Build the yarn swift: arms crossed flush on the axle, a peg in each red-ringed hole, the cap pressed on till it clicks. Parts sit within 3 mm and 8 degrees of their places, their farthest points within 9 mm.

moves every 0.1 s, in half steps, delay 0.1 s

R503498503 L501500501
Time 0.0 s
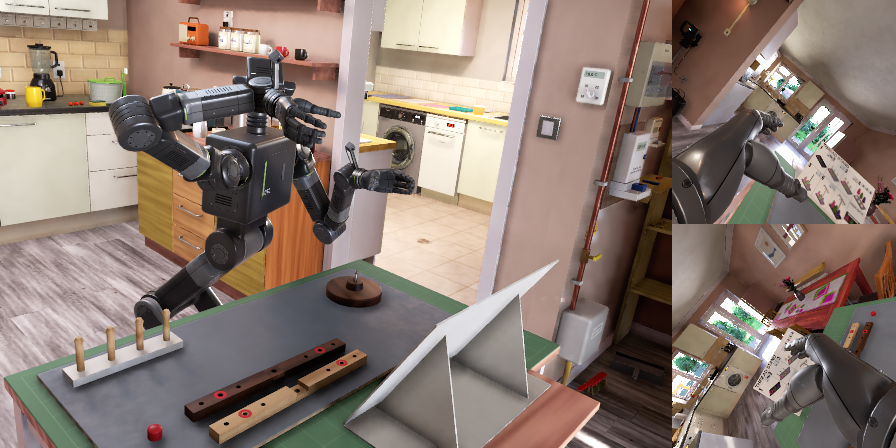C519 R500548557596514476474514405096t515488623i521606624m504606625r487607622l472604602e394559562 L549603647512503401403523489096t515512623i521394624m504394625r487393622l472396602e509672737

hold
Ri501500500r500489501l500498501
Ri502500500m501500500r500458494l502476507
Ri502500500m502500500r502437467l506446496
Rm502500500r503451448l507440468
Rl505463455
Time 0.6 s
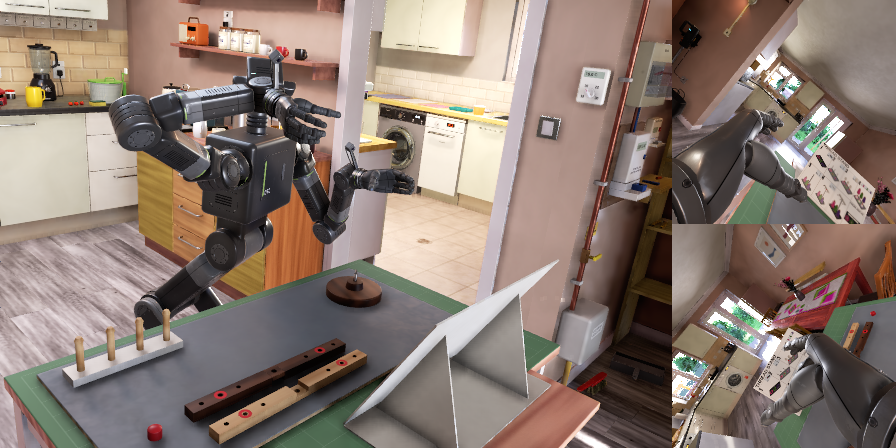C519 R500548557596514476474514405096t515488623i523605624m505606625r489549601l476561605e395559562 L549603647512503401403523490096t515512623i521394624m504394625r487393622l472396602e509672737

Rl501490466
Rl500500486
Rr500500495l500501494
Lt507496501i500497499m500499500
Lt537474501i501491496m500491499r500496499
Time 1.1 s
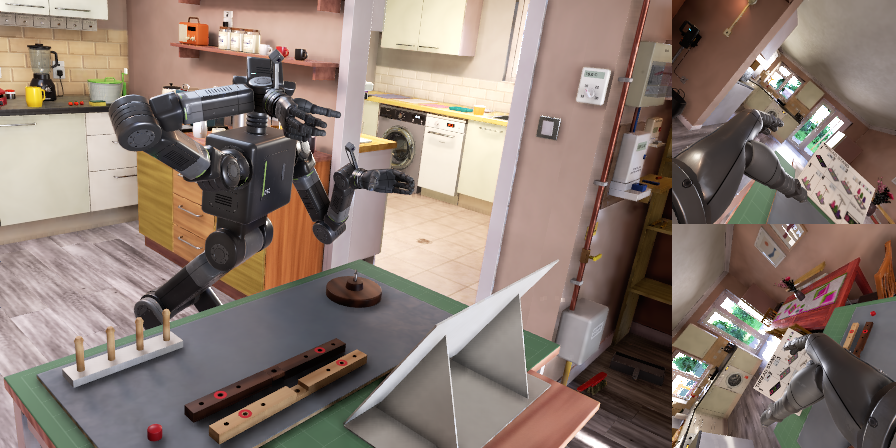C519 R500548557596514476474514405096t515488623i523606624m506606625r490540568l478539561e395559562 L549603647512503401403523490096t515512623i521394624m504394625r487393622l472396602e509672737

Lt557443487i503475486m500478495r499487495l497496497
Lt549419466i505470479m500462483r497472485l494491493
Lt509414453i504473478m500465479r496470480l490484486
Lt485440464l491484485
Lt481469480i501495495r498491492l495493492
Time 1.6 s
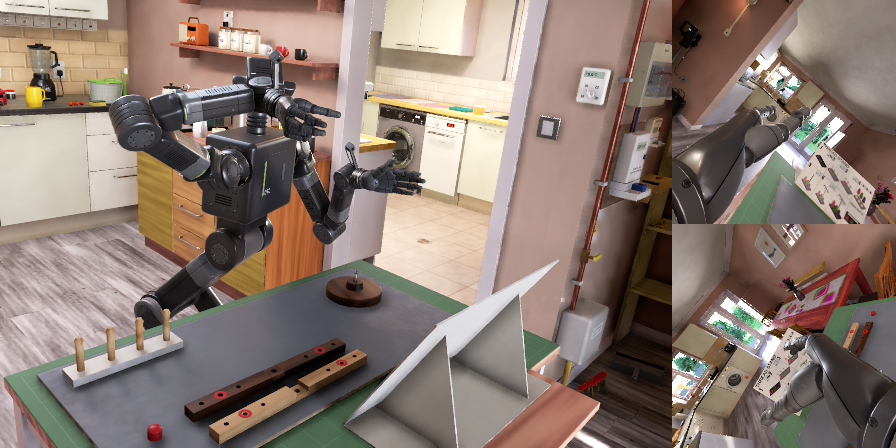C519 R500548557596514476474514405096t515488623i523606624m506606625r490540566l479539560e395559562 L549603647512503401403523490044t574416586i526363604m504352607r484362604l465385594e509672737

Lt491490494i499500500m501500500l498498497
Lt496506505i493523517m500527518r500511509l499501501
Lt492521513i490557526m500573518r502551521l502523512
Lt481535512i494577518m501598482r505590499l510562506
Lt466541501i499564504m502574453r506584459l515574476
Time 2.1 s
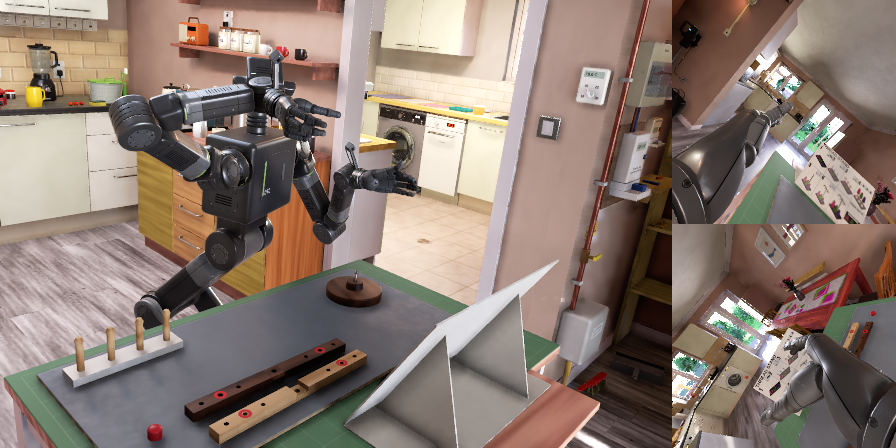C519 R500548557596514476474514405096t515488623i523606624m506606625r490540566l479539560e395559562 L549603647512503401403523490000t560412585i517401626m504403625r484393619l463397601e509672737

Lt463544496i501534497m502532456r506546447l511549456
Lt468542496i500513497m501506480r502511466
Lt472541492i499507498m500501494l503501486
Lt473541490m500500498l501500496
Lt473542490i499507498 B498497500
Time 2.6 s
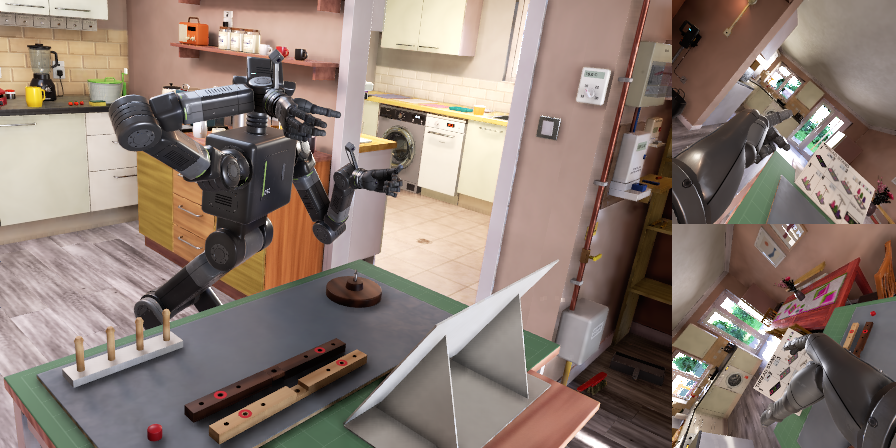C519 R500548557596514476474514405096t515488623i523606624m506606625r490540566l479539560e395559562 L549603647512503401403523490000t551413592i516443627m506457575r490460567l478461561e509672737

Li498506498 B492490499
Lt490530495i498502499 B483481499
Lt495511499i497497501 B474471498
Lt495510500i496494502 B467462497
Lt495510501i496493501 B461455496
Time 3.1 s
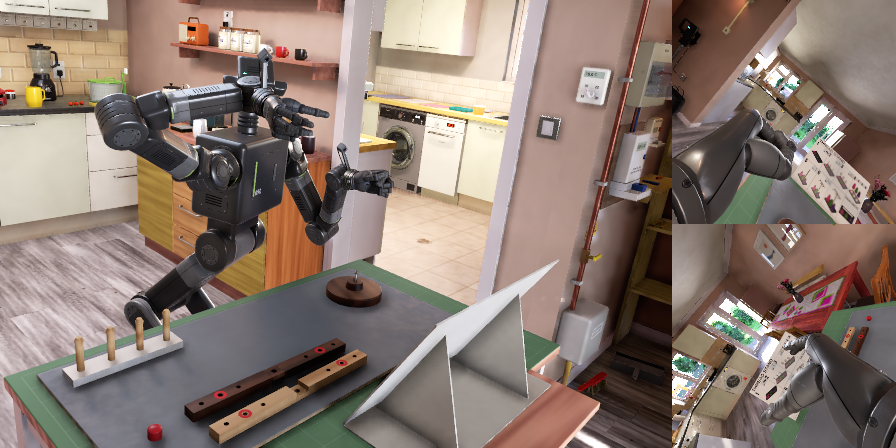C519 R491548552596515475473514405096t515488623i523606624m506606625r490540566l479539560e386559558 L540603642511503401403523490000t532445582i519462621m506456574r490460566l478461560e501672733

Lt495511501i496491501 B457451497
Lt495511502i495488503 B455449497
Lt496509501i495488503 B456450496
Lt498504499i496493502 B458452496
Li497497501 B461455497
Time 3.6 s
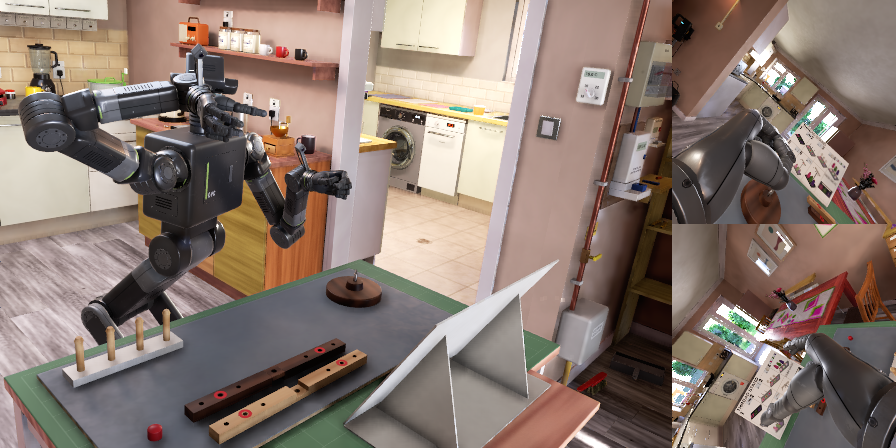C519 R457548536596514474472514405096t515488623i523606624m506606625r490540566l479539560e355559545 L508603625510503401403523491000t527456583i518452622m506456574r490460566l478461560e472672718

Lt498501498 B466462498
Lt498499499i498500500 B473470498
Lt497499499 B481479498
B491489499
Lt498499500
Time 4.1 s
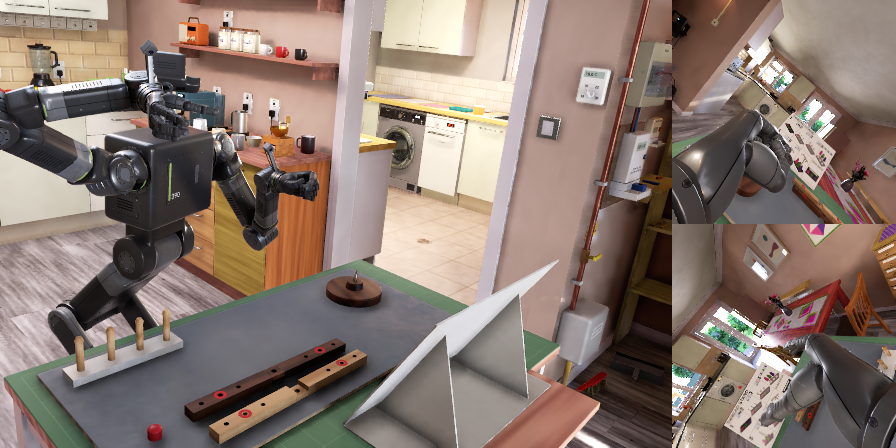C519 R436548527595514473471514405096t515488623i523606624m506606625r490540566l479539560e332558535 L487603616509503400403523492000t523457581i517449623m506456574r490460566l478461560e451671708

Lt499499500
hold
hold
hold
Lt499500500
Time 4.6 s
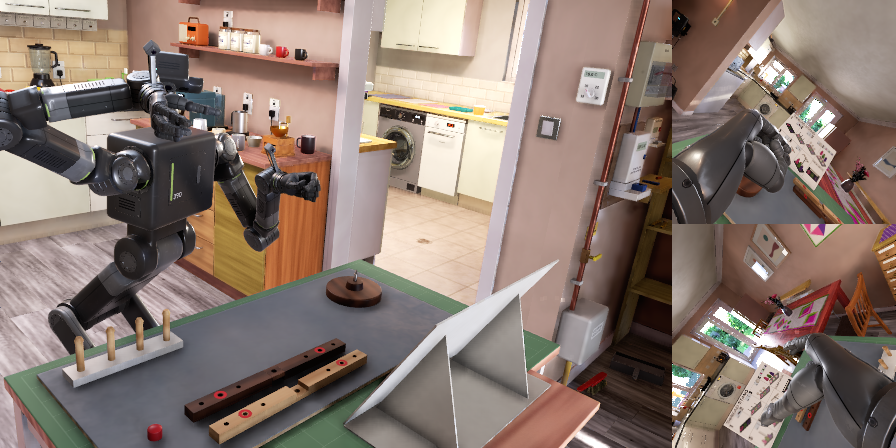C519 R437548527595514473471514405096t515488623i523606624m506606625r490540566l479539560e331558535 L489603616509503400403523492000t522456581i517449623m506456574r490460566l478461560e450672707

hold
hold
hold
R503500500
R503504497501498501500
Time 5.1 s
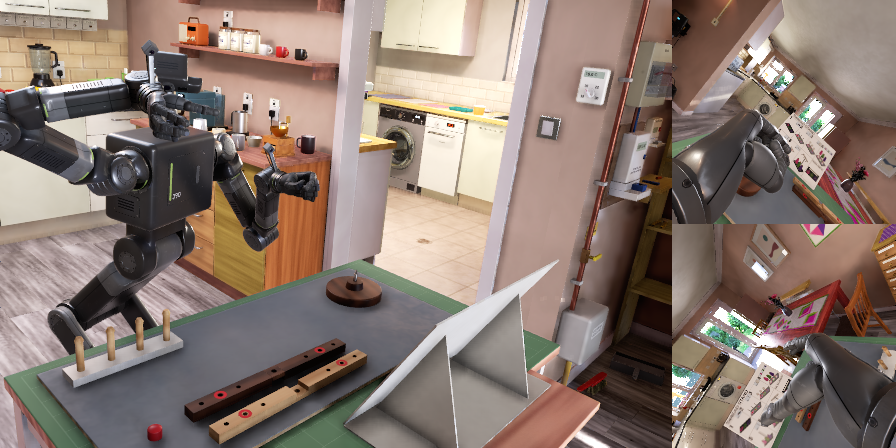C519 R437548527595514473471514405096t515488623i523606624m506606625r490540566l479539560e331558534 L488603616509503400403523492000t521456581i517449623m506456574r490460566l478461560e450672707

R507510493506496503500
R513518488510494505500e497510494
R519526482511490506500e496516493
R523534481517486506500e495524488
R526542479524484505500e496530484
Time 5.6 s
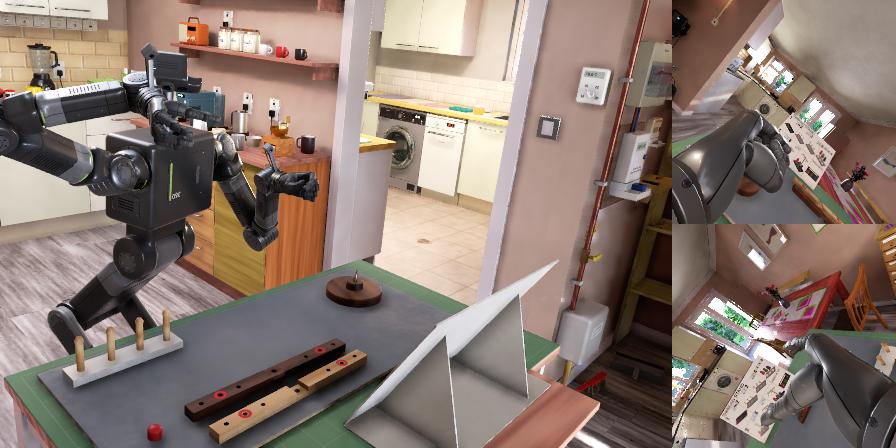C519 R439553524596519480476520405096t515488623i523606624m506606625r490540566l479539560e331561533 L488603616509503400403523492000t521456581i517449623m506456574r490460566l478461560e450672707

R528548477532480503500e497538481
R529548479541476498500e495546480
R529540484549474491500e495550480
R527528491556476484500e499548482
R527516497559478479500e499548482
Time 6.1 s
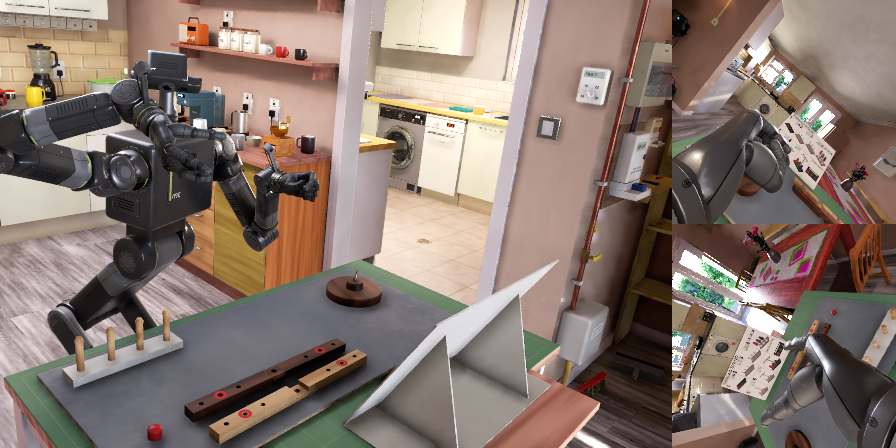C519 R446564520598518505495551414096t515488623i523606624m506606625r490540566l479539560e330571529 L488603616509503400403523492000t521456581i517449623m506456574r490460566l478461560e450672707

R526502498565478473500e502552482
R524488497568480468500e505554482
R524476491574480462500e511554482
R522464483577482460500e514554482
R520454471581484456500e521558481
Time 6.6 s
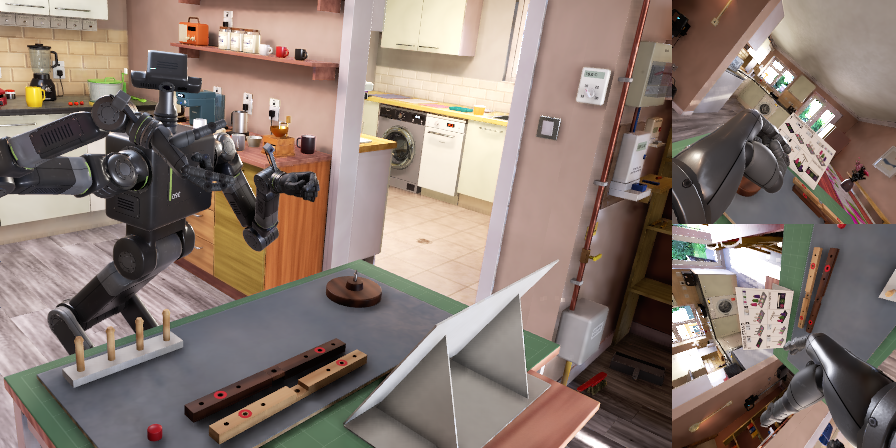C519 R452561519595481523528587458096t515488623i523606624m506606625r490540566l479539560e331583524 L488603616509503400403523492000t521456581i517449623m506456574r490460566l478461560e450671707

R518448457583488451500e522556483
R514446438586490449500e526554481
R512448418589494449500e533554483
R512458400591498449500e540552482
R514474385594500452500e546552485
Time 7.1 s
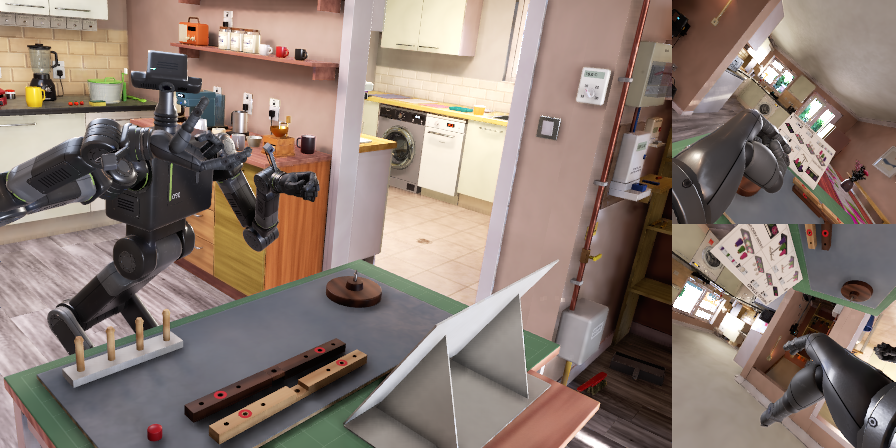C519 R454547502574433497566571525096t515488623i523606624m506606625r490540566l479539560e337597520 L488603616509503400403523492000t521456581i517449623m506456574r490460566l478461560e450672707

R519496372595504456500e550548487 L501500501
R523518365597506460500e554540488
R530544364601510465500e558536490
R537568371599510472500
R548592383600510479500
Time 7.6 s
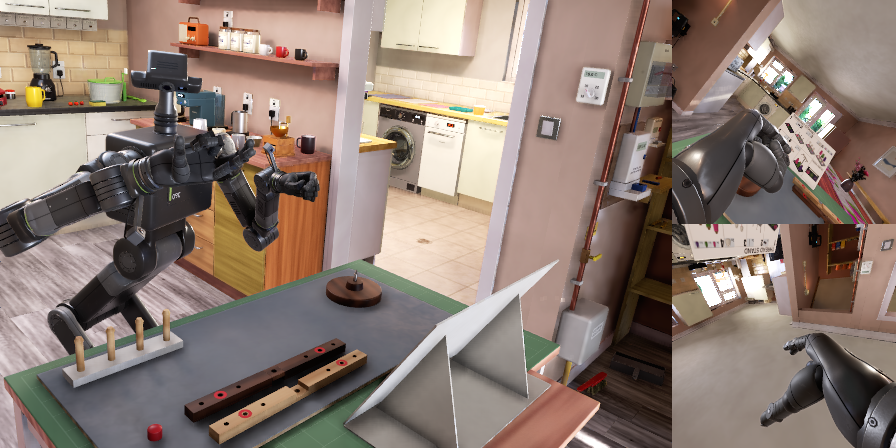C519 R457551467546439436584506555096t515488623i523606624m506606625r490540566l479539560e349608517 L488603616509503400403523492000t521456581i517449623m506456574r490460566l478461560e450671707

R554606402597508485500
R560616423595506489500e567516499
R563620445592504491500e566516502
R565616470589500494500e564506501
R563612486591500496500e559498503
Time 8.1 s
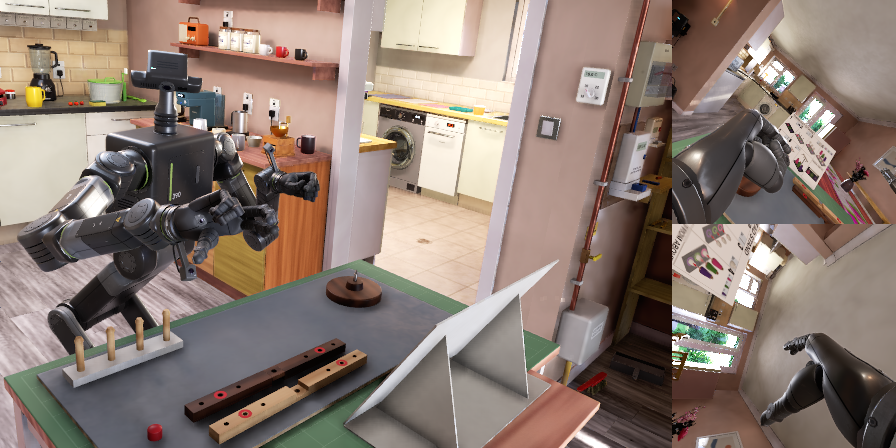C519 R471581444538502407584457533096t515488623i523606624m506606625r490540566l479539560e366613516 L488603616509503400403523492000t521456581i517449623m506456574r490460566l478461560e450671707

R558606498592500497500e556492505
R553608508593502499500e559486506
R546604518592506500500e555480507
R536600524592512503500e553474508
R526586531589516505500e549468509
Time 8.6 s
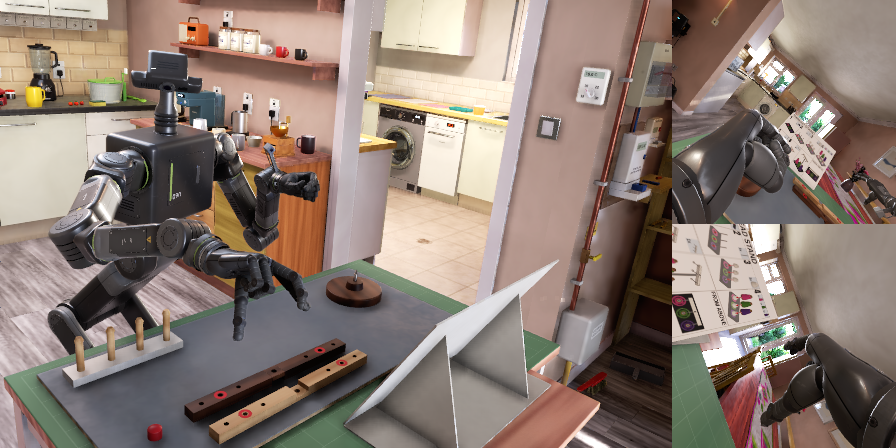C519 R485612445537567436582444489096t515488623i523606624m506606625r490540566l479539560e381611516 L488603616509503400403523492000t521456581i517449623m506456574r490460566l478461560e450671707

R515566537580516505500e546468506
R510550540573516506500e539468510
R505534541566518504500e538472509
R503516538558516504500e534470510
R500508535551516505500e529470511
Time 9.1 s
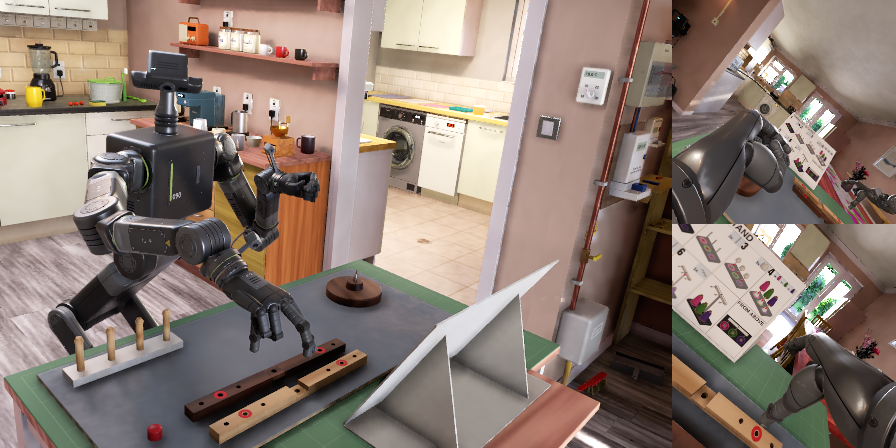C519 R489628456529595486579468447096t515488623i523606624m506606625r490540566l479539560e392603518 L488603616509503400403523492000t521456581i517449623m506456574r490460566l478461560e450672707

R500498533542514505500e528472510
R499494528535512503500e522478509
R498490524528508501500e520484507
R498488518521508502500e515484508
R498492515515506502500e510488505
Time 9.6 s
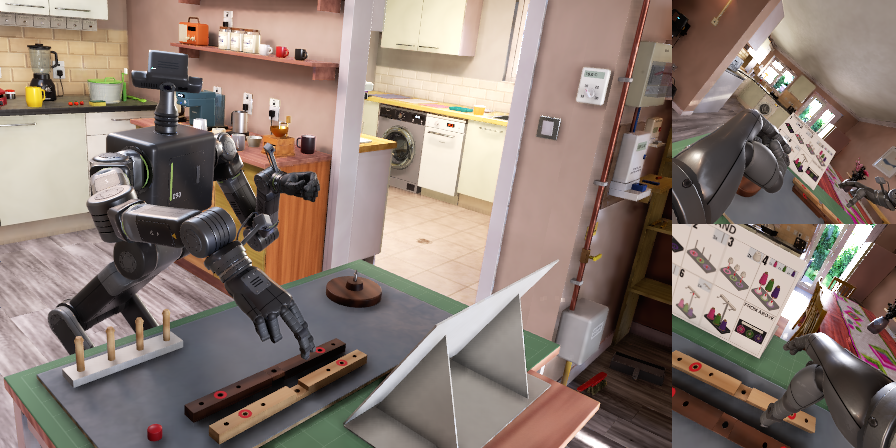C519 R489628463527595515573490433096t515488623i523606624m506606625r490540566l479539560e398597521 L488603616509503400403523492000t521456581i517449623m506456574r490460566l478461560e450671707

R498492510
R497494506503500500500
R498496504
hold
hold
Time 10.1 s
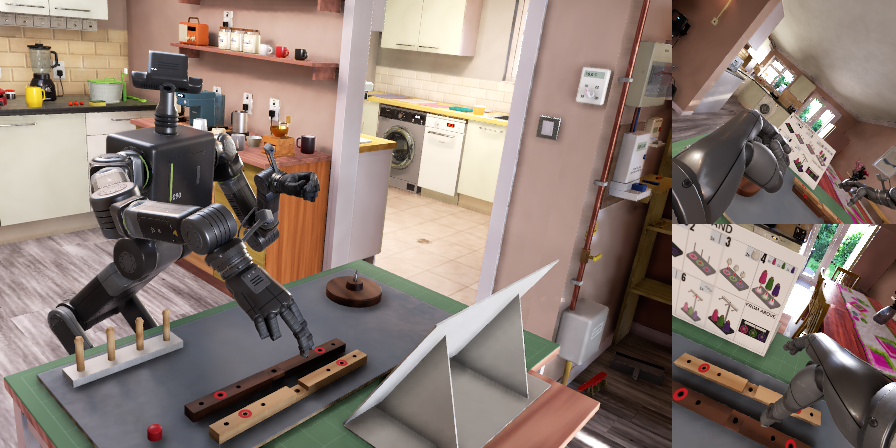C519 R489627465526594520572494431096t515488623i523606624m506606625r490540566l479539560e399596521 L488603615509503400403523492000t521456581i517449623m506456574r490460566l478461560e450672707

hold
hold
hold
R497494506
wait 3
R500510503t500502500i500495501m500498500
R500526503t500507501i500490501m500493500
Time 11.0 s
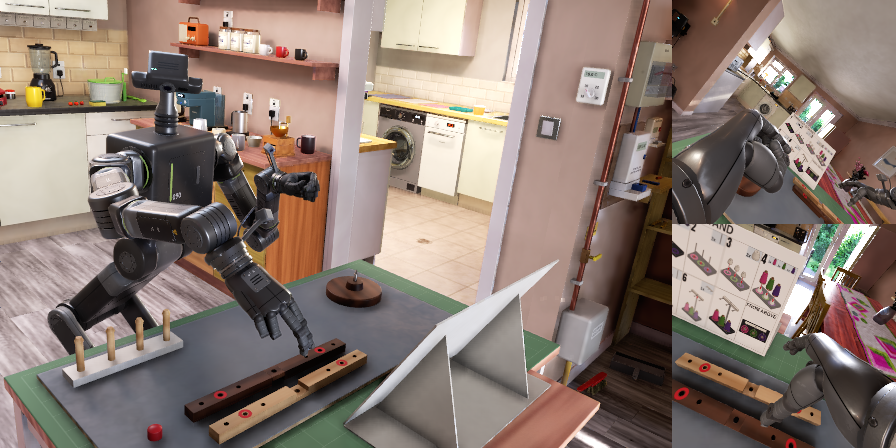C519 R489627465526594520572494431096t515488623i523606624m506606625r490540566l479539560e398596521 L488603616509503400403523492000t521456581i517449623m506456574r490460566l478461560e450672707

R499550501t500512501i500486501m500488500
R499566501t500514501i501488500m500488500
R498576504t500512500i501489500m500488500
R498572504t500511500i500489500m500488500
R500554503t500513500i500489500m500488500
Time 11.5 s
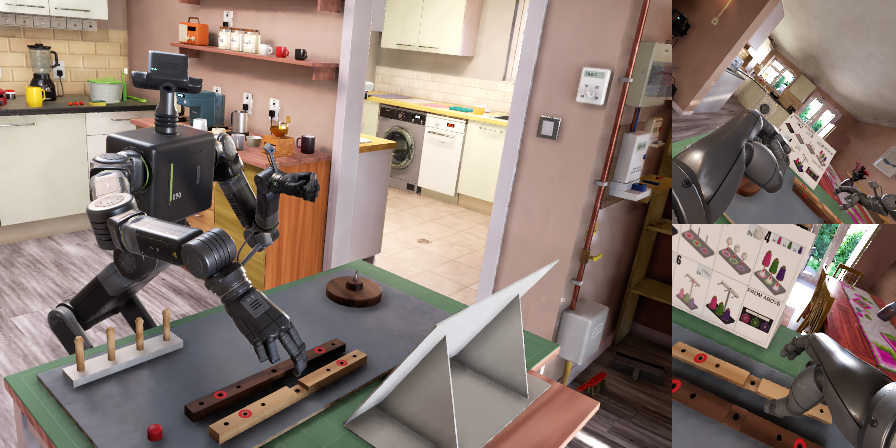C519 R489640465526594520572494431071t515504625i524587626m506591625r490540566l479539560e397602520 L488603615509503400403523492000t521456581i517449623m506456574r490460566l478461560e450672707

R500536503t500505500i500495500m500489500
R500516503t500504500i500496500m500495500
Rt500503500m500497500
hold
Ri500498500m500498500
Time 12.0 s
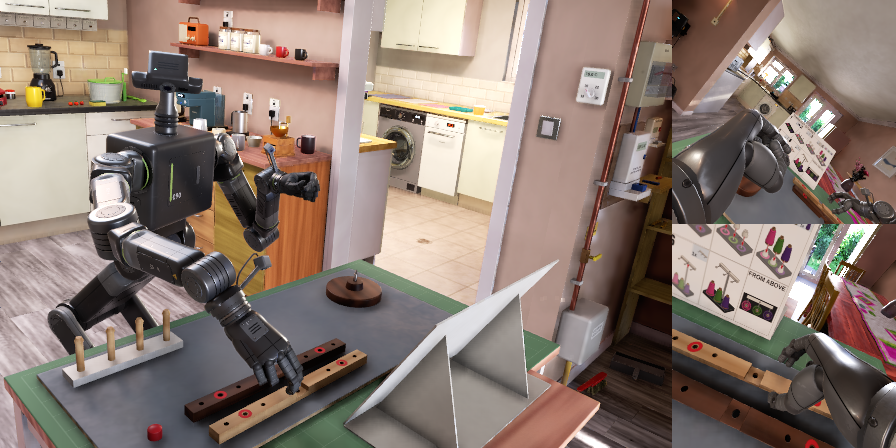C519 R489649465526594520572494431048t515514624i524577626m506578625r490540566l479539560e397607520 L488603616509503400403523492000t521456581i517449623m506456574r490460566l478461560e450672707

Rt500507499i500496499m500495499r500501498l500500498
R498504504t500501500i500501500m500499500r500501500l501500500 L504500504503502497500
R498516504i500502500m500501500 L512500508506504495500
R500530503r500500501l500500501 L526502514512506489500
R500540503 L537506520519510485500
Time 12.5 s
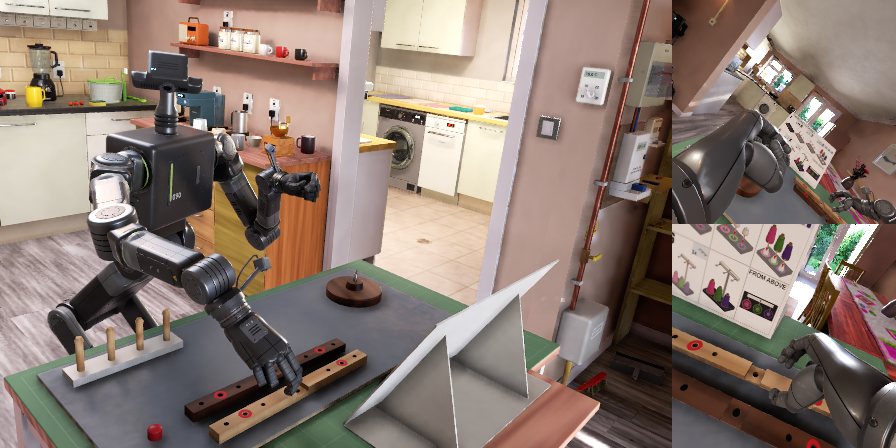C519 R489651465526594520572494431042t515518624i524576625m506575625r490541566l479539560e397608521 L489604616508505400403525494000t521456581i517449623m506456574r490460566l478461560e452670709

R500540503501502499500t500505500i500495500m500495500 L547508525523512481500
R497536503m500495500 L553508525526516479500
R499520501t500505500i500495500m500495500 L553506525528516477500
R499508501t500505500i500495500m500495500 L554506527528516477500
Ri500495500 L555508525529516479500
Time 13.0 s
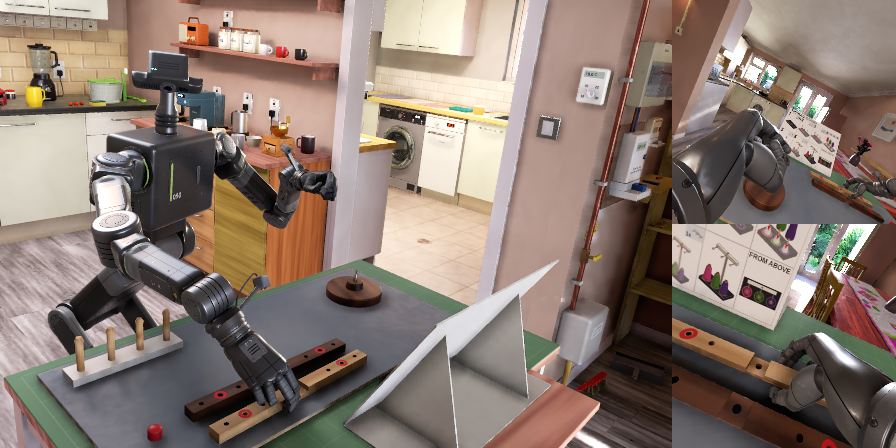C519 R489659465527594520572494430036t516521625i524571625m506571625r490541566l479539560e398612522 L501606620499524403409540511000t521456581i517449623m506456574r490460566l478461560e464654730

Rt499505500i500495500m500495500 L557510524529516479500
Rt499506500i500494500m500495500 L556508522528514477500
Ri500494500m500495500 L554508521528514477500
Rt499502499i500500499m500495500 L554508521529514479500
Rt499505499i500497499m500499500 L554508524528514480500e518426514
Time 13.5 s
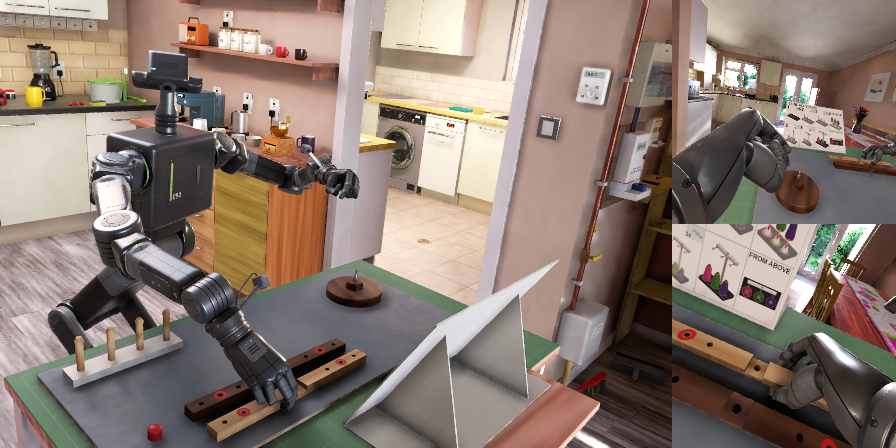C519 R489659465527594520572494430027t516524625i524565626m506566625r490541566l479539560e398612522 L514610626494548412421551533000t521456581i517449623m506456574r490460566l478461560e473629745

Rt500514497i499493498m500496498r500500498l500500499 L554510524526516479500e517450501
Rt501523494i498490497m500493497r500500497l501500497 L554508524528516477500e519474485
R499504501t502527491i498488496m499490496 L550510519529516476500e521492475
R499500501t501526492r500500497l501501497 L552508518529516476500e521494473
R499490501i498487496r500500497 L552510518528516477500
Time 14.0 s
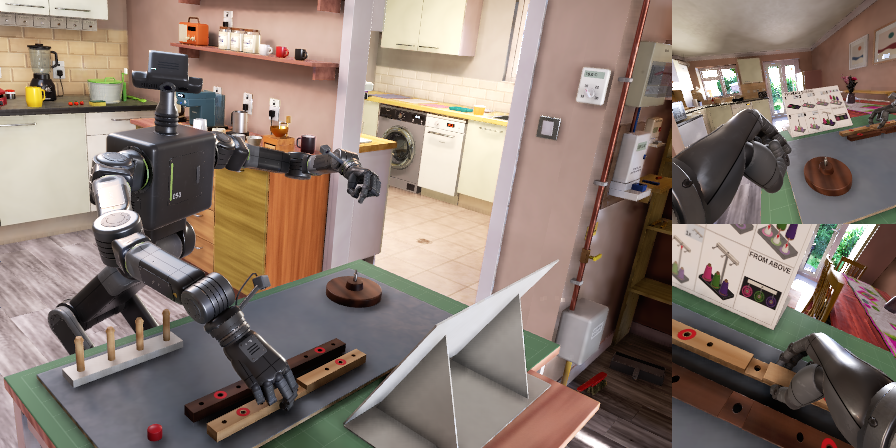C519 R489659465527594520572495430024t516525625i524564625m506564625r490540564l479539558e398612522 L529613633495568427437554555000t521456581i517449623m506456574r490460566l478461560e477618745

R499478501l500500498 L551508521528516477500
R497456500t502522494i499489497m500492497r500500497l500500498 L550508522528516477500
R497432500t502518495i499491498m500493498l500500498e495466494 L548508523529516476500
R497420503r500500497l500501498e497460494 L548510523529514476500
R498418504t502521494i498489497m500492497l500501498e500460497 L550510522529514476500
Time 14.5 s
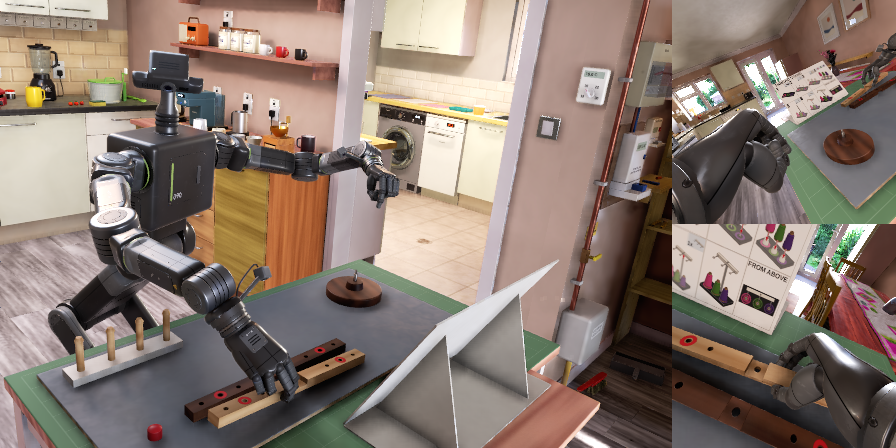C519 R489653465527594520572495430024t515525625i524565626m506565625r491540559l479540554e397608521 L542617638501584446456549575000t521456581i517449623m506456574r490460566l478461560e483616736

R497430503t502523493i498488496m500491496r499501498l500501498 L550510522528514480500
R499450501t503525492i498487496m500490496 L544510519526514481500
R499468501l500501499 L537508517522512483500
Rr500501499 L528506513516508485500
L517502509510504491500
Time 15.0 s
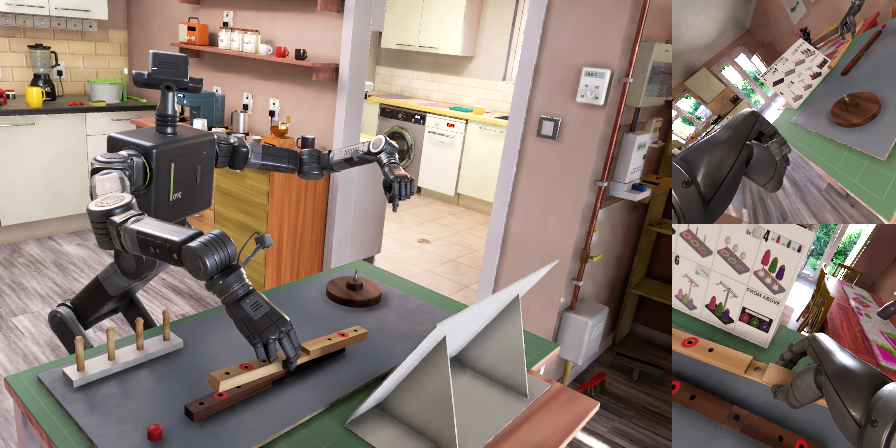C519 R489638465527594520572495431024t515526625i523564626m507565625r490541557l478541552e397601520 L555620643511593465474537589000t521456581i517449623m506456574r490460566l478461560e488611727

L504498504504502496500
hold
hold
L500498503
hold
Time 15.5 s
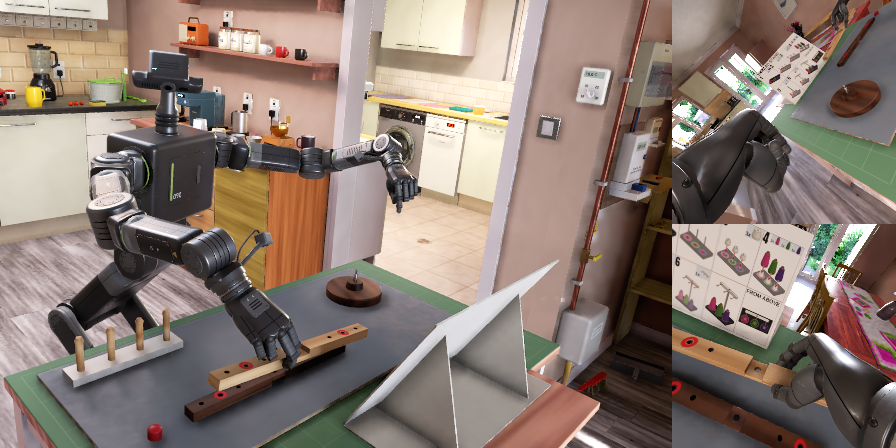C519 R489638465527594520572495431024t515526625i523564626m507565625r490542556l478542551e397601520 L557621644514594469478534592000t521456581i517449623m506456574r490460566l478461560e489610725

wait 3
L497498503
L497496503
hold
hold
L497498503
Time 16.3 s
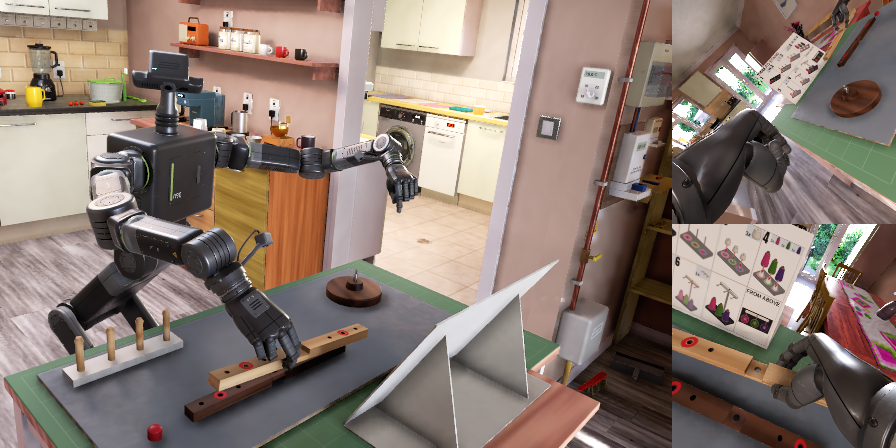C519 R489638465527594520572495431024t515526625i523564626m507565625r490542556l478542551e397601520 L557620644514594469477534591000t521456581i517449623m506456574r490460566l478461560e489610725

hold
R498494504
R499490511504500496500
R502482523509500492500
R506478546512502489500
R514474571513504488500
R521482597510506491500
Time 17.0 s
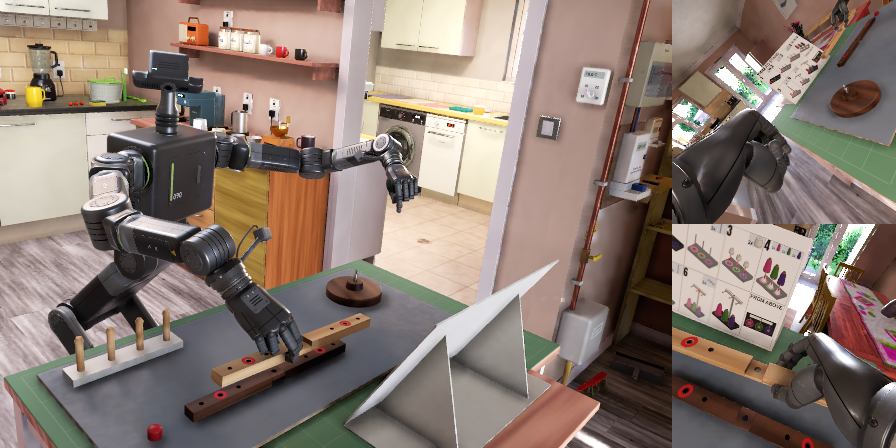C519 R490636469531592524571495430024t515526625i523564626m507565625r490542556l478542551e393602519 L557620644514594469477534591000t521456581i517449623m506456574r490460566l478461560e489610725

R525490613506508495500
R526496620501508499500e480492493
R527498622501508499500e494490497
R529496620501508499500e507492502
R527498622501510499500e521496505
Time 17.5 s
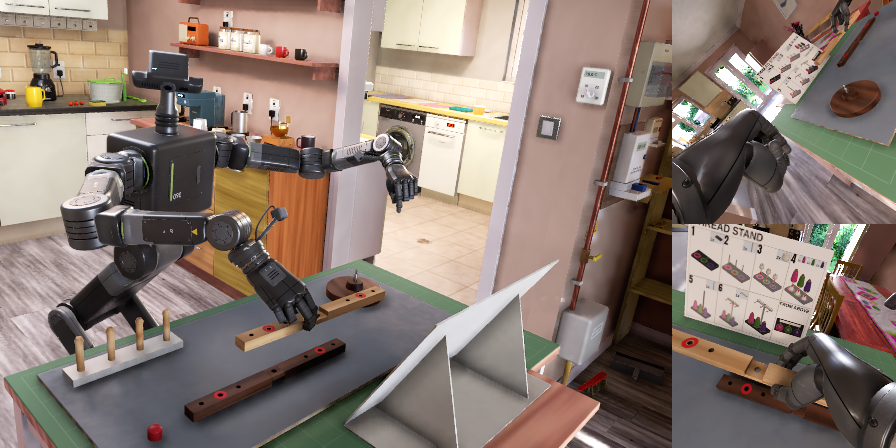C519 R497634495536589526567495426024t515526625i523564626m507565625r490542556l478542551e385601516 L557620644514594469477534591000t521456581i517449623m506456574r490460566l478461560e489610725

R529494620501510499500t504525493m499490497r500501499
R527496622500508500500
R527496619500508500500
R527498619501510499500e557496521
R527498619503510500500
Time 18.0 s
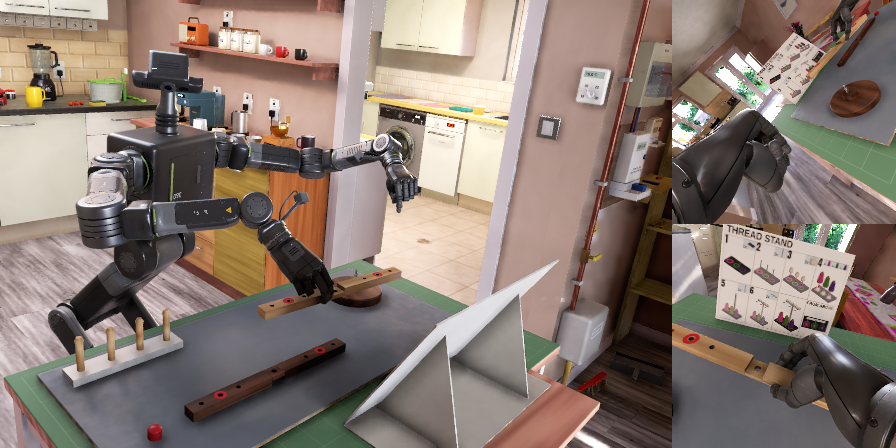C519 R504634525538589523561495421024t516526625i523565626m506565625r490543556l478542551e393601519 L557620644514594469477534591000t521456581i517449623m506456574r490460566l478461560e489610725

R526496617501508499500
R526498620500508500500
R526498620500508500500e577496546
R526498617500510500500e578492553
R527498616501508499500e579494560
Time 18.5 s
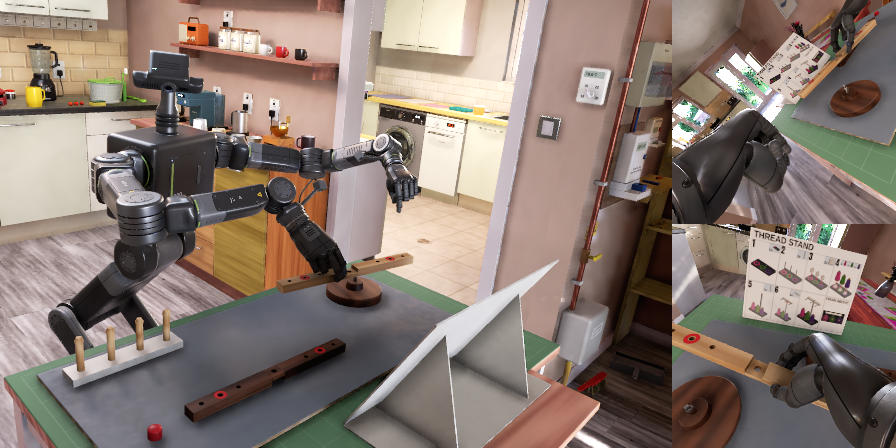C519 R512634554540589521554495416024t516526625i523565626m506564625r490543556l478542551e410600527 L557620644514594469477534591000t521456581i517449623m506456574r490460566l478461560e489610725

R522506604501508499500e571502560
R519514586500506500500e557506554
R510524553500504500500e537512537
R503528524
R498520504t502525492i499486495
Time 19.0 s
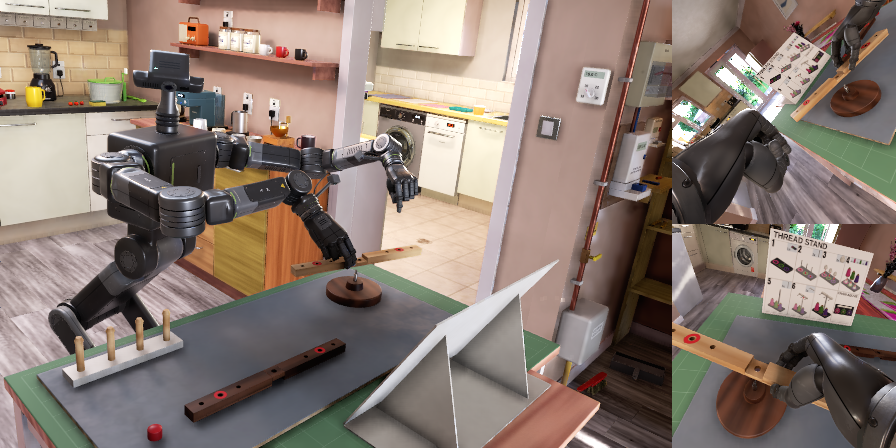C519 R518637578541589518549495413024t516526625i523565626m506564625r490543556l478542551e426601539 L557620645514594469477534591000t521456581i517449623m506456574r490460566l478461560e489610725

hold
hold
hold
hold
hold
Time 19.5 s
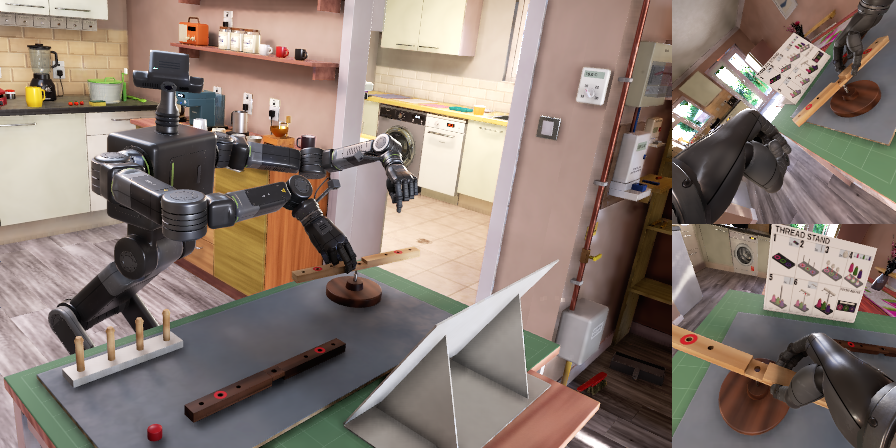C519 R519640579541589519549496413024t516526625i524564626m506565625r490543556l478542551e426602540 L557620644514594469478534591000t521456581i517449623m506456574r490460566l478461560e489610725

R496496496
R496496493
hold
hold
R497498500
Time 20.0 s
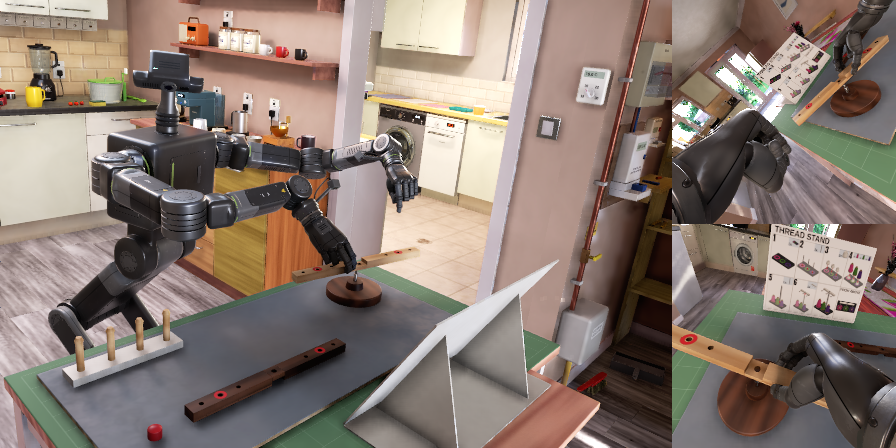C519 R518640578541589519549496413024t516526625i524564626m506565625r490543556l478542551e426602540 L557621644514594469477534591000t521456581i517449623m506456574r490460566l478461560e489610725

hold
hold
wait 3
R491504502496500504500
R488512508494500508500
R488516508495500507500
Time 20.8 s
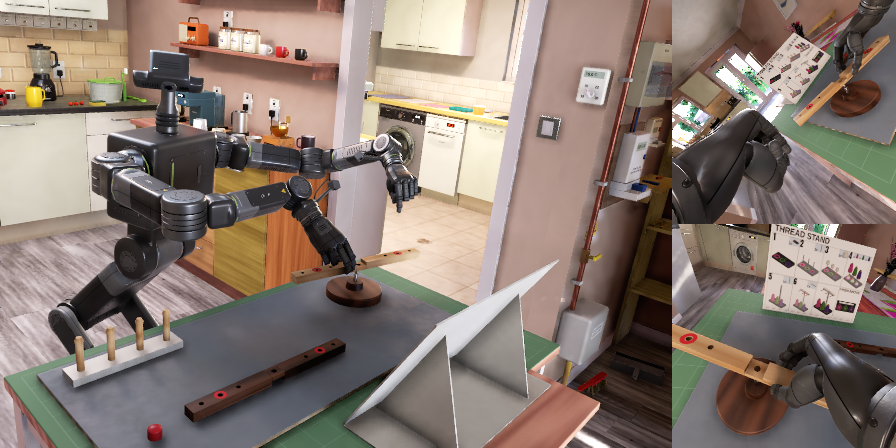C519 R518641578539590517549495413024t516526625i524564626m506565625r490543556l478542551e426602540 L557620644514594469477534591000t521456581i517449623m506456574r490460566l478461560e489610725

R494516503
R497512500
R499508499500500500500
R497502500
hold
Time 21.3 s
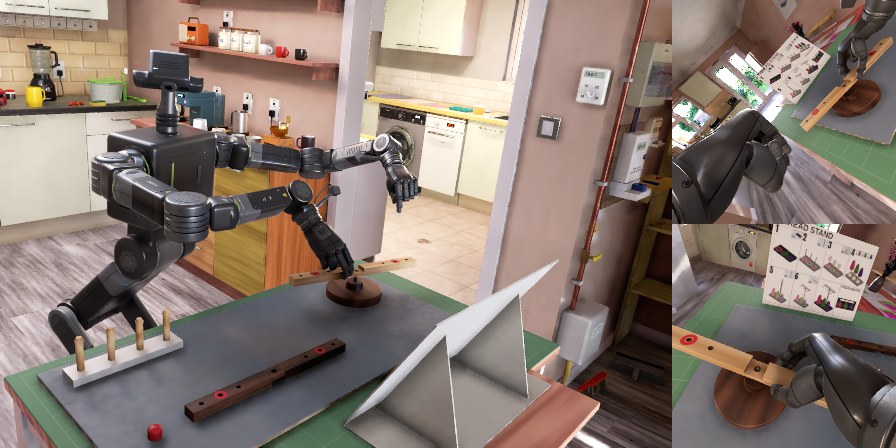C519 R517645579537592516549495413024t516526625i524564626m506565625r490543556l478542551e427604541 L557621644514594469477534591000t521456581i517449623m506456574r490460566l478461560e489610725

R497498500
R499498499
R497500497
hold
R496500498
R496498501
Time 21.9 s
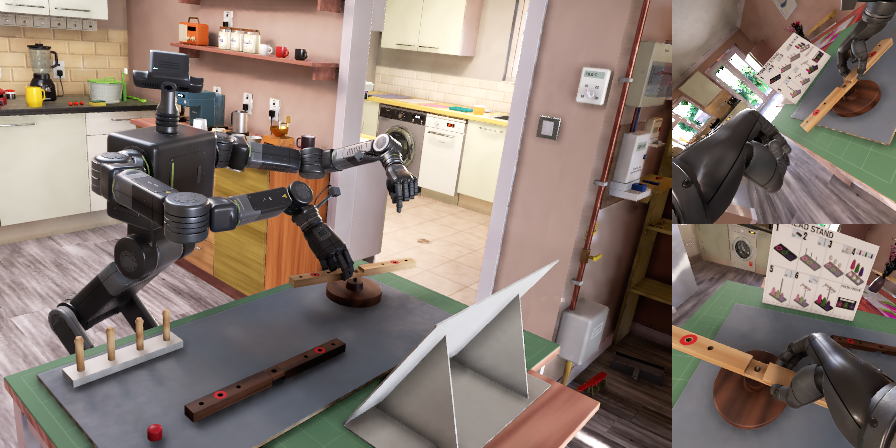C519 R517645579537592516549495413024t516526625i524564626m506565625r490543556l478542551e427604541 L557621644514594469477534591000t521456581i517449623m506456574r490460566l478461560e489610725

R497500500
R497500500
R499500499
hold
hold
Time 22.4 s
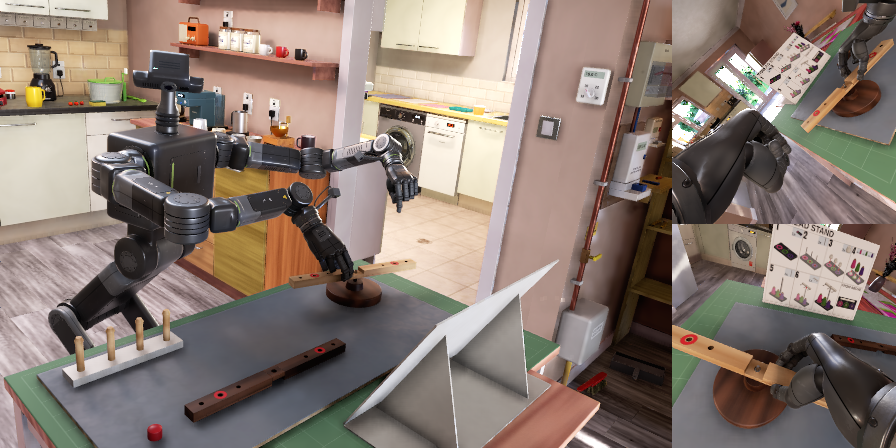C519 R517646579537592516549495413024t516526625i524564626m506565625r490543556l478542551e427605541 L557621644514594469477534591000t521456581i517449623m506456574r490460566l478461560e489610725

hold
R496504498
R496512498
R497516500
R499514499t502519495i498490497m500493497
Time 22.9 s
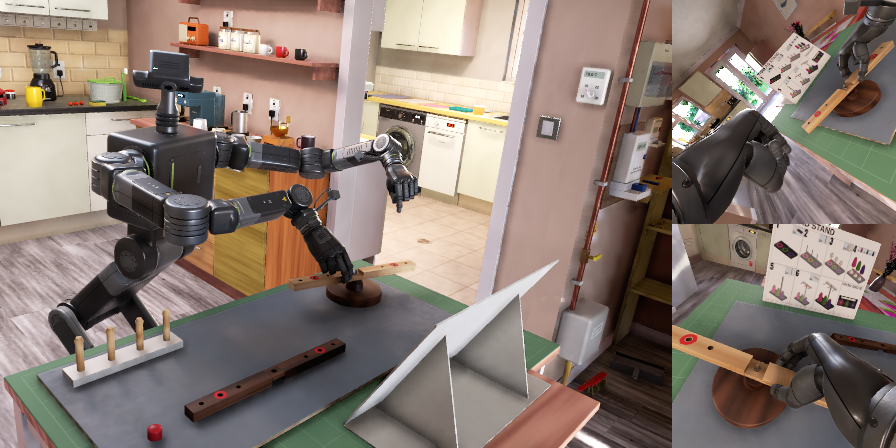C519 R517648579537592516549495413024t516526625i524564626m506565625r490543556l478542551e427605541 L557621644514594469477534591000t521456581i517449623m506456574r490460566l478461560e489610725

R497510500t501506499i499497499m500497499
Rt500499500i500501500m500501500
R497500500t500499500i500501500m500501500
Rt500499500i500502500m500502500
Rt500498500i500502500m500502500
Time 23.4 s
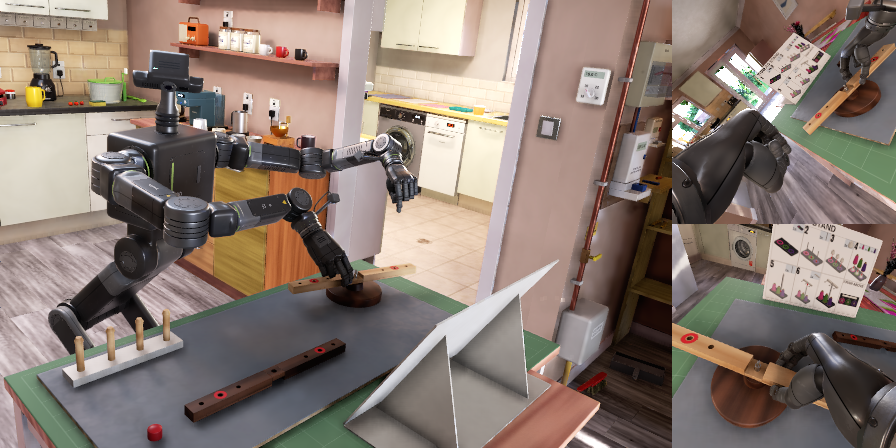C519 R517650579537592516549495413028t516524625i524566626m506566625r490543556l478542551e427607541 L557620644514594469477534591000t521456581i517449623m506456574r490460566l478461560e489610725

Rt500495500i500506500m500505500r500499501l500499501
Rt499491499i500510500m500510500r500497503l500500503
Rt499491499i500512499m500512500r500498506l500499504
Rr500499504l501497504
Ri500504500r500500503l501498504
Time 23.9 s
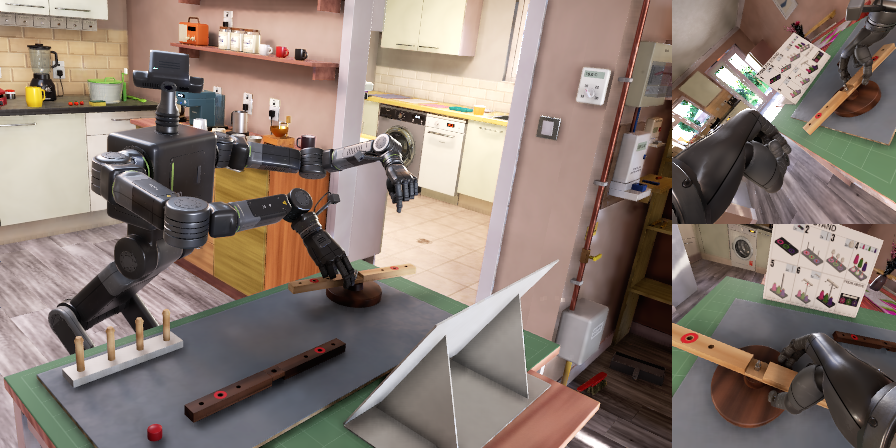C519 R517650579537592516549495413049t515514624i524578625m506578625r490540560l478541555e427607541 L557621644514594469477534591000t521456581i517449623m506456574r490460566l478461560e489610725

Rr500501504l501499504
R496490498e501488499
R496472498r500500502
R493450490499500501500t500501500r500500502l500500501
R490428474497498503500
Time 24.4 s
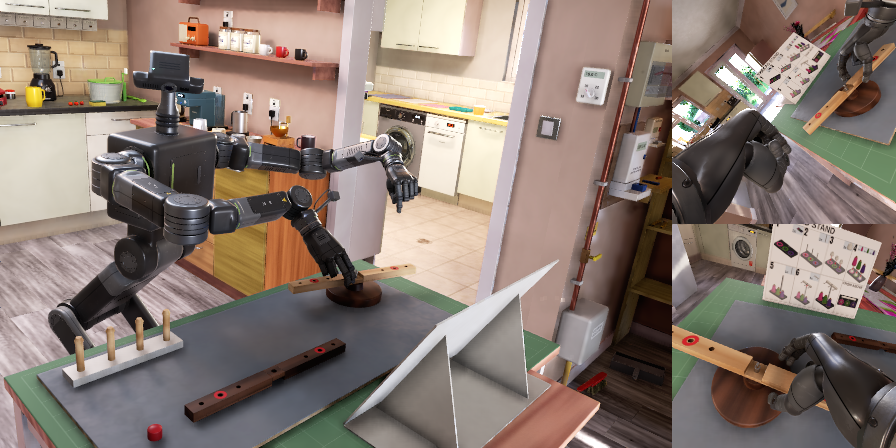C519 R517647579537592516549495413053t515513624i524581626m506580625r490541565l479539559e427605541 L557621644514594469477534591000t521456581i517449623m506456574r490460566l478461560e489610725

R480434448494498508500i500499500m500499500r500500501
R470456422490496512500t501507500i499497500m500497500l500500499e463466463
R462480402487494515500t500502500m500498500l501500500e451474455
R458492395487494515500t500504500i500497500m500498500e448482455
R458494395487494515500t501511499i500493499m500494499r500500498l500500498e445488458
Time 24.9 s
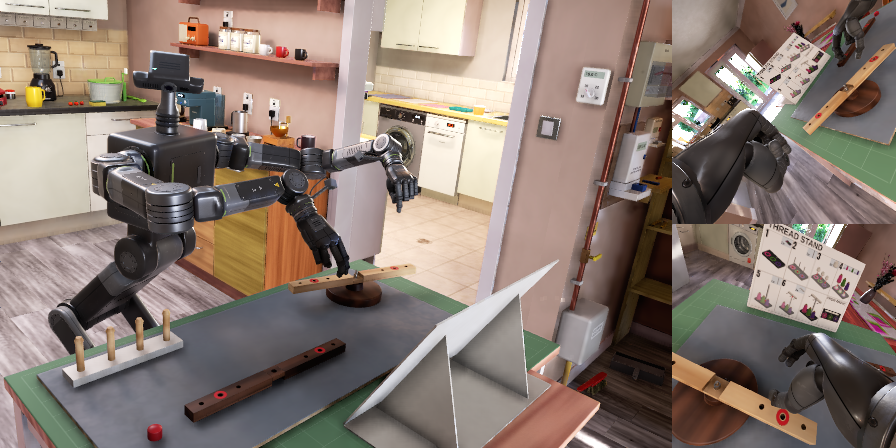C519 R510636562528595509553493415047t515517624i523578626m506578625r490541566l479539559e420597534 L557620644514594469477534591000t521456581i517449623m506456574r490460566l478461560e489610725

R459498396485494516500t500502500i500498500m500499500r499500500l499500500e451492464
R461494395485494516500t500497500m500500501r500500501l500500501e452490468
R459500396485494516500m500502500r500500501e450494469
R461496398487494515500i500501500e456492475
R459498396485494516500e454492477
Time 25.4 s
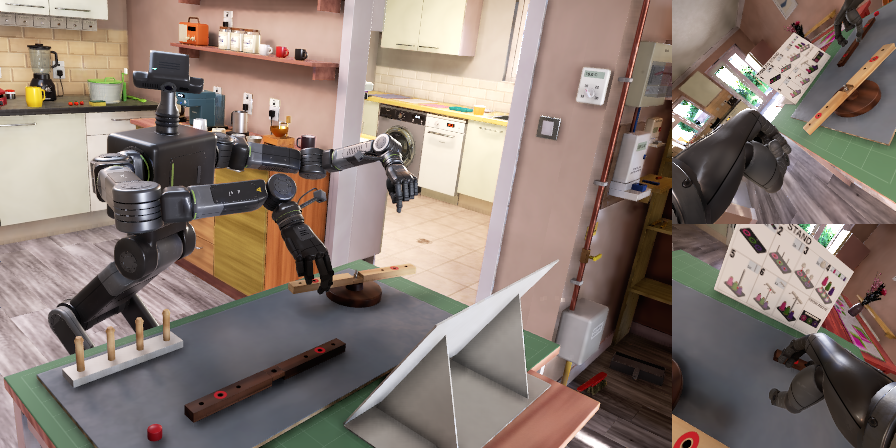C519 R500636536515599499558490419044t515518624i523576626m506577625r490540566l479539560e406594525 L557620644514594469477534591000t521456581i517449623m506456574r490460566l478461560e489610725

R459496396485494516500
R459498399485494516500
R461496398485494516500
R461498398485494516500
R461498398487494515500
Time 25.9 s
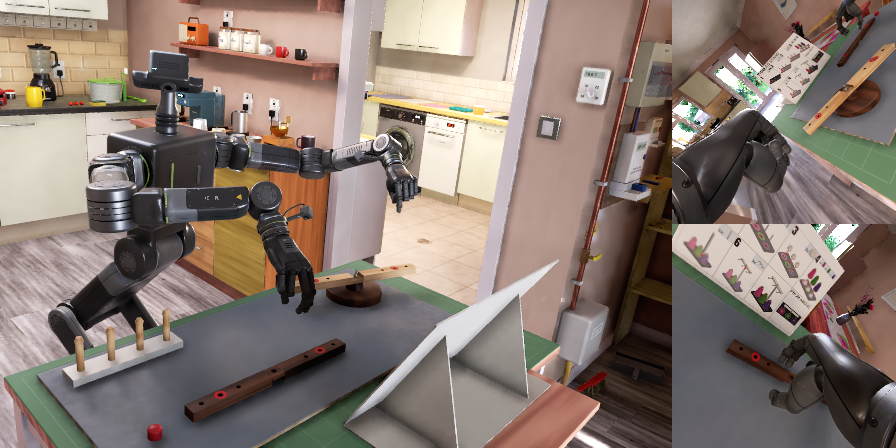C519 R490636510501599487564490424044t515517624i523576625m506577625r490540566l479539560e395593520 L557620644514594469477534591000t521456581i517449623m506456574r490460566l478461560e489610725

R459498396487494515500e469494490
R458500398485494516500e473496492
R459504399484494515500e478498493
R466524415487494512500
R475552437491496508500
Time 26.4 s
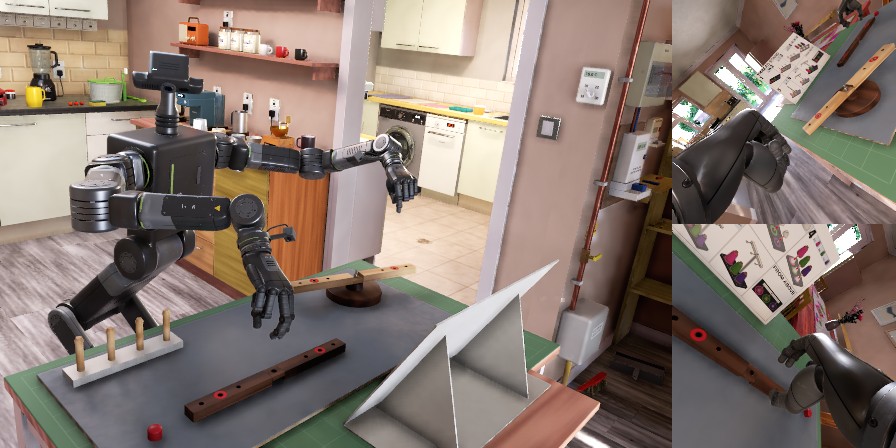C519 R479637484488596475570490429044t515517624i523576625m506577625r490540566l479539560e388593517 L557620644514594469478534591000t521456581i517449623m506456574r490460566l478461560e489610725

R485568465494498505500
R494556487
R499532499
R500512503
R498500504500500500500
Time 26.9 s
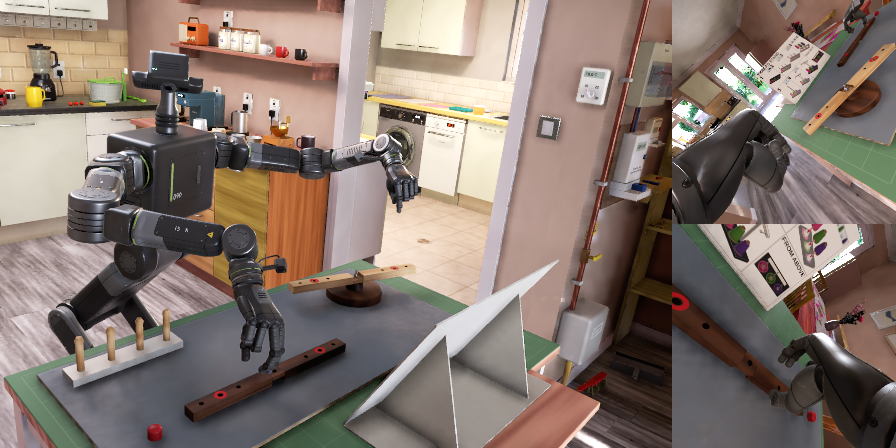C519 R477649477486595471571490430044t515517624i523576625m506577625r490540566l479539560e387598517 L557620644514594469477534591000t521456581i517449623m506456574r490460566l478461560e489610725

hold
R499498501
hold
R504508504
R508518506
R508534506500498500500
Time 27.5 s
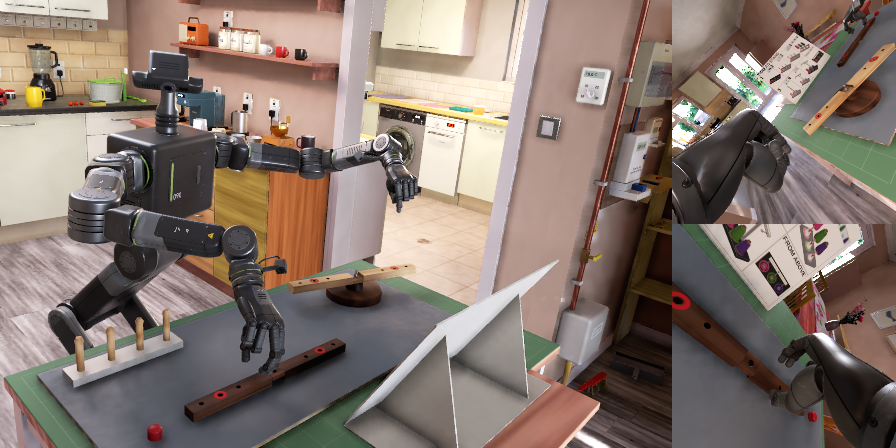C519 R477650477486595472571490430044t515517624i523576625m506577625r490540566l479539560e387599517 L557620644514594469477534591000t521456581i517449623m506456574r490460566l478461560e489610725

R504540504t500503500i500497500m500498500
R501538504t500505500i500495500m500496500
R499528501i500495500m500496500e510506502
R499516501t500504500i500495500m500496500
Rt500503500i500495500m500496500
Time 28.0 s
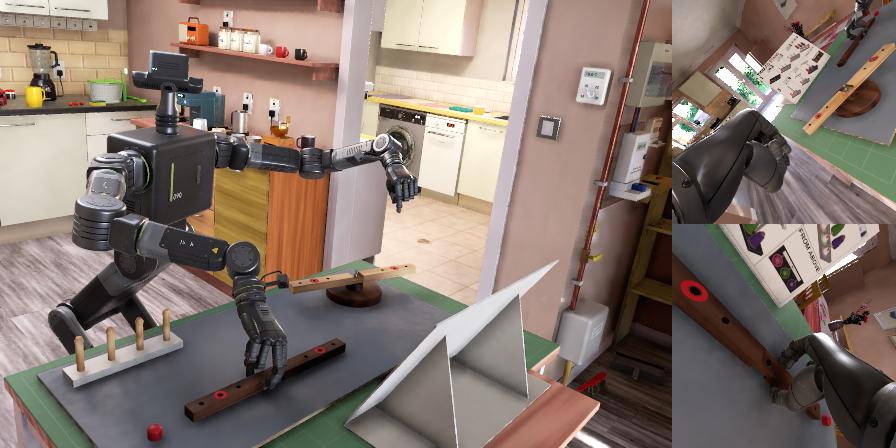C519 R478659478486595472572490431037t515521624i523572625m506573625r490540566l479539560e389602518 L557620644514594469478534591000t521456581i517449623m506456574r490460566l478461560e489610725

Rt501503500i500495500m500496500
Rt501504500i500495500m500496500
Ri500494500m500496500
Rt501505500i500494499m500496500
Rt501500500i500500499m500496500
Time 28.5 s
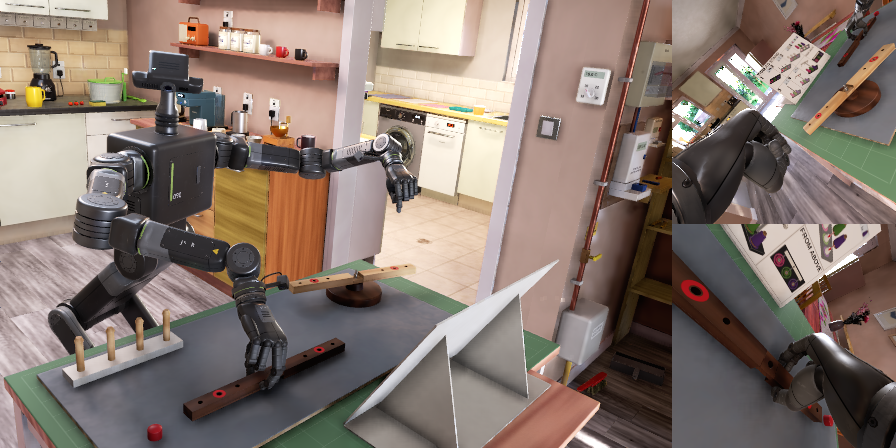C519 R478659478486595472571490431029t514523624i524565626m506567625r490540566l479539560e390601518 L557620644514594469477534591000t521456581i517449623m506456574r490460566l478461560e489610725

Rm500496501
Rt501502500i500499500m500501500
R496502498t502511498i499495499m500497498r500500499l500500499
R496498498t503519496i499490498m500493497r500500497l500500497
R496492498t504525493i498488496m499490496l501500497
R497480500r500500497
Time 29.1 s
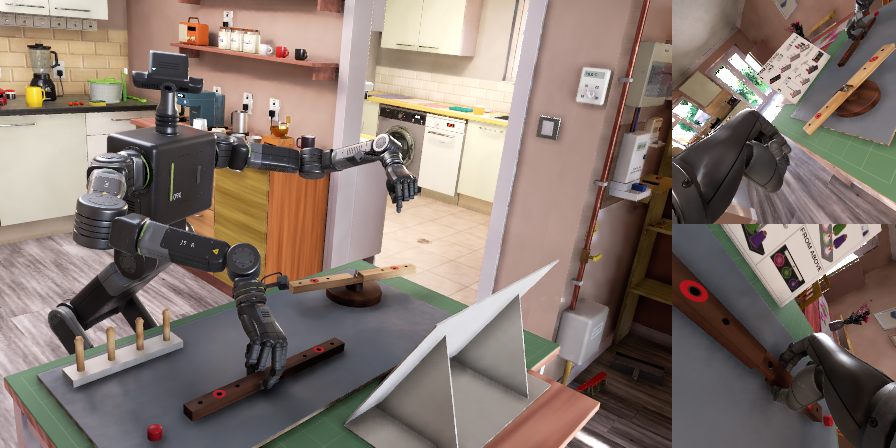C519 R478659478486595472572490431025t514524624i524564625m507564625r490540565l479539559e390601518 L557620644514594469477534591000t521456581i517449623m506456574r490460566l478461560e489610725

R497464500t502516496i499491497m499493497r500500497l501501497
R497444503
R497428503r500500497l500500498
R500420503t502519495i498490497m500492497r500500497l500500498
R500422503t502522494i498489497l500500498
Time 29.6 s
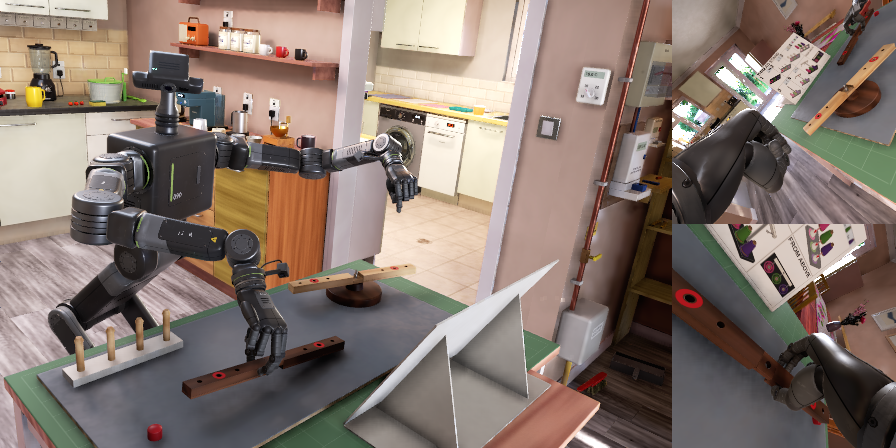C519 R478650478486595471571490431025t514524624i524563625m506564624r490540560l479540554e388598517 L557620644514594469478534591000t521456581i517449623m506456574r490460566l478461560e489610725

R500440503t502524493i498488496m500491496r500501497l500501498
R499460501
R499478501l500501499
Rr499501499l500501499e504490502
hold
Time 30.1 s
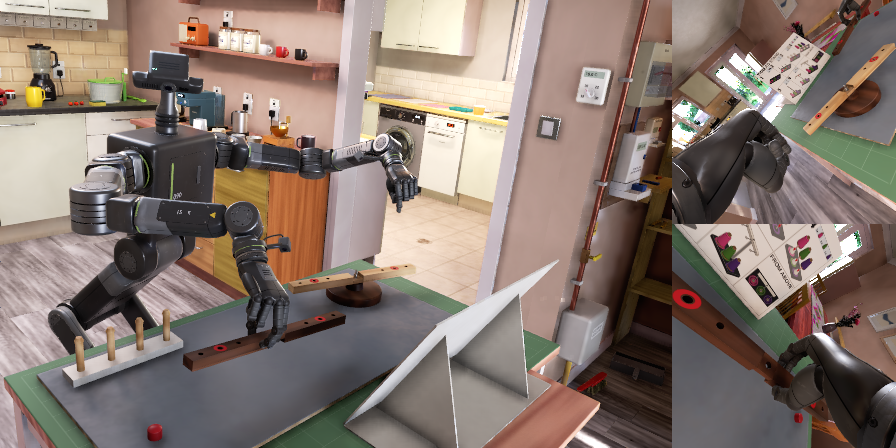C519 R478638478486595471571490431024t513525624i524563625m506564624r490541557l479541552e388594517 L557620644514594469477534591000t521456581i517449623m506456574r490460566l478461560e489610725

R499496501
Rm499491497r500502499
hold
hold
R498496504
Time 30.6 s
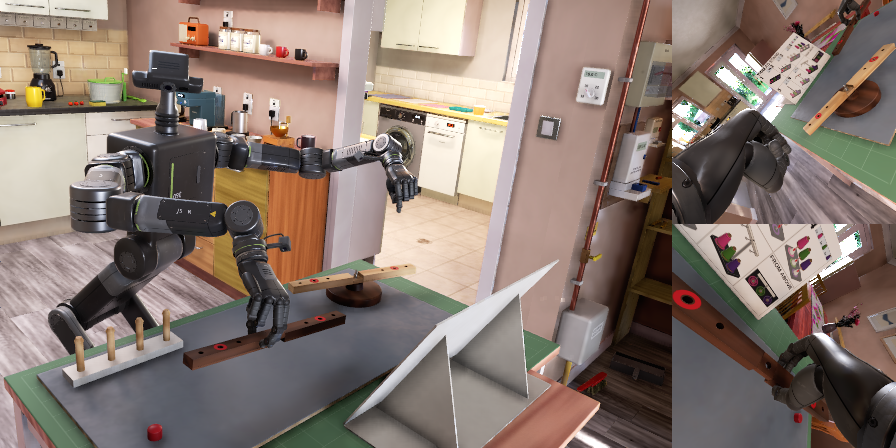C519 R478637478486595471572490431024t513525624i524563625m506564624r490543556l478541551e388593517 L557620644514594469477534591000t521456581i517449623m506456574r490460566l478461560e489610725

hold
hold
hold
R502488511504500496500
R509480524509498495500
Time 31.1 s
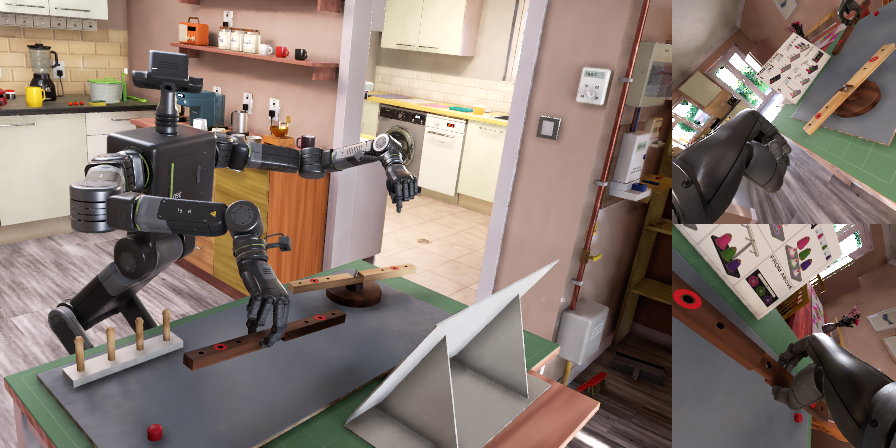C519 R478637478486595471572490431024t513525624i524563625m506564624r490543556l478541551e388593517 L557620644514594469477534591000t521456581i517449623m506456574r490460566l478461560e489610725

R521474546510492493500
R532476568510484493500
R540484588507474496500
R545492600504466499500e520494507
R549498607500460500500e524496508
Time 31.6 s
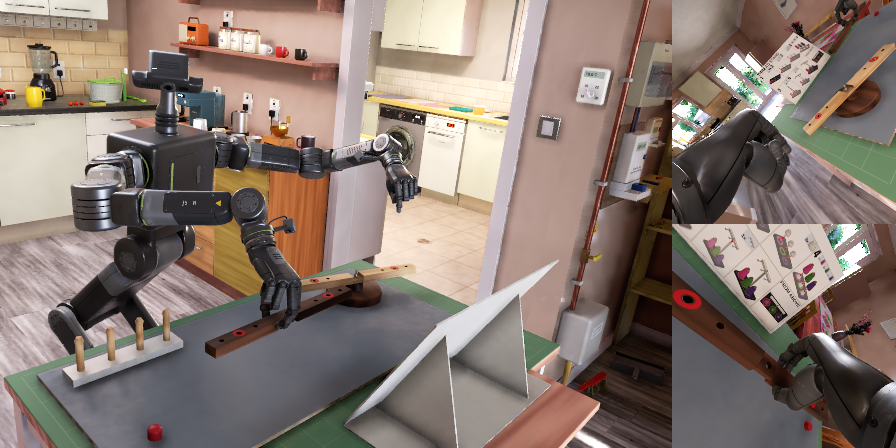C519 R485633491493597477578491438024t513525624i524563625m506564624r490543556l478541551e390593518 L557620644514594469477534591000t521456581i517449623m506456574r490460566l478461560e489610725

R549496604500460500500e532496511
R549498604500460500500e533500513
R549496604501458499500e535498514
R548500605501458499500
R548496603501460499500
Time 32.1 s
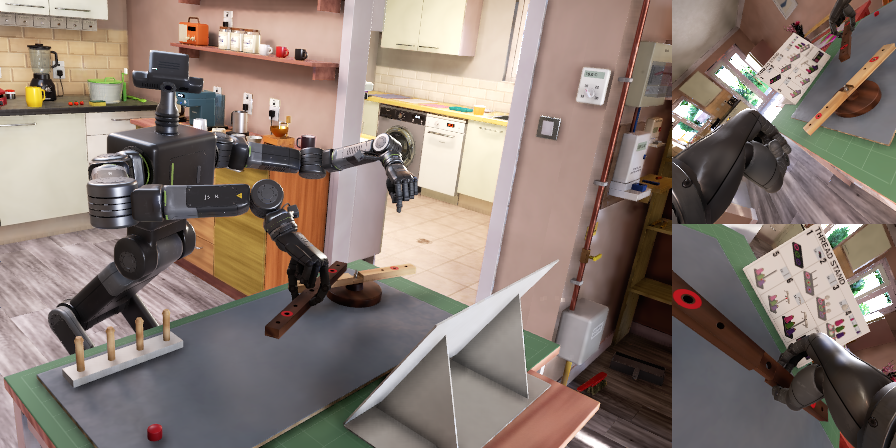C519 R498633517501597476594492468024t513525624i524563625m506564624r490543556l478541551e397592520 L557620644514594469477534591000t521456581i517449623m506456574r490460566l478461560e489610725

R549500604501460501500
R549498604500460500500
R549498604500460500500e552500531
R548498603501460499500e552498534
R548498603501460499500e558500539
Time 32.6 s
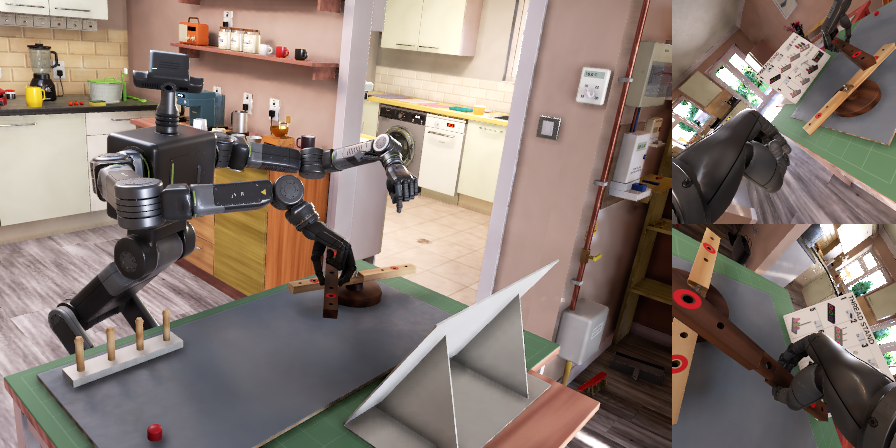C519 R512634542508597478600492502024t513525624i524563625m506564624r490543556l478541551e409593526 L557621644514594469477534591000t521456581i517449623m506456574r490460566l478461560e489610725

R548498603501460499500e559504544
R546500601500460500500
R548498600500460500500
R541504590501466499500
R532514574501472499500
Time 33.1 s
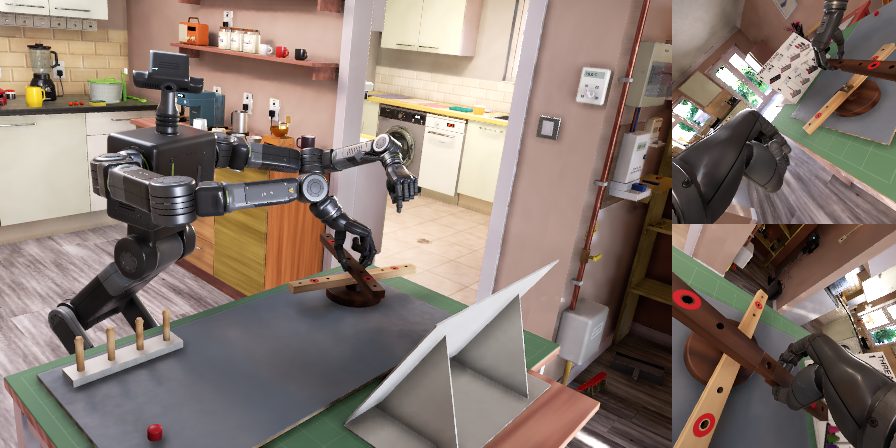C519 R525634568515597482593492536024t513525624i524563625m506564624r490543556l478541551e423593537 L557621644514594469477534591000t521456581i517449623m506456574r490460566l478461560e489610725

R518526543501482499500
R506526519
R499518501
R496504498500500500500
Rt504523493i498487496m500491497
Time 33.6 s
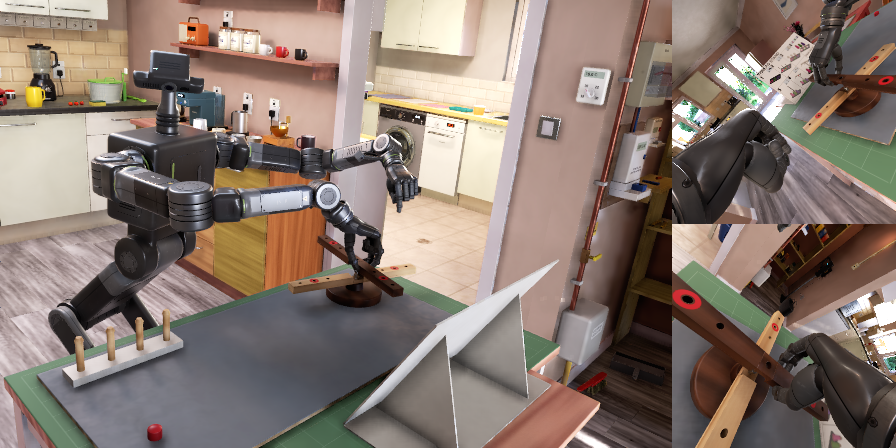C519 R530639578518597485587491548024t513525624i524563625m506564624r490543556l478541551e429598543 L557621644514594469477534591000t521456581i517449623m506456574r490460566l478461560e489610725

R497496500
hold
hold
hold
hold
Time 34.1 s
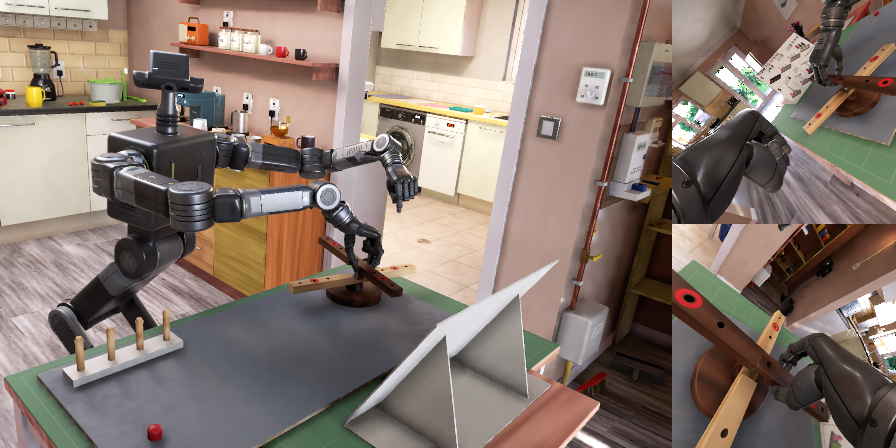C519 R530639578518597485587491549024t514525624i523563626m506564625r490543556l478541551e429598543 L557621644514594469477534591000t521456581i517449623m506456574r490460566l478461560e489610725

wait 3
R496498498
hold
hold
R496496498
hold
hold
R500506497500498500500
R503516497
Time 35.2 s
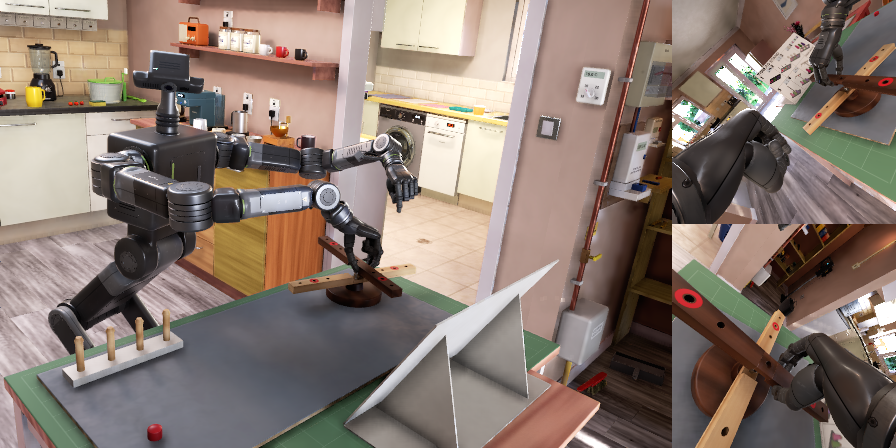C519 R530639578518597485587491548024t514525624i523563626m506564625r490543556l478541551e429598543 L557621644514594469477534591000t521456581i517449623m506456574r490460566l478461560e489610725

R501520499503498500500
R499516499
R496512498e500502500
R496510498
R497506500
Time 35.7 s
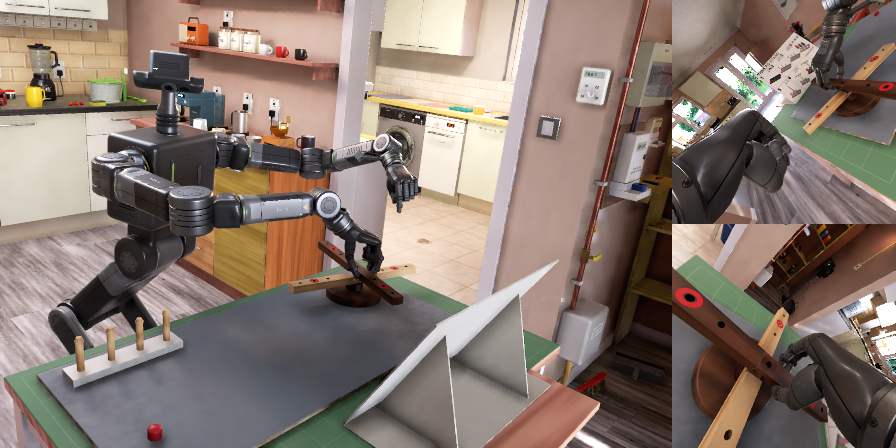C519 R531644578518597486586491550024t514525624i523563626m506564625r490543556l478541551e429600543 L557621644514594469477534591000t521456581i517449623m506456574r490460566l478461560e489610725

R497506500
hold
hold
hold
hold
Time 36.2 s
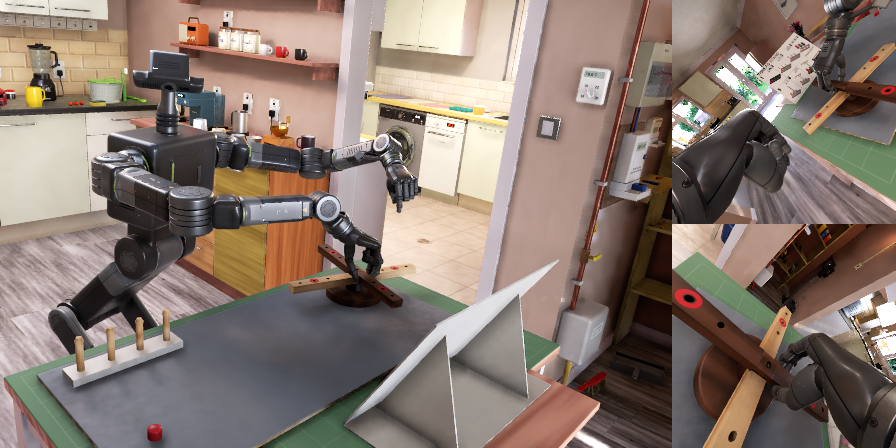C519 R531646578518597486586491549024t514525624i523563626m506564625r490543556l478541551e429601543 L557621644514594469477534591000t521456581i517449623m506456574r490460566l478461560e489610725

hold
hold
R497498500
R499500499
R497502500
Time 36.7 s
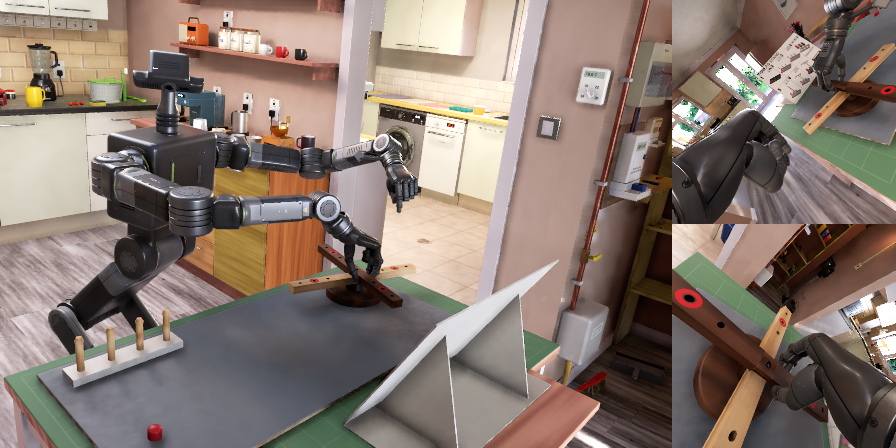C519 R531646578518597486586491549024t514525624i523563626m506564625r490543556l478541551e429601543 L557621644514594469477534591000t521456581i517449623m506456574r490460566l478461560e489610725

R497502500
R496500498
R496500498
hold
R499500501
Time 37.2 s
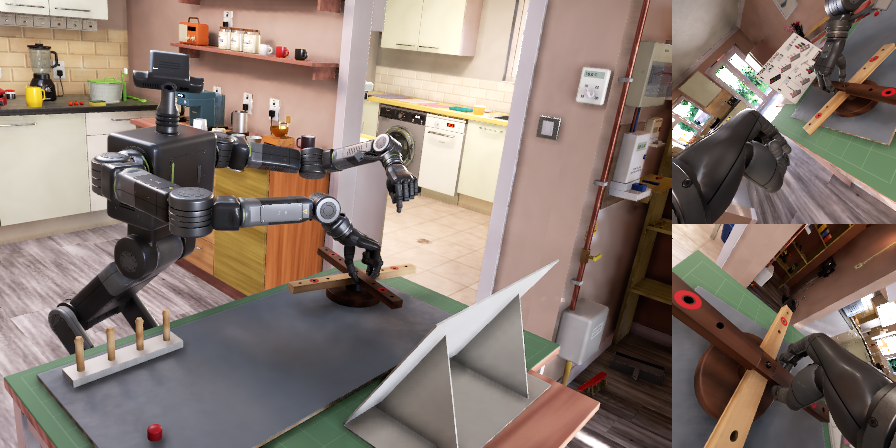C519 R531647578518597486586491549024t514525624i523563626m506564625r490543556l478541551e429601543 L557621644514594469477534591000t521456581i517449623m506456574r490460566l478461560e489610725

hold
R499498499
R496498498
hold
R496500498
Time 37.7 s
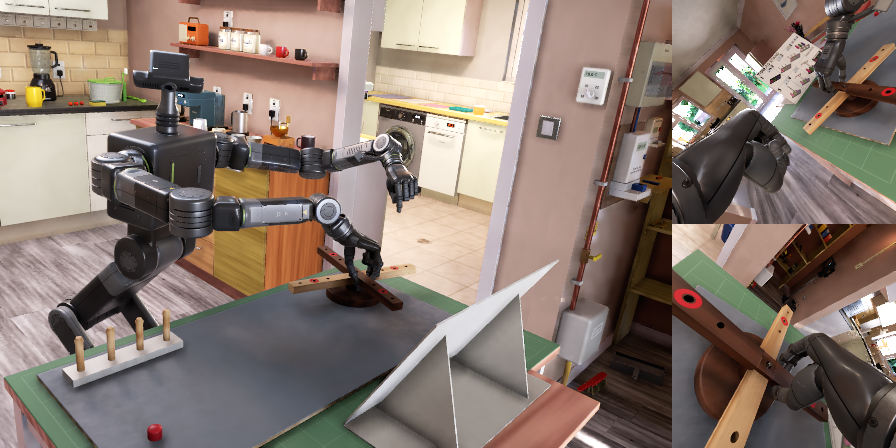C519 R531647578518597486586491550024t514525624i523563626m506564625r490543556l478541551e429602543 L557620644514594469477534591000t521456581i517449623m506456574r490460566l478461560e489610725

R497500500
R497500500
hold
hold
R497500500
R497504500497500500500t502517496i499489496m500493498
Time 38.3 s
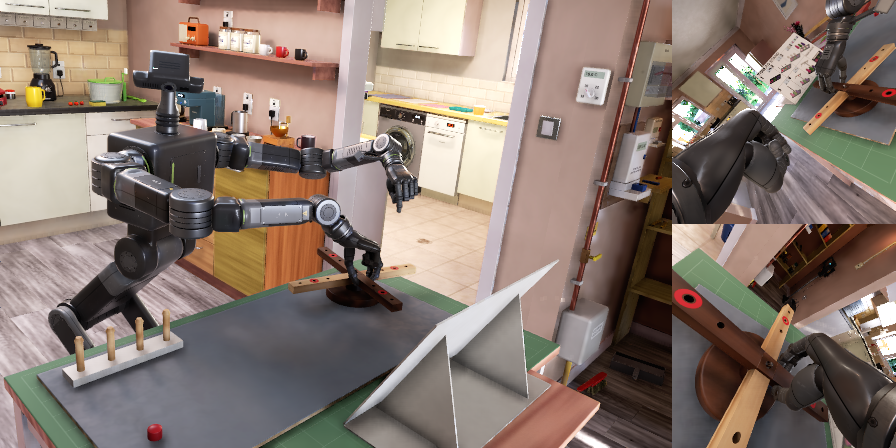C519 R531648578518597486586491549024t514525624i523563626m506564625r490543556l478541551e429602543 L557621644514594469477534591000t521456581i517449623m506456574r490460566l478461560e489610725

R496506498t501506499i500496499m500498499
R496502498500500500500t500499500i500501500m500501500
R496500498t500499500i499502500
Rt500499500i499502500m500502500
Rt500498500i500502500m500502500
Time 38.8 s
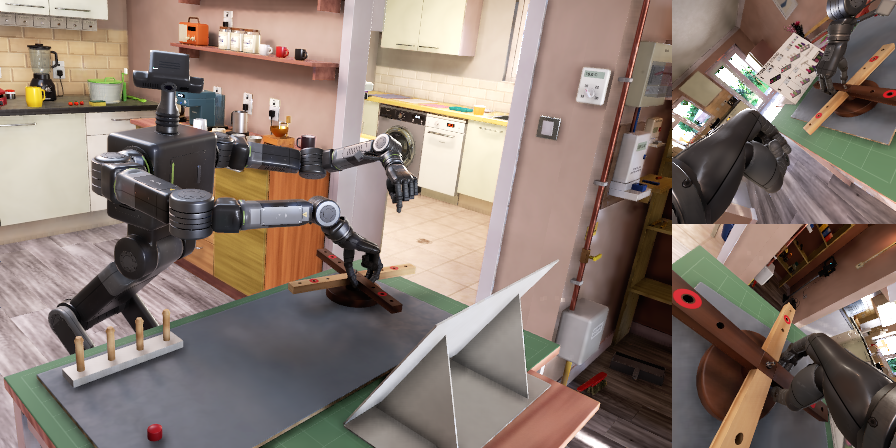C519 R531649578518597485586491549029t513522624i523565626m506566625r490543556l478541551e429602543 L557620644514594469477534591000t521456581i517449623m506456574r490460566l478461560e489610725

Rt501495500i500507500m500506500r500499501l500499501
Rt501491500i500513500m500512500r500499502l501498503
Rt501492500i500513500m500512500r500498506l501498505
Rr500499504
Rt501499500r500499506
Rr500499505l500500502
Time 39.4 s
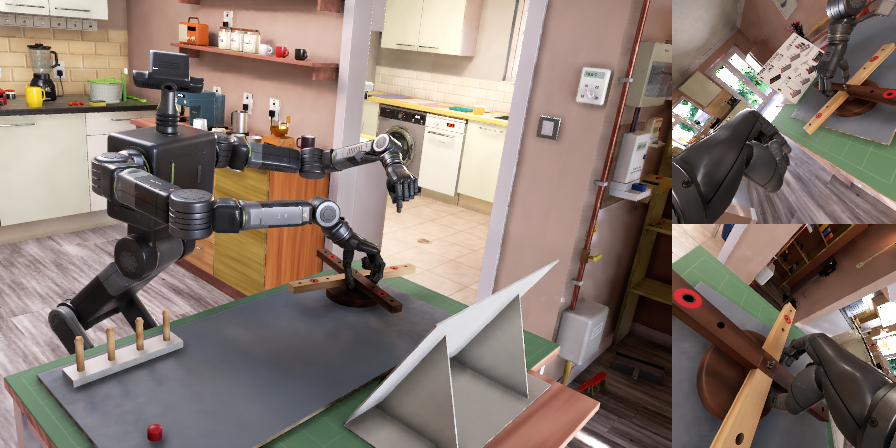C519 R531649578518597485586491549051t514513624i523580626m507579625r490541561l479539555e429603543 L557621644514594469477534591000t521456581i517449623m506456574r490460566l478461560e489610725

R499488499r500499503
R499470499r500500502l500500502
R496442498r500500501
R492414497l500500502
R471412480501506499500t500506500i500495500m500495500
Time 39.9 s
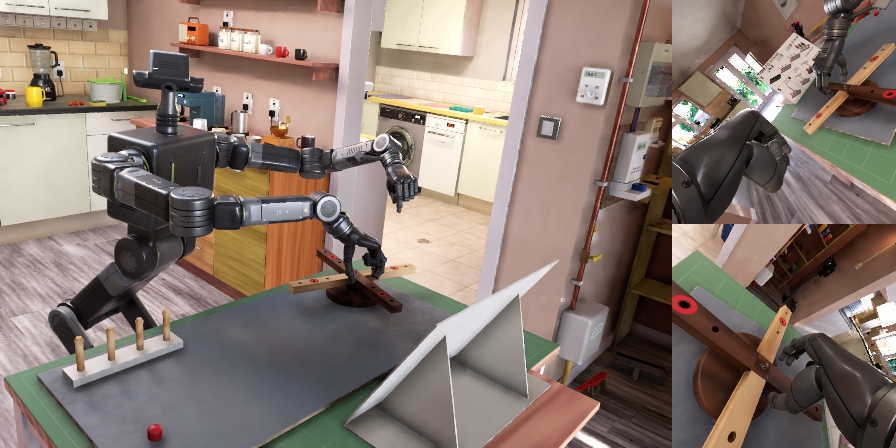C519 R531645578518597485586491550052t515513624i523581626m507580625r490540566l478539558e429600543 L557621644514594469477534591000t521456581i517449623m506456574r490460566l478461560e489610725

R440438458500516497500t500511500i500489500m500489500e454460450
R412470439500526497500t500504500i500495500m500495501
R403486432500528497500t500507499i500497499m500498499r500500499l501500499
R398492430501530499500t500501500i500497500m500498500r500500501l501500500
R400496432501528499500t500503500i500495500m500496500r500500501
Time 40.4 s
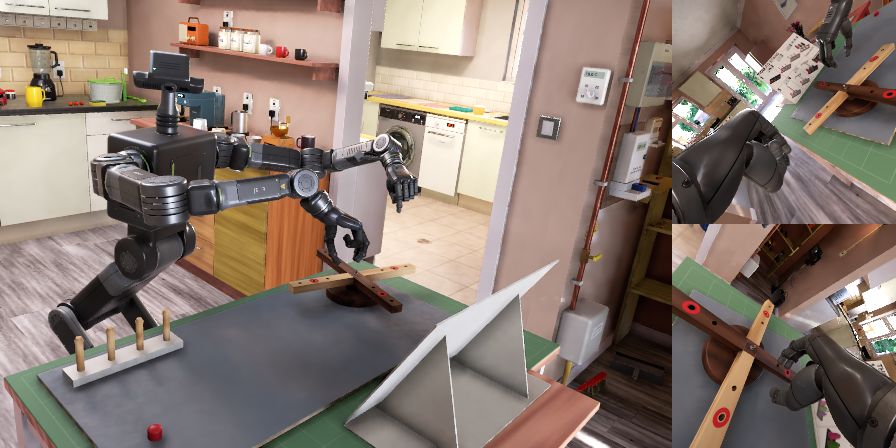C519 R516631568518597483592489537037t515521624i523573625m507573625r490540566l478539559e415593531 L557620644514594469478534591000t521456581i517449623m506456574r490460566l478461560e489610725

R400498432501528499500t500502500i500499500m500499500r500500501e407494449
R401496433501528499500t501513497i500495498m500494498r500500497l500500498
R400496432501530499500t500501500i500499500m500499500r500500499l500500501
R400496432500530497500t500506499i500496500m500496500r500500499l500500499
R403496432500528497500t499495501i500501501m500501501r500500501l500500501
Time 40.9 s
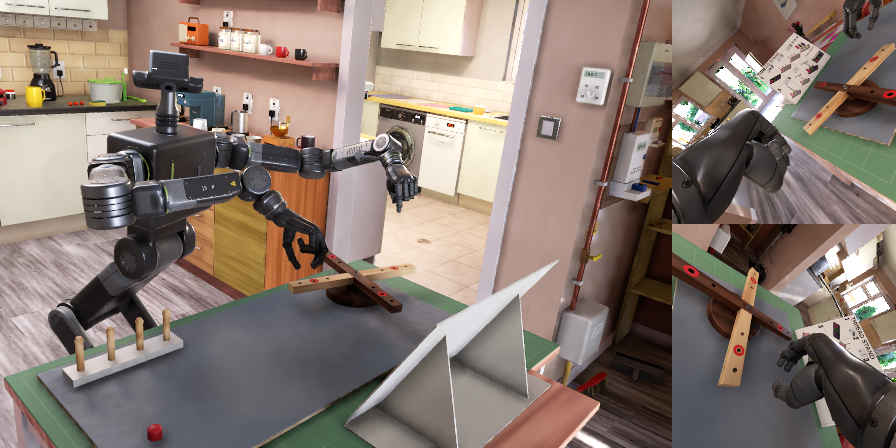C519 R491631551515597480598487513022t516530623i523567624m507567624r490540565l479539559e391592518 L557620644514594469477534591000t521456581i517449623m506456574r490460566l478461560e489610725

R403496432501528499500
R402496435500528500500
R401496433500528500500
R401496433500528497500
R401496433501528499500
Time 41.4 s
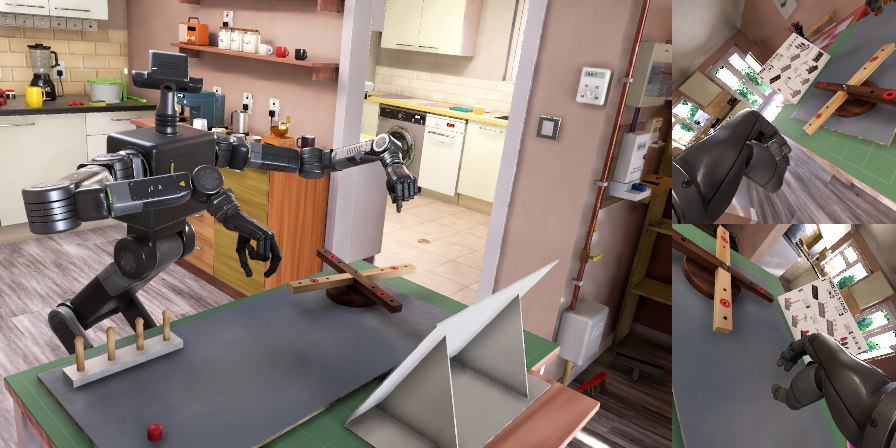C519 R466630534512596477598485488027t515526624i523568625m507568625r490540566l479539559e365595514 L557620644514594469477534591000t521456581i517449623m506456574r490460566l478461560e489610725

R401496433501528499500
R403496432501530499500
R402496435500530497500
R401496433499528499500
R407504436500526500500
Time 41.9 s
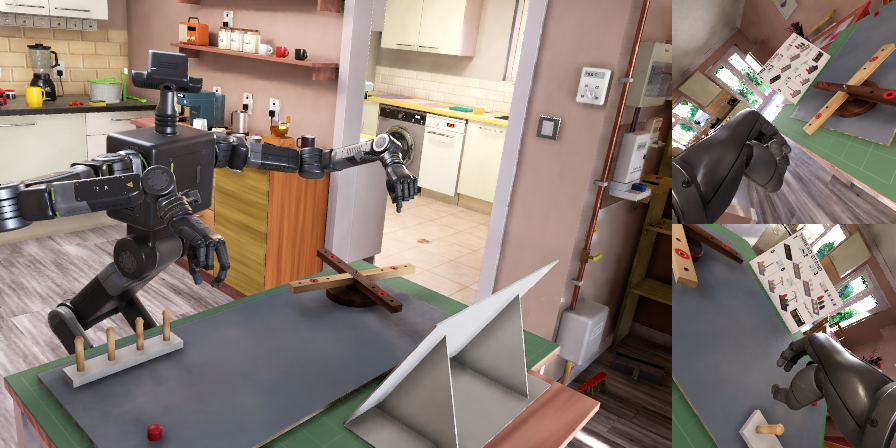C519 R442630518508596475592483464028t515526624i523568625m507568625r490540566l479539559e339598519 L557620644514594469477534591000t521456581i517449623m506456574r490460566l478461560e489610725

R416522444501524499500e425516536
R439536460501518499500e443516530
R468540480499510499500
R492530494
R499518501
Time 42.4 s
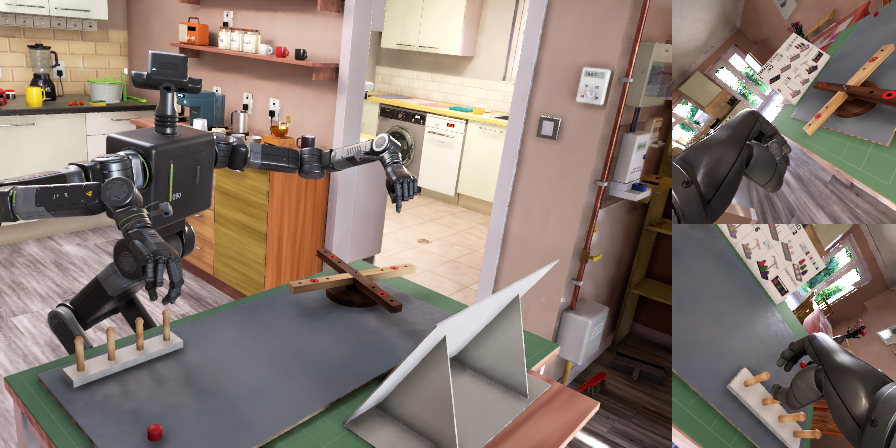C519 R424635505505596474584482449028t515526624i523568625m507568625r490540566l479539559e322601527 L557620644514594469478534591000t521456581i517449623m506456574r490460566l478461560e489610725

hold
hold
hold
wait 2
R503496503
hold
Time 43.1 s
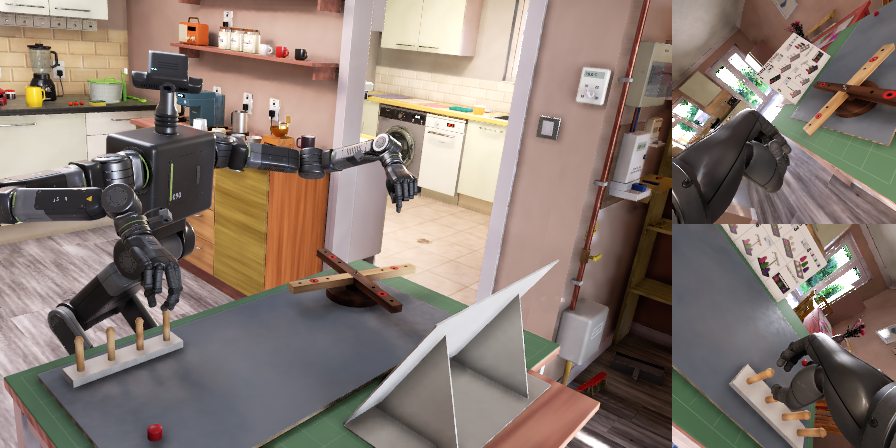C519 R424638505505596474584482449028t515526624i523568625m507568625r490540566l479539559e322601528 L557620644514594469477534591000t521456581i517449623m506456574r490460566l478461560e489610725

hold
hold
R508506503
R514514506
R515528508
R510538505t500502500i500497500m500498500
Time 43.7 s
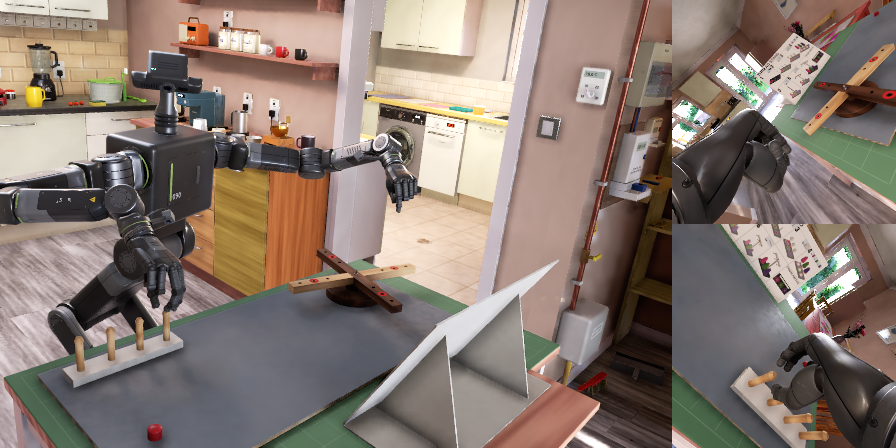C519 R425639506505596474584482449028t515526624i523568625m507568625r490540566l479539559e323601527 L557620644514594469477534591000t521456581i517449623m506456574r490460566l478461560e489610725

R504538504t500504500i500495500m500495500
R499528501i500495500
R499512501500500500500t500503500i500495500m500495500
Rt500503500i500495500m500495500
Ri500495500m500495500
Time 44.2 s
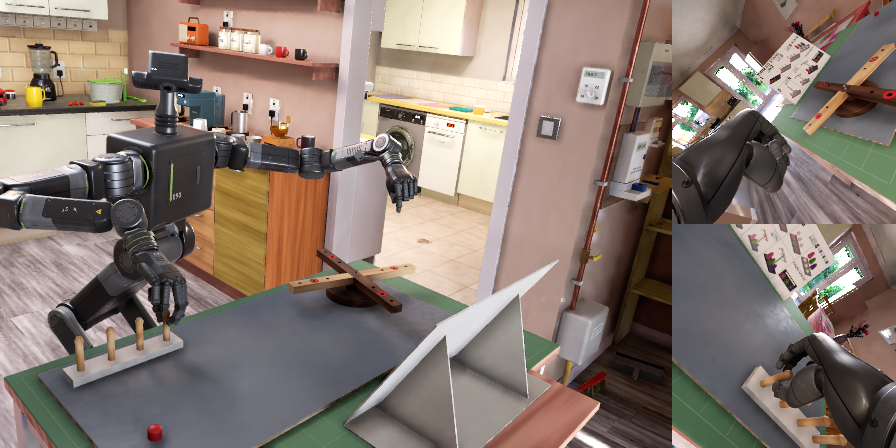C519 R427647506505596474584482448018t515529624i523562626m507563625r490540566l479539559e325600526 L557620644514594469477534591000t521456581i517449623m506456574r490460566l478461560e489610725

Rt500503500i500494500m500495500
Rt500503500i500494500m500495500
Rt500503500i500494500m500495500
Rt500501500i500498499m500499499
R499490501t501506498i499498498m499498498r500500499l500500499
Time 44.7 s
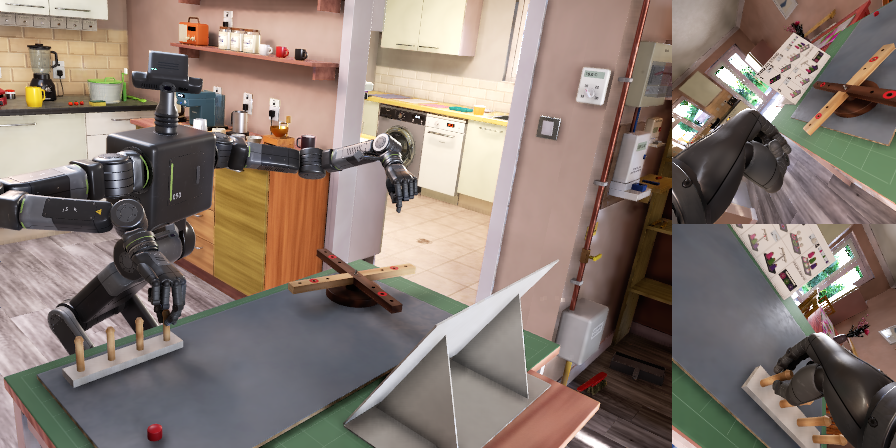C519 R427647506505596474584482448008t515532624i524554626m507556626r490540566l479539559e325600526 L557620644514594469477534591000t521456581i517449623m506456574r490460566l478461560e489610725

R499474501t501512497i499497498m499496498r500500497l501500497
R501450501t501511497
R501430501t501508498r500500497l501501497
R504410504500498500500i499495499r500500497 L502502496
R509396510501496501500r500500497l500500498 L504508483
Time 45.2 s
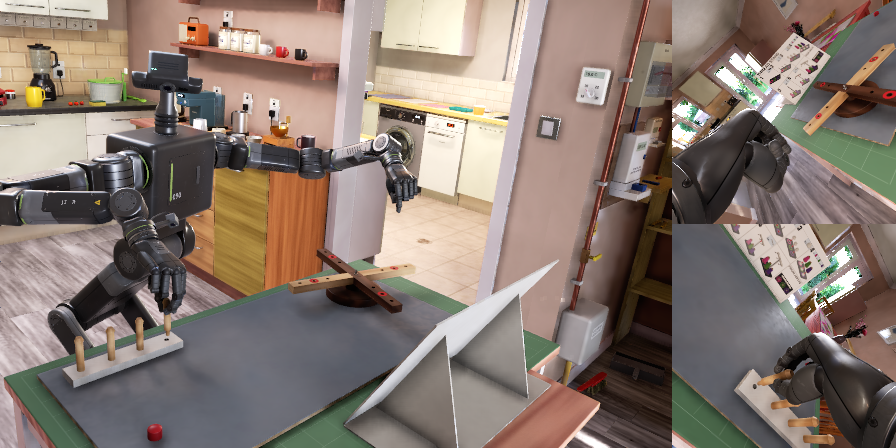C519 R427639507505596474584482448006t515534624i524555625m506556625r490540563l479539556e325600526 L557620644514594469477534591000t521456581i517449623m506456574r490460566l478461560e489610725

R528404528501486501500t500507498i499495498r500500497l500500498 L507520464
R557434551501474501500 L510530442
R578468567501464501500t500508498r500501497l500501498 L515540427
R586486576501460501500 L516544417
R586496579501460501500e580482475 L517546414
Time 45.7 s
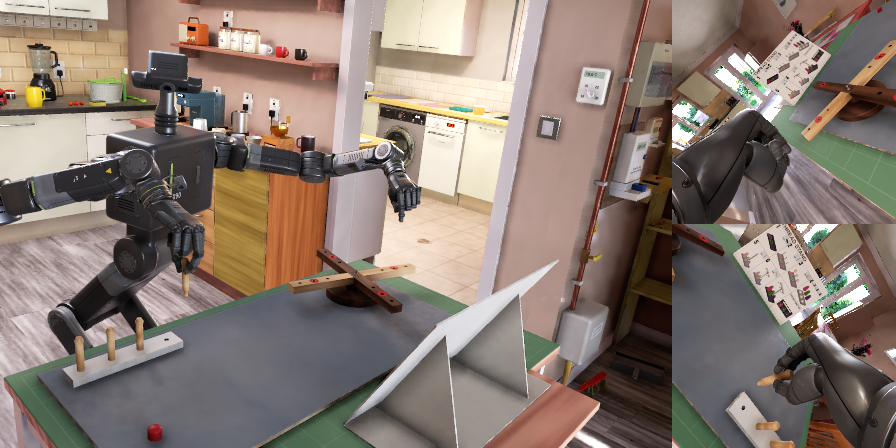C519 R437620515508597476591483462006t515534624i524554625m506556625r491540558l479540553e336598520 L559626634514594469478534591000t521456581i517449623m506456574r490460566l478461560e491612716

R586498579501460501500i499497499m500496498r499501499l500501499 L515546413
R586498579501458501500 L514544417
R585498582501458501500t501509497i499496499r499501499l500501499 L510546425
R586496579500460500500t501508497r500501499e588476493 L507536442
R586494579501460499500r500502499 L503528462
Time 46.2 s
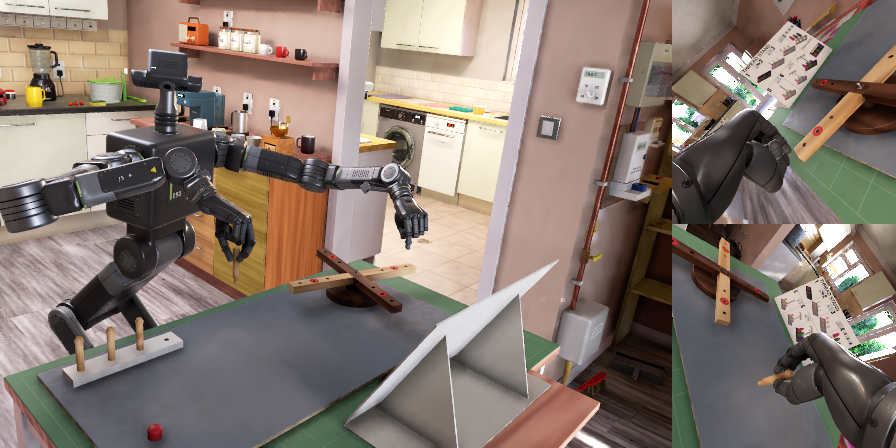C519 R459620534514597481599485496006t515534624i524554625m506556625r490542557l478542551e358595515 L562638612514594469478533592000t521456581i517449623m506456574r490460566l478461560e493614696

R584494580503458500500t501509497 L499516482
R585496582501458501500t501510497i499495498m500495498 L499506496
R586496579501460501500t501512497m500494497
R587498580501460501500t501510497i499496498m500495497e602494523
R584500577503460500500t501511497i499495498e596494528 L497498503
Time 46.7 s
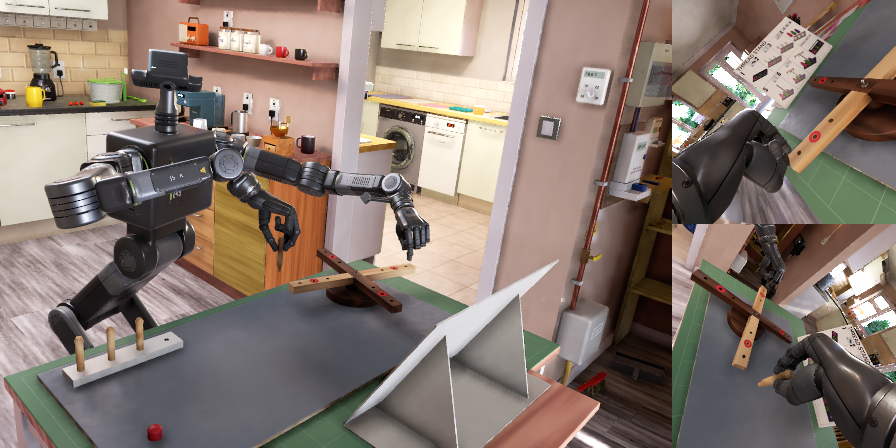C519 R481619553518598488594486530006t515534624i524553625m506555625r490543556l478542551e382591516 L563642606514594469478534591000t521456581i517449623m506456574r490460566l478461560e492615691

R579506572501462499500
R560512556501470499500
R533528533500484500500
R511524512500494500500
R500514503
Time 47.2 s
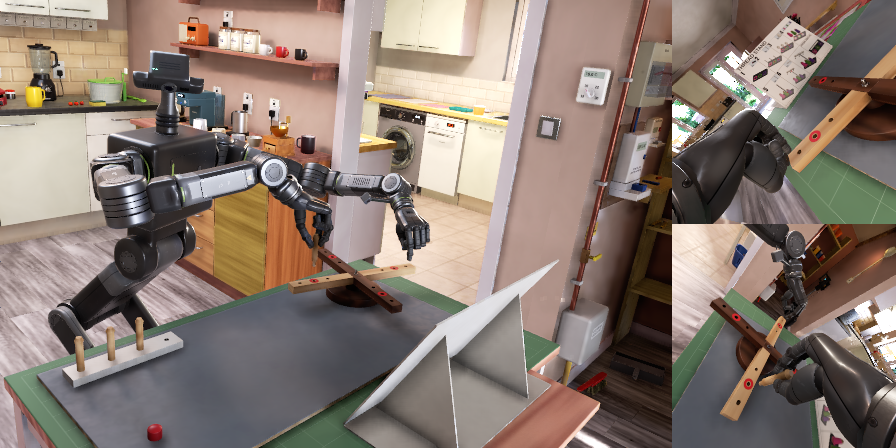C519 R499623569520598494583487555006t515534624i524553625m506556625r490543556l478542551e402592523 L563643607514594469477534591000t521456581i517449623m506456574r490460566l478461560e493616691

hold
hold
hold
hold
hold
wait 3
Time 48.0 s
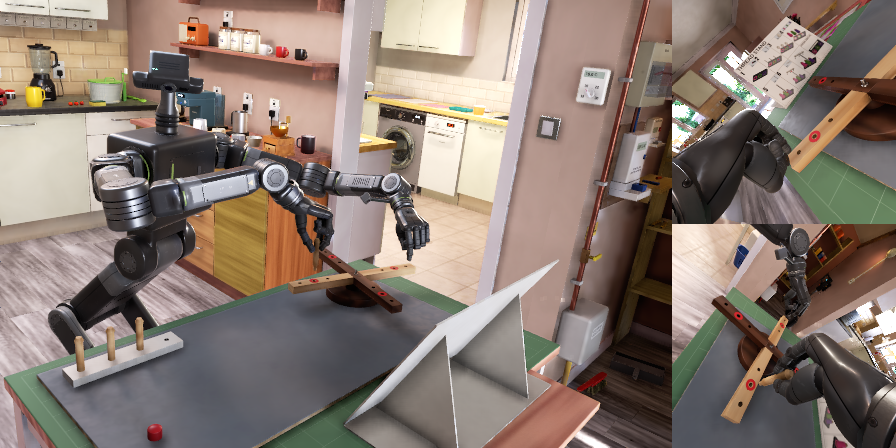C519 R499625569520598494582487555006t515534624i524553625m506556625r490543556l478542551e402593523 L563642607514594469477534591000t521456581i517449623m506456574r490460566l478461560e493616691

R497498500
hold
hold
R497498503
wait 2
R500508503503500500500 L499508501
R500520506506500503500 L498516504
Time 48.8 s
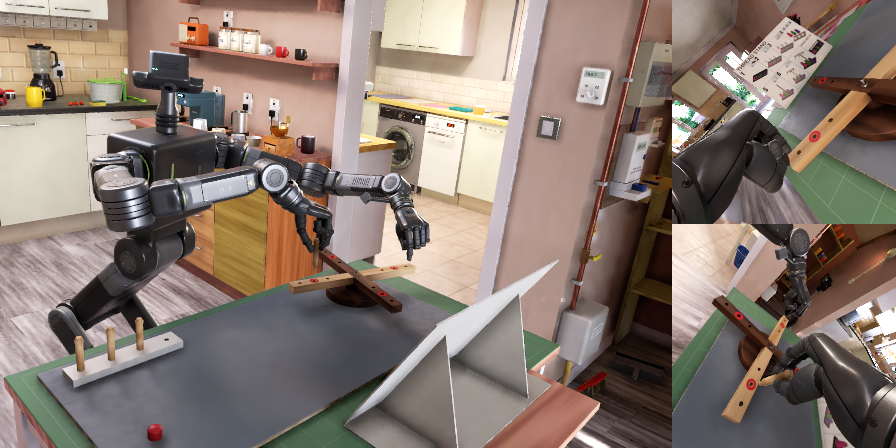C519 R499625569520598494582487555006t515534624i524553625m506556625r490543556l478542551e402593523 L563642607514594469477534591000t521456581i517449623m506456574r490460566l478461560e493616691

R500528506 L497514503
R500526506 L499504501
R499520501t502512496
R499514501
R499508501
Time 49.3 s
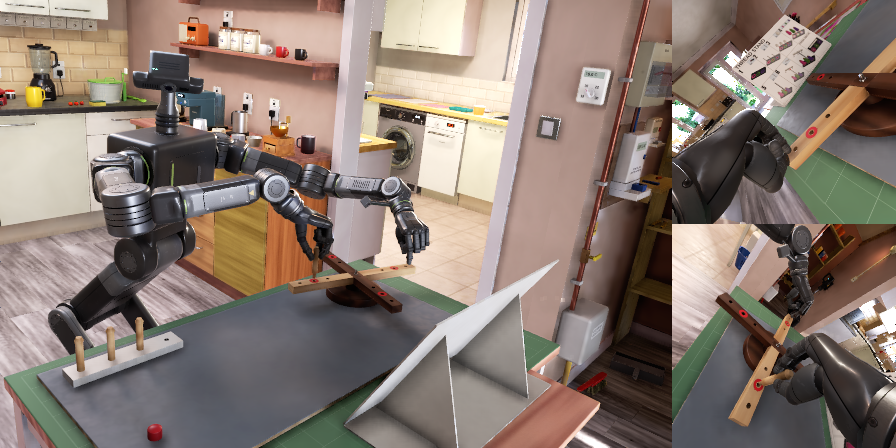C519 R499631570518598497582487555006t515534624i524553625m506556625r490543556l478542551e402596522 L563645607514594469477534591000t521456581i517449623m506456574r490460566l478461560e492617691

R499508501t501509497i498495498m500496498
R499508501t501507498i499496499m500496499
R497506500
hold
hold
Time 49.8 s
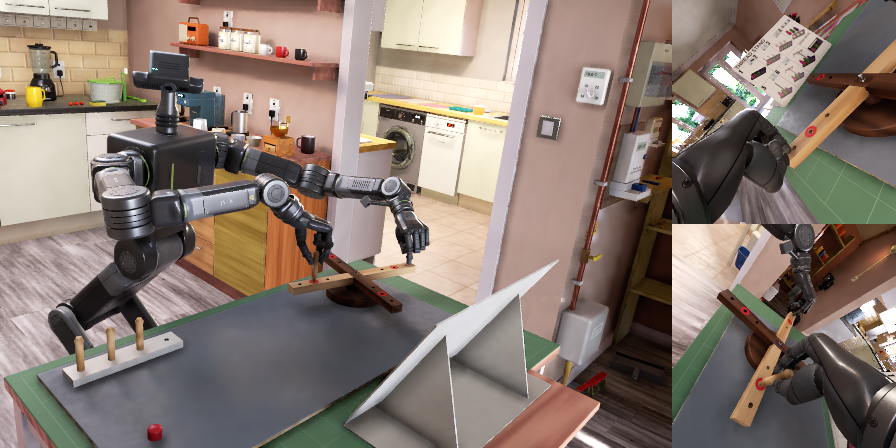C519 R499633570518598497582486555006t515534624i524554626m507556625r490543556l478542551e402597522 L563645607514594469477534591000t521456581i517449623m506456574r490460566l478461560e492617691

R499500501 Li497501501
Li498501499
Li498502500
hold
Rt501510497i498496498 Li498502500
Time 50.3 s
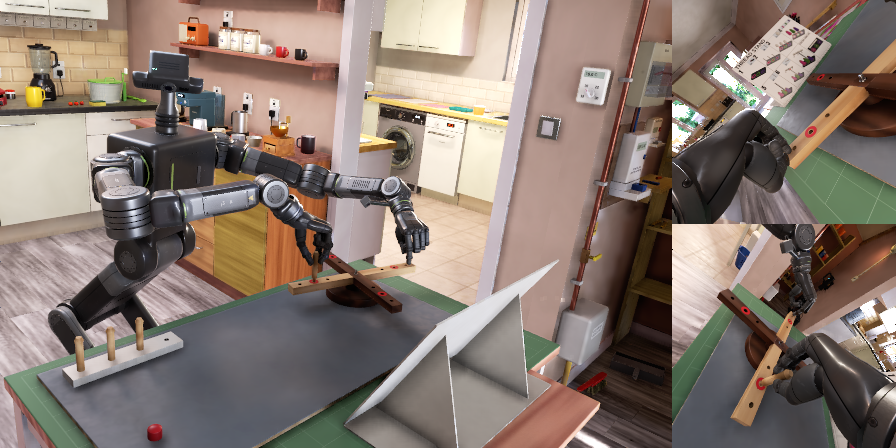C519 R499634570518598497582486555006t515534624i524554626m507556625r490543556l478542551e402597522 L563645607514594469477534591000t521456581i517450624m506456574r490460566l478461560e492617691

R499502501t501512496i498495497m499495497 L499500501
R499508501 L499504501i499503499
R499514501 L499506501
R497516503t501512496i499494498m500494498 Li500503499
R499518501t502514496i499493498 L496506501i499500500
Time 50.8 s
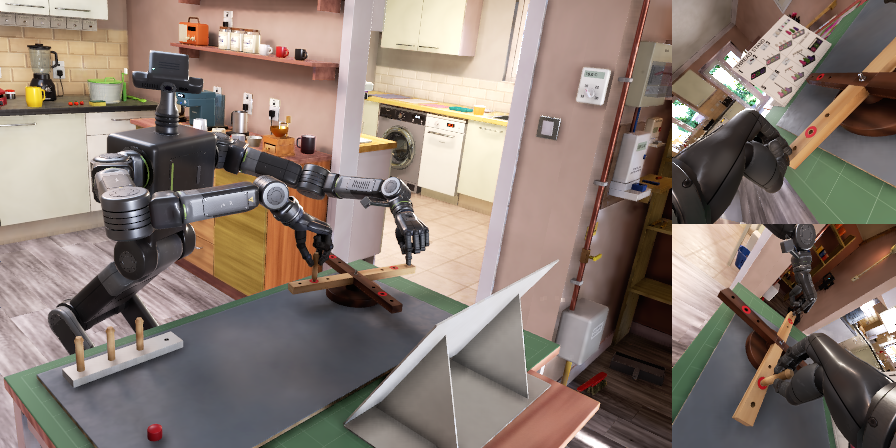C519 R499635570518598497582486555005t515535624i523554625m506556624r490543556l478542551e402598522 L563646607514594469478534591000t521456581i517452624m506456574r490460566l478461560e492617691

R499520501t502516494i498492497m500492497 L496508501i500501500
R499522501i498492497 L499510501i500502499e500498500
R499528501t502516494e500506500 L499512501i501504498
R499530499 L500516500i501506497
R500532500 Li501506498
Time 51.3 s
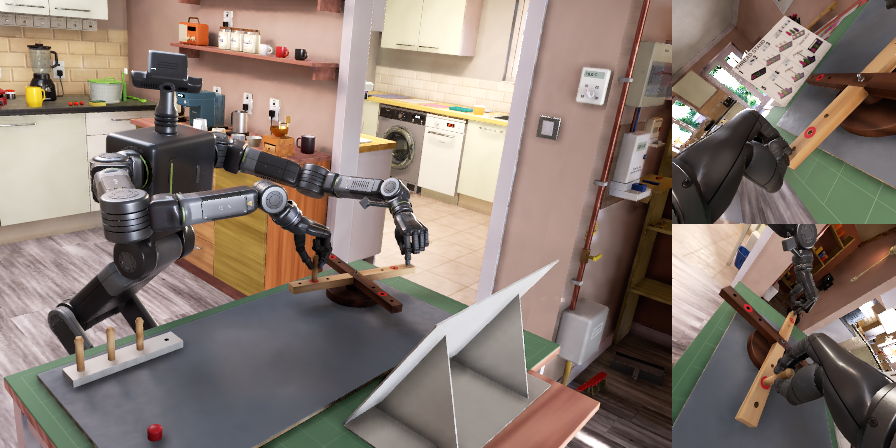C519 R499637570520598497582485555004t515535623i524553625m507556625r490543556l478542551e402599522 L563646607515594468478535591000t521456581i517452624m506456574r490460566l478461560e492617691

L501518501
Li501505498
Li501507497
hold
Li501507497
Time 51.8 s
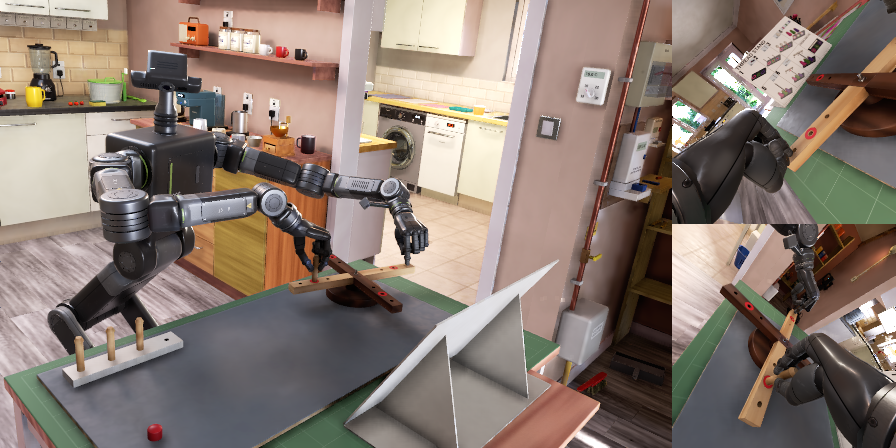C519 R499638570520598497582485555004t514536623i524552624m507556625r490543556l478542551e402599522 L563646606515593468478535591000t521456581i518456623m506456574r490460566l478461560e492617691

R499518501t501507498i499497499m499495498 L500512503
R499510501t501500500i500499500m500499500 L500504503t500500499
R499502501t500499500i500501500m500501500 L501496504i501505498
R499492501t500499500i500502500m501501500 L500490506i501503498
R497486503t500498500i500503500m500501499 L497484506500500500500
R496486504t500498500i500504500m500502499 Lt500499500i499497501
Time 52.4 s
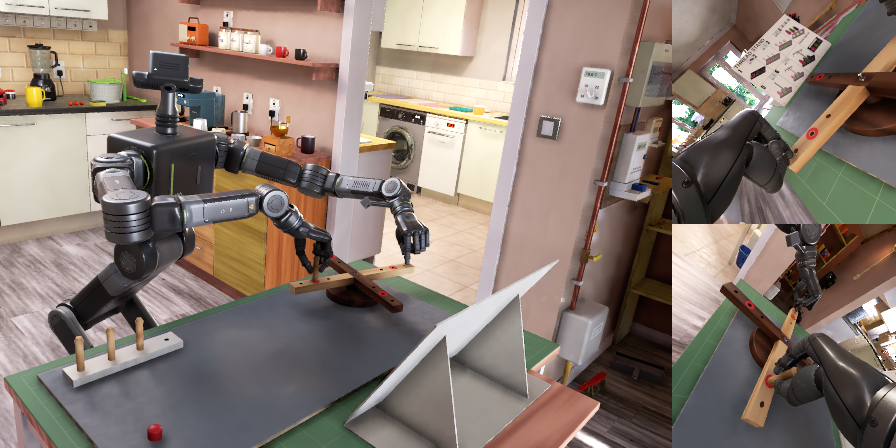C519 R500639569518598497582487555008t514534623i524553625m507559626r490543556l478542551e402599522 L563646607514594469477533591000t521457580i518458622m506456574r490460566l478461560e492616691

R496488501t500490500i500513500m500510499r500498504l501498502 Li499494502
R497492500t501488501i500515501m500513500r500499503l501498503 Li499494502
R500494500t501491501i500512501m500509500r500498507l500498506
Rt500497501r500500504 Li499498501
Ri500502500r500500504 L499498501
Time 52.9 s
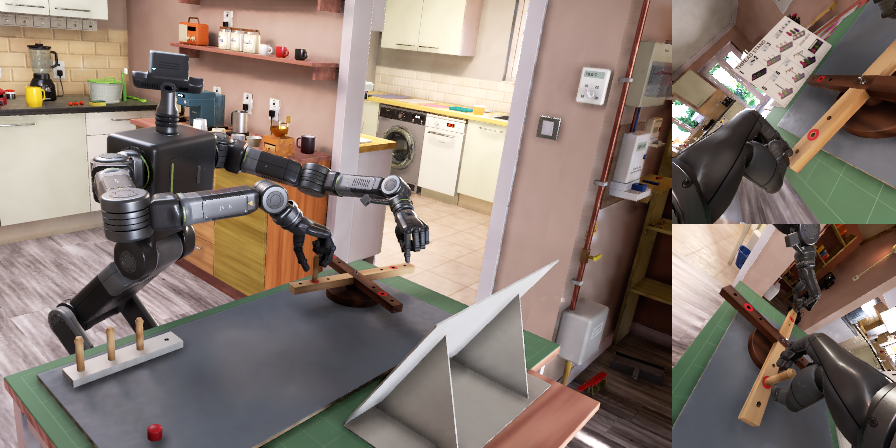C519 R499637570518598497582486555033t515522624i524569625m507571625r490542560l479540555e402598522 L563644607514594469477534591000t521456581i518455624m506456574r490460566l478461560e493616692

Rt500501500r500500502l501500502
Rr500500502 Li500499500
R499496501l501500502 L500498497
R499484501r500499501l500500501 L512496481
R499470501r500499501 L524496461i500501500
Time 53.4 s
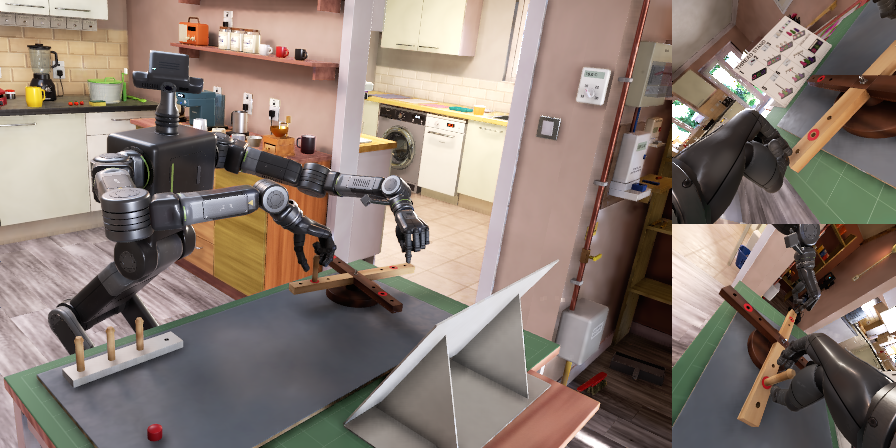C519 R499637570518598497582486555034t515522624i524571625m507571625r490541565l479539559e402598522 L563644607514594469477534591000t521456580i517453624m506456574r490460566l478461560e492616691

R496448498r500499501 L520508460
R492424494500502500500m499500500 L509530478i500500501
R474422480500508500500t500501500i500499500e480462493 L497536506
R447446459499520499500t501506499i500497499m500498499r500500499l500500499 L485522528
R422480438499530499500t500502500i500498500m500499500r500500501l501500500 L471506548
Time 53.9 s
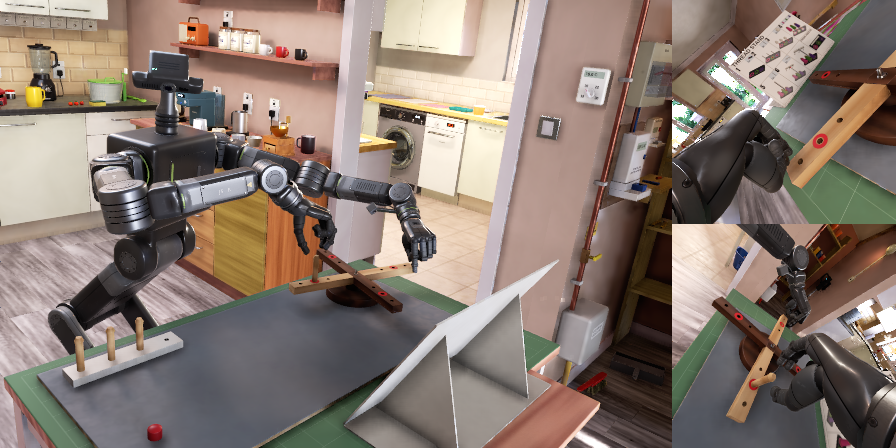C519 R498623568518598497583486553034t515523624i524571625m506571625r490540566l479539559e401592522 L567649600514594469478534591000t521456580i517453624m506456574r490460566l478461560e491612677

R413498428499534499500t500502500m500499500r500500501 L458498560
R411506424499534499500t500508498i499496499m500496499r500500498l500500499 L446498568
R413508422497534500500t500499500i500499500m500501500r499500500l500500501 L440498568e489524616
R414510427497534500500t500505500i500497500m500498500r500500499l500500499 L435498562
R414508427497534500500t500496501i500502500m500500501r500500501l500500501 L431498555
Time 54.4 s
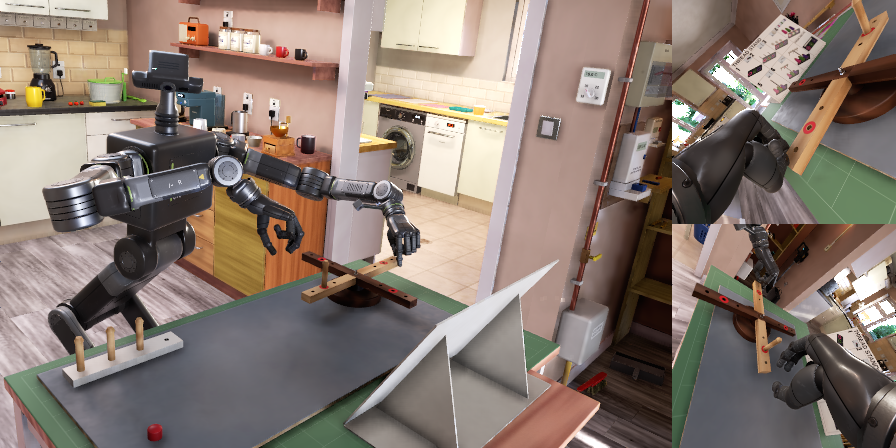C519 R477622550518598490595485529023t515530623i523567625m506568624r490540565l479539559e376593515 L557650615515594469477534591000t521456580i518453624m506456574r490460566l478461560e491622705

R413510425497534500500t500502500i500499500 L423500549
R414508427497532500500t500496501i500502501 L419496539
R414508427497532500500 L414498530
R414508424499534499500i500501500 L413498520e476494563
R414508424499534499500t500499500 L412500513
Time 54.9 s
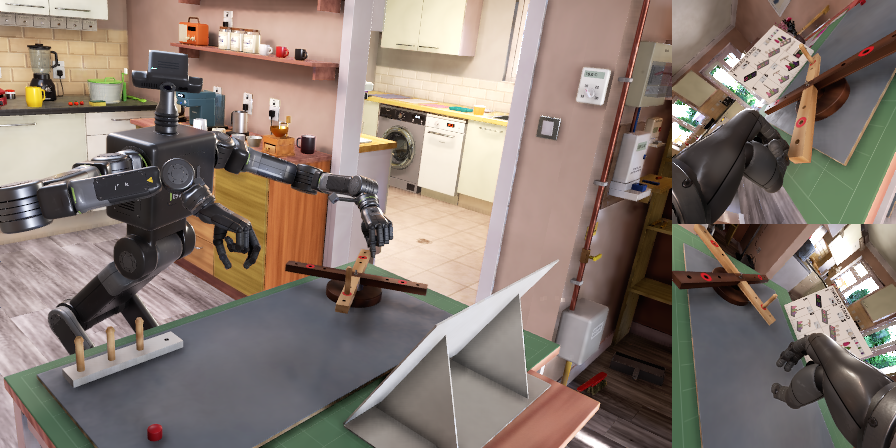C519 R455625531515597483599485501027t515526624i524568626m506568625r490540566l478539560e350596516 L538650626515594469477534591000t521456580i518453624m506456574r490460566l478461560e485625727

R413508425497534500500 L412498505
R413506425496534498500 L411498495
R416508425497534500500e421514535 L414498486
R414508424497534500500e429518535 L424500482
R416508425497534500500 L444500486
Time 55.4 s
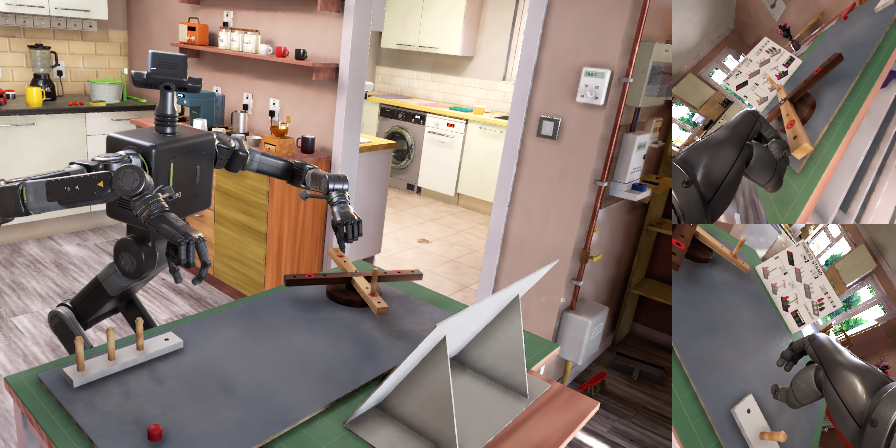C519 R433627512511597478594483472028t515525624i523568625m506568625r490540566l478539560e328599524 L516650626514594469477534591000t521456580i518453624m506456574r490460566l478461560e480624737

R421516428497532497500 L471488492
R431536439499528499500 L497478503
R451544458499520501500 L514472509
R475544479499510501500 L512482508
R495532494
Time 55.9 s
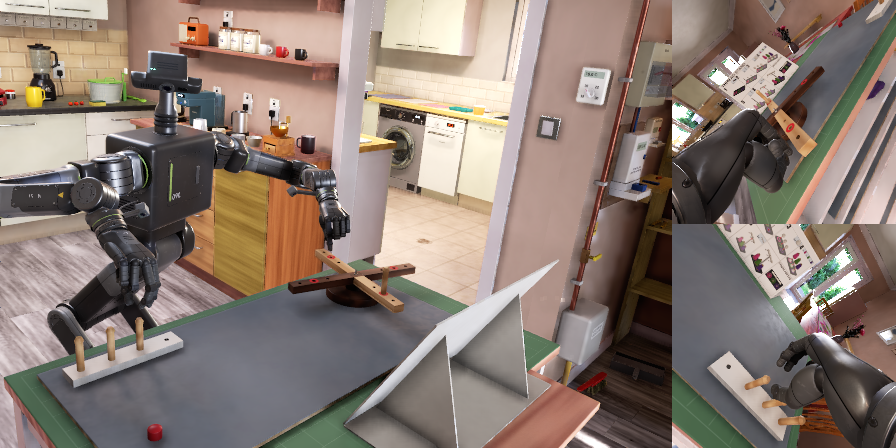C519 R414634496506597474584482450028t515525624i523568625m506568625r490540566l478539560e314602533 L510646625514594469477534591000t521456580i518453624m506456574r490460566l478461560e481623737

L501500501
hold
R503498503
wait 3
R504498502 L504500502
L504502502
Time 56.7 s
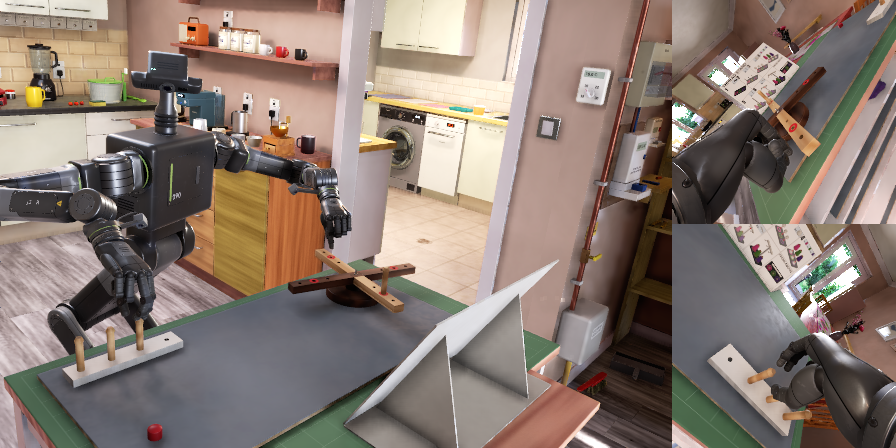C519 R413638495505596474584482449028t515525624i523568625m506568625r490540566l478539560e313601534 L510646626514594469478534591000t521456580i518453624m506456574r490460566l478461560e481623737

hold
R501498501
hold
hold
R510504505
R515512508
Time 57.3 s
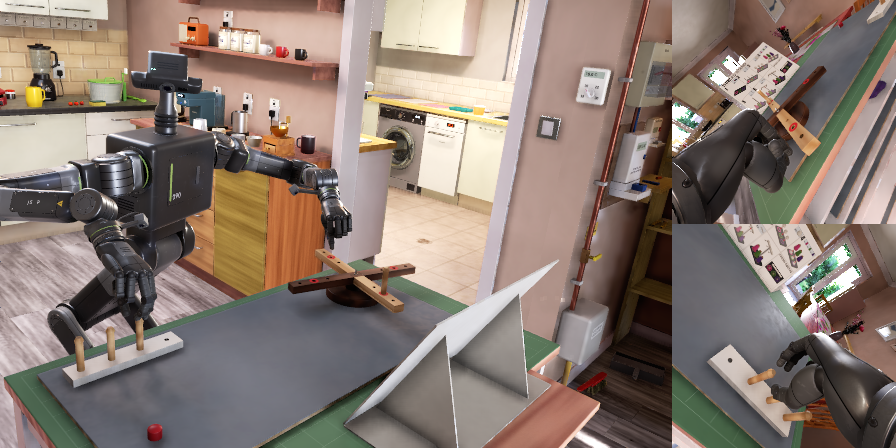C519 R414638495505596474584482449028t515525624i523568625m506568625r490540566l478539560e314601534 L510646626514594469478534591000t521456580i518453624m506456574r490460566l478461560e481623737

R515526508e509506492
R507536505t500503500i500498500m500498500
R503534503t500505500i500495500m500496500
R500526503t500505500m500496500
R501514501t500505500i500495500m500495500
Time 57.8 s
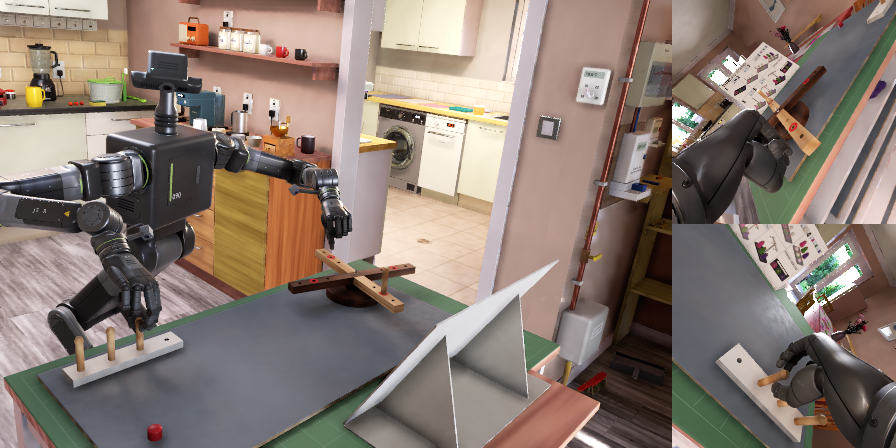C519 R416645496505596474584482449021t515529624i524565625m506566625r490540566l478539560e315602532 L511646625514594469478534591000t521456580i518453624m506456574r490460566l478461560e481623737

Rt500504500i500495500m500495500
Rt500504500i500495500m500495500
Rt500504500i500495500m500495500
Rt500505500i500495500m500495500
Rt499500500i500494500m500495500
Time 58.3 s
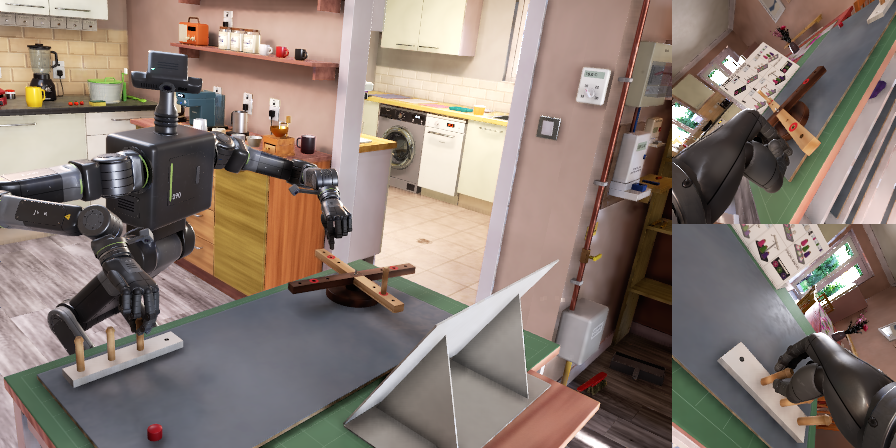C519 R416647496505596474584482449009t515534625i524558626m506558625r490540566l478539560e315602532 L511646626514594469478534591000t521456580i518453624m506456574r490460566l478461560e481623737

Rt500504498i500498499m500499499
R501488501t501510497i499497498m500498498r500500498l501500498
R501472501t502516495i499497498m500496497r500500497
R501450501i499495498r500500497l501500497 L501498501
R501428501i498493498m499493497r500500497
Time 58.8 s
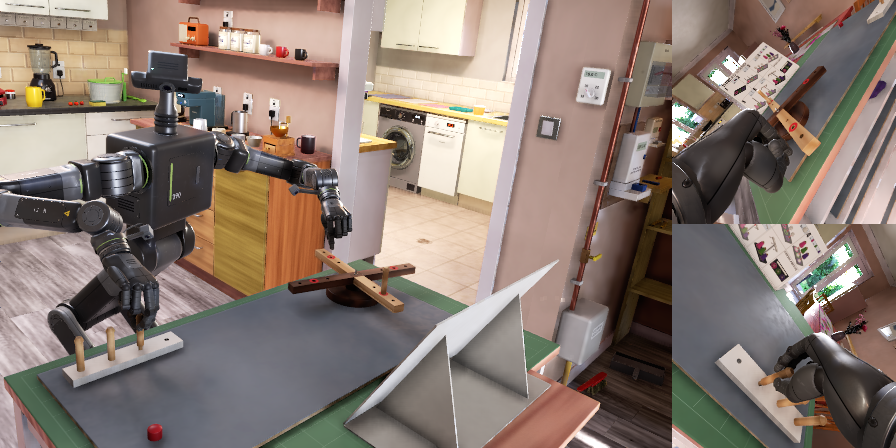C519 R416644496505596474584482449006t515537624i524557625m507558625r490540564l479539558e315602532 L511646625514594469478534591000t521456580i518453624m506456574r490460566l478461560e481623737

R505410506t501512496r500500497l501500497 L510496505
R514394512499496501500r500500497 L525490510
R533406530500488503500i499493497m500495498r500500497l500500498 L552482518
R560436554501476501500r500501497l500500498 L577476525
R580470573501468501500 L599474523
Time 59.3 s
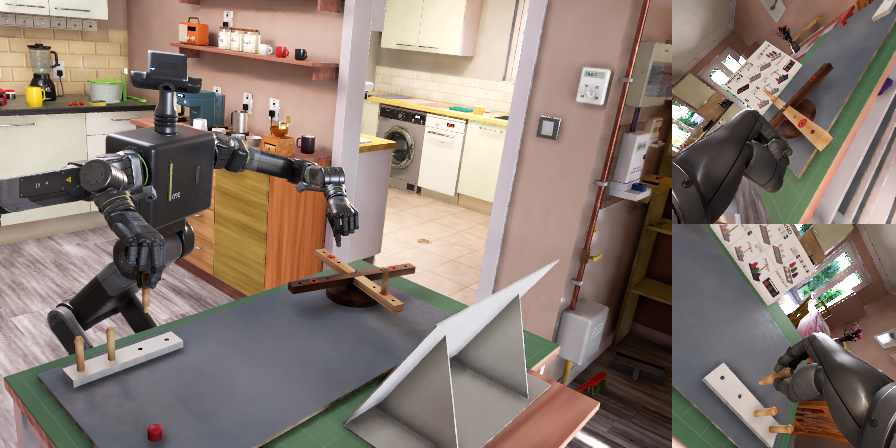C519 R420622500506596474587482453005t515536624i524556625m506557625r490540559l479539554e319601529 L517644628514594469478534591000t521456580i518453624m506456574r490460566l478461560e481622737

R590488580501464501500r500501498l500501498 L611476515
R591496582501464501500 L615480498
R590500580501464501500 L614488480e536490421
R587498580501464501500r499501499l500501499 L609494460e538486403
R586498579501464501500e586482476 L602496442e536482386
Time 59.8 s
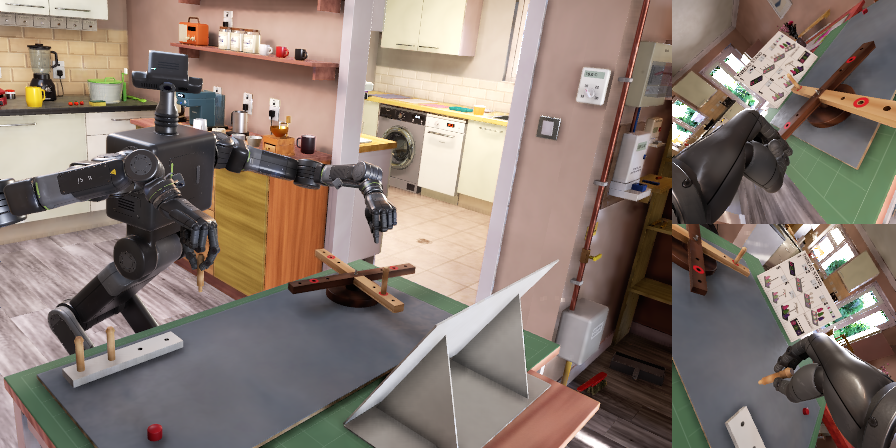C519 R443620519512597478597484482005t515536624i524556625m506557625r490541557l479540552e337598520 L545639627513594468478534591000t521456580i518453624m506456574r490460566l478461560e487620725

R588498582503464500500 L587500429
R587494580503464500500r500502499l500501499 L572502421
R585498582501464501500 L548508431
R585496582501464501500 L524516449
R587496583501464501500 L507516472
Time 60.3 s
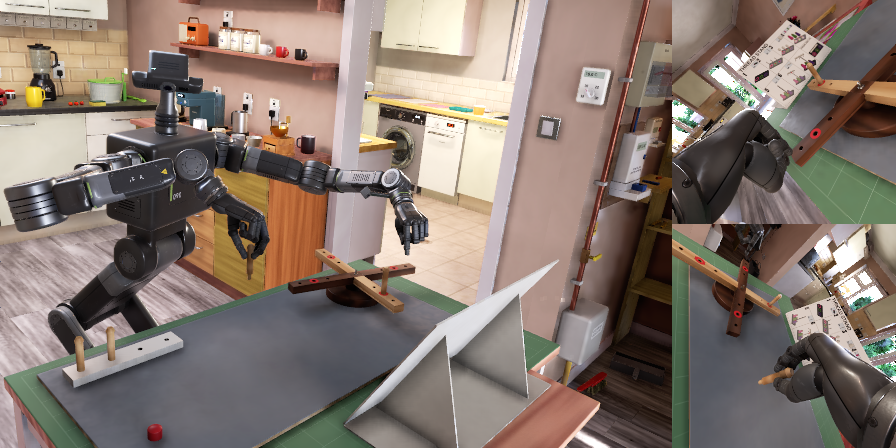C519 R466620539516597484598486512005t515536624i524556625m506557625r490543556l478542550e360594515 L563640609513594469478534591000t521456580i518453624m506456574r490460566l478461560e493615695

R587494583503464500500 L501510489
R588496585501464501500e605486517
R585496582501464501500
R584500580500464500500
R580506576501466499500
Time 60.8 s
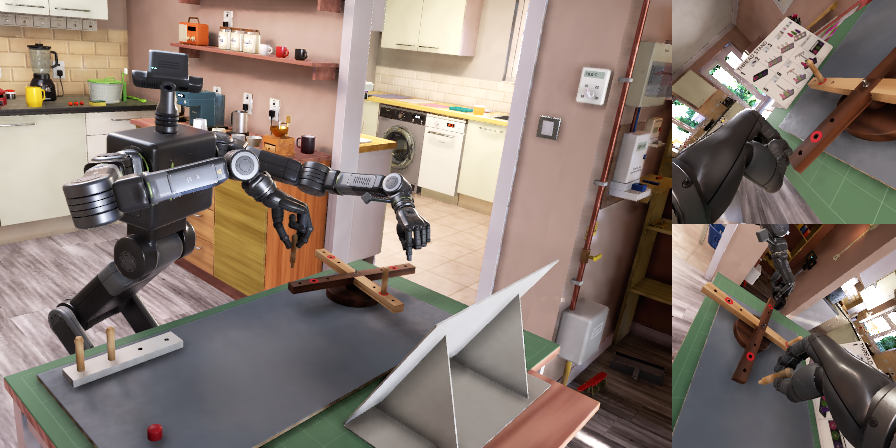C519 R488619559518598491590487542005t515536624i524556625m506557625r490543556l478542550e387591517 L563642606514594469478534591000t521456580i518453624m506456574r490460566l478461560e492615690

R562516559501474499500
R535526536501486499500 L497496503
R512526513500494500500
R500514503
hold
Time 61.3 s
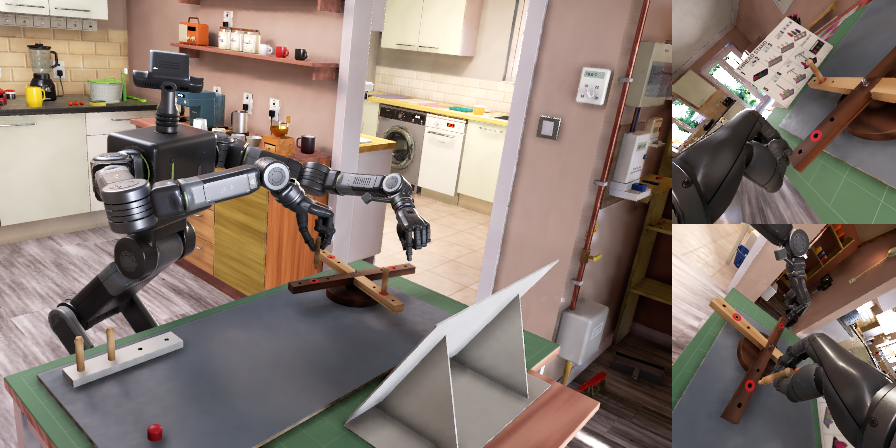C519 R500624569519598494582487555005t515536624i524556625m506557625r490543556l478542550e403594523 L563643607514594469477534591000t521456580i518453624m506456574r490460566l478461560e493615691

hold
hold
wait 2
R494496500 L496494501
hold
L496496501
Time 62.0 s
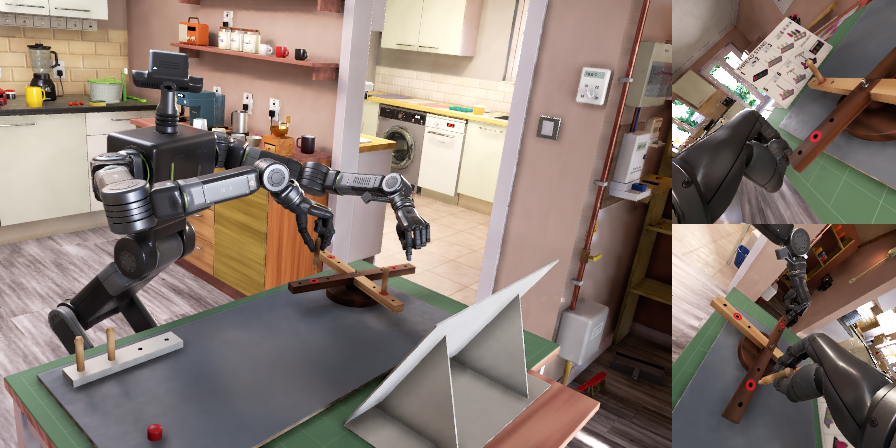C519 R499625569519598494582487555005t515536624i524556625m506557625r490543556l478542550e403594523 L563642607514594469477534591000t521456580i518453624m506456574r490460566l478461560e493615691

L496498501
hold
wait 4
R497510503503500497500 L497508503
R496522504504500496500 L497518503
R497532503 L497516503
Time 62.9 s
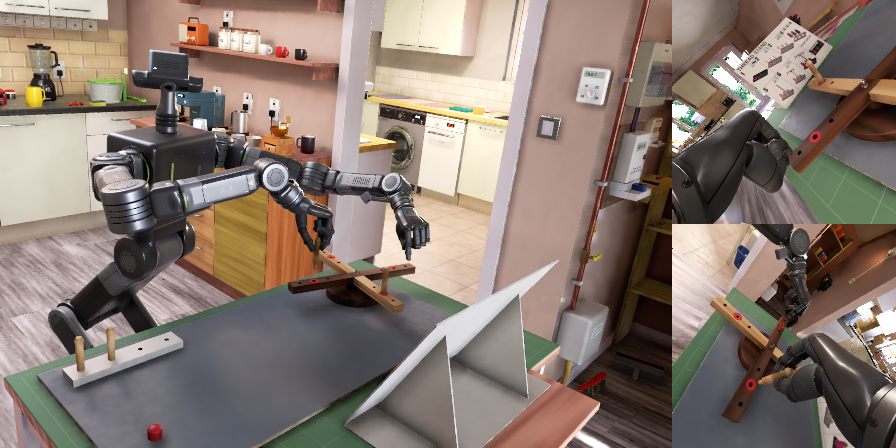C519 R499625569520598495582486555005t515536624i524556625m506557625r490543556l478542550e402594523 L563643607514594469478534591000t521456580i518453624m506456574r490460566l478461560e492615691

R499526501e499508499
R499522501e499504499
R499512501
R497510503
R499508501
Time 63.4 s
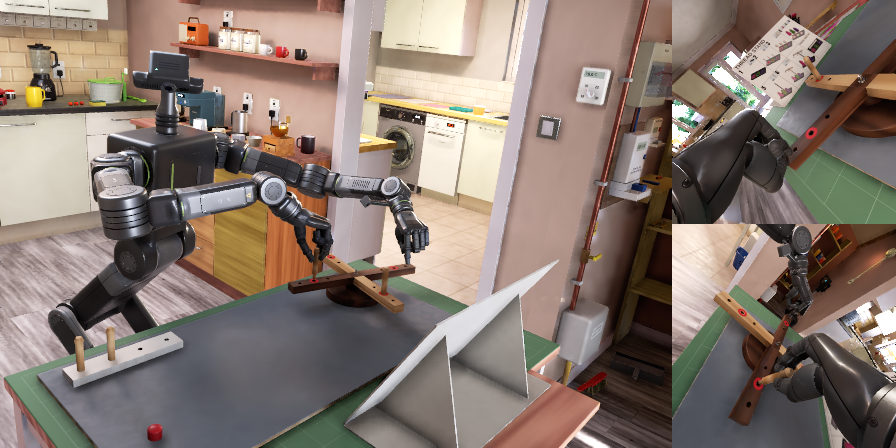C519 R499632569521598496582485555005t515536624i524556625m506557625r490543556l478542550e401597522 L563645607514594469478534591000t521456580i518453624m506456574r490460566l478461560e492617692

R499508501 L499498501
R499504501
hold
hold
hold
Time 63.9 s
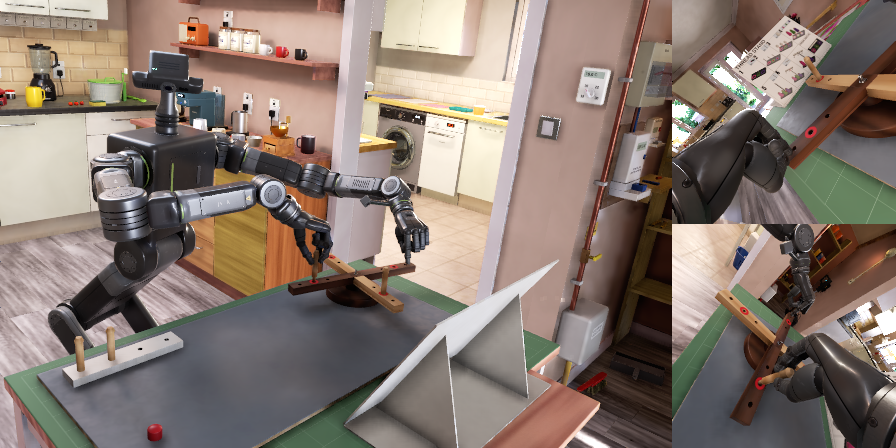C519 R499633569521598496582484555005t515536624i524556625m506557625r490543556l478542550e401598522 L563645607514594469477534591000t521456580i518453624m506456574r490460566l478461560e492617691

Li499499500
Li499498500
L499500501
hold
Li499497501
R499502501
Li499496501
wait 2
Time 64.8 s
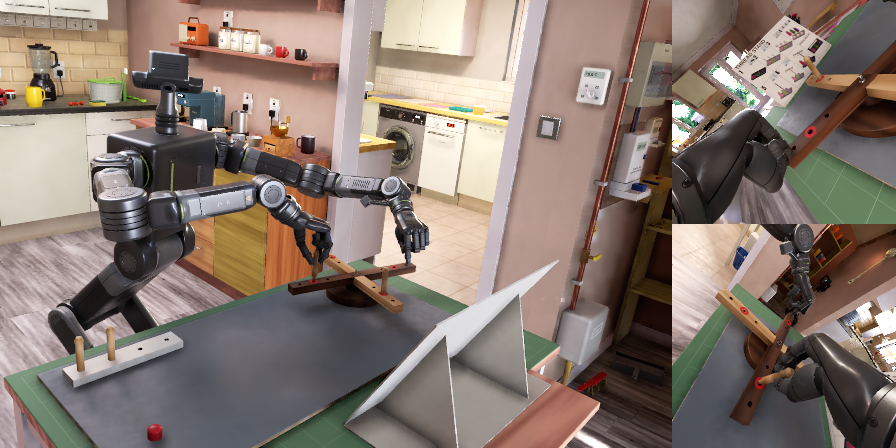C519 R499633569521598496582484555005t515537624i524556625m506557625r490543556l478542550e401598522 L563645607514594469477534591000t521456580i517452625m506456574r490460566l478461560e492617691

R497494500
R496488498 Li499496501
hold
Li500498501
R499500501
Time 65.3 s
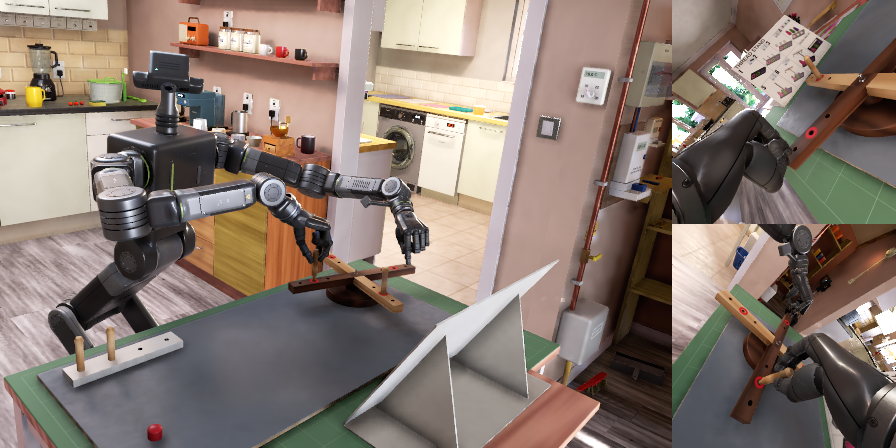C519 R499632569521598496582485555005t515536624i524556625m506557625r490543556l478542550e400597522 L563645607514594469477534591000t521456580i517452625m506456574r490460566l478461560e492617691

R499504501 Li500501500
R499506501 Li500501500
R499506501
hold
Rt502512496i498492497
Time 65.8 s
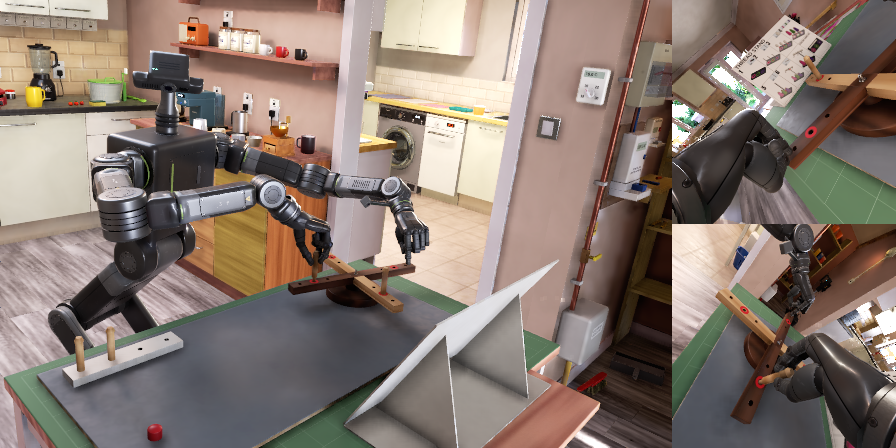C519 R499634569521598496582484555005t515537624i524556625m506557625r490543556l478542550e400598522 L563645607514594469477534591000t521456580i517452625m506456574r490460566l478461560e492617691

hold
hold
R500504503t503516494i498490496m500493496 L499502501i500501500
R500508503t503517493m500492496 L499504501
R500514503 L499506501
R499516501t502517494i497490496 L499504501
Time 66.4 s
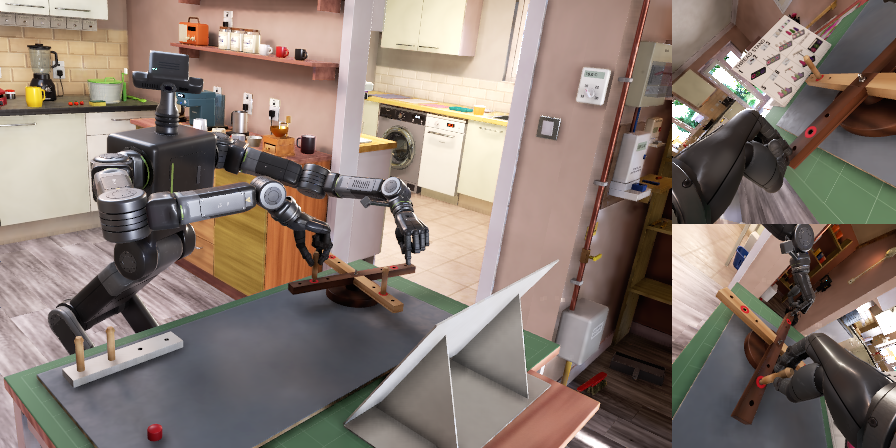C519 R499634569521598496582484555005t516537624i524556625m506557624r490543556l478542550e401598522 L563646607514594469477534591000t521456580i517453624m506456574r490460566l478461560e492617691

R499520501 L499506501i500499500
R499520501 L499508501
R499522501 L499510501i500498501
R497526500 L497512500i500499500
R499530499 L497516500i499497501
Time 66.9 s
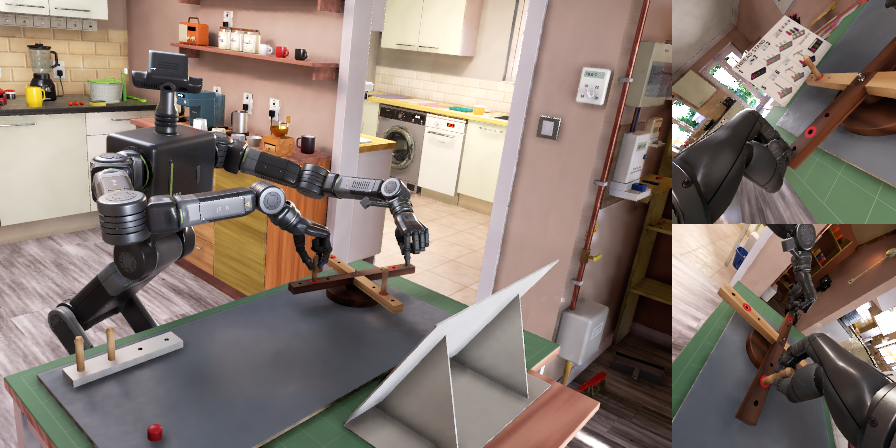C519 R499637569522598496582484555005t515537624i523556625m506556624r490543556l478542550e401600522 L563646607514594468478534591000t521456580i517453624m506456574r490460566l478461560e492617691

R500532500
Rt502518493i498492497 L500520500
hold
L500514500503500500500i500501500
R499512499t504516494i498489496 Li500502499
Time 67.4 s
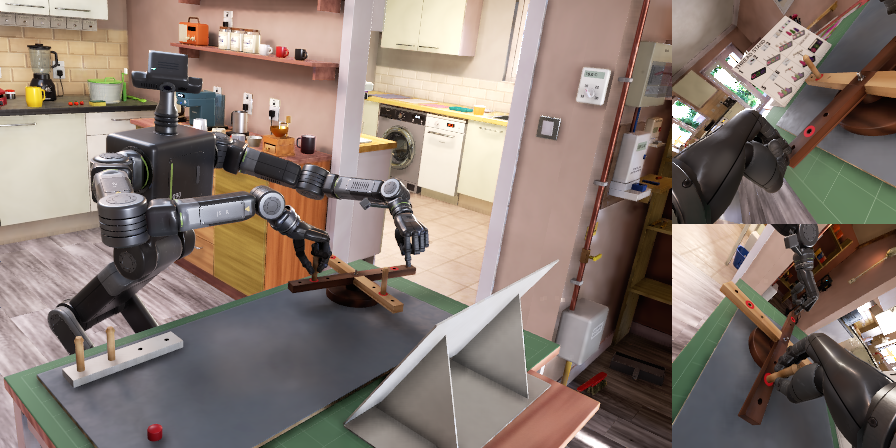C519 R499640569522598497582484555004t514538623i524557625m506556624r490543556l478542550e401601522 L563646607514594468478535591000t521456580i517450625m506456574r490460566l478461560e492618691

L499514501
hold
Li500503499
R500508500t502508498i499494499m500497499 L499510501
R500504500t500499500i499500500m500499500 L499502501
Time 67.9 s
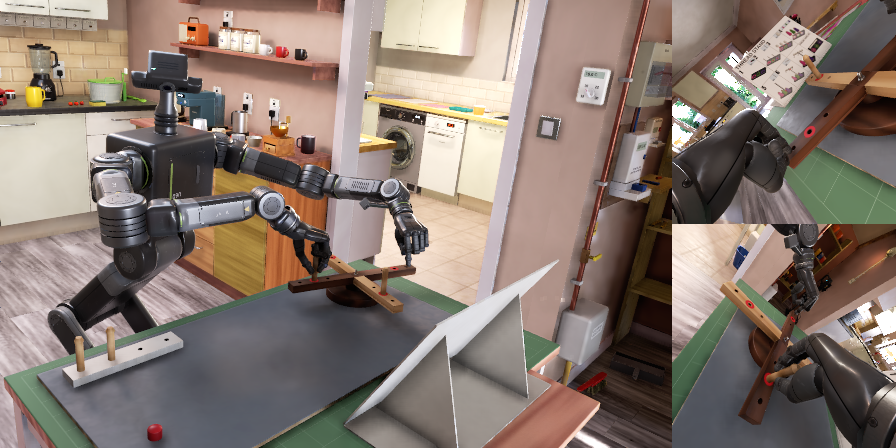C519 R499640569522598497582484555004t514538623i524557625m506556624r490543556l478542550e401601522 L563646607515593468478535591000t521456580i517450625m506456574r490460566l478461560e492618691

R499500501i500501500m500501500 L499494501i501504499
R499496501t500499500i500502500m500502500 L500488503i500501500
R496492501t500499500i500502500m500503500 L500486503i500502499
R496490501t500498500i500503500m500503500 L497488503
R497490503t501491500i500509499m500510500r500498504l501499503 Li500499500
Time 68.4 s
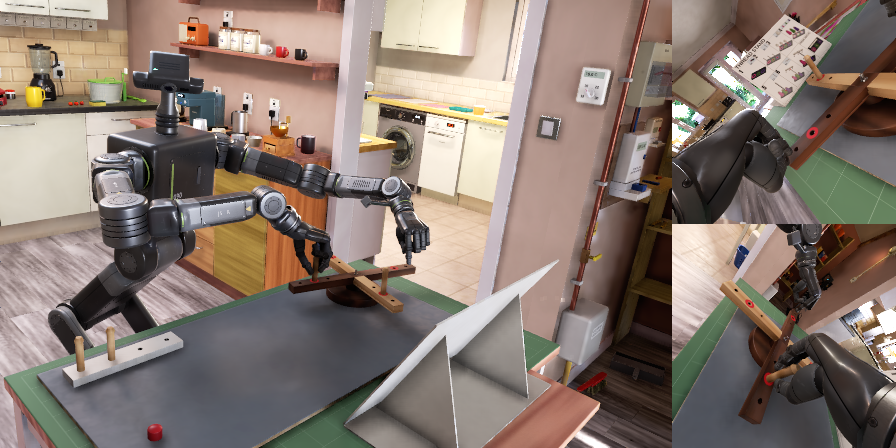C519 R499639569521598496582485555010t514535624i524560626m506559624r490543556l478542550e401601522 L563645607514594469477534591000t521456580i517454624m506456574r490460566l478461560e492617691

R499492501t501488500i500511499m500512500r500499503l500499503
R499494501m500509501r500498507l501498506
R499496501r500499504l500499503
Ri499501501r500500504
Rt501499501r500500502l500500502
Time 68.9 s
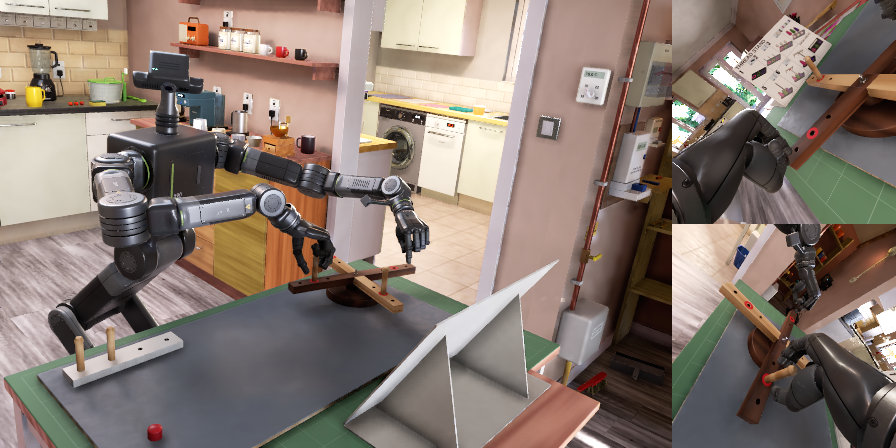C519 R499638569521598496582485555033t514523624i524572625m506571625r490541563l478540556e400601522 L563645607514594469478534591000t521456580i517452624m506456574r490460566l478461560e492617691

Rr500500502
Rr500500502
Rr500500502l501500502
R499490501r500499501 L505496490
R499476501r500499501 L518496470
R499460501e500478500 L525498456
R497434497e501466501 L516520467
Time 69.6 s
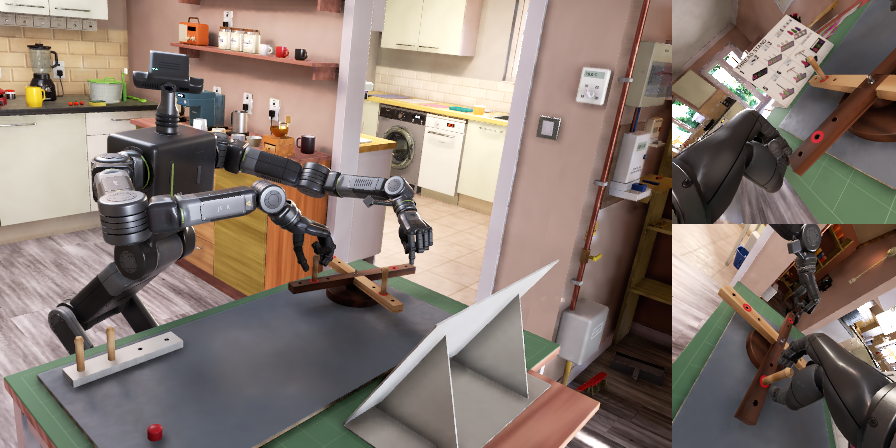C519 R499635569521598496582484555034t515522625i523571626m506571625r490540566l479540559e401600522 L565644603514594469478534591000t521456580i517452624m506456574r490460566l478461560e492615686

R489412491500502500500t500503500i500497500m500498500 L503536489
R463422471499512499500t500505499i500496499r500500499 L492532518
R434458449499522499500t500502500i500498500m500498500r500500499 L480512537
R417486430499530499500r499500500 L465500556e506542611
R410500422500532500500r500500501 L452498566
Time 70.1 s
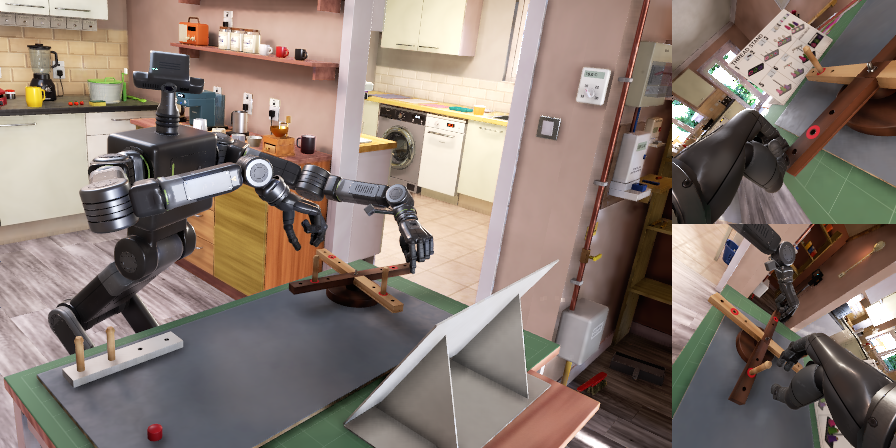C519 R491621562521598494587484547028t515526624i523568626m506569625r490540566l479540559e394593519 L565650604514594469478534591000t521456580i517452624m506456574r490460566l478461560e491616683

R410508422500530500500 L443498571
R411510424499530501500 L438498565
R411508424497530500500l500499500 L432498559
R413506422497530500500 L427498550
R412506421499532499500 L422498545e475504588
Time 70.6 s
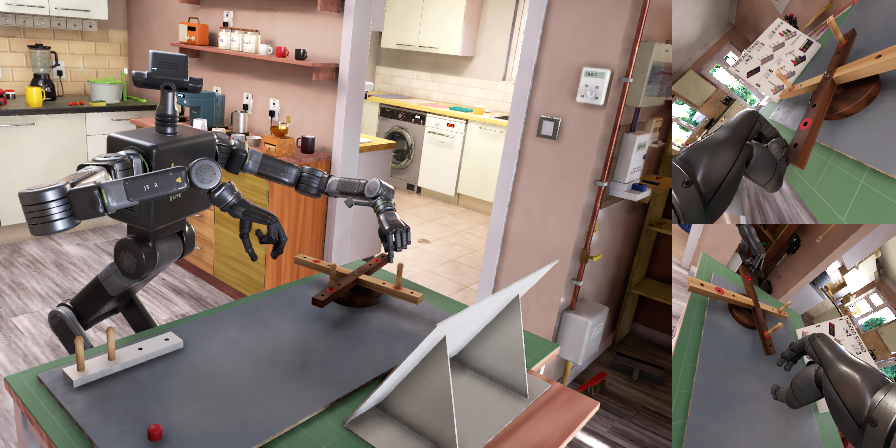C519 R468623542520597487596484522029t515525625i523569626m506569625r490540566l479539559e367595514 L551650620515594469477534591000t521456580i517452624m506456574r490460566l478461560e490623712

R410506422500532500500 L416498536
R411508424499530501500 L414498527
R413508422499530501500 L413498517
R413508422497530500500 L412500510
R411506424499532499500 L411500500
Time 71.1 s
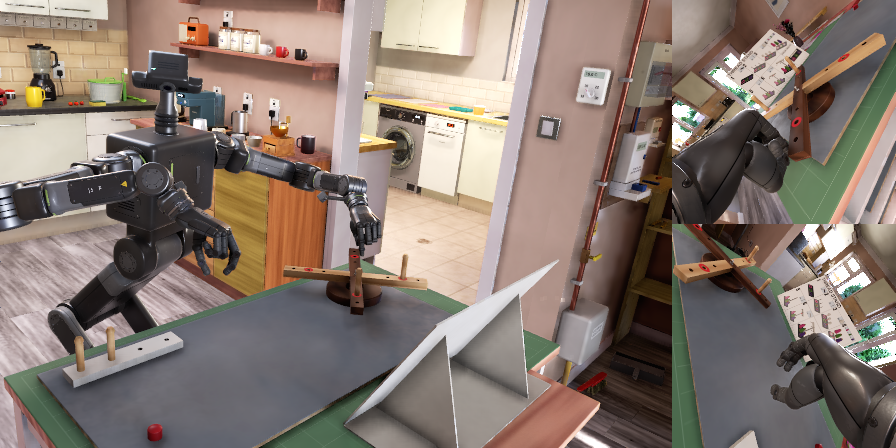C519 R446625522516597482599483496029t515525625i523569626m506569625r490540566l479539559e341598518 L530650627515594469477534591000t521456580i517452624m506456574r490460566l478461560e483624731

R411506424497532500500e416508536 L413498490
R413508422499532501500e428514536 L417498484
R414508424499530501500 L436500486
R414508421500530500500 L455498489
R414508421497530500500 L486484499
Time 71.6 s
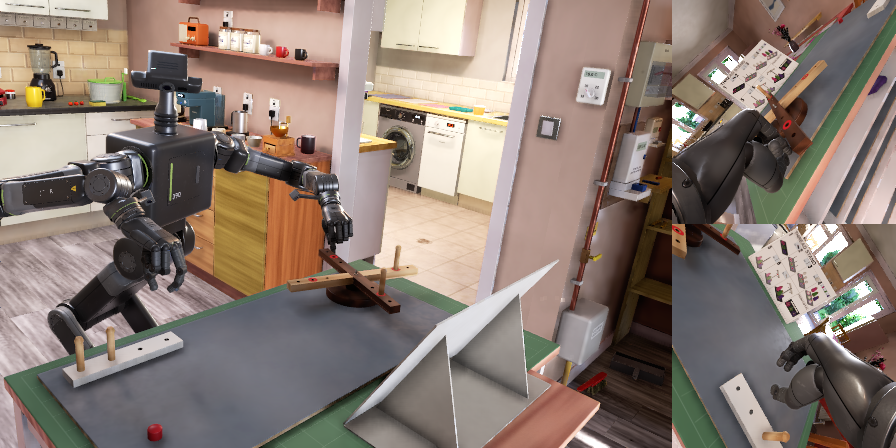C519 R423627503511597477594483470029t515525625i523569626m506569625r490540566l479539559e321600528 L511650625515594469477534591000t521456580i517452624m506456574r490460566l478461560e480624737

R416510423497530500500 L508472506
R422522430497528500500e459510535 L514476509
R436538442500524500500 L507488505
R462544464500514500500
R485542487499506501500
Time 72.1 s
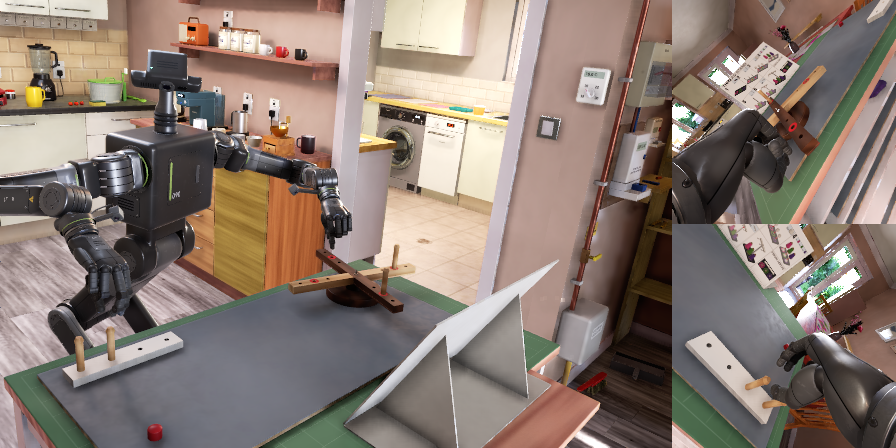C519 R404633485506597475584482449029t515525625i523569626m506569625r490540566l479539559e309602538 L511646626515594469478534591000t521456580i517452624m506456574r490460566l478461560e480623737

R500524500
R503508503
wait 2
L501500501
hold
R504498502 L504502502
R506498503
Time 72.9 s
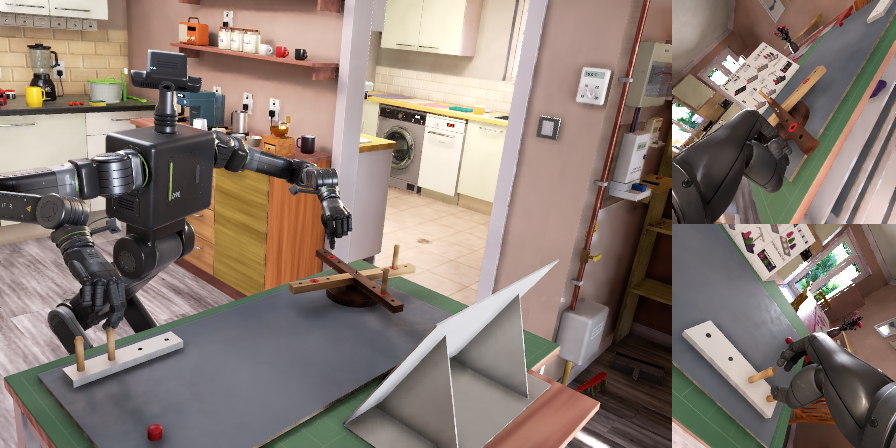C519 R403638485505596474584482449029t515525625i523569626m506568625r490540566l479539559e308602539 L511646626515594469478534591000t521456580i517452624m506456574r490460566l478461560e480623737

hold
hold
hold
R508504503
R515512505
R517526506
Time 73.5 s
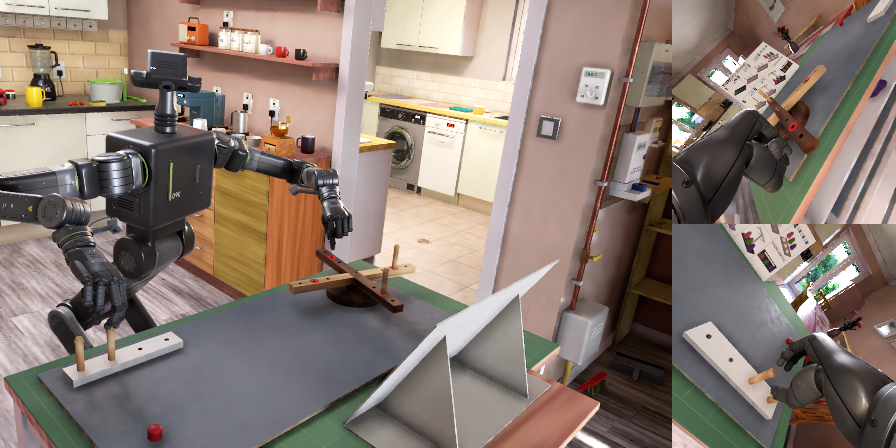C519 R404638485505596474584482449029t515525625i523569626m506568625r490540566l479539559e308602538 L511646626515594469478534591000t521456580i517452624m506456574r490460566l478461560e480623737

R513534505t500504500i500496500m500497500
R506534503t500506500i500494500m500495500
R503524503t500506500i500493500m500495500
R500512503t500505500i500493500m500495500
R501504501t500505500i500493500m500495500
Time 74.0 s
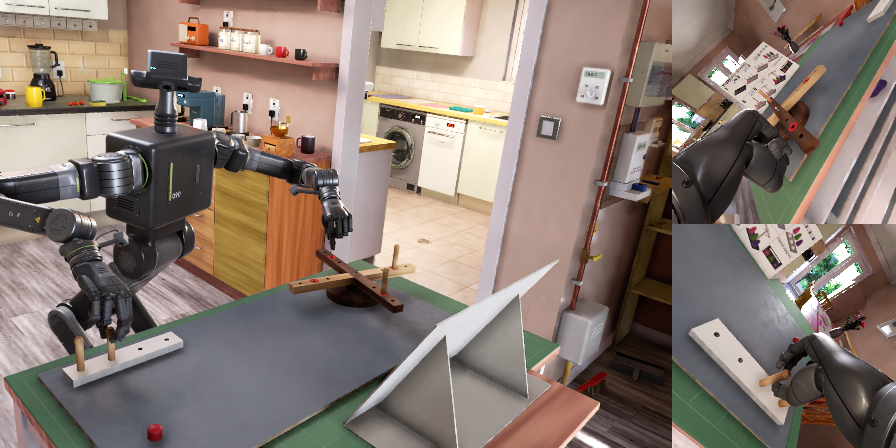C519 R406646485505596474584482449019t515530625i523563626m506564625r490540566l479539559e310601537 L511646626514594469478534591000t521456580i517452624m506456574r490460566l478461560e480623737

Rt500505500i500493500m500495500 L503500503
Rt500505500i500493500m500495500
Rt500501500m500495500
Rt500505498i500497498m500498499r500500499
Rt501511496i499496497m500497497r500500497l500501498
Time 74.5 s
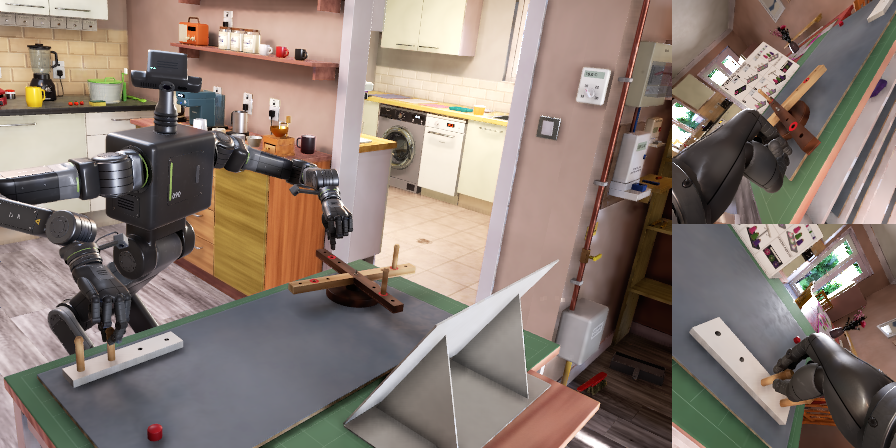C519 R406647485505596474584482449008t515534625i524555627m507558626r490540566l479539559e310601537 L511646626515594469478534591000t521456580i517452624m506456574r490460566l478461560e480623737

R501490501t501516494i499495497m499496497l501500497
R501474501t501514495m499494497r500500497l501501497
R500454503t501512496i498494498r500500497l501501497
R501434501r500500497e501506499
R504416504m500493497r500500497l500500498e506506495 L510496505
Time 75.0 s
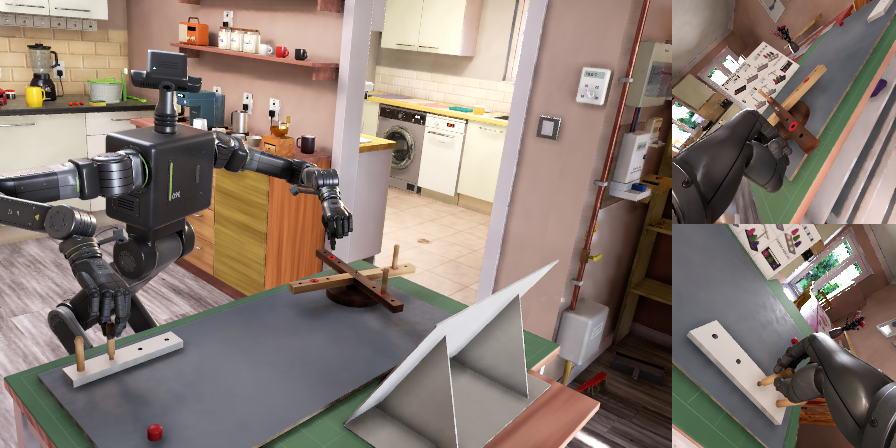C519 R406642485505596474584482449005t515537624i524554625m506559625r490540562l479540556e310601537 L511646626515594469478534591000t521456580i517452624m506456574r490460566l478461560e480623737

R510400508500498500500r500500497l500500498e515502487 L525490510
R524404524500492500500e528498477 L552482518
R549430545501482501500r500501497l500501498e535494470 L577474525
R571460565501474501500e544494465 L598472521
R582484574501472501500e551492464 L610474513
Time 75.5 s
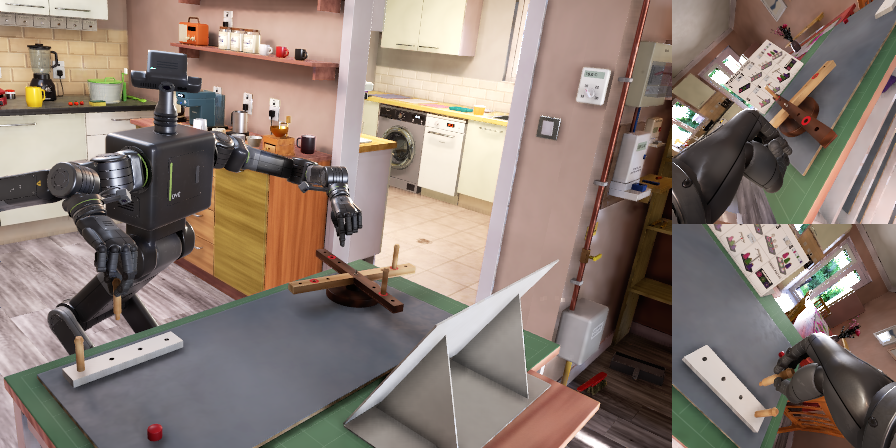C519 R411622490507596474587482454005t515537624i524554625m506559625r490540558l479540553e314601533 L520643628515594469478534591000t521456580i517452624m506456574r490460566l478461560e481621737

R586492579501470501500r499501499l500501499 L615480498
R584498577501470501500 L613490481
R584498577501470501500 L609494460
R584498577501470501500r500502499 L602496442
R584498577501470501500 L587498429e531476377
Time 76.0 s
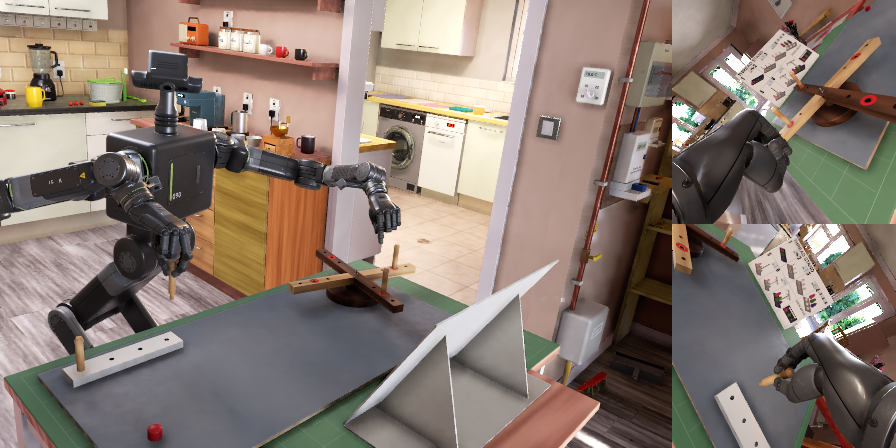C519 R432620508511597478596484477005t515537624i524554625m506559625r490541556l478542551e328599524 L547639626514594469478534592000t521456580i517452624m506456574r490460566l478461560e489620720

R581496577501470501500 L571502424e521470375
R581496577501468501500 L550508430e512474392
R580496579501468499500 L525518450
R581496580501470499500 L507518472
R581494583501470501500e594484487 L500508492
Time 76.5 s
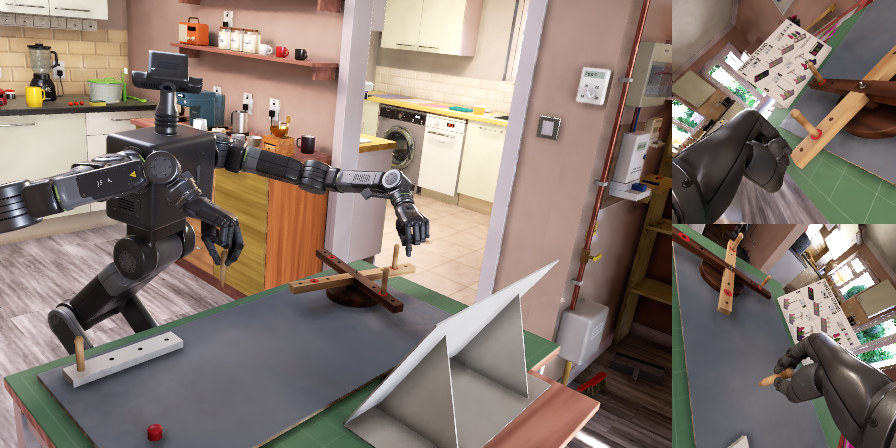C519 R453620527515597482599486503005t515537624i524554625m506559625r490543556l478542551e349597516 L563641608513594469478533592000t521456580i517452624m506456574r490460566l478461560e493614693

R583494582501470501500 L500500500
R583496579500470500500
R583498579501470501500
R583498579501470501500
R583496579503470500500
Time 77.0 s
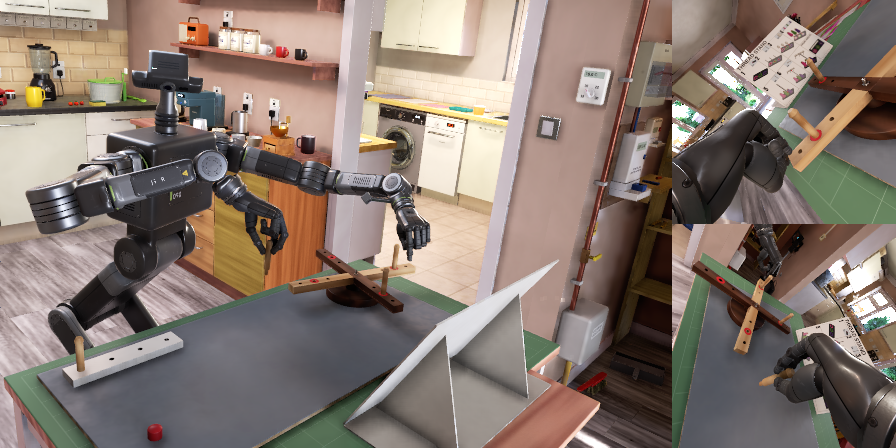C519 R474619546517598488595487528005t515537624i524554625m506559625r490543556l478542551e374594515 L563643607514594469478534591000t521456580i517452624m506456574r490460566l478461560e493614691

R581496577501470499500e599494526
R579500577501470499500e596494531
R573506571500472500500
R556516555500480500500
R531526531500488500500
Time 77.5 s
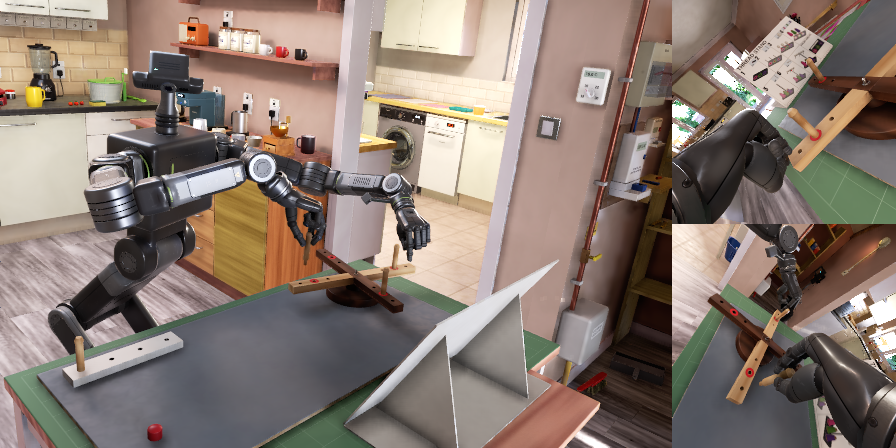C519 R495620565519598494585487551005t515537624i524554625m506559625r490543556l478542551e398593521 L563643607514594469478534591000t521456580i517452624m506456574r490460566l478461560e493615691

R509526513
hold
hold
hold
hold
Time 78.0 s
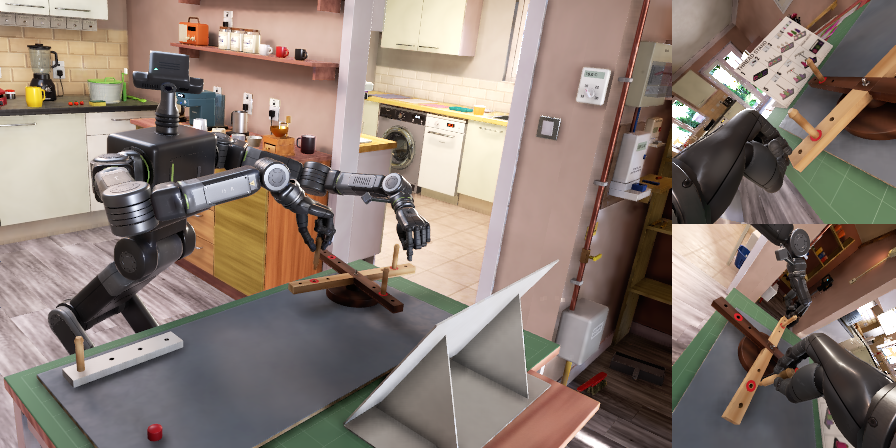C519 R500624569519598495582487556005t515537624i524554625m506559625r490543556l478542551e403595523 L563642607514594469478534591000t521456580i517452624m506456574r490460566l478461560e493615691

hold
hold
R497498500 L496496501
R494498500 L493494501
hold
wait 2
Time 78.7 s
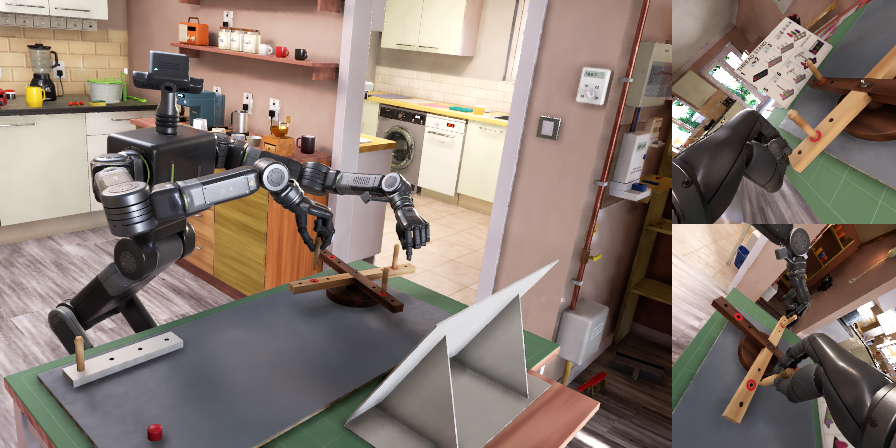C519 R499625569519598495582487555005t515537624i524554625m506559625r490543556l478542551e403595523 L563642607514594469478534591000t521456580i517452624m506456574r490460566l478461560e493615692

hold
hold
Rm500492496
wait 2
R497510503504500496500 L497508503
R496522504507500493500 L497518503
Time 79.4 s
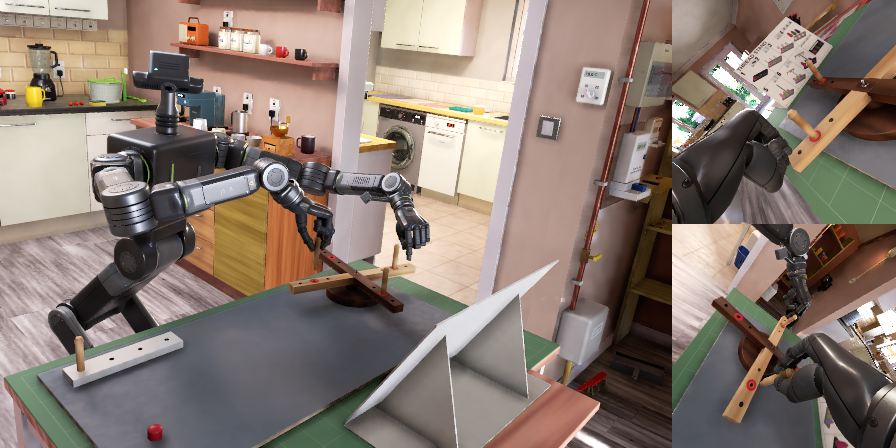C519 R499625569519598495582487555005t515536624i524554625m506558625r490543556l478542551e403595523 L563642607514594469478534591000t521456580i517452624m506456574r490460566l478461560e493615692

R497530503506500495500 L497518503
R499528501
R499522501
R497516503
R499508501
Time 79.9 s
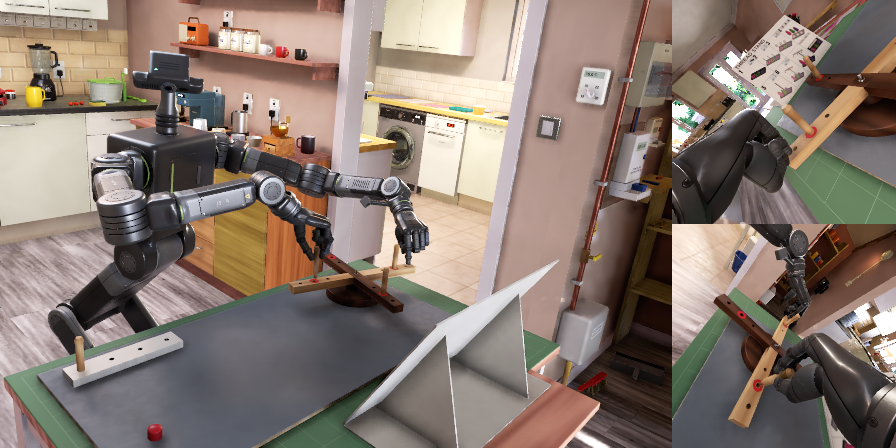C519 R499631569522598498582483555005t515536624i524554625m506558625r490543556l478542551e401600522 L563645607514594469478534591000t521456580i517452624m506456574r490460566l478461560e492617692

R499508501
R497506500
R499506501
hold
R499502501 Li499497501
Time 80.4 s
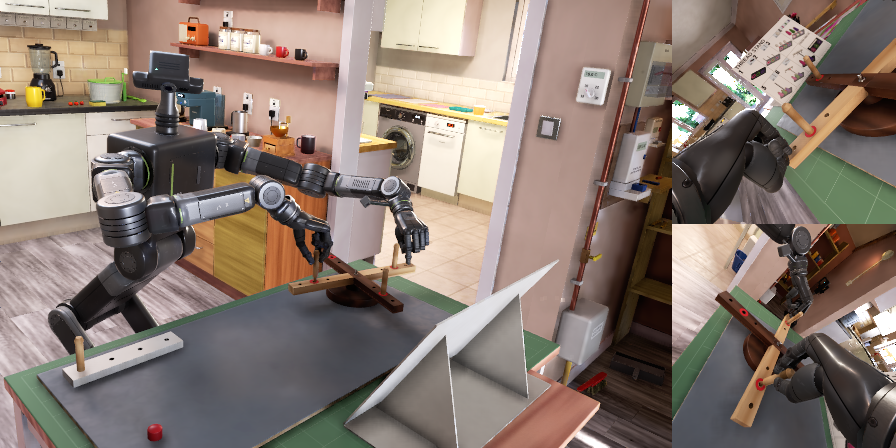C519 R499633569522597498582482555005t515536624i523554625m506558624r490543556l478542551e400601522 L563645607514594469478534591000t521456580i517452624m506456574r490460566l478461560e492616692

hold
hold
hold
R496494501
R496488501
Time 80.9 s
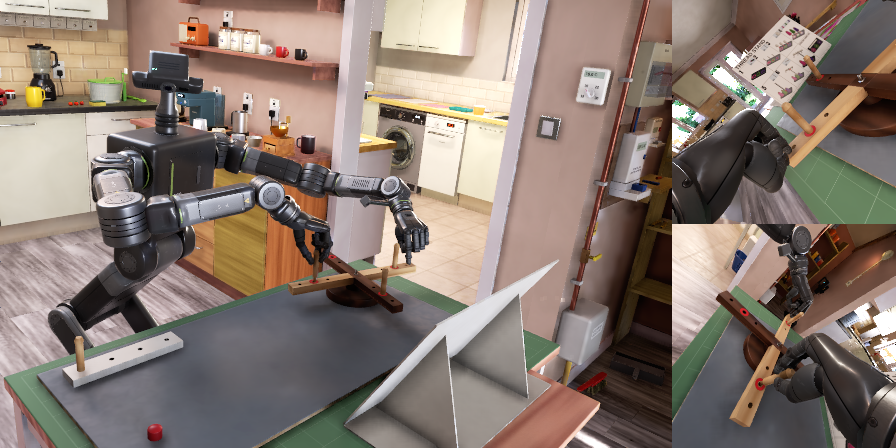C519 R499633569522597498582482555005t515536624i523554625m506558624r490543556l478542551e400601522 L563645607514594469478534591000t521456580i517450625m506456574r490460566l478461560e492616692

R496488501 L499498501i501504499
hold
R496500501 Li500503499
R499504501
R499508501 Li500499500
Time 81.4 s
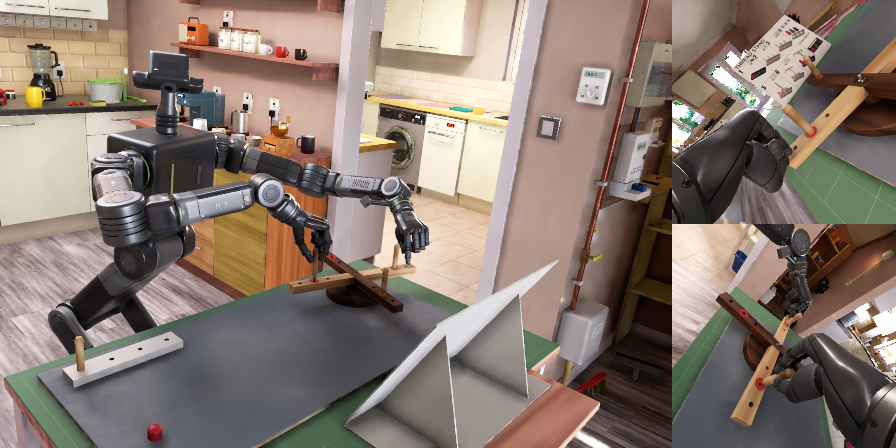C519 R499632569522597498582482555005t515536624i523554625m506558624r490543556l478542551e400600521 L563645607514594469478534591000t521456580i517453624m506456574r490460566l478461560e493616692

R499506501
hold
hold
hold
R499504501t502516494i498492497m500491496 L499500501
R500508503t502517494e500498500 L499504501
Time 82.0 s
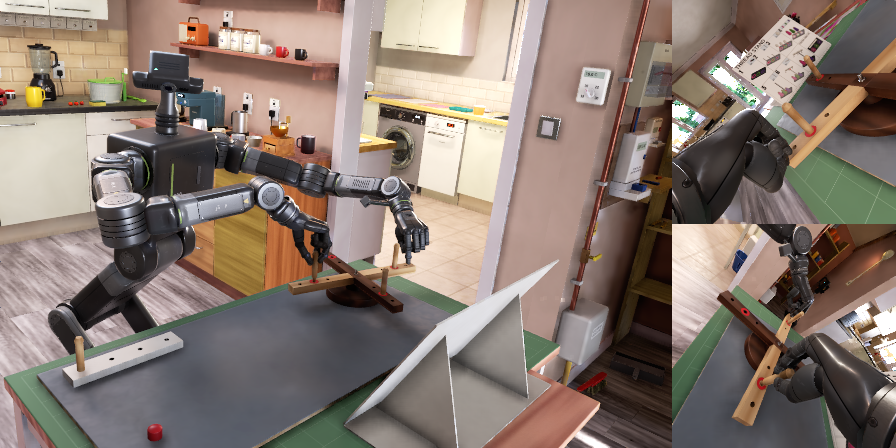C519 R498634569522598498582483555005t515536624i523554625m506558624r490543556l478542551e400601521 L563645607514594469478534591000t521456580i517452624m506456574r490460566l478461560e492616692

R498514504i498492497 L497506503i499497501
R499514501 L496504501
R499520501 L497506500
R500522500 L497508500i500498501
R499522501 L499510501
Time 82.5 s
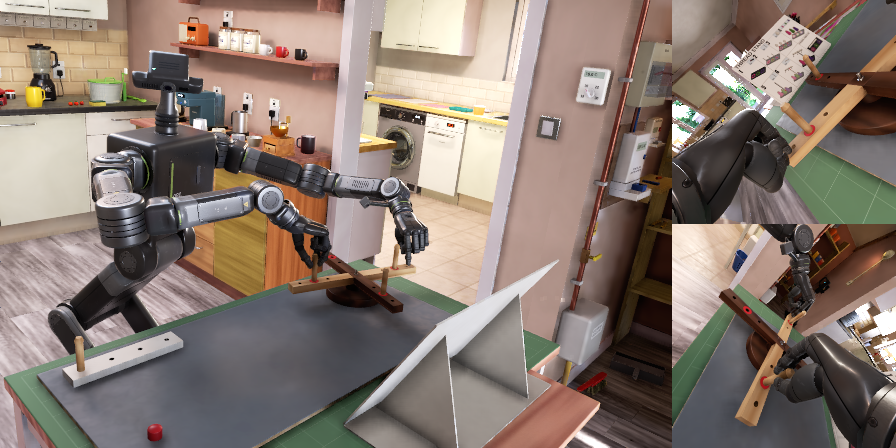C519 R499636570522597498582482555004t515537624i523553625m507558624r490543556l478542551e400601521 L563646607515594469478534591000t521456580i517450625m506456574r490460566l478461560e492617692

R497526500 L499512501i500501500
R499530499 L499516499i501504499
R500532497 Li501506498
Rt502517494i498492497m499492497 Li501506498
R501520499i499496498m499489495 Li501505498
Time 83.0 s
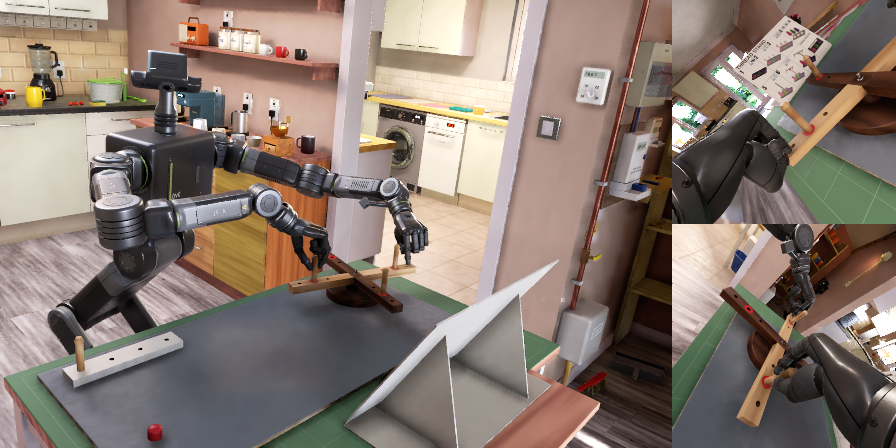C519 R498638570523597498582482555002t516538623i523550624m507560625r490543556l478542551e400603521 L562646607515594468477535591000t521456580i517450625m506456574r490460566l478461560e492617692

Rt499512496i499495498m499490496 L499510501501500501500
L499510501
hold
R499506499t500506498i500497499m499495498 L500506500
R497502500t500500499i500500499m500499500 L500496500i499499500
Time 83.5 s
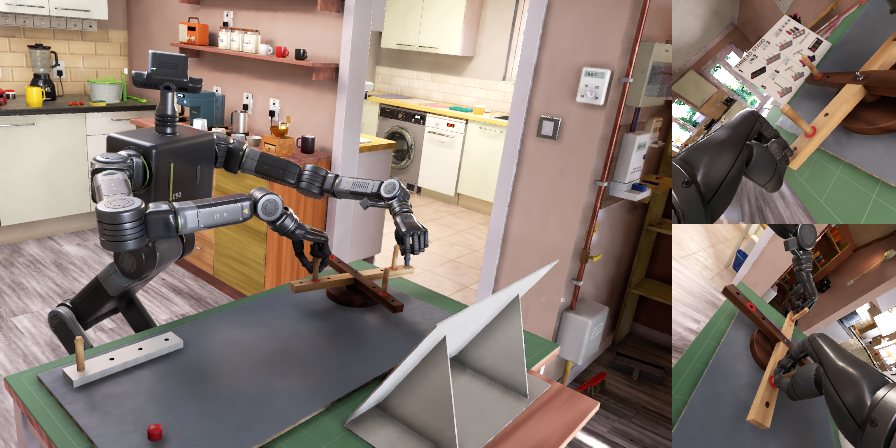C519 R499640570523597498581482555000t517541623i523550624m507559625r490543556l478542551e400603521 L563647607514594468477535591000t521456580i518455623m506456574r490460566l478461560e492618692

R497498500t500499500i500501500m500501500 L499490501
R499494501t500498500i500502500m500501500 L499484501
R499490501t500498500i500502500m500502499 L499484501i499497501
R497488503t500497500i500503500m500503500 L497486500i499498501
Rt499490501i500513501m500509501r500498504l501498502
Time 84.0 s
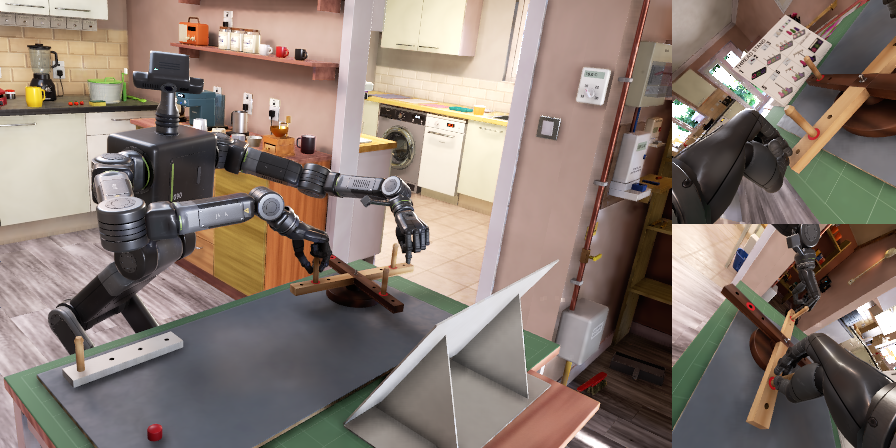C519 R499640570522598498582483555004t517538623i523553624m507561624r490543556l478542551e400603521 L563645607514594469477534591000t521456580i517453624m506456574r490460566l478461560e492616692

R499492501t499486501i500517501m500511501r500499503l500499503
R499494501t499488501m500508500r500498507l501498506
Ri501507500m500503500r500500504 Li500501500
Rt499497500i501503500r500500504l500500502
Rr500500502l500500502 Li500499500
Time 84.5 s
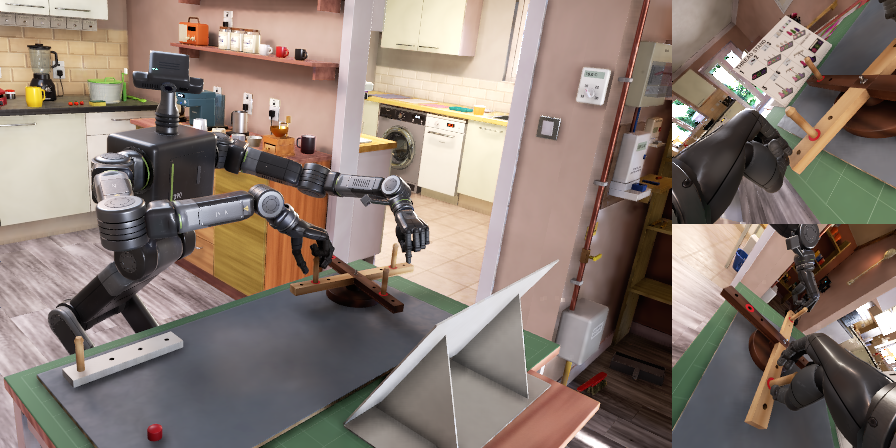C519 R499638570522598498582483555033t515524624i524570625m507572625r490541563l479539557e400603521 L563644607514594469477534591000t521456580i517453624m506456574r490460566l478461560e493616692

Rr500500502 Li500499500
R499496501t500499500m499500500 L499498499
R499480501r500499501l500500501 L512496481i500498501
R499456501r500499501 L524498464i500498501
R496426498 L518518467
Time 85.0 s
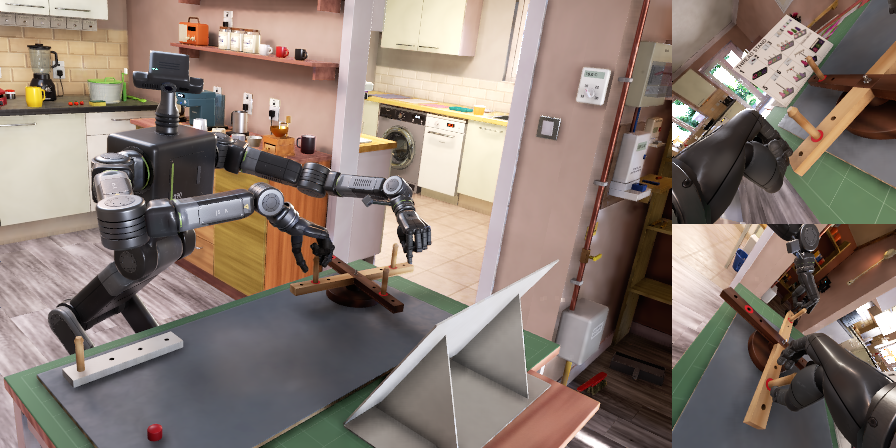C519 R499636570522597498582482555034t515522624i524571625m506572625r490541565l478539559e400602521 L565644605514594469477534591000t521456580i518454624m506456574r490460566l478461560e492615689

R489410491500502500500t500502500i500498500m500497500r500500501e496460498 L503538489
R465422470500512500500i500499500m500498500e465464486 L491532514
R436456448500520500500t501508499i499497500m500496499r500500499l501500499e429478473 L479510533
R416486425497526500500t500501500i499500500m500499500r500499500l501500500 L465498551
R410500420497528500500t500506499i500497500m500496499r500500499 L452498560e498532607
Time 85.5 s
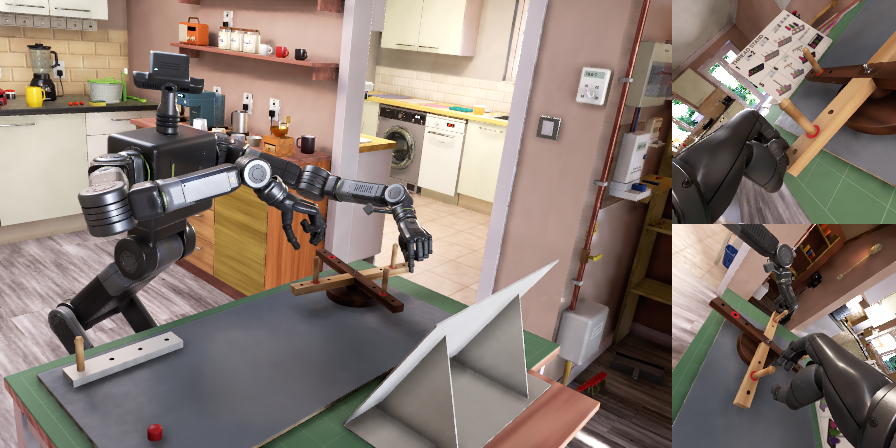C519 R490621562522597496586482547027t516527624i523569625m506568625r490540565l479539559e393595519 L564650605514594469477534591000t521456580i518452625m506456574r490460566l478461560e492617685

R410506417499530501500t499498500i501499500m500500501r500500501l500500501 L446498566e491524611
R412506421500528500500t500503500i500498500m500498500r500501500 L441498562
R410508420499528501500t500497501i500501500m500502500r500500501 L434500558
R412506421497528500500 L428498549
R413506420499528501500i500501500 L424498542
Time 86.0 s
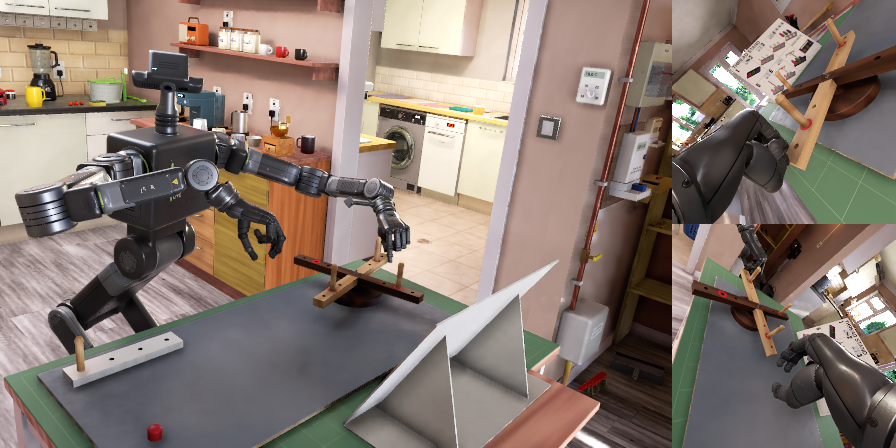C519 R468623542521597489595483525026t515527624i524568625m506568625r490540566l479539560e365596514 L550650620515594469477534591000t521456580i518452625m506456574r490460566l478461560e490623712

R413506420499528501500 L421498535
R413506420499528501500 L418498526
R413506420497528500500 L417498519e478492558
R413506420497528500500 L416498509
R412506421499528501500 L415498502
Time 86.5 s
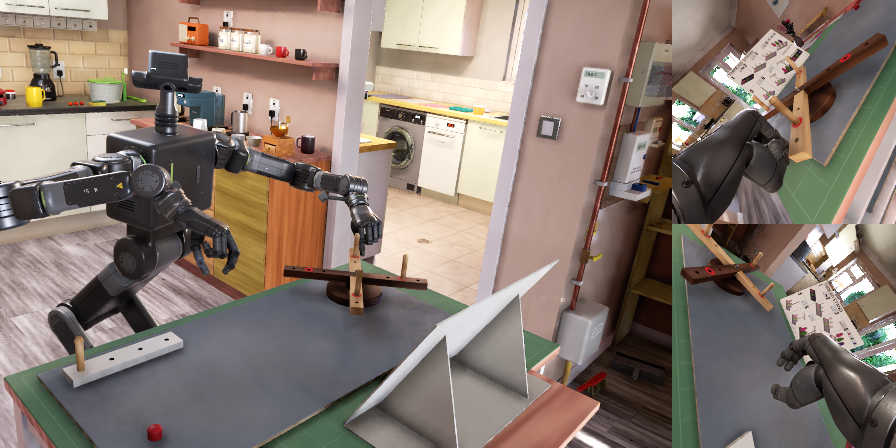C519 R446625521517597483598483501028t515526624i524568625m506569625r490540566l479539560e340598519 L531650627515594469477534591000t521456580i518452625m506456574r490460566l478461560e483624731

R410506420499528501500 L415500493
R412506418499528501500e425506539 L423500489
R413506420497528500500e434506541 L437500487
R416506420499528499500e442508540 L459496491
R416508420499528501500e446506539 L489484499
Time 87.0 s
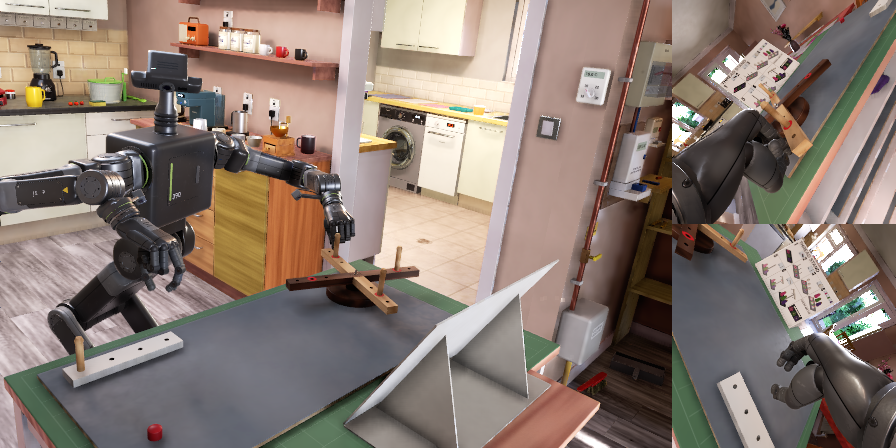C519 R423626501513597478596482478028t515526624i524568625m506569625r490540566l479539560e320599529 L512650625514594469477534591000t521456580i518452625m506456574r490460566l478461560e480624737

R416506420499528501500e456504535 L510470508
R415506418499528501500e460500534 L514474509
R417508421497528500500e468502530 L507490505
R424524429497526500500e475504526
R436536439497522500500e479502522
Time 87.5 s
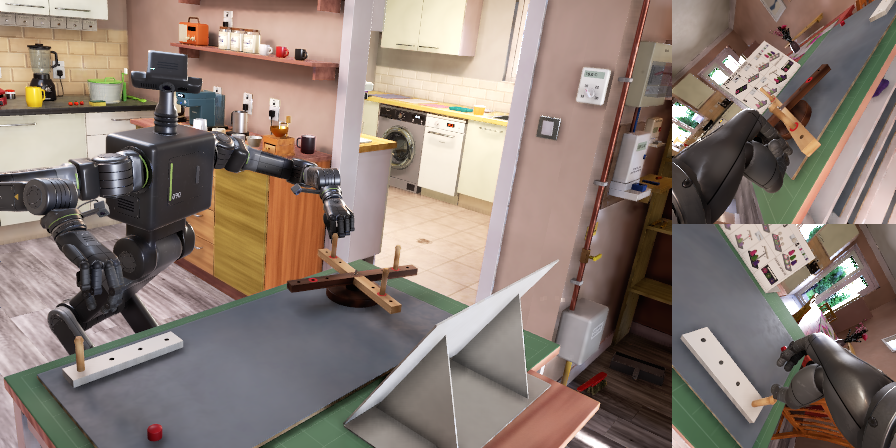C519 R401629481507597475588482456028t515526624i524568625m506569625r490540566l479539560e309600538 L512646626514594469477534591000t521456580i518452625m506456574r490460566l478461560e481622737

R459546464499514501500e488502514
R484540485
R499524499
R503508503
hold
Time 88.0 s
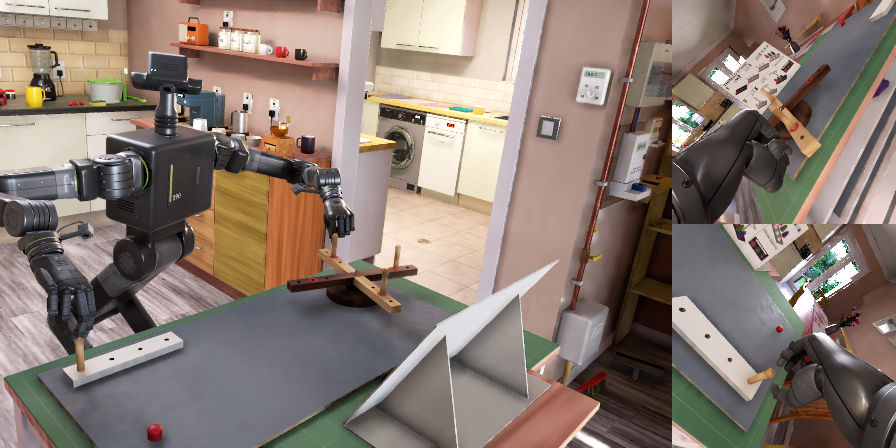C519 R393638474505596474584482449028t515526624i524568625m506569625r490540566l479539560e306600541 L512645626514594469477534591000t521456580i518452625m506456574r490460566l478461560e481623737

hold
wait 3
R504498502 L504502502
R506498503 L506502503
hold
hold
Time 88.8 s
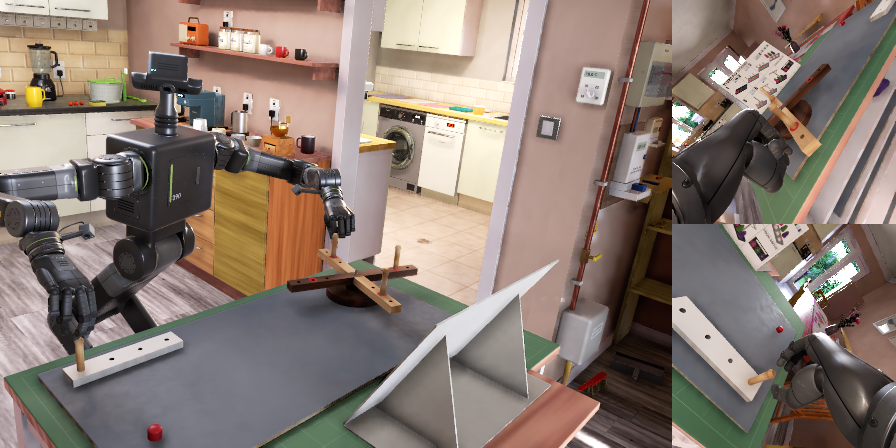C519 R394638474505596474584482449028t515526624i524568625m506569625r490540566l479539560e306600541 L513646626514594469477534591000t521456580i518452625m506456574r490460566l478461560e481623737

hold
R508504503
R515512508
R515526508
R508534506t500503500i500498500m500498500
R503534503t500505500i500496500m500496500
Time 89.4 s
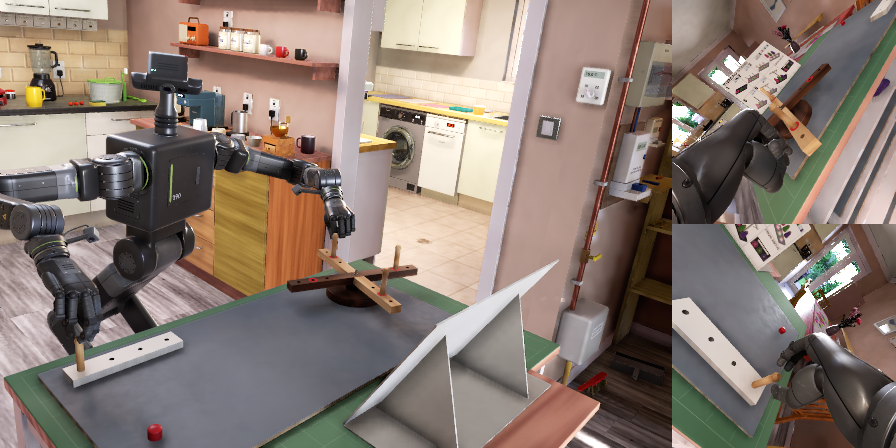C519 R396641475505596474584482449028t515526624i524568625m506569625r490540566l479539560e307600540 L513646626514594469477534591000t521456580i518452625m506456574r490460566l478461560e481623737

R503524503t500505500i500496500
R501512501t500505500i500496500m500496500
R501504501t500504500i500496500m500496500
Rt500504500i500496500m500496500
Rt500504500i500496500m500496500
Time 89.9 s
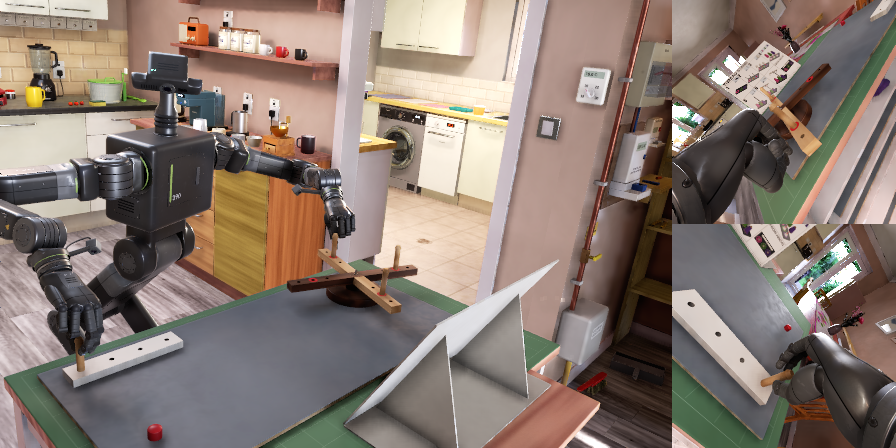C519 R396647475505596474584482449016t515533624i524563625m506563625r490540566l479539560e307600540 L513646626514594469477534591000t521456580i518452625m506456574r490460566l478461560e481623737

Rt500504500i500496500m500496500
Ri500496500m500496500
Rt499499500i500495500m500501500
R501488501i500495500
R501474501i500495500
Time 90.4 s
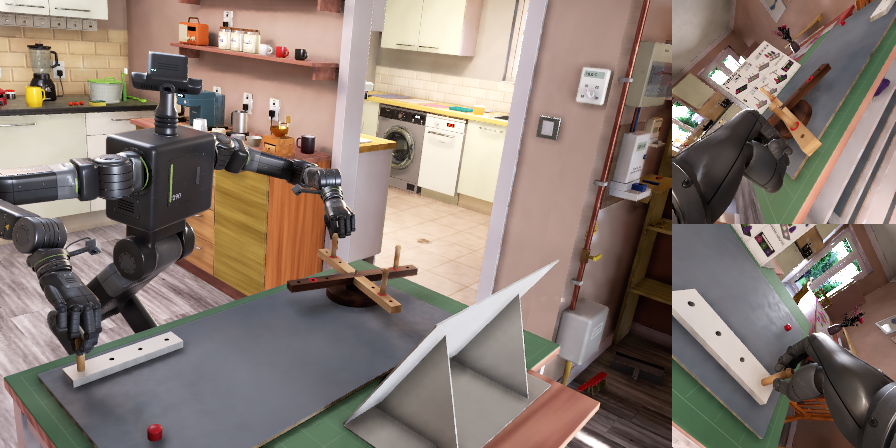C519 R396647475505596474584482449009t515535625i524557625m506560626r490540566l479539560e307600540 L513646626514594469477534591000t521456580i518452625m506456574r490460566l478461560e481623737

R501452501t501507498i500499499m500497499r500500499
R503432503t501510497i499499498m500495498r500500497l500500498e503504497
R504412504t501508498i499500499m500496499e509504492 L510496505
R511398509500498500500t500507498i499498499m500496499r500500497l501500497e510504488 L527492508
R526406525501492501500t500508498i499497499m500495498r500500497 L552484515
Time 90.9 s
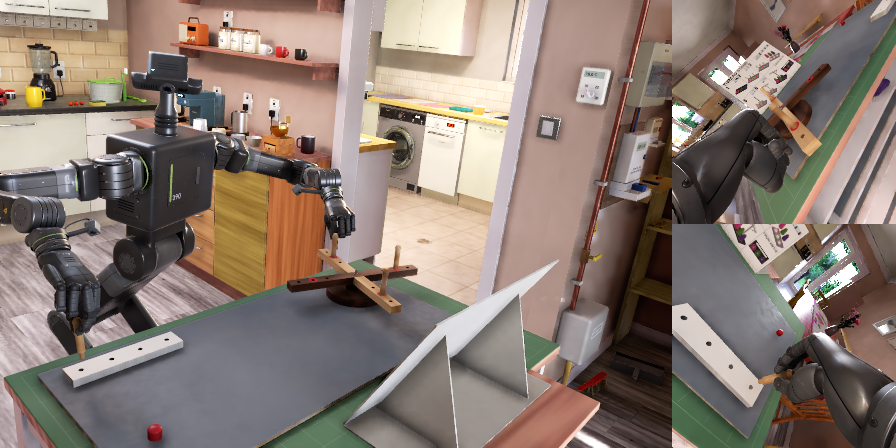C519 R396634475505596474584482449006t515537624i523554625m506560625r490540564l478539558e307600540 L513646626514594469477534591000t521456580i518452625m506456574r490460566l478461560e481623737

R553430549501482501500i499496499m500494498r500500497l501501498 L578476521
R575464570501476501500r500500497l500500498 L600474520
R586484579501474501500t500509497r500500497l500500498 L614472509
R584496580501472501500l500500498 L614482491
R585498582501472501500t500510497r500501497l500501498 L613488473
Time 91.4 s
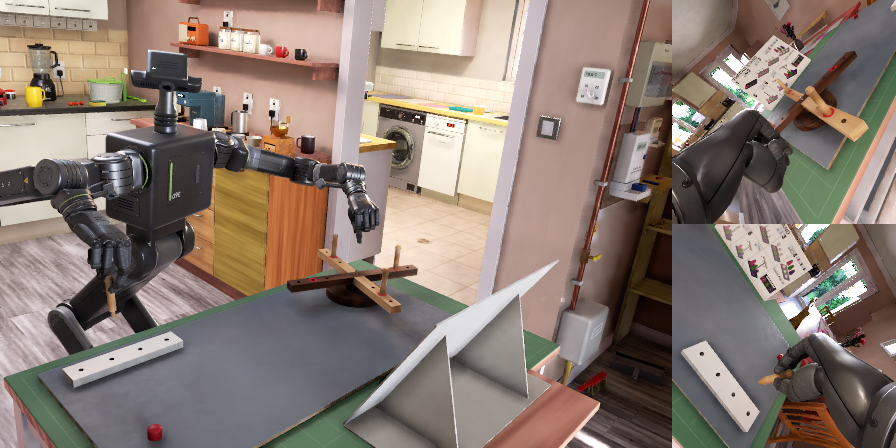C519 R409620487508597476590483461005t515537624i523554625m506560625r490540560l479540555e314599534 L533640629514594469477534591000t521456580i518452625m506456574r490460566l478461560e484620732

R584498580501472501500m500494497l500501498 L605494455
R583498582501472501500m500493497l500501498 L599496439
R584496583501472501500t500511496r499501499 L586500425
R584496583501472501500l500501499 L570502417
R583496582501472499500r499502499 L547510427
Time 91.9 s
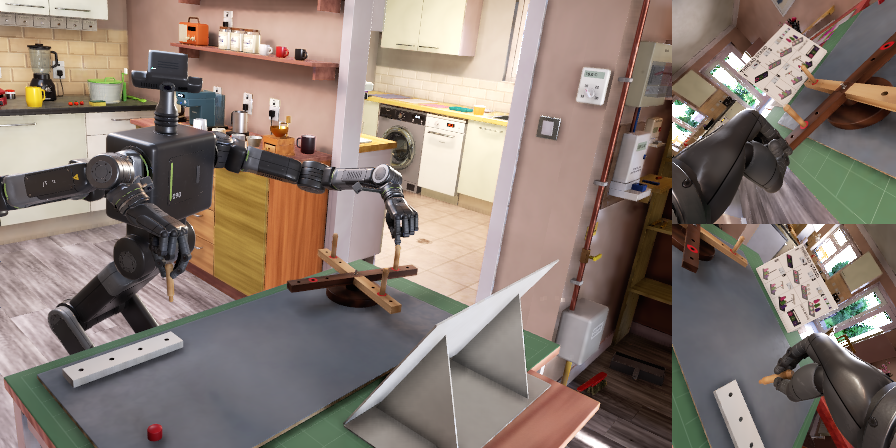C519 R431620507512597479598485484005t515537624i523554625m506560625r490541557l478541551e327598525 L558639617513594468477534591000t521456580i518452625m506456574r490460566l478461560e492617704

R581496580501472499500i500496498 L522518447
R581496583501472499500 L505518473
R581494586501472501500t500512496 L500508492
R583496584501474501500i499498500m499492497e597492479
R584496583501474501500
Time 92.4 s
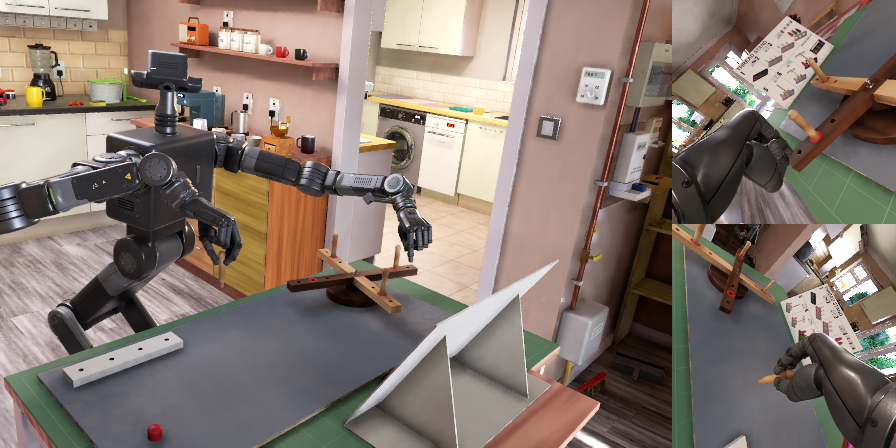C519 R452619527516597484599485508004t515537624i524552624m506560625r490543556l478542551e348598517 L564643605514594469477534591000t521456580i518452625m506456574r490460566l478461560e492614687

R583496582500472500500
R580496581500472500500
R580498581501472499500
R583496582503472500500
R583496582501472501500e604494519
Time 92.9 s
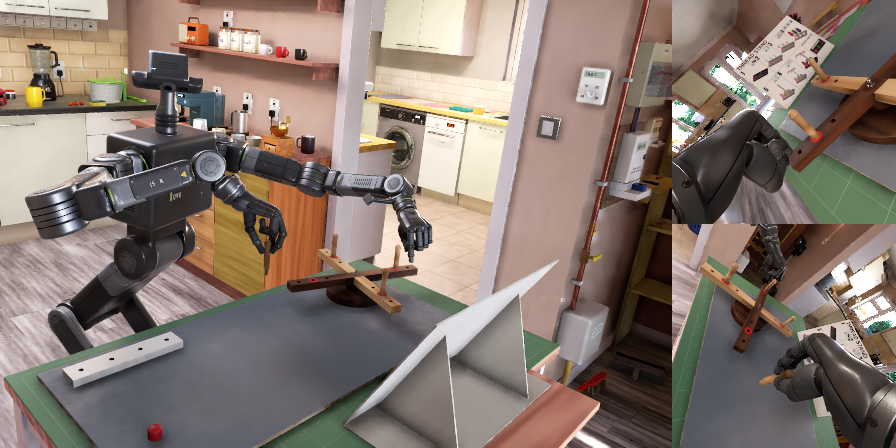C519 R474619547518598488594486531004t515538624i523553625m506560625r490543556l478542551e373596515 L564643604514594469477534591000t521456580i518452625m506456574r490460566l478461560e492614687

R583496582501472501500e606490527
R580500581500474500500e600494533
R574506576500476500500t499511496m500492496e593500537 L497496503
R557516559500482500500
R530526532501490499500
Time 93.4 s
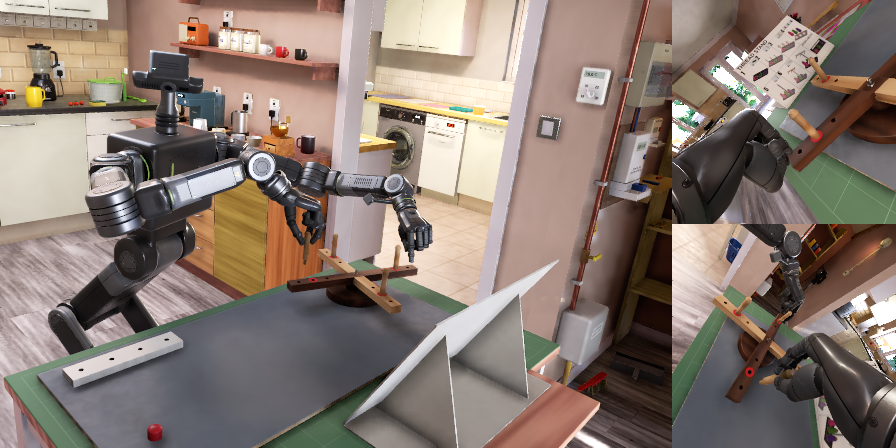C519 R494620566518598494585487552004t515538624i523553625m506560625r490543556l478542551e399595521 L564643605514594469477534591000t521456580i518452625m506456574r490460566l478461560e492614687

R508526512501496499500
R499514501
hold
R499498501
hold
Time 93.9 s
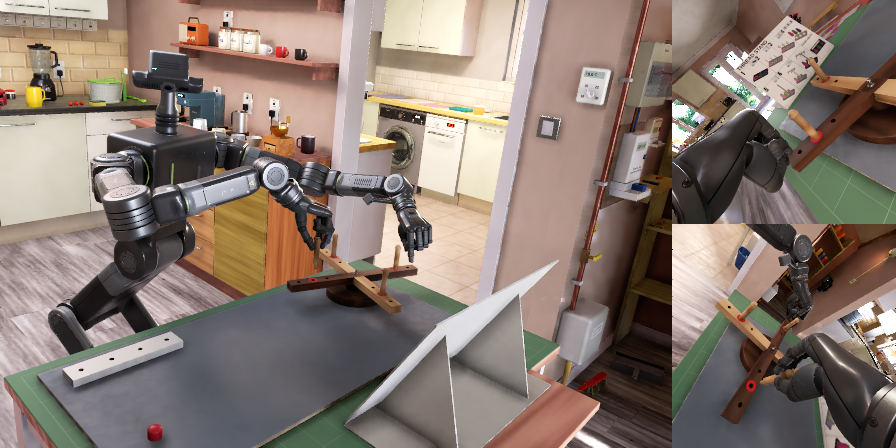C519 R499624570519598495582487555004t515537624i523553625m506559625r490543556l478542551e403597523 L564643605514594469477534591000t521456580i518452625m506456574r490460566l478461560e492614687

R499498501
hold
R496496501 L496496501
R494496500 L493494501
Rt498511496i500499499
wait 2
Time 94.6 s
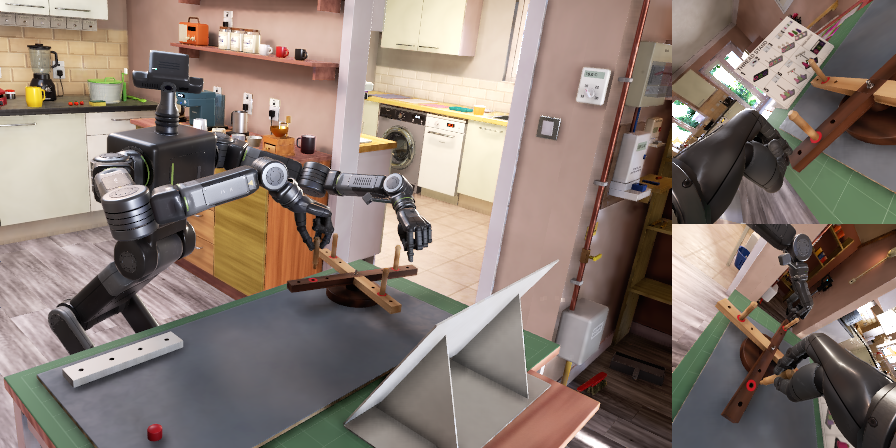C519 R498624570519598495582487555004t515537624i523553625m506560625r490543556l478542551e403597523 L564642605514594469477534591000t521456580i518452625m506456574r490460566l478461560e492614688

Rt498509497m500493497
Rt498507498i500501500
hold
hold
R500510503500500503500m500494497 L497508503
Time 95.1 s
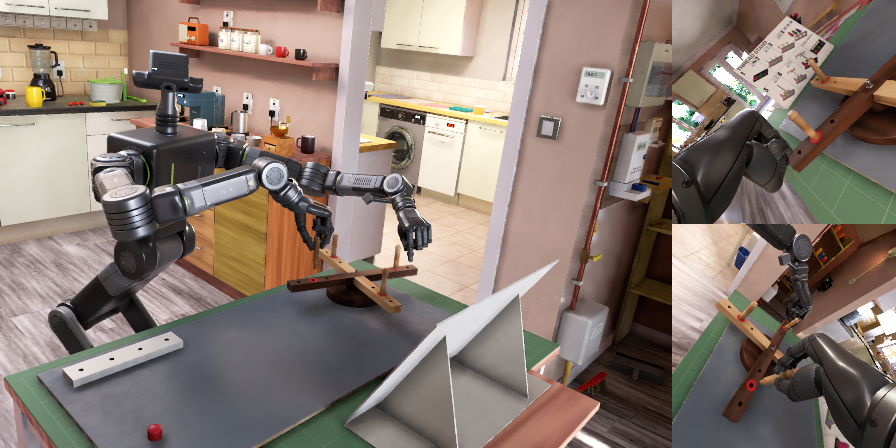C519 R498624570519598495582487555005t514537624i523553624m506560625r490543556l478542551e403597523 L564642605514594469477534591000t521456580i518452625m506456574r490460566l478461560e492614688

R501522504501500507500 L498518504501502499500
R501530504 L498516504
R500528503 L497506503500500500500
R497520500 L497498503
R496514501
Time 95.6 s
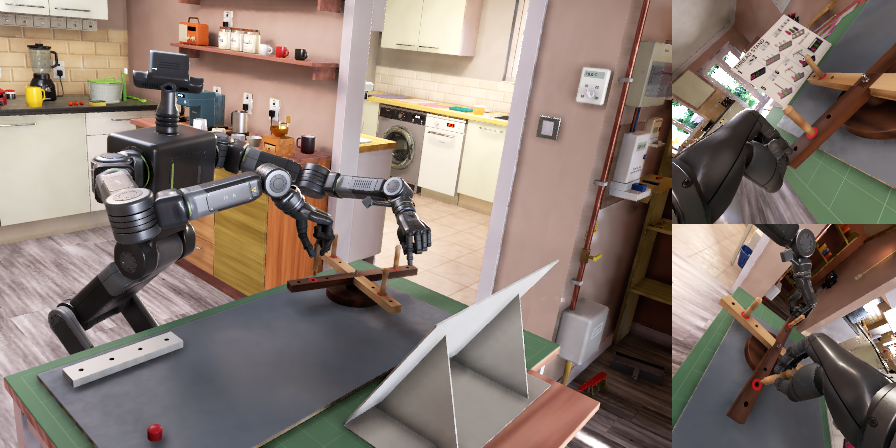C519 R499630571516599496583489555005t514537624i523554624m506560625r490543556l478542551e404599523 L564645605514594469478533592000t521456580i518452625m506456574r490460566l478461560e492616688

R497510503
R499510501
R500506500
R499506501
Rt500508497
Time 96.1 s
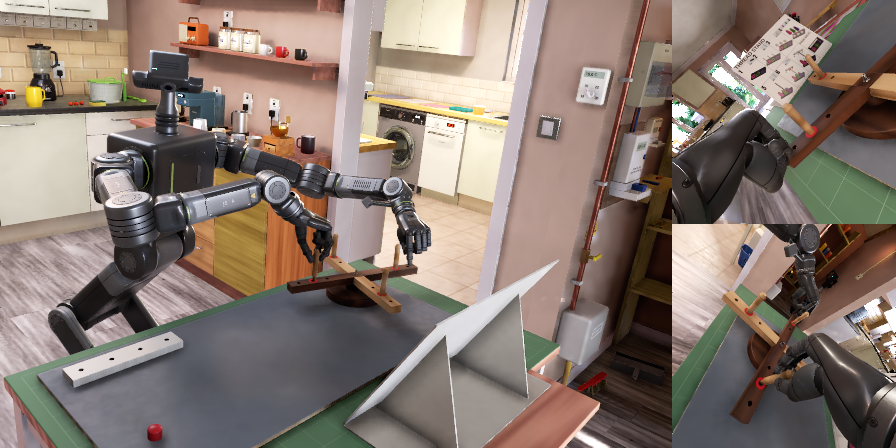C519 R499633571516599496583489555005t514537624i523554624m506560625r490543556l478542551e404601523 L564645605514594469478533592000t521456580i518452625m506456574r490460566l478461560e492616688

Li499500500
Rt500510497i500499500m500492497
Rt500511497i500498500
Rt500512497
R497498500t501512496
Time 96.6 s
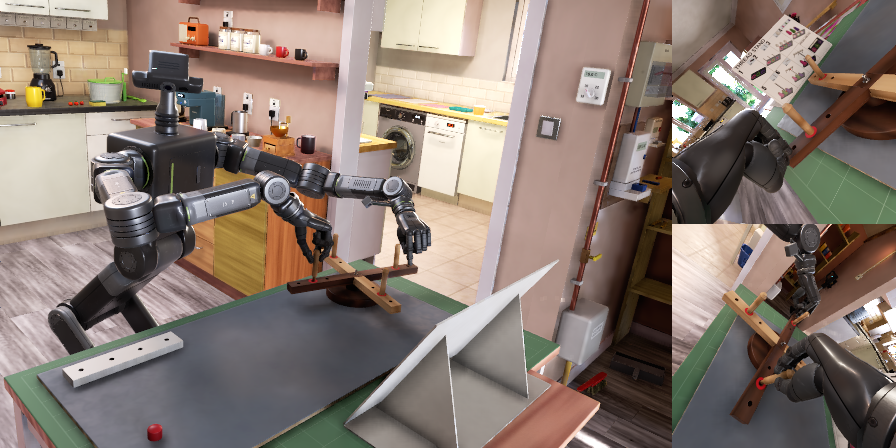C519 R499633571516599496583489555004t514537624i524553625m506560625r490543556l478542551e404601523 L564645605514594469478534592000t521456580i517452625m506456574r490460566l478461560e492616688

R496492498m499491496
R496488498
Rt500509497m500491497
R499496501t499507498i499500500m500493498
R499502501m500493497
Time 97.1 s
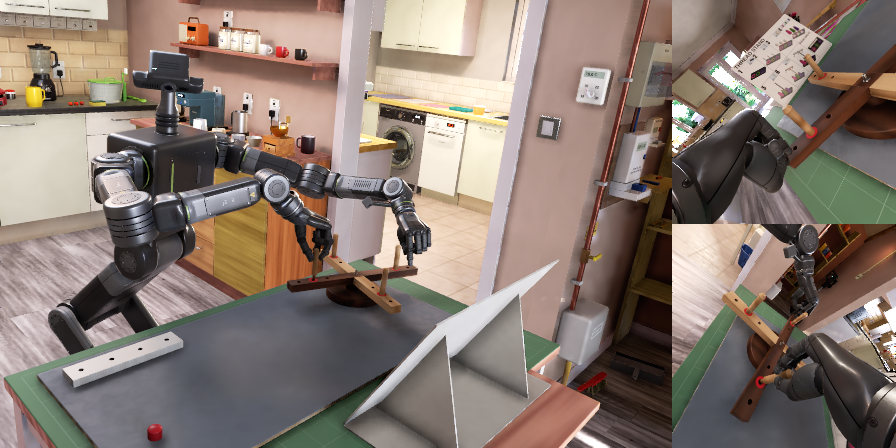C519 R498632570516599496583489555004t515538624i524553625m506560625r490543556l478542551e403601523 L564645605514594469478533592000t521456580i517452625m506456574r490460566l478461560e492616688

R499506501
R499506501t499508497
R499504501
hold
hold
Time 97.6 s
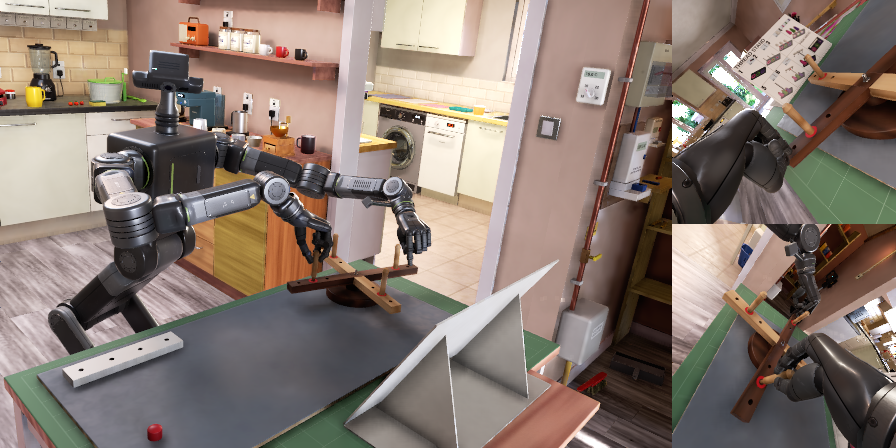C519 R498633570516599496583489555005t515537624i523553625m506560625r490543556l478542551e403601523 L564645605514594469478533592000t521456580i517452625m506456574r490460566l478461560e492616688

hold
hold
R499500501
hold
hold
R499500501
Li500501500
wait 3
R497480503
R497464503
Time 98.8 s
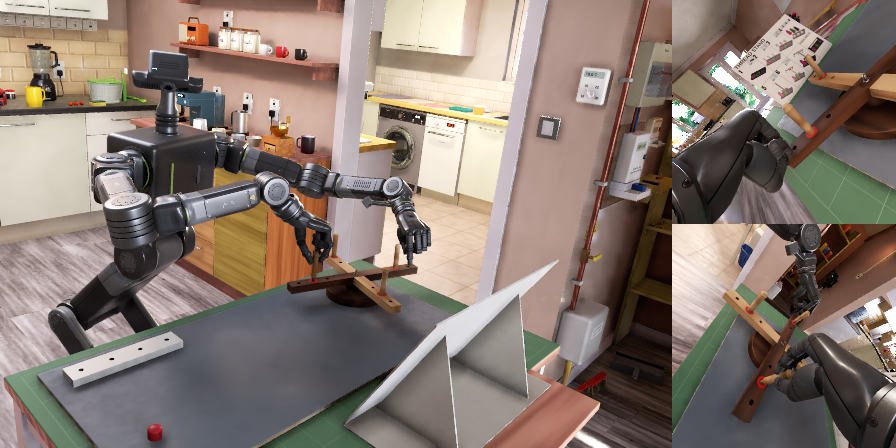C519 R498634570516599496583489555005t515537624i523553625m506560625r490543556l478542551e403601523 L564645605514594469478533592000t521456580i517453624m506456574r490460566l478461560e492616688

R499452501e506474503
R499456501 Li500499500
R499468501
hold
hold
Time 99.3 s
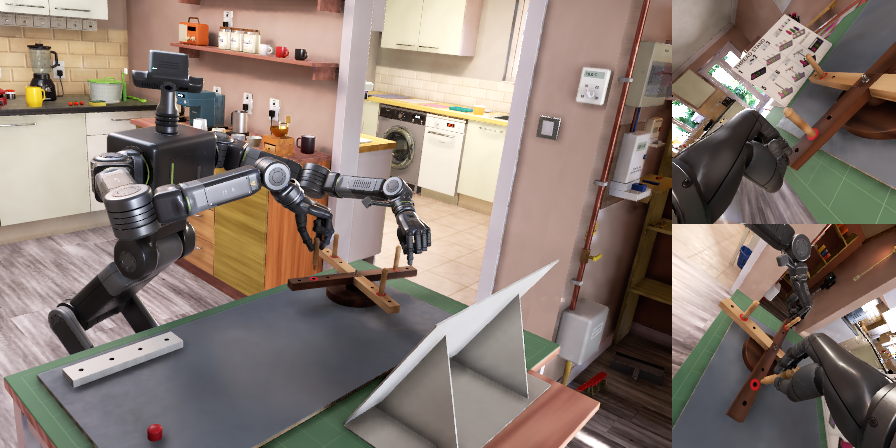C519 R498625571516599496583489555005t515537624i523553625m506560625r490543556l478542551e404597523 L564645605514594469478533592000t521456580i517452624m506456574r490460566l478461560e492616688

hold
hold
hold
hold
hold
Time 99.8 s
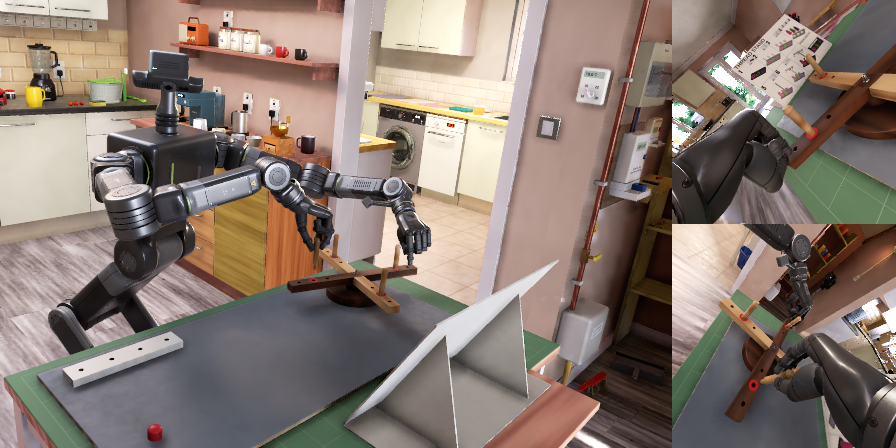C519 R498625570516599496583489555005t515537624i523553625m506560625r490543556l478542551e404597523 L564645605514594469478533592000t521456580i517452624m506456574r490460566l478461560e492616688

hold
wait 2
R499500501
R498508504497500500500t498508497
R498520504494500500500 L496498504
R498526504
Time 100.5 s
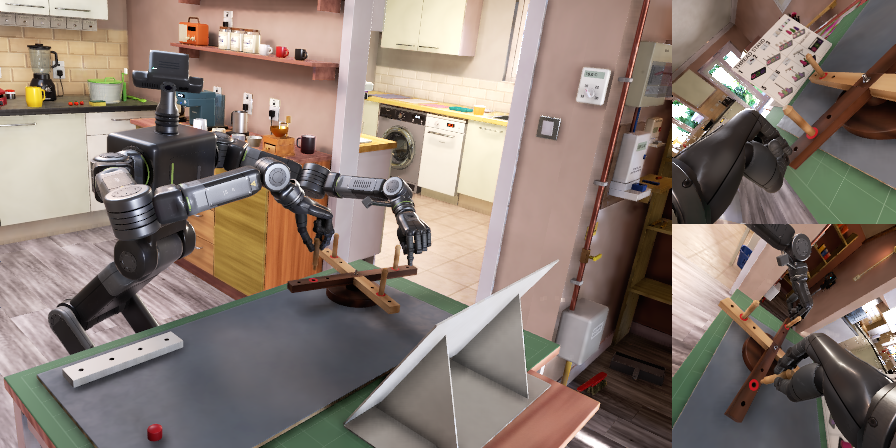C519 R498626570516599495583489555005t515537624i523553625m506560625r490543556l478542551e404597523 L564645605514594469478533592000t521456580i517452624m506456574r490460566l478461560e492616688

R500528503
R499522501
R499514501
R497508500
R499508501
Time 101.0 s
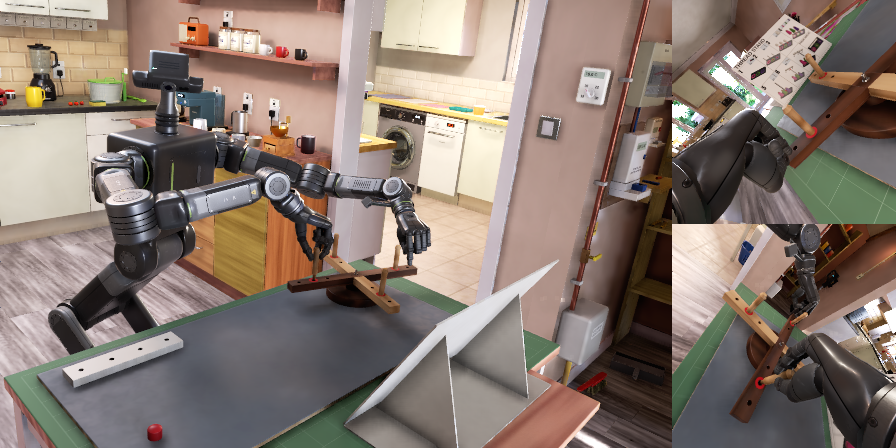C519 R499632571516599493583490556005t514537624i523553625m506560625r490543556l478542551e404600523 L564645605514594469478533592000t521456580i517452624m506456574r490460566l478461560e492616689

R499508501
R499506501
Li499497501
hold
hold
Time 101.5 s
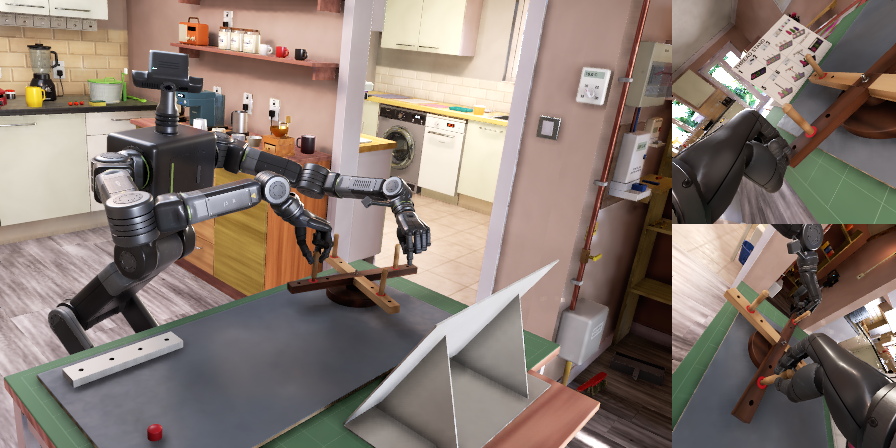C519 R499634571516599494583490556005t514537624i523553625m506560625r490543556l478542551e404601523 L564645605514594469478533592000t521456580i517451625m506456574r490460566l478461560e492616689

hold
R497504503t499511497i500498499m500492497 L499500499
R496508504t499512496 L500504494
R497514503t500512496m500491497
R499516501t500513495i500498499m499490496 L499504499i500501500
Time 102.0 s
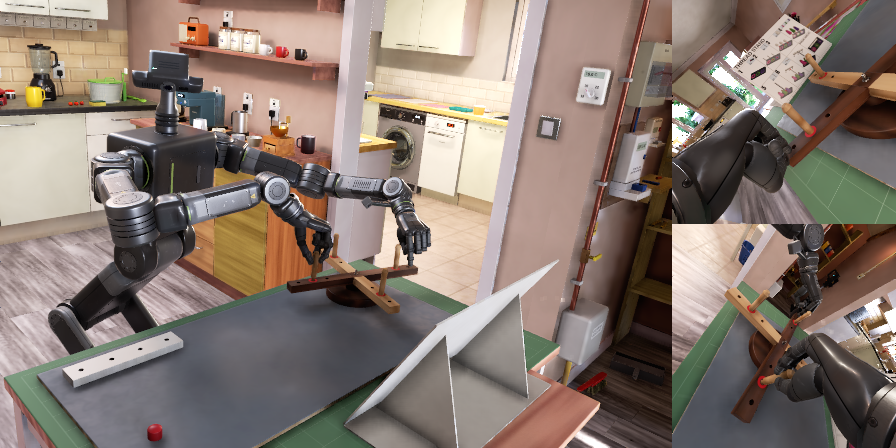C519 R498634571516599494583490556004t514538624i523553624m506560625r490543556l478542551e404601523 L564645605514594469478534592000t521456580i517449625m506456574r490460566l478461560e492616688

R497520500t500515495i499497499m499489495 L499506501
R497522503t501516494i499496499m499488495 L499508501i500503499
R497524500i499497499 L499508501i501506498
R499528501m500488495 L499512501i501506498
R500530500 L499516501i501506498
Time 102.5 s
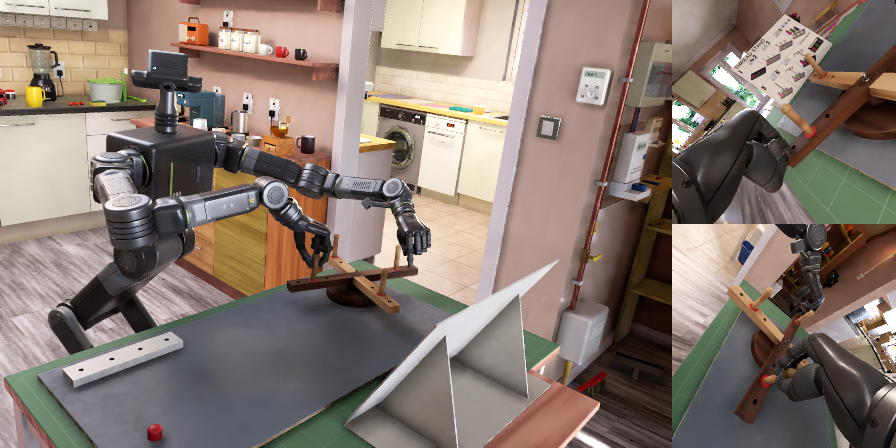C519 R498637571517598494583490556002t514539623i523551624m505560625r490543556l478542551e403603523 L564646605515594468478534591000t521456580i517451625m506456574r490460566l478461560e492616687

R501524501 L500514500
Li500502499
Rt499515495i500501500m500487494
hold
Li500501499
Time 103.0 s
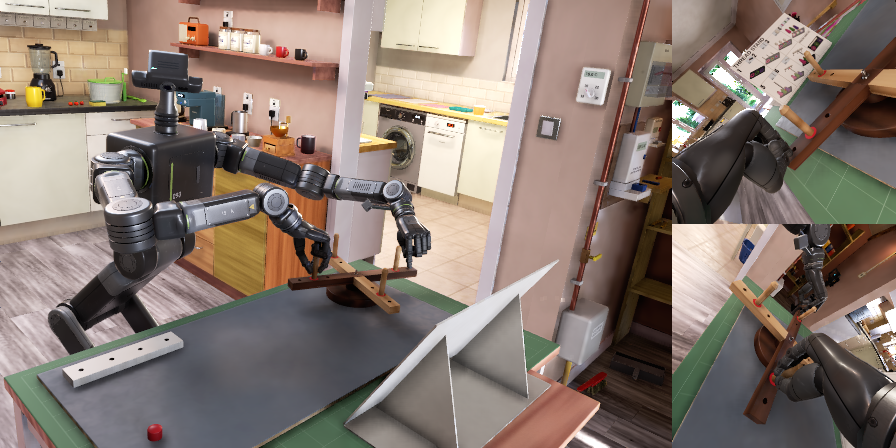C519 R498641571516598493583490555001t515540623i523550623m505560625r490543556l478542551e403604523 L564647605514594469478534591000t521456580i518455623m506456574r490460566l478461560e492617687

hold
R499508501t499517493i499497499m501485493 L497508503i500500499
R499514501t499518493 L497510503i500499500e501500504
R499518501t499518492 L497512503
Rm499486493 Li500498500
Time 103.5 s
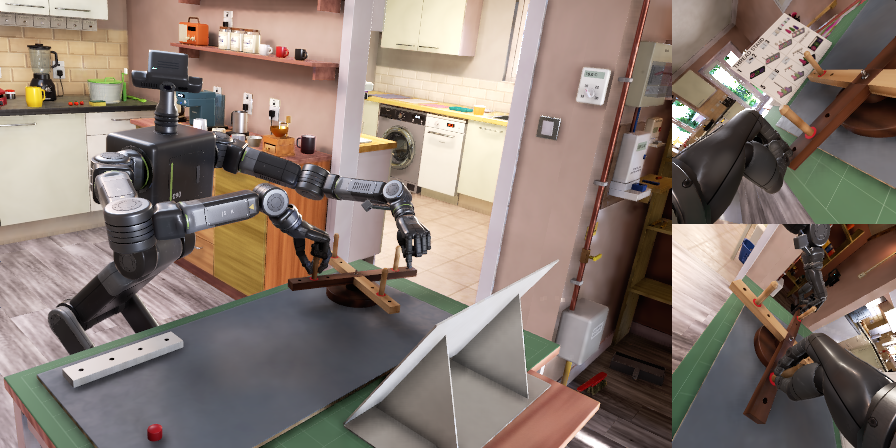C519 R498641571516598493583490555001t514540624i523550623m506560625r490543556l478542551e403604523 L564647605514594468478534591000t521457580i518456623m506456574r490460566l478461560e492616687

Rt501519492i500499500
R500514503m499484492 Li500498501
Li499497501
Li499497501
Li499497501
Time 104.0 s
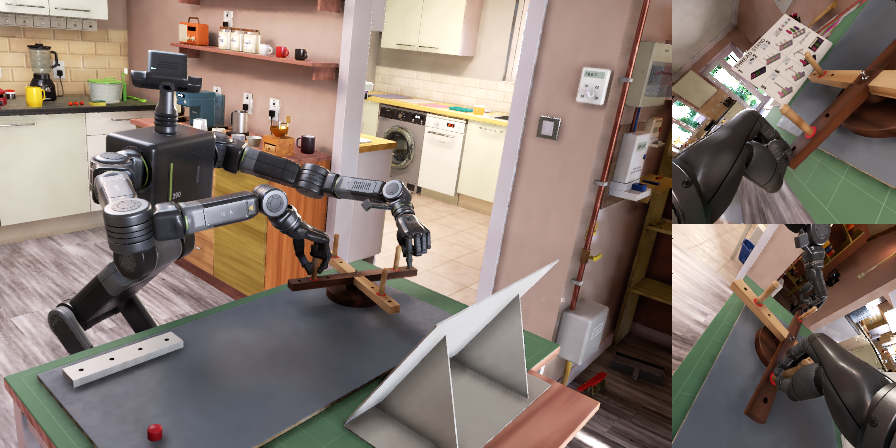C519 R498641571517598493583490555000t514540623i523550624m505560625r490543556l478542551e403605523 L564647605515594468478535591000t521456580i517453624m506456574r490460566l478461560e492616687

hold
Rt500515494m500487494
R501508499t500506498m500495498 L499506499
R501504499t500499500i500501500m500501500e500494500 L499496499
R501500499t500499500m500501500 L499488499i500501500
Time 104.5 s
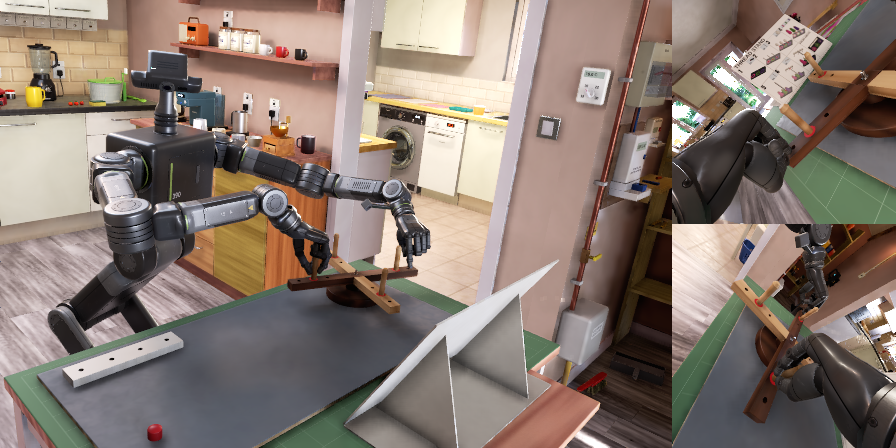C519 R498641571516598493583490556002t514539623i523550624m505561625r490543556l478542551e403605523 L564647605514594468478534591000t521456580i517451625m506456574r490460566l478461560e492616687

R500494500t500499500i500503500m500502500 L499482499
R499490501t500498500i500504501m500502500 L499484501
R496488504t500494500i501508501m500505500r500500501l500500501
Rt501488500i501516501m501510500r500500503l501498503 Li500501500
R497492503t501488500i501516501m501510500r500499504l501497504
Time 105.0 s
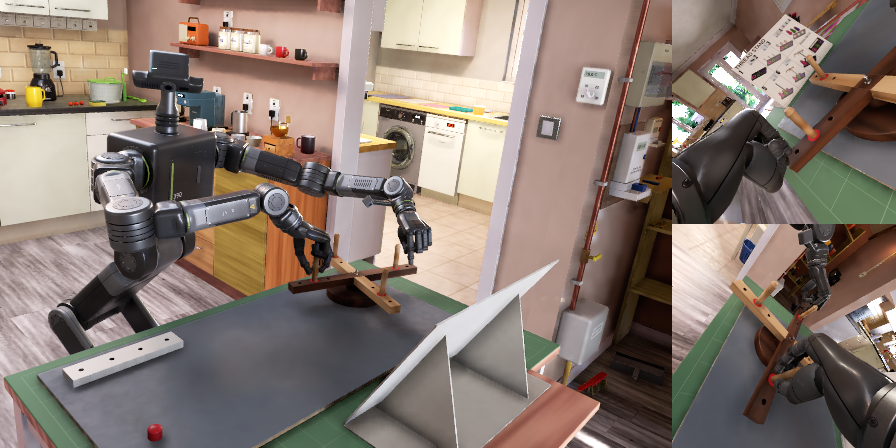C519 R498640571516599494583490556013t514534624i523556624m505566625r490543557l478542552e403603523 L564644605514594469478533592000t521456580i517451625m506456574r490460566l478461560e492614688

Rm501505500r500498506l500499504
Rt500496500m501500500r500498505l500499503
Ri500502500m500498500r500501503
Rm500498500r500500502l501500502
Rr500500502l501500502
R497490500 L495492510
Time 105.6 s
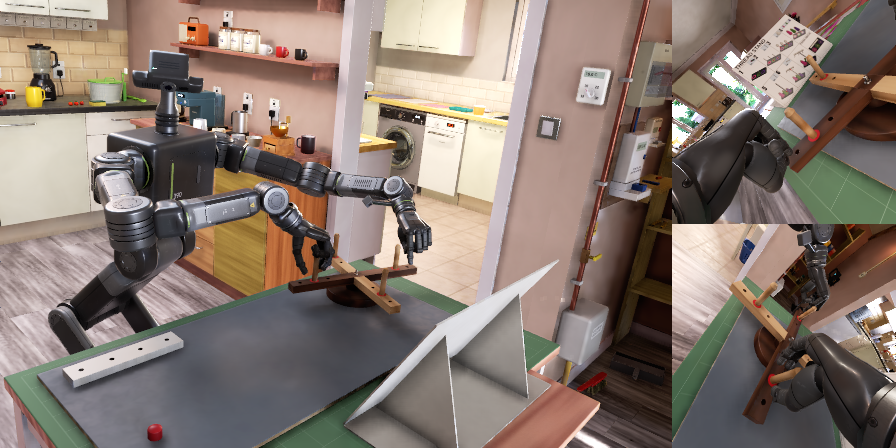C519 R498640571516599494583490556034t515523624i524571625m506572625r490541564l478539557e403603523 L564644605514594469478533592000t521456580i517453624m506456574r490460566l478461560e492614688

R497472500l500500502 L493484522
R499446501r500499501 L491472543
R500418503 L489460565
R492412488t500498500i500501500m500501500 L486450580
R478426455497504500500e475468488 L485446584
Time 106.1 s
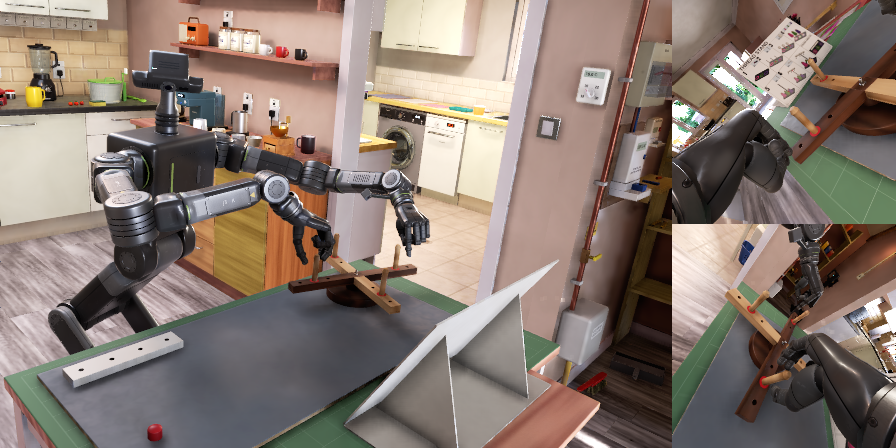C519 R498631571516599494583490556034t515523624i524571625m506571625r490540566l478539560e404599523 L563640612514594469478533592000t521456580i517453624m506456574r490460566l478461560e493615696

R464460419497510500500e452480477 L484446583e495484575
R456488399497514500500 L484446580
R453504392496514501500 L485444581
R453512392494512500500 L484448580
R453512392494512500500 L487454574
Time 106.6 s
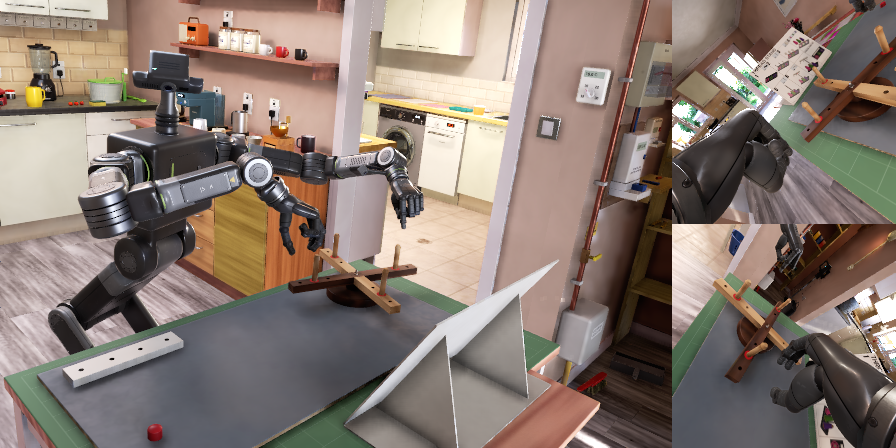C519 R490622552515598490587492549036t514521624i524572625m506572625r490540566l478539560e392596518 L560627633515594469478534591000t521456580i517453624m506456574r490460566l478461560e492611716

R453512392494514500500 L490462558
R453512392496514501500e434502487 L493474536
R454514393496512501500 L495488515
R455512392494512500500
R454510393494514500500
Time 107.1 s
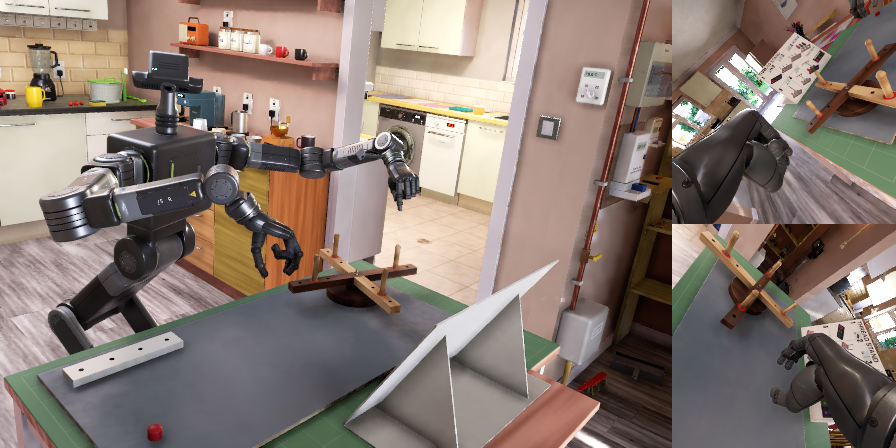C519 R478625525514598484592493540036t514521624i524572625m506572625r490540566l478539560e375598515 L558619645514594469478534591000t521456580i517453624m506456574r490460566l478461560e490609724

R454510393494514500500 L499498501
R452510395494514500500
R454510393494512500500
R455510395494512500500e473496500
R454510393494514500500
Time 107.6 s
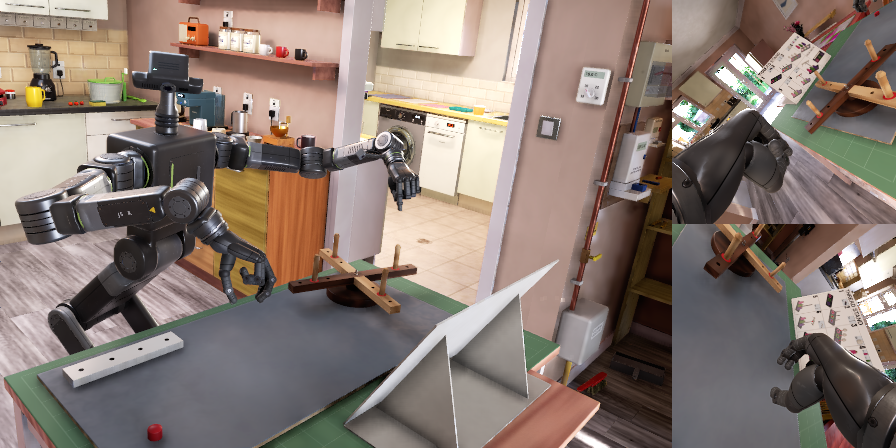C519 R466628498512597478595495529036t514521624i524572625m506572625r490540566l478539560e365600514 L558619645514594469478533592000t521456580i517453624m506456574r490460566l478461560e490609724

R454510396494514500500
R454512393494514500500
R455510395494512500500
R455510395494512500500
R454510396494514500500
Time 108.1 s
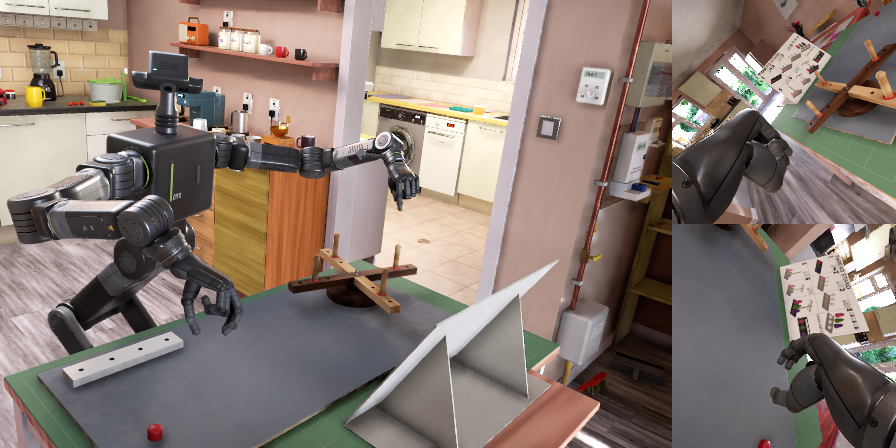C519 R455632471510596473598495518036t514521624i524572625m506572625r490540566l478539560e361600514 L558619645514594469478533592000t521456580i517453624m506456574r490460566l478461560e490609724

R455512395494514500500
R457514396494512500500
R460530409494510500500
R473556438497508500500
R485570465497506500500
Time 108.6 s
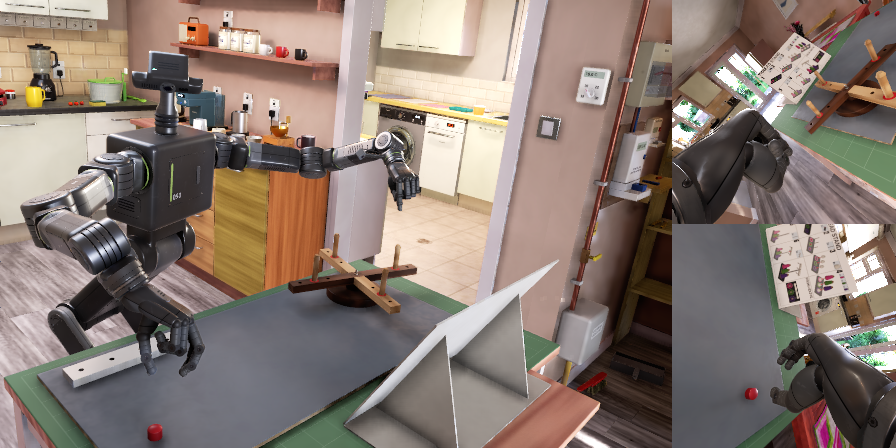C519 R443636444507595469600496508036t514521624i524572625m506572625r490540566l478539560e369601514 L558619645514594469478533592000t521456580i517453624m506456574r490460566l478461560e490609724

R494562487e508514500
R497536497e501508501
R499514501
hold
hold
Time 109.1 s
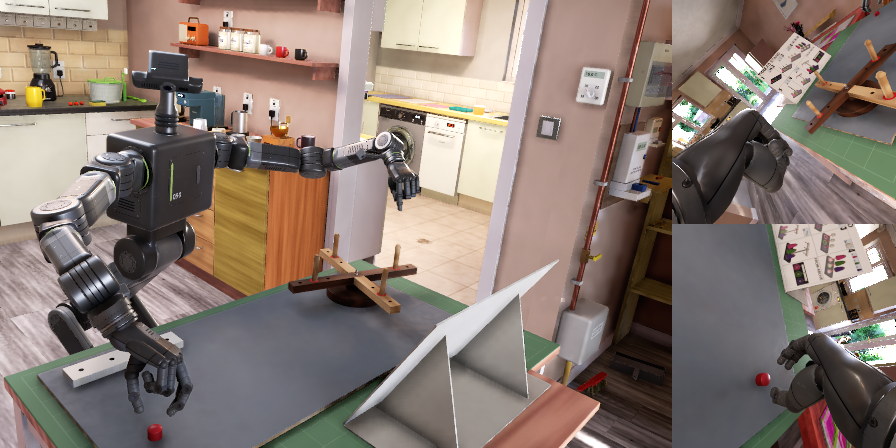C519 R441649439506595468600496505036t514521624i524572625m506572625r490540566l478539560e372604515 L558619645514594469478533592000t521456580i517453624m506456574r490460566l478461560e490609724

hold
hold
R498496504
hold
hold
hold
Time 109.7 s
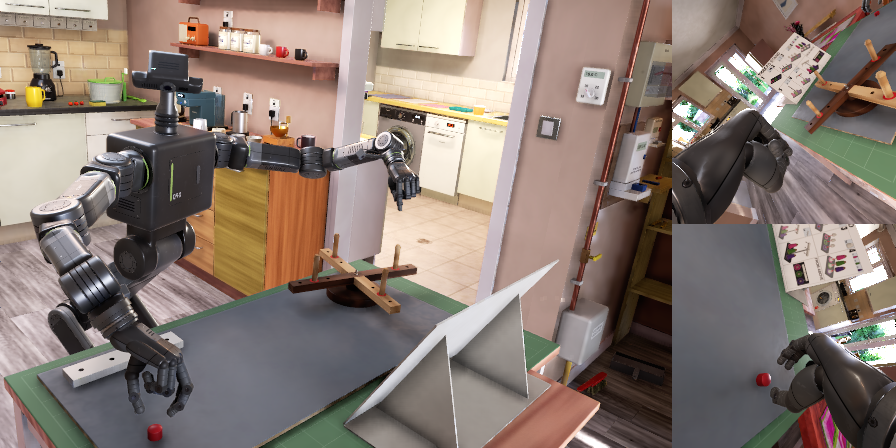C519 R441650439506594468600496505036t514521624i524572625m506572625r490540566l478539560e372605515 L558619645514594469478533592000t521456580i517453624m506456574r490460566l478461560e490609724

R497506500
R494518500
R494532500
R496536501t501502500i500498500m500498500
R499534501t501504500i500496500m500496500
R500524503m500496500
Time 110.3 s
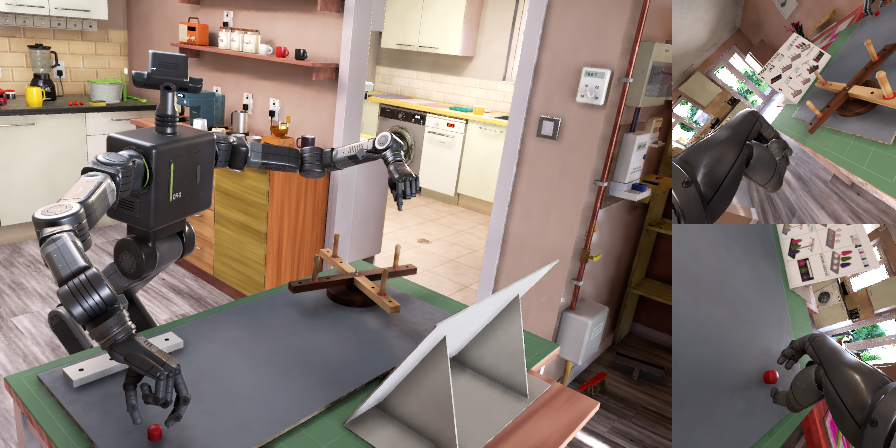C519 R440656439506595468600496505036t515521624i524572625m506572625r490540566l478539560e372607515 L558619645514594469478533592000t521456580i517453624m506456574r490460566l478461560e490609724

R500512503t500503500i500496500m500496500
Rt500502500i500496500m500496500
Rt500502500i500496500m500496500
Rt500503500i500496500m500496500
Ri500496500m500496500
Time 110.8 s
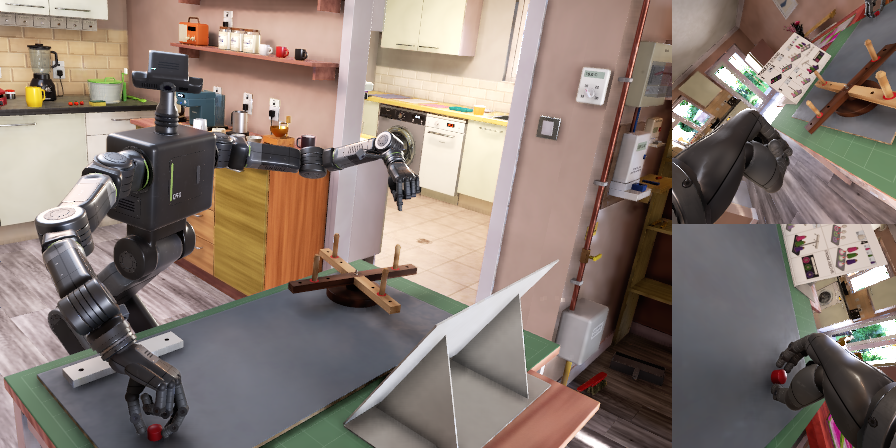C519 R441659439506594468600496505025t515526624i524565625m506565625r490540566l478539560e373609515 L558619645514594469478533592000t521456580i517453624m506456574r490460566l478461560e490609724

Rt500503500i500496500m500495500
Ri500496500m500495500
R502492509t500498500i500495500m500501500 L500498503
R509482522i500495500
R522464542t500502500i499500500m500498499
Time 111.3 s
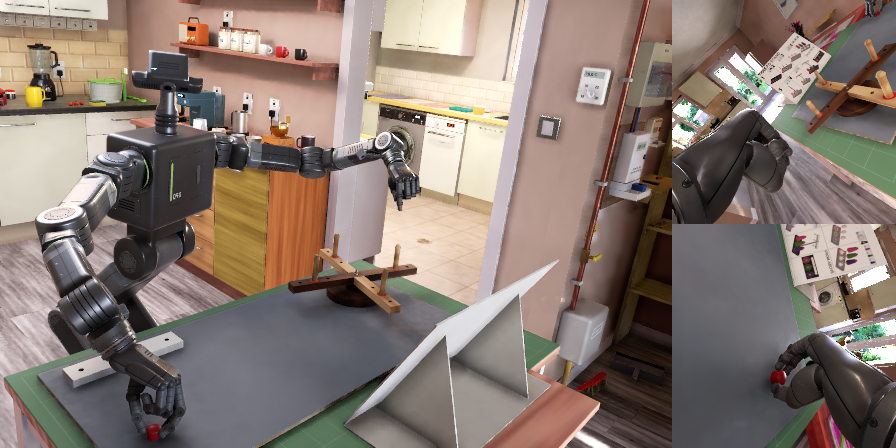C519 R441659439506595468600496505019t515527624i524560625m506561626r490540566l478539560e373609515 L558619645514594469478533592000t521456580i517453624m506456574r490460566l478461560e490609724

R534446564t501510499i499499499m500494499r500500499l501500499
R542438581500498500500t501513497i499498498m500493498r500500497l501500497
R548440591500494500500t500509498i499496499m500496499
R552452599500490500500t500510498i499495499m500494498r500500497l501500497
R556460603500486500500t500511497i499494498m500493497r500500497l501500497e494484500
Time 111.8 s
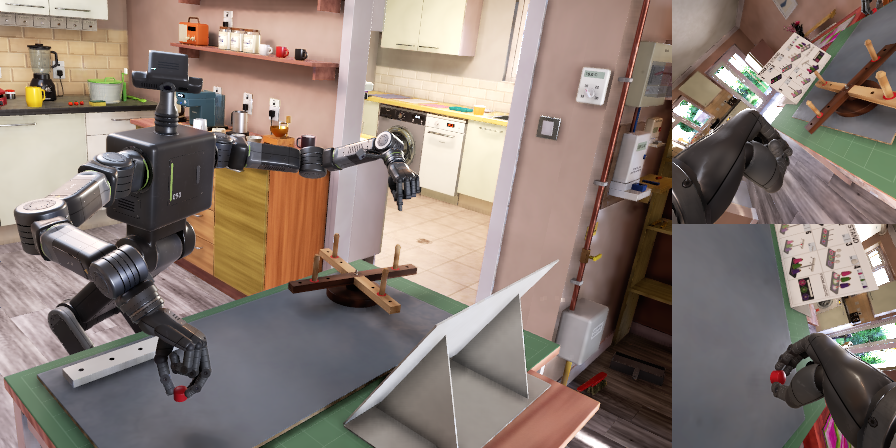C519 R450648454506594468600496507017t516529624i524560625m506560626r490540564l479539557e363605515 L558619645514594469478533592000t521456580i517453624m506456574r490460566l478461560e490609724

R555468604500484500500
R558468605500482500500t500512497r500500497l500500498
R556470606500482500500r500501497l500500498
R558468605501482499500t500513496l500500498
R556470603501482499500r500501498l500501498
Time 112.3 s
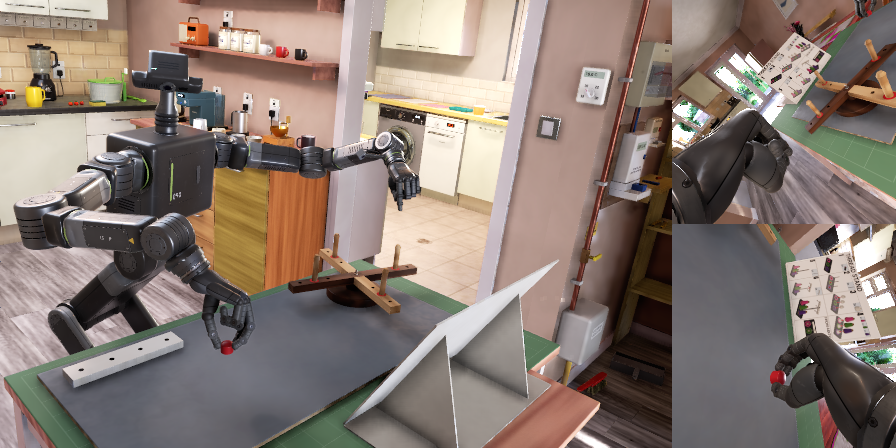C519 R465639480510594468598496521016t516528624i523559625m507560625r490540559l479539554e364602514 L558619645514594469478533592000t521456580i517453624m506456574r490460566l478461560e490609724

R556470603500482500500t501514496m499493497r500501498e540492502
R556470603500482500500l500501499e544490503
R555468604500482500500i499494498r500501499l500501499e555488504
R555470604501484501500t500514496r499501499l500501499e558490507
R555470602500484500500m500492496r499501499e560490510
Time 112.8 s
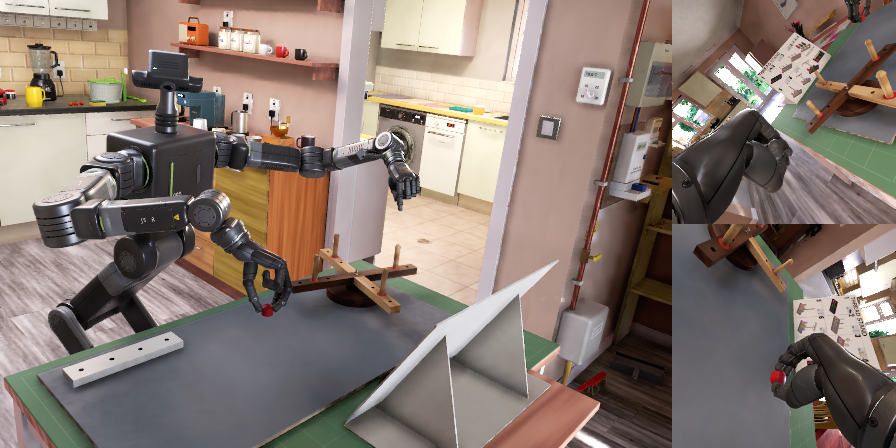C519 R480632505515594471593496536016t516529624i524559625m506560625r490541557l478541551e375600515 L558619645514594469478533592000t521456580i517453624m506456574r490460566l478461560e490609724

R556468603501482499500t500515496r500502499e563486513
R555470602501482499500
R556472606500482500500
R556472603500482500500t500516495
R556474603500484500500i499493498
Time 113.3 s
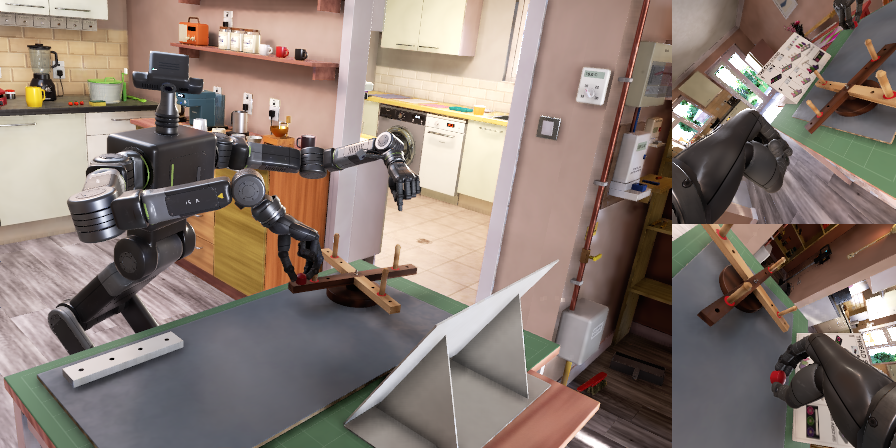C519 R494626531519595474587496549016t516529624i524559625m506559625r490543556l478541551e391597518 L558619645514594469478533592000t521456580i517453624m506456574r490460566l478461560e490609724

R556478603500484500500
R555484604500484497500e575486540
R555488604500484497500e573486544
R555490604499484499500e573488550
R558496605500484500500e578494559
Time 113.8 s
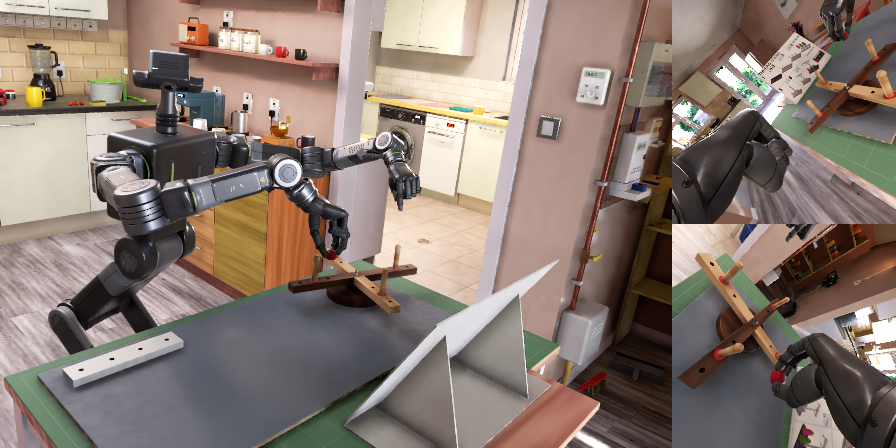C519 R510621557523594477579496561015t515529624i524559625m506560625r490543556l478541551e410594527 L559619645514594469478534592000t521456580i517453624m506456574r490460566l478461560e490609724

R556504603500484500500e574498563
R552522599501484499500e568508563
R540542580501488499500
R527560551501492499500
R513562523 L496496498
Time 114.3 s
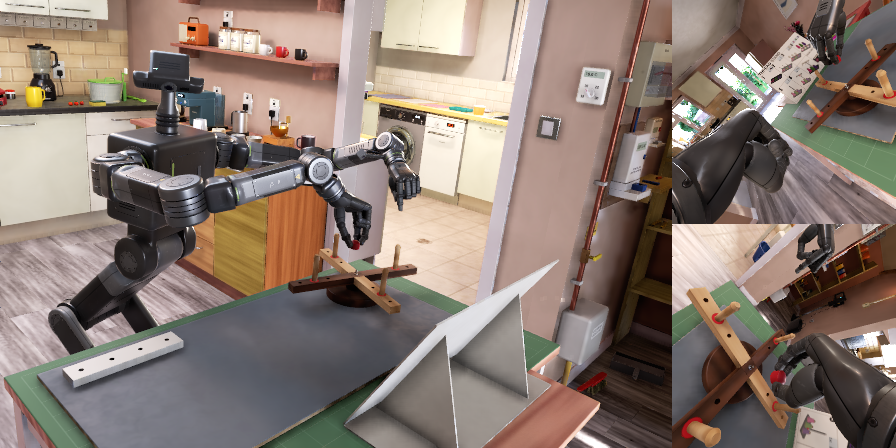C519 R524625582525595480570496571015t515529624i524559625m506560625r490543556l478541551e427595541 L559619646514594469478534592000t521456580i517453624m506456574r490460566l478461560e490609724

R501556507
R496536501
R496516498499500499500
hold
hold
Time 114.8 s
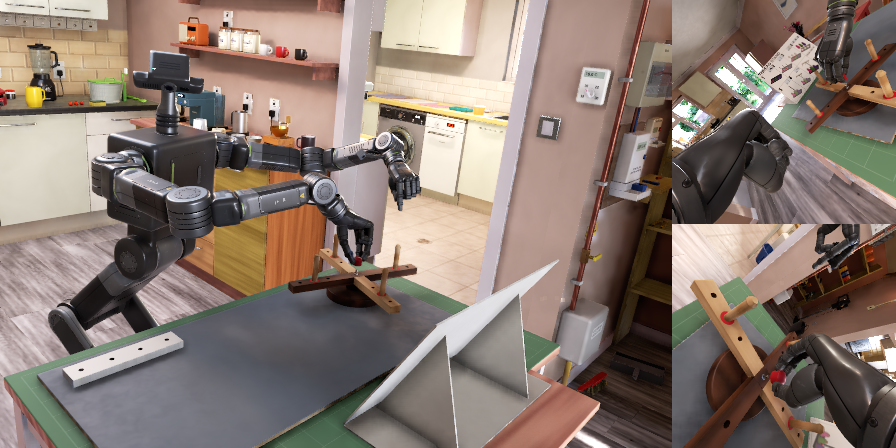C519 R526637585526595480570496572015t515529624i524559625m506560625r490543556l478541551e428601542 L558619645514594469478534592000t521456580i517453624m506456574r490460566l478461560e490609724

hold
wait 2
R497496497
R496496496
hold
hold
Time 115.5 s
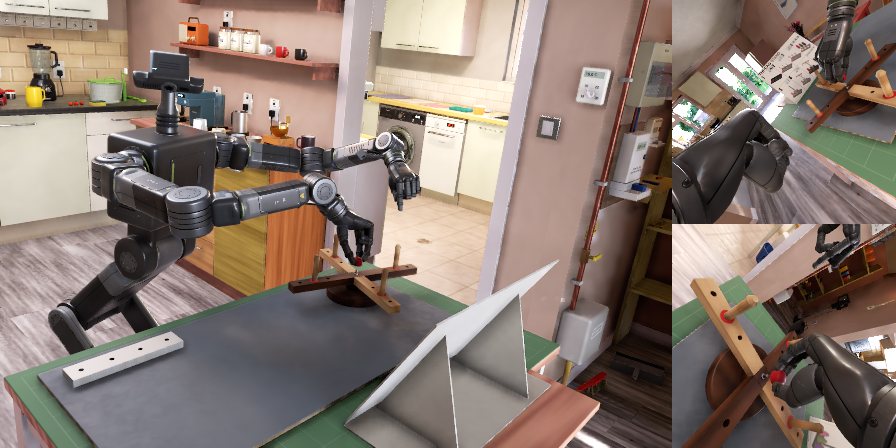C519 R526637584526594480570496572015t515529624i524559625m506560625r490543556l478541551e428601542 L559619646514594469478534592000t521456580i517453624m506456574r490460566l478461560e490609724

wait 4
R498506504496500501500
R498512507492500500500
R498516507
R497512503
R497512500
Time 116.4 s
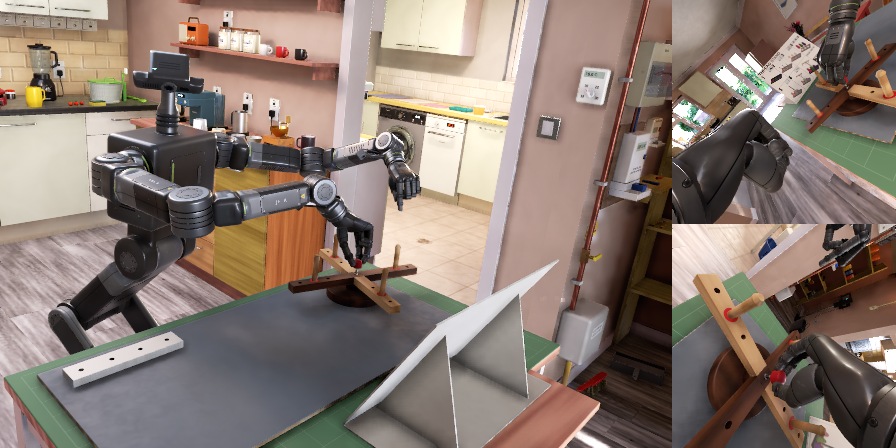C519 R526639585526594476569499572015t515529624i524559625m506560625r490543556l478541551e429601543 L559619646514594469478534592000t521456580i517453624m506456574r490460566l478461560e490609724

R497508500
R497508500
R497506500
hold
hold
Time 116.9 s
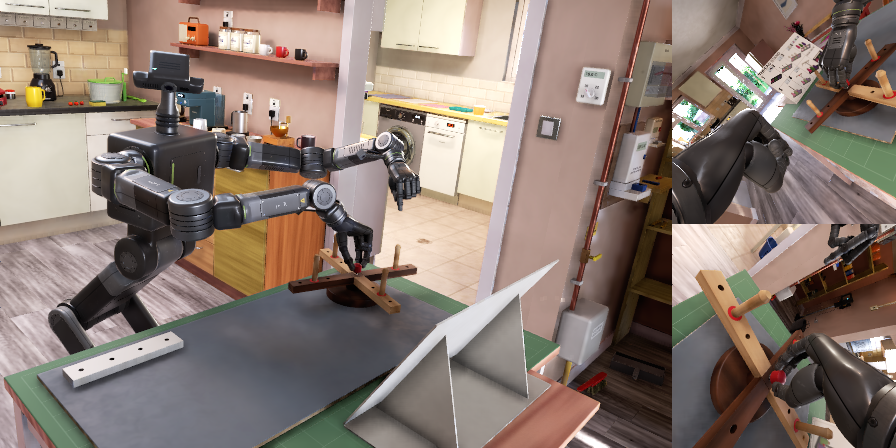C519 R526642586526594476570499572015t515529624i524559625m506560625r490543556l478541551e429603543 L558619645514594469478534592000t521456580i517453624m506456574r490460566l478461560e490609724

hold
R497502500
R497506500t500512497i499495499m500493497
R497506500t500504499i500498499m500498499
R497504500t500499500i500501500m500501500
Rt500499500m500501500
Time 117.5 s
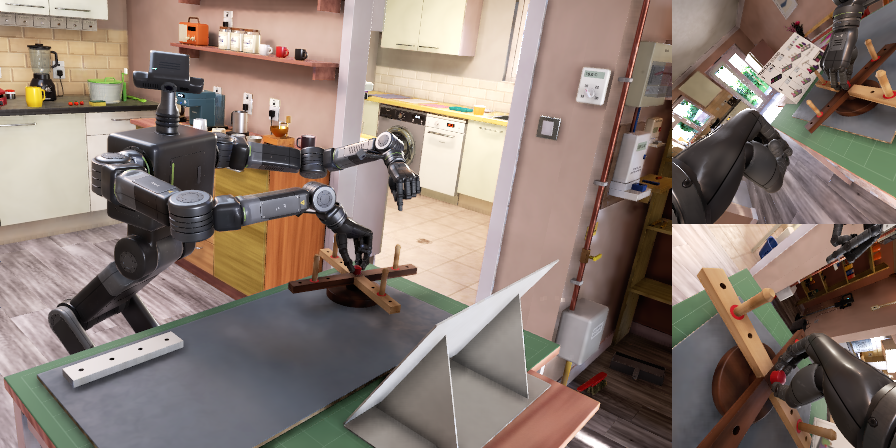C519 R526643586526594476570499572016t515528624i524559625m506560625r490543556l478541551e429604543 L559619646514594469478534592000t521456580i517453624m506456574r490460566l478461560e490609724

R496498498t500499500i500502500m500502500
R497494497t500498500i500503500m500503500
R497492497t500495500i500508500m500508500r500499501l500499501
R497490497504500504500t500496500r500499502l501498503
R497488497511500509500t500499500i500505500r500498506l500499504
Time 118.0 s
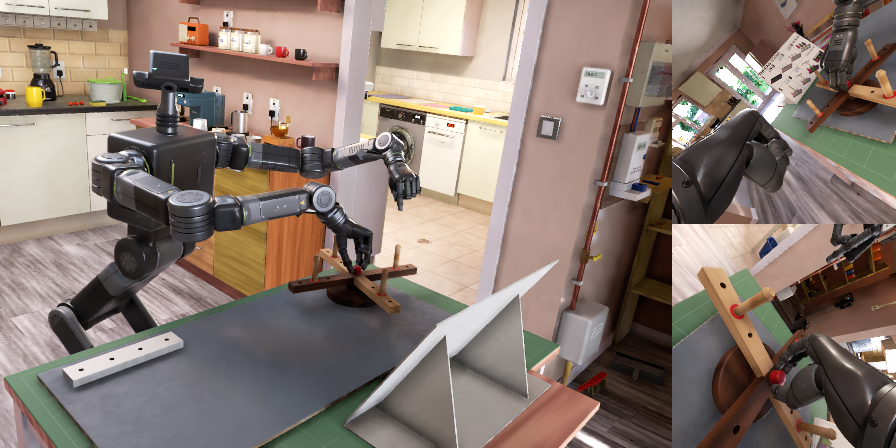C519 R526643585526594476570499572025t515525624i524564625m506565625r490543556l478541551e429604543 L559619645514594469478534592000t521456580i517453624m506456574r490460566l478461560e490609724

R500484494518500516500t500501500r500499504l500499503
R500480492525500521500r500499507l501499505e515494519
R499478490527500524500t500501500r500499505e519492523
R498478491527500521500t500503500i500497500m500497500r500499504l501500504e519496523
R497484494522500518500t500505500i500495500m500495500e516498523
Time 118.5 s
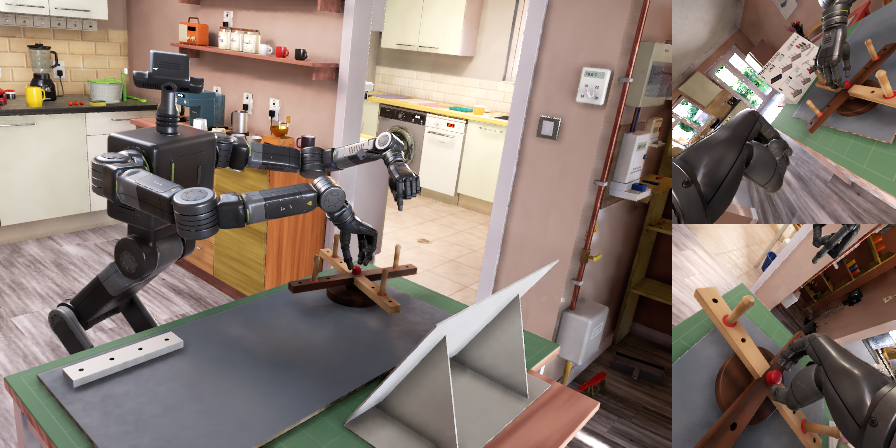C519 R526640585513599492570497572030t515524624i524569625m506569625r490541564l479539558e432602546 L559619645514594469478534592000t521456580i517453624m506456574r490460566l478461560e490609724

R499490496515500511500m500495500
R497496497508500506500t500504500i500495500m500495500
Rt500504500i500495500m500495500
Ri500495500m500495500
Rt500504500i500495500m500495500
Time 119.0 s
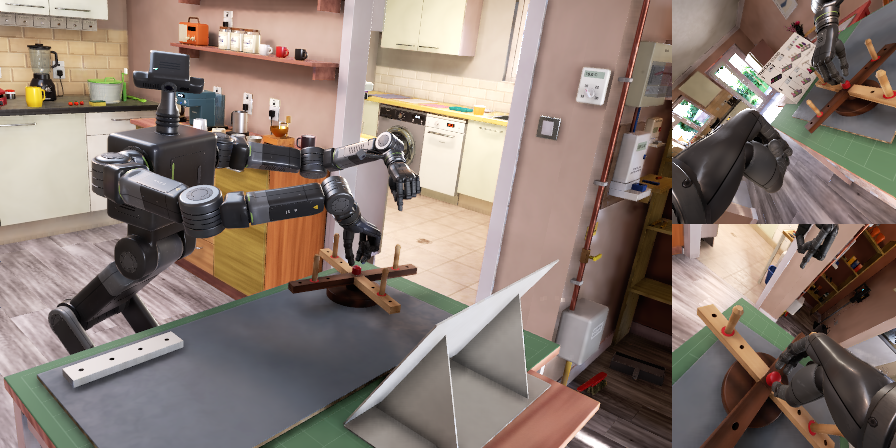C519 R526638584503600504570495571017t515530624i524561625m506562625r490540566l479539560e434602549 L559619646514594469478534592000t521456580i517453624m506456574r490460566l478461560e490609724

Rt500504500i500496500m500496500
Rt500504500m500497500
Rt500504500
Rt500502499i499498499m500498499
R497500500t499501500i499500500m501500500
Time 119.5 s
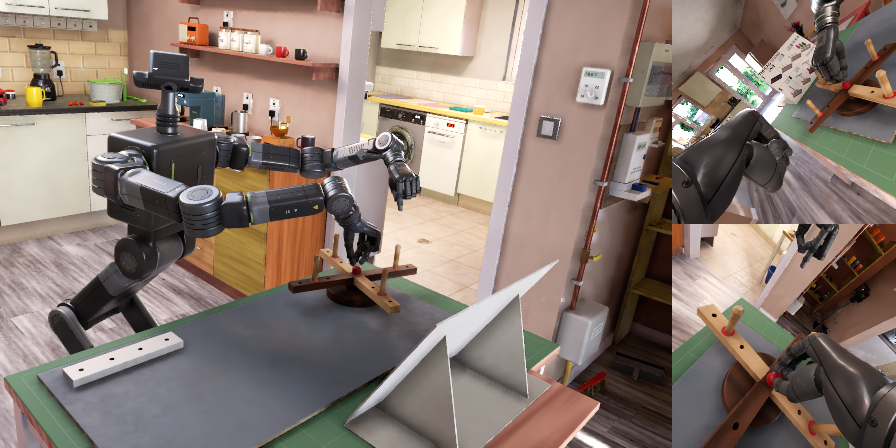C519 R526638584503600504570495571005t516536624i524556625m506556625r490540566l479539560e434602549 L559619646514594469478534592000t521456580i517453624m506456574r490460566l478461560e490609724

R497504500t500503499i499498499m500498499
R497508500t500508498i499496499m500496499r500500498l500500498
R497508497t501512496i499494498m499494497r500500497l500500497
R497510497t501509497m499496498l501500497
R496510498499500499500t500495502i501503501m500504501r500500502l500500502
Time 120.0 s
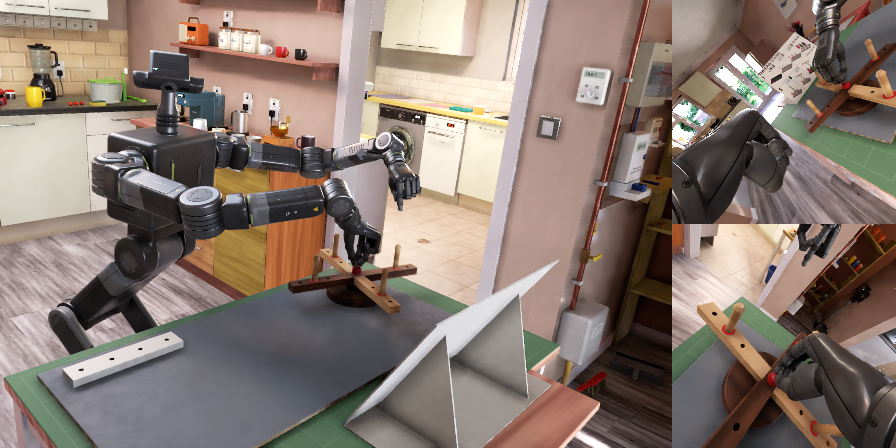C519 R526640584503600504570495571000t515543622i523552624m506552624r490540564l479539558e434603550 L559619646514594469478534592000t521456580i517453624m506456574r490460566l478461560e490609724

R496516498i501504501r500500502l500500502
R497524497i501504502
R497534497i501504501m501505503r500500501l500500501
R497544497t499497501i501503501m501506504
R497546497t499497501i500501500m501507505
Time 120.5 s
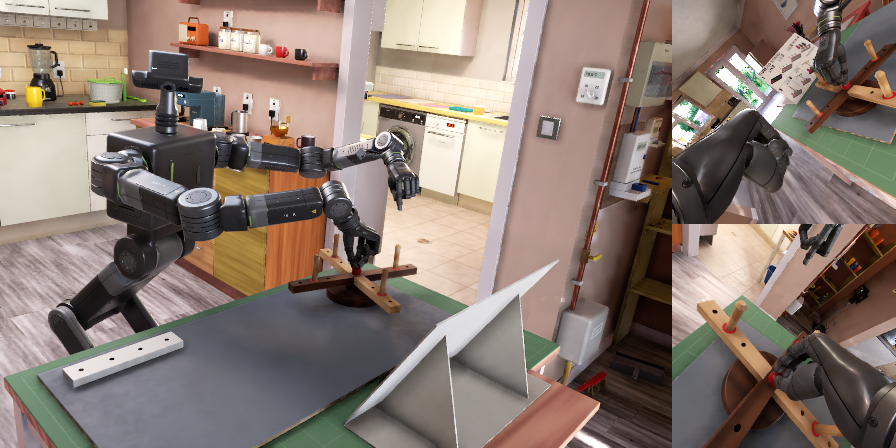C519 R526641585505600504570494571000t515539624i524556626m506552622r491540565l479539559e434604549 L558619646514594469478534591000t521456580i517453624m506456574r490460566l478461560e490609724

R496546496i500499500m501508506
Rm501510507
Rm501511508
Rm501512508
R496544496t499498501m501513509
R496536496m501514509
R496526496t499494501i499503500m501519510
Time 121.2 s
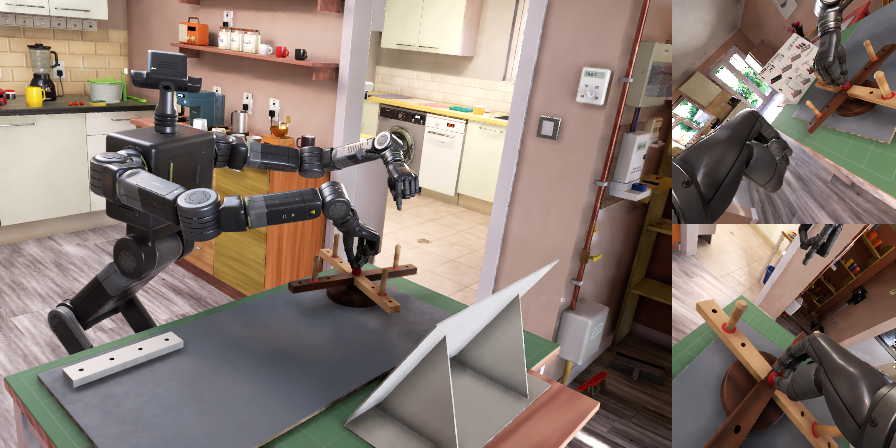C519 R526641585506600504570493571001t515538624i524556626m506551621r491540566l479539560e434605549 L558619646514594469478534591000t521456580i517453624m506456574r490460566l478461560e490609724

R496516496t499487501i499509500m501528509
R496508496t500480500i500513500m500533507
R497498497t500487500m500537507
R499490501t501503500i500498500m500529507
R499478501497500497500t500504500i500500499m500496498
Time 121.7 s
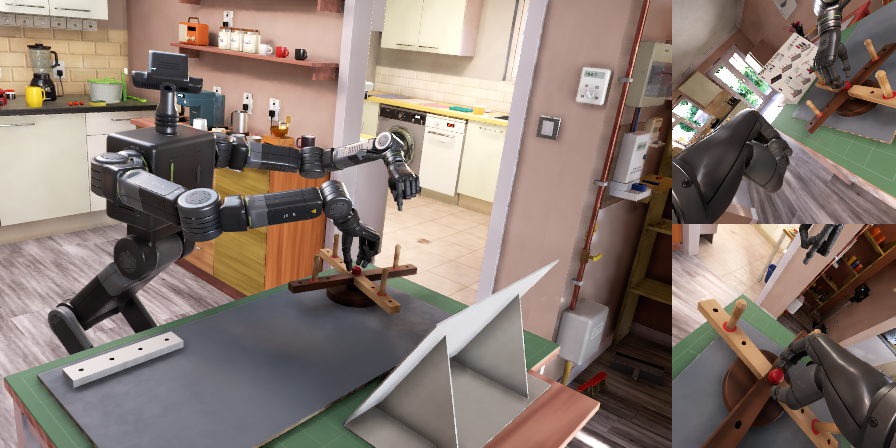C519 R526641584504600503570495571037t515521625i524568626m506579629r491540566l479539560e434605549 L558619645514594469478533592000t521456580i517453624m506456574r490460566l478461560e490609724

R493478501492500491500t500498500i500506500m500490496
R492480500485500484500t500491499i500511500m500494496
R491478502478500479500e484478477
R493474501474500475500i500504500
R490468504474500475500
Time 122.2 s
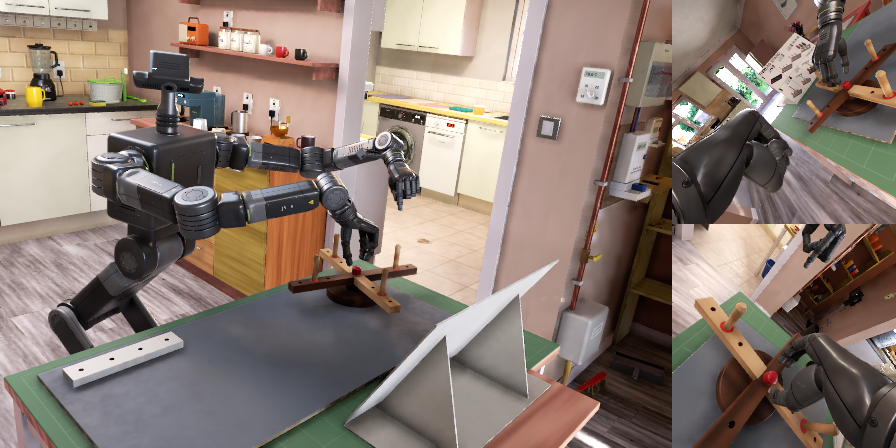C519 R526636584513599494570496572043t515518624i524575625m506577626r491540566l479539560e431602546 L558619646514594469478534592000t521456580i517453624m506456574r490460566l478461560e490609724

R480450505482500481500
R470430503491500490500
R470434500496502496500
R476452500
R487476501500500500500
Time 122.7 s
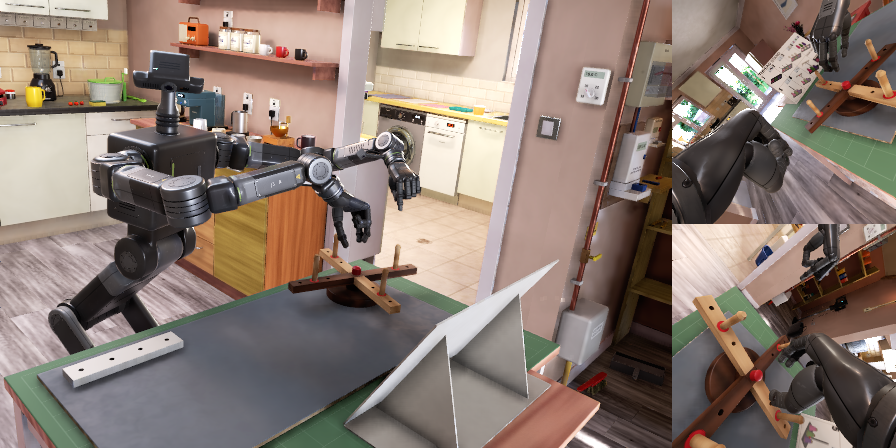C519 R522624585526594480569496572045t515517624i524576625m506577626r491540566l479539560e426594540 L558619646514594469478534591000t521456580i517453624m506456574r490460566l478461560e490609724

hold
hold
hold
hold
hold
hold
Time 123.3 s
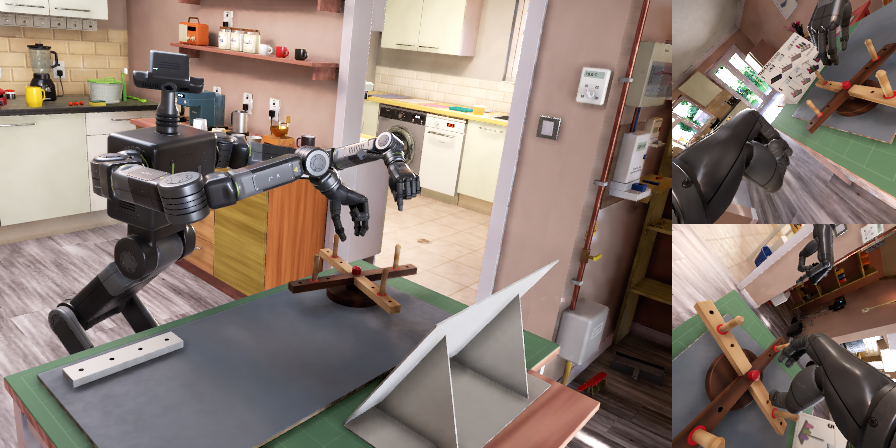C519 R520621585526594480569496572045t515517624i524576625m506577626r491540566l479539560e426593540 L558619645514594469478534592000t521456580i517453624m506456574r490460566l478461560e490609724

R497500500
hold
hold
hold
hold
hold
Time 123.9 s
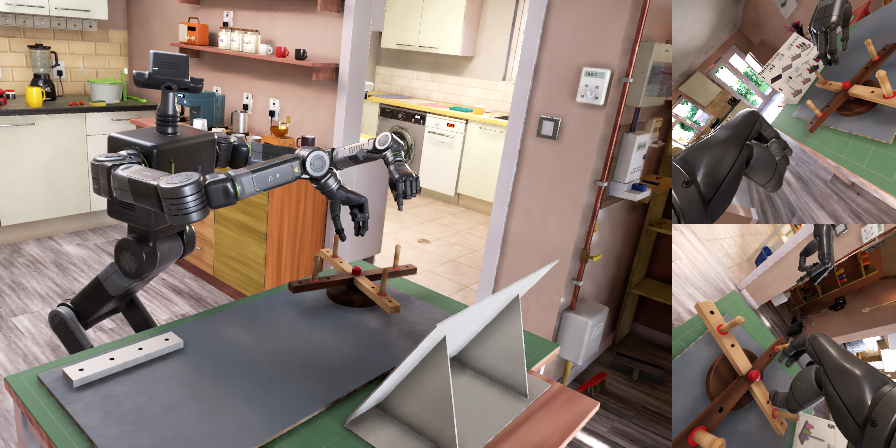C519 R520621585526594480569496572045t515517624i524576625m506577626r491540566l479539560e426593540 L559619646514594469478534592000t521456580i517453624m506456574r490460566l478461560e490609724

hold
hold
hold
hold
hold
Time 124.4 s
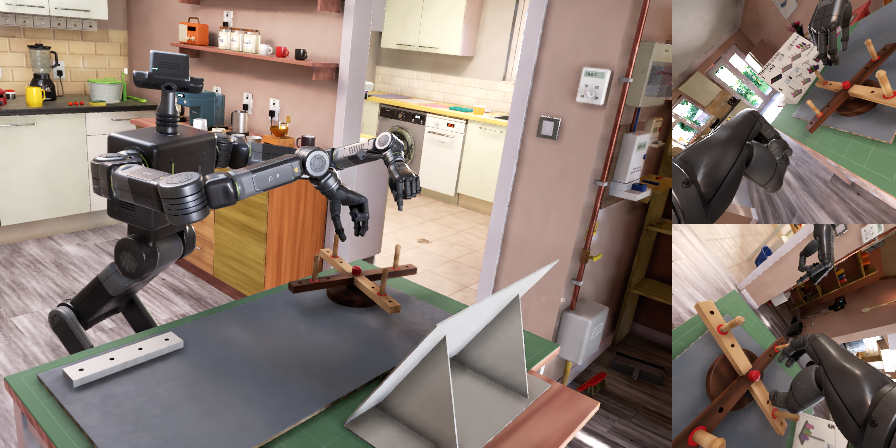C519 R520621585526594480569496572045t515517624i524576625m506577626r491540566l479539560e426593540 L559619646514594469478534592000t521456580i517453624m506456574r490460566l478461560e490609724

done
